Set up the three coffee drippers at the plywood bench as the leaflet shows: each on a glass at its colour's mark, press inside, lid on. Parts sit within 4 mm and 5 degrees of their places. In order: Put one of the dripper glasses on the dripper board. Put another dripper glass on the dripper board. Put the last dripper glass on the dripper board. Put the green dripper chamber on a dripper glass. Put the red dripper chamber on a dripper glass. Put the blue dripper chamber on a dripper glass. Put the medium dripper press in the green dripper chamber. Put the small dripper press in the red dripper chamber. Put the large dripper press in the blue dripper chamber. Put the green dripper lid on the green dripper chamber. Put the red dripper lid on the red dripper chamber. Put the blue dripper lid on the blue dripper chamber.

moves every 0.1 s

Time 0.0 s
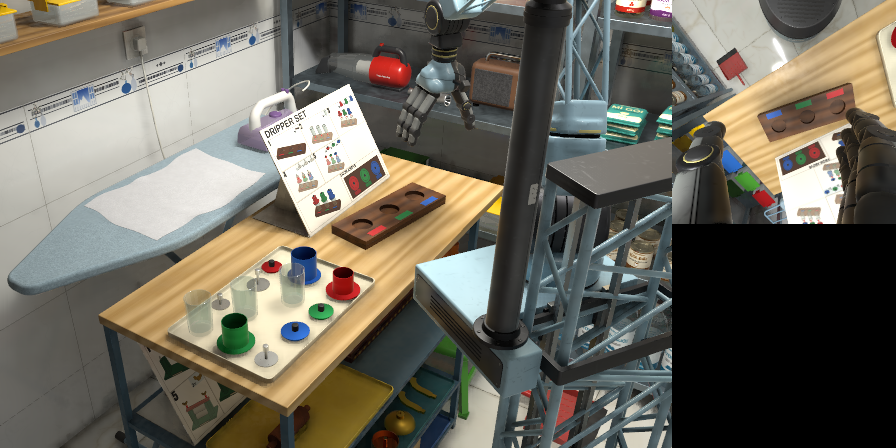C530 R567674665500600500409500460152t500408676i530590678m500590678r470590678e604543575

hold
Ri500503499r500503499
Ri500513494r500513494
Ri500520490r500520490
Ri500528482r500528482
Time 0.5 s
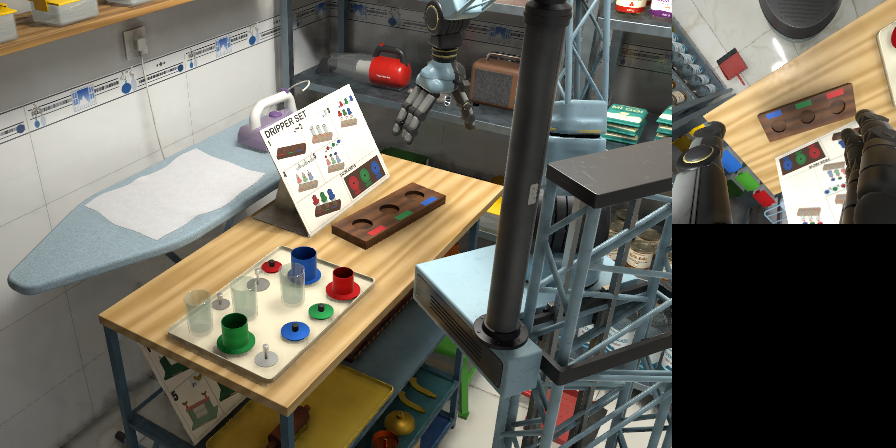C530 R567674665500600500409500460152t500408676i530605672m500590678r470605672e604543575

Ri500522485r500522485
Ri500515489r500515489
Ri500508494r500508494
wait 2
R500499500t500504500m500497500
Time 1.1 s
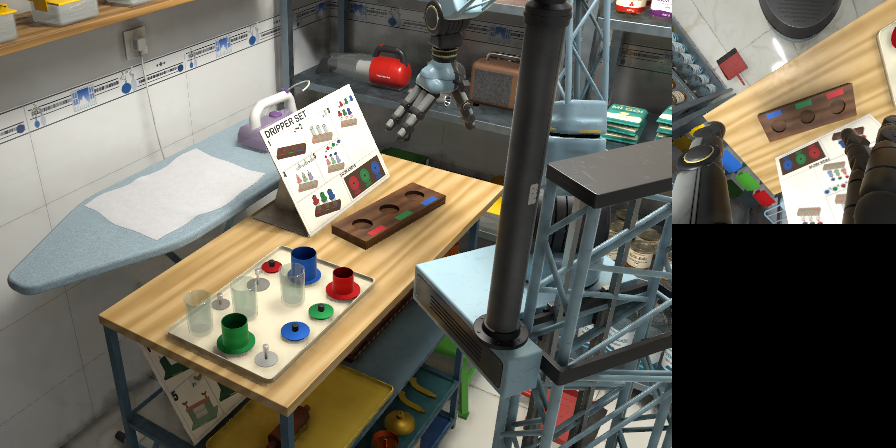C530 R567674665500600500409500460152t500407676i530624658m500590678r470624658e604543575

R500498500t500507500m500493500
Rt500510500m500490500
Rt500511500m500489500
Rt500510499m500490499
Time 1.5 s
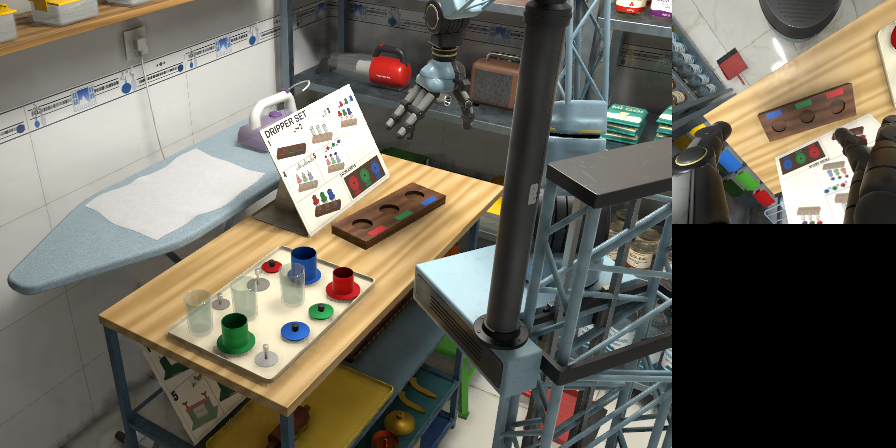C530 R567674665500600500409500460139t500417676i530624658m500580679r470624658e604543575

Rt500508499m500489499
Rt500507499m500489499
Rt500506500m500489500
Rt500507500m500489500
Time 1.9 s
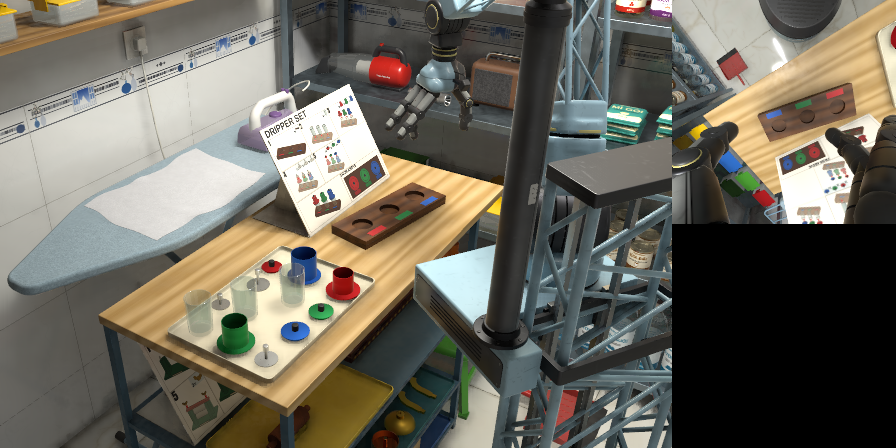C530 R567674665500600500409500460117t500426676i530624658m500566678r470624658e604543575

Rt500507500m500489500
Rt500508500m500489500 B500500502
Rt500509500m500488500 B500500510
Rt500509500m500488500 B500500523
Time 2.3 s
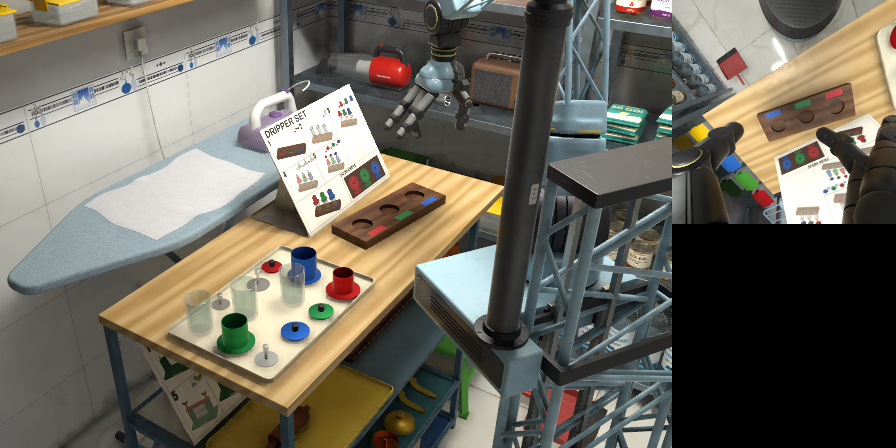C530 R565674665500600500409500459096t500434676i530624658m500553678r470624658e603543575

Rt500509500m500495500 B500500535
R498500499t500509500m500495500 B500500546
Rt500509500 B500500555
Rt500509500 B500500563
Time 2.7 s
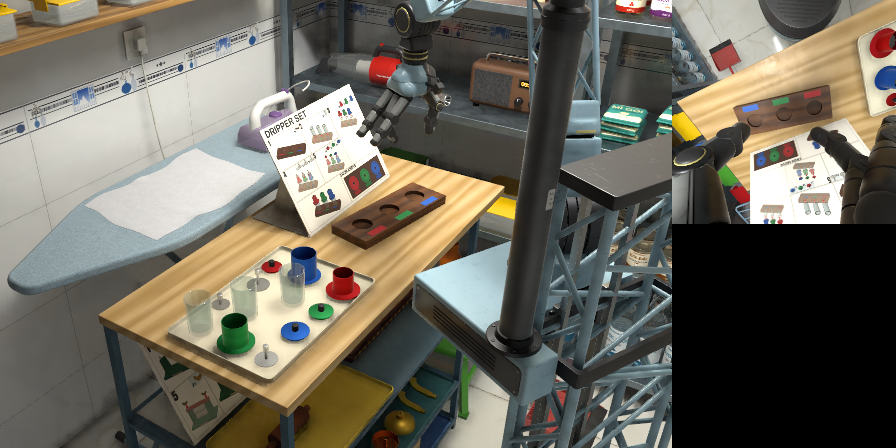C530 R545674658500600500415500447079t500444676i530624658m500546678r470624658e595543573

Rt500509500 B500500569
Rt500505500i500500499m500490499r500500499 B500500572
R499499499t500501500i500501499m500499500r500501499 B500500573
Rt500502500 B500500571
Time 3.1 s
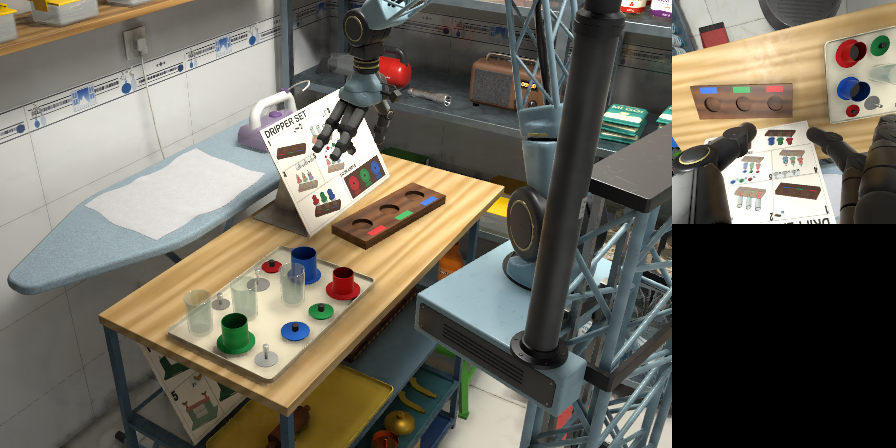C530 R516674641500600500428500431066t500450676i530621660m500540677r470621660e583543569

R500500500t500503500i500505496r500505496 B500500568
Ri500504496r500504496 B500500562
Ri500502498r500502498 B500500553
B500500543
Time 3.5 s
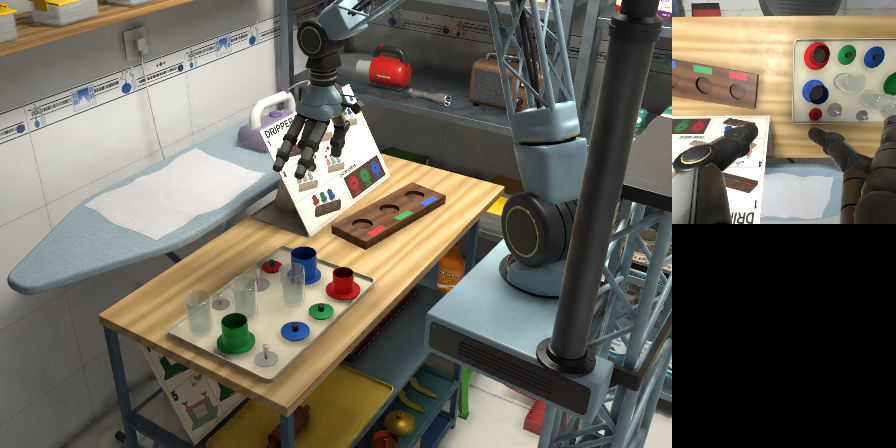C530 R494674621501600500442500418068t500453676i530625657m500544678r470625657e572543563

R501500501 B500500532
B500500520
R501500501 B500500508
R501500501
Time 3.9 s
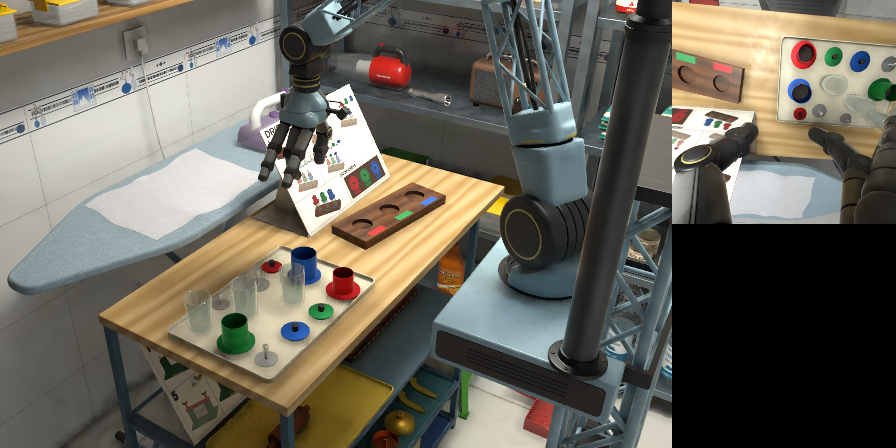C530 R487674613501600500448500415067t500453676i530625657m500544678r470625657e569543560

R501500501
hold
hold
R496500495
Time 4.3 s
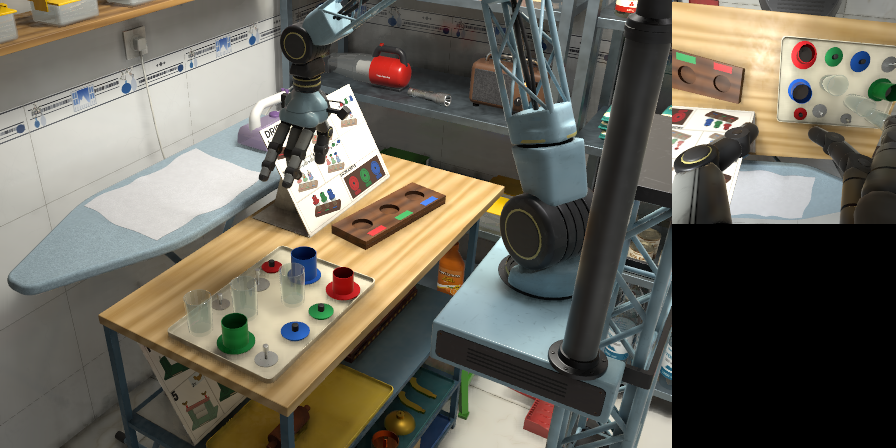C530 R487674614500600500448500415067t500453676i530625657m500544678r470625657e569543560

R491500489
R484500482
R479500476
R472500469
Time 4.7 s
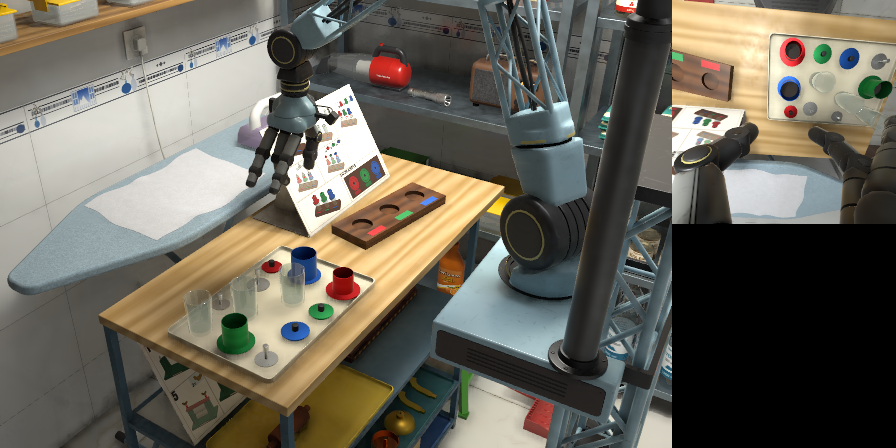C530 R480674605501600500448500415067t500453676i530625657m500544678r470625657e567544559

R467500463
R465501460
R465501460
R466503460
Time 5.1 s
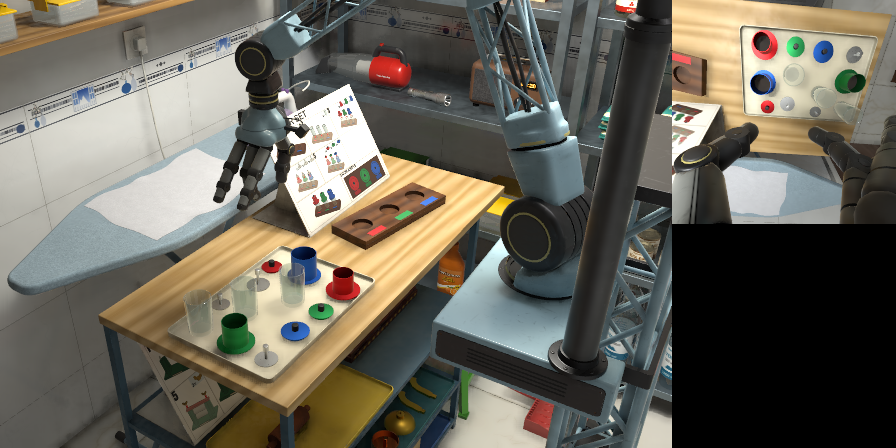C530 R465674588501600500447501415067t500453676i530625657m500544678r470625657e559545557

R466505460
R466508461
R466510462
R467514462
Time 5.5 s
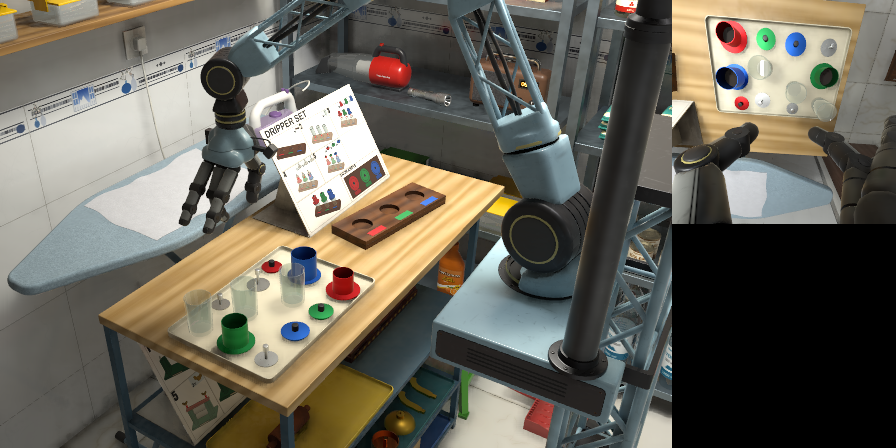C530 R450678572501600500447501415067t500453676i530625657m500544678r470625657e549549556

R467517463
R469523465
R472528468
R476535472
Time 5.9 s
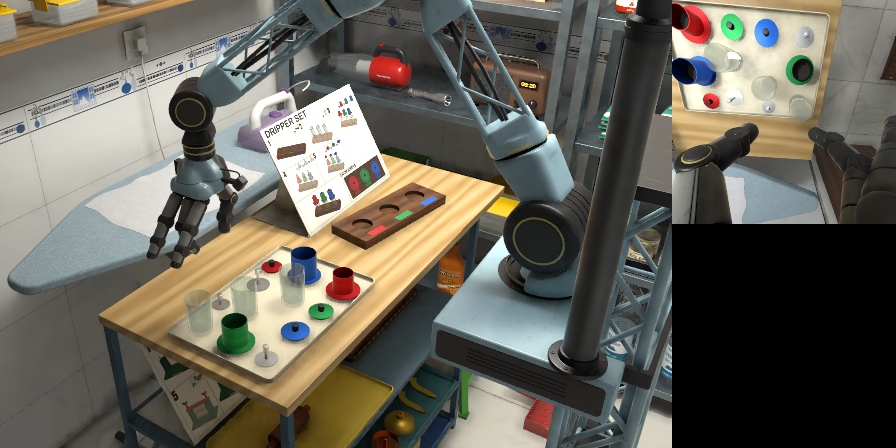C530 R437689557501600500448501415067t500453676i530625657m500544678r470625657e535556555

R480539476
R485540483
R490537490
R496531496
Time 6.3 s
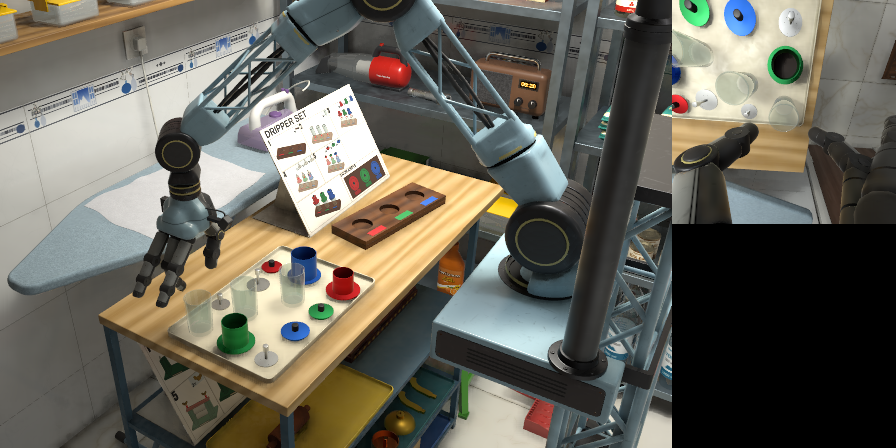C530 R431706550501600500448501415067t500453676i530625657m500544678r470625657e522564555

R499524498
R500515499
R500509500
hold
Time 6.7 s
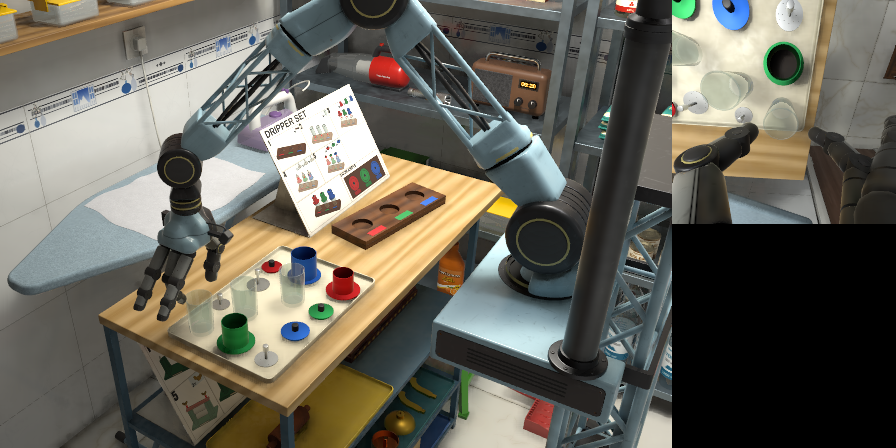C530 R431712550501600500448500415067t500453676i530625657m500544678r470625657e519567555

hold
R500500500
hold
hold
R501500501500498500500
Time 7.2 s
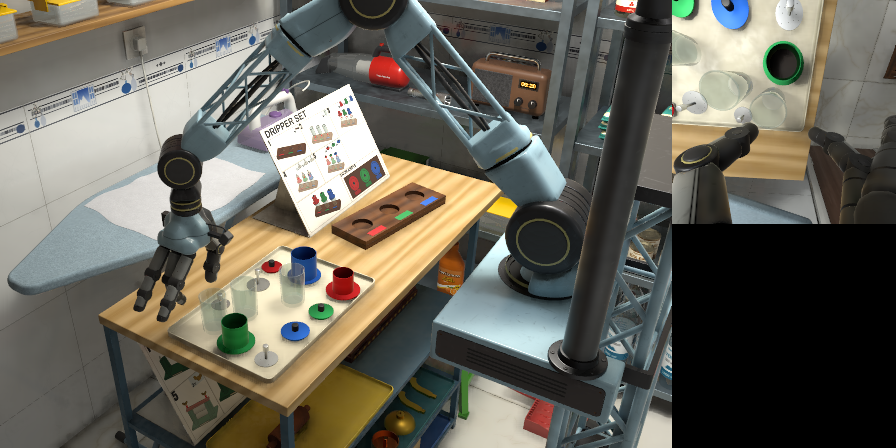C530 R431712550500600500448500415067t500453676i530625657m500544678r470625657e519568555

R503500501500496500500
R504500502500493500500
R505500502500490500500
R507501502500488500500
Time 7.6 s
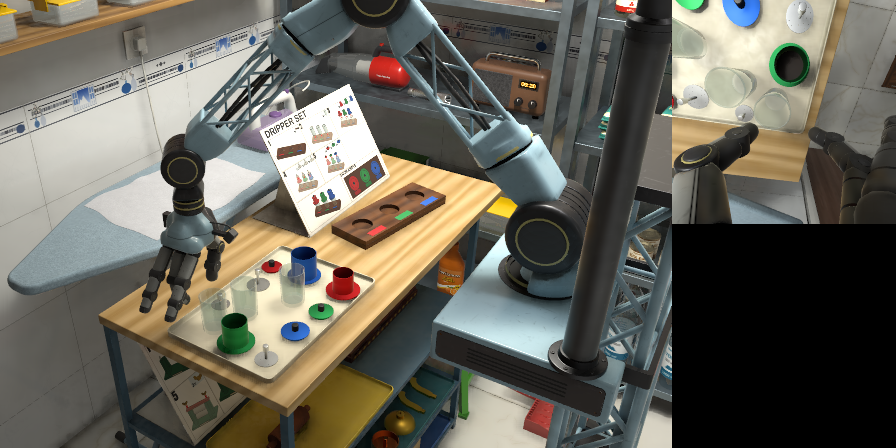C530 R432712551500600500457500410067t500453676i530625657m500544678r470625657e520567557

R508501502500486500500
R508500503500485500500
R508500503500485500500
R508501503500486500500
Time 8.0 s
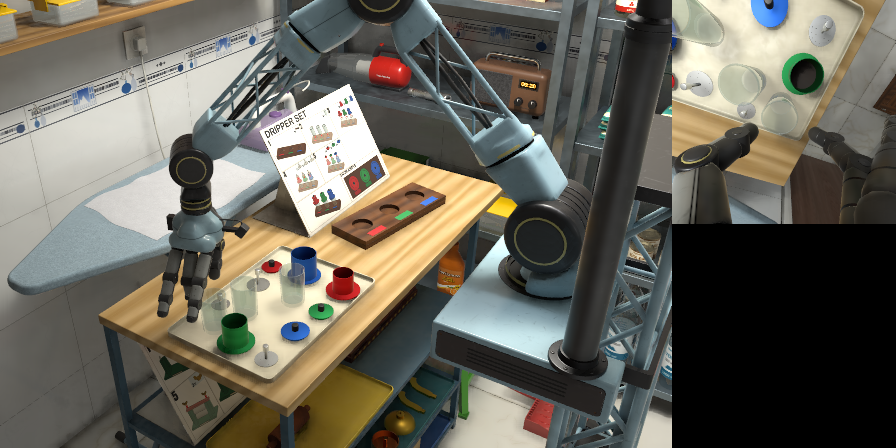C530 R436713552500600500477500403067t500453676i530625657m500544678r470625657e522567560

R506501502500488500500
R505501502500491500500
R504501502500493500500
R503500501500495500500
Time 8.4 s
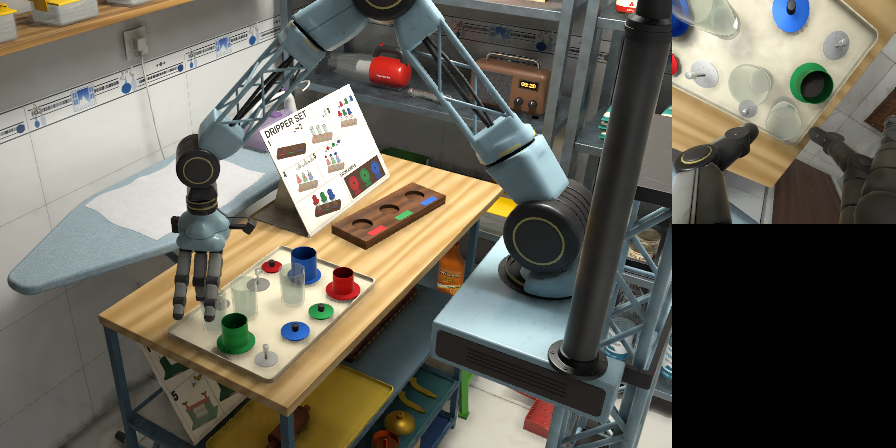C530 R438713553500600500492500400067t500453676i530625657m500544678r470625657e524566563

R502500500500497500500
hold
hold
hold
R500505500
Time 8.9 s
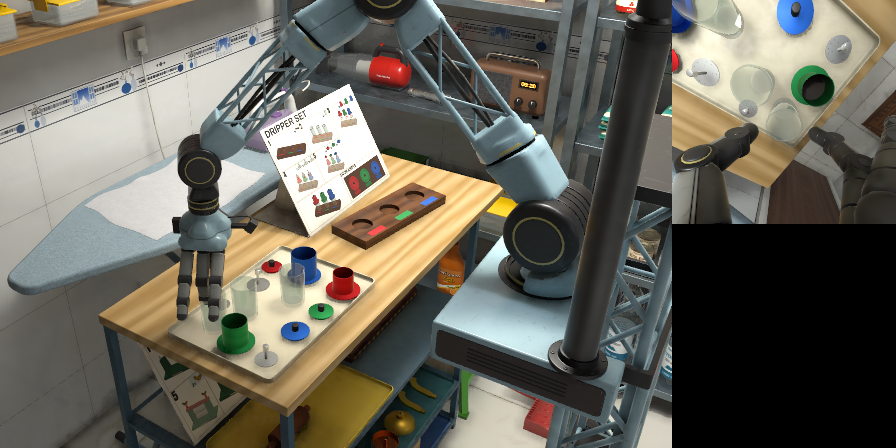C530 R439713553500600500495500400067t500453676i530625657m500544678r470625657e524566563

R500511500
R500518500
R500520500t500502500m500499501
R499517500t500505500m500495501
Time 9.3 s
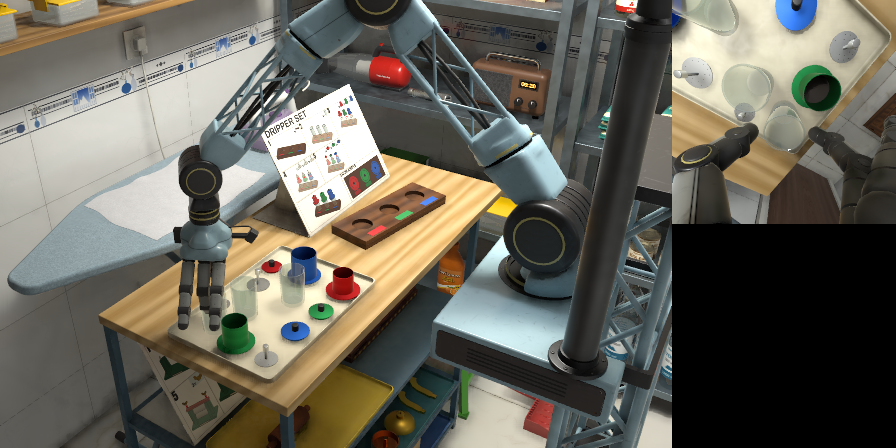C530 R438720552500600500495500400067t500453676i530625657m500544678r470625657e520570564

R500511501t500509500m500492500
R501505501t500511500m500495500
R500501500t500505500m500494500
Rt500505500m500499500
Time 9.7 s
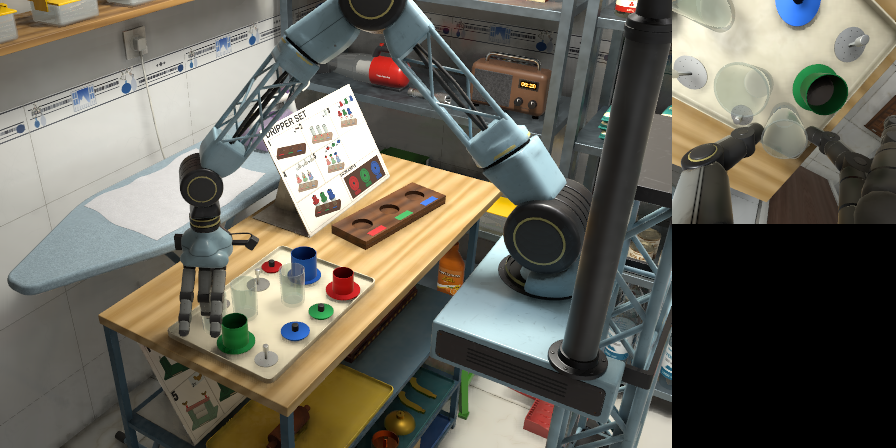C530 R438723553500600500495500400053t500462676i530625657m500538678r470625657e519571564

R500500500t500502499i500498502m500493499r500498502
Rt500507498i500493506m500488497r500493506
Rt500509498m500484496
Ri500493506r500493506
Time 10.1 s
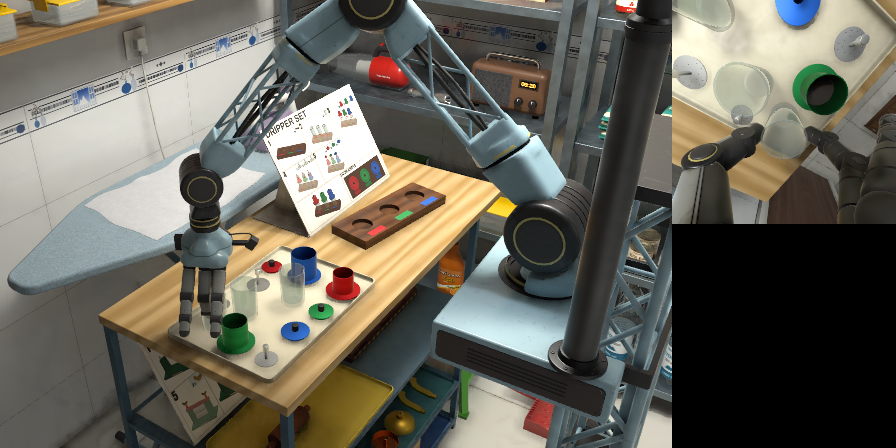C530 R438723553500600500495500400051t500462676i530620661m500536678r470620661e519571564

Rt500511498i500492506m500484497r500492506
R500499500i500492506r500492506
R500494500i500492506r500492506
R500488501i500492505m500484496r500492505
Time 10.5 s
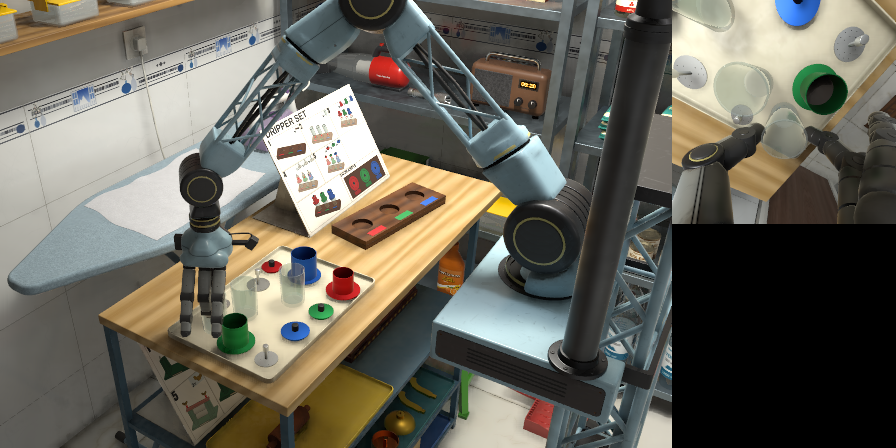C530 R438722553500600500495500400050t500463676i530612667m500536678r470612667e519571564

R498480503t500510498i500492505r500492505
R496475508i500495503r500496503
R491475520i500495503r500495503
R489478532
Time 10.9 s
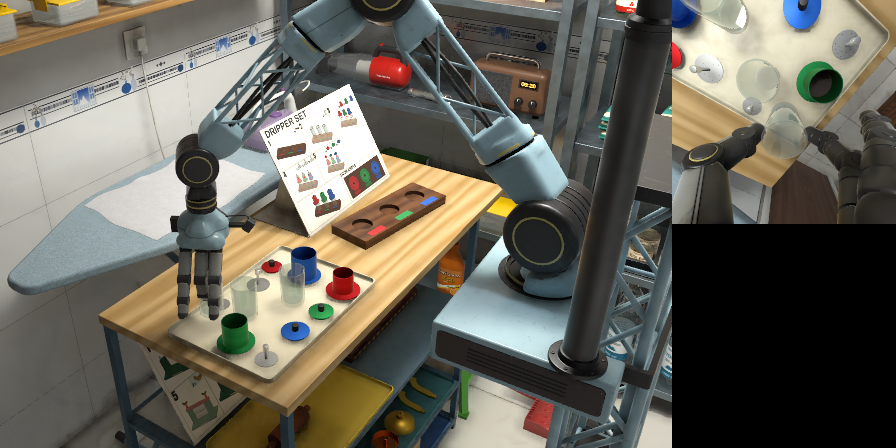C530 R436713557500600501495501400050t500463676i530604672m500536678r470606671e523568565

R496485544r500502499
R508489549
R520492549
R526494547500500500500
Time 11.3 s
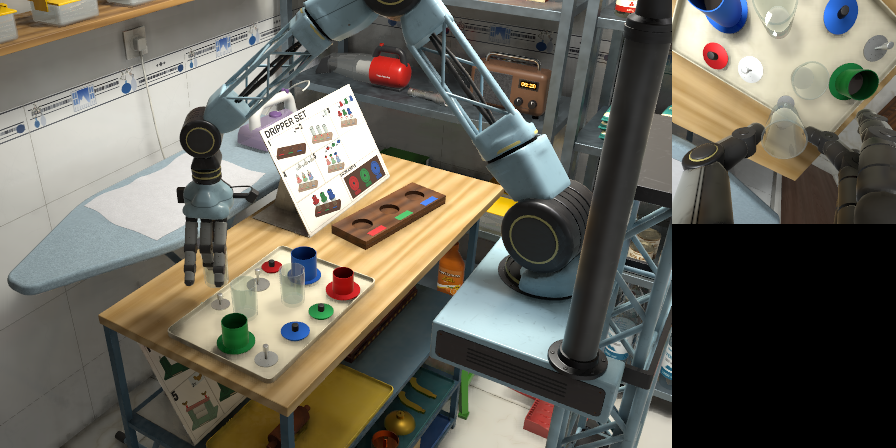C530 R439707576500600500495500400050t500463676i530602674m500536678r470605672e530567573

R531496545
R533497544
R535497542
R537498540
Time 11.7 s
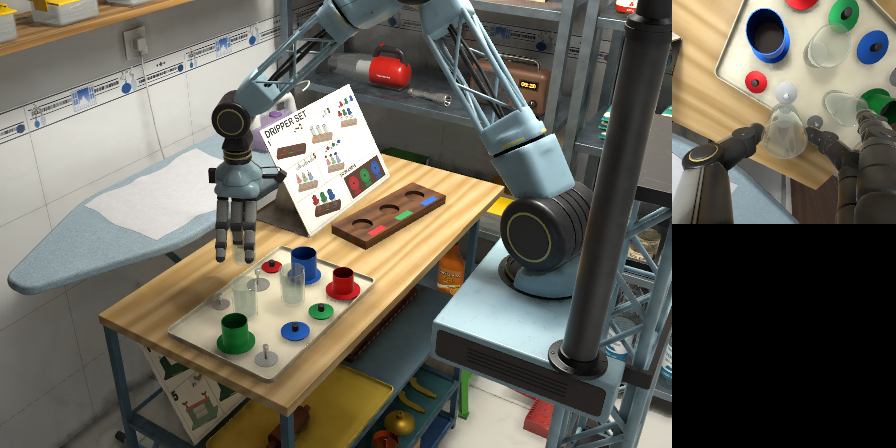C530 R453706595500600500495500400050t500463676i530602674m500536678r470606672e541564580

R537499540
R538499540
R538499539
R539500538
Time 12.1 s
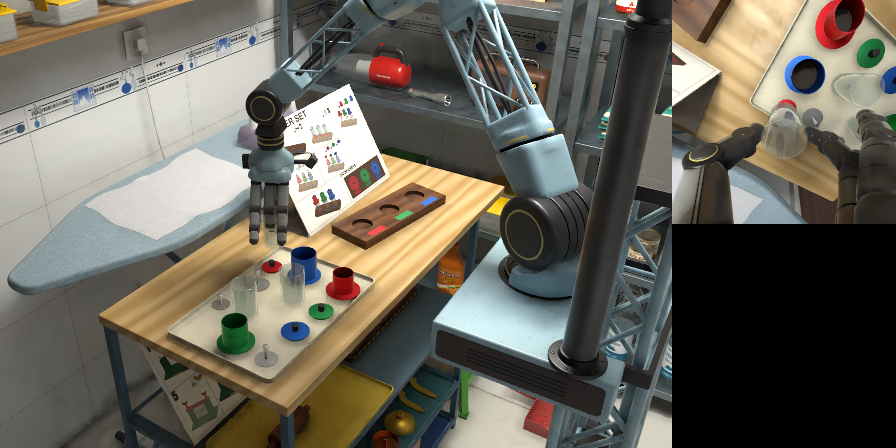C530 R469706612500600500495500400050t500463676i530602674m500536678r470606672e552561585

R540500538
R540500538
R541500537
R541500537
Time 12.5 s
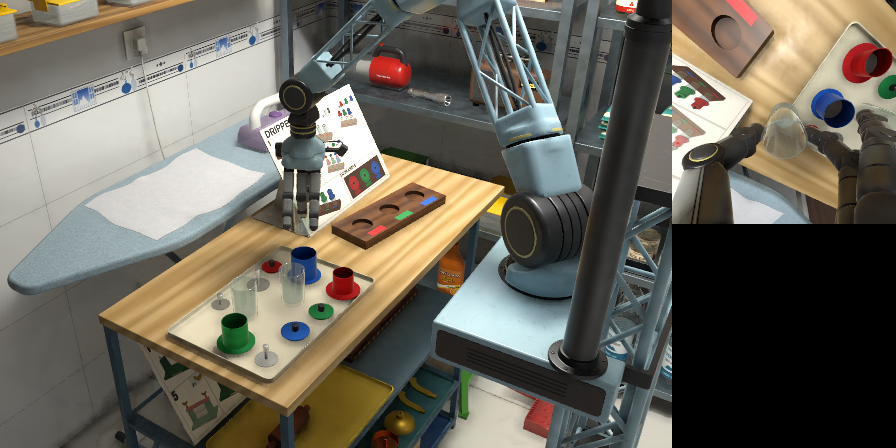C530 R486706628500600500495500400050t500463676i530602674m500536678r470606672e563560590

R541501537
R541501536501500499500
R541501536
R541501536e526504513
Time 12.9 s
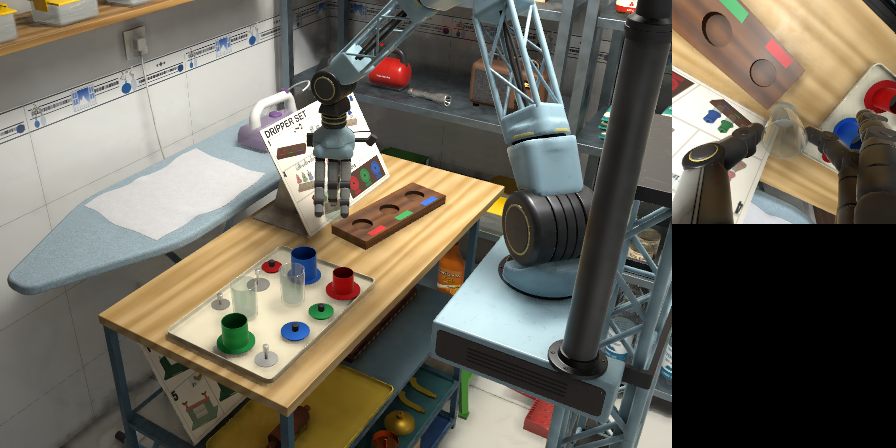C530 R504707644501600500495500400050t500463676i530602674m500536678r470606672e574560594

R542502536e527505513
R542502536e524505511
R541502534e522505510
R540502534e522506511
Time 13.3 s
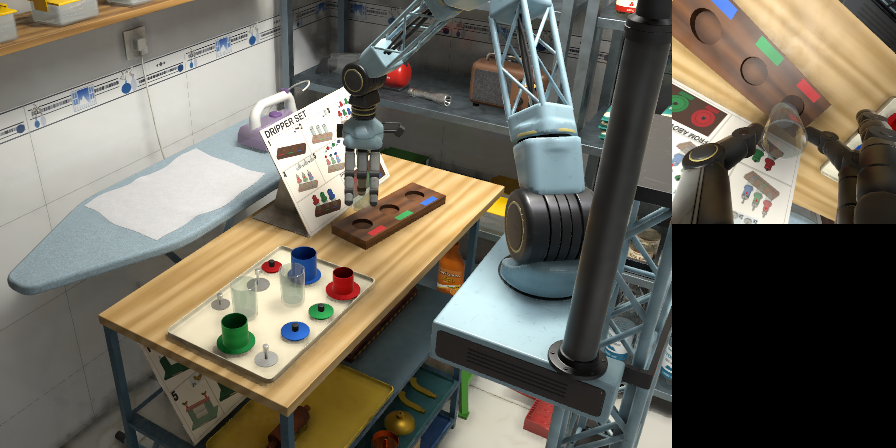C530 R522708659501600500495500400050t500463676i530602674m500536678r470606672e585563599

R537503531e519506510
R531504526e516506509
R523504519e512506507
R518505515e508505506
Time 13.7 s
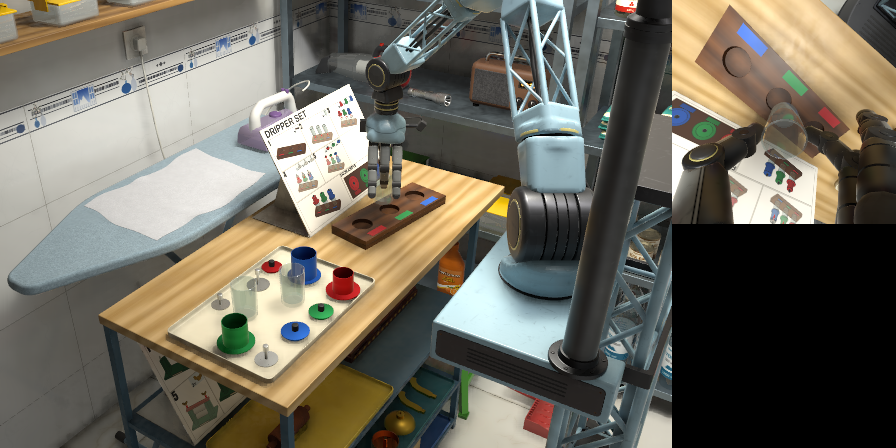C530 R535710671501600500495500400050t500463676i530602674m500536678r470606672e592566604

R512505510e505504504
R507504506e502503503
R503503503e500502502
R502502501e500501502
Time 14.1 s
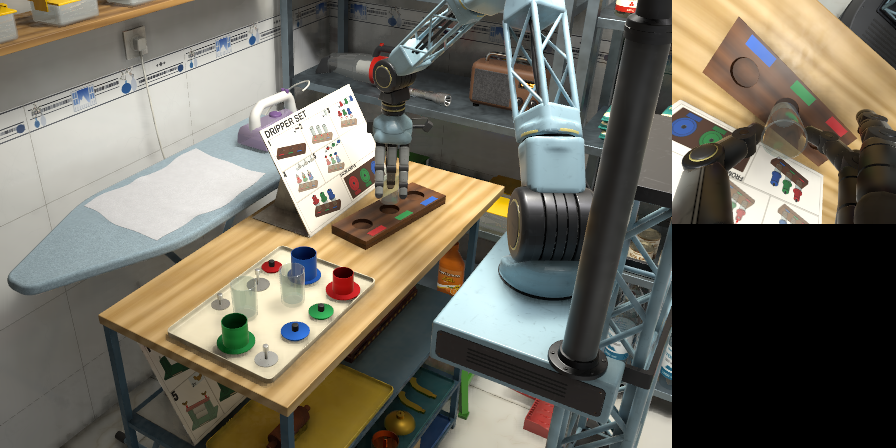C530 R539712674501600500495500400050t500463676i530602674m500536678r470606672e594567605

Re500500501
hold
hold
R499504498
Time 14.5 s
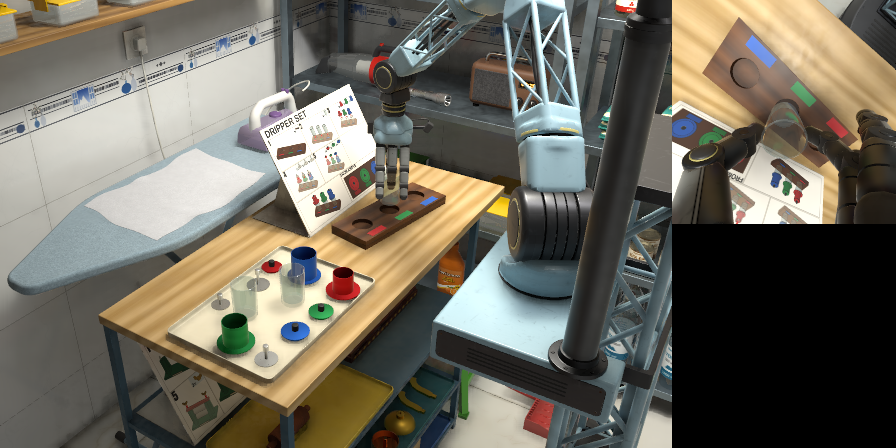C530 R539712674501600500495500400050t500463676i530602674m500536678r470606672e594567605

R499508497
R499510497
R499510498
R500510499
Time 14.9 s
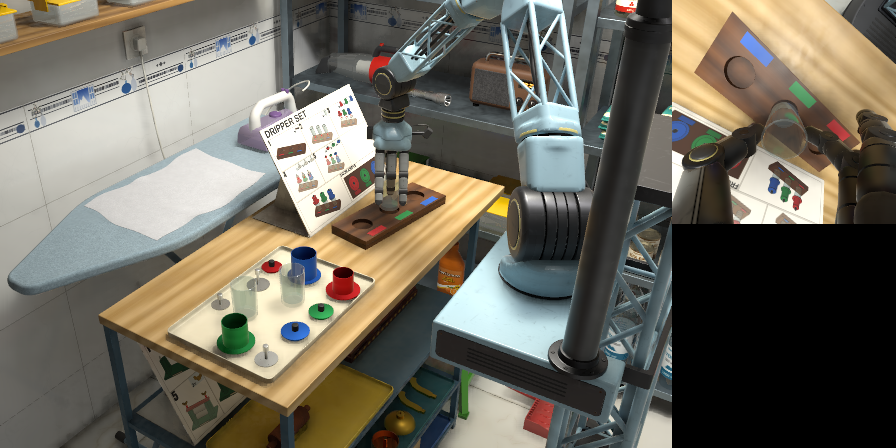C530 R539716673501600500495500400050t500463676i530602674m500536678r470606672e593569607

R500509499
R500508499
R500507500
R500505500
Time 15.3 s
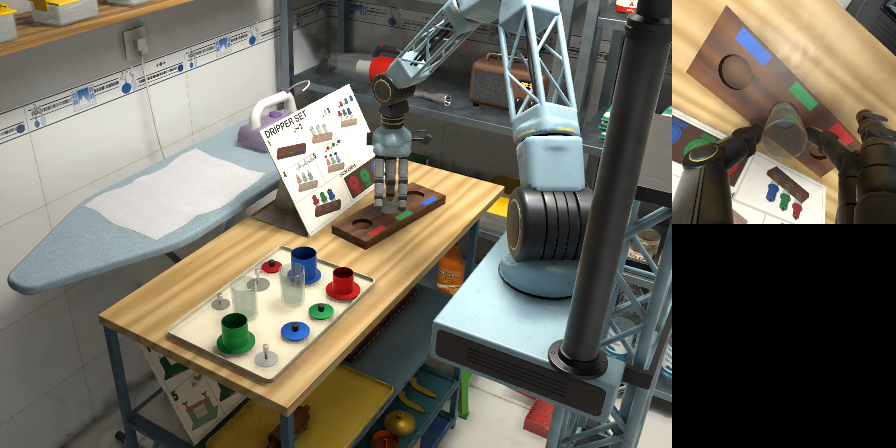C530 R539720673501600500495500400050t500463676i530602674m500536678r470606672e592570609

hold
hold
hold
R501501500t500507498i500499500m500488497r500501499
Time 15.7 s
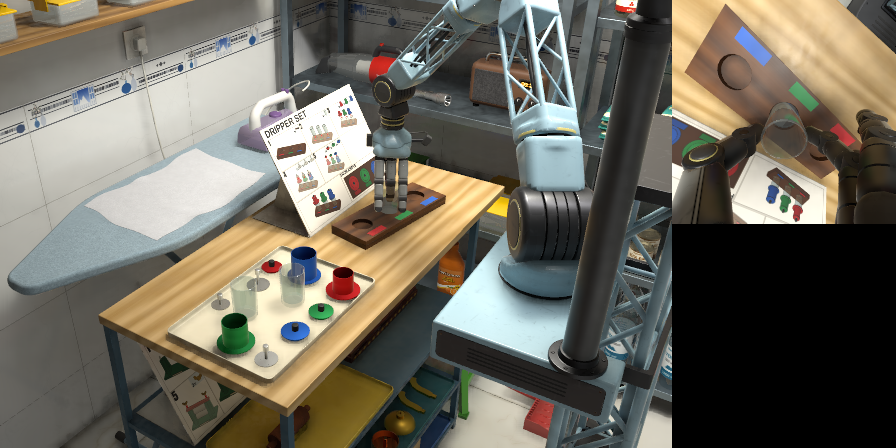C530 R539720673501600500495500400050t500463676i530602674m500536678r470606672e592571609

Rt500502499m500496499
R500501500t500499500i500501500m500501500r500501500
Ri500501500r500502499
R500499500m500501500
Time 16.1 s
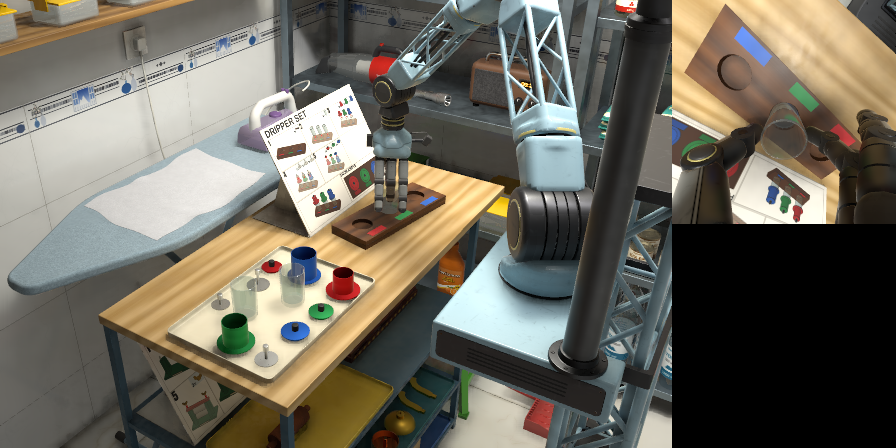C530 R539721673501600500495500400053t500461676i530602674m500538678r470605672e592571609

R500495499t500499500m500501500
R500487499t500497500m500503500
R499480498t500492500i500508495m500507500r500506496
R494473493500502500500t500491500i500512492m500507500r500508494
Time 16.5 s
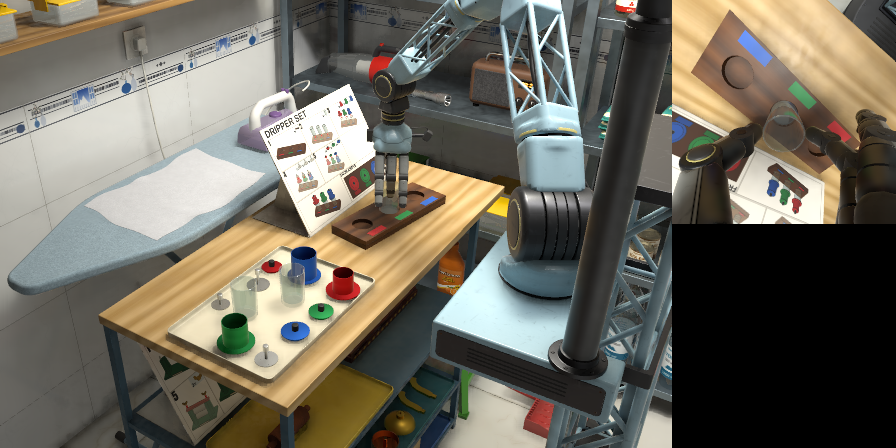C530 R539716673501600500495501400059t500458676i530602674m500540678r470607671e593568607

R487470484500504500500i500512492m500504500r500514489
R477474472500506500500t500497500i500512491
R471482463499507500500t500500499i500512491
R467489457499508500500t500501500i500510491r500507495
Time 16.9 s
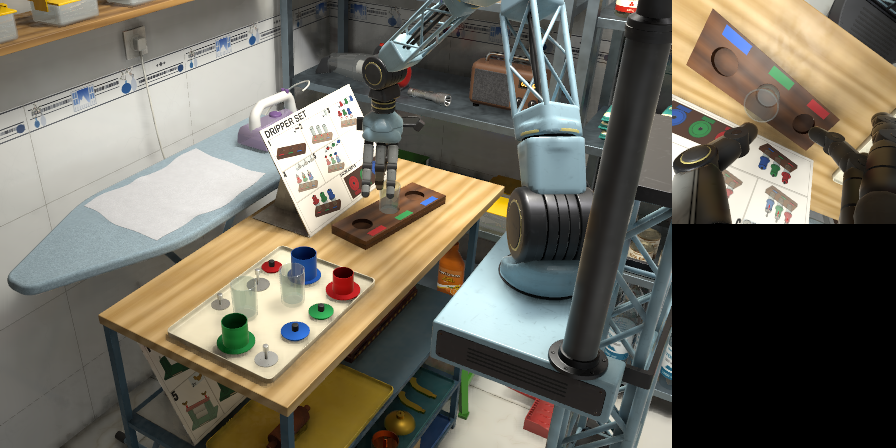C530 R530705662501600500487500401069t500452676i530617663m500544678r470615665e589560597

R466493457500509500500i500507494r500506495
R466497456500509500500
R465499456499509500500r500506494
R465500456499509500500
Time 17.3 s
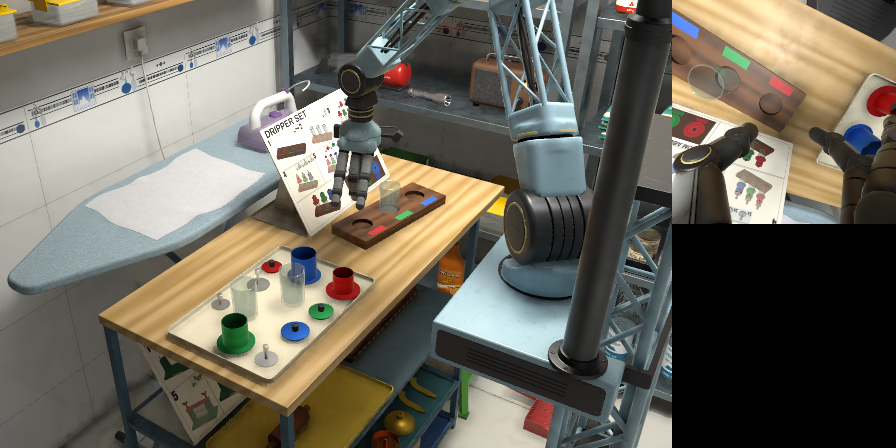C530 R516703643501600501473501404068t500453676i530624657m500544678r470621660e579555588

R465500456499509501500
R465500455499509501500
R466500456499510500500
R465501456500510500500
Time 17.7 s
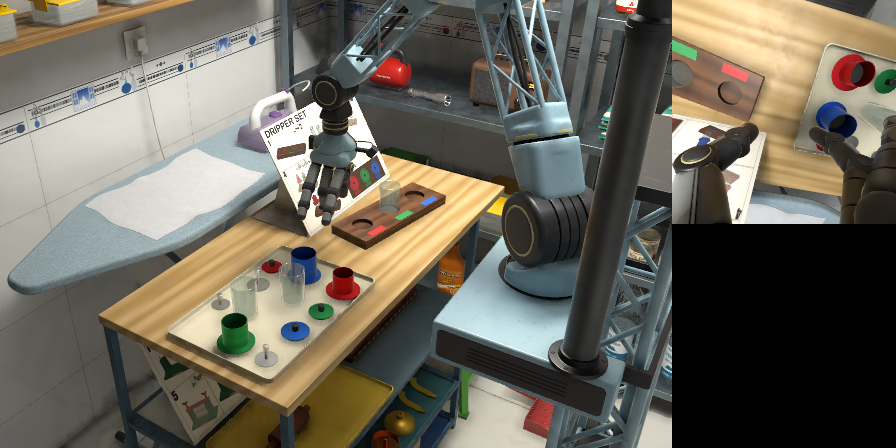C530 R501703624501600500459500409068t500453676i530624657m500544678r470624657e570552580

R465502456500510500500
R466501455499509500500
R466501456499509500500
R466502456499510501500
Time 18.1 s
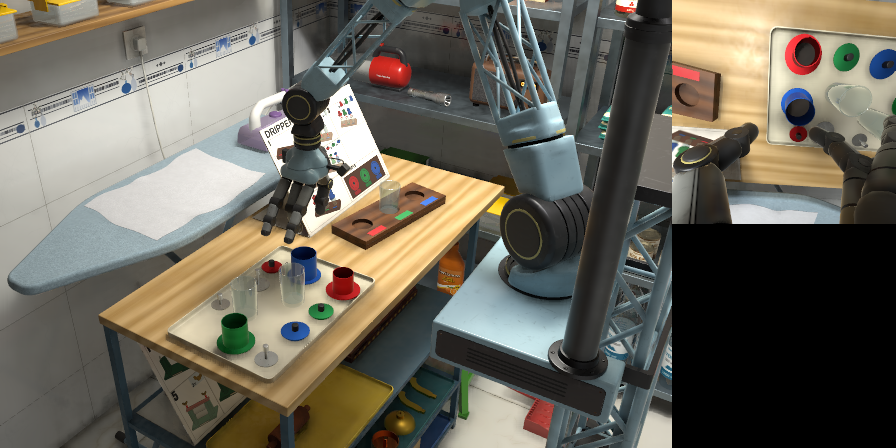C530 R486704605501600500446501416068t500453676i530624657m500544678r470624657e559552573

R466503456500510501500
R466503456500509500500
R465503456499508500500
R466505456499508500500
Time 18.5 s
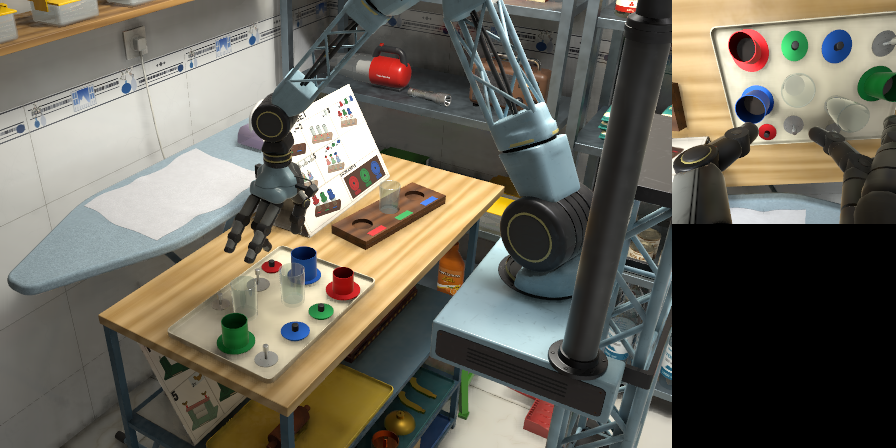C530 R471706586501600500435501424068t500453676i530624657m500544678r470624657e548553567

R467506457500508501500
R469507460500507501500
R474508466500505501500
R480509475499504500500
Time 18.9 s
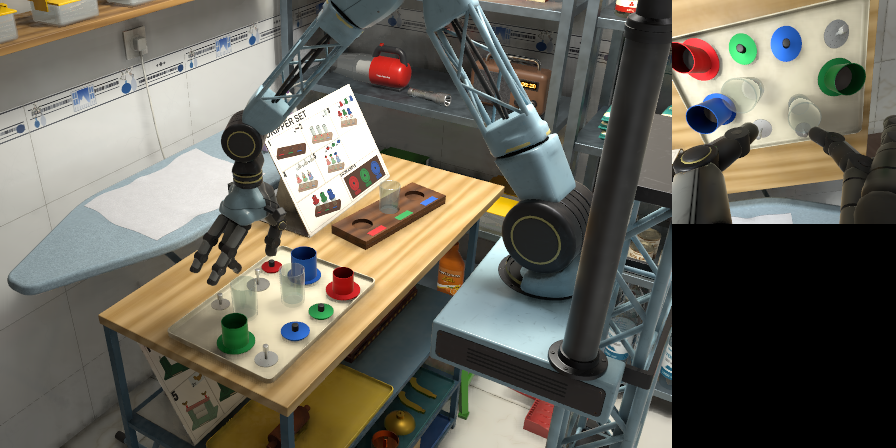C530 R458709569501600500427501432068t500453676i530624657m500544678r470624657e537556560

R486509482499503500500
R491509489
R496507494500501501500
R499503499
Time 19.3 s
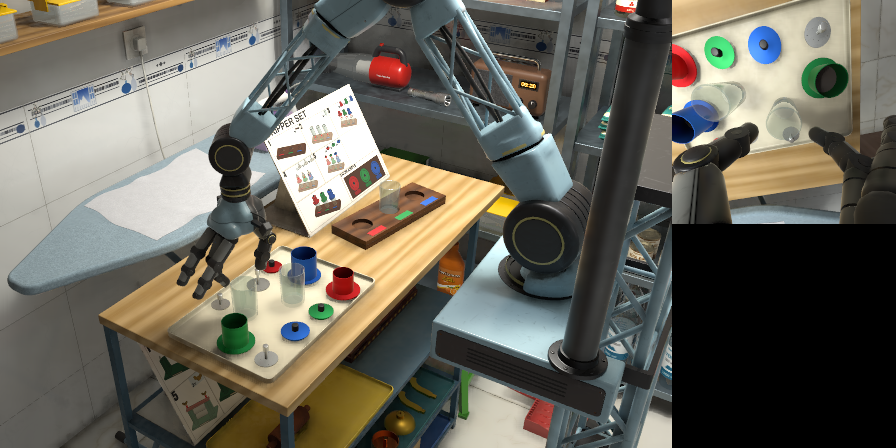C530 R453712564501600500425501434068t500453676i530624657m500544678r470624657e532559559

hold
hold
R500500500
R500501500
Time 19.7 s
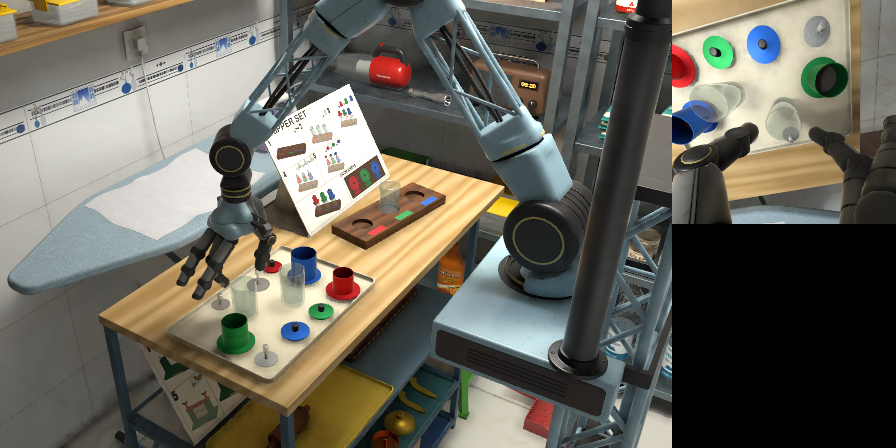C530 R453713564500600500425500434068t500453676i530624657m500544678r470624657e532559559

R501505500
R501511500
R501518500
R500522500t500502500m500498500
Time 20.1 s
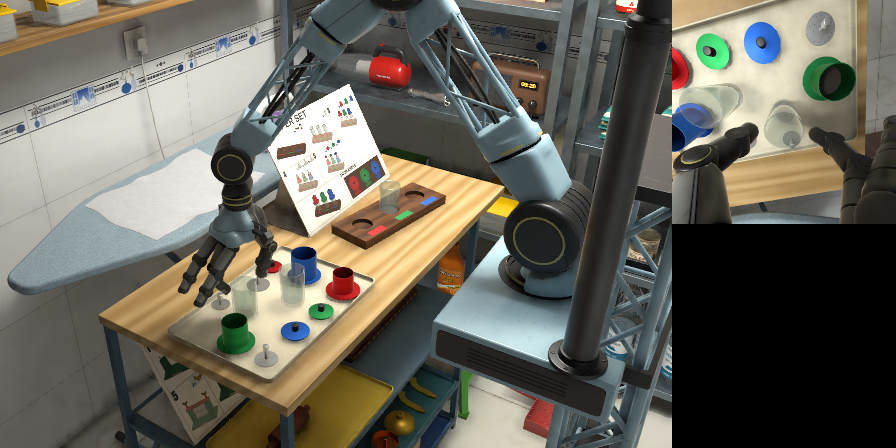C530 R454718564501600500425500434068t500453676i530624657m500544678r470624657e529561560

R500518500t500505500m500495500
R500511500t500509500m500491500
R500505500t500511500m500490500
Rt500503499i500499501m500495499r500499501
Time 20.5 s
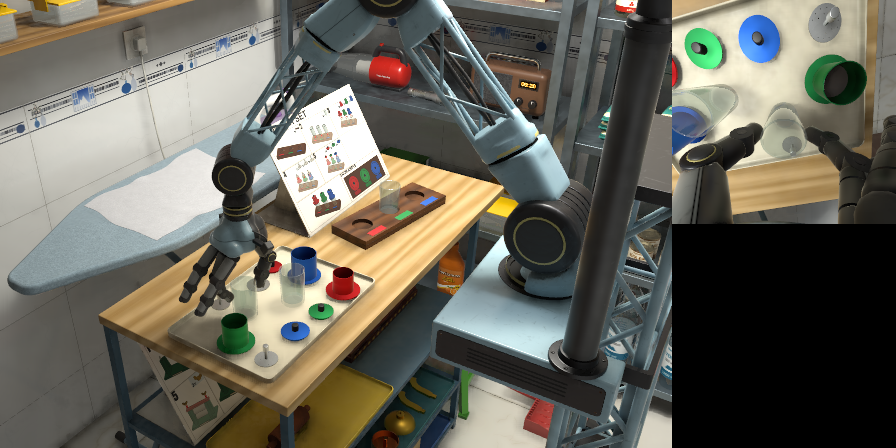C530 R453723564501600500425500434053t500461676i530624657m500537678r470624657e526564561

Rt500501500i500501500m500500499r500500501
Rt500503499i500499501m500494499r500499501
Rt500508499i500494505m500488498r500495504
Rt500511498i500491508m500484497r500493506
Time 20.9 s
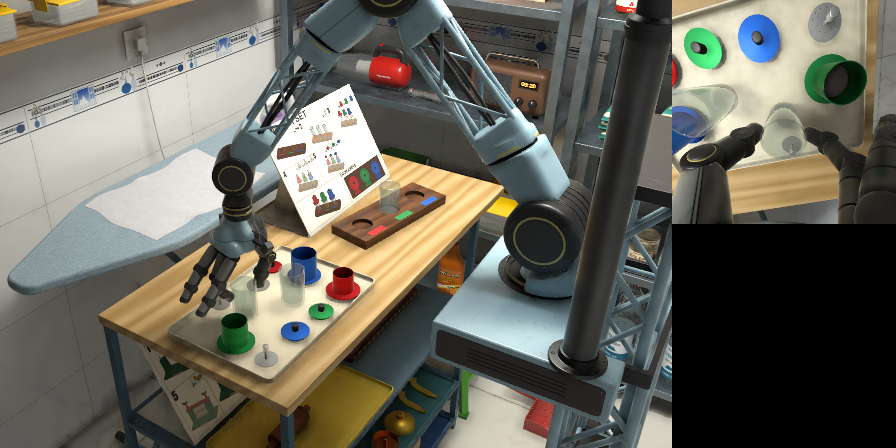C530 R453723564500600500425500434051t500461676i530619662m500536678r470622659e526564561

Ri500491507r500492506
Rt500511498i500493505m500485497r500492506
R501499500i500494504r500492506
R501495500i500493505r500492505
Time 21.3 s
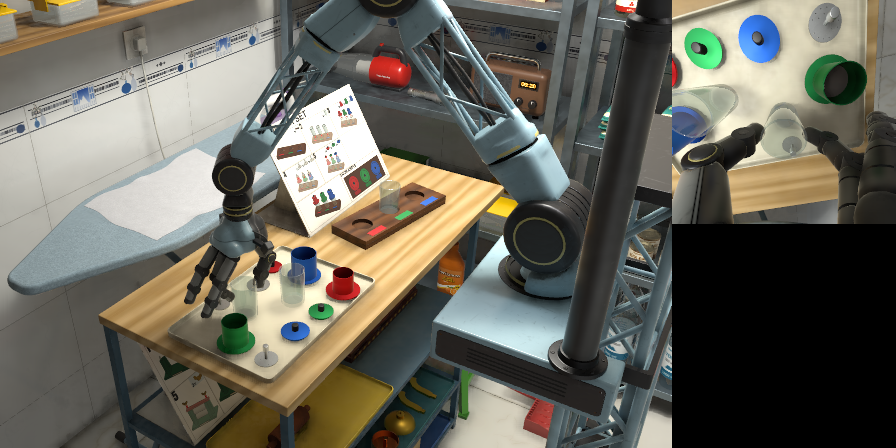C530 R454723564500600500425500434051t500462676i530611668m500536678r470613666e526564561

R500489500t500510498i500493505r500492505
R500480501r500492505
R502472502500501500500i500499500r500492505
R505465506500503500500i500502499r500492505
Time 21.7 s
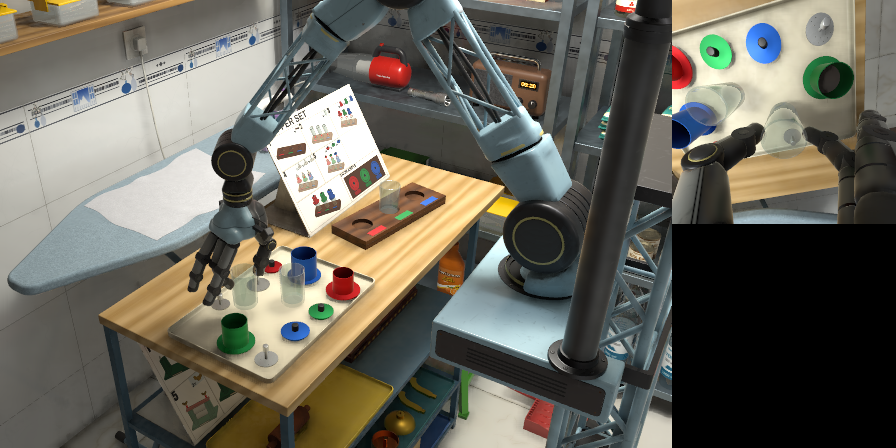C530 R454713564500600500424500435051t500462676i530604673m500536678r470603672e531560559

R508460511500503500500r500491504
R514461520500504500500
R521465528500504499500r500495502
R527474535499504499500
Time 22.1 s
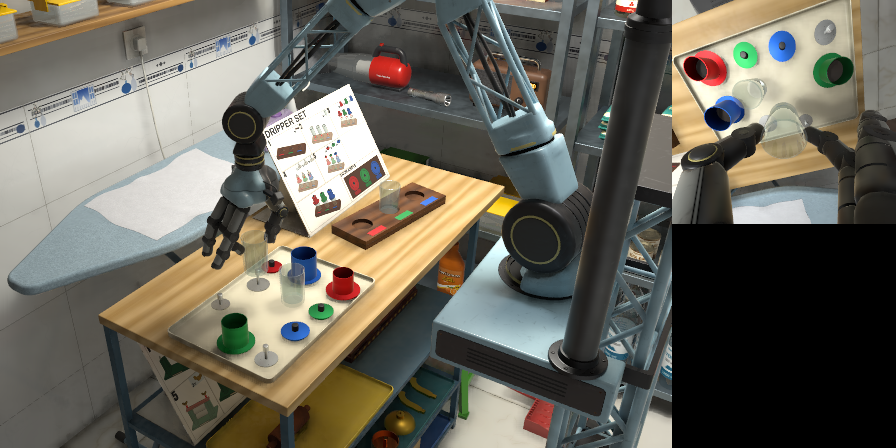C530 R461697574500600500421500439051t500462676i530606672m500536678r470595676e544552558

R529483539499505500500
R531492541500505499500
R532497542500505499500
R531500542500505499500
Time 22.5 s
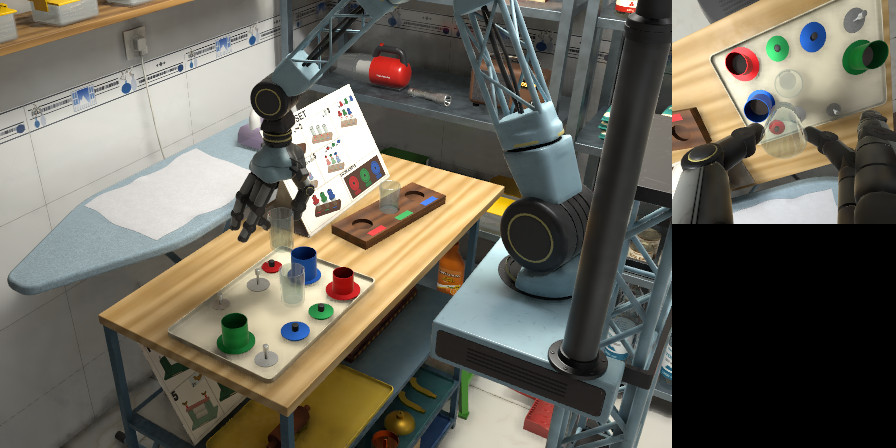C530 R474695591500600499416500446051t500462676i530606672m500536678r470595676e554548560

R532500543500505500500
R532501543501505500500
R532502542501506499500
R531502542500506499500
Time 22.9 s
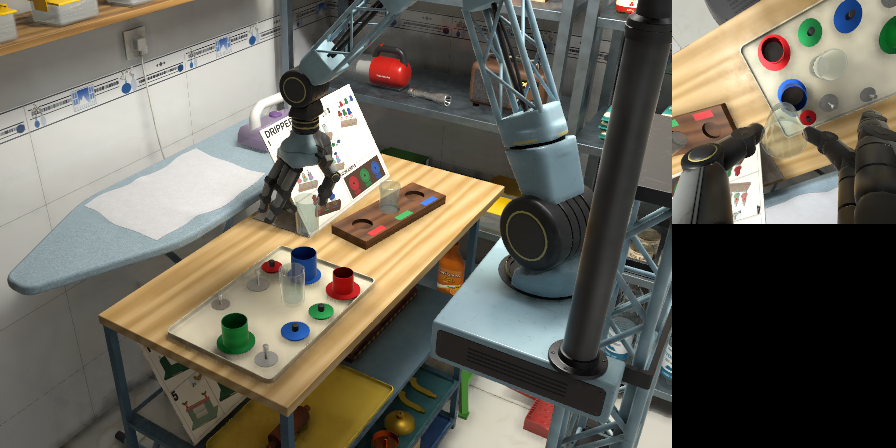C530 R488695609501600499412500452050t500462676i530606672m500536678r470595676e560548565

R531503542500505500500
R532504542501505500500
R532505542501505500500
R531506542501505499500
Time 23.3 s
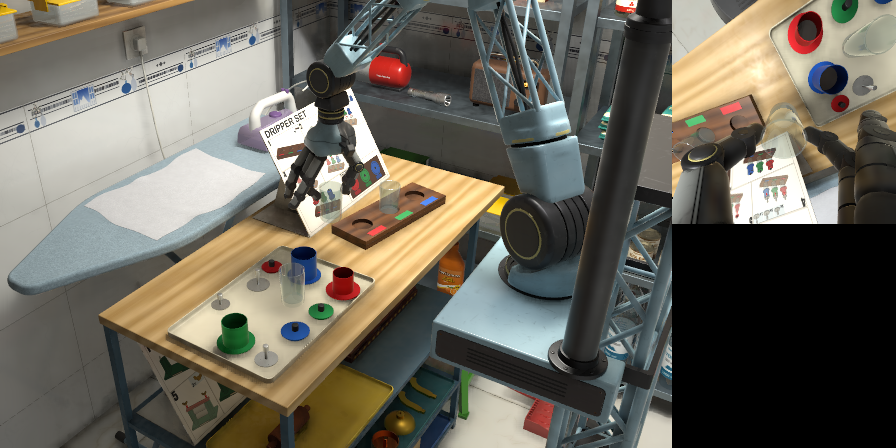C530 R502697628500600499409500459050t500462676i530606672m500536678r470595676e565549571

R531508542500504499500
R531511541500504500500
R530514540501505500500
R526516534501504500500
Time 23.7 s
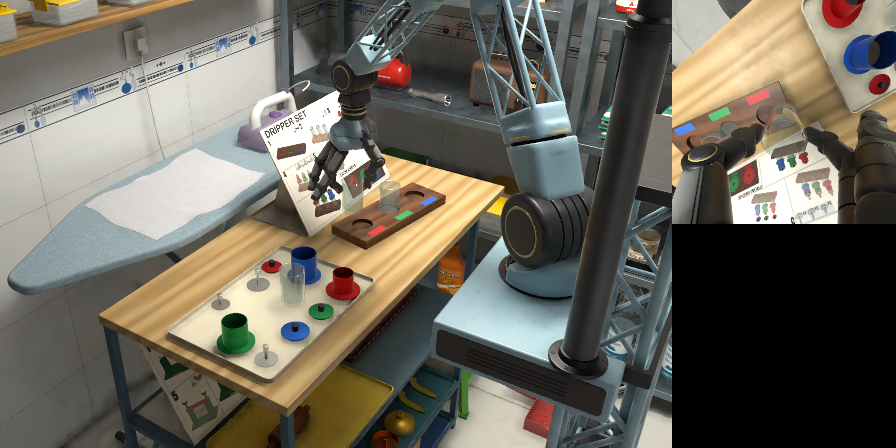C530 R514703645500600499406500465050t500462676i530606672m500536678r470595676e568553581

R520517527501503500500
R514517518
R509516512501502500500
R504513506
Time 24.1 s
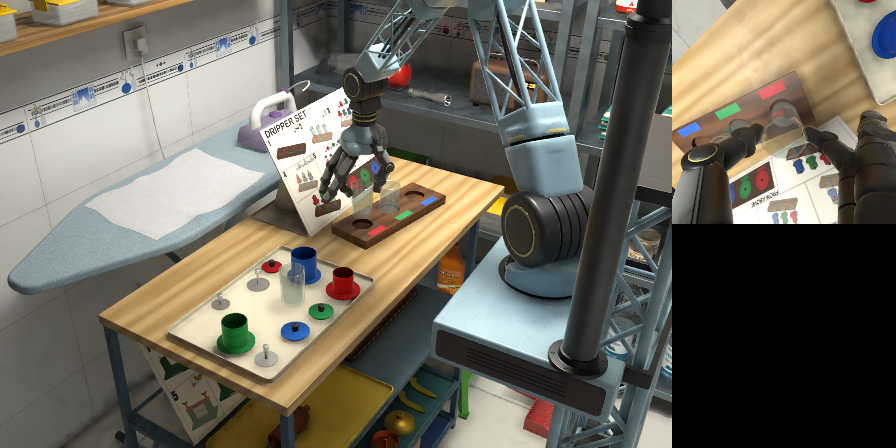C530 R520710652500600500405500468050t500462676i530606672m500536678r470595676e569557588

R502509502
R501506500
R500503500
hold
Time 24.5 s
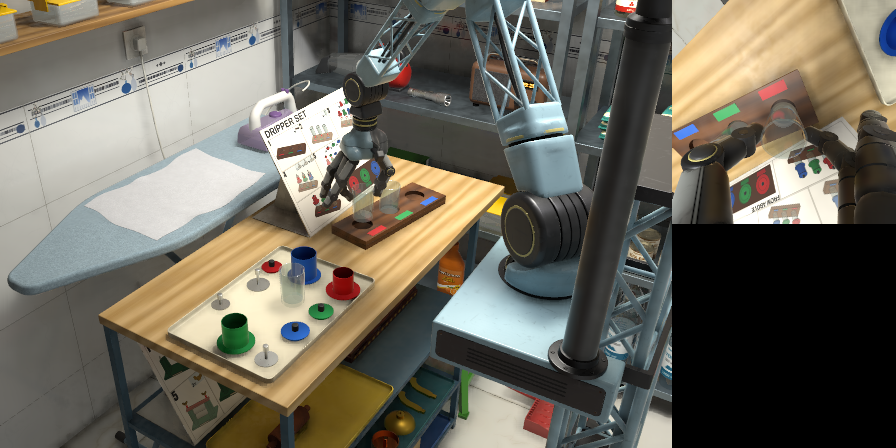C530 R520712653500600500405500468050t500462676i530606672m500536678r470595676e568559590

hold
hold
R500504501
R500508501
R500509501
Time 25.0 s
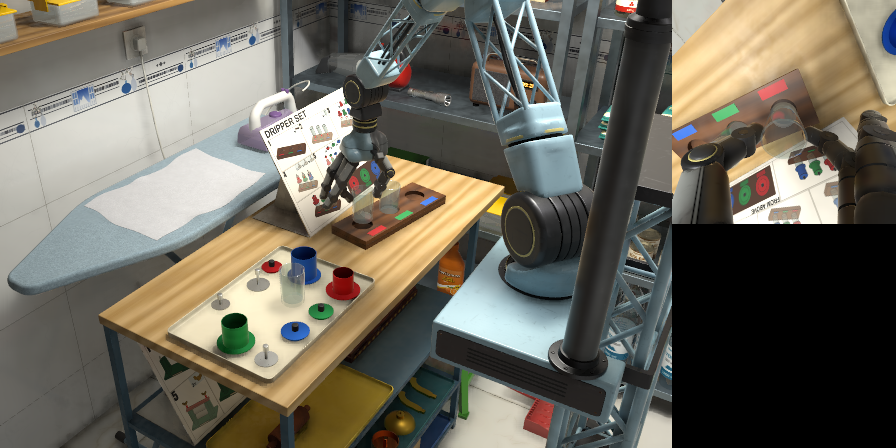C530 R520714653500600500405500468050t500462676i530606672m500536678r470595676e568559591

R500509500
R500509500
R500510500
R500509500
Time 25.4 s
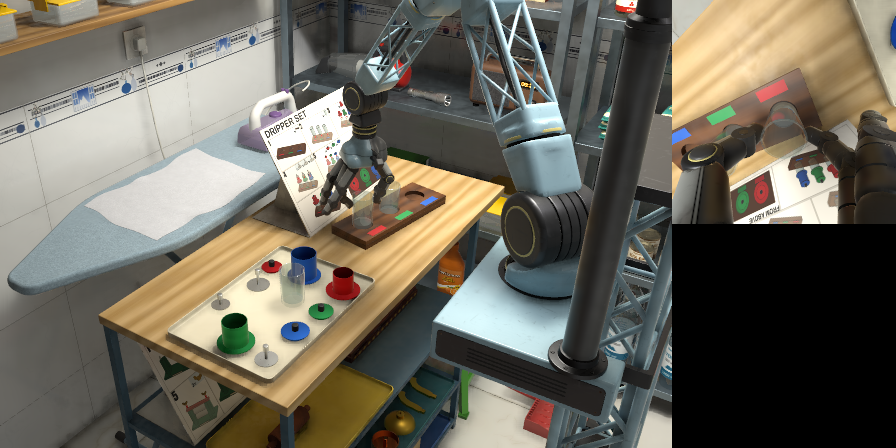C530 R520718653500600500405500468050t500462676i530606672m500536678r470595676e566562593

R500507499
R500504500
hold
hold
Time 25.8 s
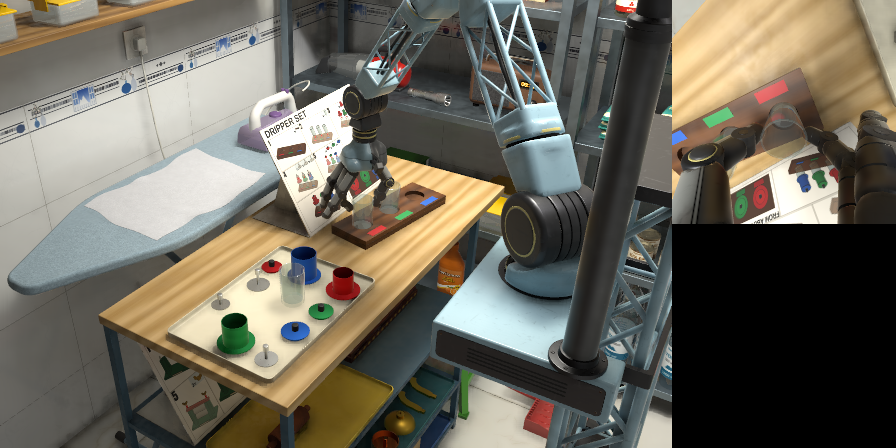C530 R520720653500600500405500468050t500462676i530606672m500536678r470595676e566563594

R500501499t500507499m500488498
R500502499t500502499i500501500m500496499
Rt500499500m500501500
R500501500499500500500
R500499500t500499500i500500501m500501500
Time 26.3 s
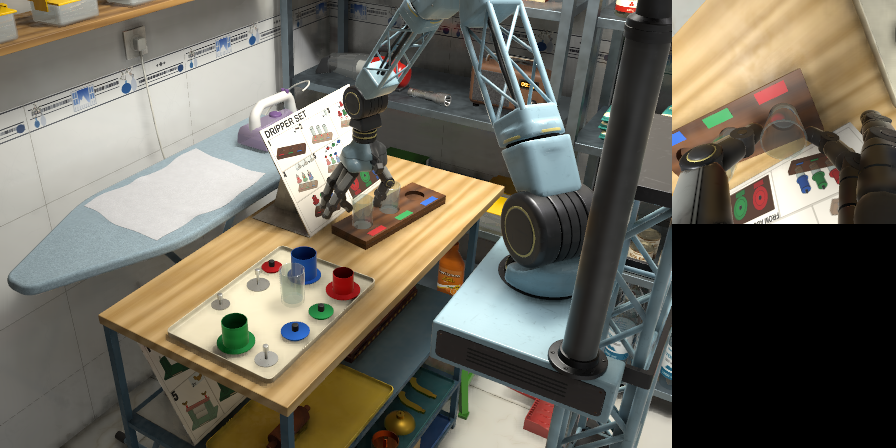C530 R520721653500600499405500468054t500460676i530606671m500537678r470595676e566563594

R500496500t500499500i500498502m500501500
R500488500t500497500i500498501m500503500
R499481498t500493500i500506496m500507500r500510495
R495477490500502500500t500492500i500512492r500517491
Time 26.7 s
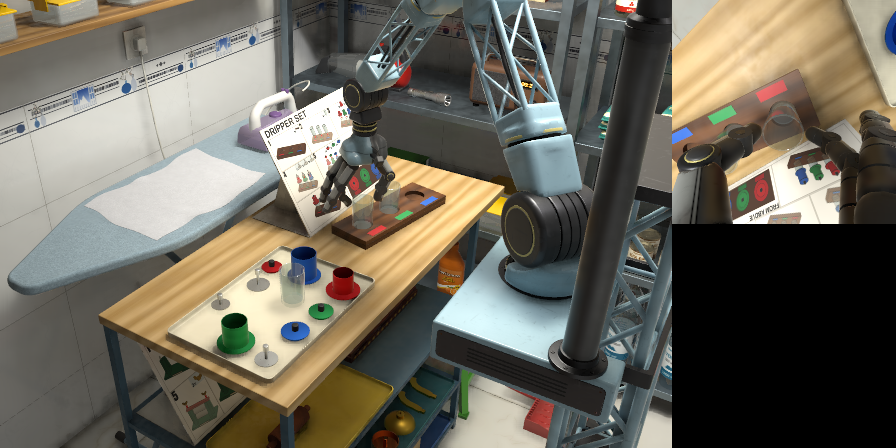C530 R520715652500600499405500469061t500456676i530608670m500541678r470599674e567561592

R489477479500504500500t500495500i500512491r500517491
R482482467500506500500t500498500i500507494r500516490
R478488458500507500500i500505496r500514489
R475492455500508500500i500507495r500511491
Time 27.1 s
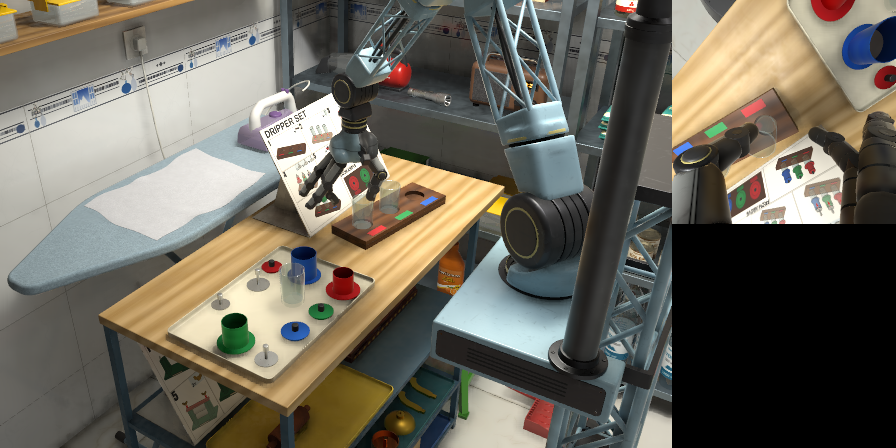C530 R512708637500600500403500478068t500453676i530613667m500544678r470618662e565554581

R475494454499509499500r500508494
R475497454499509499500
R474499453499509500500i500507494
R474500453500509501500
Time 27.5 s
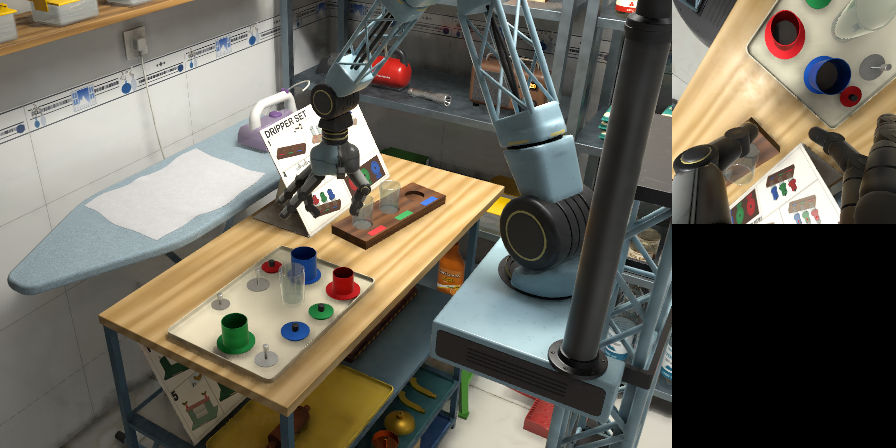C530 R501707617500600500400500492068t500453676i530621660m500544678r470624657e559550570

R475499454500509500500
R475500454499509500500i500502498
R475502453499509500500
R475503454499508500500
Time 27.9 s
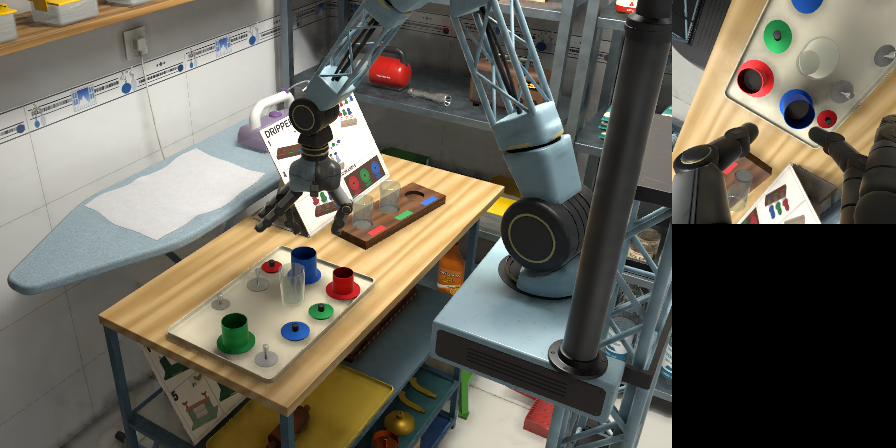C530 R490707598501600500400501506068t500453676i530623659m500544678r470624657e553548561

R475503454499508500500i500502498
R478505459500507501500
R481506464500505501500
R485507472499504500500
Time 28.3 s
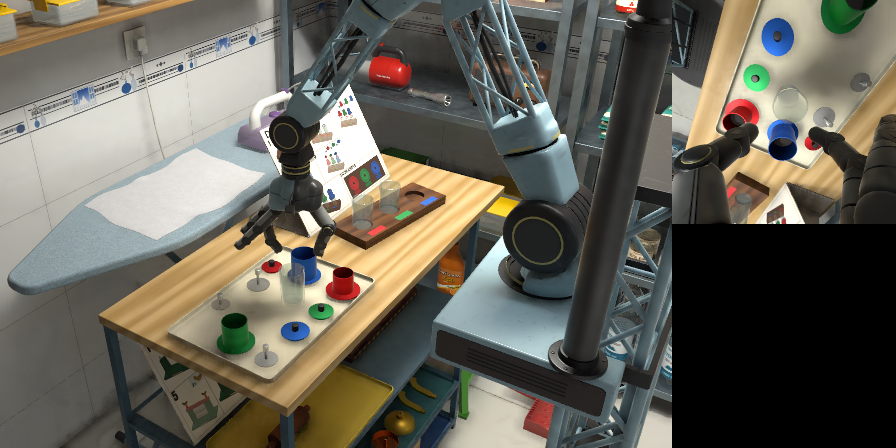C530 R481709581500600500401500515068t500453676i530622659m500544678r470624657e547549553

R489508480499503500500
R494508489
R497506495500501501500
R499504499
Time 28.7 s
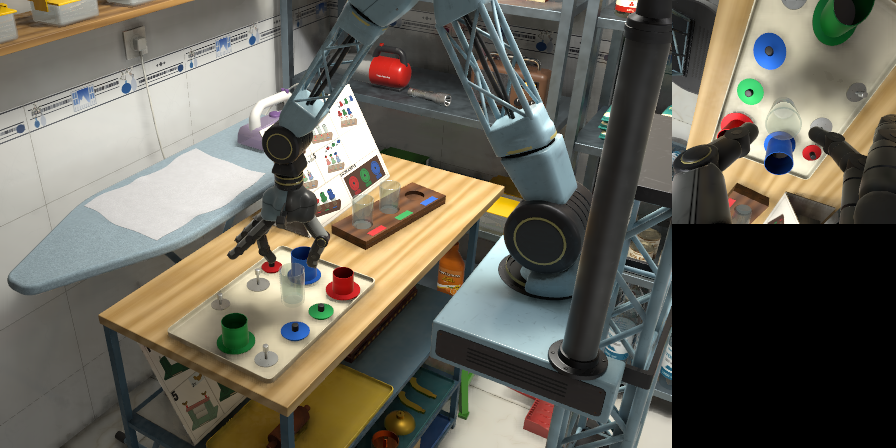C530 R478713577500600500402500518068t500453676i530622659m500544678r470624657e543550552

hold
hold
R500499500
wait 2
R500505499
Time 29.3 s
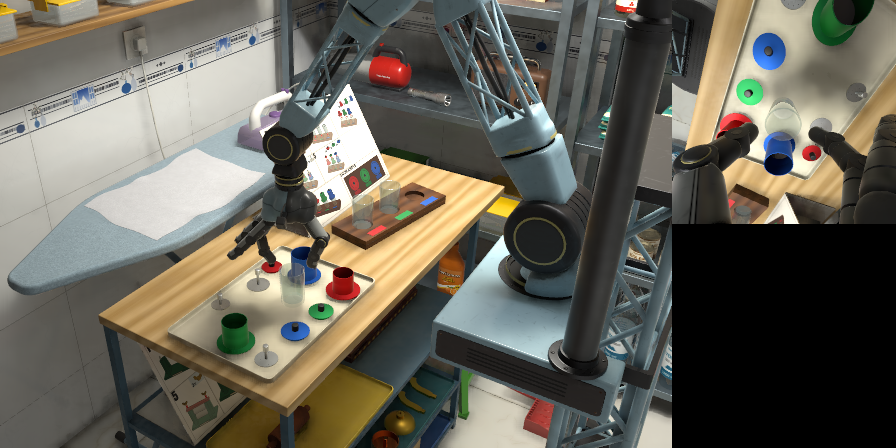C530 R478713576500600500402500518068t500453676i530622659m500544678r470624657e543550552

R500511499
R500518499
R501521500t500502500i500502498m500498500
R501517500t500505500m500495500
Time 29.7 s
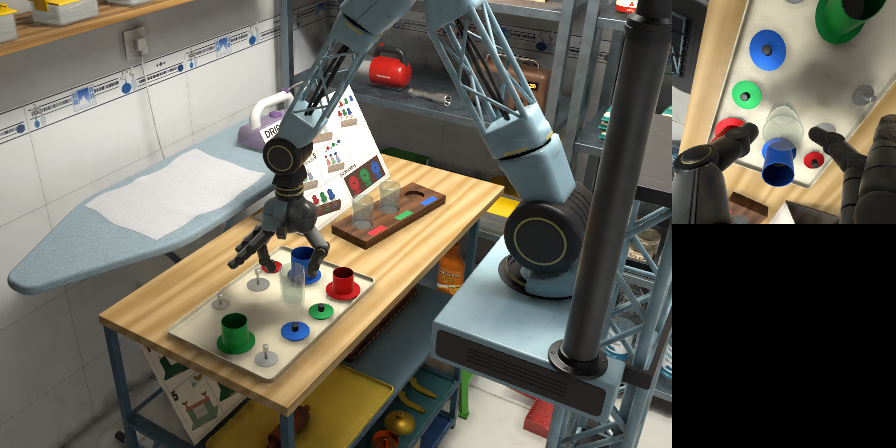C530 R478719576500600500402500518068t500453676i530622659m500544678r470624657e538553554

R500511500t500509500m500492500
R500505500500500500500t500511500i500503497m500490500
Rt500503500i500502498m500495500r500499501
Rt500506499i500499500m500491498r500496504
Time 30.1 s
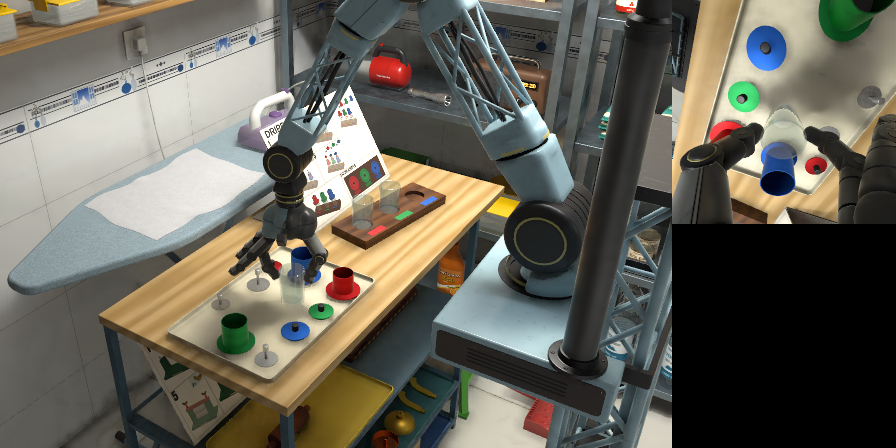C530 R478722576500600499402500518053t500461676i530621660m500537678r470624657e536555555

Rt500508498i500496504m500486497r500493506
Rt500509498i500493505r500492507
Rt500511498i500493505m500485497r500490508
Ri500492505r500493505
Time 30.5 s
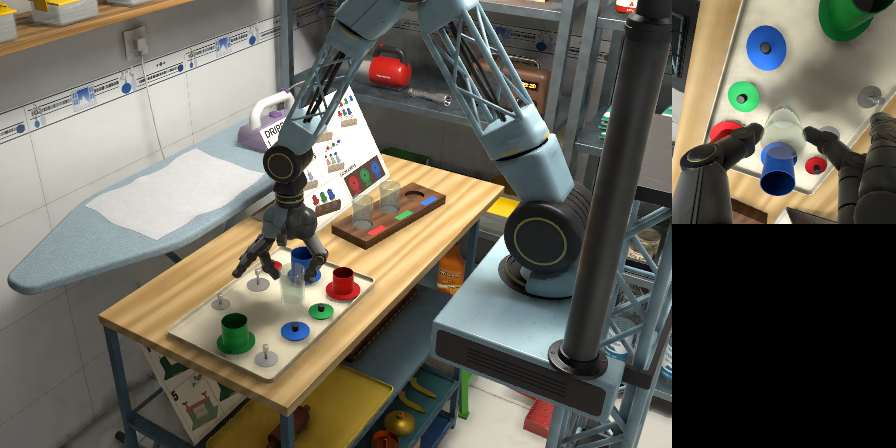C530 R478722576500600499402500518051t500461676i530613666m500535678r470615665e536555555

Ri500492505r500493505
Ri500492505
R500495500i500492505r500496502
R500489500i500492504
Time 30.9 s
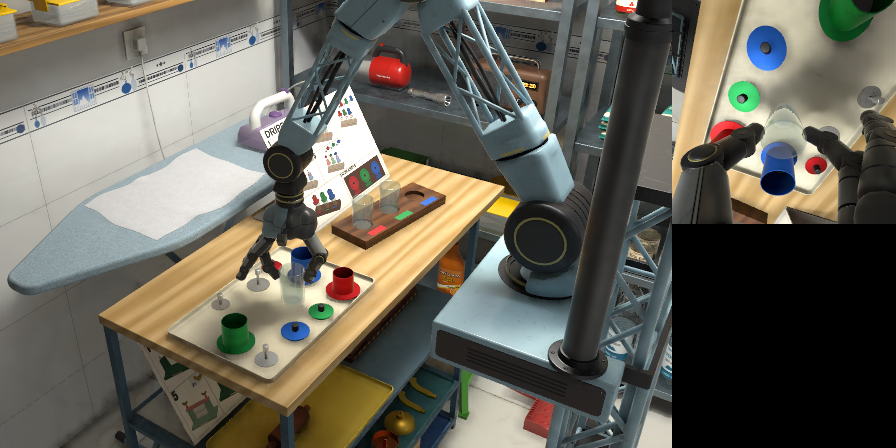C530 R478722576500600499402500518051t500462676i530604672m500535678r470608670e537555555

R500480500r500497502
R501472501i500496502r500495503
R503464503i500496502r500494503
R505461507i500496502r500498501
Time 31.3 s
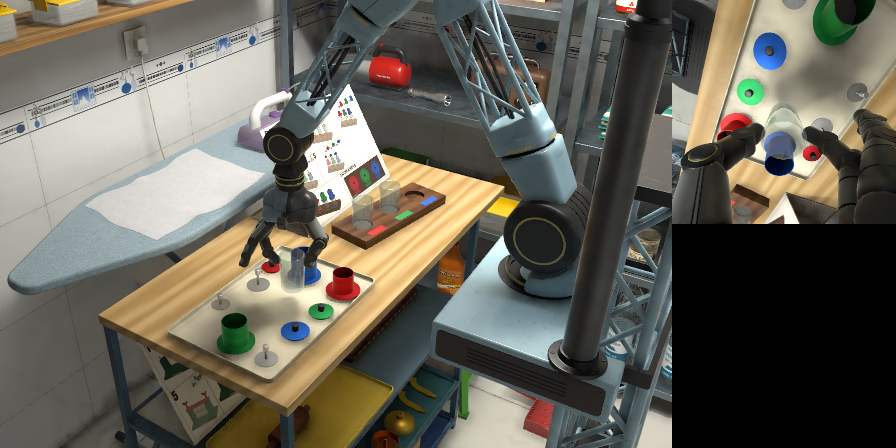C530 R479711577500600500402500518050t500462676i530598675m500536678r470603673e545549551

R513466520r500498501
R522474534r500497501
R528481542
R529486543
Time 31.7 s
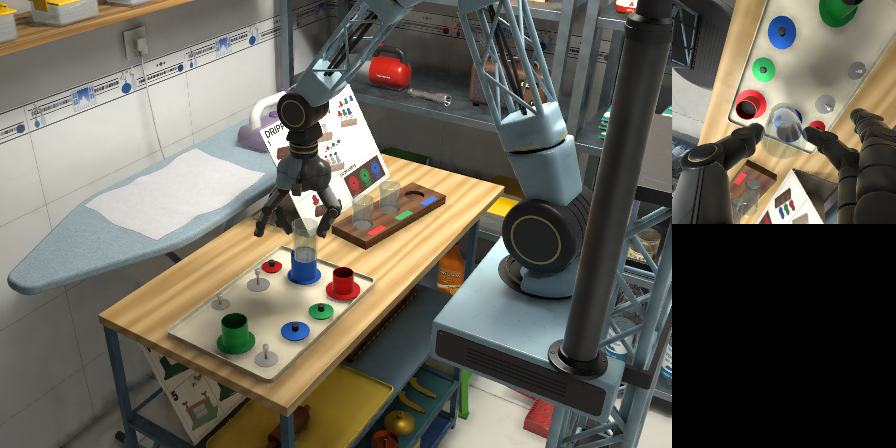C530 R487699589500600499402500518050t500462676i530595676m500536678r470599675e556544551

R529490543r500496501
R530493544
R530494544
R530494544
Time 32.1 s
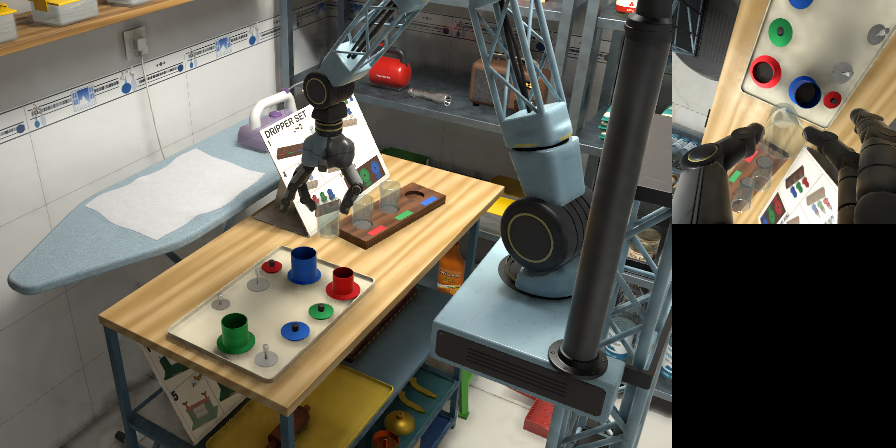C530 R500695608499600499402500518050t500462676i530595676m500536678r470595676e563544556

R530495544
R530496545
R530497544
R530497544
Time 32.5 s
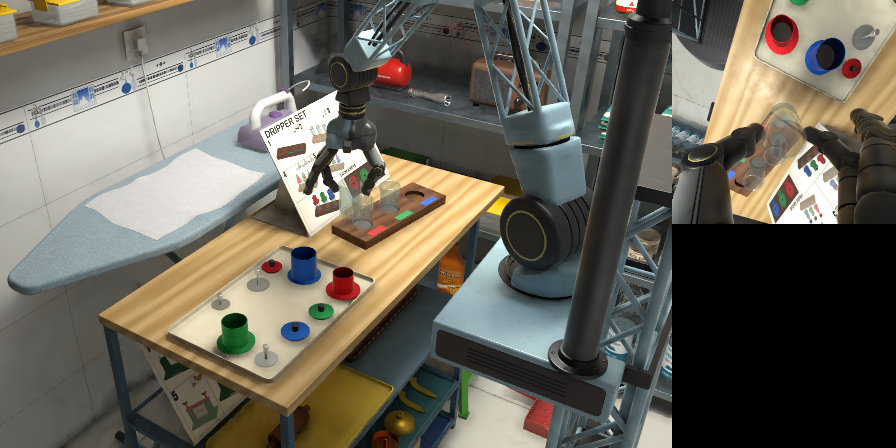C530 R513694627500600499402500518050t500462676i530595676m500536678r470595676e567545563

R530498544e510506520
R530498544e510507521
R530499544e509507520
R530498544
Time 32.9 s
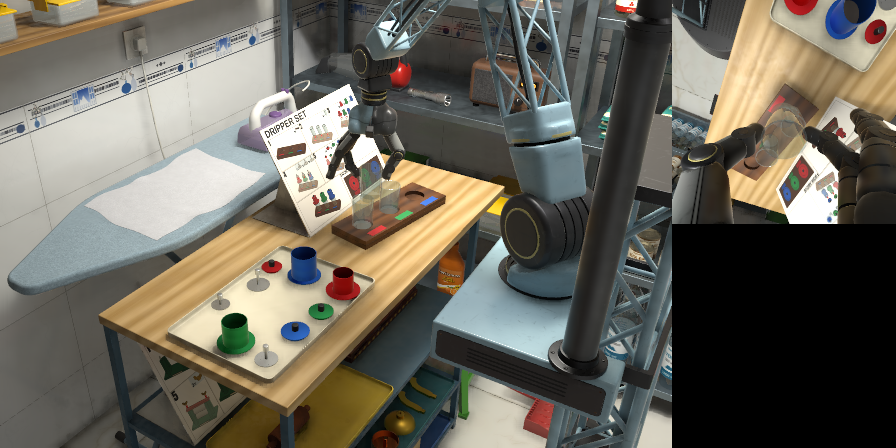C530 R526693646500600499402500518050t500462676i530595676m500536678r470595676e571548572

R530499544
R530499544
R530500544
R530501544
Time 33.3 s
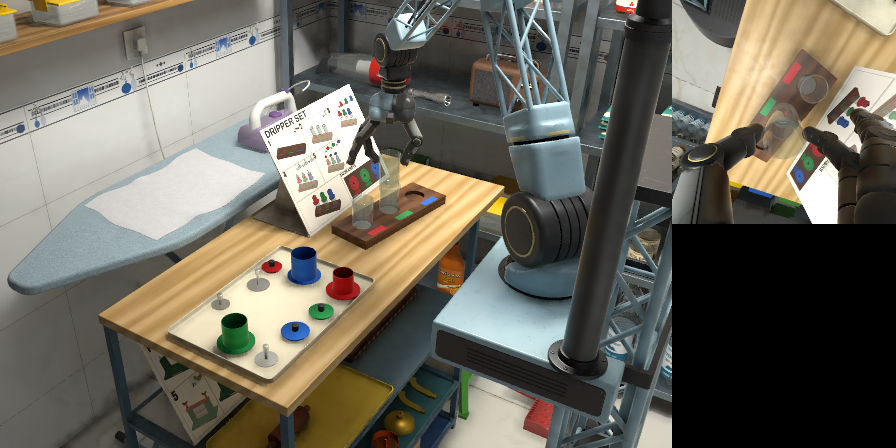C530 R539693665500600499402500518050t500462676i530595676m500536678r470595676e575552582

R530503544
R529505543
R529511542
R527517539
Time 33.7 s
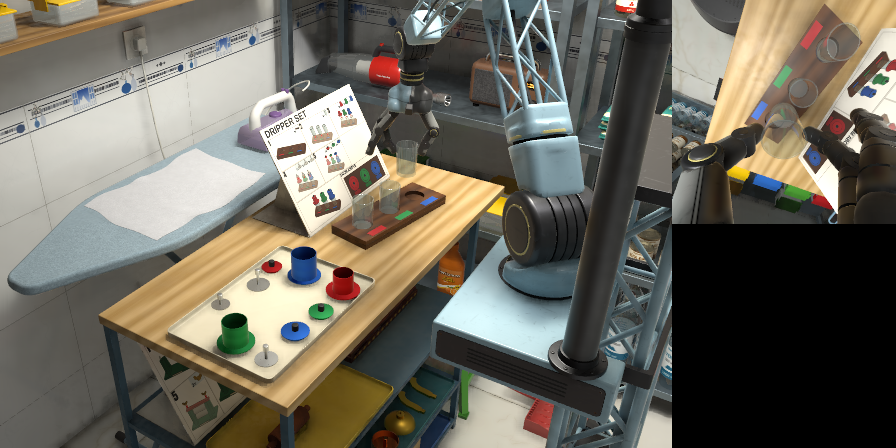C530 R551695683500600498402500518050t500462676i530595676m500536678r470595676e578559594

R521523530
R513527519
R506526509
R501522503
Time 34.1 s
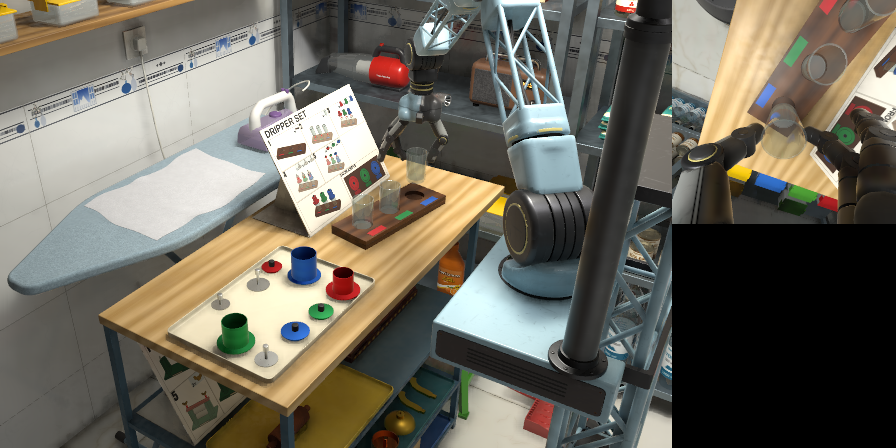C530 R558706693500600498402500518050t500462676i530595676m500536678r470595676e580567604

R499515500
R499510498
R500505499501500500500
R500503500
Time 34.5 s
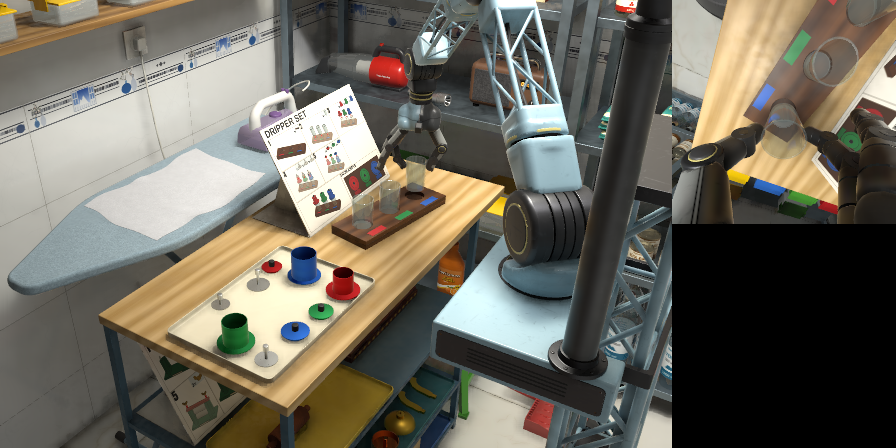C530 R558712693500600499402500518050t500462676i530595676m500536678r470595676e579569606

hold
hold
hold
R500503499
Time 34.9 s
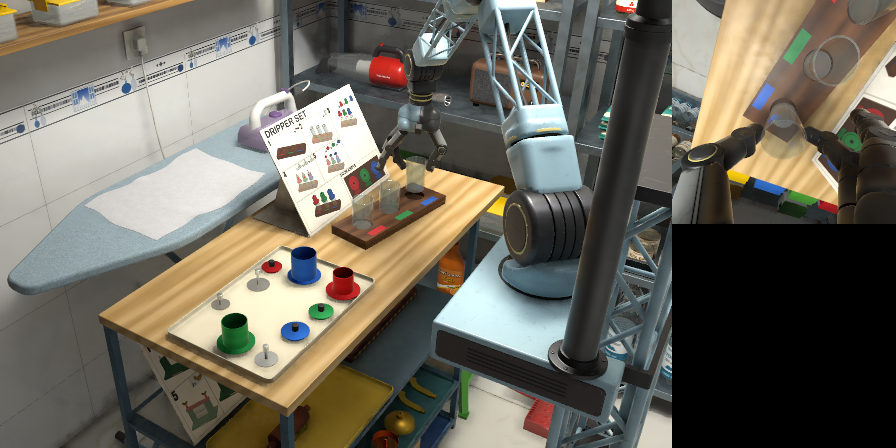C530 R558712693500600499402500518050t500462676i530595676m500536678r470595676e579570606

R500507499
R500509499
R500508499
R501509499
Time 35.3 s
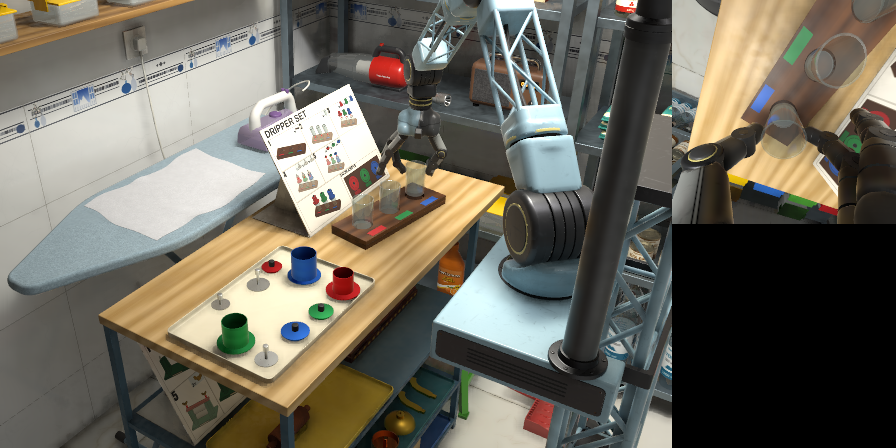C530 R558716693500600499402500518050t500462676i530595676m500536678r470595676e579571607

R500510500
R500509500
R500507500
hold
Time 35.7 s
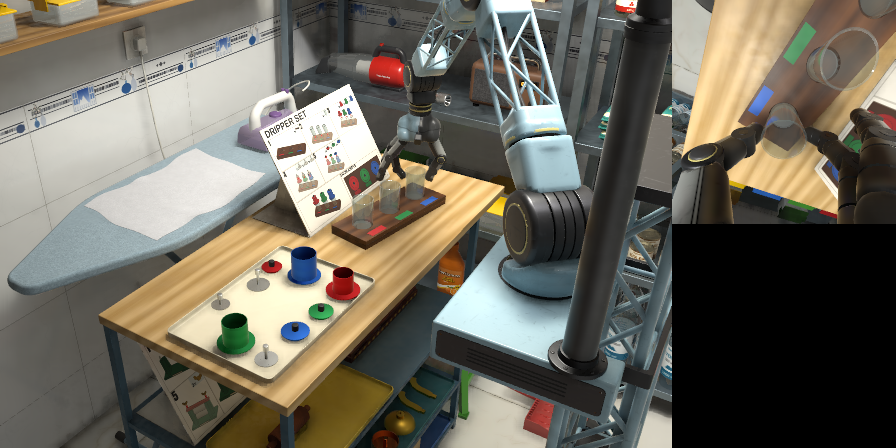C530 R558720693500600499402500518050t500462676i530595676m500536678r470595676e578573609

R500501500
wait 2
R500500500t500507498m500488497
R500501500t500502499m500496499
Rt500499500m500501500
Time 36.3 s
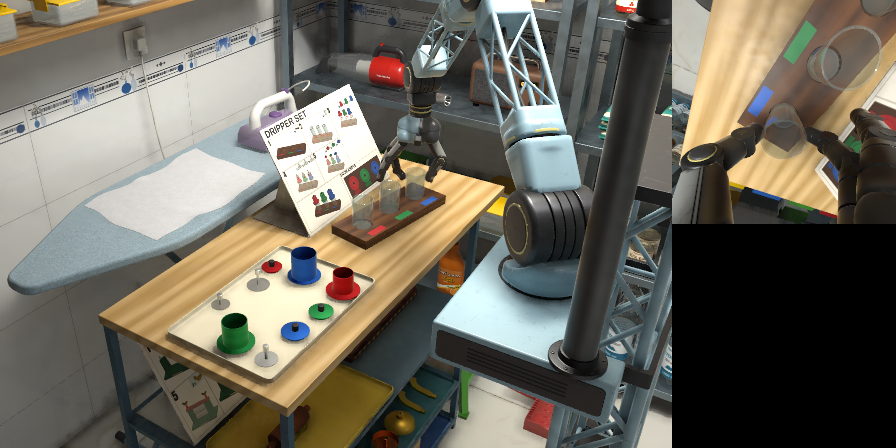C530 R558720693500600499402500518052t500461676i530595676m500536678r470595676e578573610

hold
R500498499t500499500m500501500
R500495499m500501500
R500488500t500497500i500502499m500503500r500502499
R499481498t500493500i500511494m500507500r500511495
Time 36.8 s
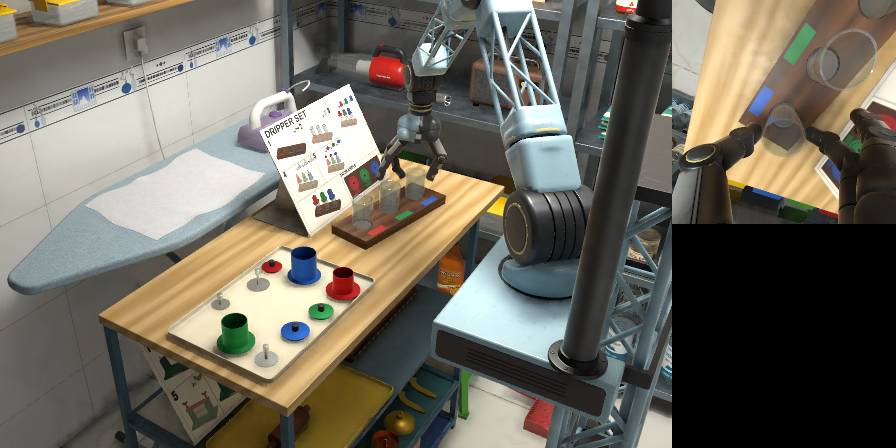C530 R558718693500600499402500518056t500459676i530595676m500538678r470595676e579572608

R492478488t500492500i500517491m500507500r500516491
R483479476t500498500i500519489m500501500r500521488
R475484465i500516489m500501500r500519487
R471490458i500511492m500499500r500514490
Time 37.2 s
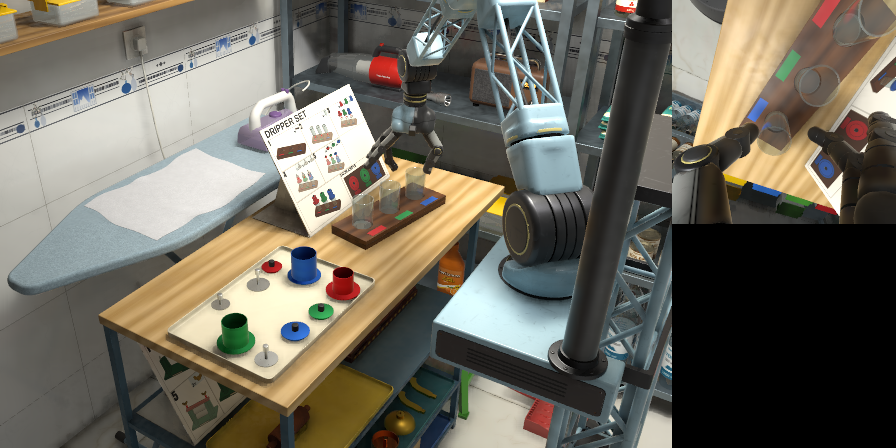C530 R552709684500600500402500518065t500454676i530615665m500543678r470616664e577564600

R469494455t500501500i500509493r500508493
R469496455i500506494
R469497455
R468498454i500503497
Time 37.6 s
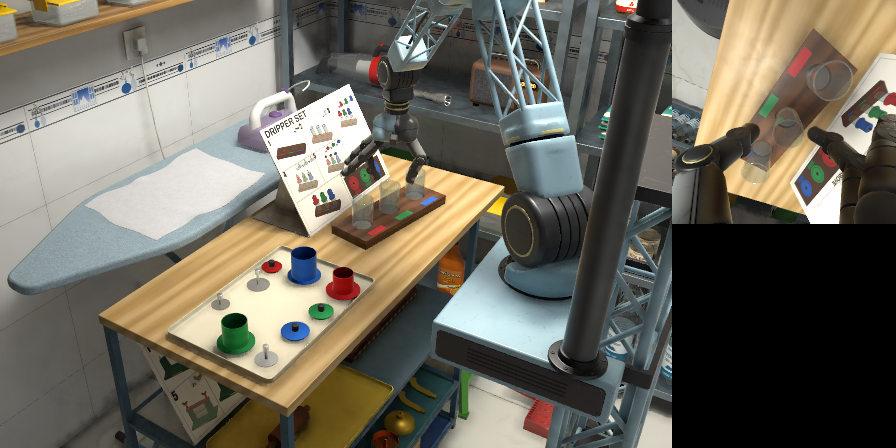C530 R538708664500600500402500518064t500455676i530621661m500543678r470624658e571557588

R468499454r500501499
R468500454i500505496
R469500455i500505496
R469500455
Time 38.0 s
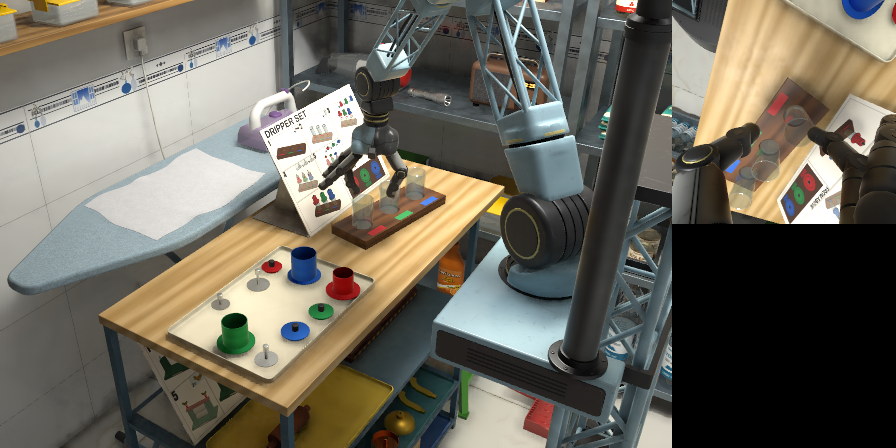C530 R525707645500600500402500518064t500455676i530624658m500543678r470624657e565552578

R468500455i500501499
R468501455i500501499
R469501454
R469500454
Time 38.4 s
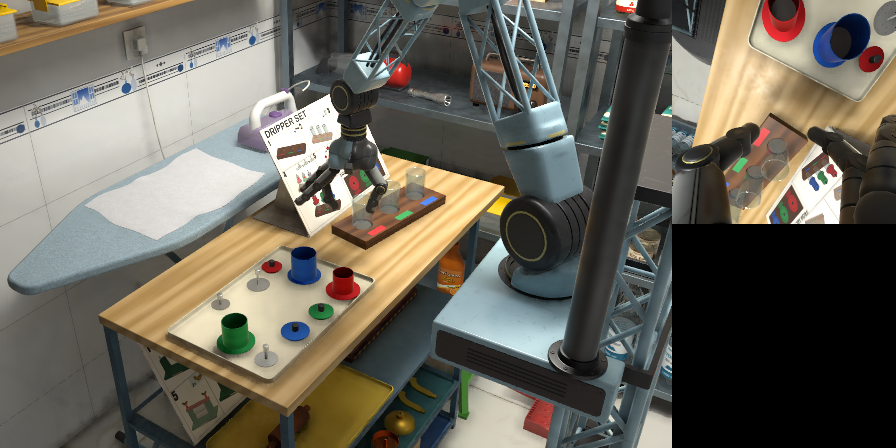C530 R511708625500600500402500518064t500455676i530623658m500543678r470625657e560550569

R468500455
R468501455
R469502455
R469501454
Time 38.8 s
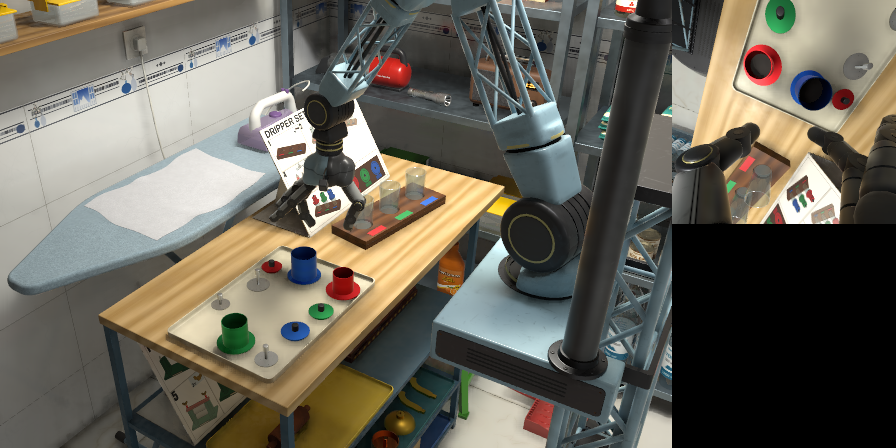C530 R498708606500600500402500518064t500455676i530623658m500543678r470625657e554548561

R468501454
R468502455
R469503455
R469502455
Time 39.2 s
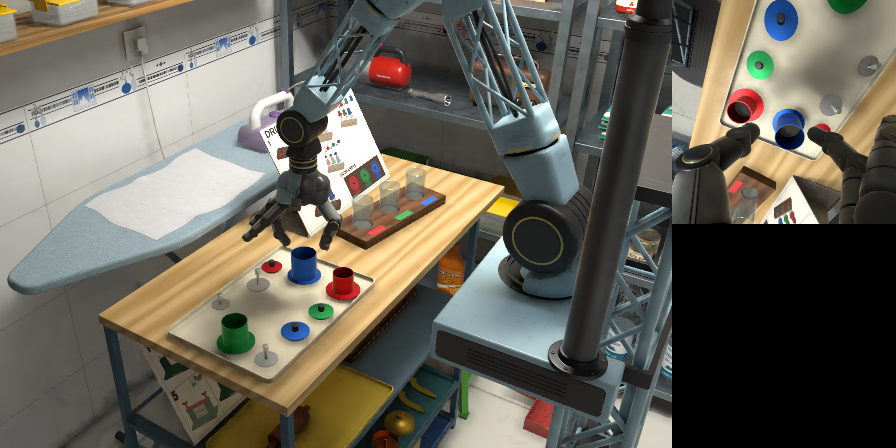C530 R484709586500600500402500518064t500455676i530623658m500543678r470625657e547549553

R469502454
R469503454
R469505455499500500500
R469505455
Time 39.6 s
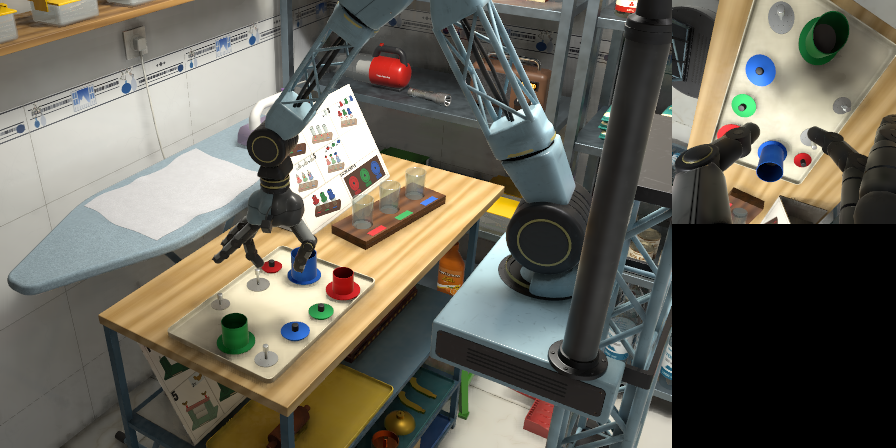C530 R470710567501600500402501518064t500455676i530623658m500543678r470625657e539551545

R468506455
R470507455
R472508460
R476509466
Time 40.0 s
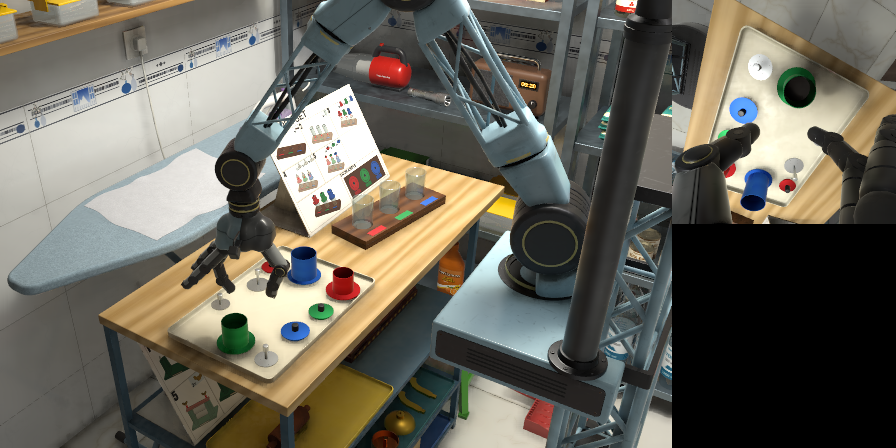C530 R457713548501600500402501518064t500455676i530623658m500543678r470625657e530555538

R482510474
R487510481
R493509489
R497507495
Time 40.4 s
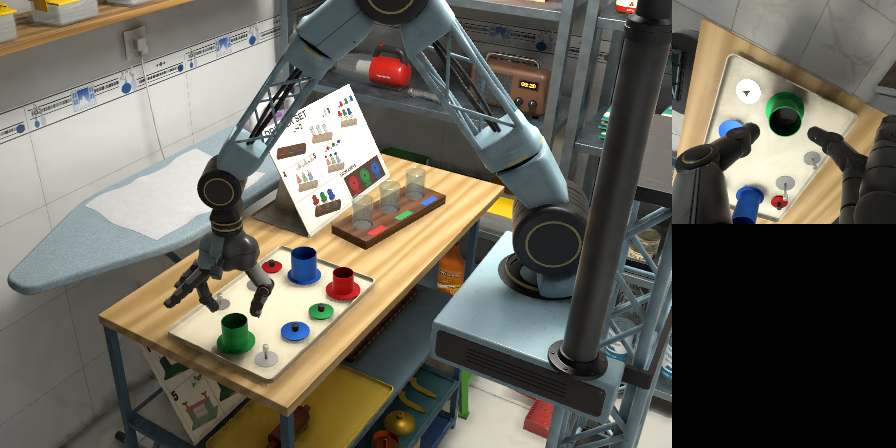C530 R451718539501600500402501518064t500455676i530623658m500543678r470625657e524558534

hold
R500501500
hold
hold
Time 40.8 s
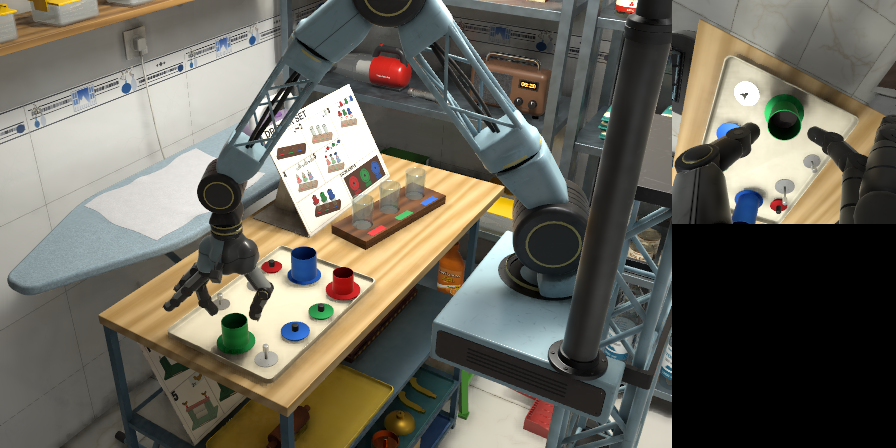C530 R451719539500600500402500518064t500455676i530623658m500543678r470625657e523559534

R500505500
R499511501
R499517501
R500519501t500502500m500498500
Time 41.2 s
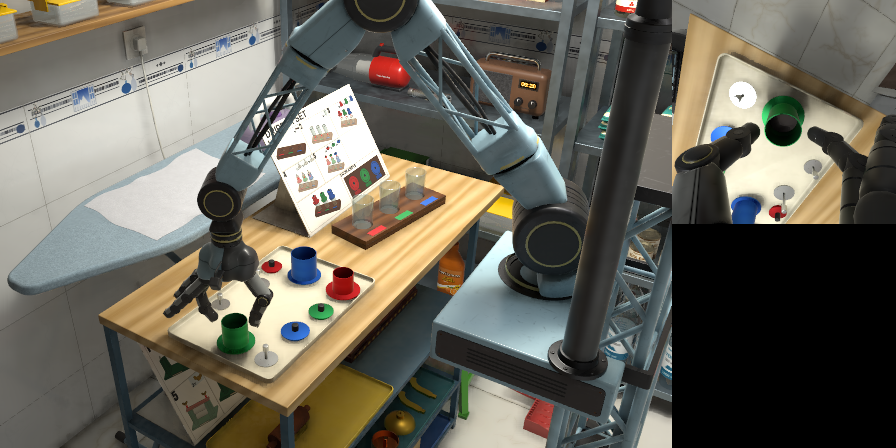C530 R451724539500600500402501518064t500455676i530623658m500543678r470625657e520561535

R501516500t500505500m500495500
R500511500t500509500m500491500
R500506500t500505500m500495500
Rt500505500m500495500
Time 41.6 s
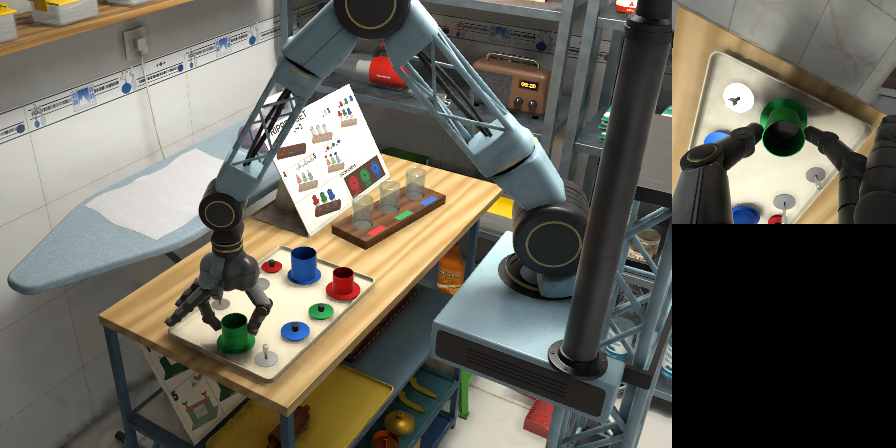C530 R451728539500600500402500518052t500461676i530623658m500536678r470625657e517564535

Rt500501500
Rt500505499i500499500m500492498r500497503
Rt500509498i500495504m500486497r500494505
Rt500510498i500492507m500485496r500493506
Rt500511498i500493506m500485497r500492506
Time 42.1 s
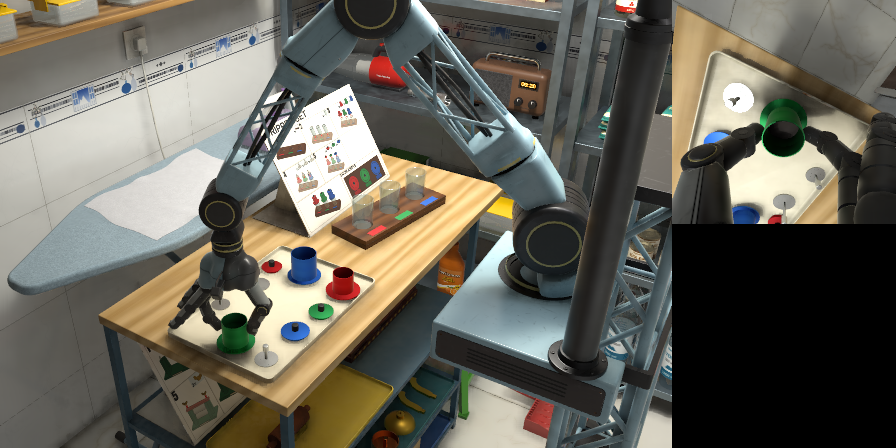C530 R451728539500600500402500518050t500462676i530615665m500535678r470619661e517564535

Ri500494504r500492506
R501499500i500495504r500492506
R501494500i500497502m500484496r500492505
R500488501r500492505
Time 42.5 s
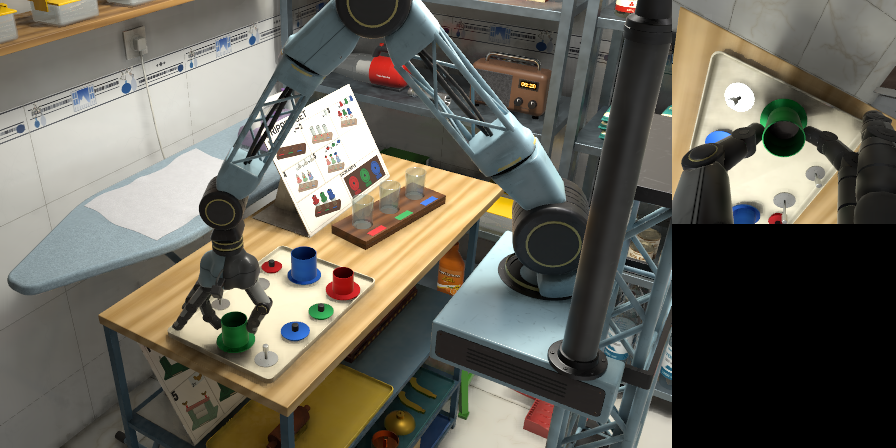C530 R451727539500600500402500518049t500462676i530608670m500535678r470609668e517563535

R501480503r500492505
R504474506i500498501r500492505
R510468514r500492505
R516466522i500497502r500492504
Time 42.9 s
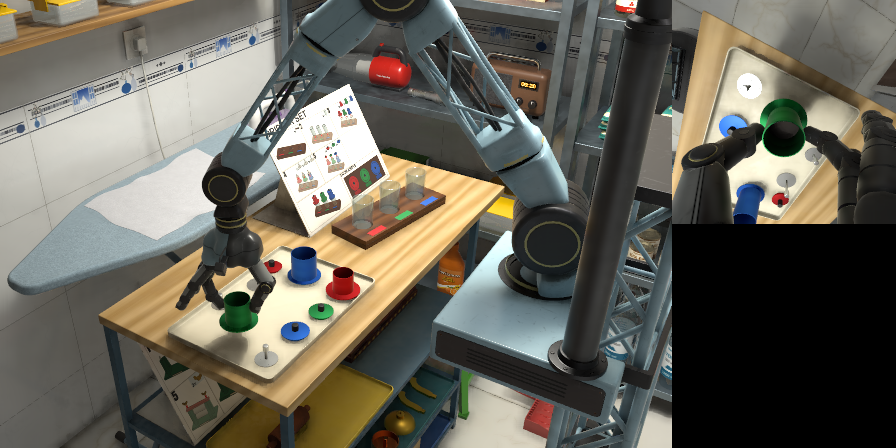C530 R454715543500600500402500518049t500462676i530606671m500535678r470600674e525557536

R521469532i500496502
R524473538
R527478543i500498501r500497501
R529482544i500497501
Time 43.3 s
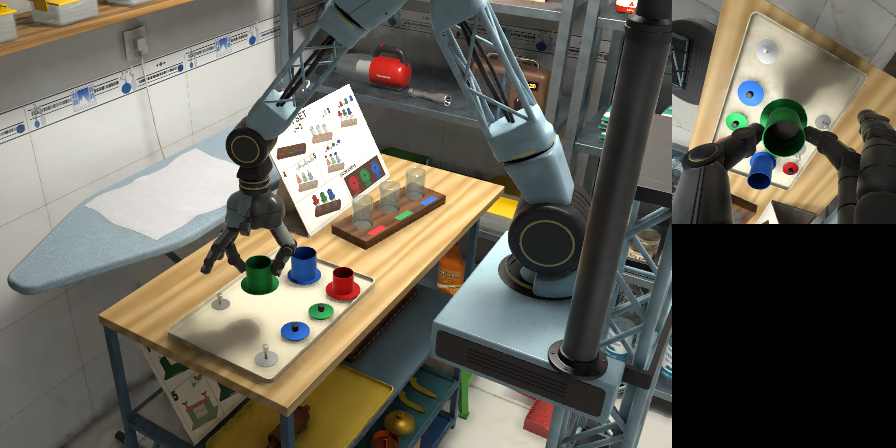C530 R464704560500600499402500518049t500462676i530603673m500535678r470595676e539550541

R529486545
R529488545
R529490546i500496502
R529491547i500495502
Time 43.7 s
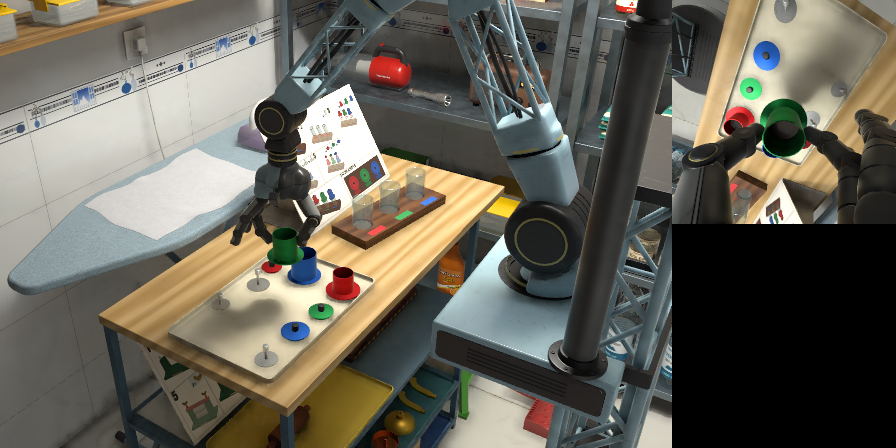C530 R477699579500600499402500518049t500462676i530599674m500535678r470594676e549546547

R530492547
R530494546
R530495546
R530495547
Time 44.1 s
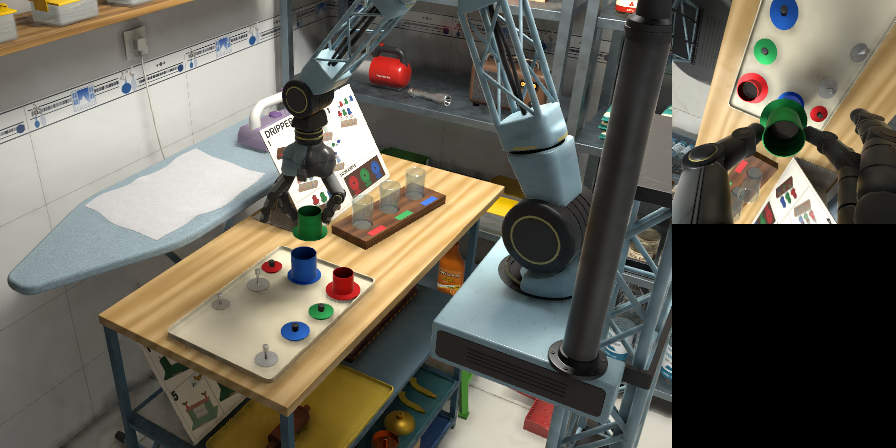C530 R490697599500600499402500518049t500462676i530595676m500535678r470594676e556545552

R530496547
R530496547
R529497547
R530498546
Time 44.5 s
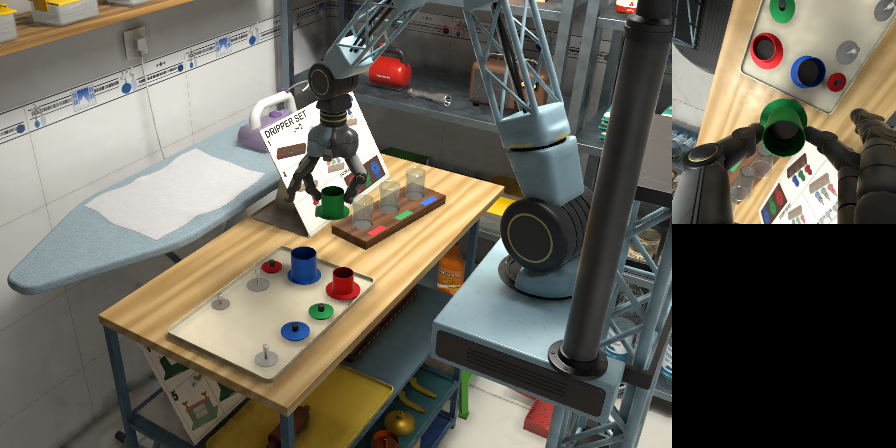C530 R503695620500600499402500518049t500462676i530595676m500535678r470594676e560545559

R530499546
R530499547501500500500
R530499547
R530499546
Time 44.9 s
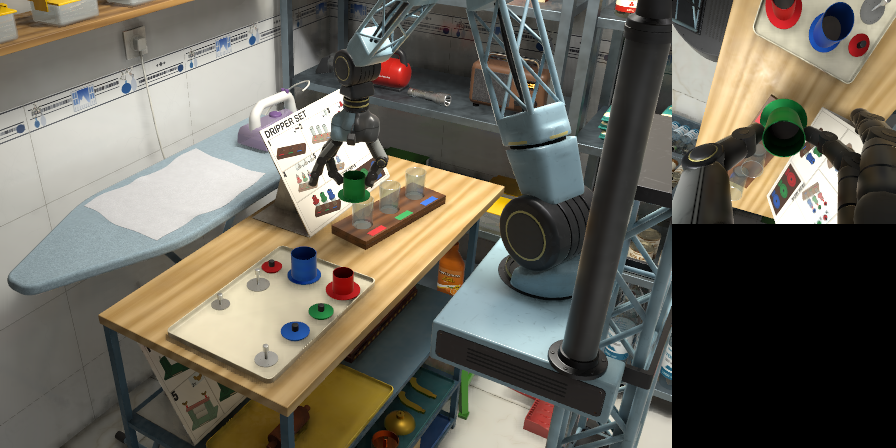C530 R516695640500600499402500518049t500462676i530595676m500535678r470594676e564548568

R530500546
R530500546
R530501547
R530501546
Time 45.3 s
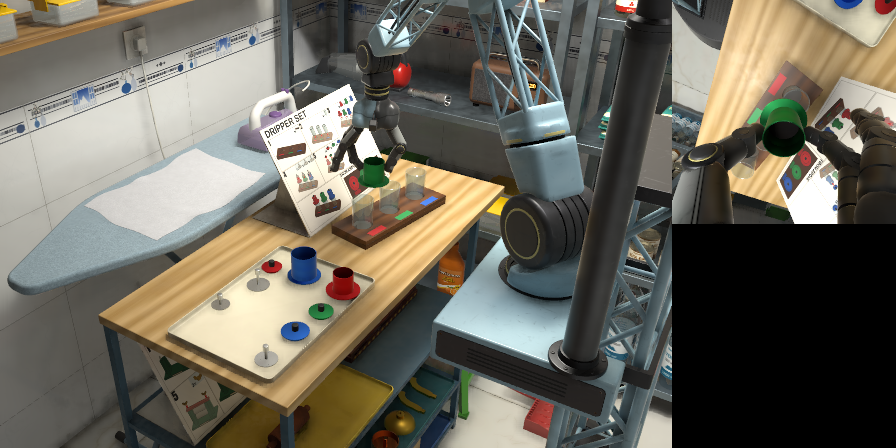C530 R528695660500600499402500518049t500462676i530595676m500535678r470594676e567552578

R526502541
R522502534
R517503526
R513503520
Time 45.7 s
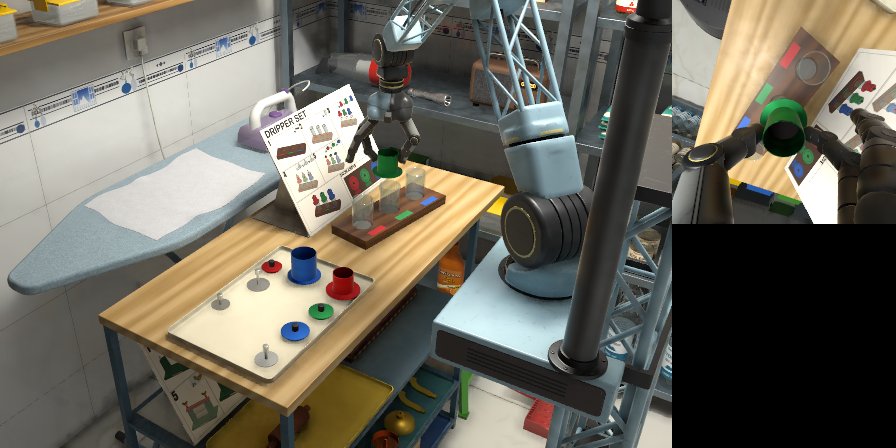C530 R537696673500600499402500518049t500462676i530595676m500535678r470594676e570556587

R509503513
R506502508
R503502504
R501502502
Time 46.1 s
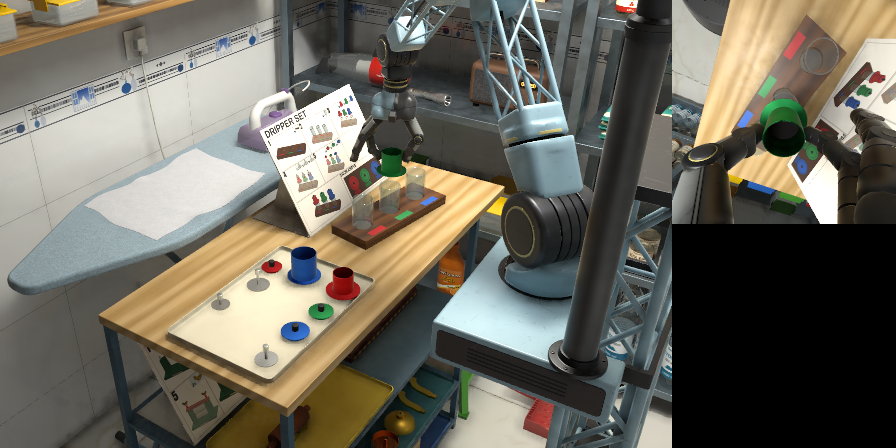C530 R540697677500600499402500518049t500462676i530595676m500535678r470594676e571558590

R500501501
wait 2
R500500500
R500501499
R500504496
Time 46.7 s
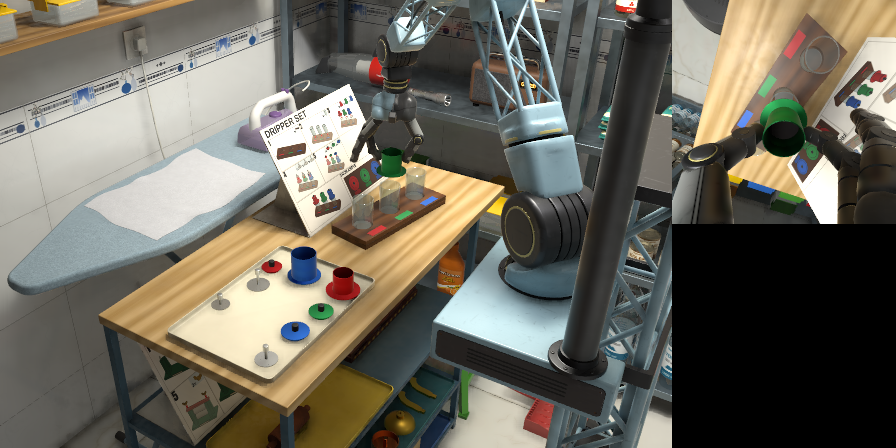C530 R540698677500600499402500518049t500462676i530595676m500535678r470594676e570558590

R499507493
R498509491
R498509492
R499508495
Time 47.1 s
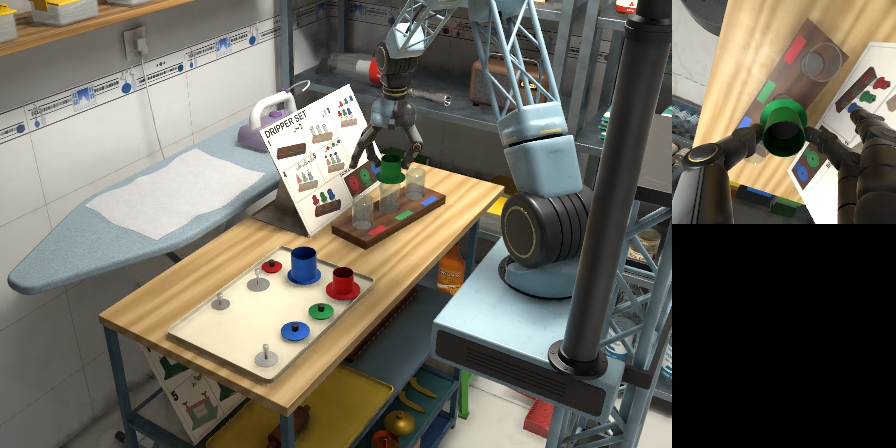C530 R539701673500600499402500518049t500462676i530595676m500535678r470594676e570558590

R500509497
R500508499
R500506500
R500505500
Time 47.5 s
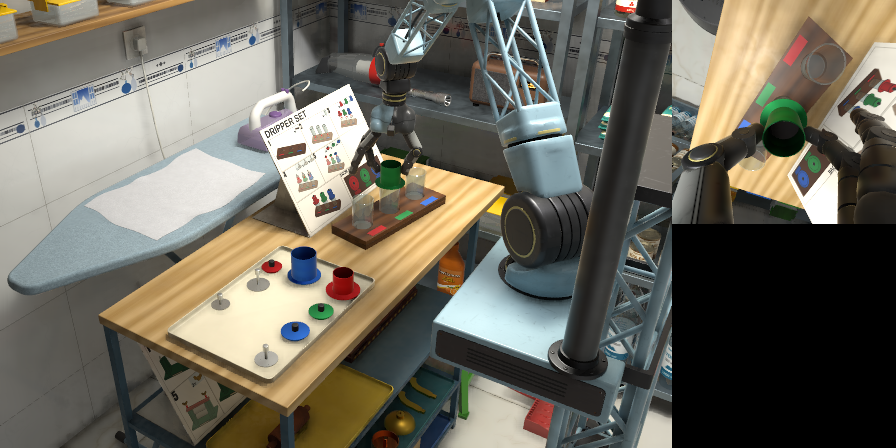C530 R539705673500600499402500518049t500462676i530595676m500535678r470594676e569560591

R500505500
R500503500
hold
hold
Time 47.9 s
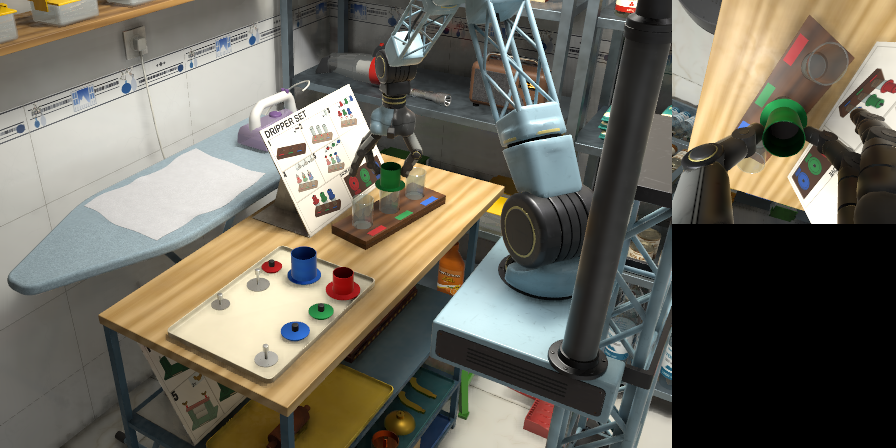C530 R539706673500600499402500518049t500462676i530595676m500535678r470594676e569560592

R500501500t500505499m500492498
Rt500499500m500499500
Rm500501500
Rt500499500
R500499500t500499500m500501500
R500495500t500499500m500501500
R500488500t500495500i500502499m500505500r500502499
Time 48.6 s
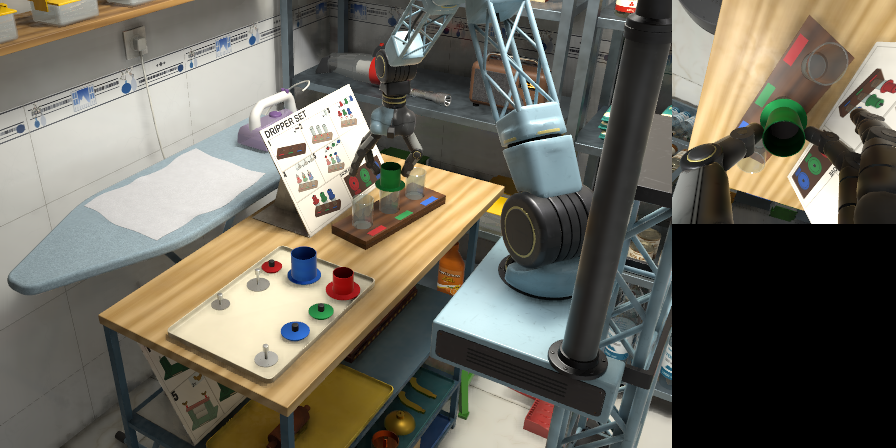C530 R539706673500600499402500518054t500460676i530595676m500537678r470594676e569560592

R500482497t500493500i500515492m500506500r500515492
R495480486500498500500t500495500i500517491m500505500r500520489
R490483473500496500500t500501500i500516490m500499500
R485489461500494500500i500516489m500498500r500515490
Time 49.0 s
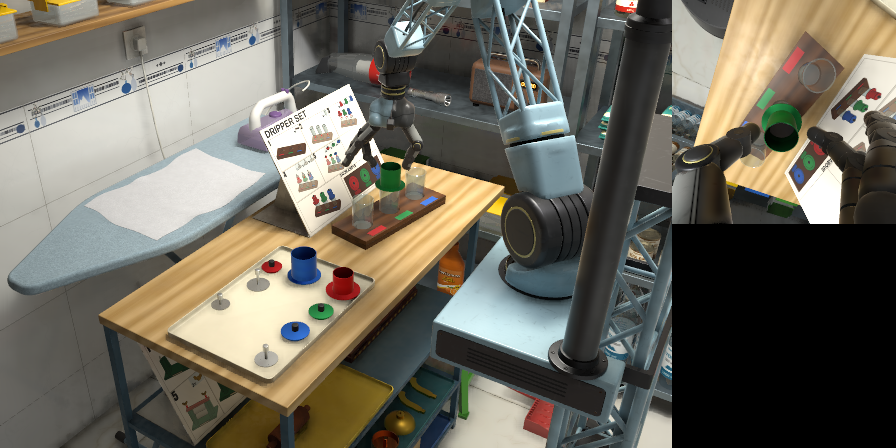C530 R537698667500600500401500515063t500456676i530610668m500542678r470611667e570555585

R483494453500492500500i500513490r500512491
R482498450500491499500i500510492r500510492
R481499449499491499500
R481501450499491500500i500504496
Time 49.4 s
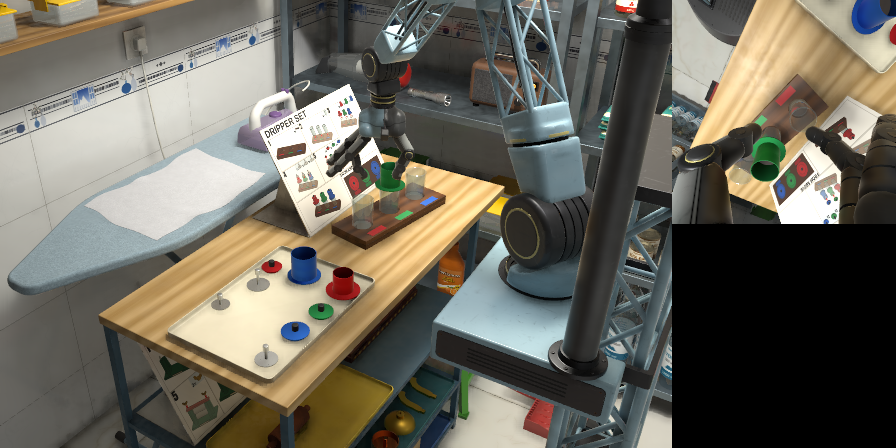C530 R529697646500600500400500502059t500458676i530621661m500540678r470623658e570548572

R482502451499490500500i500503497
R482503450499490500500
R481504450499490500500
R481505450500490500500i500503497
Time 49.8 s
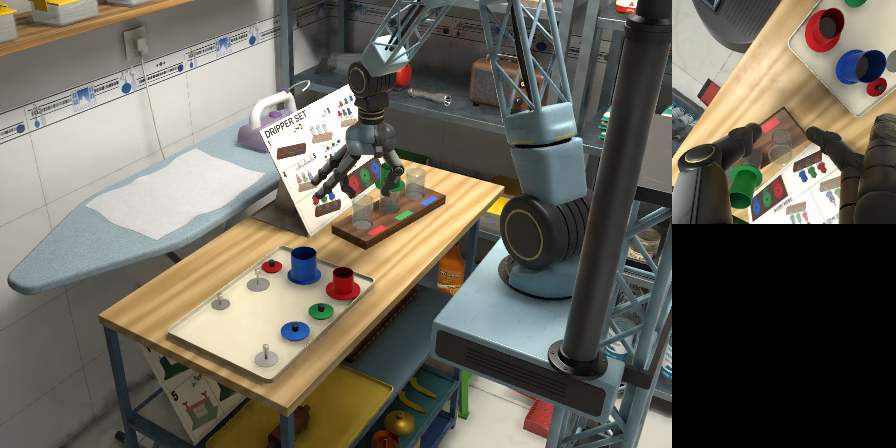C530 R521698625500600500401500487059t500458676i530619662m500540678r470624657e570544563

R482507450500490500500
R482510451499491500500i500503497
R483513452499491500500i500503497
R483518454499491500500i500503497
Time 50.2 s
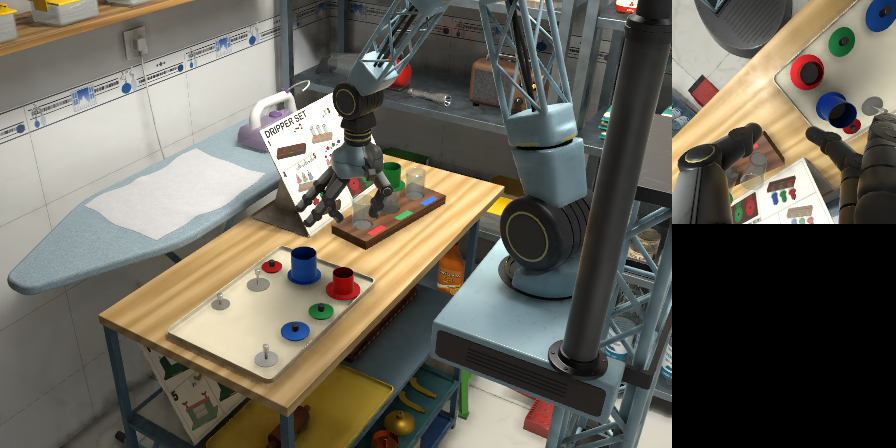C530 R514702604501600500404501474059t500458676i530617663m500540678r470624657e567542556

R484522455499491500500i500503497
R486526463499493501500i500504496
R490528473500494501500
R494526484500495500500i500506495
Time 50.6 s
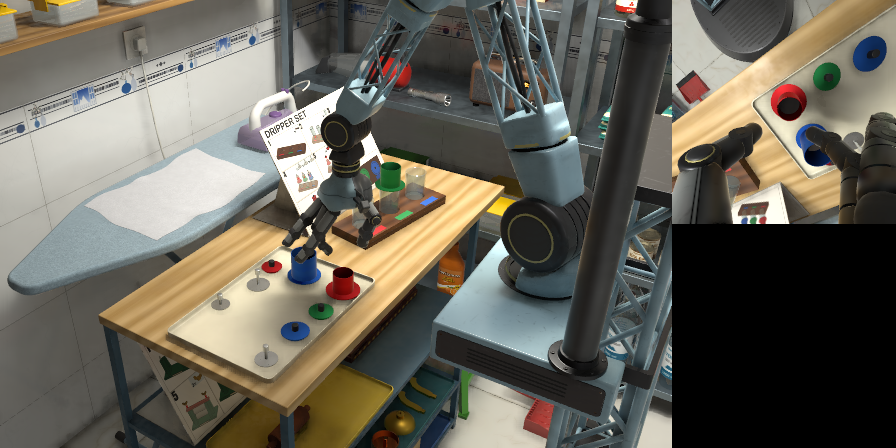C530 R508713588501600500407501463059t500458676i530615665m500540678r470624657e559545556

R497522491499496500500
R499515496
R500509499500499501500i500505496
R500504499i500505496
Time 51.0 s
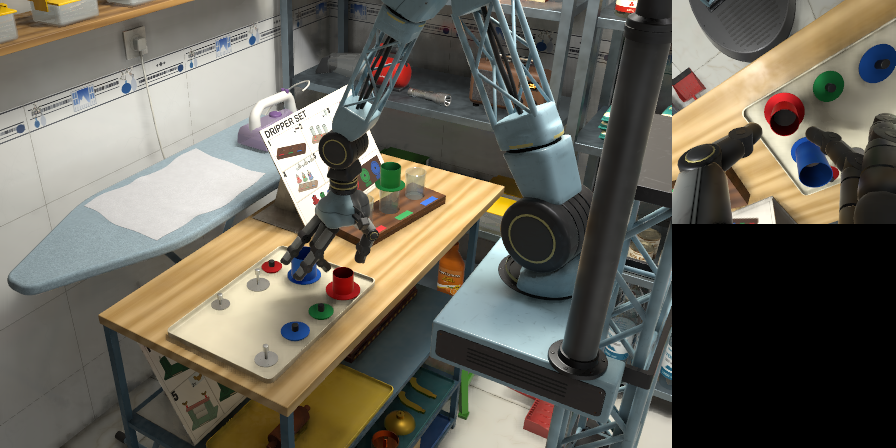C530 R507720585501600499409500459059t500458676i530618663m500540678r470624657e554548560

Ri500505496
Ri500505496
hold
R500501500
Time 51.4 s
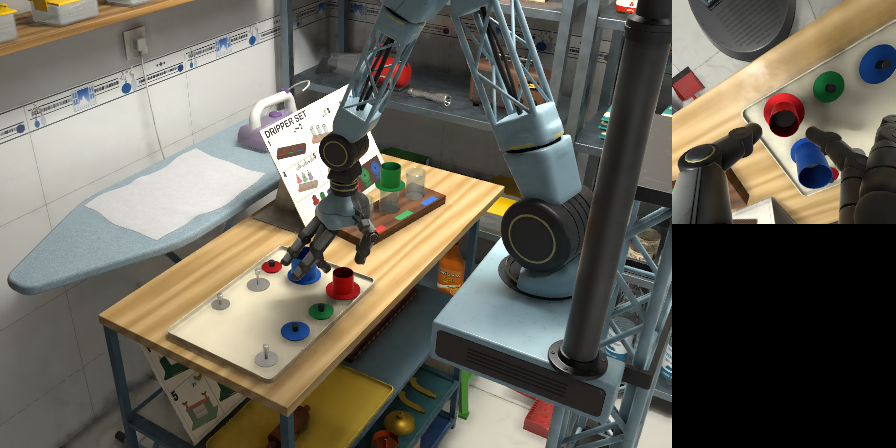C530 R507720585500600500409500459059t500458676i530623658m500540678r470624657e554548560

R500505499
R500511498i500502498
R500516499
R501519500t500502500i500502498m500498500
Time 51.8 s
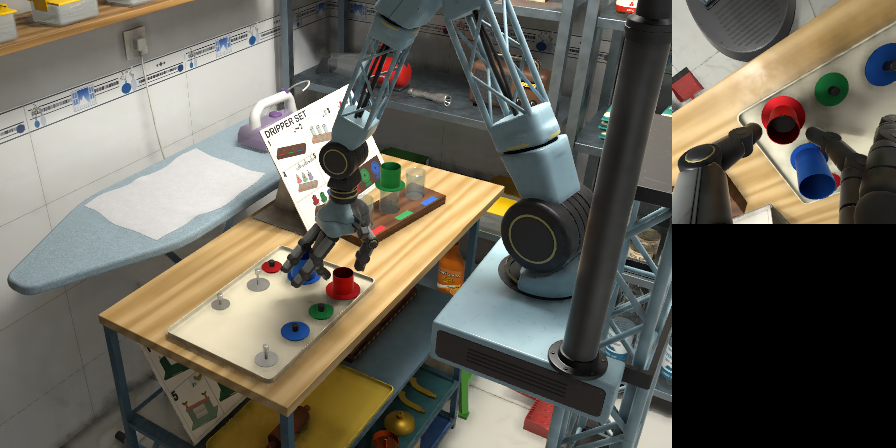C530 R507726585500600500409500459059t500458676i530623659m500540678r470624657e550550562

R501516500t500505500m500495500
R501511499t500509500m500491500
R500505499t500505500m500495500
R500502500t500505500m500495500
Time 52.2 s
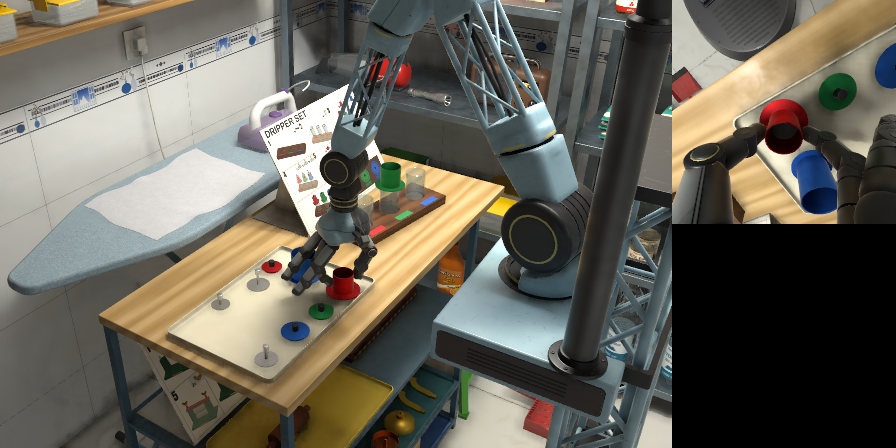C530 R507730585500600500409500459046t500464676i530622659m500534678r470624657e546553564

Rt500501500m500499500
Rt500505499i500501499m500493498r500498502
Rt500508498i500497502m500487497r500493506
Rt500510498i500493506m500484496
Ri500492507r500492506
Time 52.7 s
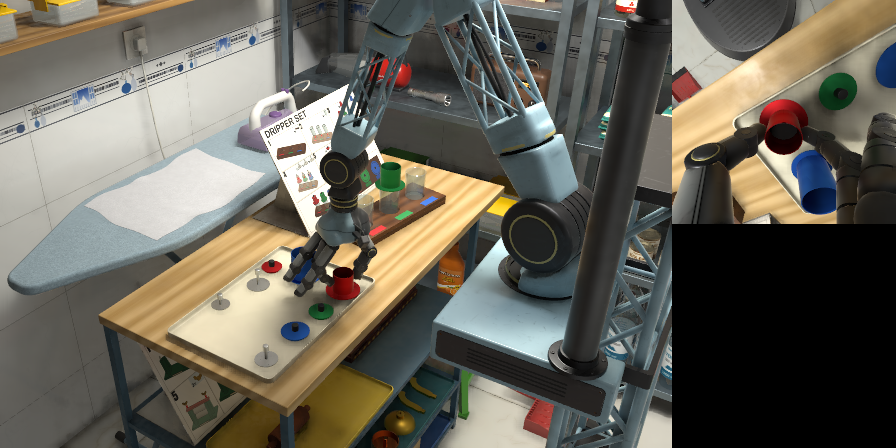C530 R507730585500600500409500459043t500465676i530616665m500532678r470618662e546553565

Rt500511497i500494505m500485496r500492506
R500499500i500495504r500492506
R500495500i500495503r500492505
R500489500r500492505
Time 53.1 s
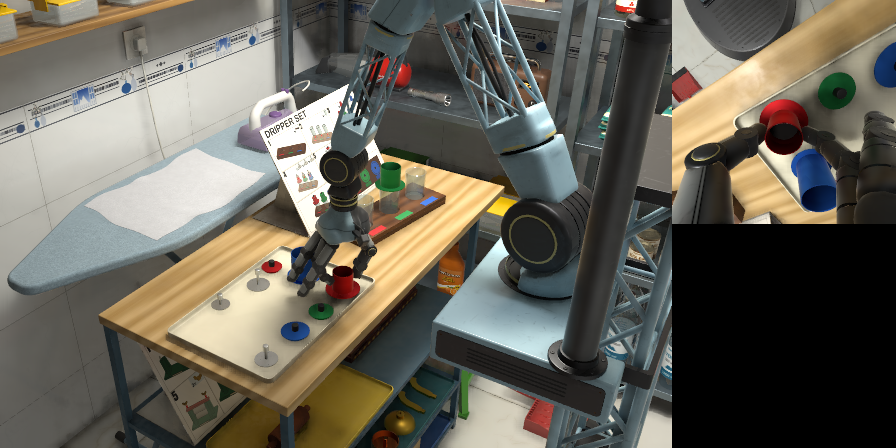C530 R507728585500600500409500459042t500466676i530608670m500532678r470609669e546553564

R501480501500501500500i500498501r500492505
R501472503i500495503r500492505
R502465509500502500500
R503462517500502500500
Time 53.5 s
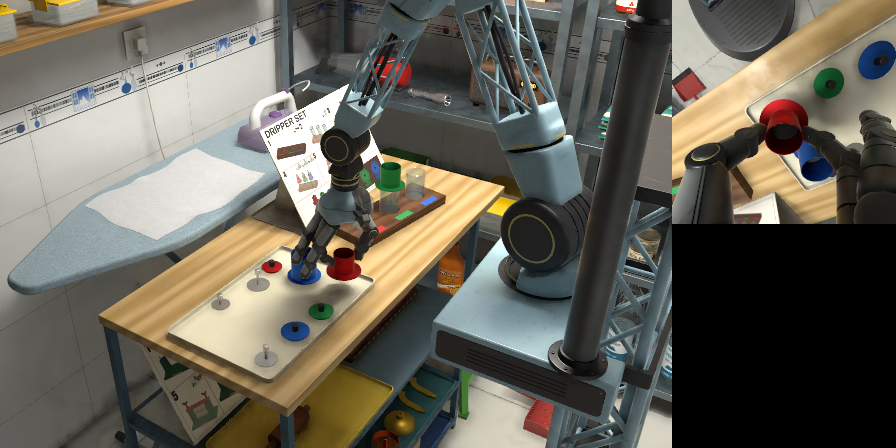C530 R508716587500600500408500461042t500466676i530604672m500532678r470601674e556547559

R505462528499503500500i500497502
R506465538499504499500
R507472545500504499500
R508479548500504500500
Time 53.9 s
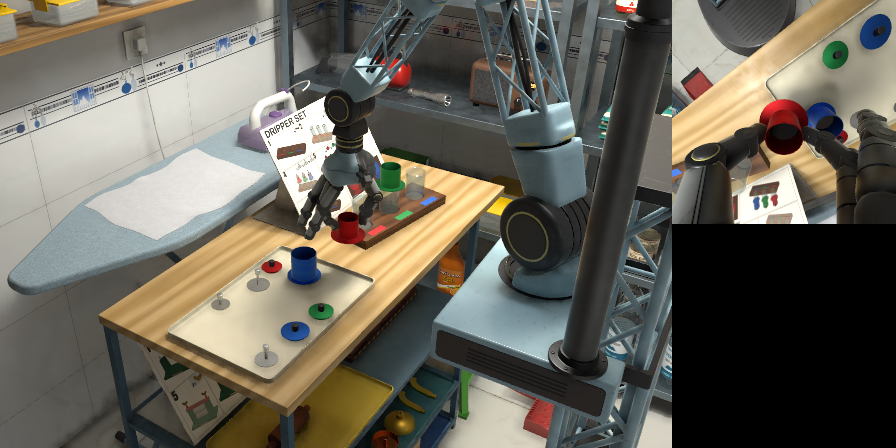C530 R510702604500600500406500466042t500466676i530602674m500532678r470600675e566543557

R509484550500504500500t500510498i500501499
R509488552500504500500
R509492553500504500500
R509495553501504499500i500498501
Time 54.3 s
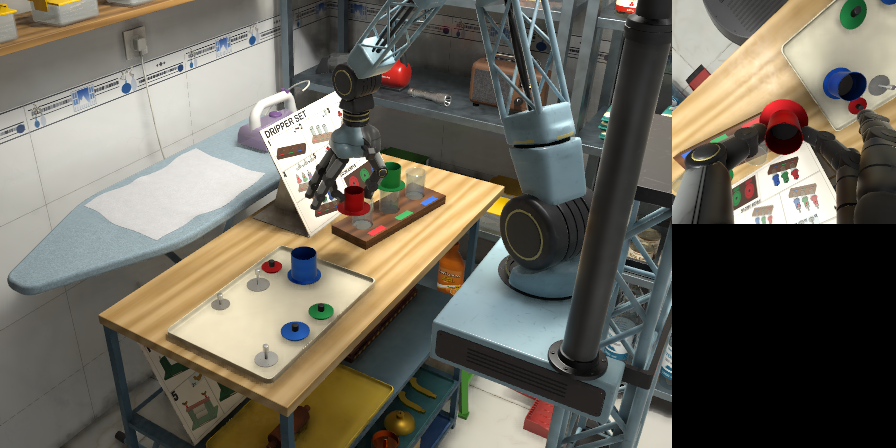C530 R514697626500600499404500472042t500466676i530603673m500532678r470600675e568545565

R509497553501504499500
R509499552501503500500
R508501546501503500500
R507502539
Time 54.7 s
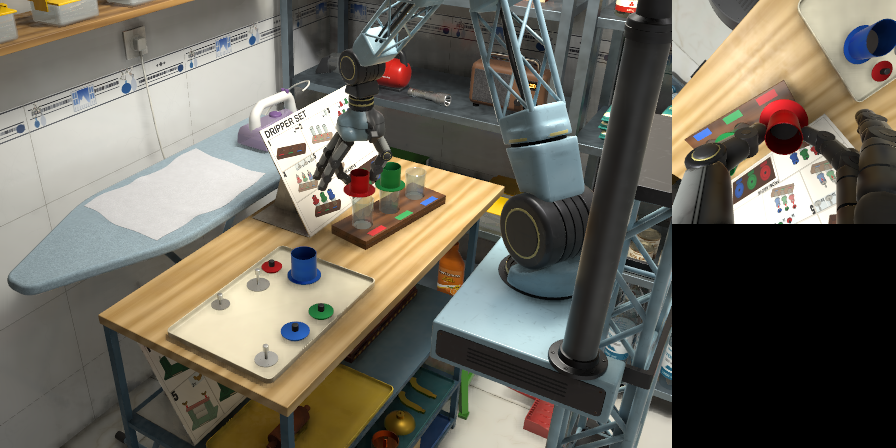C530 R518697647501600499403500476042t500466676i530601674m500532678r470600675e567550576

R505503530501502500500
R504504523
R503504515
R502504509
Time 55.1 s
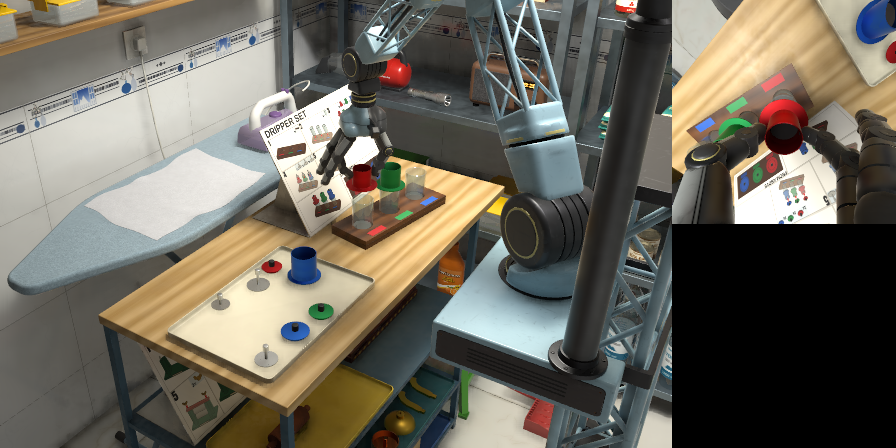C530 R519699656501600499403500478042t500466676i530601674m500532678r470600675e567554582

R501503505
R500502502
R500501500
hold
hold
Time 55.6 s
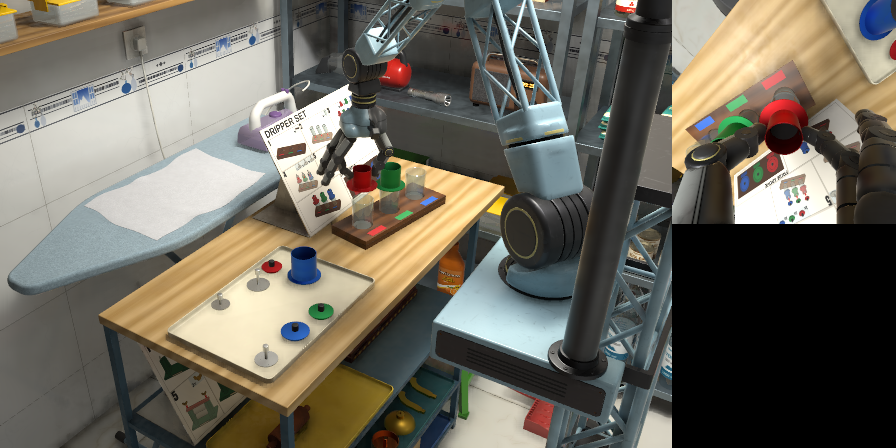C530 R520700657501600500403500478042t500466676i530601674m500532678r470600675e566555583

R501503496
R501507492
R501508491
R502508492
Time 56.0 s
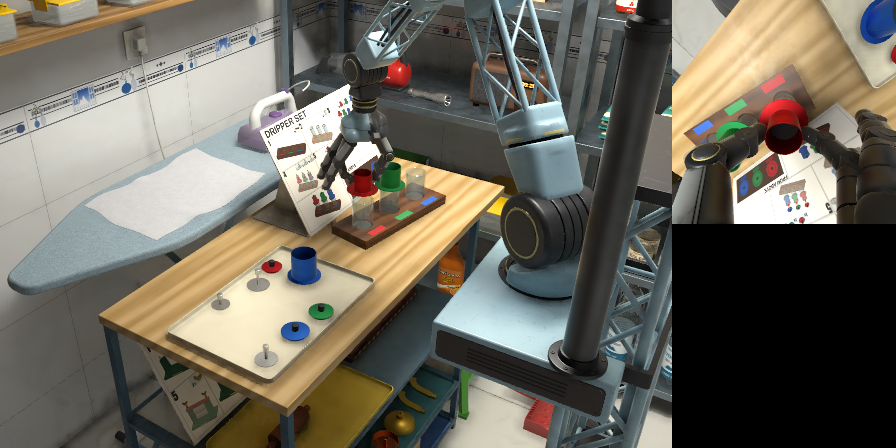C530 R520702655501600500403500478042t500466676i530601674m500532678r470600675e566555583

R502508494
R500507497
R500507499
R500507500
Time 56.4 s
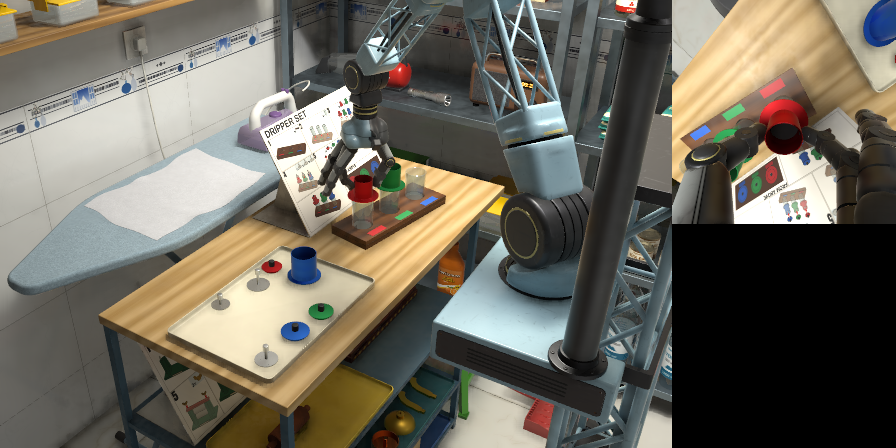C530 R520706653501600500403501478042t500466676i530601674m500532678r470600675e565555584

R500506500
R500504500
R500502500
hold
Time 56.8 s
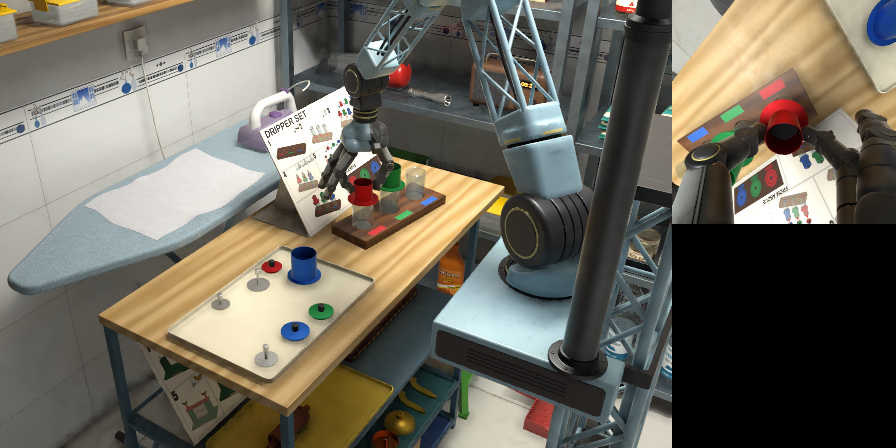C530 R520708653501600500403501478042t500466676i530601674m500532678r470600675e565556585

hold
R500500500t500508498i500499500m500489497
R500501500t500503499m500496499
Rt500499500i500501500m500501500
Ri500501500
R500498499t500499500
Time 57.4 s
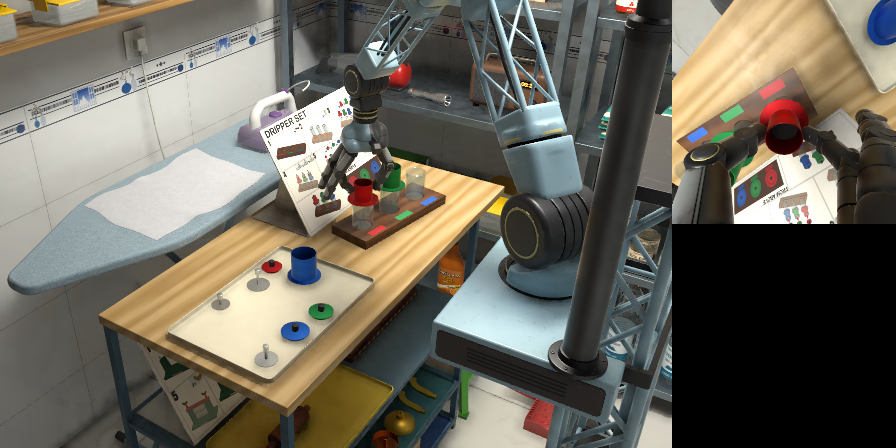C530 R520708653500600500403500478046t500465676i530601674m500533678r470600675e565556585

R500495499t500499500m500501500
R500488500t500497500m500503500
R499482499t500493500i500508495m500507500r500508495
R495477492t500494500i500513492m500505500r500514491
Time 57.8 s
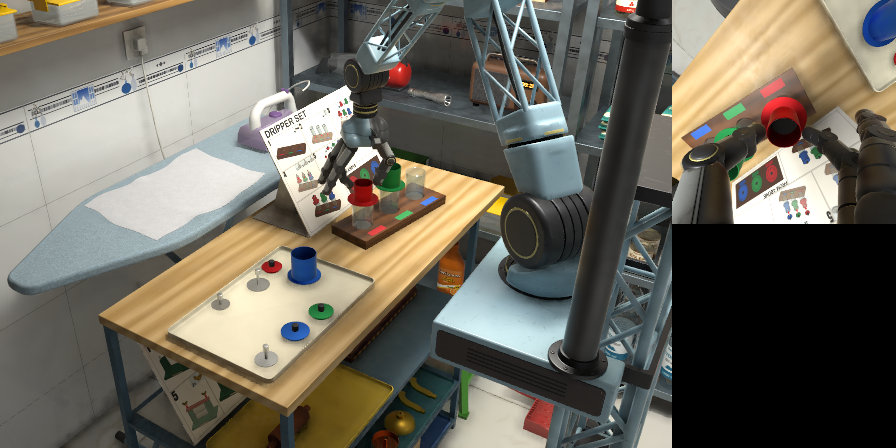C530 R520703653500600500403500478051t500462676i530602674m500536678r470601674e566555582

R489475483t500499500i500514491m500501500r500519487
R480481471t500498500i500512491m500502500
R474490462499501500500t500495500m500505500r500512491
R471497458t500493500i500506495m500507500r500507494
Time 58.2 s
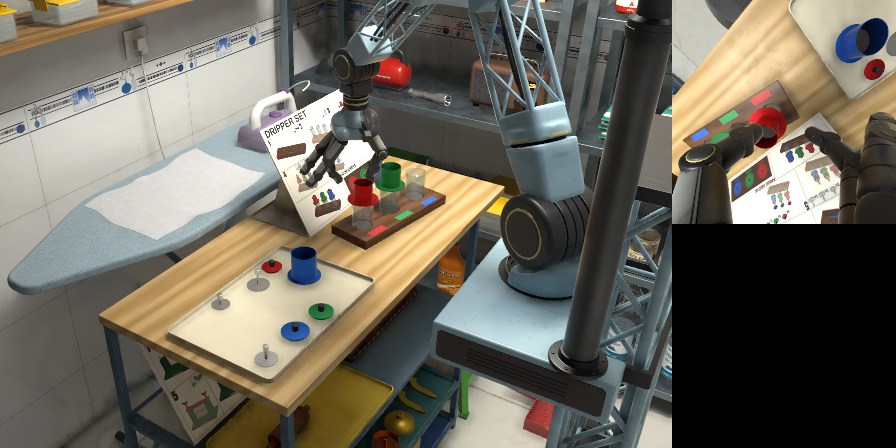C530 R512695642500600500402500478058t500458676i530614666m500540678r470619662e566550573

R472500458i500506495r500505496
R472502458
R471505457i500505496
R471508458i500505496
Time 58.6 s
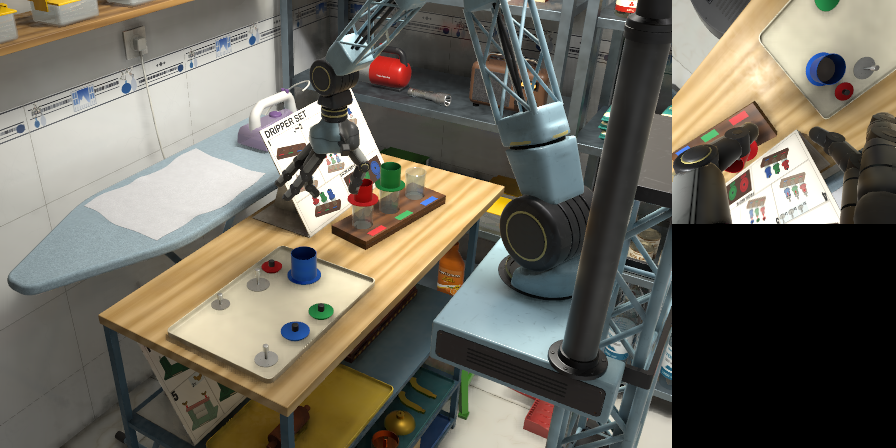C530 R500696623500600500402500479069t500453676i530616664m500545678r470625657e561548566

R472512459i500505496
R473517460i500505496
R475522463i500505496
R480526470
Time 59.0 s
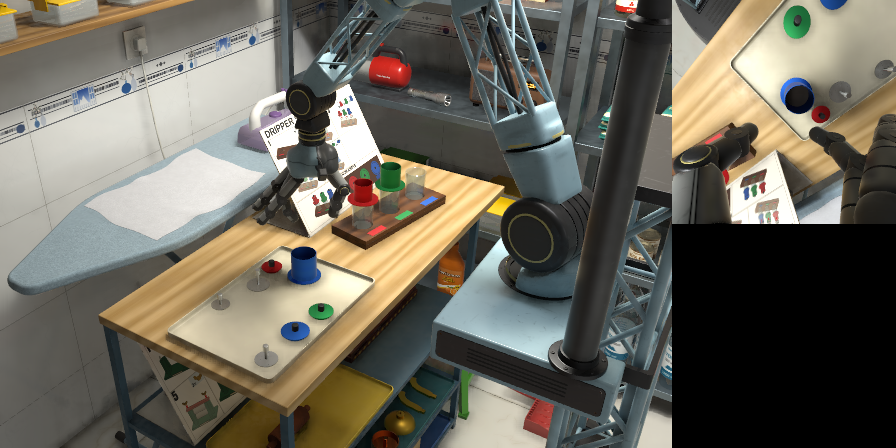C530 R489703606501600500402501478069t500453676i530622660m500545678r470624657e553549562

R485528478
R492526487
R496522494
R499515498
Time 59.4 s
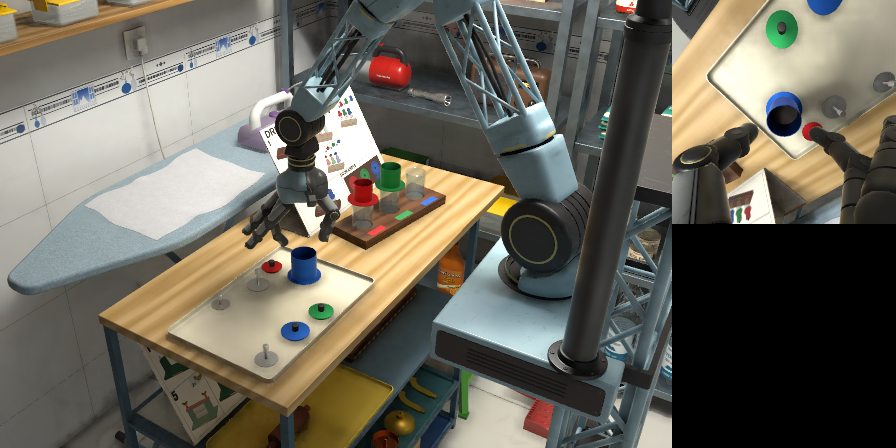C530 R484714600501600499402501478069t500453676i530625657m500545678r470624657e545554565

R500509499
R500504500
R500501500
hold
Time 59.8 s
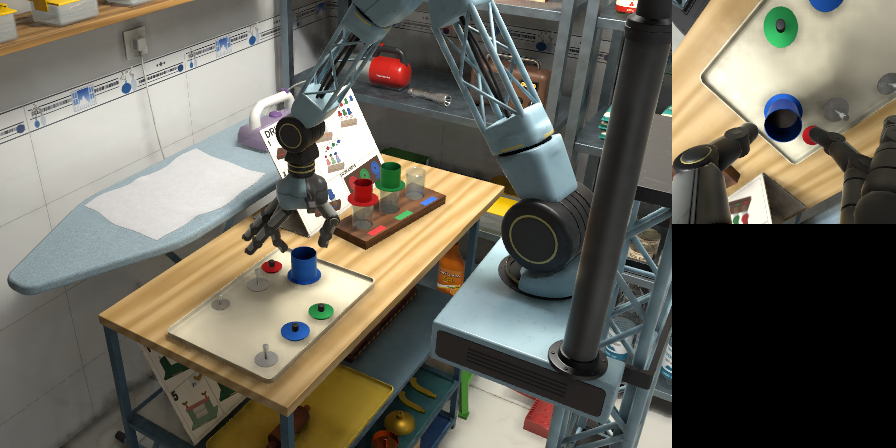C530 R484717600500600499402500478069t500453676i530625657m500545678r470624657e544555566

hold
R500505501
R500511501
R500517501
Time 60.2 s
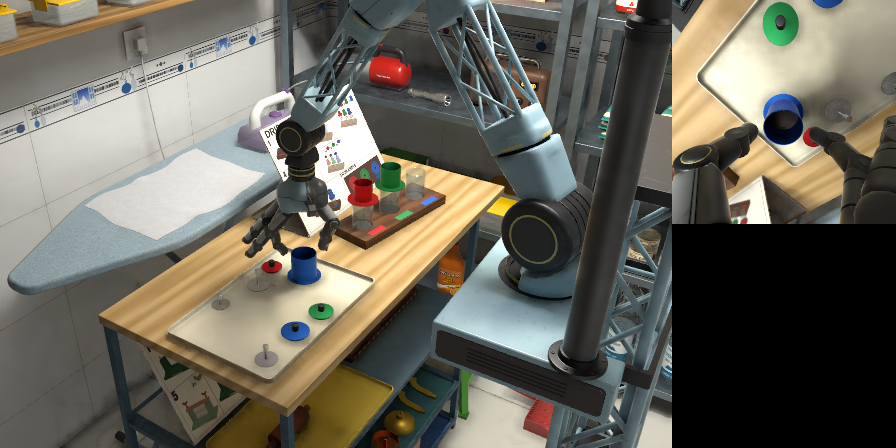C530 R484720600500600499402500478069t500453676i530625657m500545678r470624657e543556567

R501519500t500502500m500498500
R500516500t500505500m500495500
R500511500m500491500
R500505500t500505500m500495500
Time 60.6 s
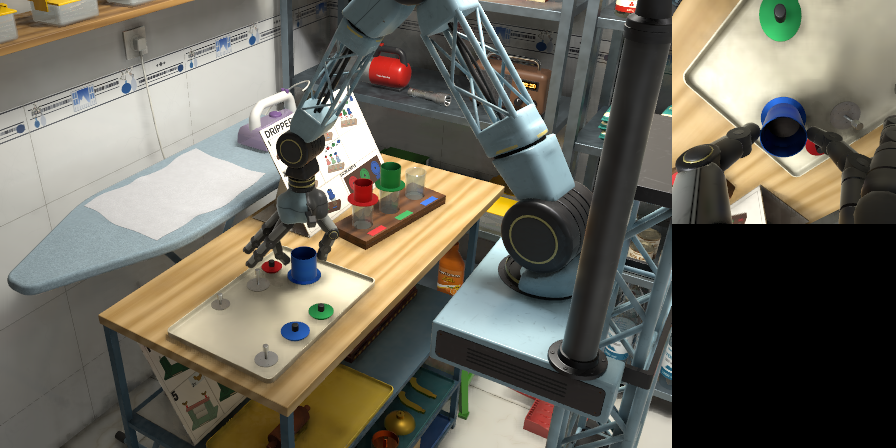C530 R484726600500600499402500478060t500456676i530625657m500540678r470624657e539559570

Rt500505500m500495500
Rt500505500m500501500
Rt500502499i500499501m500496499
R500500500t500505499i500496504m500489498r500497502
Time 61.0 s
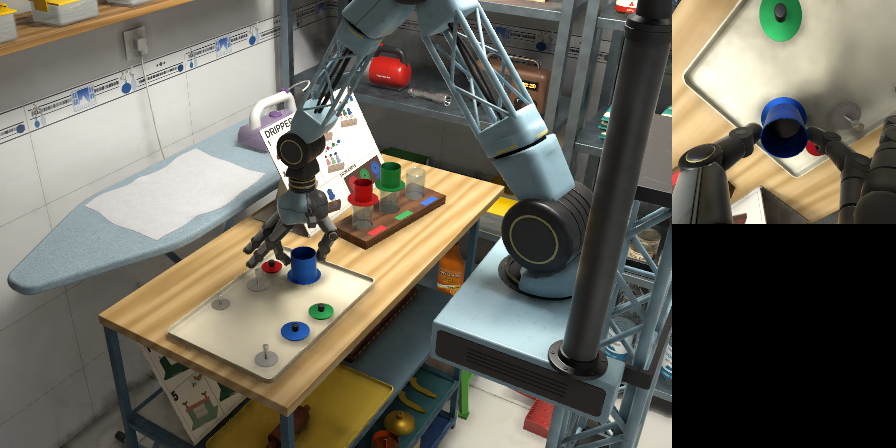C530 R484726600500600499402500478057t500459676i530624657m500539678r470624657e539560570

Rt500508498i500493506m500483496r500493506
Ri500492507m500484497r500492506
Rt500510498i500490508m500484497r500492506
R500499500i500492506m500485497r500492506
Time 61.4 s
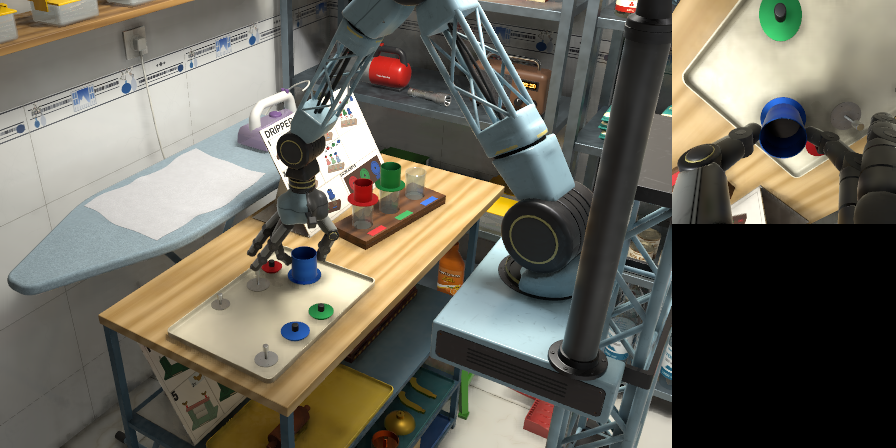C530 R484726600500600499402500478055t500459676i530614666m500537678r470615665e539560570

R500495500r500492505
R500489500i500496503r500492505
R501480501i500497502r500492505
R502472502500501500500r500492505
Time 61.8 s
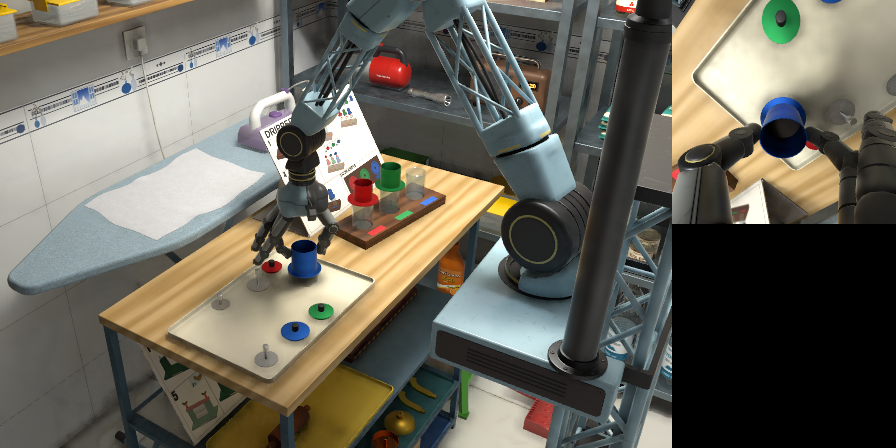C530 R484720600500600500402500478055t500459676i530609670m500537678r470606671e541557568

R505465506500502500500r500492505
R509460511500502500500r500492504
R515458519500502500500
R520460526500503499500
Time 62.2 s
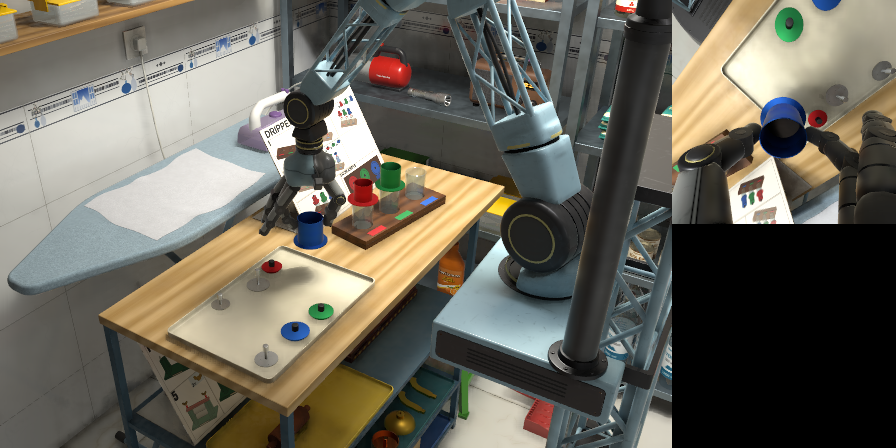C530 R489703606500600500402500481055t500459676i530608670m500537678r470597675e552550562

R524465532499503499500i500499500r500497501
R527470536499503500500
R529475539500503500500i500498501
R530479539500504499500i500495503
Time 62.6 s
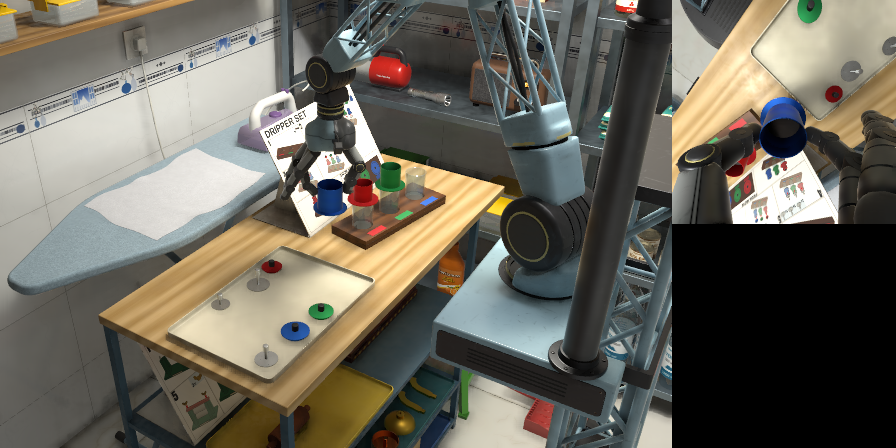C530 R501691622500600500401500486055t500459676i530606671m500537678r470595676e563545561

R531484540500504499500
R531487542500503500500
R533489542500503500500
R532491542500504499500
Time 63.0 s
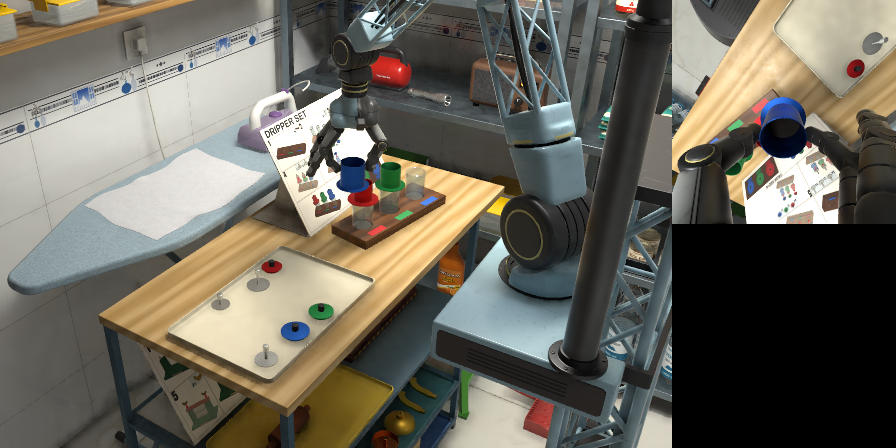C530 R515685639500600499400500491055t500459676i530602674m500537678r470595676e569545565

R532493542500504499500
R532494543501504500500
R533495543501504500500
R533496543501504500500
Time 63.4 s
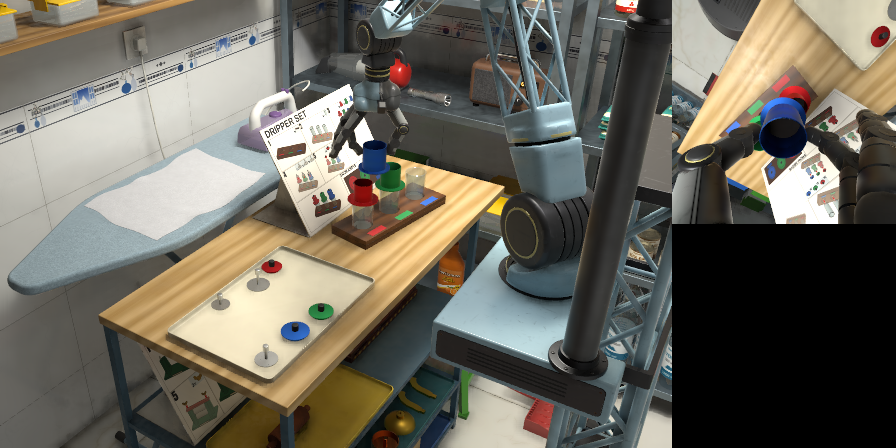C530 R528683658500600499400500497055t500459676i530602674m500537678r470595676e572548573

R533498543500503499500
R533498543500503500500
R532500542501503500500
R532502542501503500500
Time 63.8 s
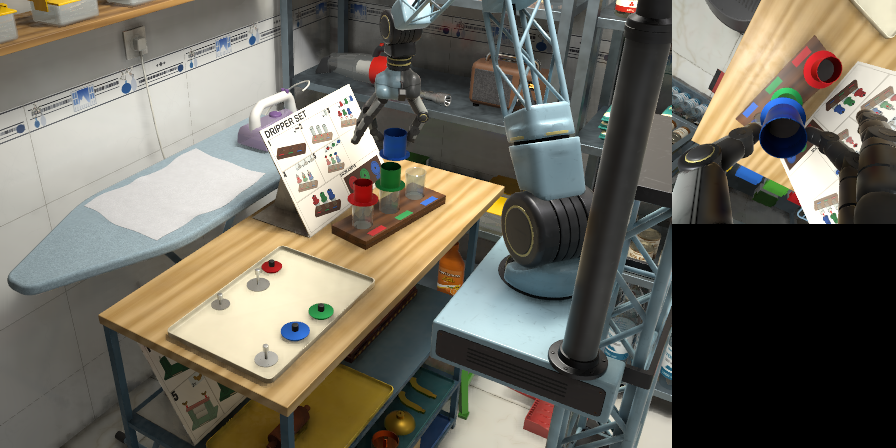C530 R542683676500600499400500502055t500459676i530602674m500537678r470595676e575552582

R532505542500503500500
R532509541500503500500
R527513535501503500500
R521516527501502499500
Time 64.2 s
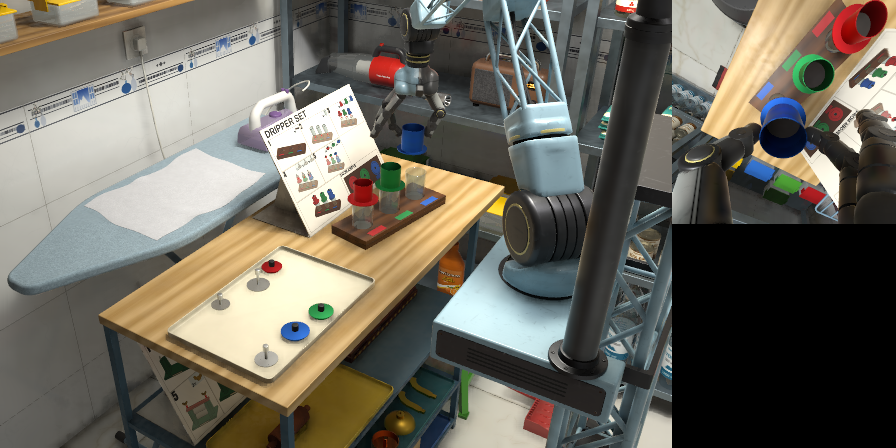C530 R555687693500600499400500506055t500459676i530602674m500537678r470595676e579560594

R514518518501502499500
R508518512
R504514505
R501509502
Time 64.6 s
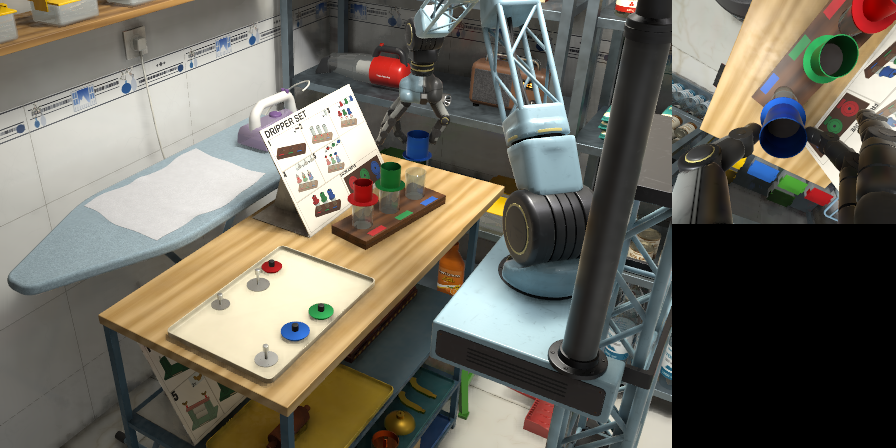C530 R558694697500600499400500507055t500459676i530602674m500537678r470595676e579565601

R500506500
R500504500
hold
hold
hold
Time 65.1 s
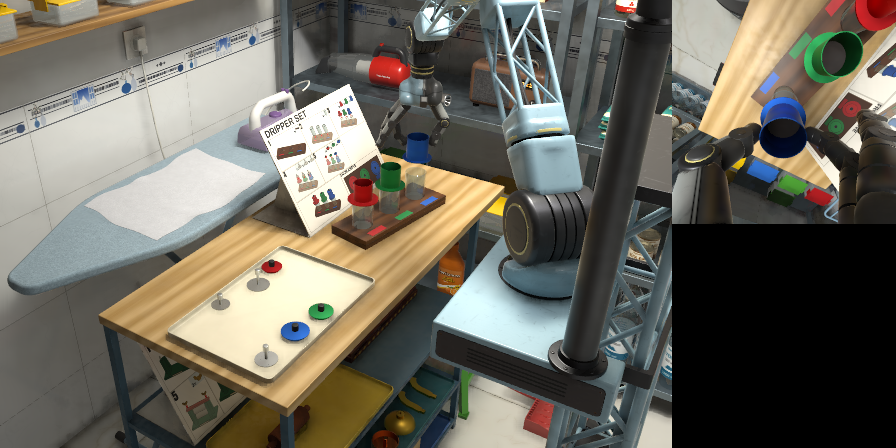C530 R558696697500600499400500507055t500459676i530602674m500537678r470595676e579565601

R500503496
R499507492
R499509490
R499508491
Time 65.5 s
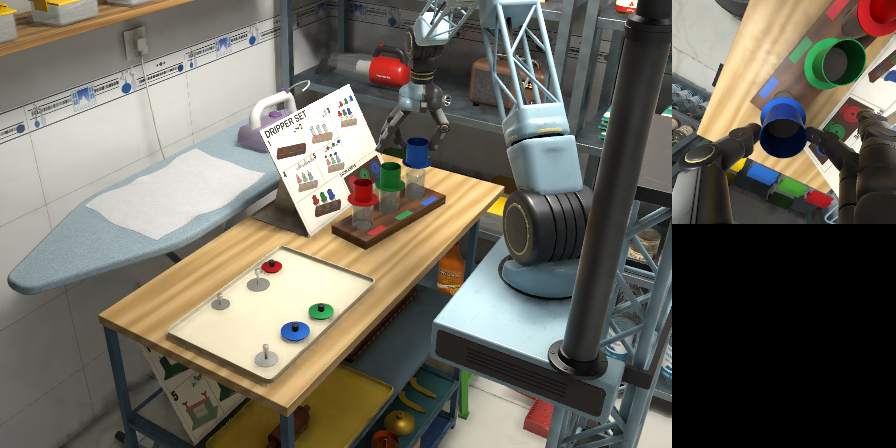C530 R558699694500600499400501507055t500459676i530602674m500537678r470595676e579565601

R499508494
R499508498
R500508499
R500507500
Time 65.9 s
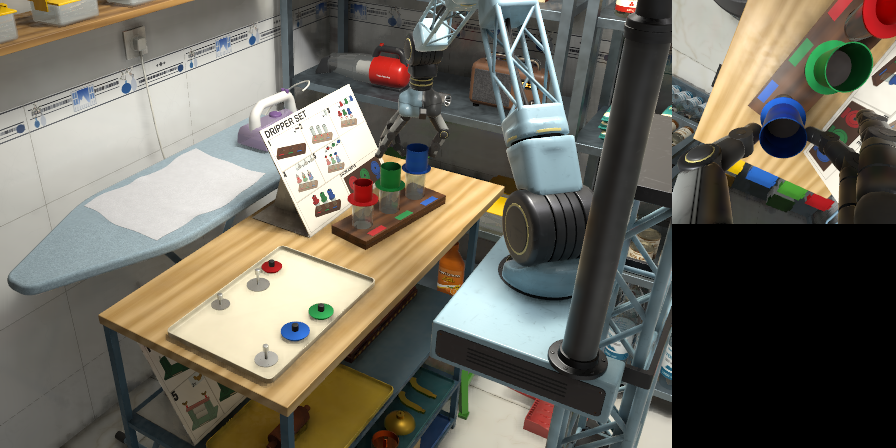C530 R558702693500600499400501507055t500459676i530602674m500537678r470595676e578565601

R500505500
R500504500
R500503500
hold
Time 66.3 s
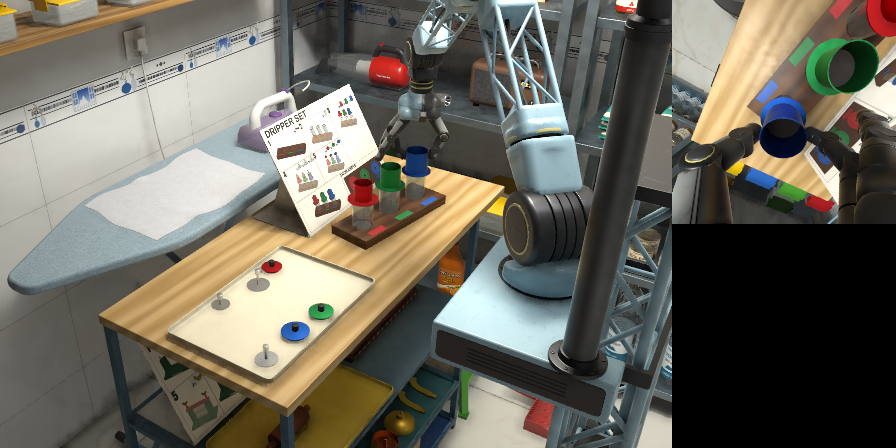C530 R558704693500600499400500507055t500459676i530602674m500537678r470595676e578566602

hold
hold
R500500499t500505499m500492499
Rt500499500m500499500
Rm500501500
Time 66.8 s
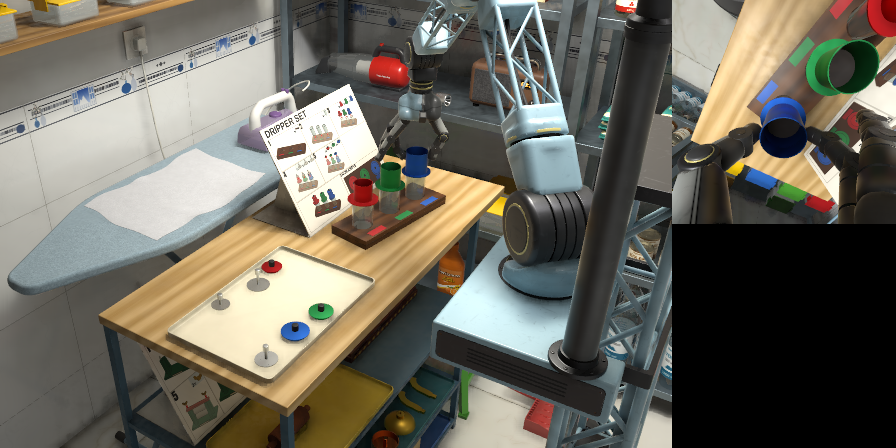C530 R558704693500600499400500507057t500458676i530602674m500538678r470595676e578566602

Rt500499500
R500498500t500499500m500501500
R500495500t500499500
R500490500t500495500i500501499m500505500r500502499
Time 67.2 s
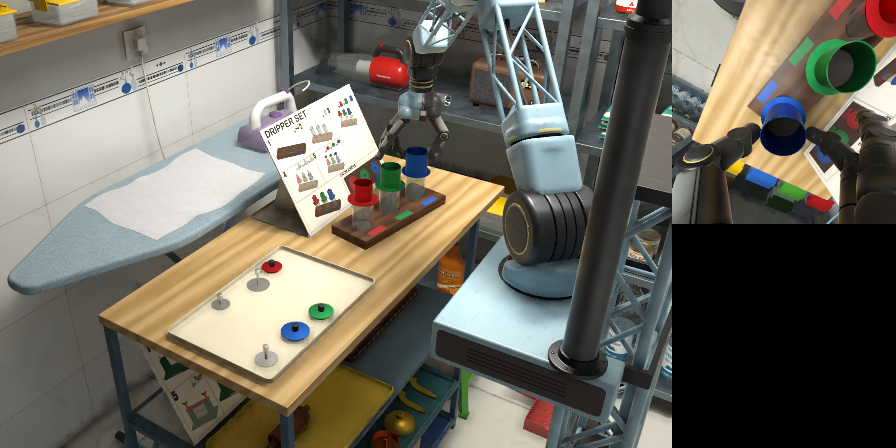C530 R558703693500600499400500507059t500457676i530602674m500539678r470595676e578566602

R500485499t500494500i500512492m500507500r500515492
R499479497t500495500i500514491m500506500r500517491
R497475494t500498500i500515490r500517490
R493478487i500513490r500515489
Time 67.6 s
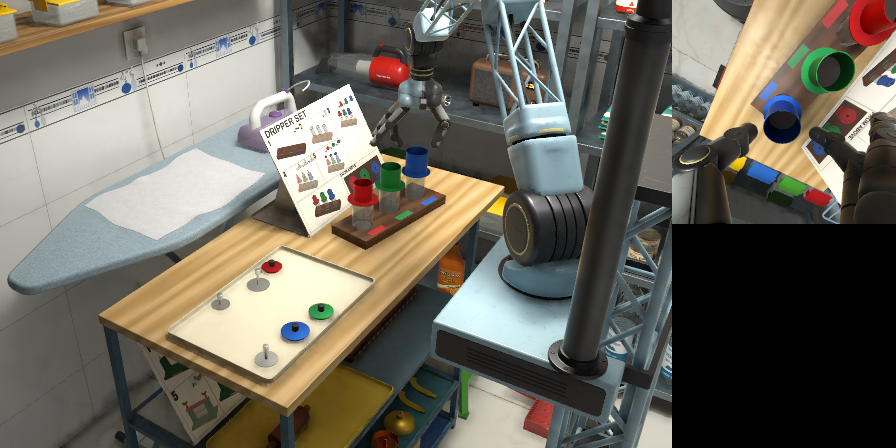C530 R557694691500600500400500507070t500452676i530616664m500545678r470612667e579562598

R489486481i500509492r500513490
R490496482i500507494r500510492
R493504487r500506495
R497507493
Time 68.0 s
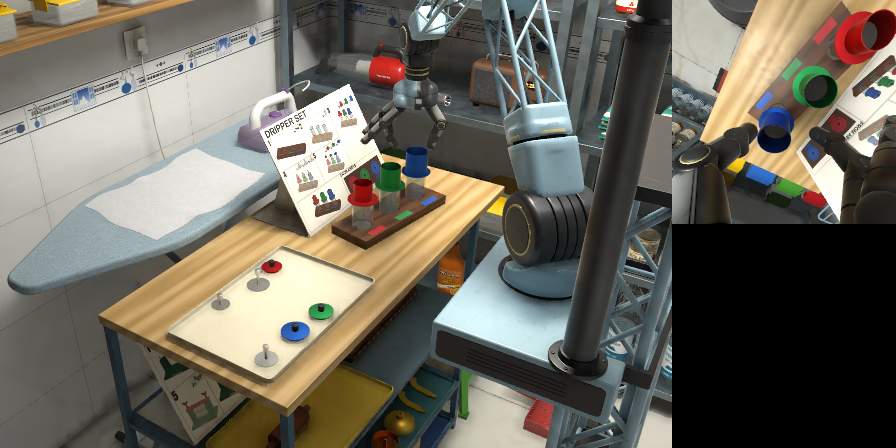C530 R553693685500600500400500507070t500452676i530625657m500545678r470624658e578558592

R498506497
hold
R500501500
hold
hold
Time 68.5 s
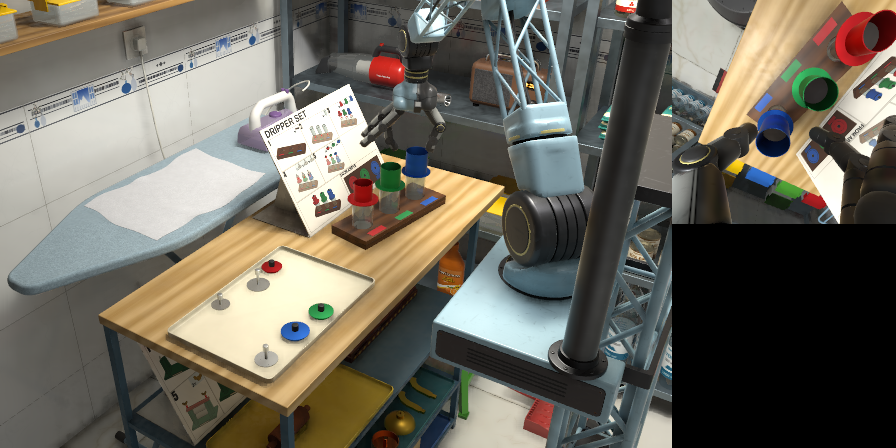C530 R553694684500600499400500507070t500452676i530625657m500545678r470624657e577559593

hold
Rt500493503m500507502
Rt500479505m500521504
Rt500464502m500531502
Rt500462498m500533499
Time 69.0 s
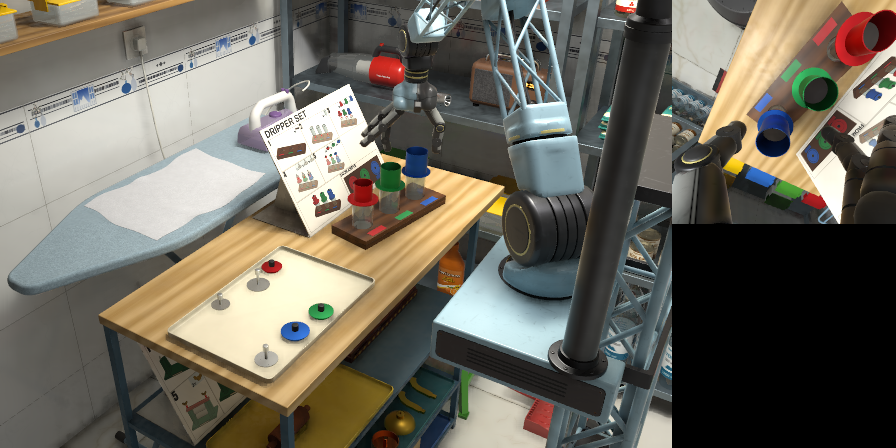C530 R553694684500600499400500507117t500429680i530625657m500569682r470624657e577559593

Rt500474496m500527496
Rt500486497
Rt500493498
hold
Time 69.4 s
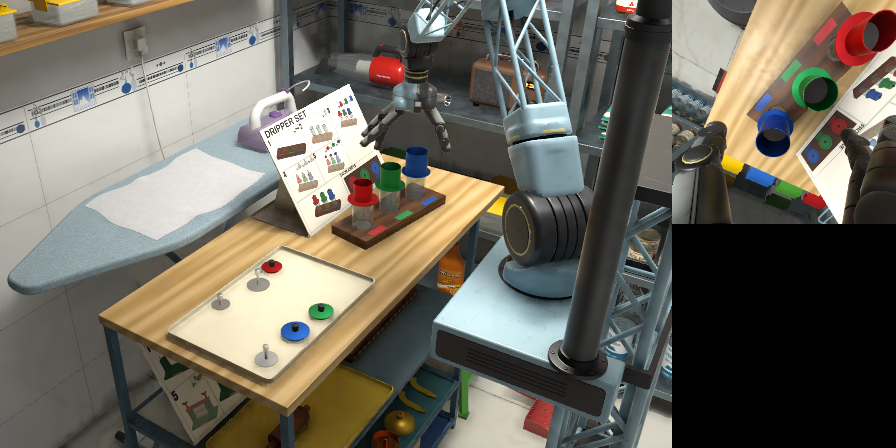C530 R553694684500600499400500507152t500408676i530625657m500590678r470624657e577559593

R499500499t500500499m500498500
R497500495t500505500m500494500
R495500490t500508500m500491500
R492500484t500510500m500490500
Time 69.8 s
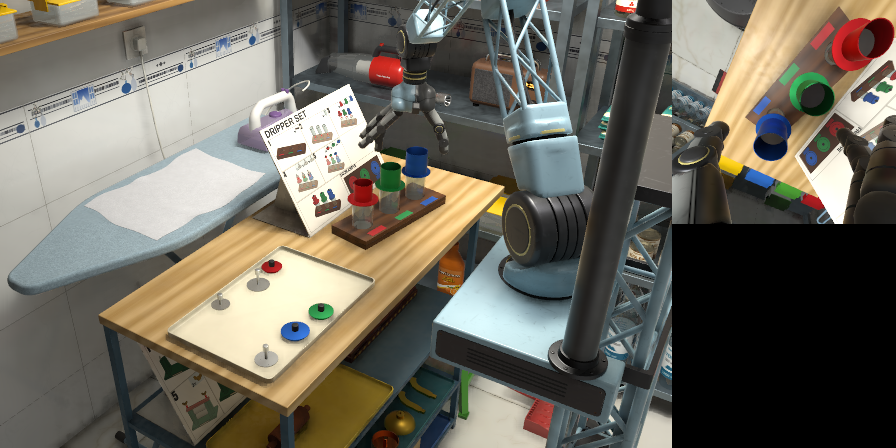C530 R552694681500600499400500507145t500414677i530625657m500582678r470624657e577558591

R488500478t500510500m500490500
R484500471t500509499m500490499
R481499466500499500500t500507499m500489499
R480499463t500506499m500489500
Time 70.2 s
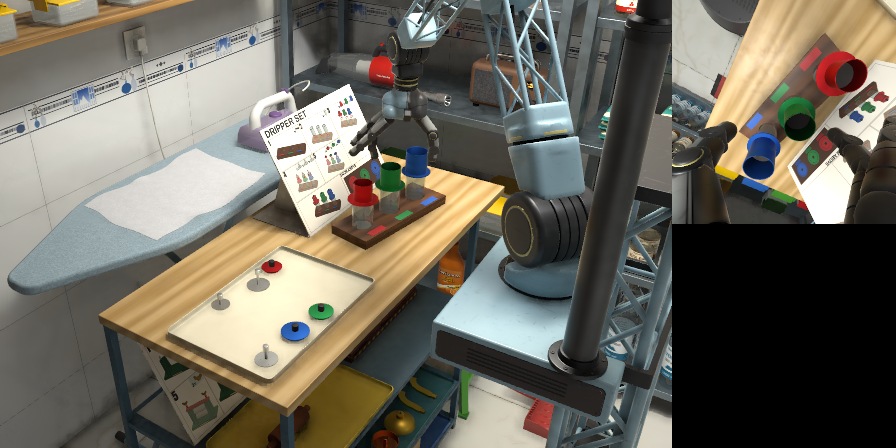C530 R544694669500600500400500507122t500424676i530625657m500569678r470624657e575553584

R480500463t500506499m500489500
R481500463t500507500m500489501
R480500464499499500500t500508500m500488500
R480499464t500509500m500488500
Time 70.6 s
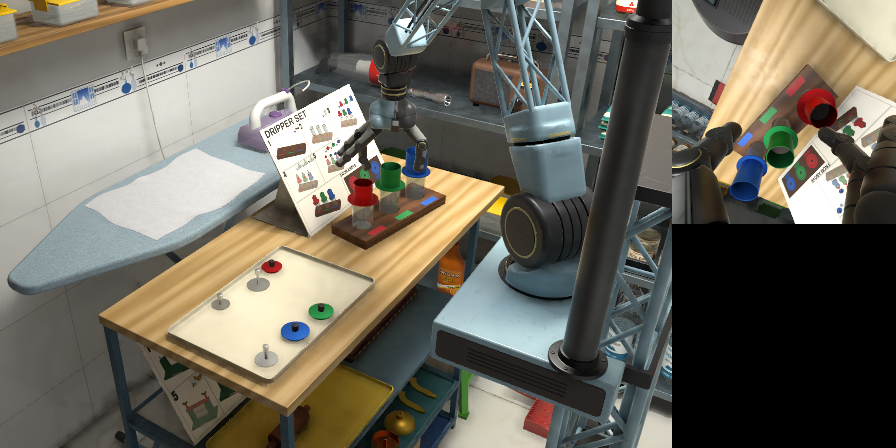C530 R536694653500600500400500506101t500431676i530625657m500556678r470624657e573549575

R481500463t500509500m500489499
R480500463500499500500t500509500m500489494
R480500463t500509500m500489489
R480500464t500510500m500489485
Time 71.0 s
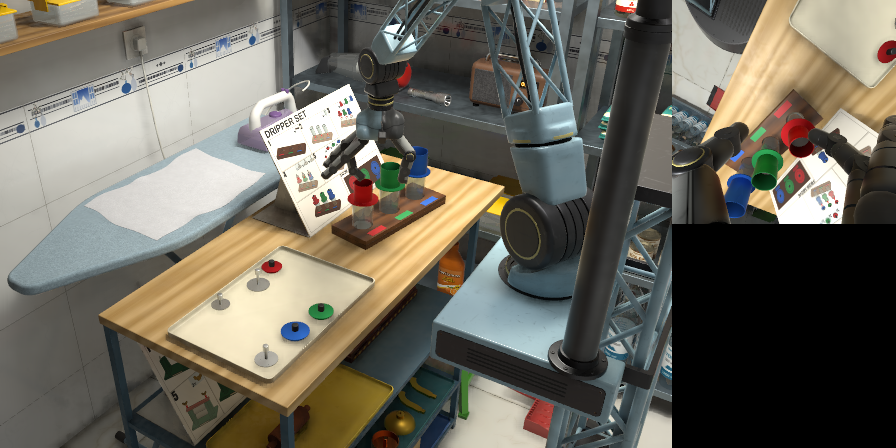C530 R527694637501600500400501505077t500441676i530625657m500541670r470624657e571545566

R480500464t500510500m500490487
R480501463499499501500t500510499m500490492
R480501463t500510494m500489497
R481501464500499500500t500511489m500490499
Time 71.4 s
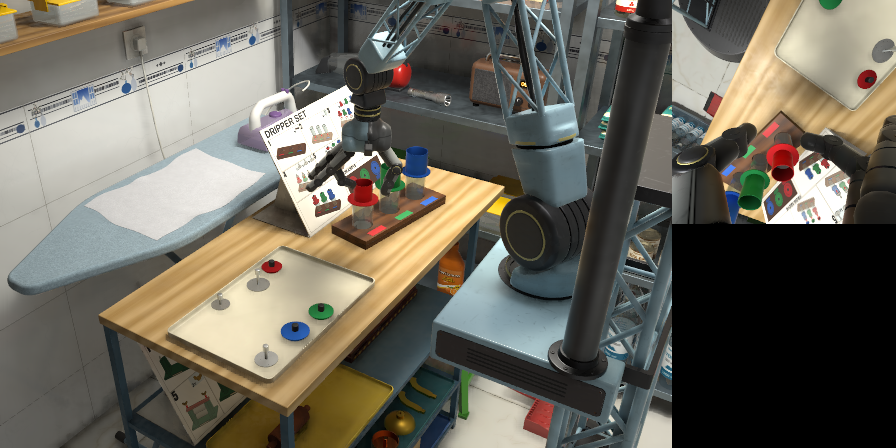C530 R519694621500600500400500504052t500453673i530625657m500528660r470624657e570543559

R481501464t500511485m500489500
R480502464499499500500t500511487m500495500
R480502464t500510491m500495500
R480502464t500508496m500497500
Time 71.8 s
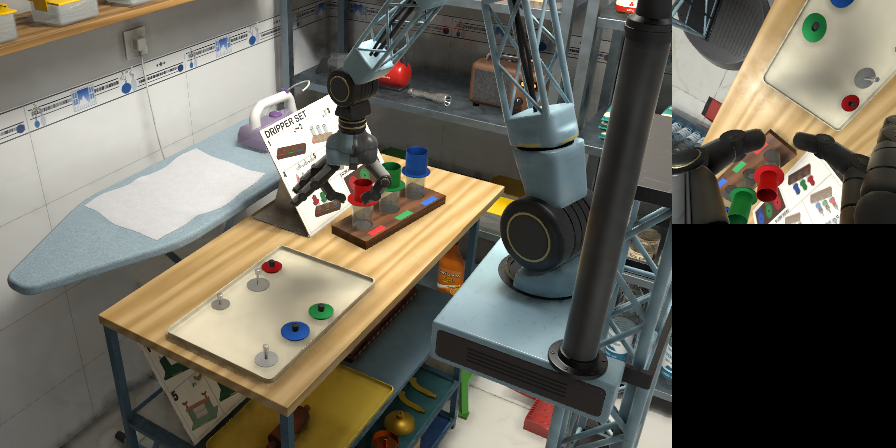C530 R510695606500600500400500503031t500467658i530625657m500521660r470624657e568541553

R480502463t500506499
R480502463500499500500t500505501
R481503463t500506501
R481504463499499501500t500506500
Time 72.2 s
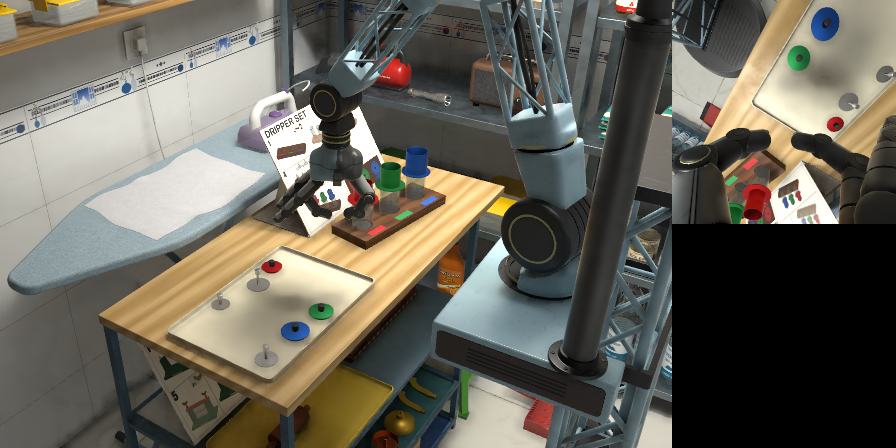C530 R502696590501600500400501502023t500473658i530625657m500519660r470624657e566541548

R480504464499499501500t500506500
R480504464t500505500
R480505464t500500499m500498499
R481506464499499500500t500502499i500498502m500495498r500497503
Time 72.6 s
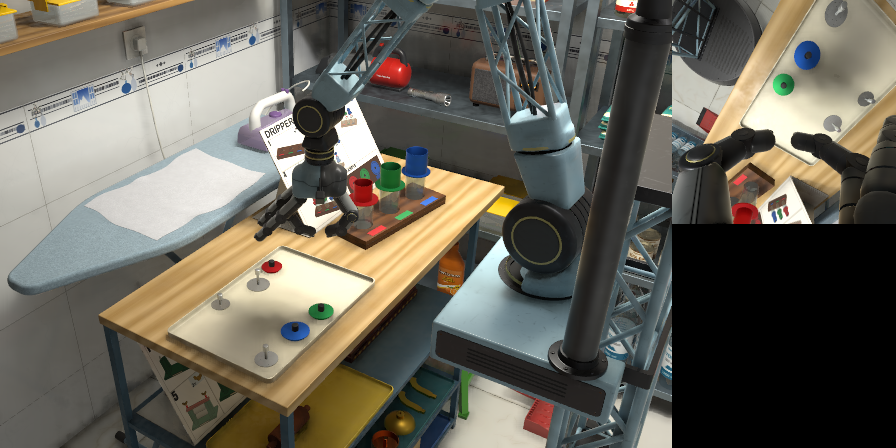C530 R493698574500600500400500502018t500477658i530625657m500518660r470624657e562541544

R481506464t500502500i500500499m500500501r500501500
R481507464500499500500t500502499i500499500m500498499r500500501
R481508464t500502500i500502498m500503501r500501499
R480509464i500505496
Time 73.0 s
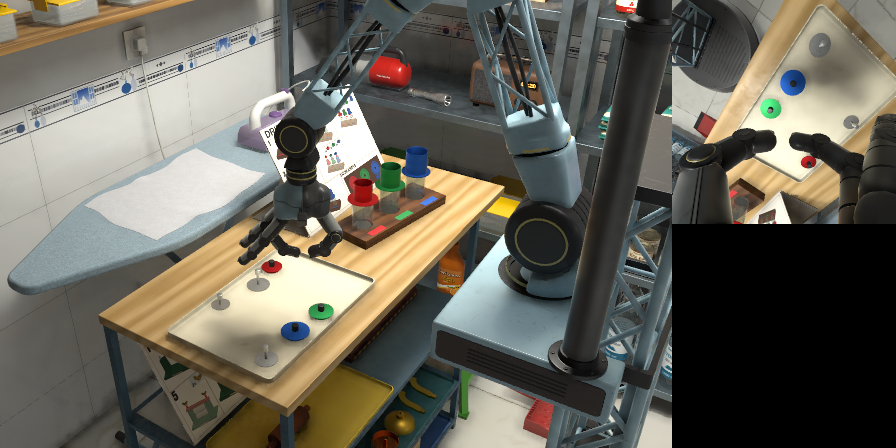C530 R485702559501600500400501500015t500479657i530621661m500517659r470623659e556542541

R481509464499499501500i500505496r500501499
R481511465r500504496
R481512466
R481515466
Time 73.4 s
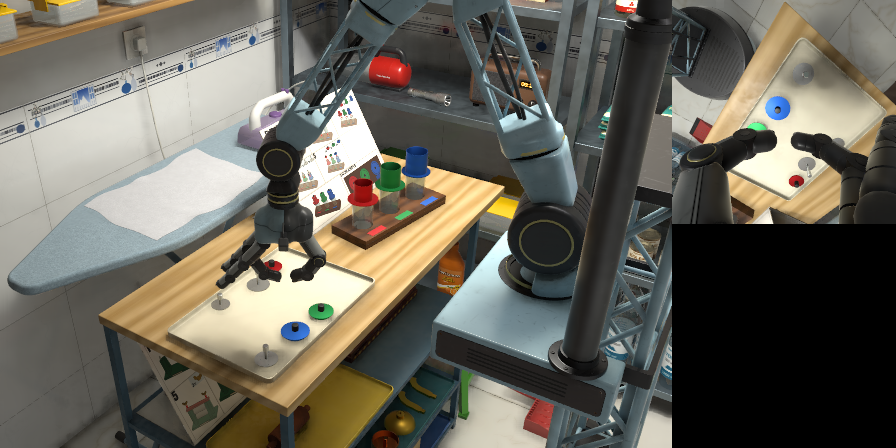C530 R477707544500600500400500500016t500479658i530624658m500519660r470622659e548545538

R483518466500499500500
R484521469r500503497
R484523472
R488525477r500503497
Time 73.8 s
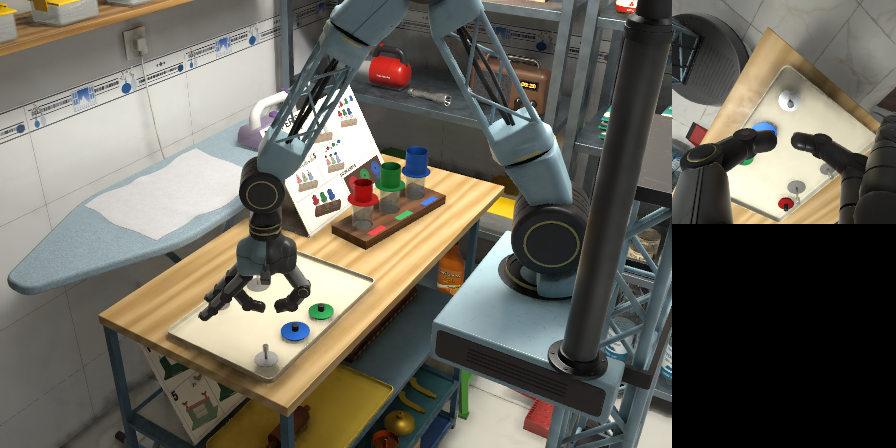C530 R470716531501600500400501499016t500479658i530623658m500519660r470621660e536550534

R492526483499499501500
R495522491
R497517496r500503497
R499511498
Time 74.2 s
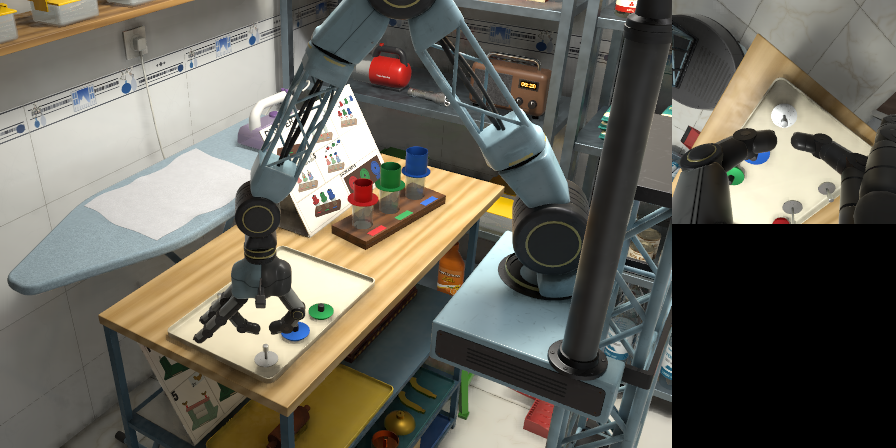C530 R468725527500600499400500498016t500479658i530623658m500519660r470621661e527556533

R500507499
R500504500r500503497
hold
hold
Rr500503497
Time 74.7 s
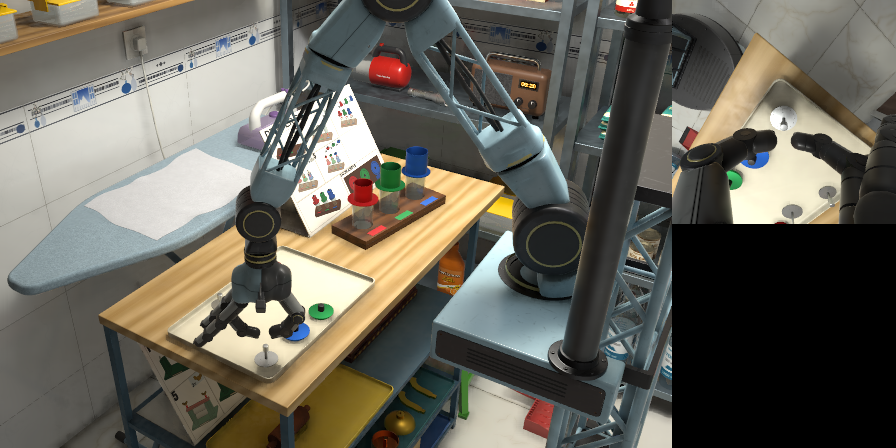C530 R468726527500600499400500498016t500479658i530623658m500519660r470619662e525557533

R500500500
R499505500r500503497
R499510500r500507494
R499512500
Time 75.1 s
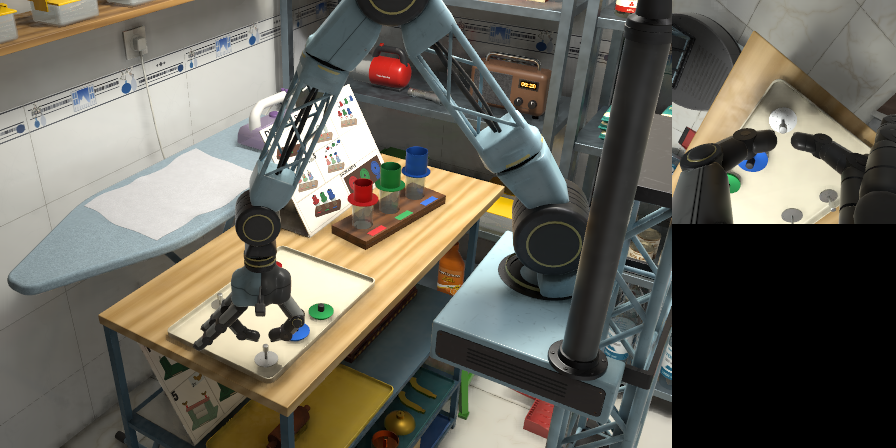C530 R467729527500600499400500498016t500479658i530623658m500519660r470619662e523558533

R500512500t500502500m500498500
R500510500t500505500m500495500
R500507500
R500504500t500504500m500495500
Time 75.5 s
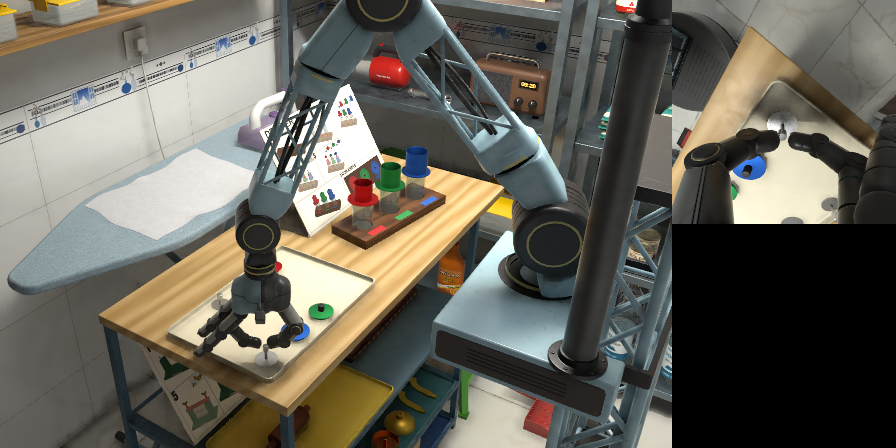C530 R467733527500600499400500498008t500483658i530623658m500515660r470625657e520561533

Rt500503500m500495500
Rt500503500m500495500
Rt500499500m500499500
Rt500500499i500500499m500497498r500499501
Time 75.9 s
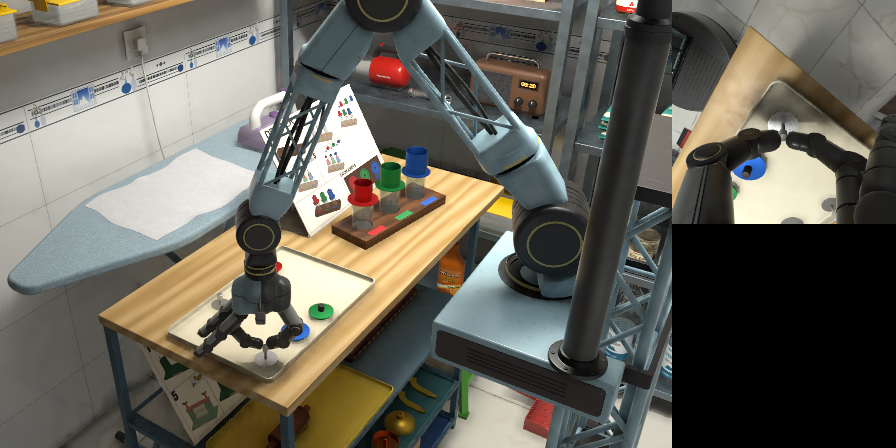C530 R467733527500600499400500498005t500484658i530623658m500512661r470625657e520561533

Rt500502498i500497502m500495497r500496503
Ri500496504m500496497r500494505
Rt500504498i500497502m500495498r500494505
R500499500i500498502r500492506
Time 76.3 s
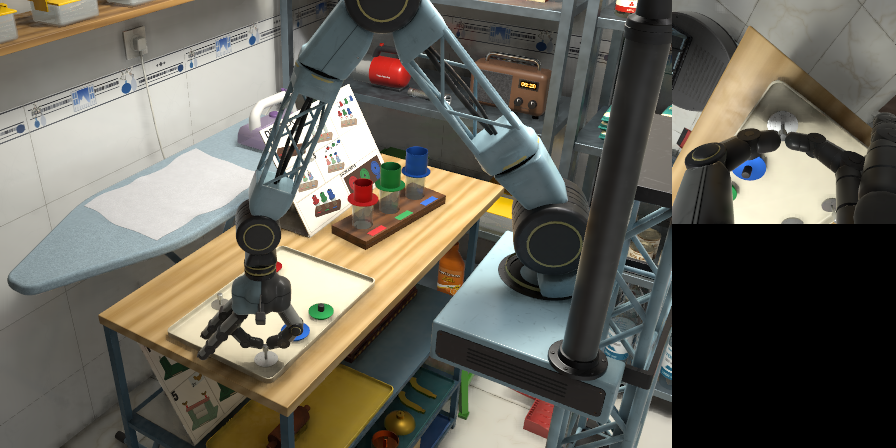C530 R467733527500600499400500498004t500484658i530617664m500511660r470619662e520561533

R500495500i500496503m500494497r500492506
R501489500t500505498i500492506m500493497r500492506
R501481501t500505497m500492496r500492505
R502473504i500493505r500492505
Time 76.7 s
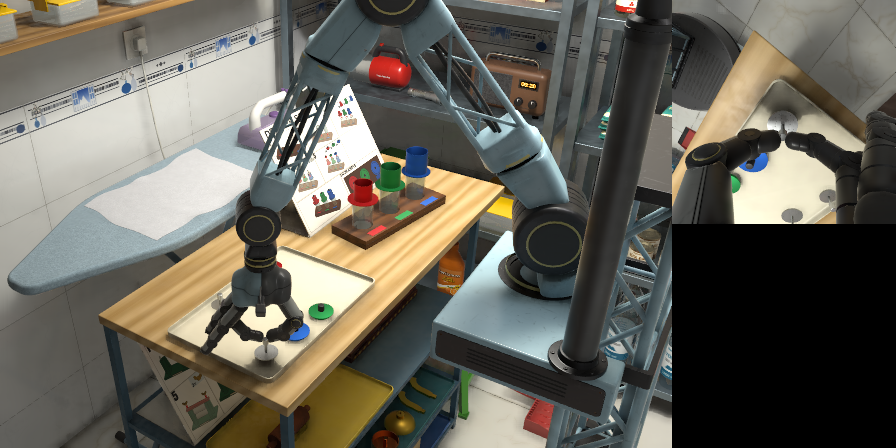C530 R467727527500600499400500498004t500484658i530610669m500511660r470609669e523558533

R504466509r500492505
R508462516500501500500i500497502r500492505
R512461525
R515463532500501499500
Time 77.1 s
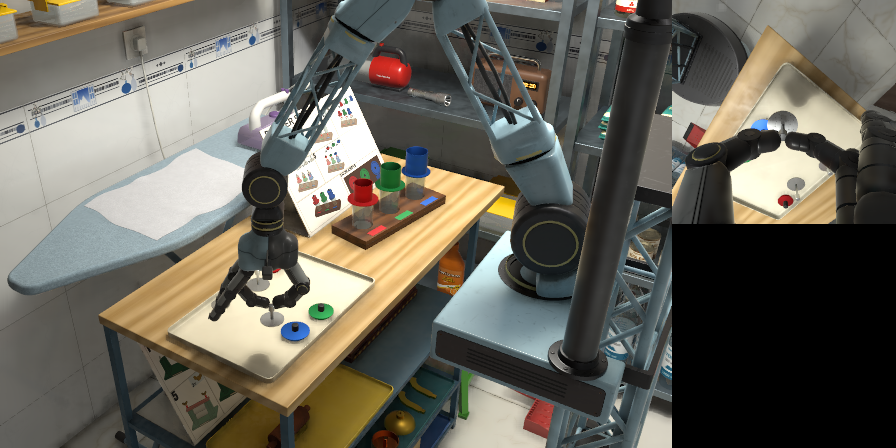C530 R471711535499600500400499499004t500484658i530606671m500511660r470600674e538549535

R518469537
R520474541500501499500
R521478544
R522481545
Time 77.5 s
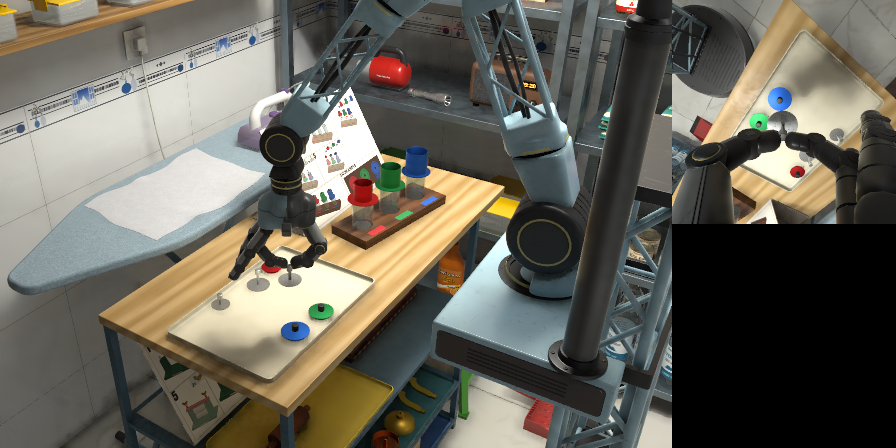C530 R480700553500600499400500500004t500484658i530606671m500511660r470600675e552543539

R522484546500501500500
R523486546
R523488547501501499500
R522491547501501499500
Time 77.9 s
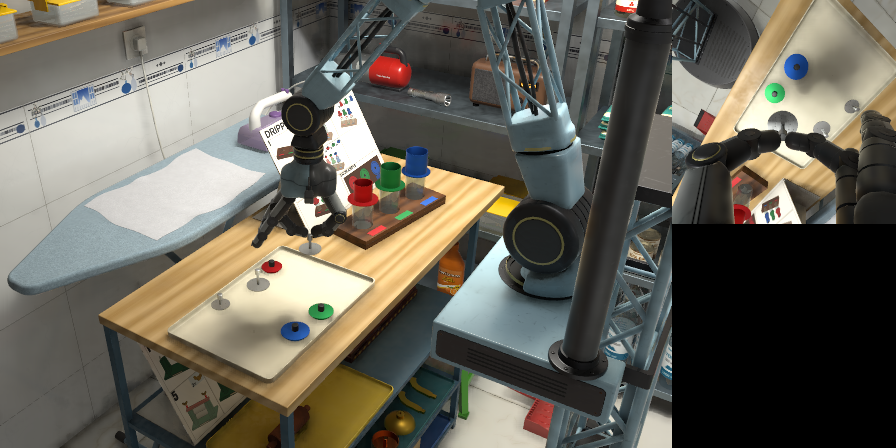C530 R490694573500600499400500501004t500484658i530606671m500511660r470600675e562540542

R522492547
R524492548500502499500
R524493548
R523495548
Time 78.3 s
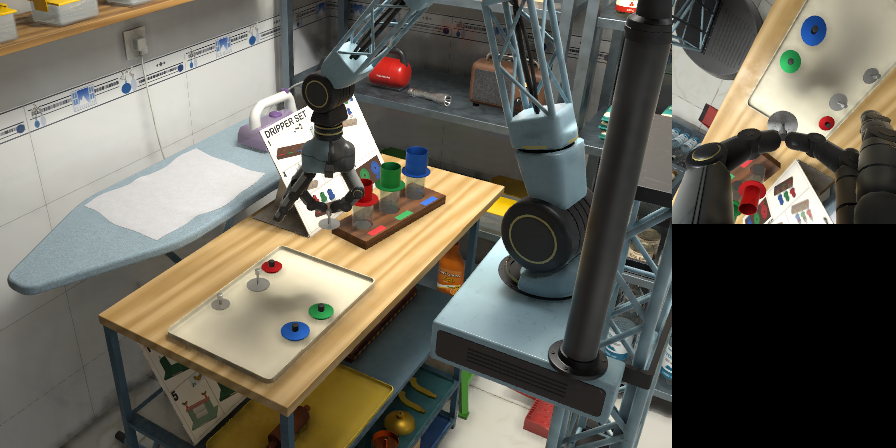C530 R500691593500600499400500503004t500484658i530606671m500511660r470600675e566540546

R522496547501501500500
R523496547
R523497548501501500500
R524498548
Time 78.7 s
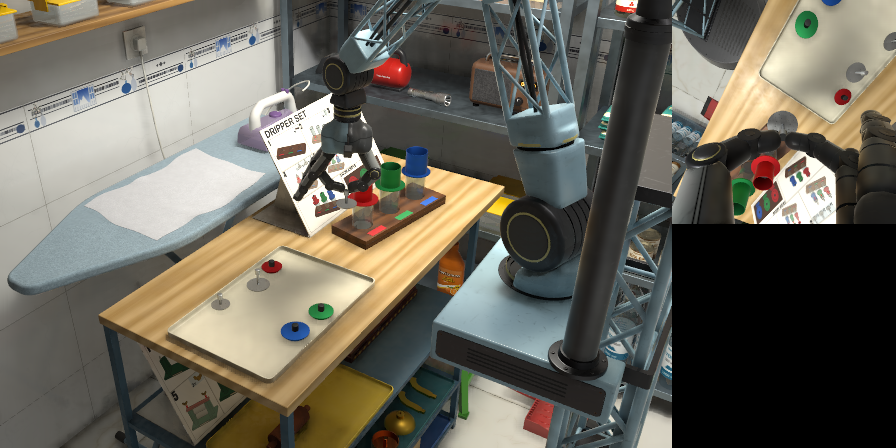C530 R510690614500600499400500504004t500484658i530606671m500511660r470600675e569541553

R523498548501501499500
R523498547
R523499547500501500500
R524500548500502500500
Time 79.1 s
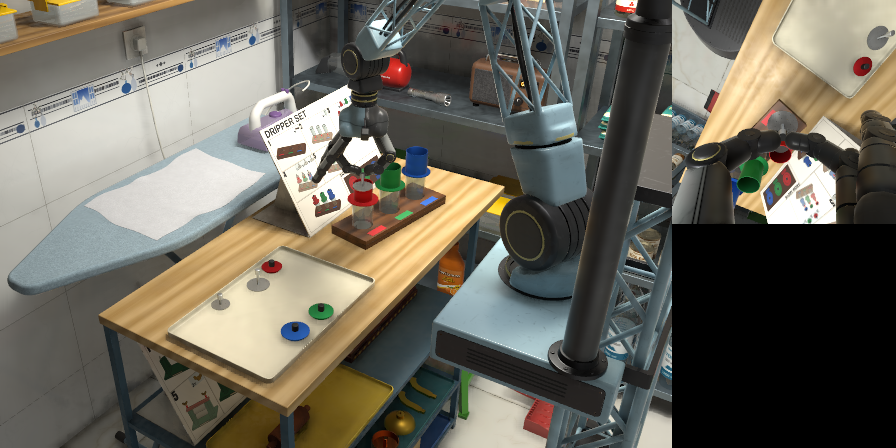C530 R520689634500600499400500506004t500484658i530606671m500511660r470600675e569544562

R524500549
R523501547
R523501548501501500500
R523501547
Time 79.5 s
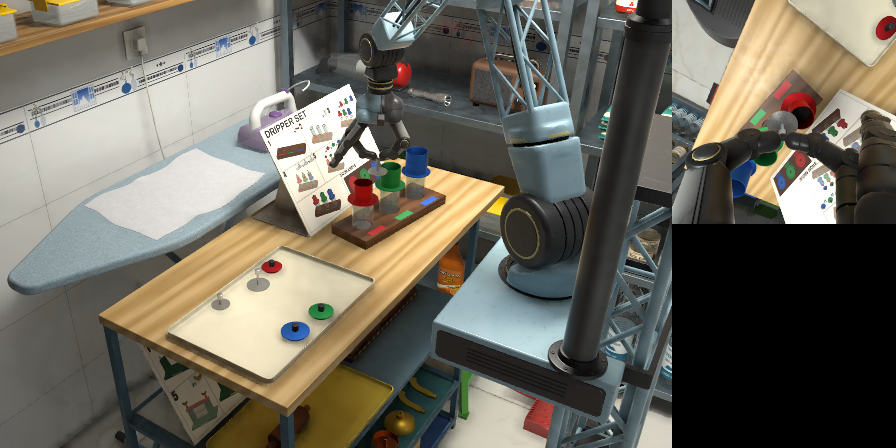C530 R530690655500600499400500507004t500484658i530606671m500511660r470600675e570548573

R520502541
R517503535
R513503527501501500500
R510503521
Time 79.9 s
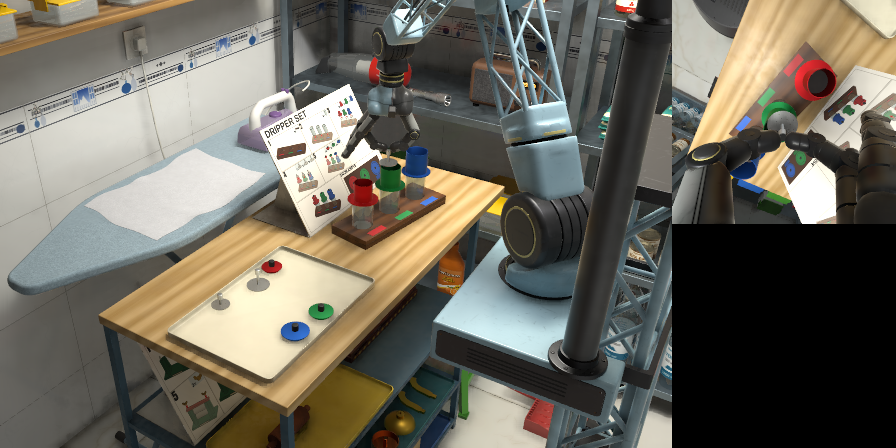C530 R537691669500600499400500508004t500484658i530606671m500511660r470600675e571553582

R507502514
R505503509
R502503505
R501502502
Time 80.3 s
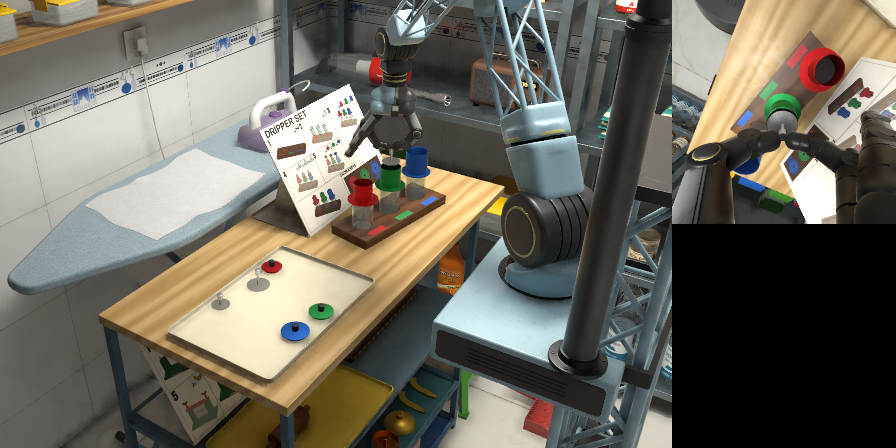C530 R538692673500600499400500508004t500484658i530606671m500511660r470600675e572555585

hold
hold
hold
R500504501
R500509502
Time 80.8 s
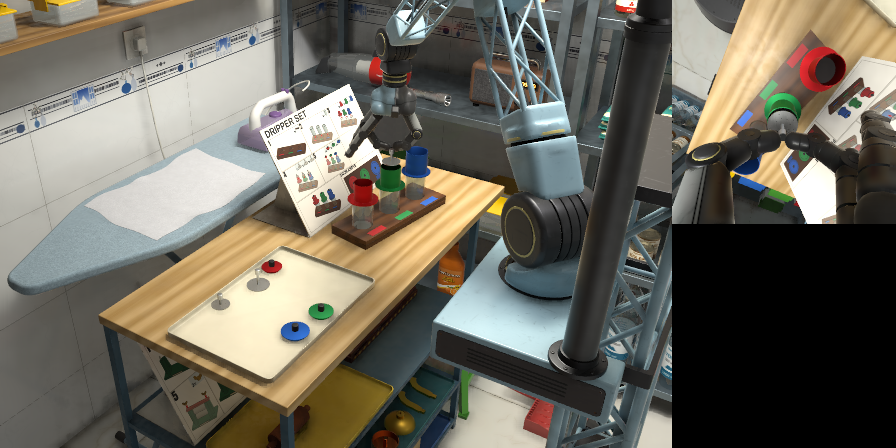C530 R538693673500600499400500508004t500484658i530606671m500511660r470600675e572555586

R500511502
R500512500
R500513499
R500515500
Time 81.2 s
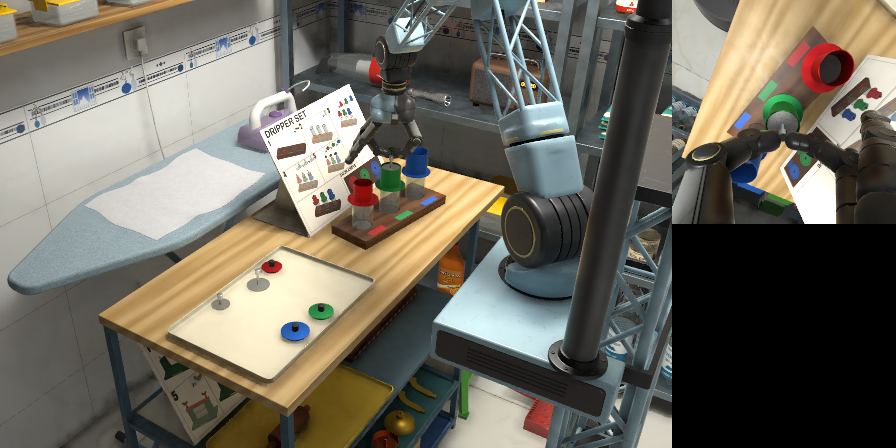C530 R538698673500600499400500508004t500484658i530606671m500511660r470600675e571557588

R500515500
R500513500
R500509500
R500506500
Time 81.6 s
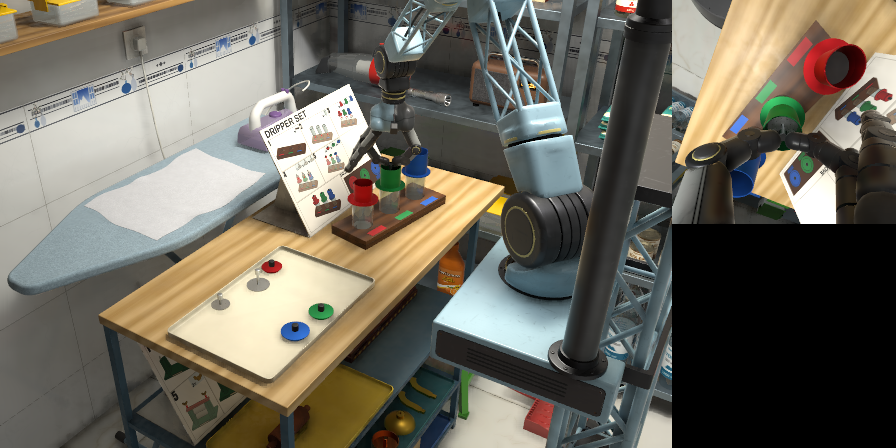C530 R538704673500600499400500508004t500484658i530606671m500511660r470600675e570559591

hold
hold
hold
R500499499t500503498m500496498
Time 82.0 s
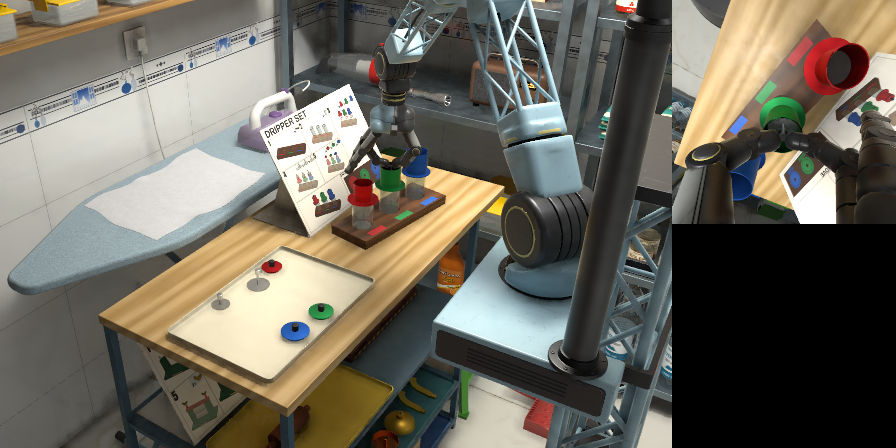C530 R538705673500600499400500508004t500484658i530606671m500511660r470600675e569560591

Rt500500499m500499500
R500499500t500499500m500501500
hold
R500498500t500498500m500502500
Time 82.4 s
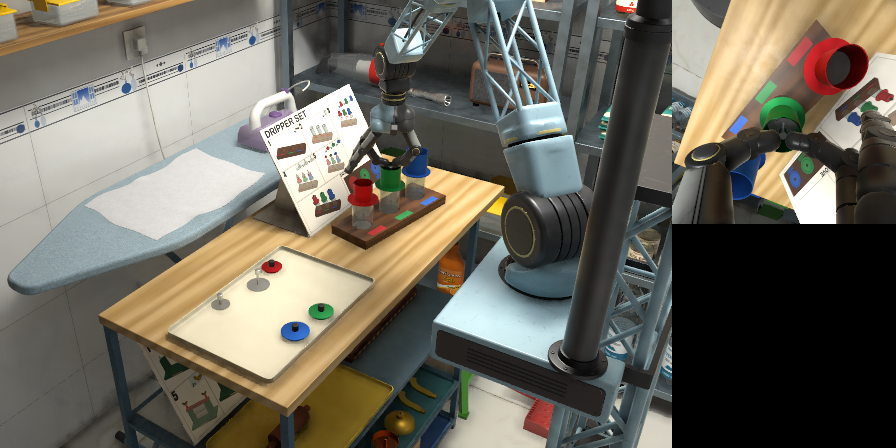C530 R538704673500600499400500508005t500484658i530606671m500512660r470600675e570559591

R500496499i500507495m500503500r500510494
R498490497t500495500i500510493m500506500r500514491
R494486494t500496500i500510493r500515490
R485486485t500497500i500510492r500514490
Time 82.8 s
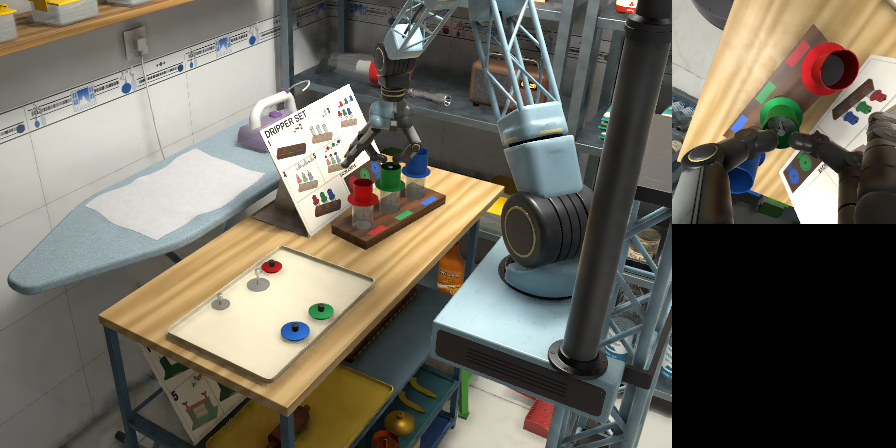C530 R537700672500600499400500508013t500480658i530615665m500517660r470611668e570558589

R475490475t500499500r500512490
R467494468i500505496r500509492
R463496463i500508493r500506495
R462497462i500505496
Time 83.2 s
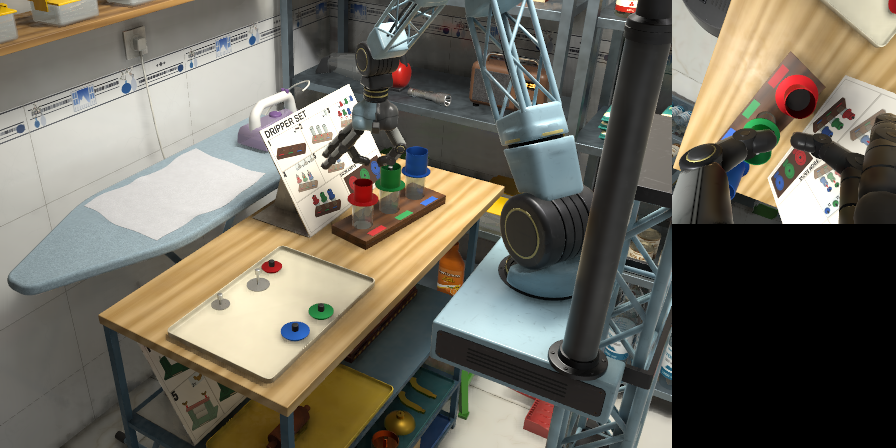C530 R524697659500600500400500508016t500479658i530620661m500518660r470623658e566554581

R462498461i500505496
R462500461
R461500462
R461501462
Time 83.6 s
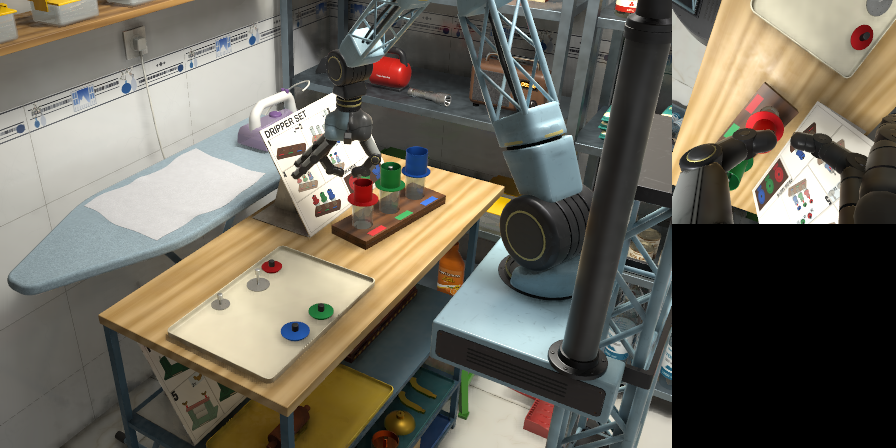C530 R508697643500600500400500508016t500479658i530623659m500518660r470625657e560551573

R462502461i500502498
R462502461
R462501462
R462503462i500503497
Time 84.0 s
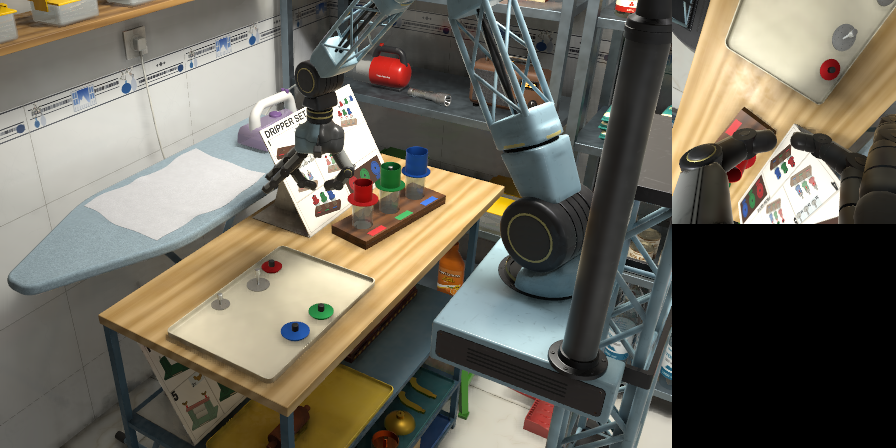C530 R491698626500600500400500508016t500479658i530623659m500518660r470625657e553551566

R462504462
R462505461
R462506461
R462507462
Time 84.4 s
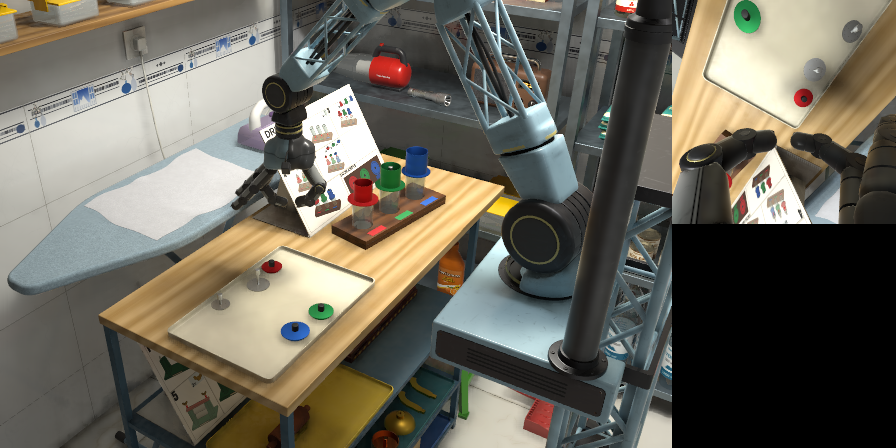C530 R475700610500600500400500508016t500479658i530623659m500518660r470625657e545552561

R462507463
R463510463
R463512462
R463514463
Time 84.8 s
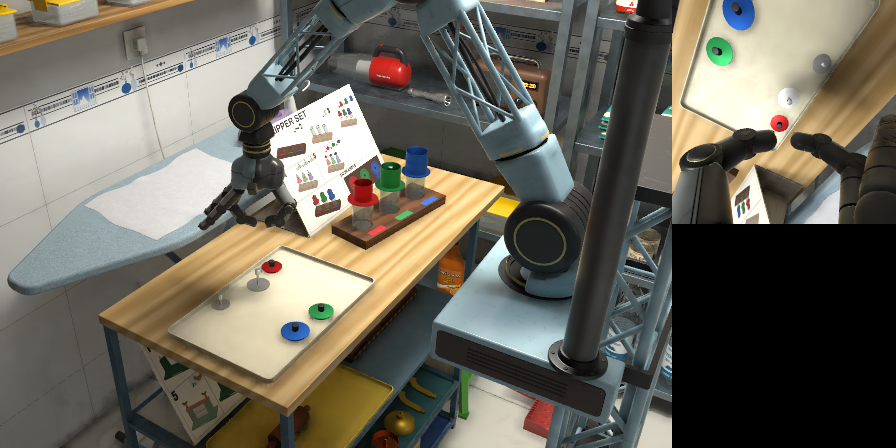C530 R459704594501600500400501508016t500479658i530623659m500518660r470625657e535556556

R464518464
R465522466
R468527467e469519489
R474530473e471520491
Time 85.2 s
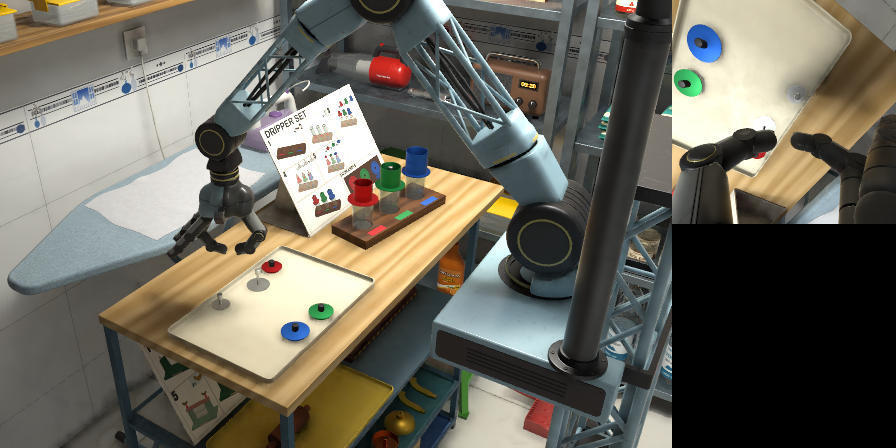C530 R444714579501600500400501508016t500479658i530622659m500518660r470625657e522563552

R481531481e475520495
R489528490e481516500
R495522494e487512502
R498515497e492508502
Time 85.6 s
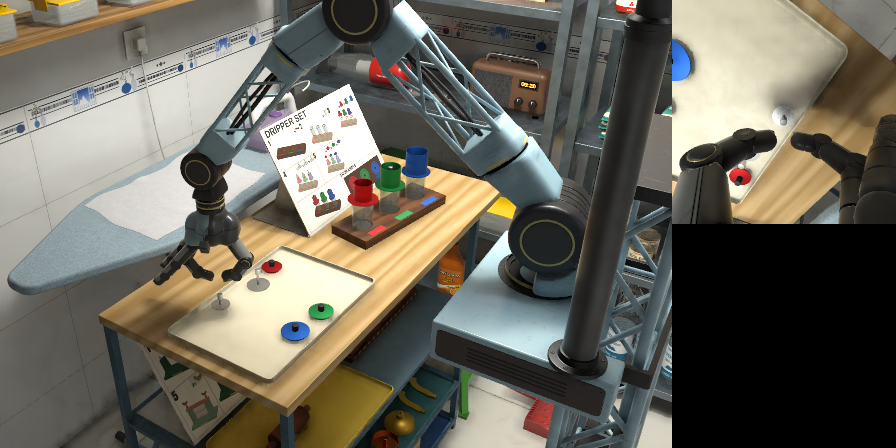C530 R438725573501600500400501508016t500479658i530622659m500518660r470625657e513571551

R500510499e495505501
Re498502501
hold
hold
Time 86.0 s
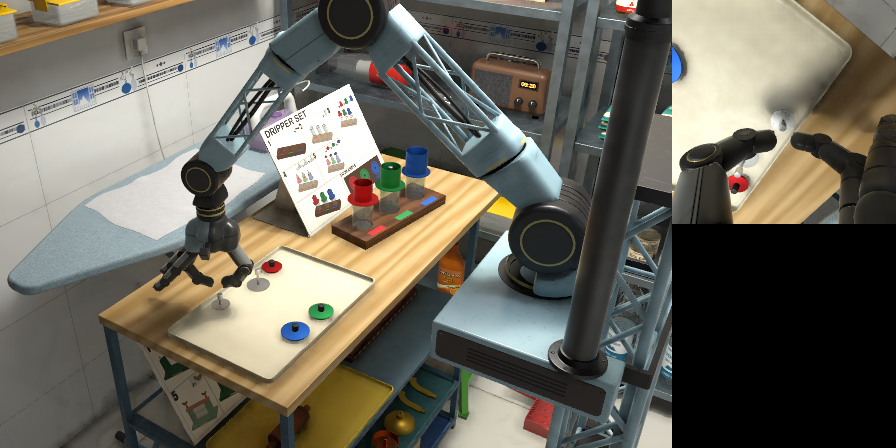C530 R438728572500600500400500508016t500479658i530622659m500518660r470625657e512572551

hold
R500505501
R500511502
R500514501
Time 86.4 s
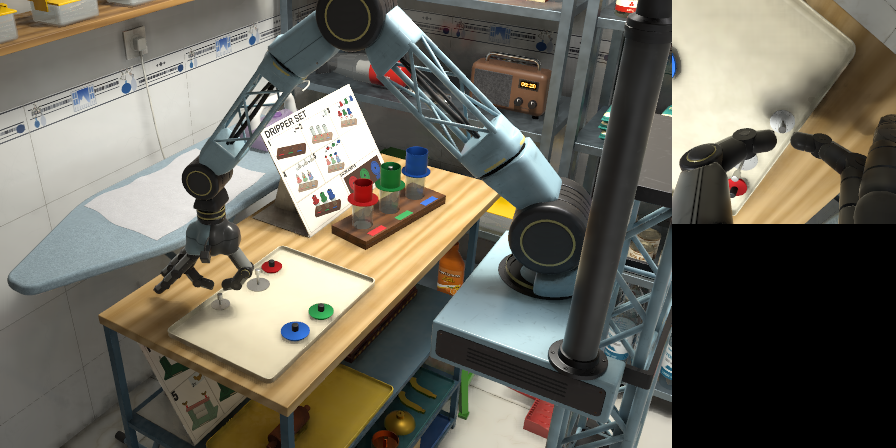C530 R438731573500600500400500508016t500479658i530622659m500518660r470625657e511573552

R501513500t500502500i500502498m500498500
R501510500t500505500m500495500
R500507500m500495500
Rt500504500m500495500
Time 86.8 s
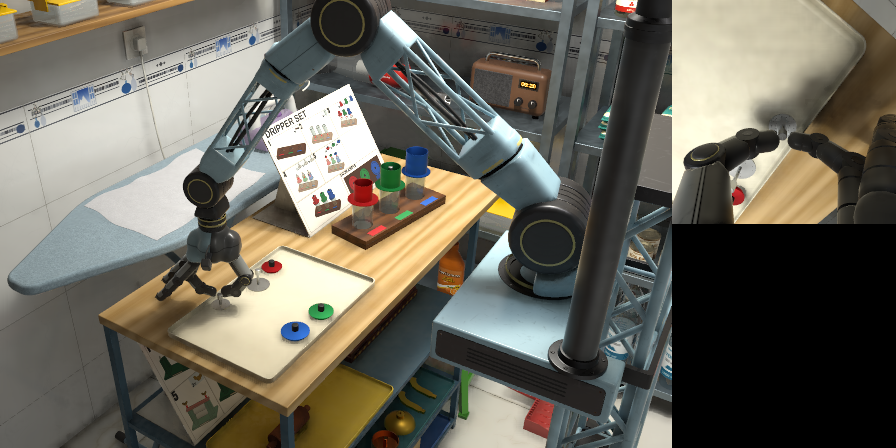C530 R438735573500600500400500508008t500483658i530622660m500514660r470625657e508576552

R500501500t500504500m500495500
Rm500495500
Rt500499500m500498500
Rt500500499m500497498r500499501
Rt500502498i500499500m500495497r500496503
Ri500497502r500494505
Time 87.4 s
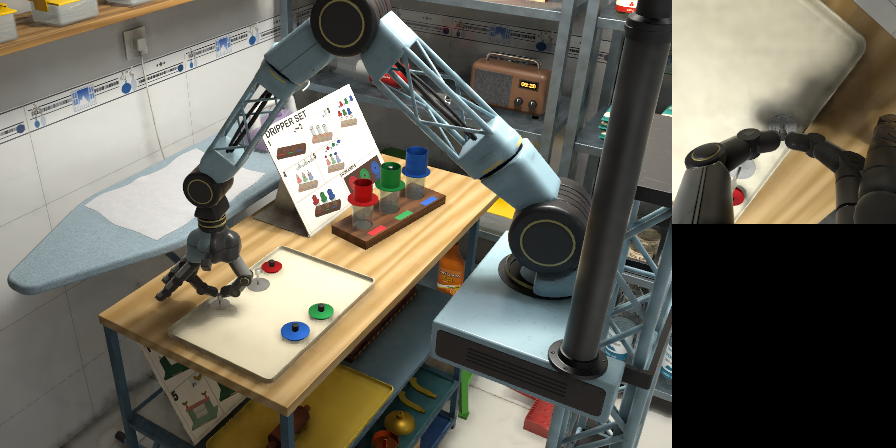C530 R438735573500600500400500508004t500483658i530621661m500511660r470624658e508576552

Rt500504498i500497503r500494505
Ri500498501m500494497r500492506
R500495500i500499501r500492506
R500489500t500505497i500496503m500493496r500492506
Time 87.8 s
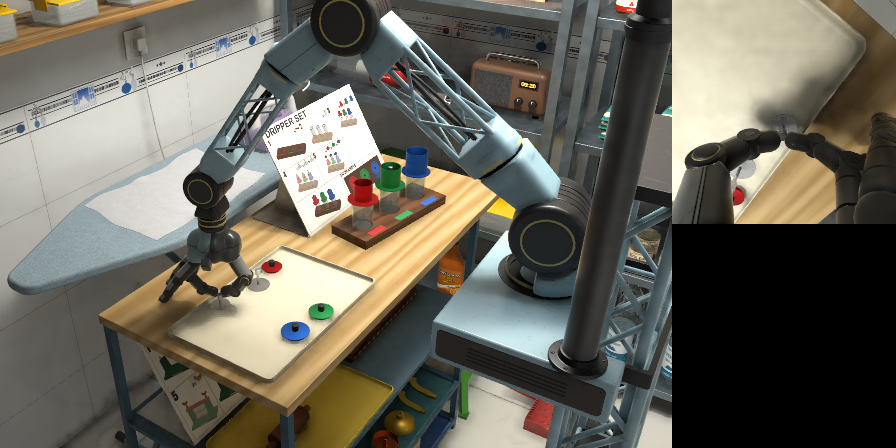C530 R438734573500600500400500508004t500484658i530615665m500511660r470615665e509576552

R501480501i500492505m500492496r500492505
R502473502i500494504r500492505
R506466506i500495503r500492505
R511461510i500493504r500492505
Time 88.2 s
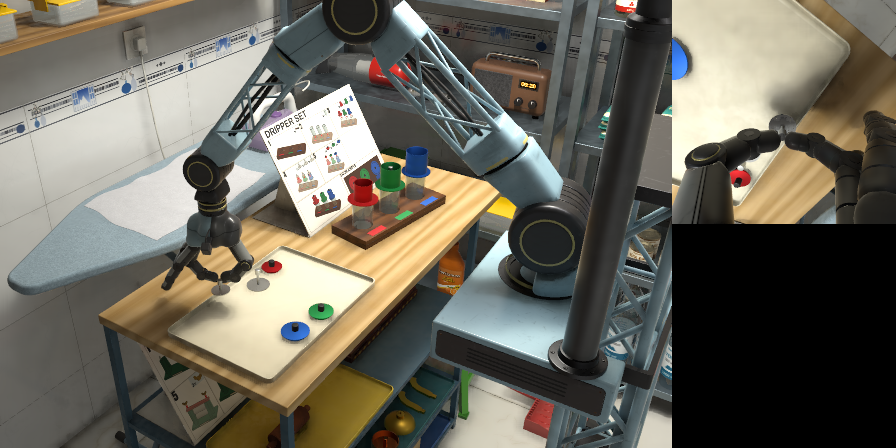C530 R439724574500600500400500508004t500484658i530608670m500511660r470606671e515569551

R518459517
R523461523
R528466528i500495502r500498501
R531471531
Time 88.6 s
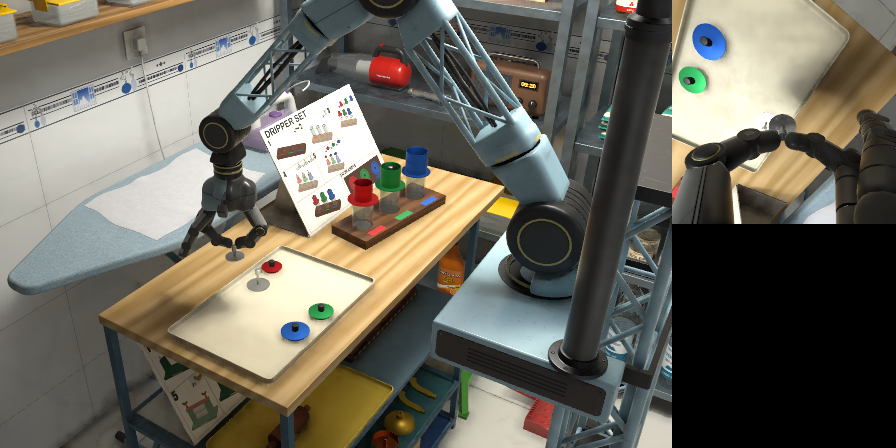C530 R448707583499600500400499508004t500484658i530601673m500511660r470600675e528559553

R534476533i500496502
R535481534i500495502r500499500
R536485535
R537487536
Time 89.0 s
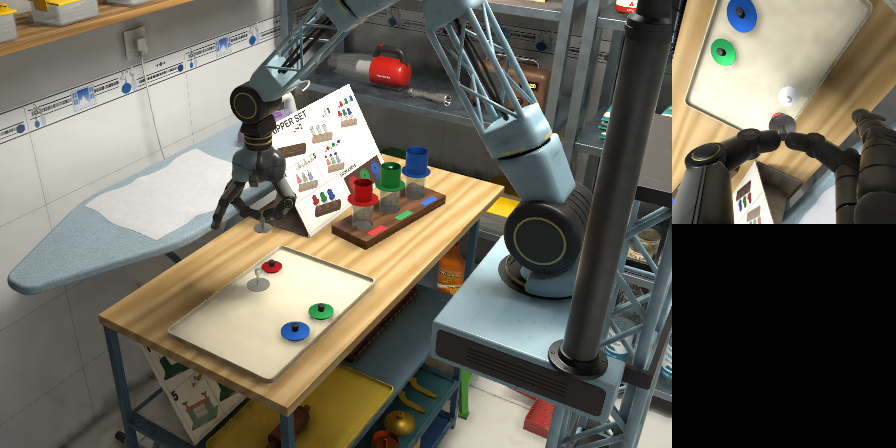C530 R463698598499600500400499508004t500484658i530595676m500511660r470598675e540553556

R538490537r500497501
R537491537
R537493537
R538495537
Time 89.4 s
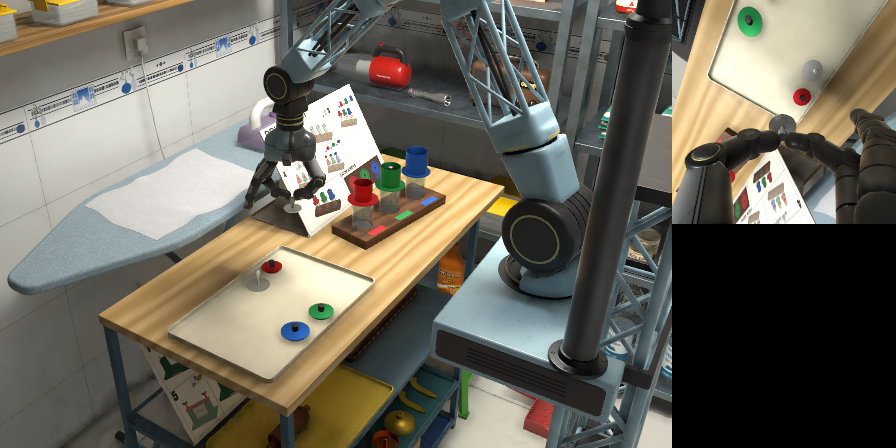C530 R479694613500600499400500508004t500484658i530594676m500511660r470596676e550550560

R538496538
R538497538
R538499537
R538500536
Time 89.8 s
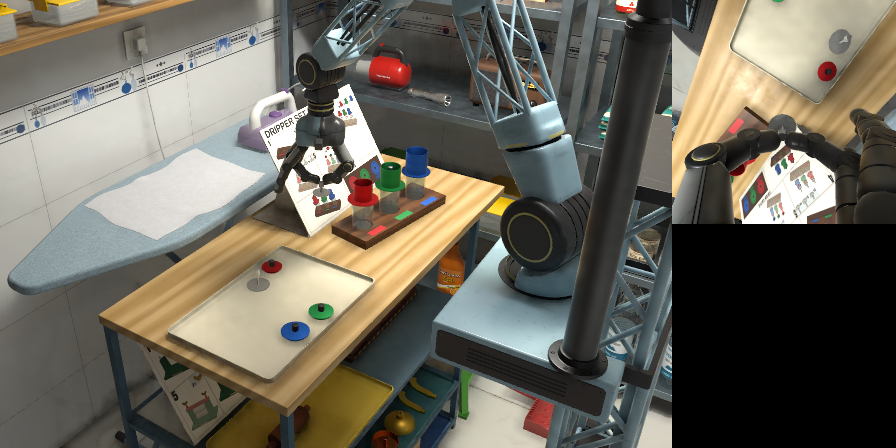C530 R496693629500600499400500508004t500484658i530594676m500511660r470596676e557549566

R538500537
R537500537
R533502533
R528503527
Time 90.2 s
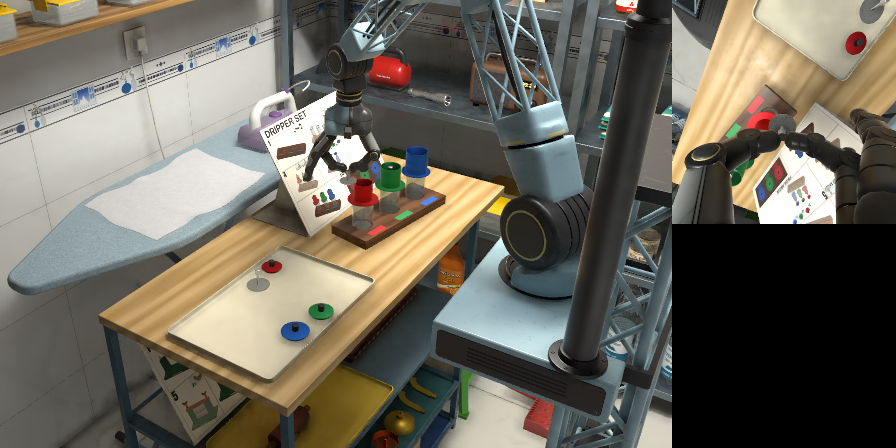C530 R511694645500600499400500508004t500484658i530594676m500511660r470596676e562550572

R522503521
R516503516
R511503511
R507504506
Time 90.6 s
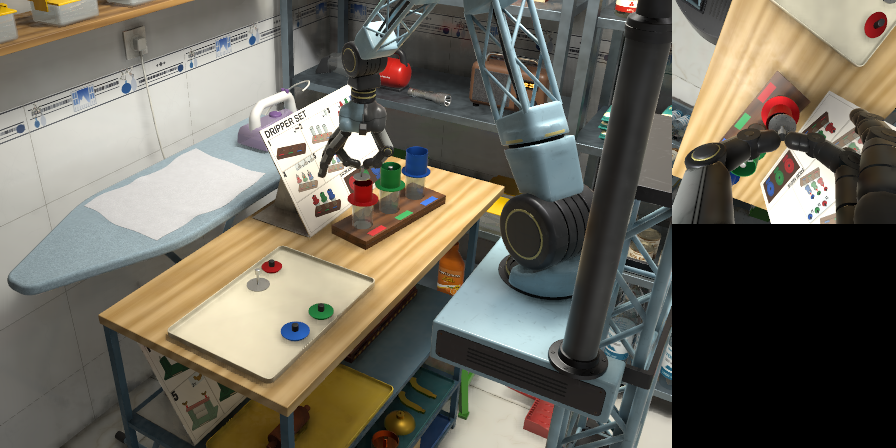C530 R519695652500600499400500508004t500484658i530594676m500511660r470596676e564551576

R504503503
R502502502
R500501501
hold
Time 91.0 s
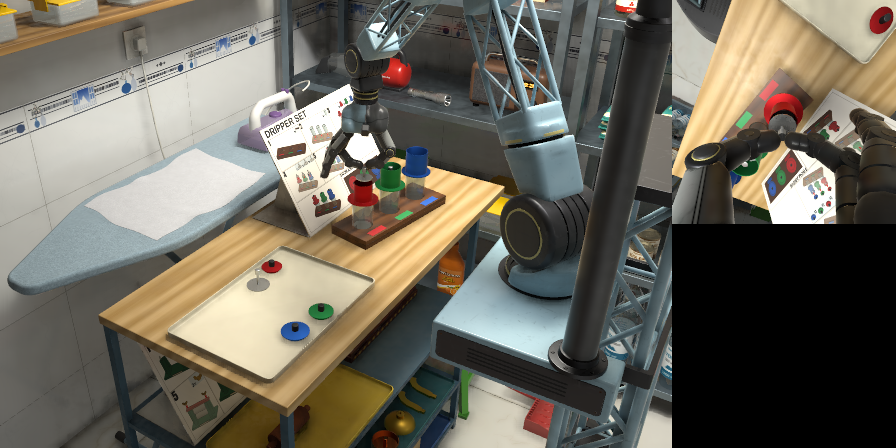C530 R520696653500600499400500508004t500484658i530594676m500511660r470596676e564552577

hold
hold
R500504500
R499508500
R499510500
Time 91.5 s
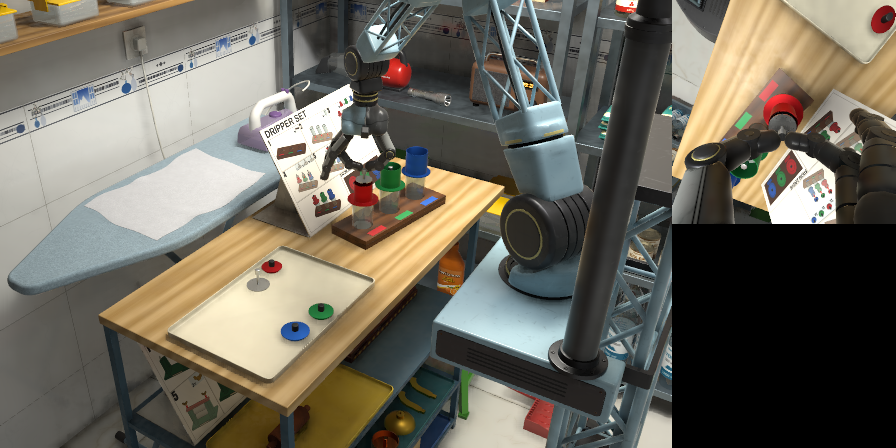C530 R520698653500600499400500508004t500484658i530594676m500511660r470596676e564552578

R499509500
R500511500
R500513500
R500512500
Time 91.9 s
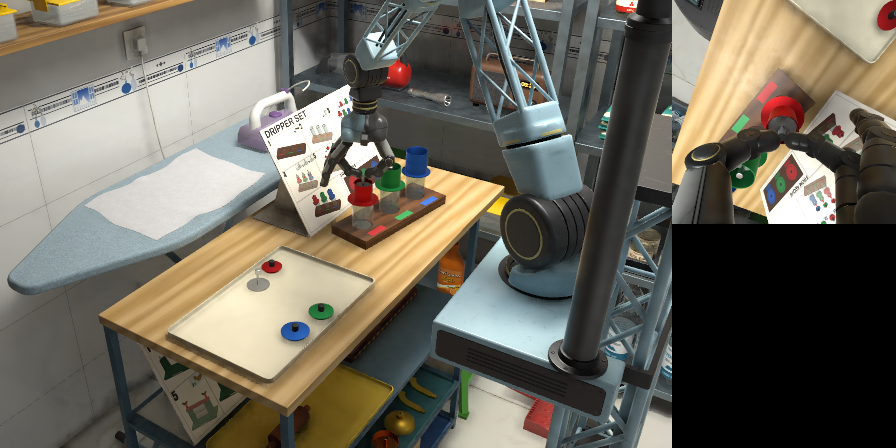C530 R520703653500600499400500508004t500484658i530594676m500511660r470596676e562554580

R500509500
R500507500
R500505500
hold
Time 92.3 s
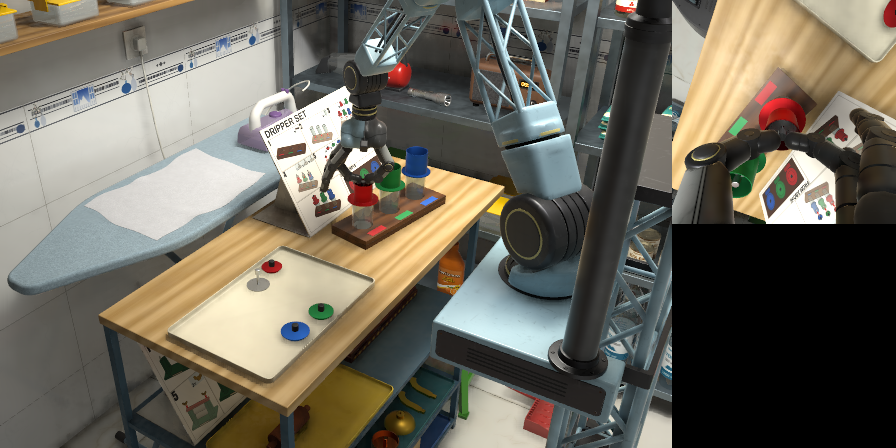C530 R520706653500600499400500508004t500484658i530594676m500511660r470596676e561556582

hold
hold
Rt500503498m500496498
R500499500t500501500m500499500
Rt500499500m500501500
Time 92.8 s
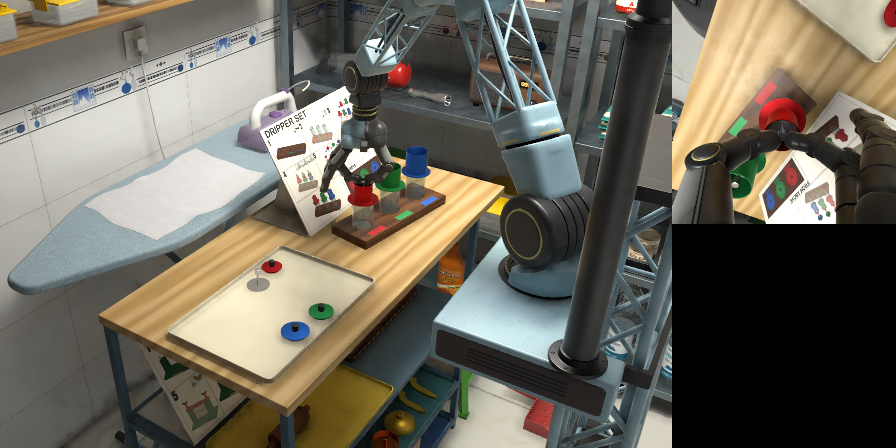C530 R520706653500600499400500508004t500484658i530594676m500511660r470596676e561556582

hold
R500498500t500498500m500502500
R500496499t500499500i500510495m500503500r500510495
R498490497t500496500i500519489m500506500r500519489
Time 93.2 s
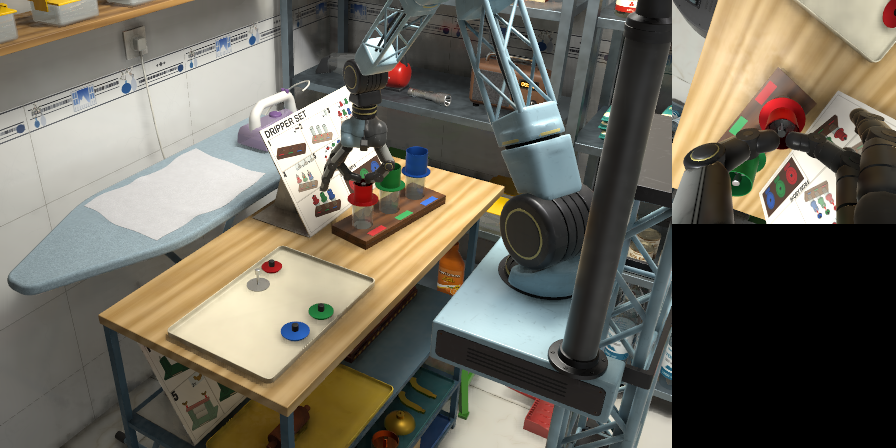C530 R520705653500600500400500508007t500482658i530596676m500513660r470597675e562555581

R494485494t500496500i500520489m500506500r500520488
R485485485t500497500i500519487r500517488
R475489475t500499500i500513490r500512491
R466494466i500509493r500509493
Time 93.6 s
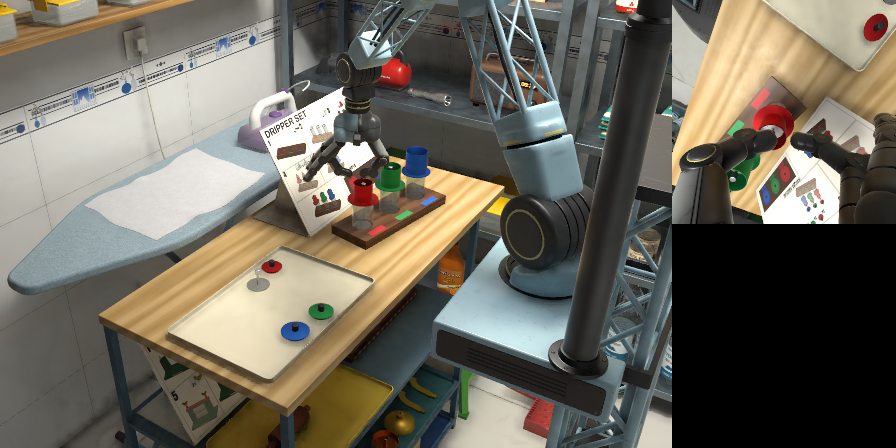C530 R514699647500600500400500508016t500479658i530619662m500518660r470619662e561552576

R462497462
R460499461i500503498
R460501461r500501499
R460502460
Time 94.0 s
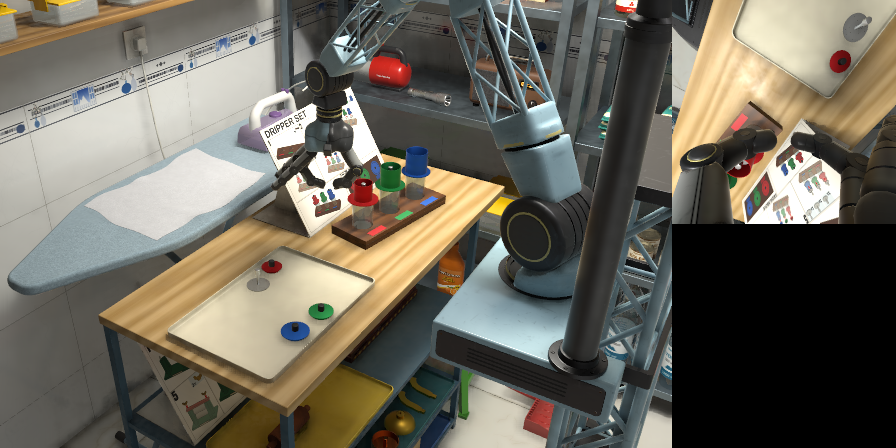C530 R497699630500600500400500508016t500479658i530624657m500518660r470624657e554551568

R460504460
R460506461
R460508461
R461511461
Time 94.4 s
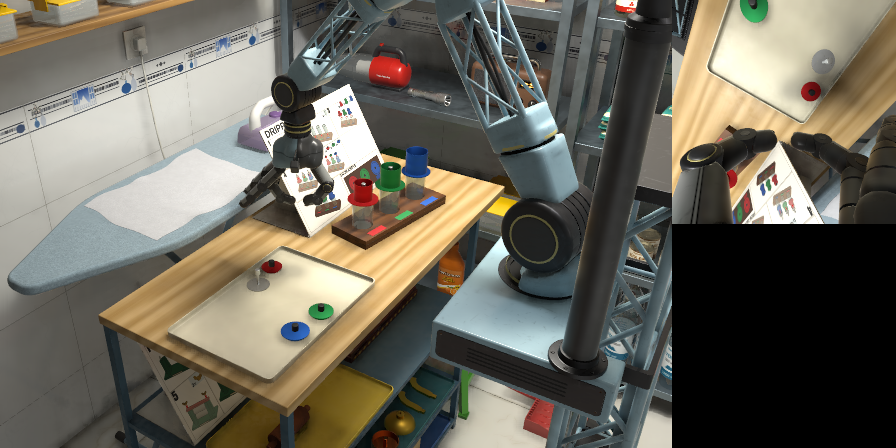C530 R479701614500600500400500508016t500479658i530624658m500518660r470625657e546552563

R462514462e474509488
R463520464
R465525466
R473530473
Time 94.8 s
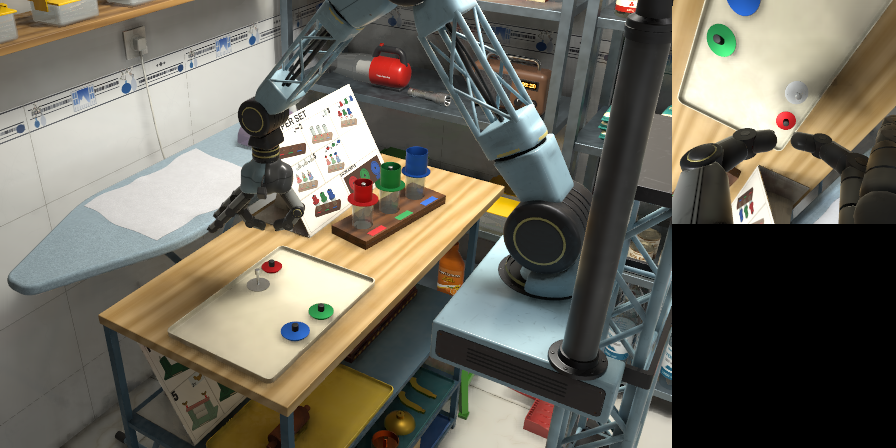C530 R464710598501600500400501508016t500479658i530624658m500519660r470625657e534558558

R480531480
R488528488
R494524494
R498517498
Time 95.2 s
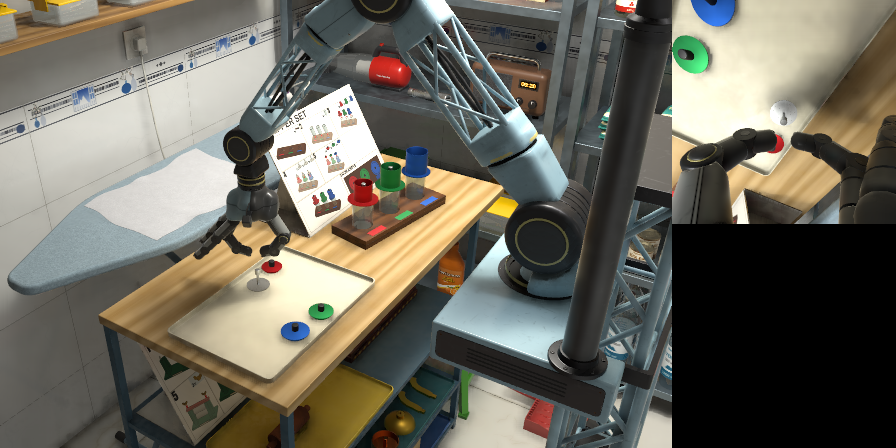C530 R457722592501600500400501508016t500479658i530624658m500519660r470625657e524564559

R499510499
hold
R501501500
hold
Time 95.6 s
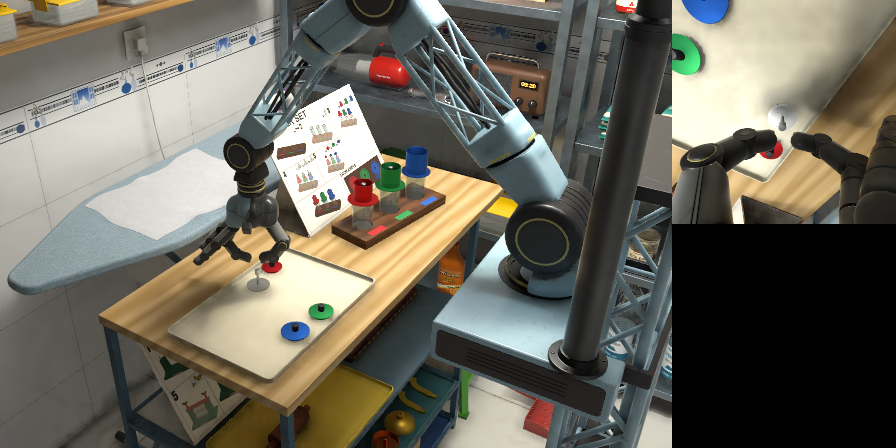C530 R457725592500600500400500508016t500479658i530624658m500519660r470625657e523566560

hold
R500505500
R500510501
R500513501
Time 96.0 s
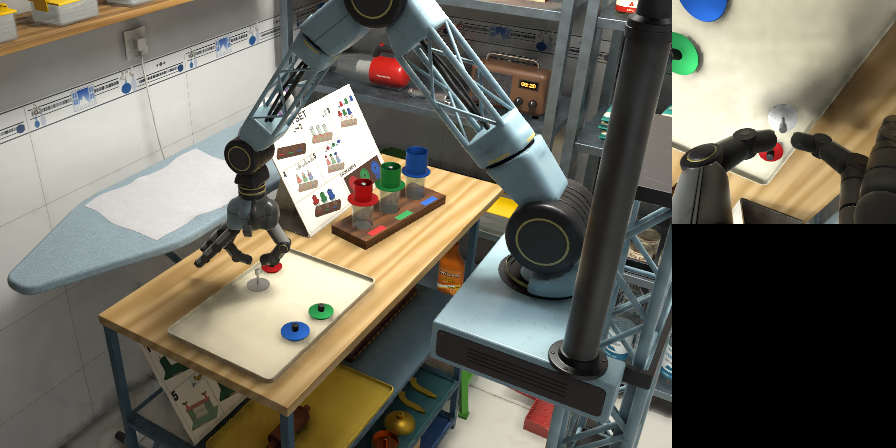C530 R457727592500600500400500508016t500479658i530624658m500519660r470625657e522567560

R500512501t500502500m500498500
R500510500t500505500m500495500
R500508500m500495500
R500504500t500505500m500495500
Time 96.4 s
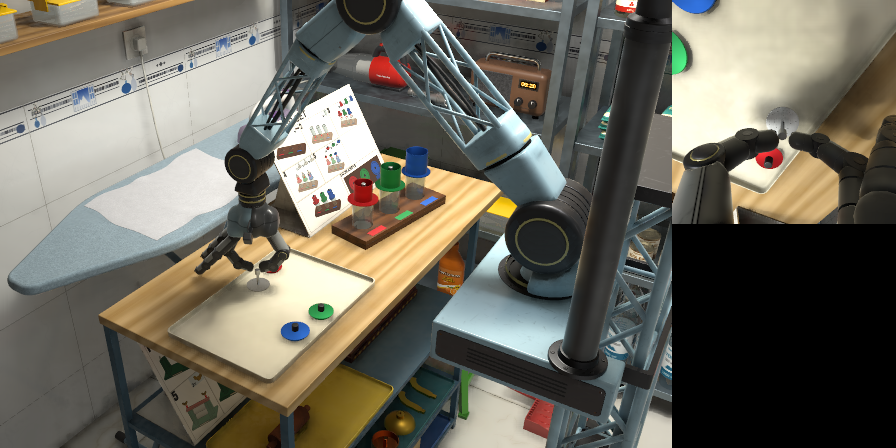C530 R457731592500600500400500508009t500482658i530624658m500515660r470625657e520569562

Rt500504500m500494500
Rt500498500m500495500
Rt500499499m500498498
Rt500501498i500499501m500496497r500497503
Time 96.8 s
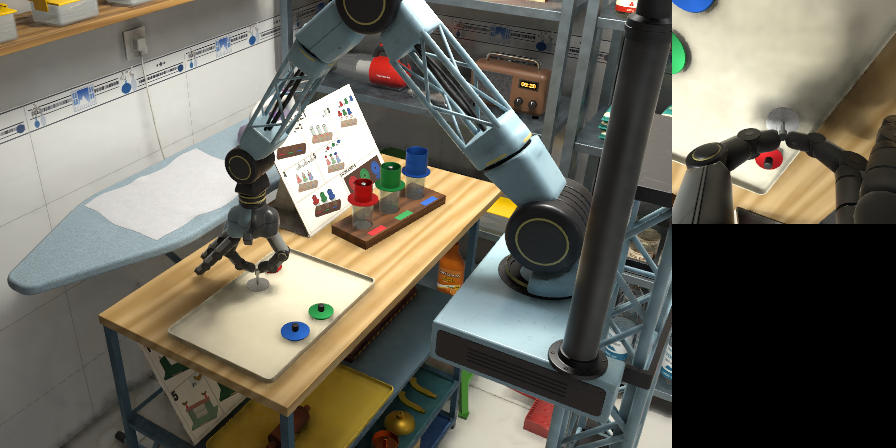C530 R457731592500600500400500508005t500483658i530624658m500511661r470625657e520569562

R501501500t500503498i500496504m500497497r500493506
Rt500504498i500494505m500496498r500493506
Ri500493506r500493506
R500499500t500504498i500493506m500495498r500492506
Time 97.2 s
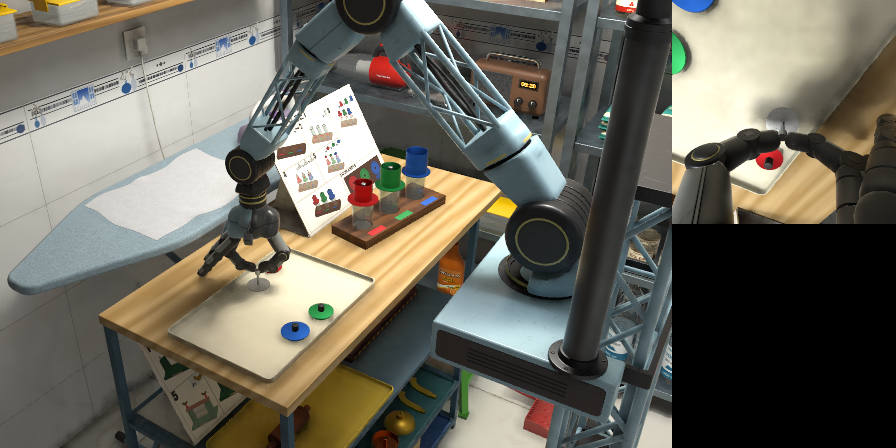C530 R457732592500600500400500508004t500484658i530619662m500511659r470618663e520569562

R500495500t500505498i500492506m500494497r500492506
R500489500i500493505m500493497
R501480501i500494504r500493505
R503472502t500505497i500494504r500494504
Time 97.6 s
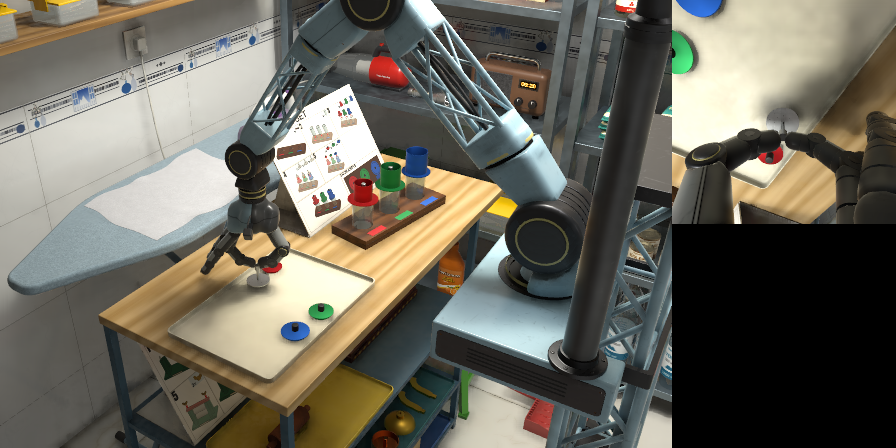C530 R458727592500600500400500508004t500484658i530611668m500511660r470610669e522567561

R506464506i500494504
R511459511
R518458519
R524460524i500498501r500498501
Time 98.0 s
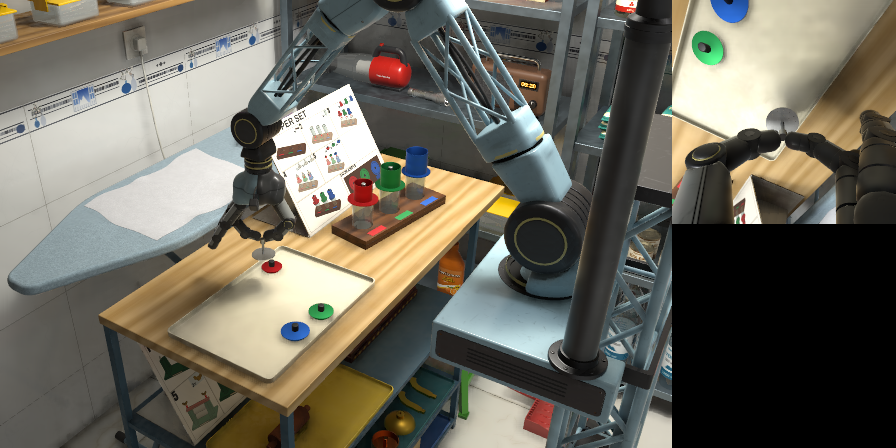C530 R462710597500600500400500508004t500484658i530605672m500511660r470605672e533558558

R529465529
R532470532
R534475535i500498501r500498501
R535479537
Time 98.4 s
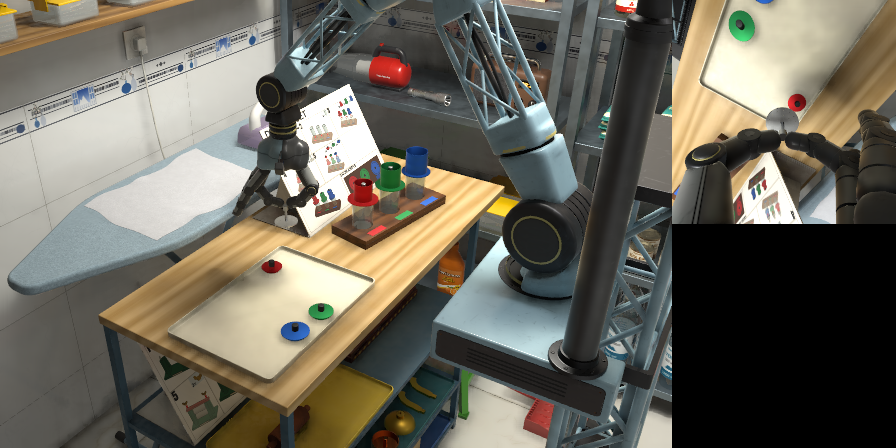C530 R475697610499600500400499508004t500484658i530603673m500511660r470603673e546551559

R537483538
R537485538i500498501r500498501
R538487538
R538489539
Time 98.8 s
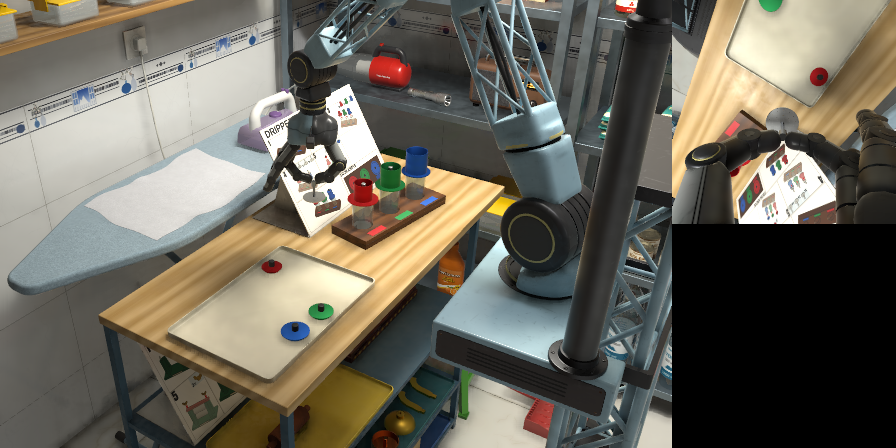C530 R491690626500600499400500508004t500484658i530601674m500511660r470601674e556548563

R538491539
R538493539i500498501r500498501
R538494539
R539495539
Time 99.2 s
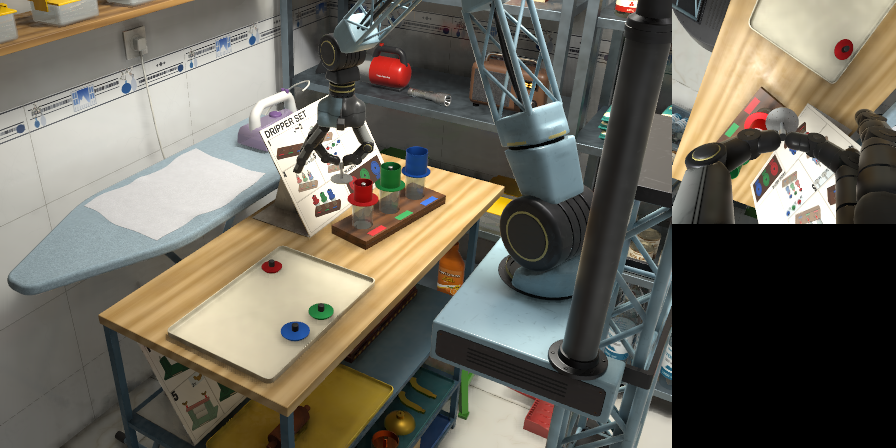C530 R508687643500600499400500508004t500484658i530600674m500511660r470600674e562548568

R539497539
R539498539
R538498540
R539499539
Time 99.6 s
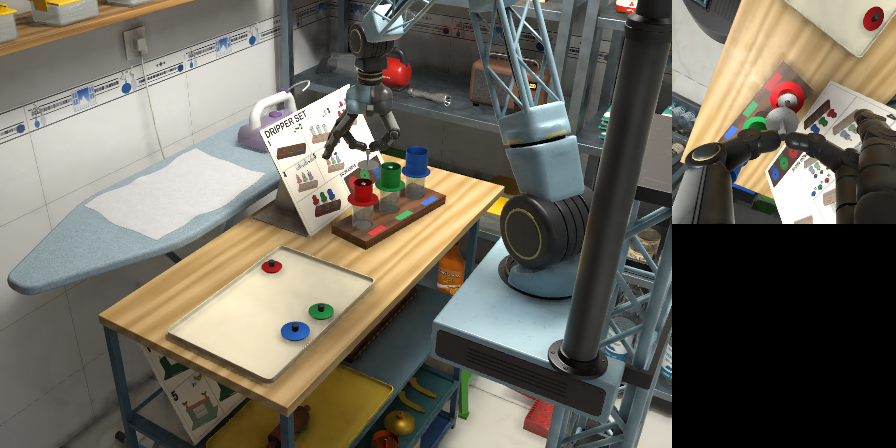C530 R525686660500600499400500508004t500484658i530599675m500511660r470599675e567550576

R539499539
R538500539
R538501539
R538501538
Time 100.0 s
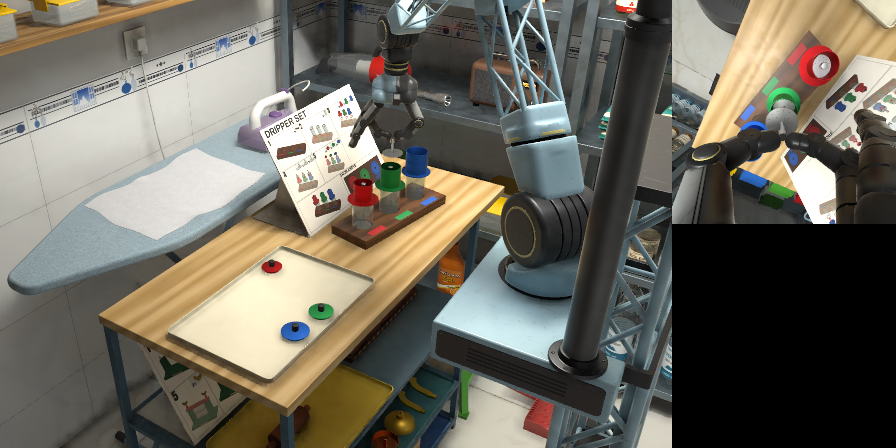C530 R541686677500600499400500508004t500484658i530599675m500511660r470599675e572554585

R534502534
R529503528
R522503522
R517503517
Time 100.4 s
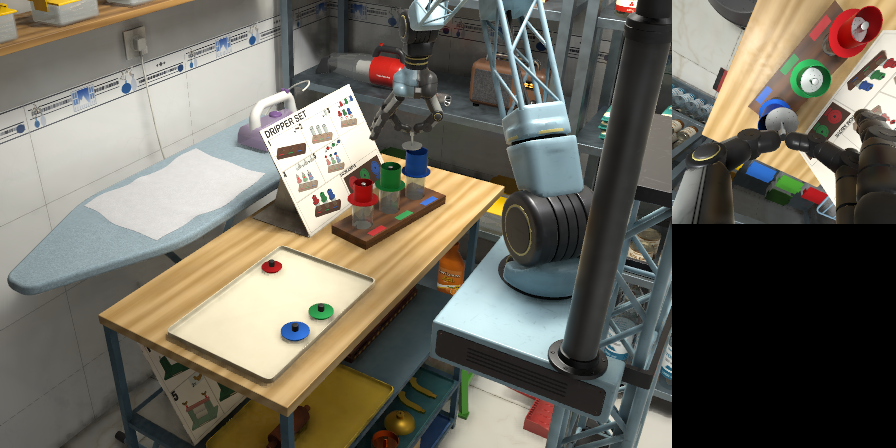C530 R554687689500600499400500508004t500484658i530599675m500511660r470599675e576559593

R511503512
R507503507
R504503503
R502502501
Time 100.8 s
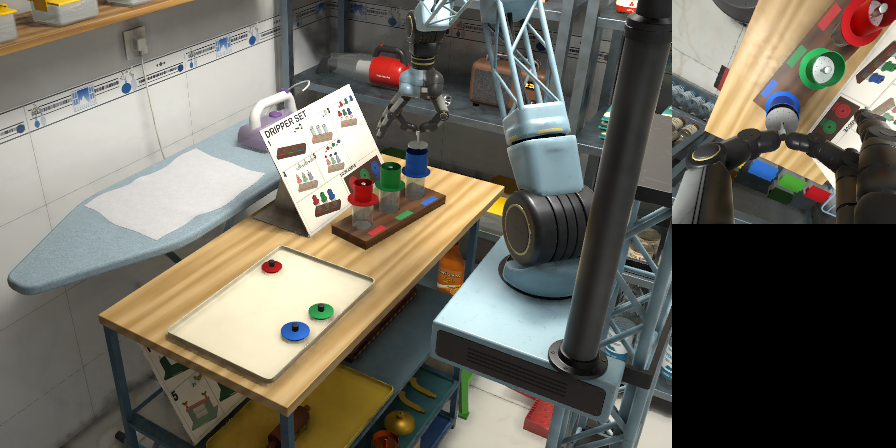C530 R558688693500600499400500508004t500484658i530599675m500511660r470599675e577561596

R500501501
hold
hold
hold
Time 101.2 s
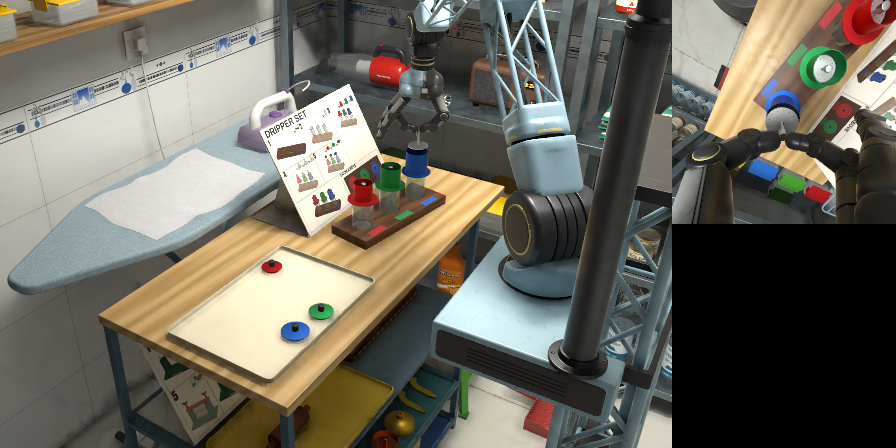C530 R558689693500600499400500508004t500484658i530599675m500511660r470599675e577561596

R499504499
R499508498
R499512498
R500513499
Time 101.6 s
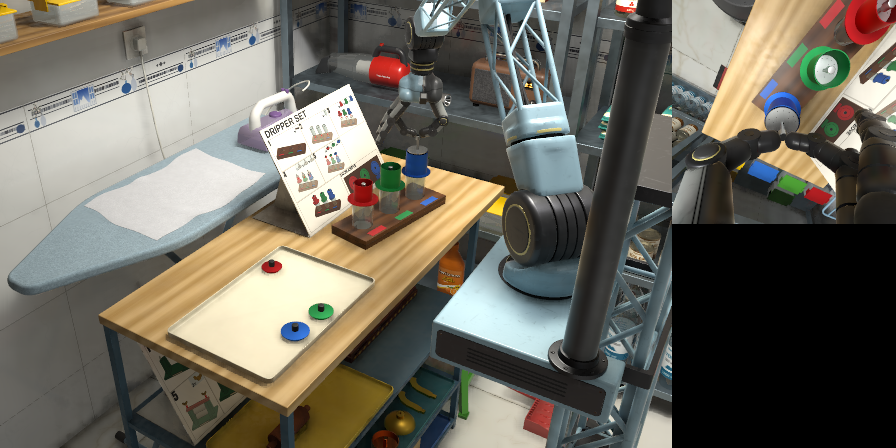C530 R557693693500600499400500508004t500484658i530599675m500511660r470599675e577562597

R500516500
R500519501
R500519500
R500515500
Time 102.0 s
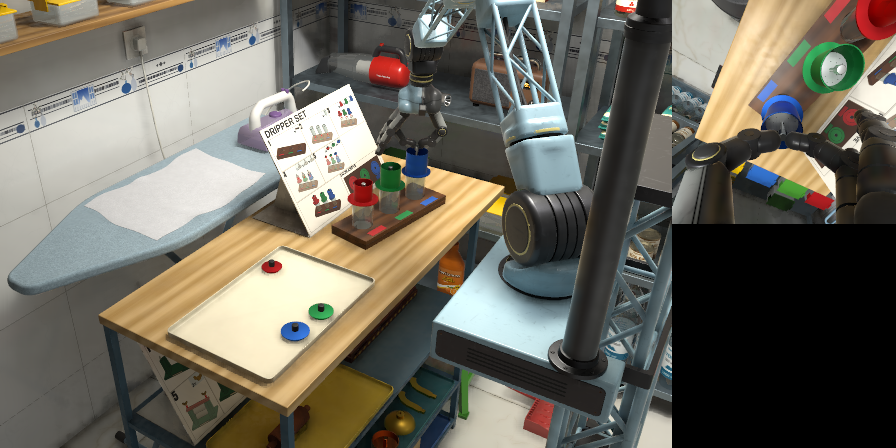C530 R557700693500600499400500508004t500484658i530599675m500511660r470599675e576564600

R500510500
R500507499
hold
hold
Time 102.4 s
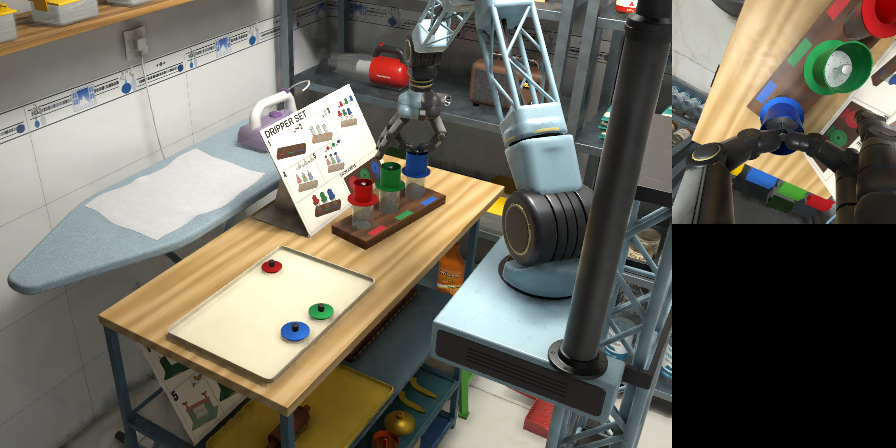C530 R557703693500600499400500508004t500484658i530599675m500511660r470599675e576566601

R500500500
hold
Rt500504498i500499500m500495497r500499500
R500499500t500501499m500498499
Rt500499500i500501500m500501500r500501500
R500499500i500501500r500501500
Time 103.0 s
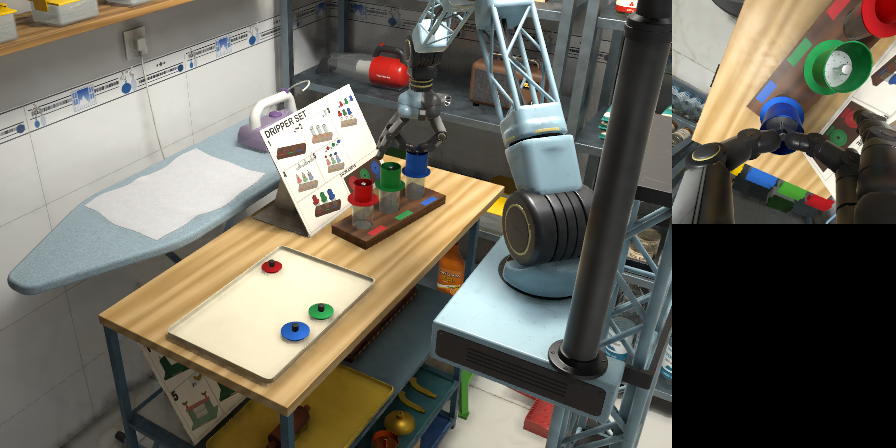C530 R557703693500600499400500508004t500484658i530599675m500512660r470599675e576566601

Rt500498500m500502500
R500498500t500497500i500508495m500504500r500508495
R500496499t500499500i500513492m500503500r500513492
R498490496t500496500i500514491m500505500r500514491
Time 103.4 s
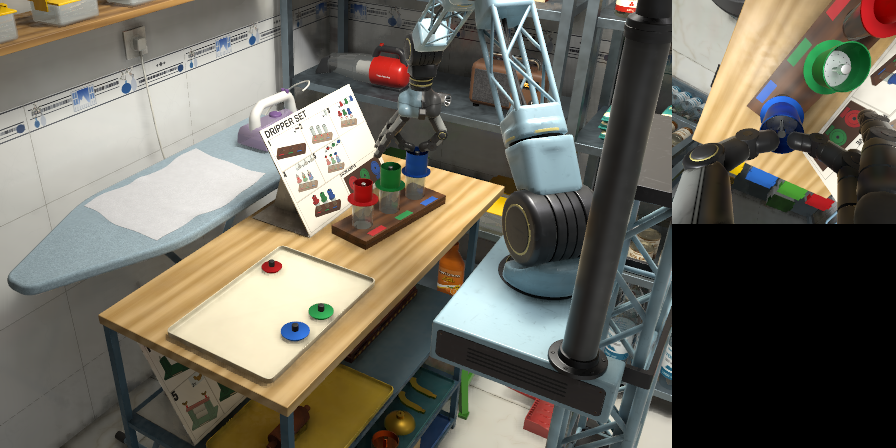C530 R557702693500600499400500508010t500482658i530606671m500515660r470606671e576565601

R496486491t500499500i500514490m500502500r500514490
R490486480t500496500i500512491m500504500r500511491
R485489469500499500500i500510492m500503500r500510492
R480493459i500507494m500503500r500507494
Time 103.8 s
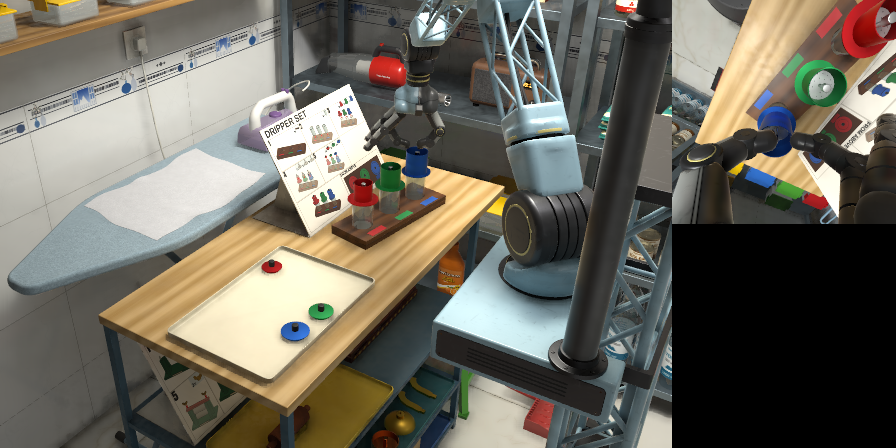C530 R553697685500600500400500507016t500479658i530621660m500518660r470620661e575560594

R477496453
R476498450499499500500
R475498450
R476499451500499500500
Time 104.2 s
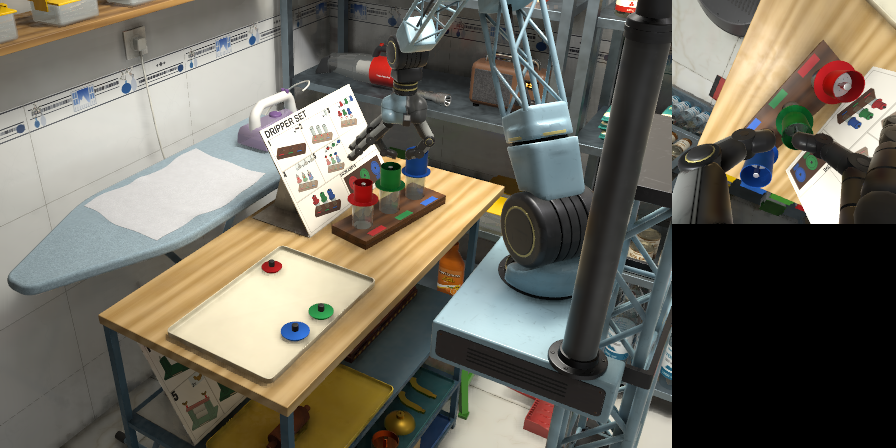C530 R543695664500600500400500506019t500478658i530625657m500520660r470624657e573552581

R476500451
R476501451499499500500
R475501451499498500500
R475502451
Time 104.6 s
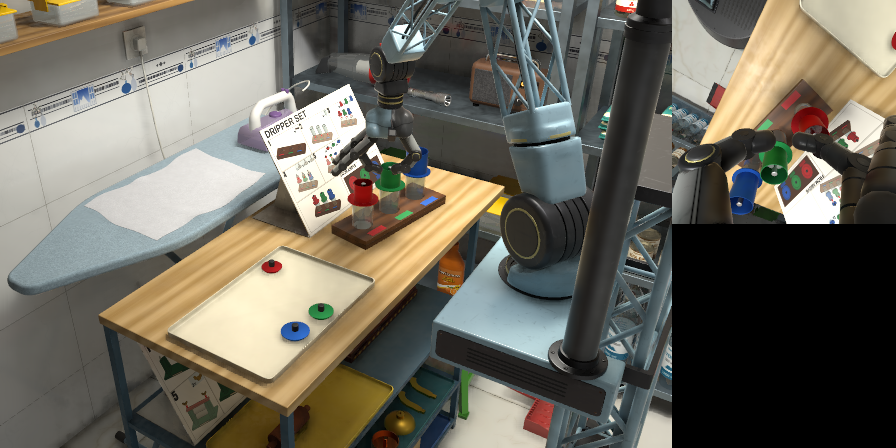C530 R533696643500600500400500504019t500478658i530625657m500520660r470624657e571546569

R476502450499499500500
R476504450499499500500
R476505451499499500500
R476506451499499500500
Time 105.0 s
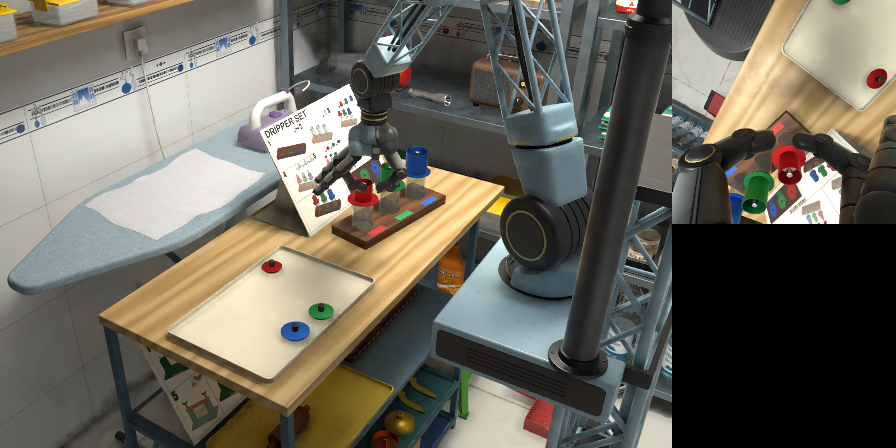C530 R522697622500600500400500503019t500478658i530625657m500520660r470624657e569543559

R476506451499498500500
R476508451
R476509451
R476511452500499500500
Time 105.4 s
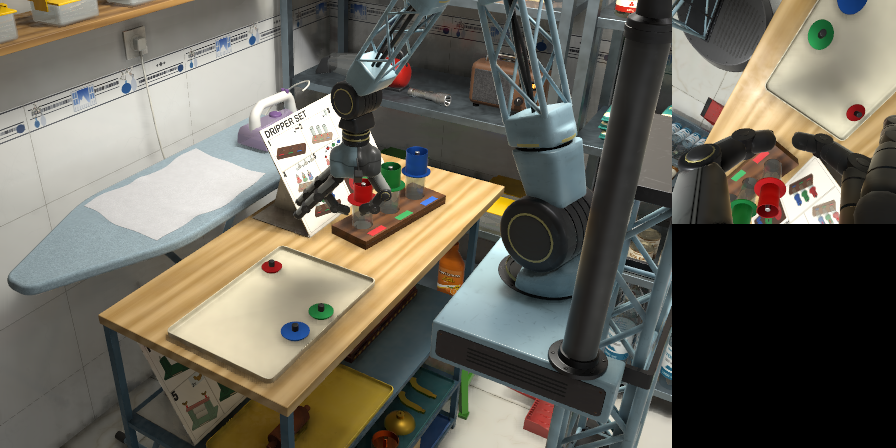C530 R512701601500600500400500501019t500478658i530625657m500520660r470624657e566541552

R477514452
R477517453499499501500
R478520455499498501500
R479525458
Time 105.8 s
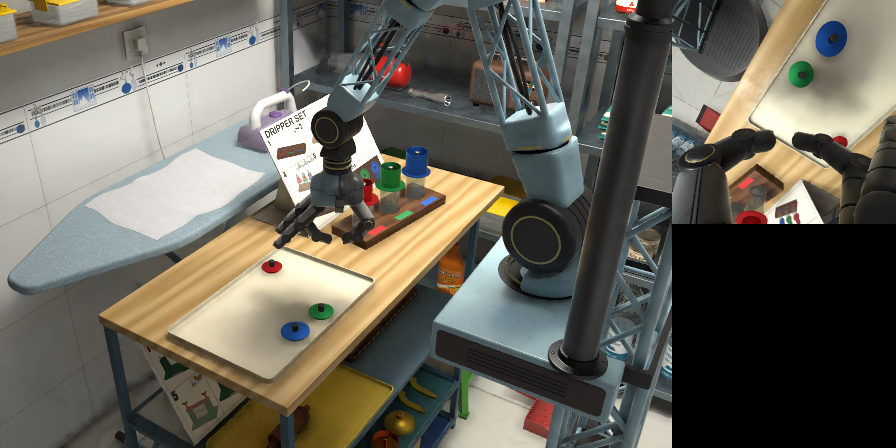C530 R502708581500600500400500500019t500478658i530625657m500520660r470624657e558543548

R481531460e466512496
R484533468499499500500
R489533477
R494529488
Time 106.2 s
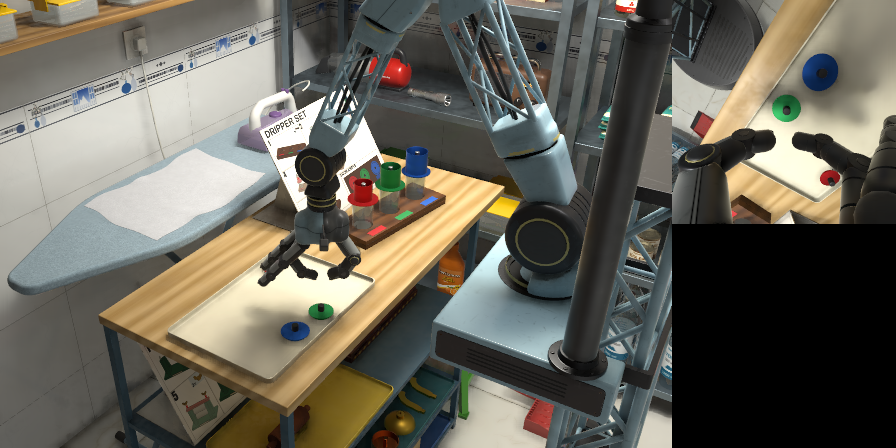C530 R495722567501600500400501498019t500478658i530625657m500520660r470624657e543549547

R497524494
R498516497
R500510499
hold
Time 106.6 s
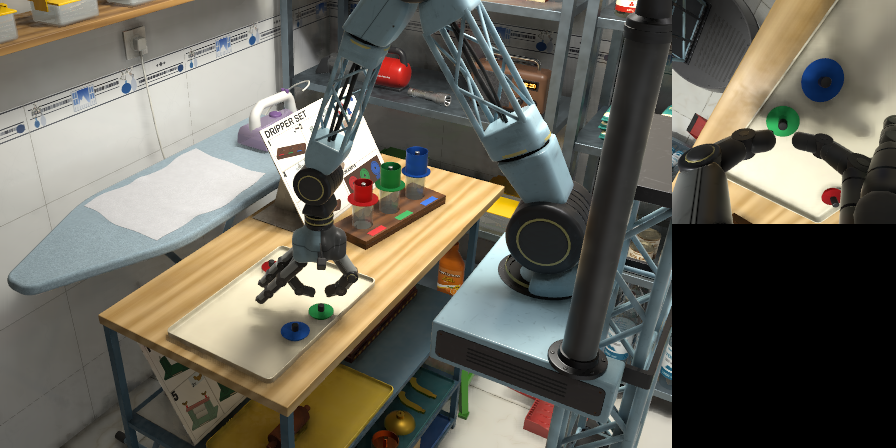C530 R494729565501600499400501498019t500478658i530625657m500520660r470624657e536553549

hold
hold
R500505499
R499511499
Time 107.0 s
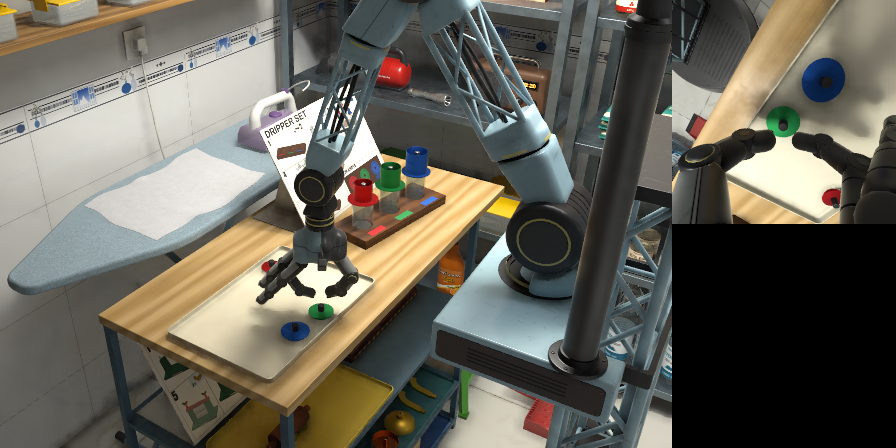C530 R495730565500600499400500498019t500478658i530625657m500520660r470624657e535554550

R499514499
R500513500t500503500m500498500
R501510500t500506500m500495500
R500507500m500495500
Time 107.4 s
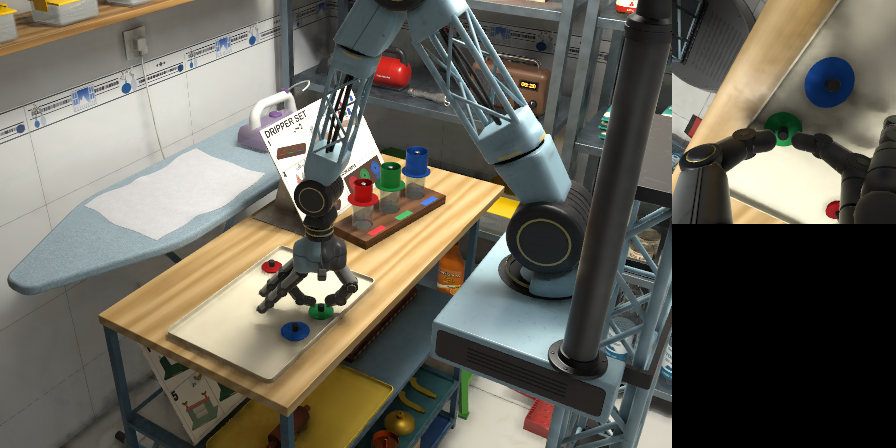C530 R495736565501600499400501498015t500480658i530625657m500518660r470624657e530557552

R500504500m500495500
Rt500503500m500495500
Rt500498500m500495500
Rt500499499i500499501m500497498r500499501
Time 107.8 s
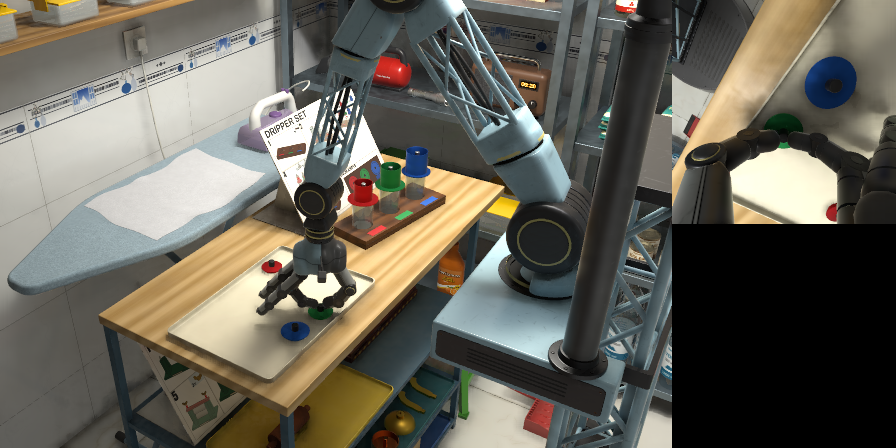C530 R494737565500600499400500498008t500483658i530625657m500514661r470624657e530558552

Rt500501498i500496503m500495496r500495504
Ri500494505m500497497r500493506
R500500500t500504499i500493506m500496498r500492506
Ri500492506m500496499r500492506
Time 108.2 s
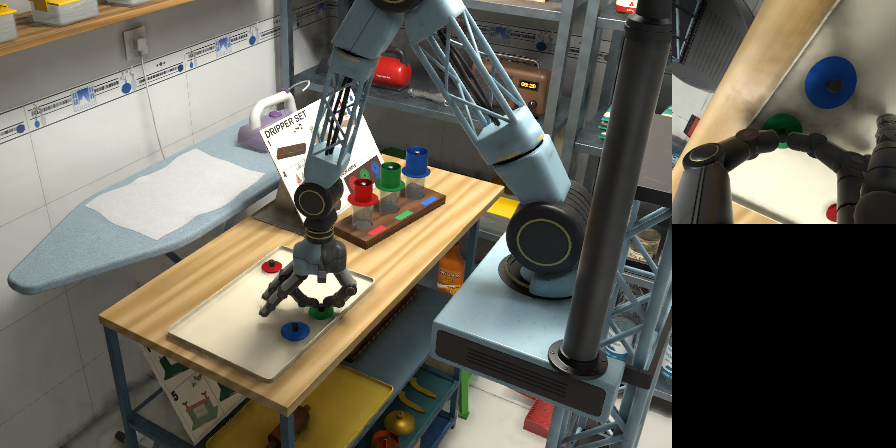C530 R494737565500600499400500498007t500482657i530619662m500513659r470617663e530558552

R500499500i500492506r500492506
R500495500m500495498r500492505
R500490500t500504498i500493505m500494497r500492505
R501481501t500505498i500492505m500493497r500492505
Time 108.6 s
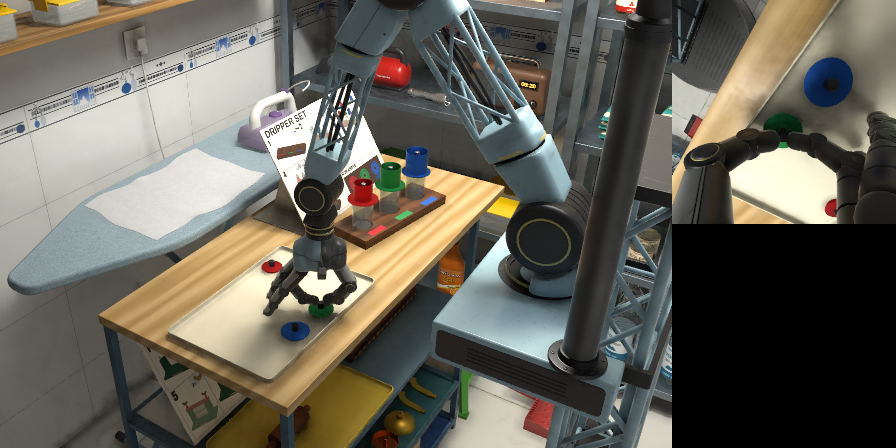C530 R495734565500600499400500498007t500483658i530610668m500513660r470608669e531556551

R501472503t500505497i500492505r500492505
R503464507i500493504r500492505
R505459513i500493504m500492496r500493504
R509458522
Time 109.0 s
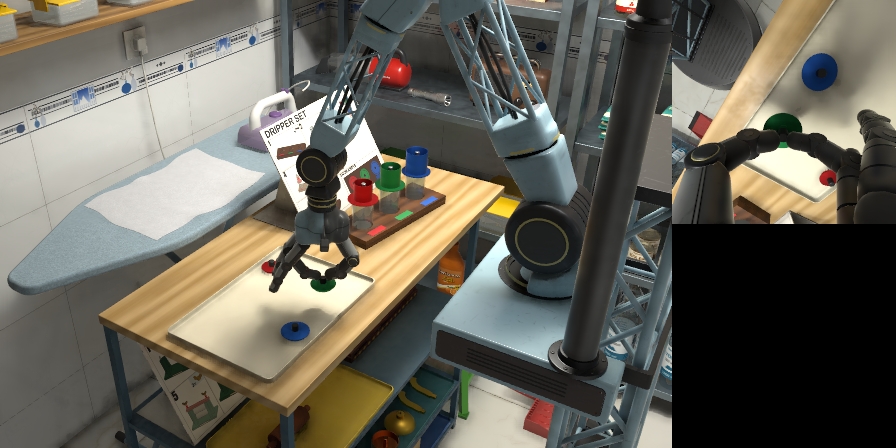C530 R496718569500600500400500498007t500483658i530602673m500513660r470599675e545548548

R512459530i500495502r500497501
R515464537
R517469542i500497501r500498501
R519475545i500497501r500498501
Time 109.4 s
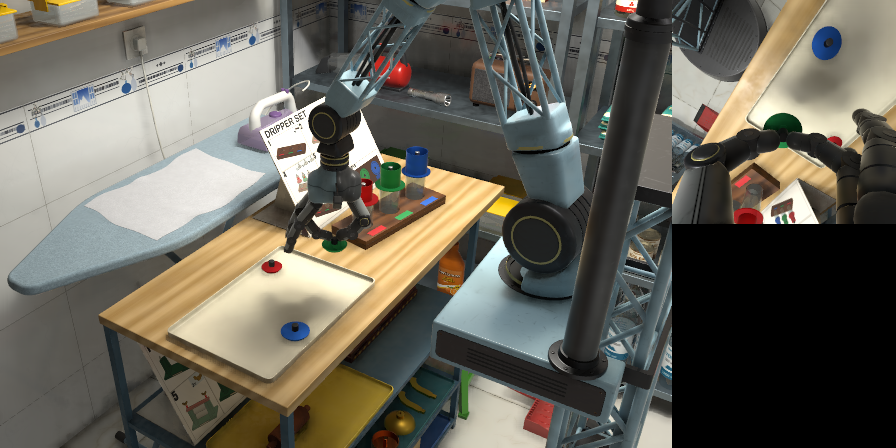C530 R503703585500600499400500498007t500483658i530597675m500513660r470596676e560542547

R519479547
R520484548
R520487549
R520489550
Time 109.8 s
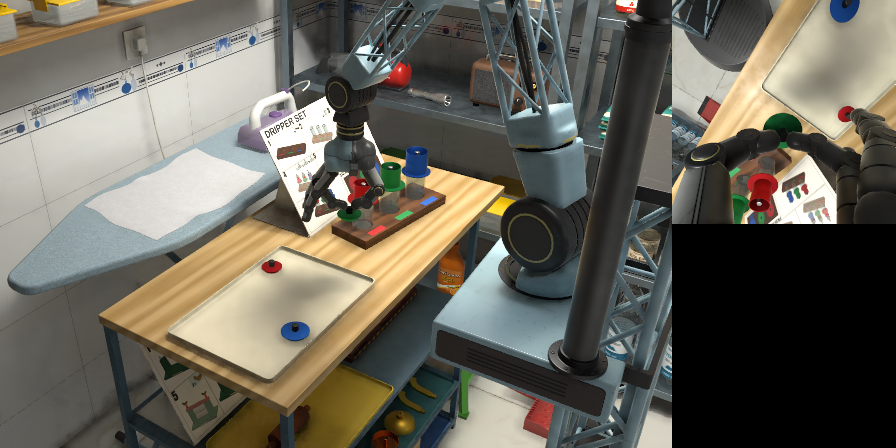C530 R511696606500600499400500498007t500483658i530595676m500513660r470595676e567541551

R520491550501500500500
R520493550
R520494550
R521496550
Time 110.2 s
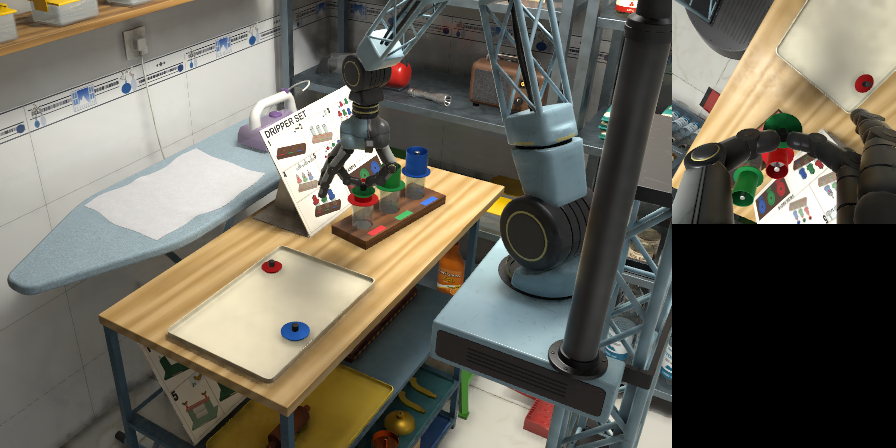C530 R520693627500600499400500498007t500483658i530595676m500513660r470595676e569543559

R521498550
R521498550
R520499550
R520500550
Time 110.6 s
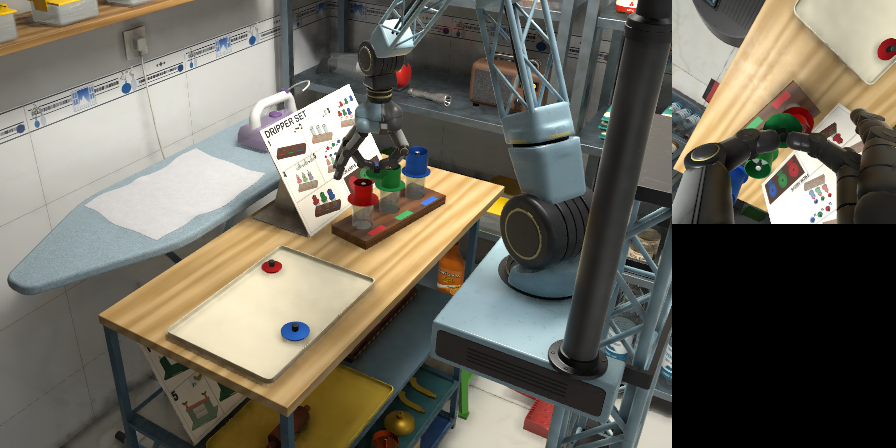C530 R529693649500600499400500498007t500483658i530595676m500513660r470595676e569547570

R520501550
R519502544
R516502537
R511503528
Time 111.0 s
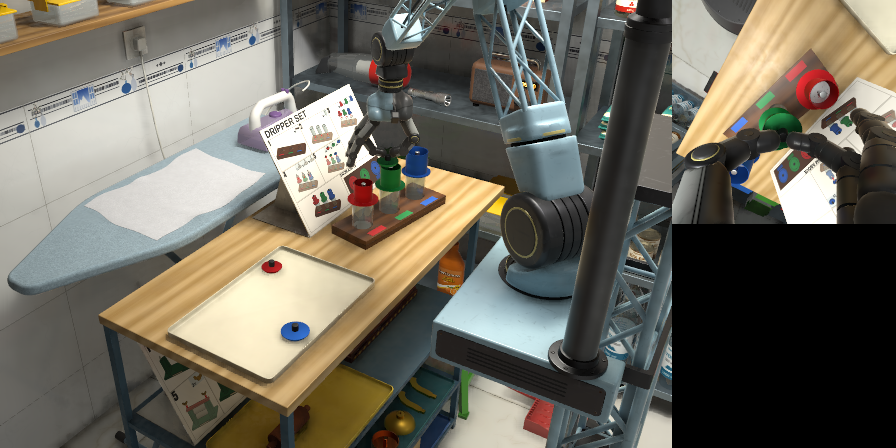C530 R536693667500600499400500498007t500483658i530595676m500513660r470595676e570553581

R508503522
R506504514
R504503509
R502503504
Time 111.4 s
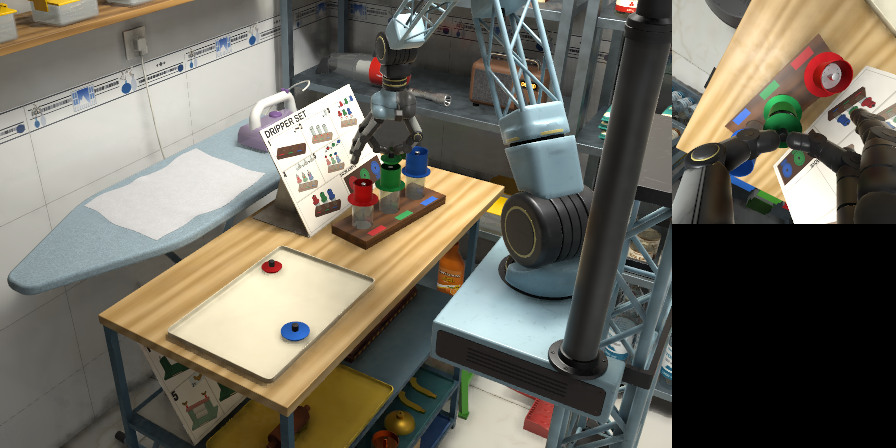C530 R539695672500600499400500498007t500483658i530595676m500513660r470595676e570556586

R501503502
hold
hold
hold
R499504500
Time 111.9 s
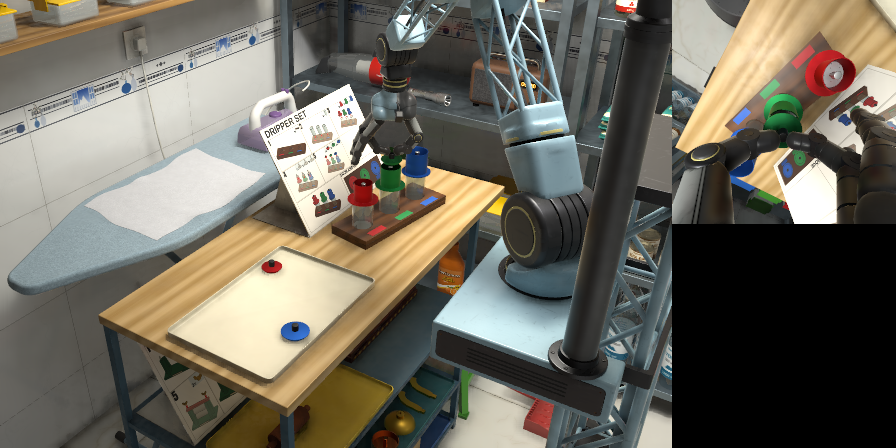C530 R539696673500600499400500498007t500483658i530595676m500513660r470595676e570556587

R499508500
R499509500
R499507500
R500505499
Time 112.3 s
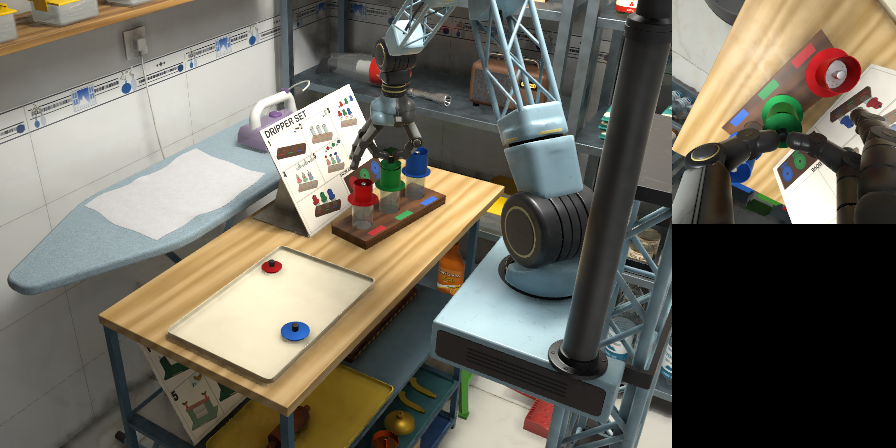C530 R538699673500600499400500498007t500483658i530595676m500513660r470595676e570557588

R500505499
R500503500
hold
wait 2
Rt500503498m500496498
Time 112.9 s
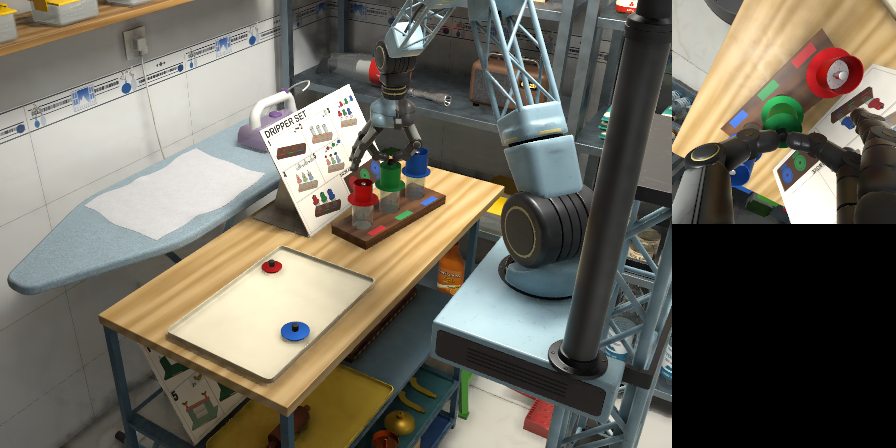C530 R538700673500600499400500498007t500483658i530595676m500513660r470595676e569558589

R500501500t500499500m500499500
Rm500501500
hold
R500498500t500498500m500502500
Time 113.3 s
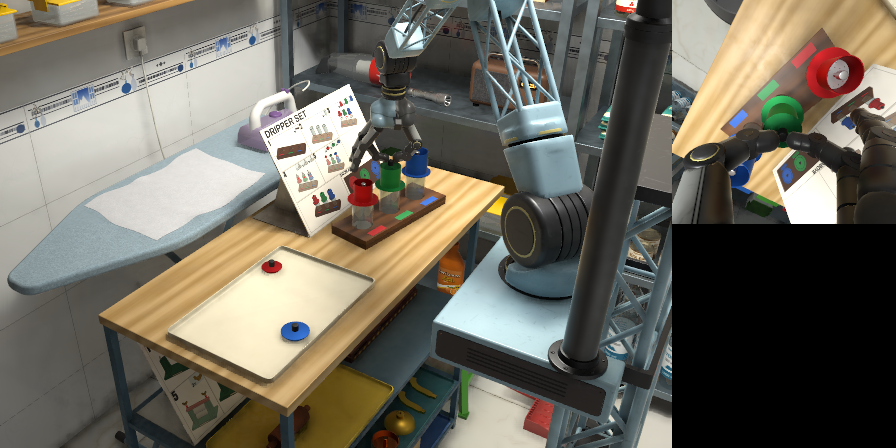C530 R538701673500600499400500498008t500482658i530595676m500513660r470595676e569558589

R500495499t500497500i500510495m500505500r500510495
R498489498500499500500t500495500i500517491m500506500r500517491
R494485494i500517491r500523486
R485485486500497500500t500498500i500516489r500519487
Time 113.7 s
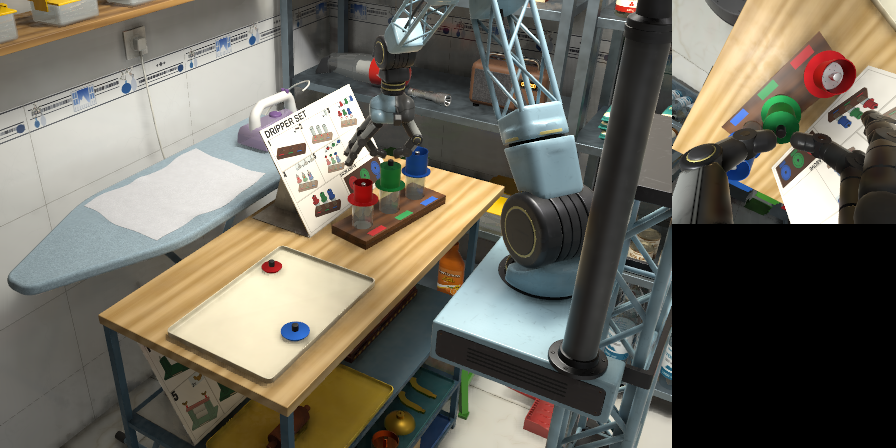C530 R537697672500600499400500497017t500478658i530609669m500519660r470610668e570556587

R475489478500496500500i500514489r500511492
R467494471500495499500i500511491r500507494
R462496467500493499500r500504496
R460498465500492500500i500504497
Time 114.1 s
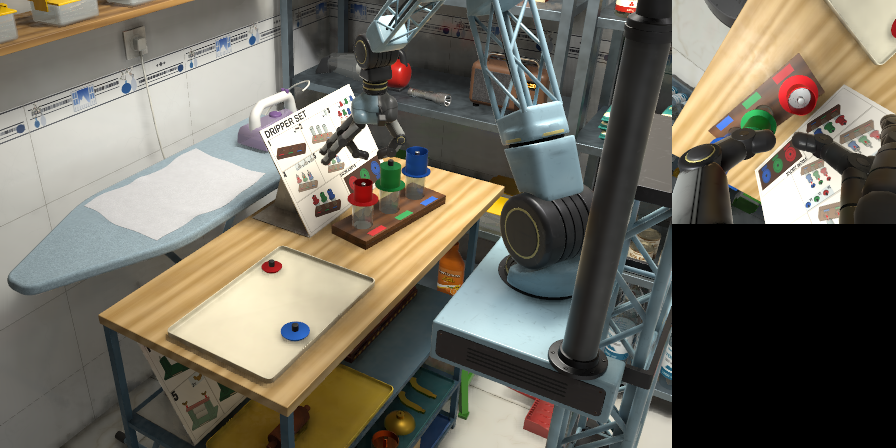C530 R524693660501600500401501489018t500478658i530623658m500520660r470622659e566553579

R460500465500492500500r500502498
R460501465499492500500
R460503465499492500500r500501499
R460504465500491501500
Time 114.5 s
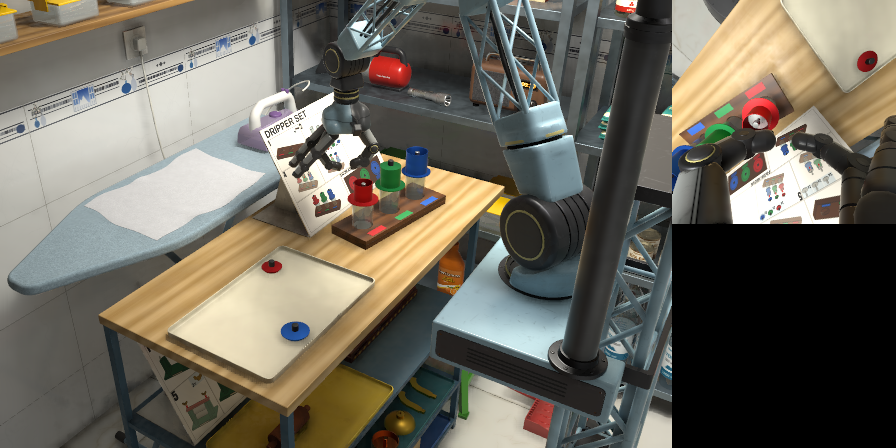C530 R507694645501600500403501477018t500478658i530625657m500520660r470624657e561551574

R460506464500491501500
R460508465500491500500
R461510466500491500500
R462513466499492500500
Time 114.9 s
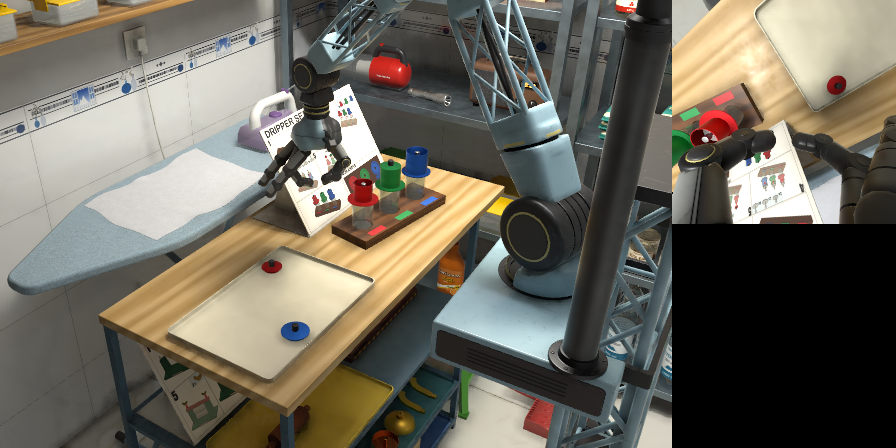C530 R490697630501600500407501464018t500478658i530625657m500520660r470624657e554552570

R463515466499492500500
R463520468500491501500
R465525470500491501500
R469532472500492501500e471516500
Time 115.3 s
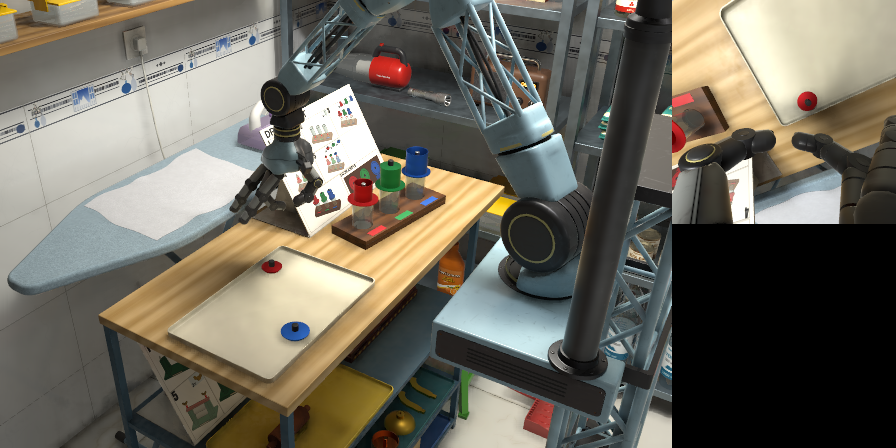C530 R474706616501600500412501453018t500478658i530625657m500520660r470624657e544557570

R473537476500493501500
R480538482500494500500
R487536489500495500500
R493531495500496501500
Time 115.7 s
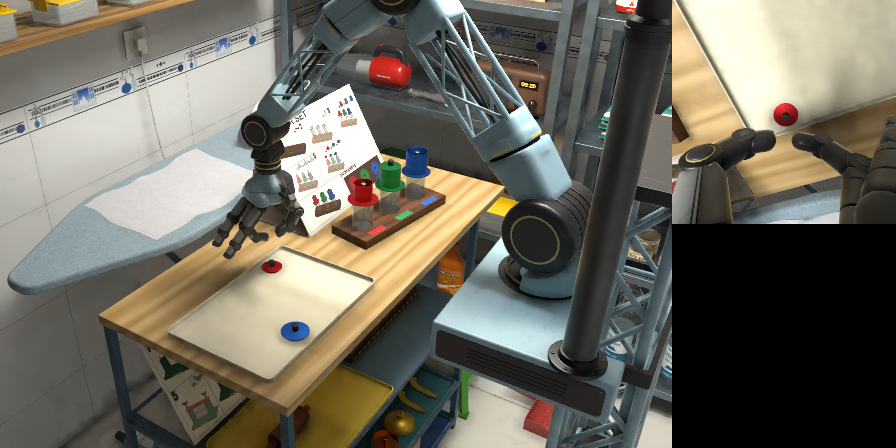C530 R465722608501600500417501445018t500478658i530625657m500520660r470624657e531565572

R497524497500497501500
R499515498500498501500
R500509499
R500504500
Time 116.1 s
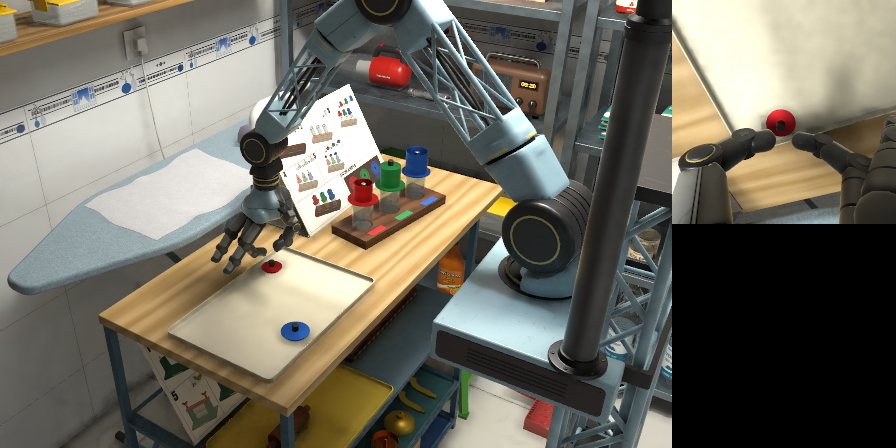C530 R464729607501600499419500442018t500478658i530625657m500520660r470624657e528570574

hold
hold
R500505502
R501510503
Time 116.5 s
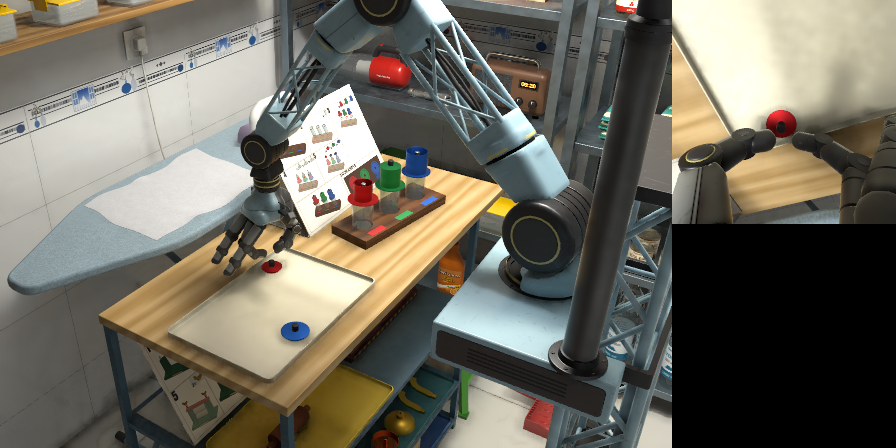C530 R464731608500600499418500442018t500478658i530625657m500520660r470624657e527570575

R501514503
R500514501t500502500m500498500
R500511500t500505500m500495500
R500507500m500495500
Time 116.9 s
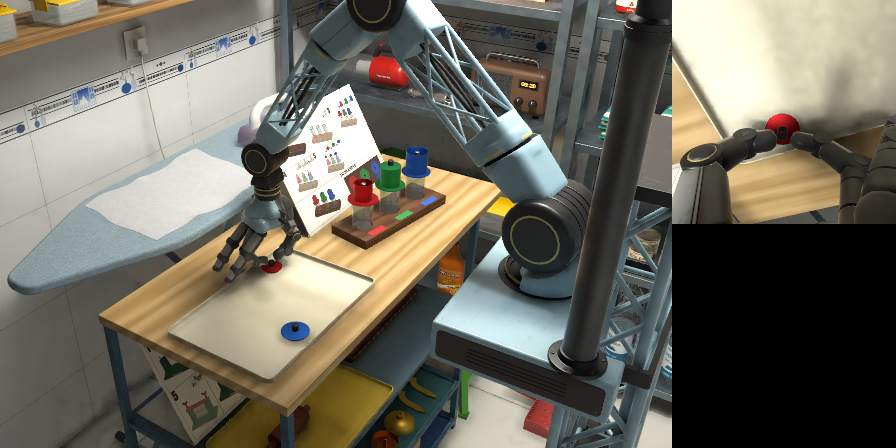C530 R464736608501600499418500442014t500480658i530625657m500517660r470624657e525574577

R501504500t500504500m500495500
Rt500504500m500495500
Rt500498500m500495500
Rt500499500m500498499
Rt500501499i500497502m500496497r500497503
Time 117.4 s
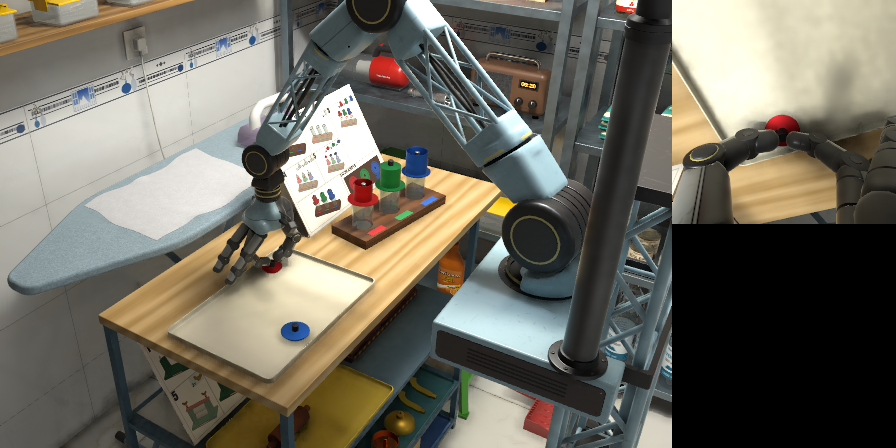C530 R464737608500600499418500442008t500482658i530625657m500513661r470624657e525574577

Rt500502499i500494505m500496497r500494505
R500500500t500504499i500493506m500495498r500493506
Ri500492506m500496498r500492506
Ri500492506r500492506
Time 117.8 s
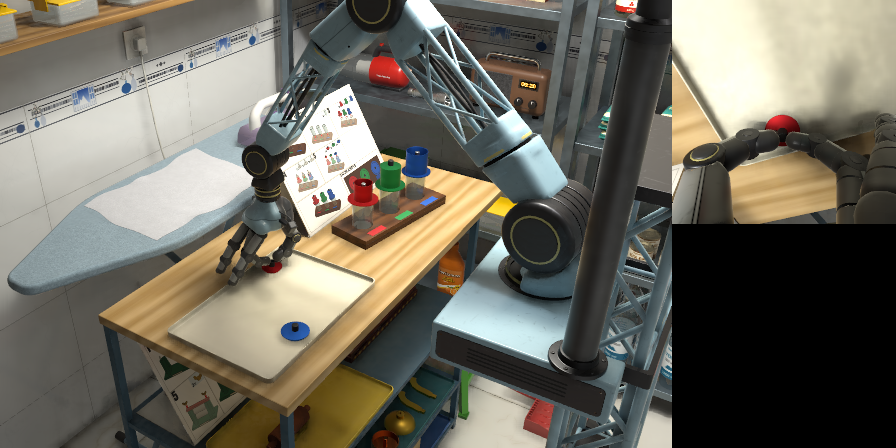C530 R464737608500600499418500442007t500482658i530616664m500512660r470617663e525574577

R500496500t500503498i500493505r500492506
R500490500i500493505r500493505
R500482500t500504498i500494504m500495498r500494504
R501474501i500494504m500494498r500495503
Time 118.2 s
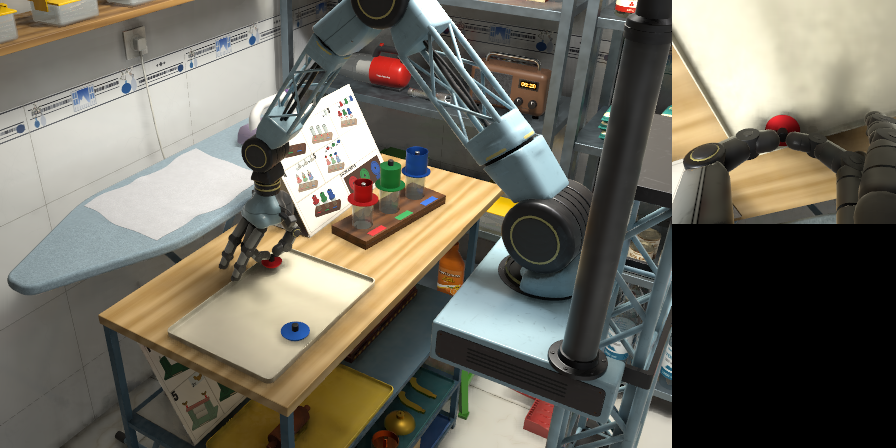C530 R464731608500600500418500442007t500482658i530609669m500513660r470609669e527572576

R504466503500501500500t500505498i500494503m500493497r500494503
R507460505500503500500t500505497i500493504m500492496r500493504
R512457510500503500500t500506497i500493504r500492504
R518458514500503499500i500492504r500492504
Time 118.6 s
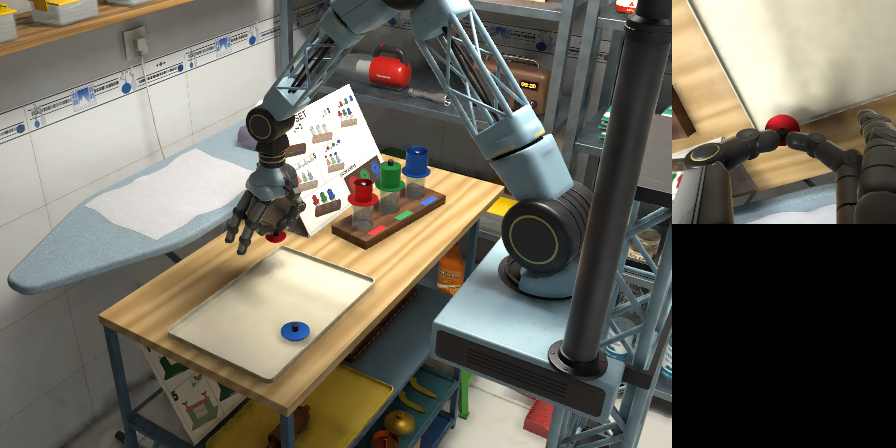C530 R468714612500600500417500445007t500483658i530601673m500513660r470601673e536562572

R524461519500503499500
R528466523499503500500
R532472526499504500500i500497501r500497501
R536478528500504499500
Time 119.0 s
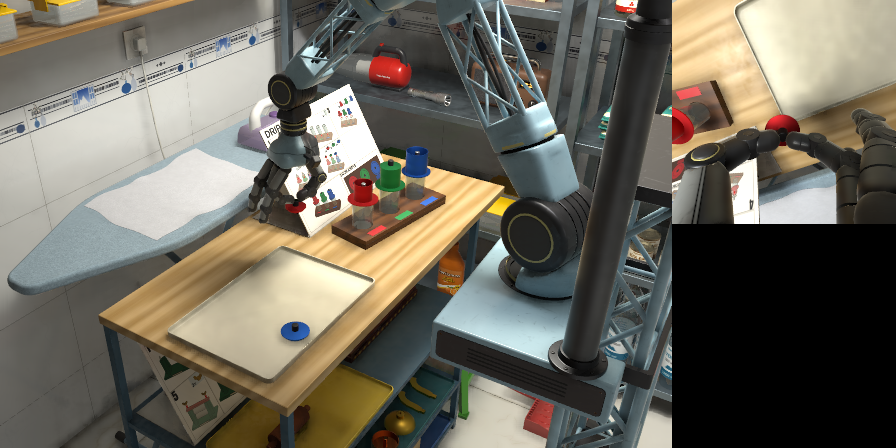C530 R481700622500600500414500449007t500483658i530596676m500513660r470596676e549555570

R537483529500503499500
R538487530500503499500
R538491532500504500500
R539494531500504500500
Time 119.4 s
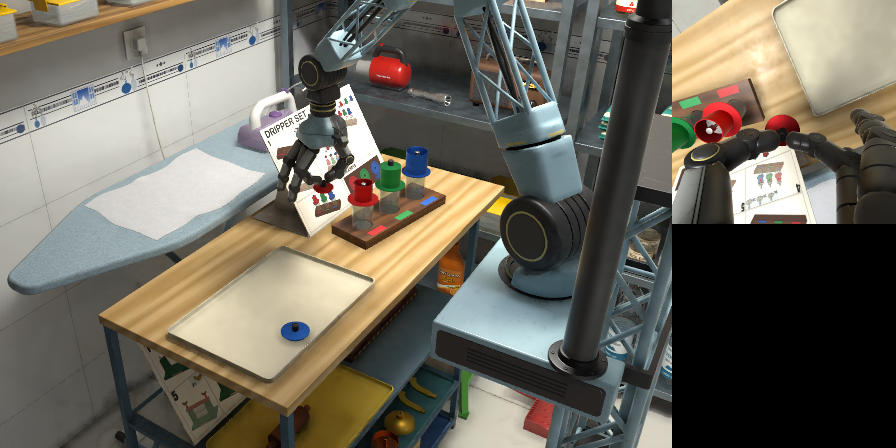C530 R497695635500600500411500454007t500483658i530595676m500513660r470594676e558551571

R539497531500503499500
R539499530500503499500
R535501527500503499500
R530502523
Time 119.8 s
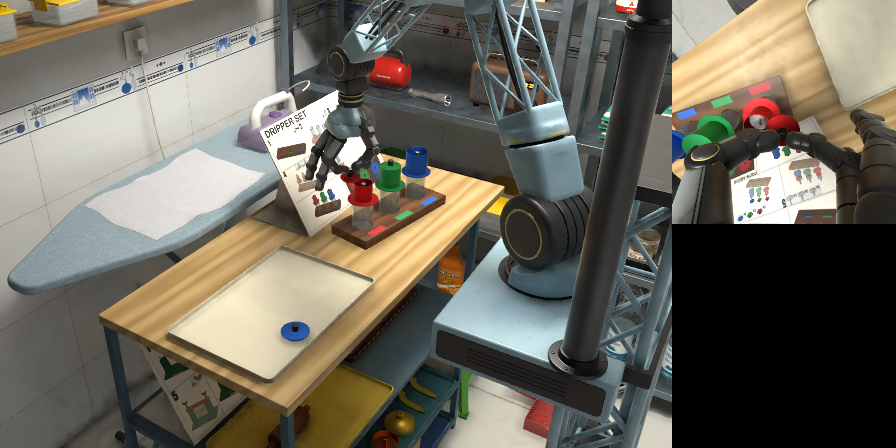C530 R513695647501600499409500458007t500483658i530595676m500513660r470594676e564551575

R522503518500501500500
R516504514500501500500
R511504509501501500500
R507504505
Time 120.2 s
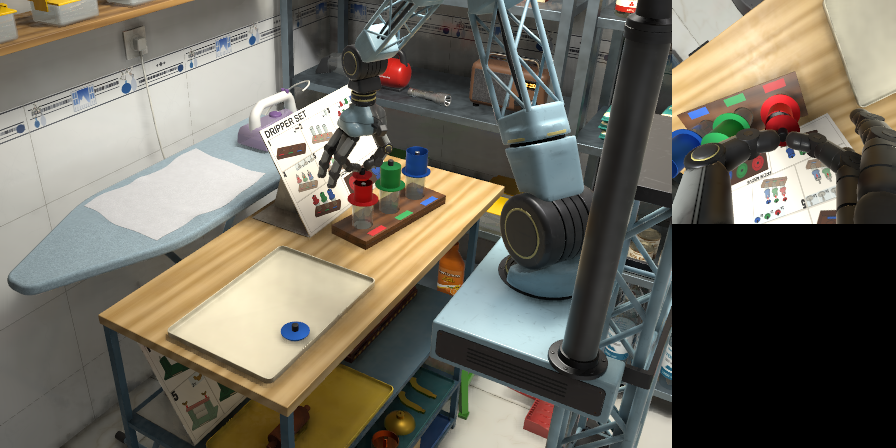C530 R519697652500600500409500459007t500483658i530595676m500513660r470594676e567552578

R504503502
R501503502
hold
hold
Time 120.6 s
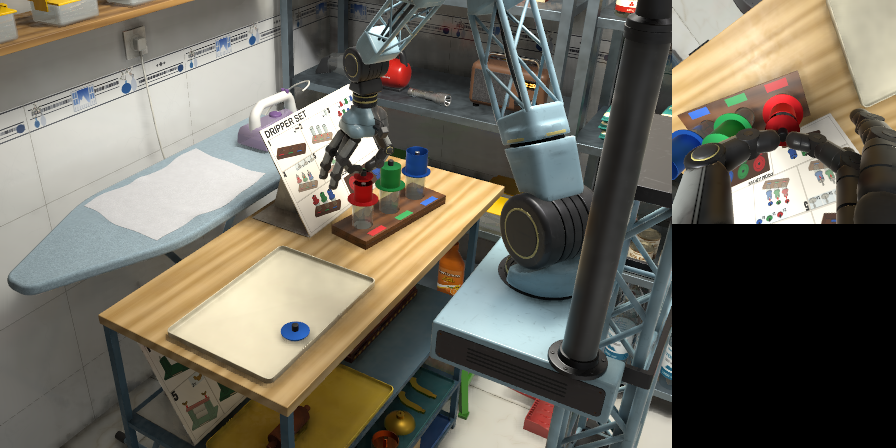C530 R520698653500600500409500459007t500483658i530595676m500513660r470594676e567553579

hold
R500503500
R500507500
R500508500
R500507499
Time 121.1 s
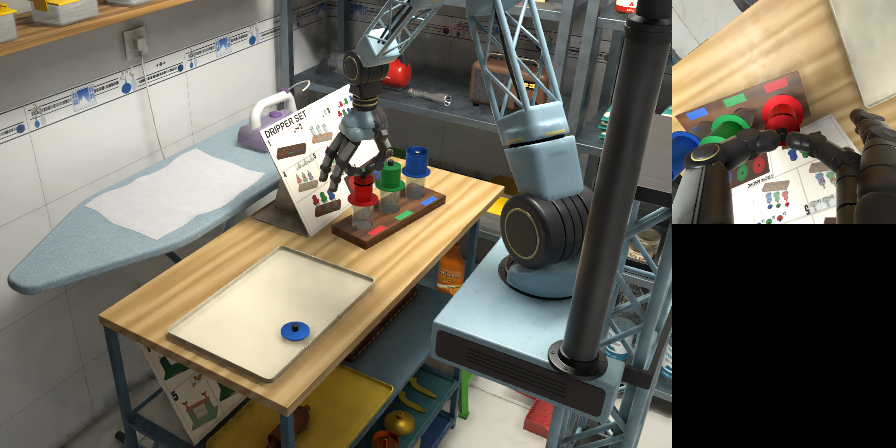C530 R520700653500600500409500459007t500483658i530595676m500513660r470594676e566553580

R500506499
R500505500
R500503500
hold
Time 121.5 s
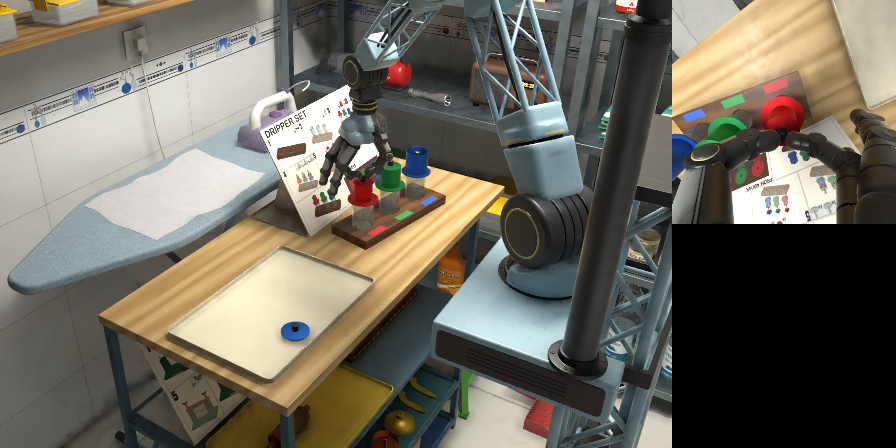C530 R520702653500600500409500459007t500483658i530595676m500512660r470594676e566554581

hold
R500501500t500505497m500494497
Rt500502499m500498499
Rt500499500m500501500
hold
R500499500t500498500m500501500
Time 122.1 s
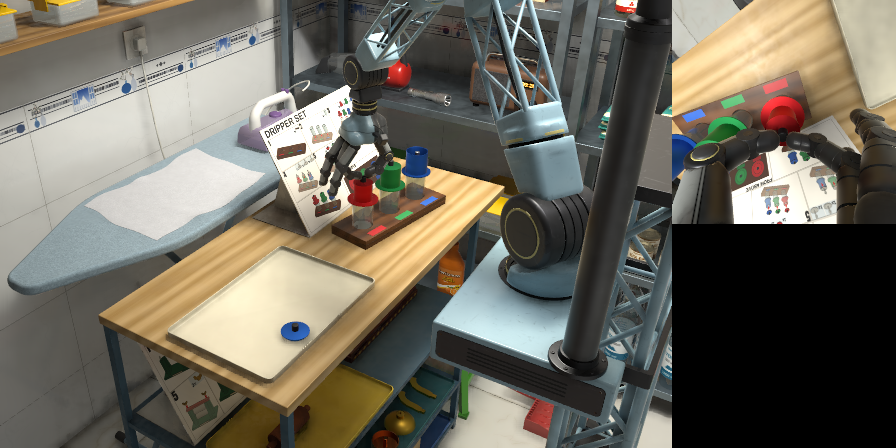C530 R520702653500600500409500459007t500482658i530595676m500513660r470594676e566554581

R500496500t500498500m500502500
R499489497t500496500i500509496m500505500r500509496
R498485492t500495500i500519490m500507500r500516492
R493486480t500497500i500520489r500521488
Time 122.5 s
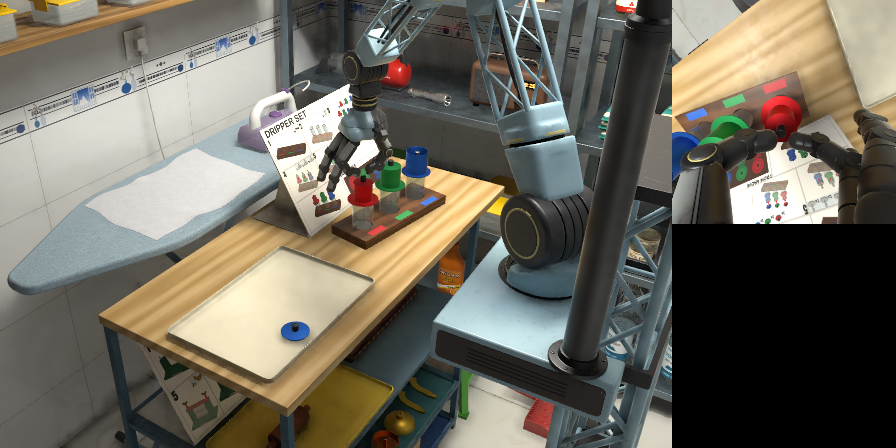C530 R519699651500600500409500459015t500479658i530602673m500517660r470602673e567552579

R488489469i500518488m500503500r500519488
R484493458i500513490r500514489
R483496452i500509492r500509492
R482498450i500506495r500504496
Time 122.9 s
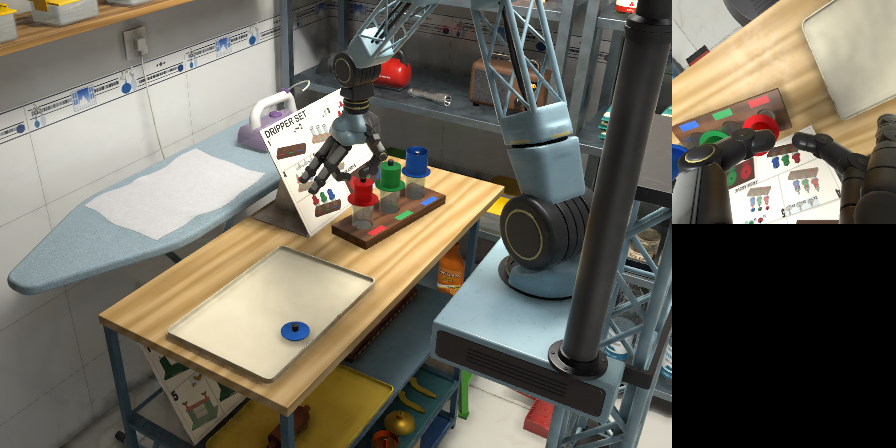C530 R513695635500600500409500459019t500477658i530621660m500520660r470620661e567547568

R482499450r500505496
R482501450r500505496
R482502450499500500500r500505496
R481502451r500504496
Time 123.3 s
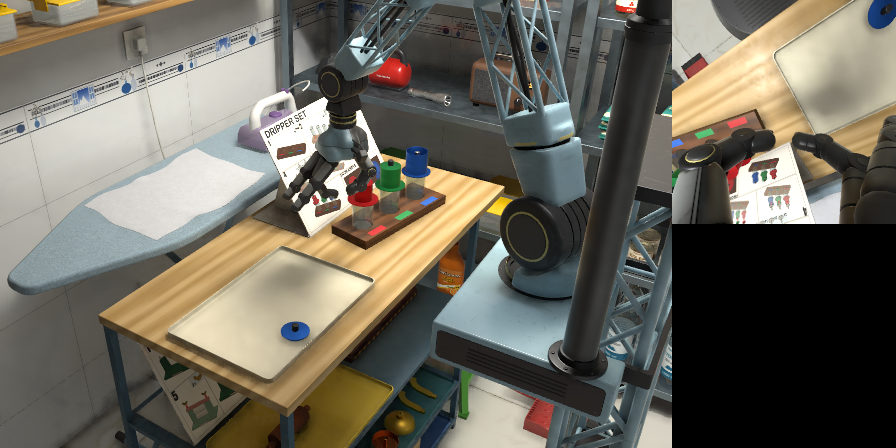C530 R505695613500600500409501459019t500477658i530625657m500520660r470623659e565544558

R482503451r500502498
R482504450r500502498
R482506450499500500500r500504497
R482508451
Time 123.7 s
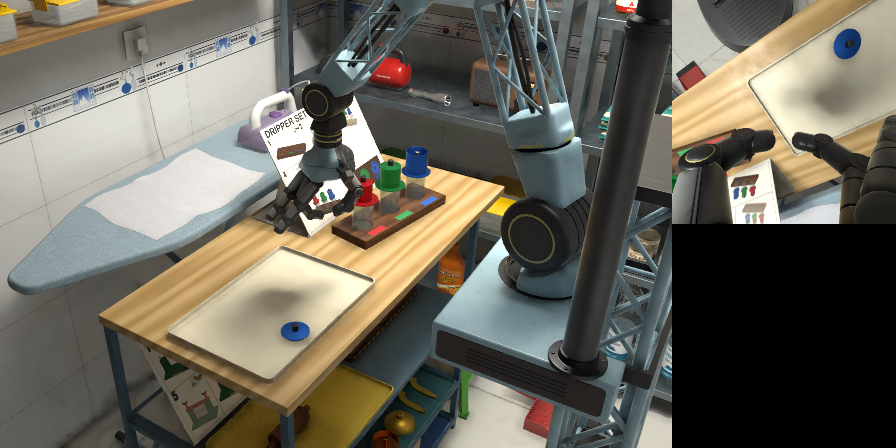C530 R498697592501600500409501459019t500477658i530624657m500520660r470623659e563542550

R482509451r500502498
R482511452
R483514452
R483519454
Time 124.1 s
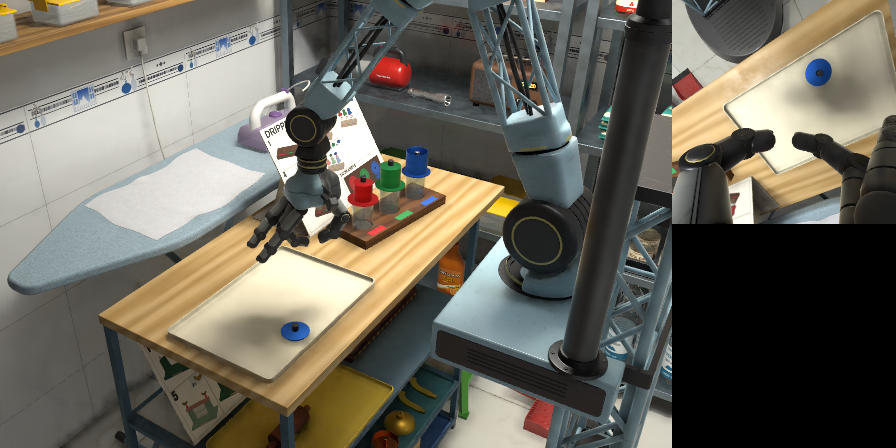C530 R490702571501600500409501459019t500477658i530624657m500520660r470625657e557543545

R484523455
R485528459
R486533463
R489535472
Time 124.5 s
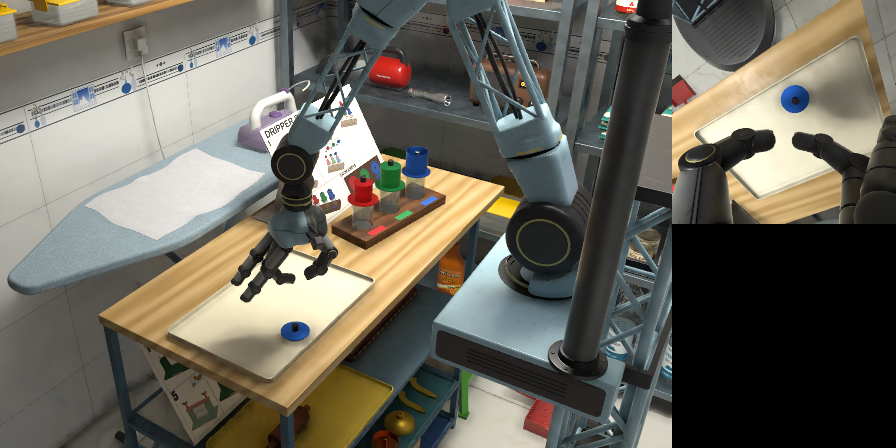C530 R483714553501600500409501459019t500477658i530624657m500520660r470625657e544547543

R493535481
R497529490
R498523495
R499515498
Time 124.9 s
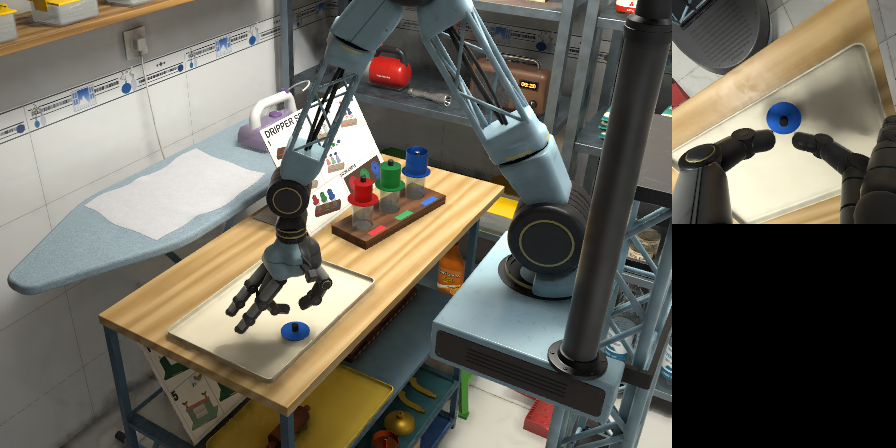C530 R481727548501600500409501459019t500477658i530624657m500520660r470625657e532554543

R500509499
R501504500
hold
R500500500
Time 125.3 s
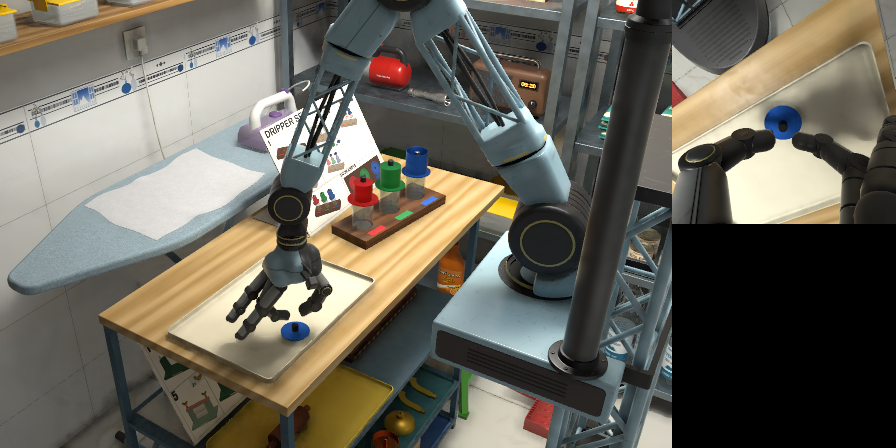C530 R481730547500600500409500459019t500477658i530624657m500520660r470625657e530556543

hold
R500501500
R500505501
R499510501
R500513501
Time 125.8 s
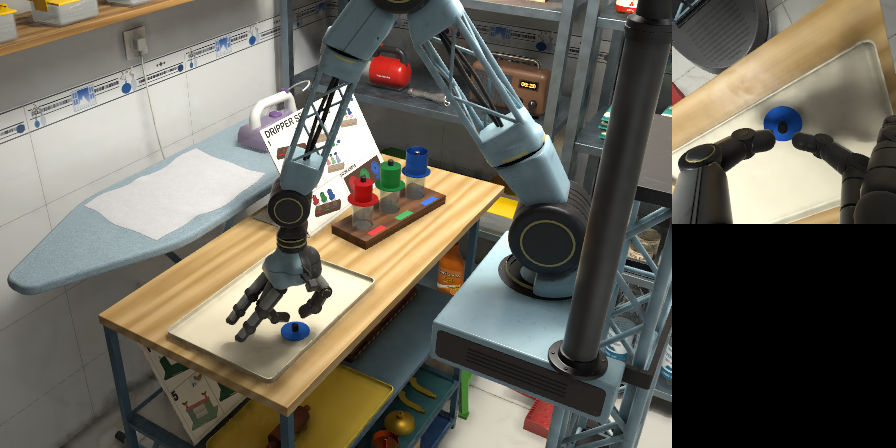C530 R481732547500600500409500459019t500477658i530624657m500520660r470625657e528557544

R500513500t500502500m500498500
R500510500t500505500m500495500
R500507500t500505500m500495500
R500504500t500505500m500495500
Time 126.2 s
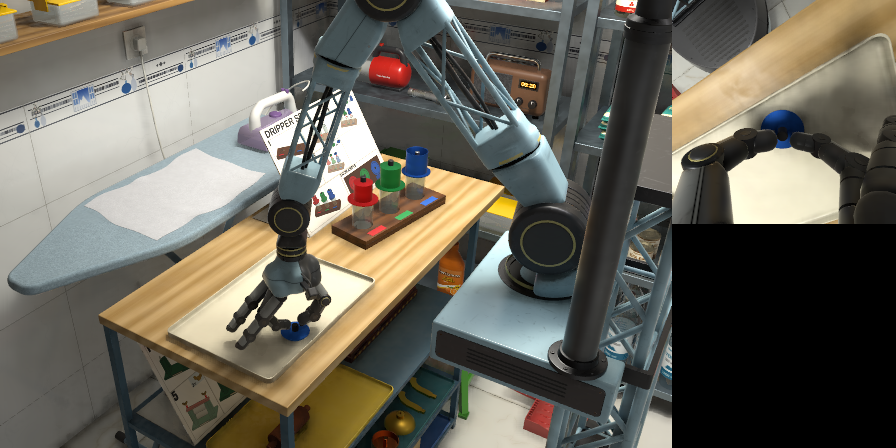C530 R481736548501600500409500459012t500481658i530624657m500516660r470625657e524560544

Rt500504500m500495500
Rt500498500m500495500
Rt500499499m500498499
Rt500501498i500498501m500496497r500497503
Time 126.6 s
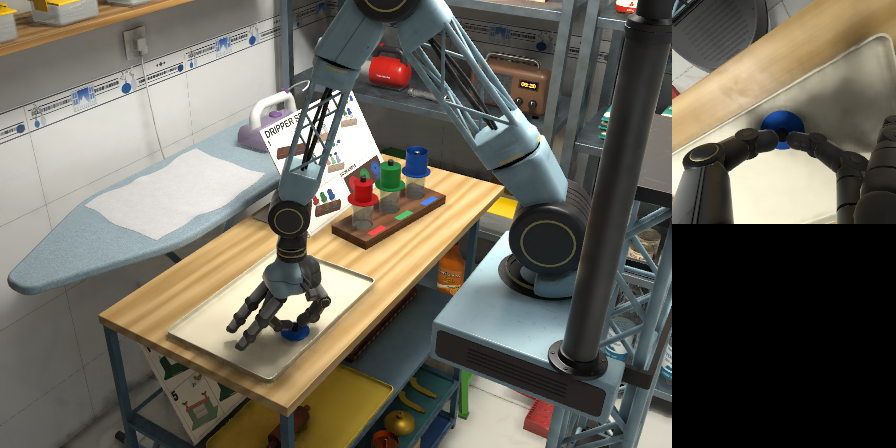C530 R481737547500600500409500459009t500481658i530624657m500513661r470625657e524560544

Rt500503498i500495504r500493506
Rt500504499i500494505m500496498r500493506
Ri500492506r500494505
R500499500i500492506r500494504
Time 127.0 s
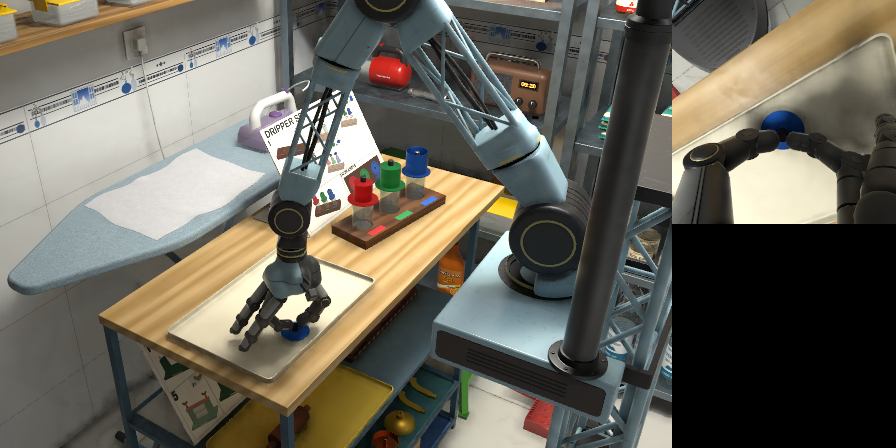C530 R481737547500600500409500459007t500482658i530617663m500513660r470618663e524560544

R500495500i500492506r500495504
R500490500i500493505m500495498r500495504
R501481501500501500500t500504498i500493504m500494497r500494504
R502472503500502500500i500494504m500493497r500495503e523483495
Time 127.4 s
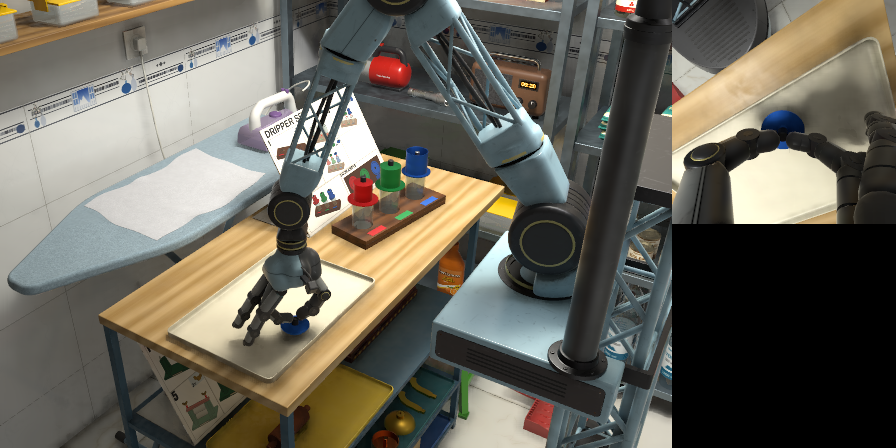C530 R481731548500600500408500460007t500483658i530608669m500513660r470611668e528557544

R505465508500502500500t500505497i500493504r500496502e532479496
R508460515500502500500i500492505m500492496r500494504e538478499
R513460524499503500500t500506497r500492505e541479502
R517462531499504499500i500494503r500492505e541481503
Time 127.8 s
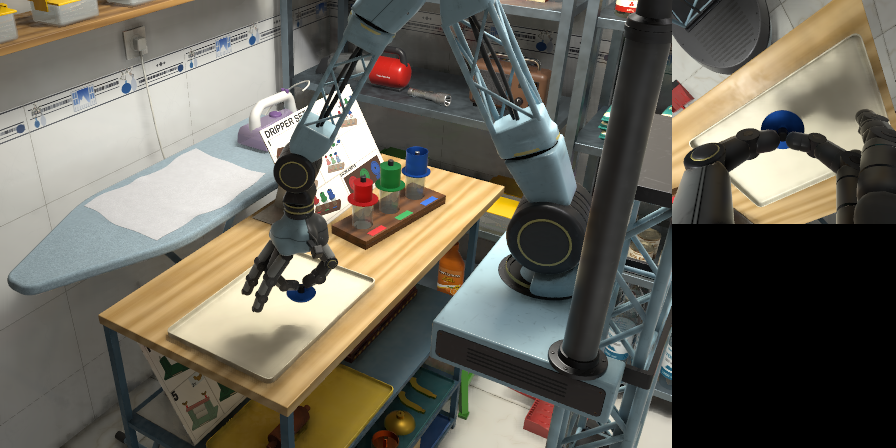C530 R485714555500600499407499463007t500483658i530600674m500513660r470604672e544548543

R519467537500504499500
R521471541500504499500
R522476543500505499500i500497501
R523479545500505500500
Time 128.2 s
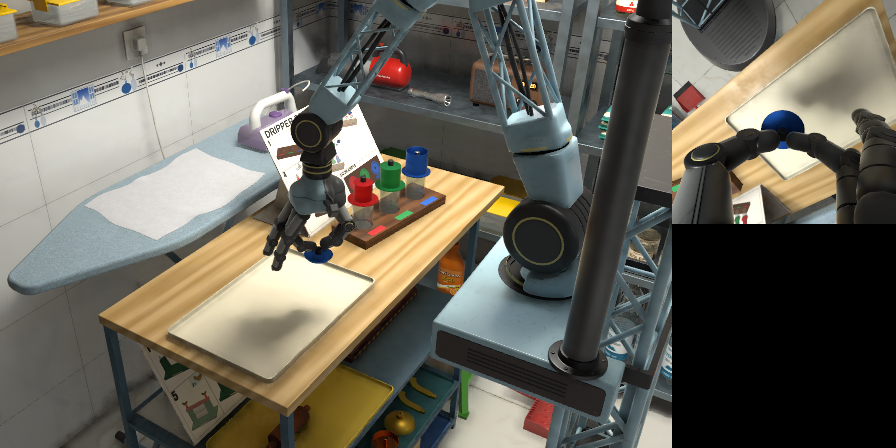C530 R494702573500600499405500470007t500483658i530596676m500513660r470600674e558542544

R524483546500504500500
R524485546501504499500
R524488547501505499500
R524489547500505499500
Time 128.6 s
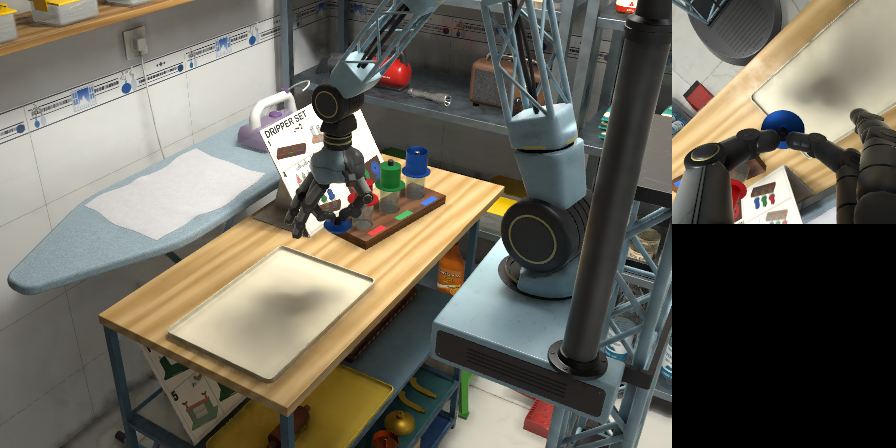C530 R505696593500600499403500476007t500483658i530595676m500513660r470600674e566540547

R526491548500505499500
R525492548501505500500
R524493548501505500500
R525494548501505500500
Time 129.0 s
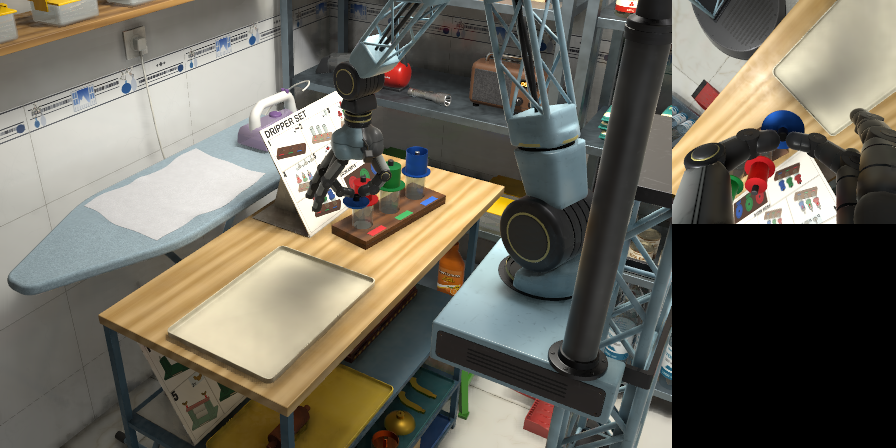C530 R515692613500600499401499483007t500483658i530595676m500513660r470600674e570541552

R525495548500505499500
R525496548500505499500
R525497548501505500500
R525498548501505500500
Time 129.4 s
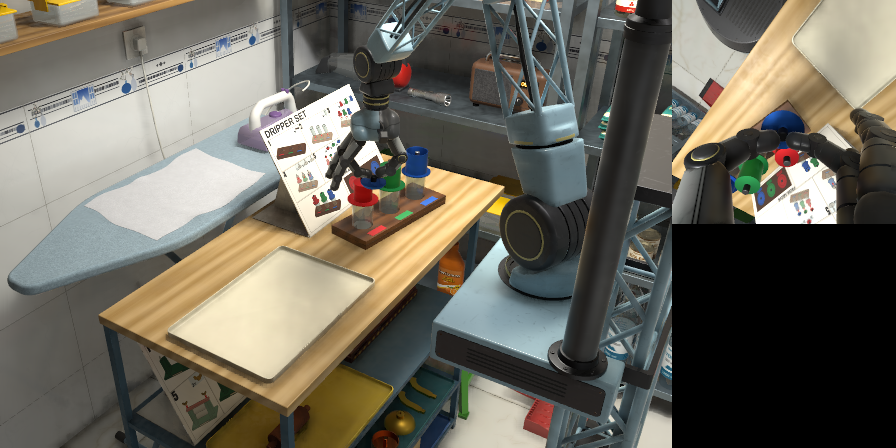C530 R526691634500600499400500491007t500483658i530595676m500513660r470600674e571543561

R525498548501505500500
R525498548501504499500
R526499548501504499500
R526500547500504500500
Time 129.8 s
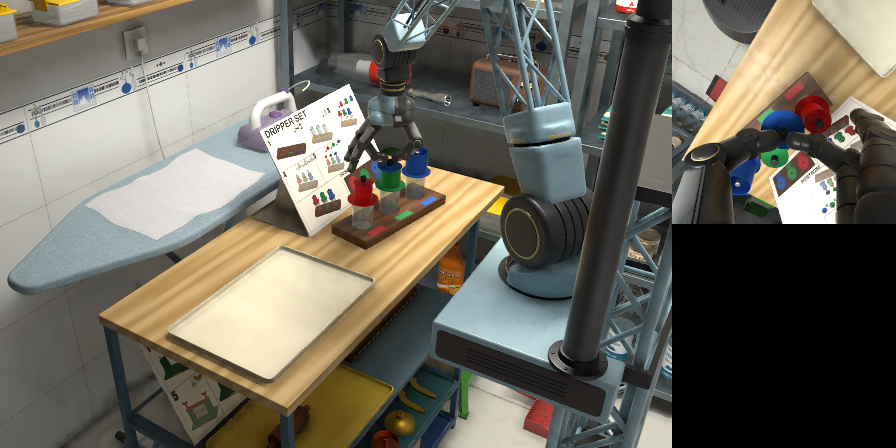C530 R537690655500600499400500497007t500483658i530595676m500513660r470600674e572547571

R525500548501505500500
R525500548501505500500
R524501547501504500500
R525502547500503500500
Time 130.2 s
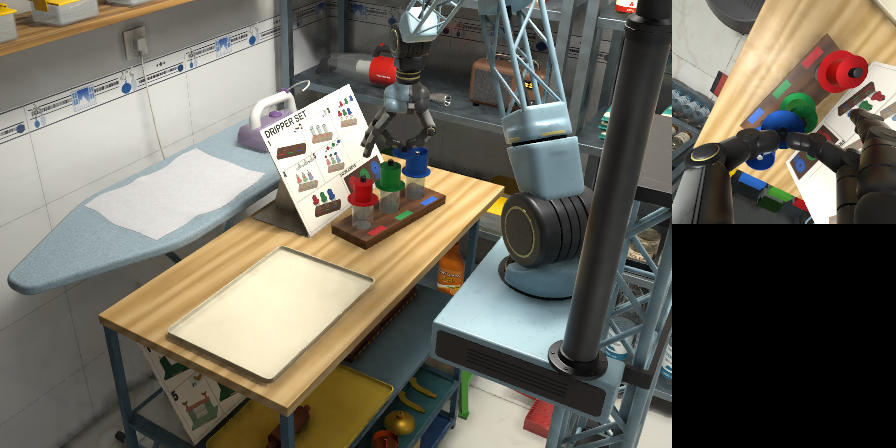C530 R548691675500600499400500503007t500483658i530595676m500513660r470600674e573553583

R522502542501503500500
R519502535501503500500
R514502527501502500500
R511503521
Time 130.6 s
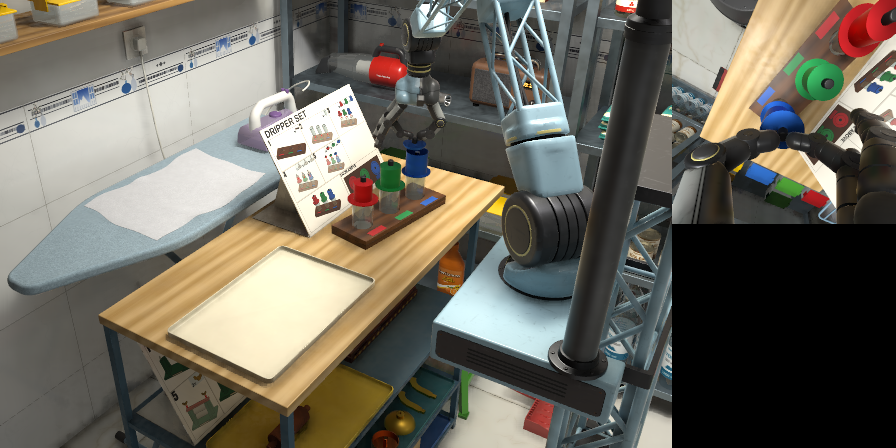C530 R556692690500600499400500507007t500483658i530595676m500513660r470600674e575560594

R507504514501501500500
R505503508
R503502505
hold
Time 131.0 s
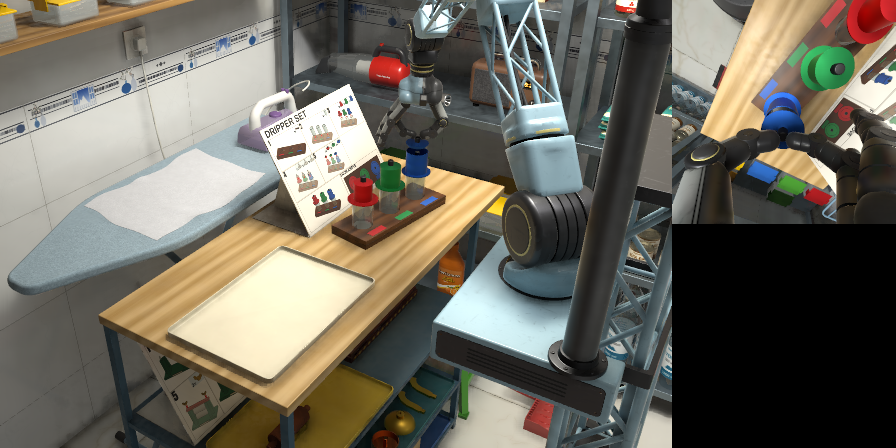C530 R557693693500600499400500508007t500483658i530595676m500513660r470600674e576562597

R500501500
hold
R500500500
hold
R500501500
R501505500
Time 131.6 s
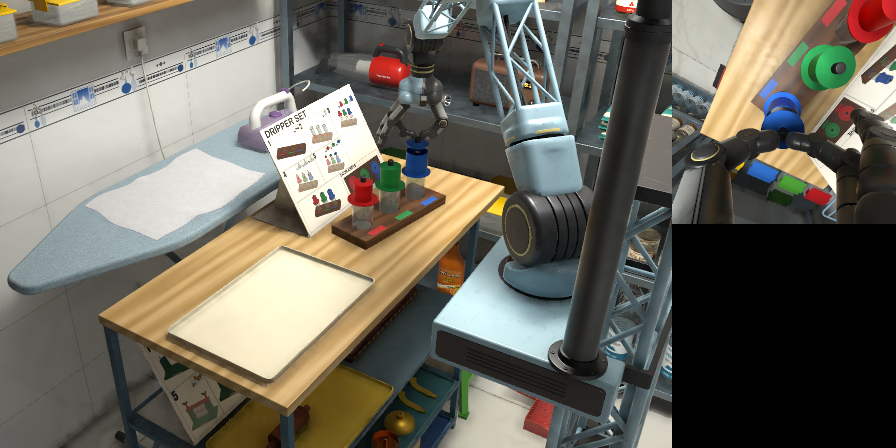C530 R557693693500600500400500508007t500483658i530595676m500513660r470600674e576562597

R501510500
R501510500
R500508499
R500505499
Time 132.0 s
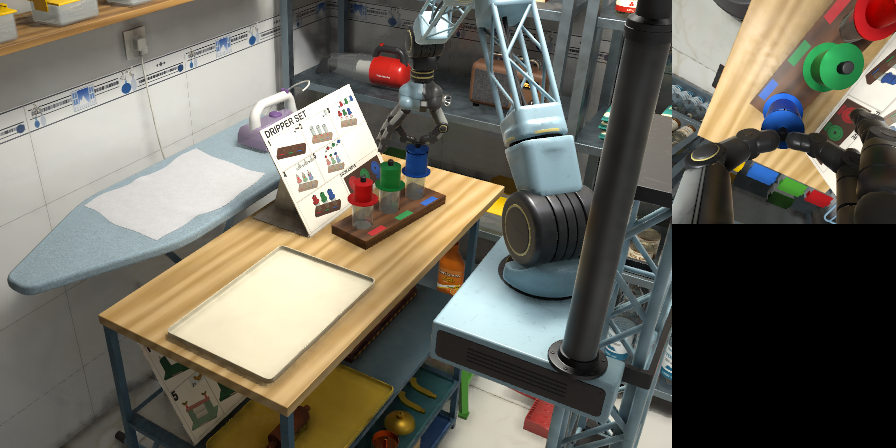C530 R558697693500600499400500508007t500483658i530595676m500513660r470600674e576564599

R500504500
R500503500
R500501500
hold
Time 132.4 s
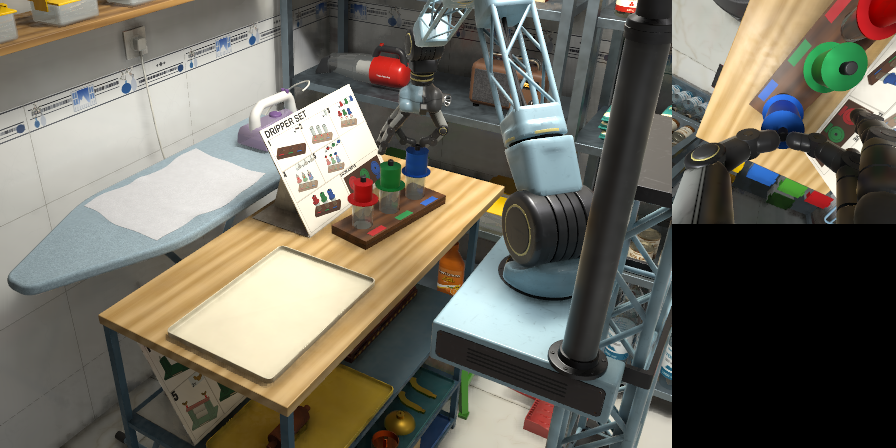C530 R558699693500600499400500508007t500483658i530595676m500513660r470600674e575564599

hold
Rt500504497m500494497r500499500
R500501500t500501499m500498499
Rt500499500m500501500r500501500
R500500500r500501500
R500498500t500499500m500502500
R500495500t500498500
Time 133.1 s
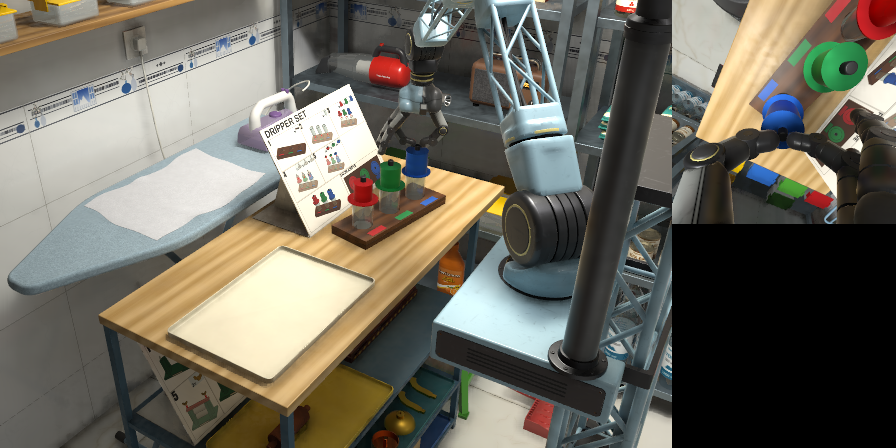C530 R558699693500600499400500508008t500482658i530595676m500513660r470601674e575564599

R500488499t500496500i500511494m500505500r500509494
R501481499t500499500i500519489m500502500r500513492
R501471497t500496500i500520488m500505500r500514491
R502464493t500494500i500519488m500507500r500513490
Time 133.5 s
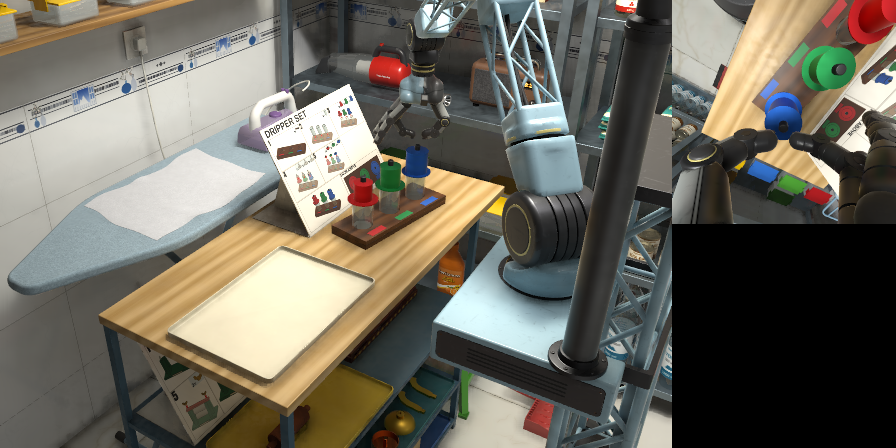C530 R558691693500600500400500508014t500480658i530610668m500517660r470612667e577561596

R504459485t500490501i500513491m500510500r500512490
R507458475t500488502i500509493m500511500
R510464466t500488501m500512500
R512472459t500490501m500510501
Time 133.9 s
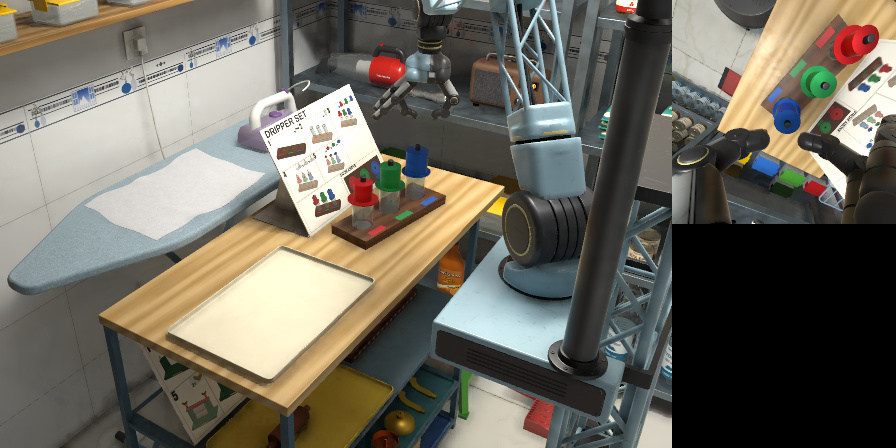C530 R561674683500600500400500508037t500469659i530623659m500529660r470623658e580551582

R514482453i500502498r500501499
R514489451i500503497r500501499
R513495455
R511500461
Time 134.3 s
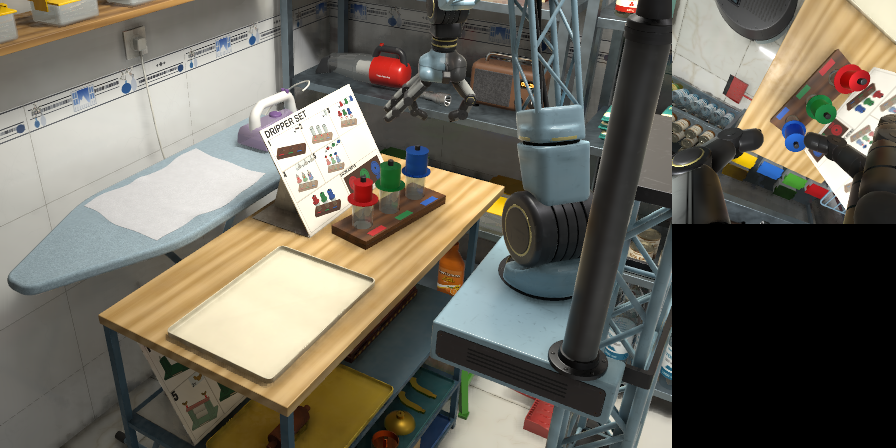C530 R567668663500600501400500508049t500462659i530622659m500535661r470624657e585542564

R508504469
R506506477
R504506486
R502506494
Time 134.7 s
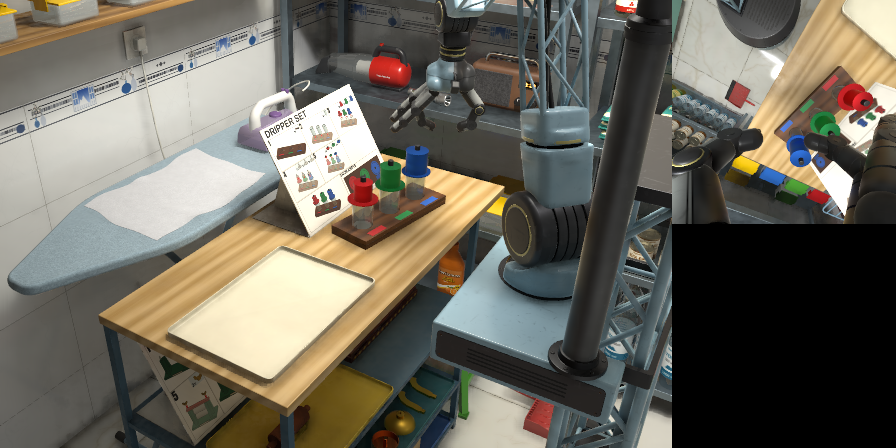C530 R569670653500600500400500508050t500462660i530622659m500535661r470624657e587539556

hold
hold
R500500500
hold
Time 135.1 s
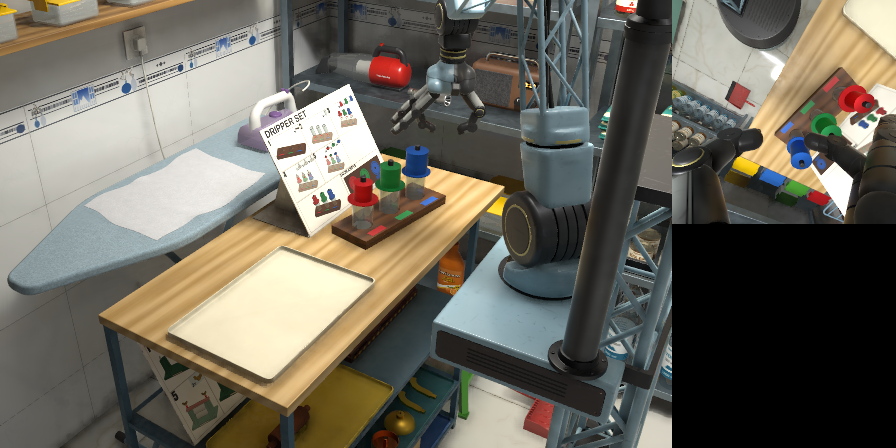C530 R570671652500600500400500508050t500462660i530622659m500535661r470624657e587539557

hold
hold
hold
hold
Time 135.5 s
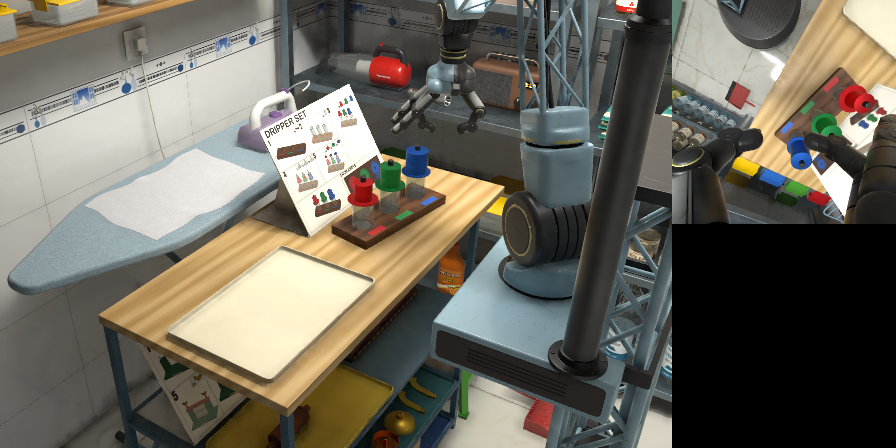C530 R570671652500600500400500508050t500462660i530622659m500535661r470624657e587539557

hold
hold
hold
hold
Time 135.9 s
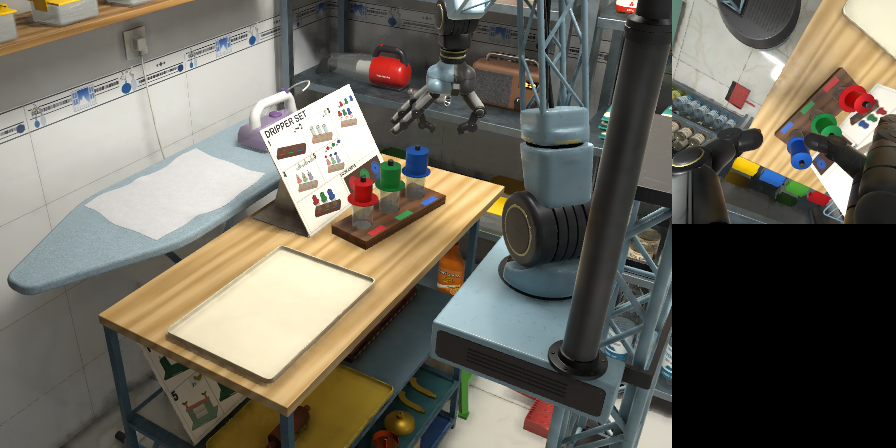C530 R570671652500600500400500508050t500462660i530622659m500535661r470624657e587539557

done
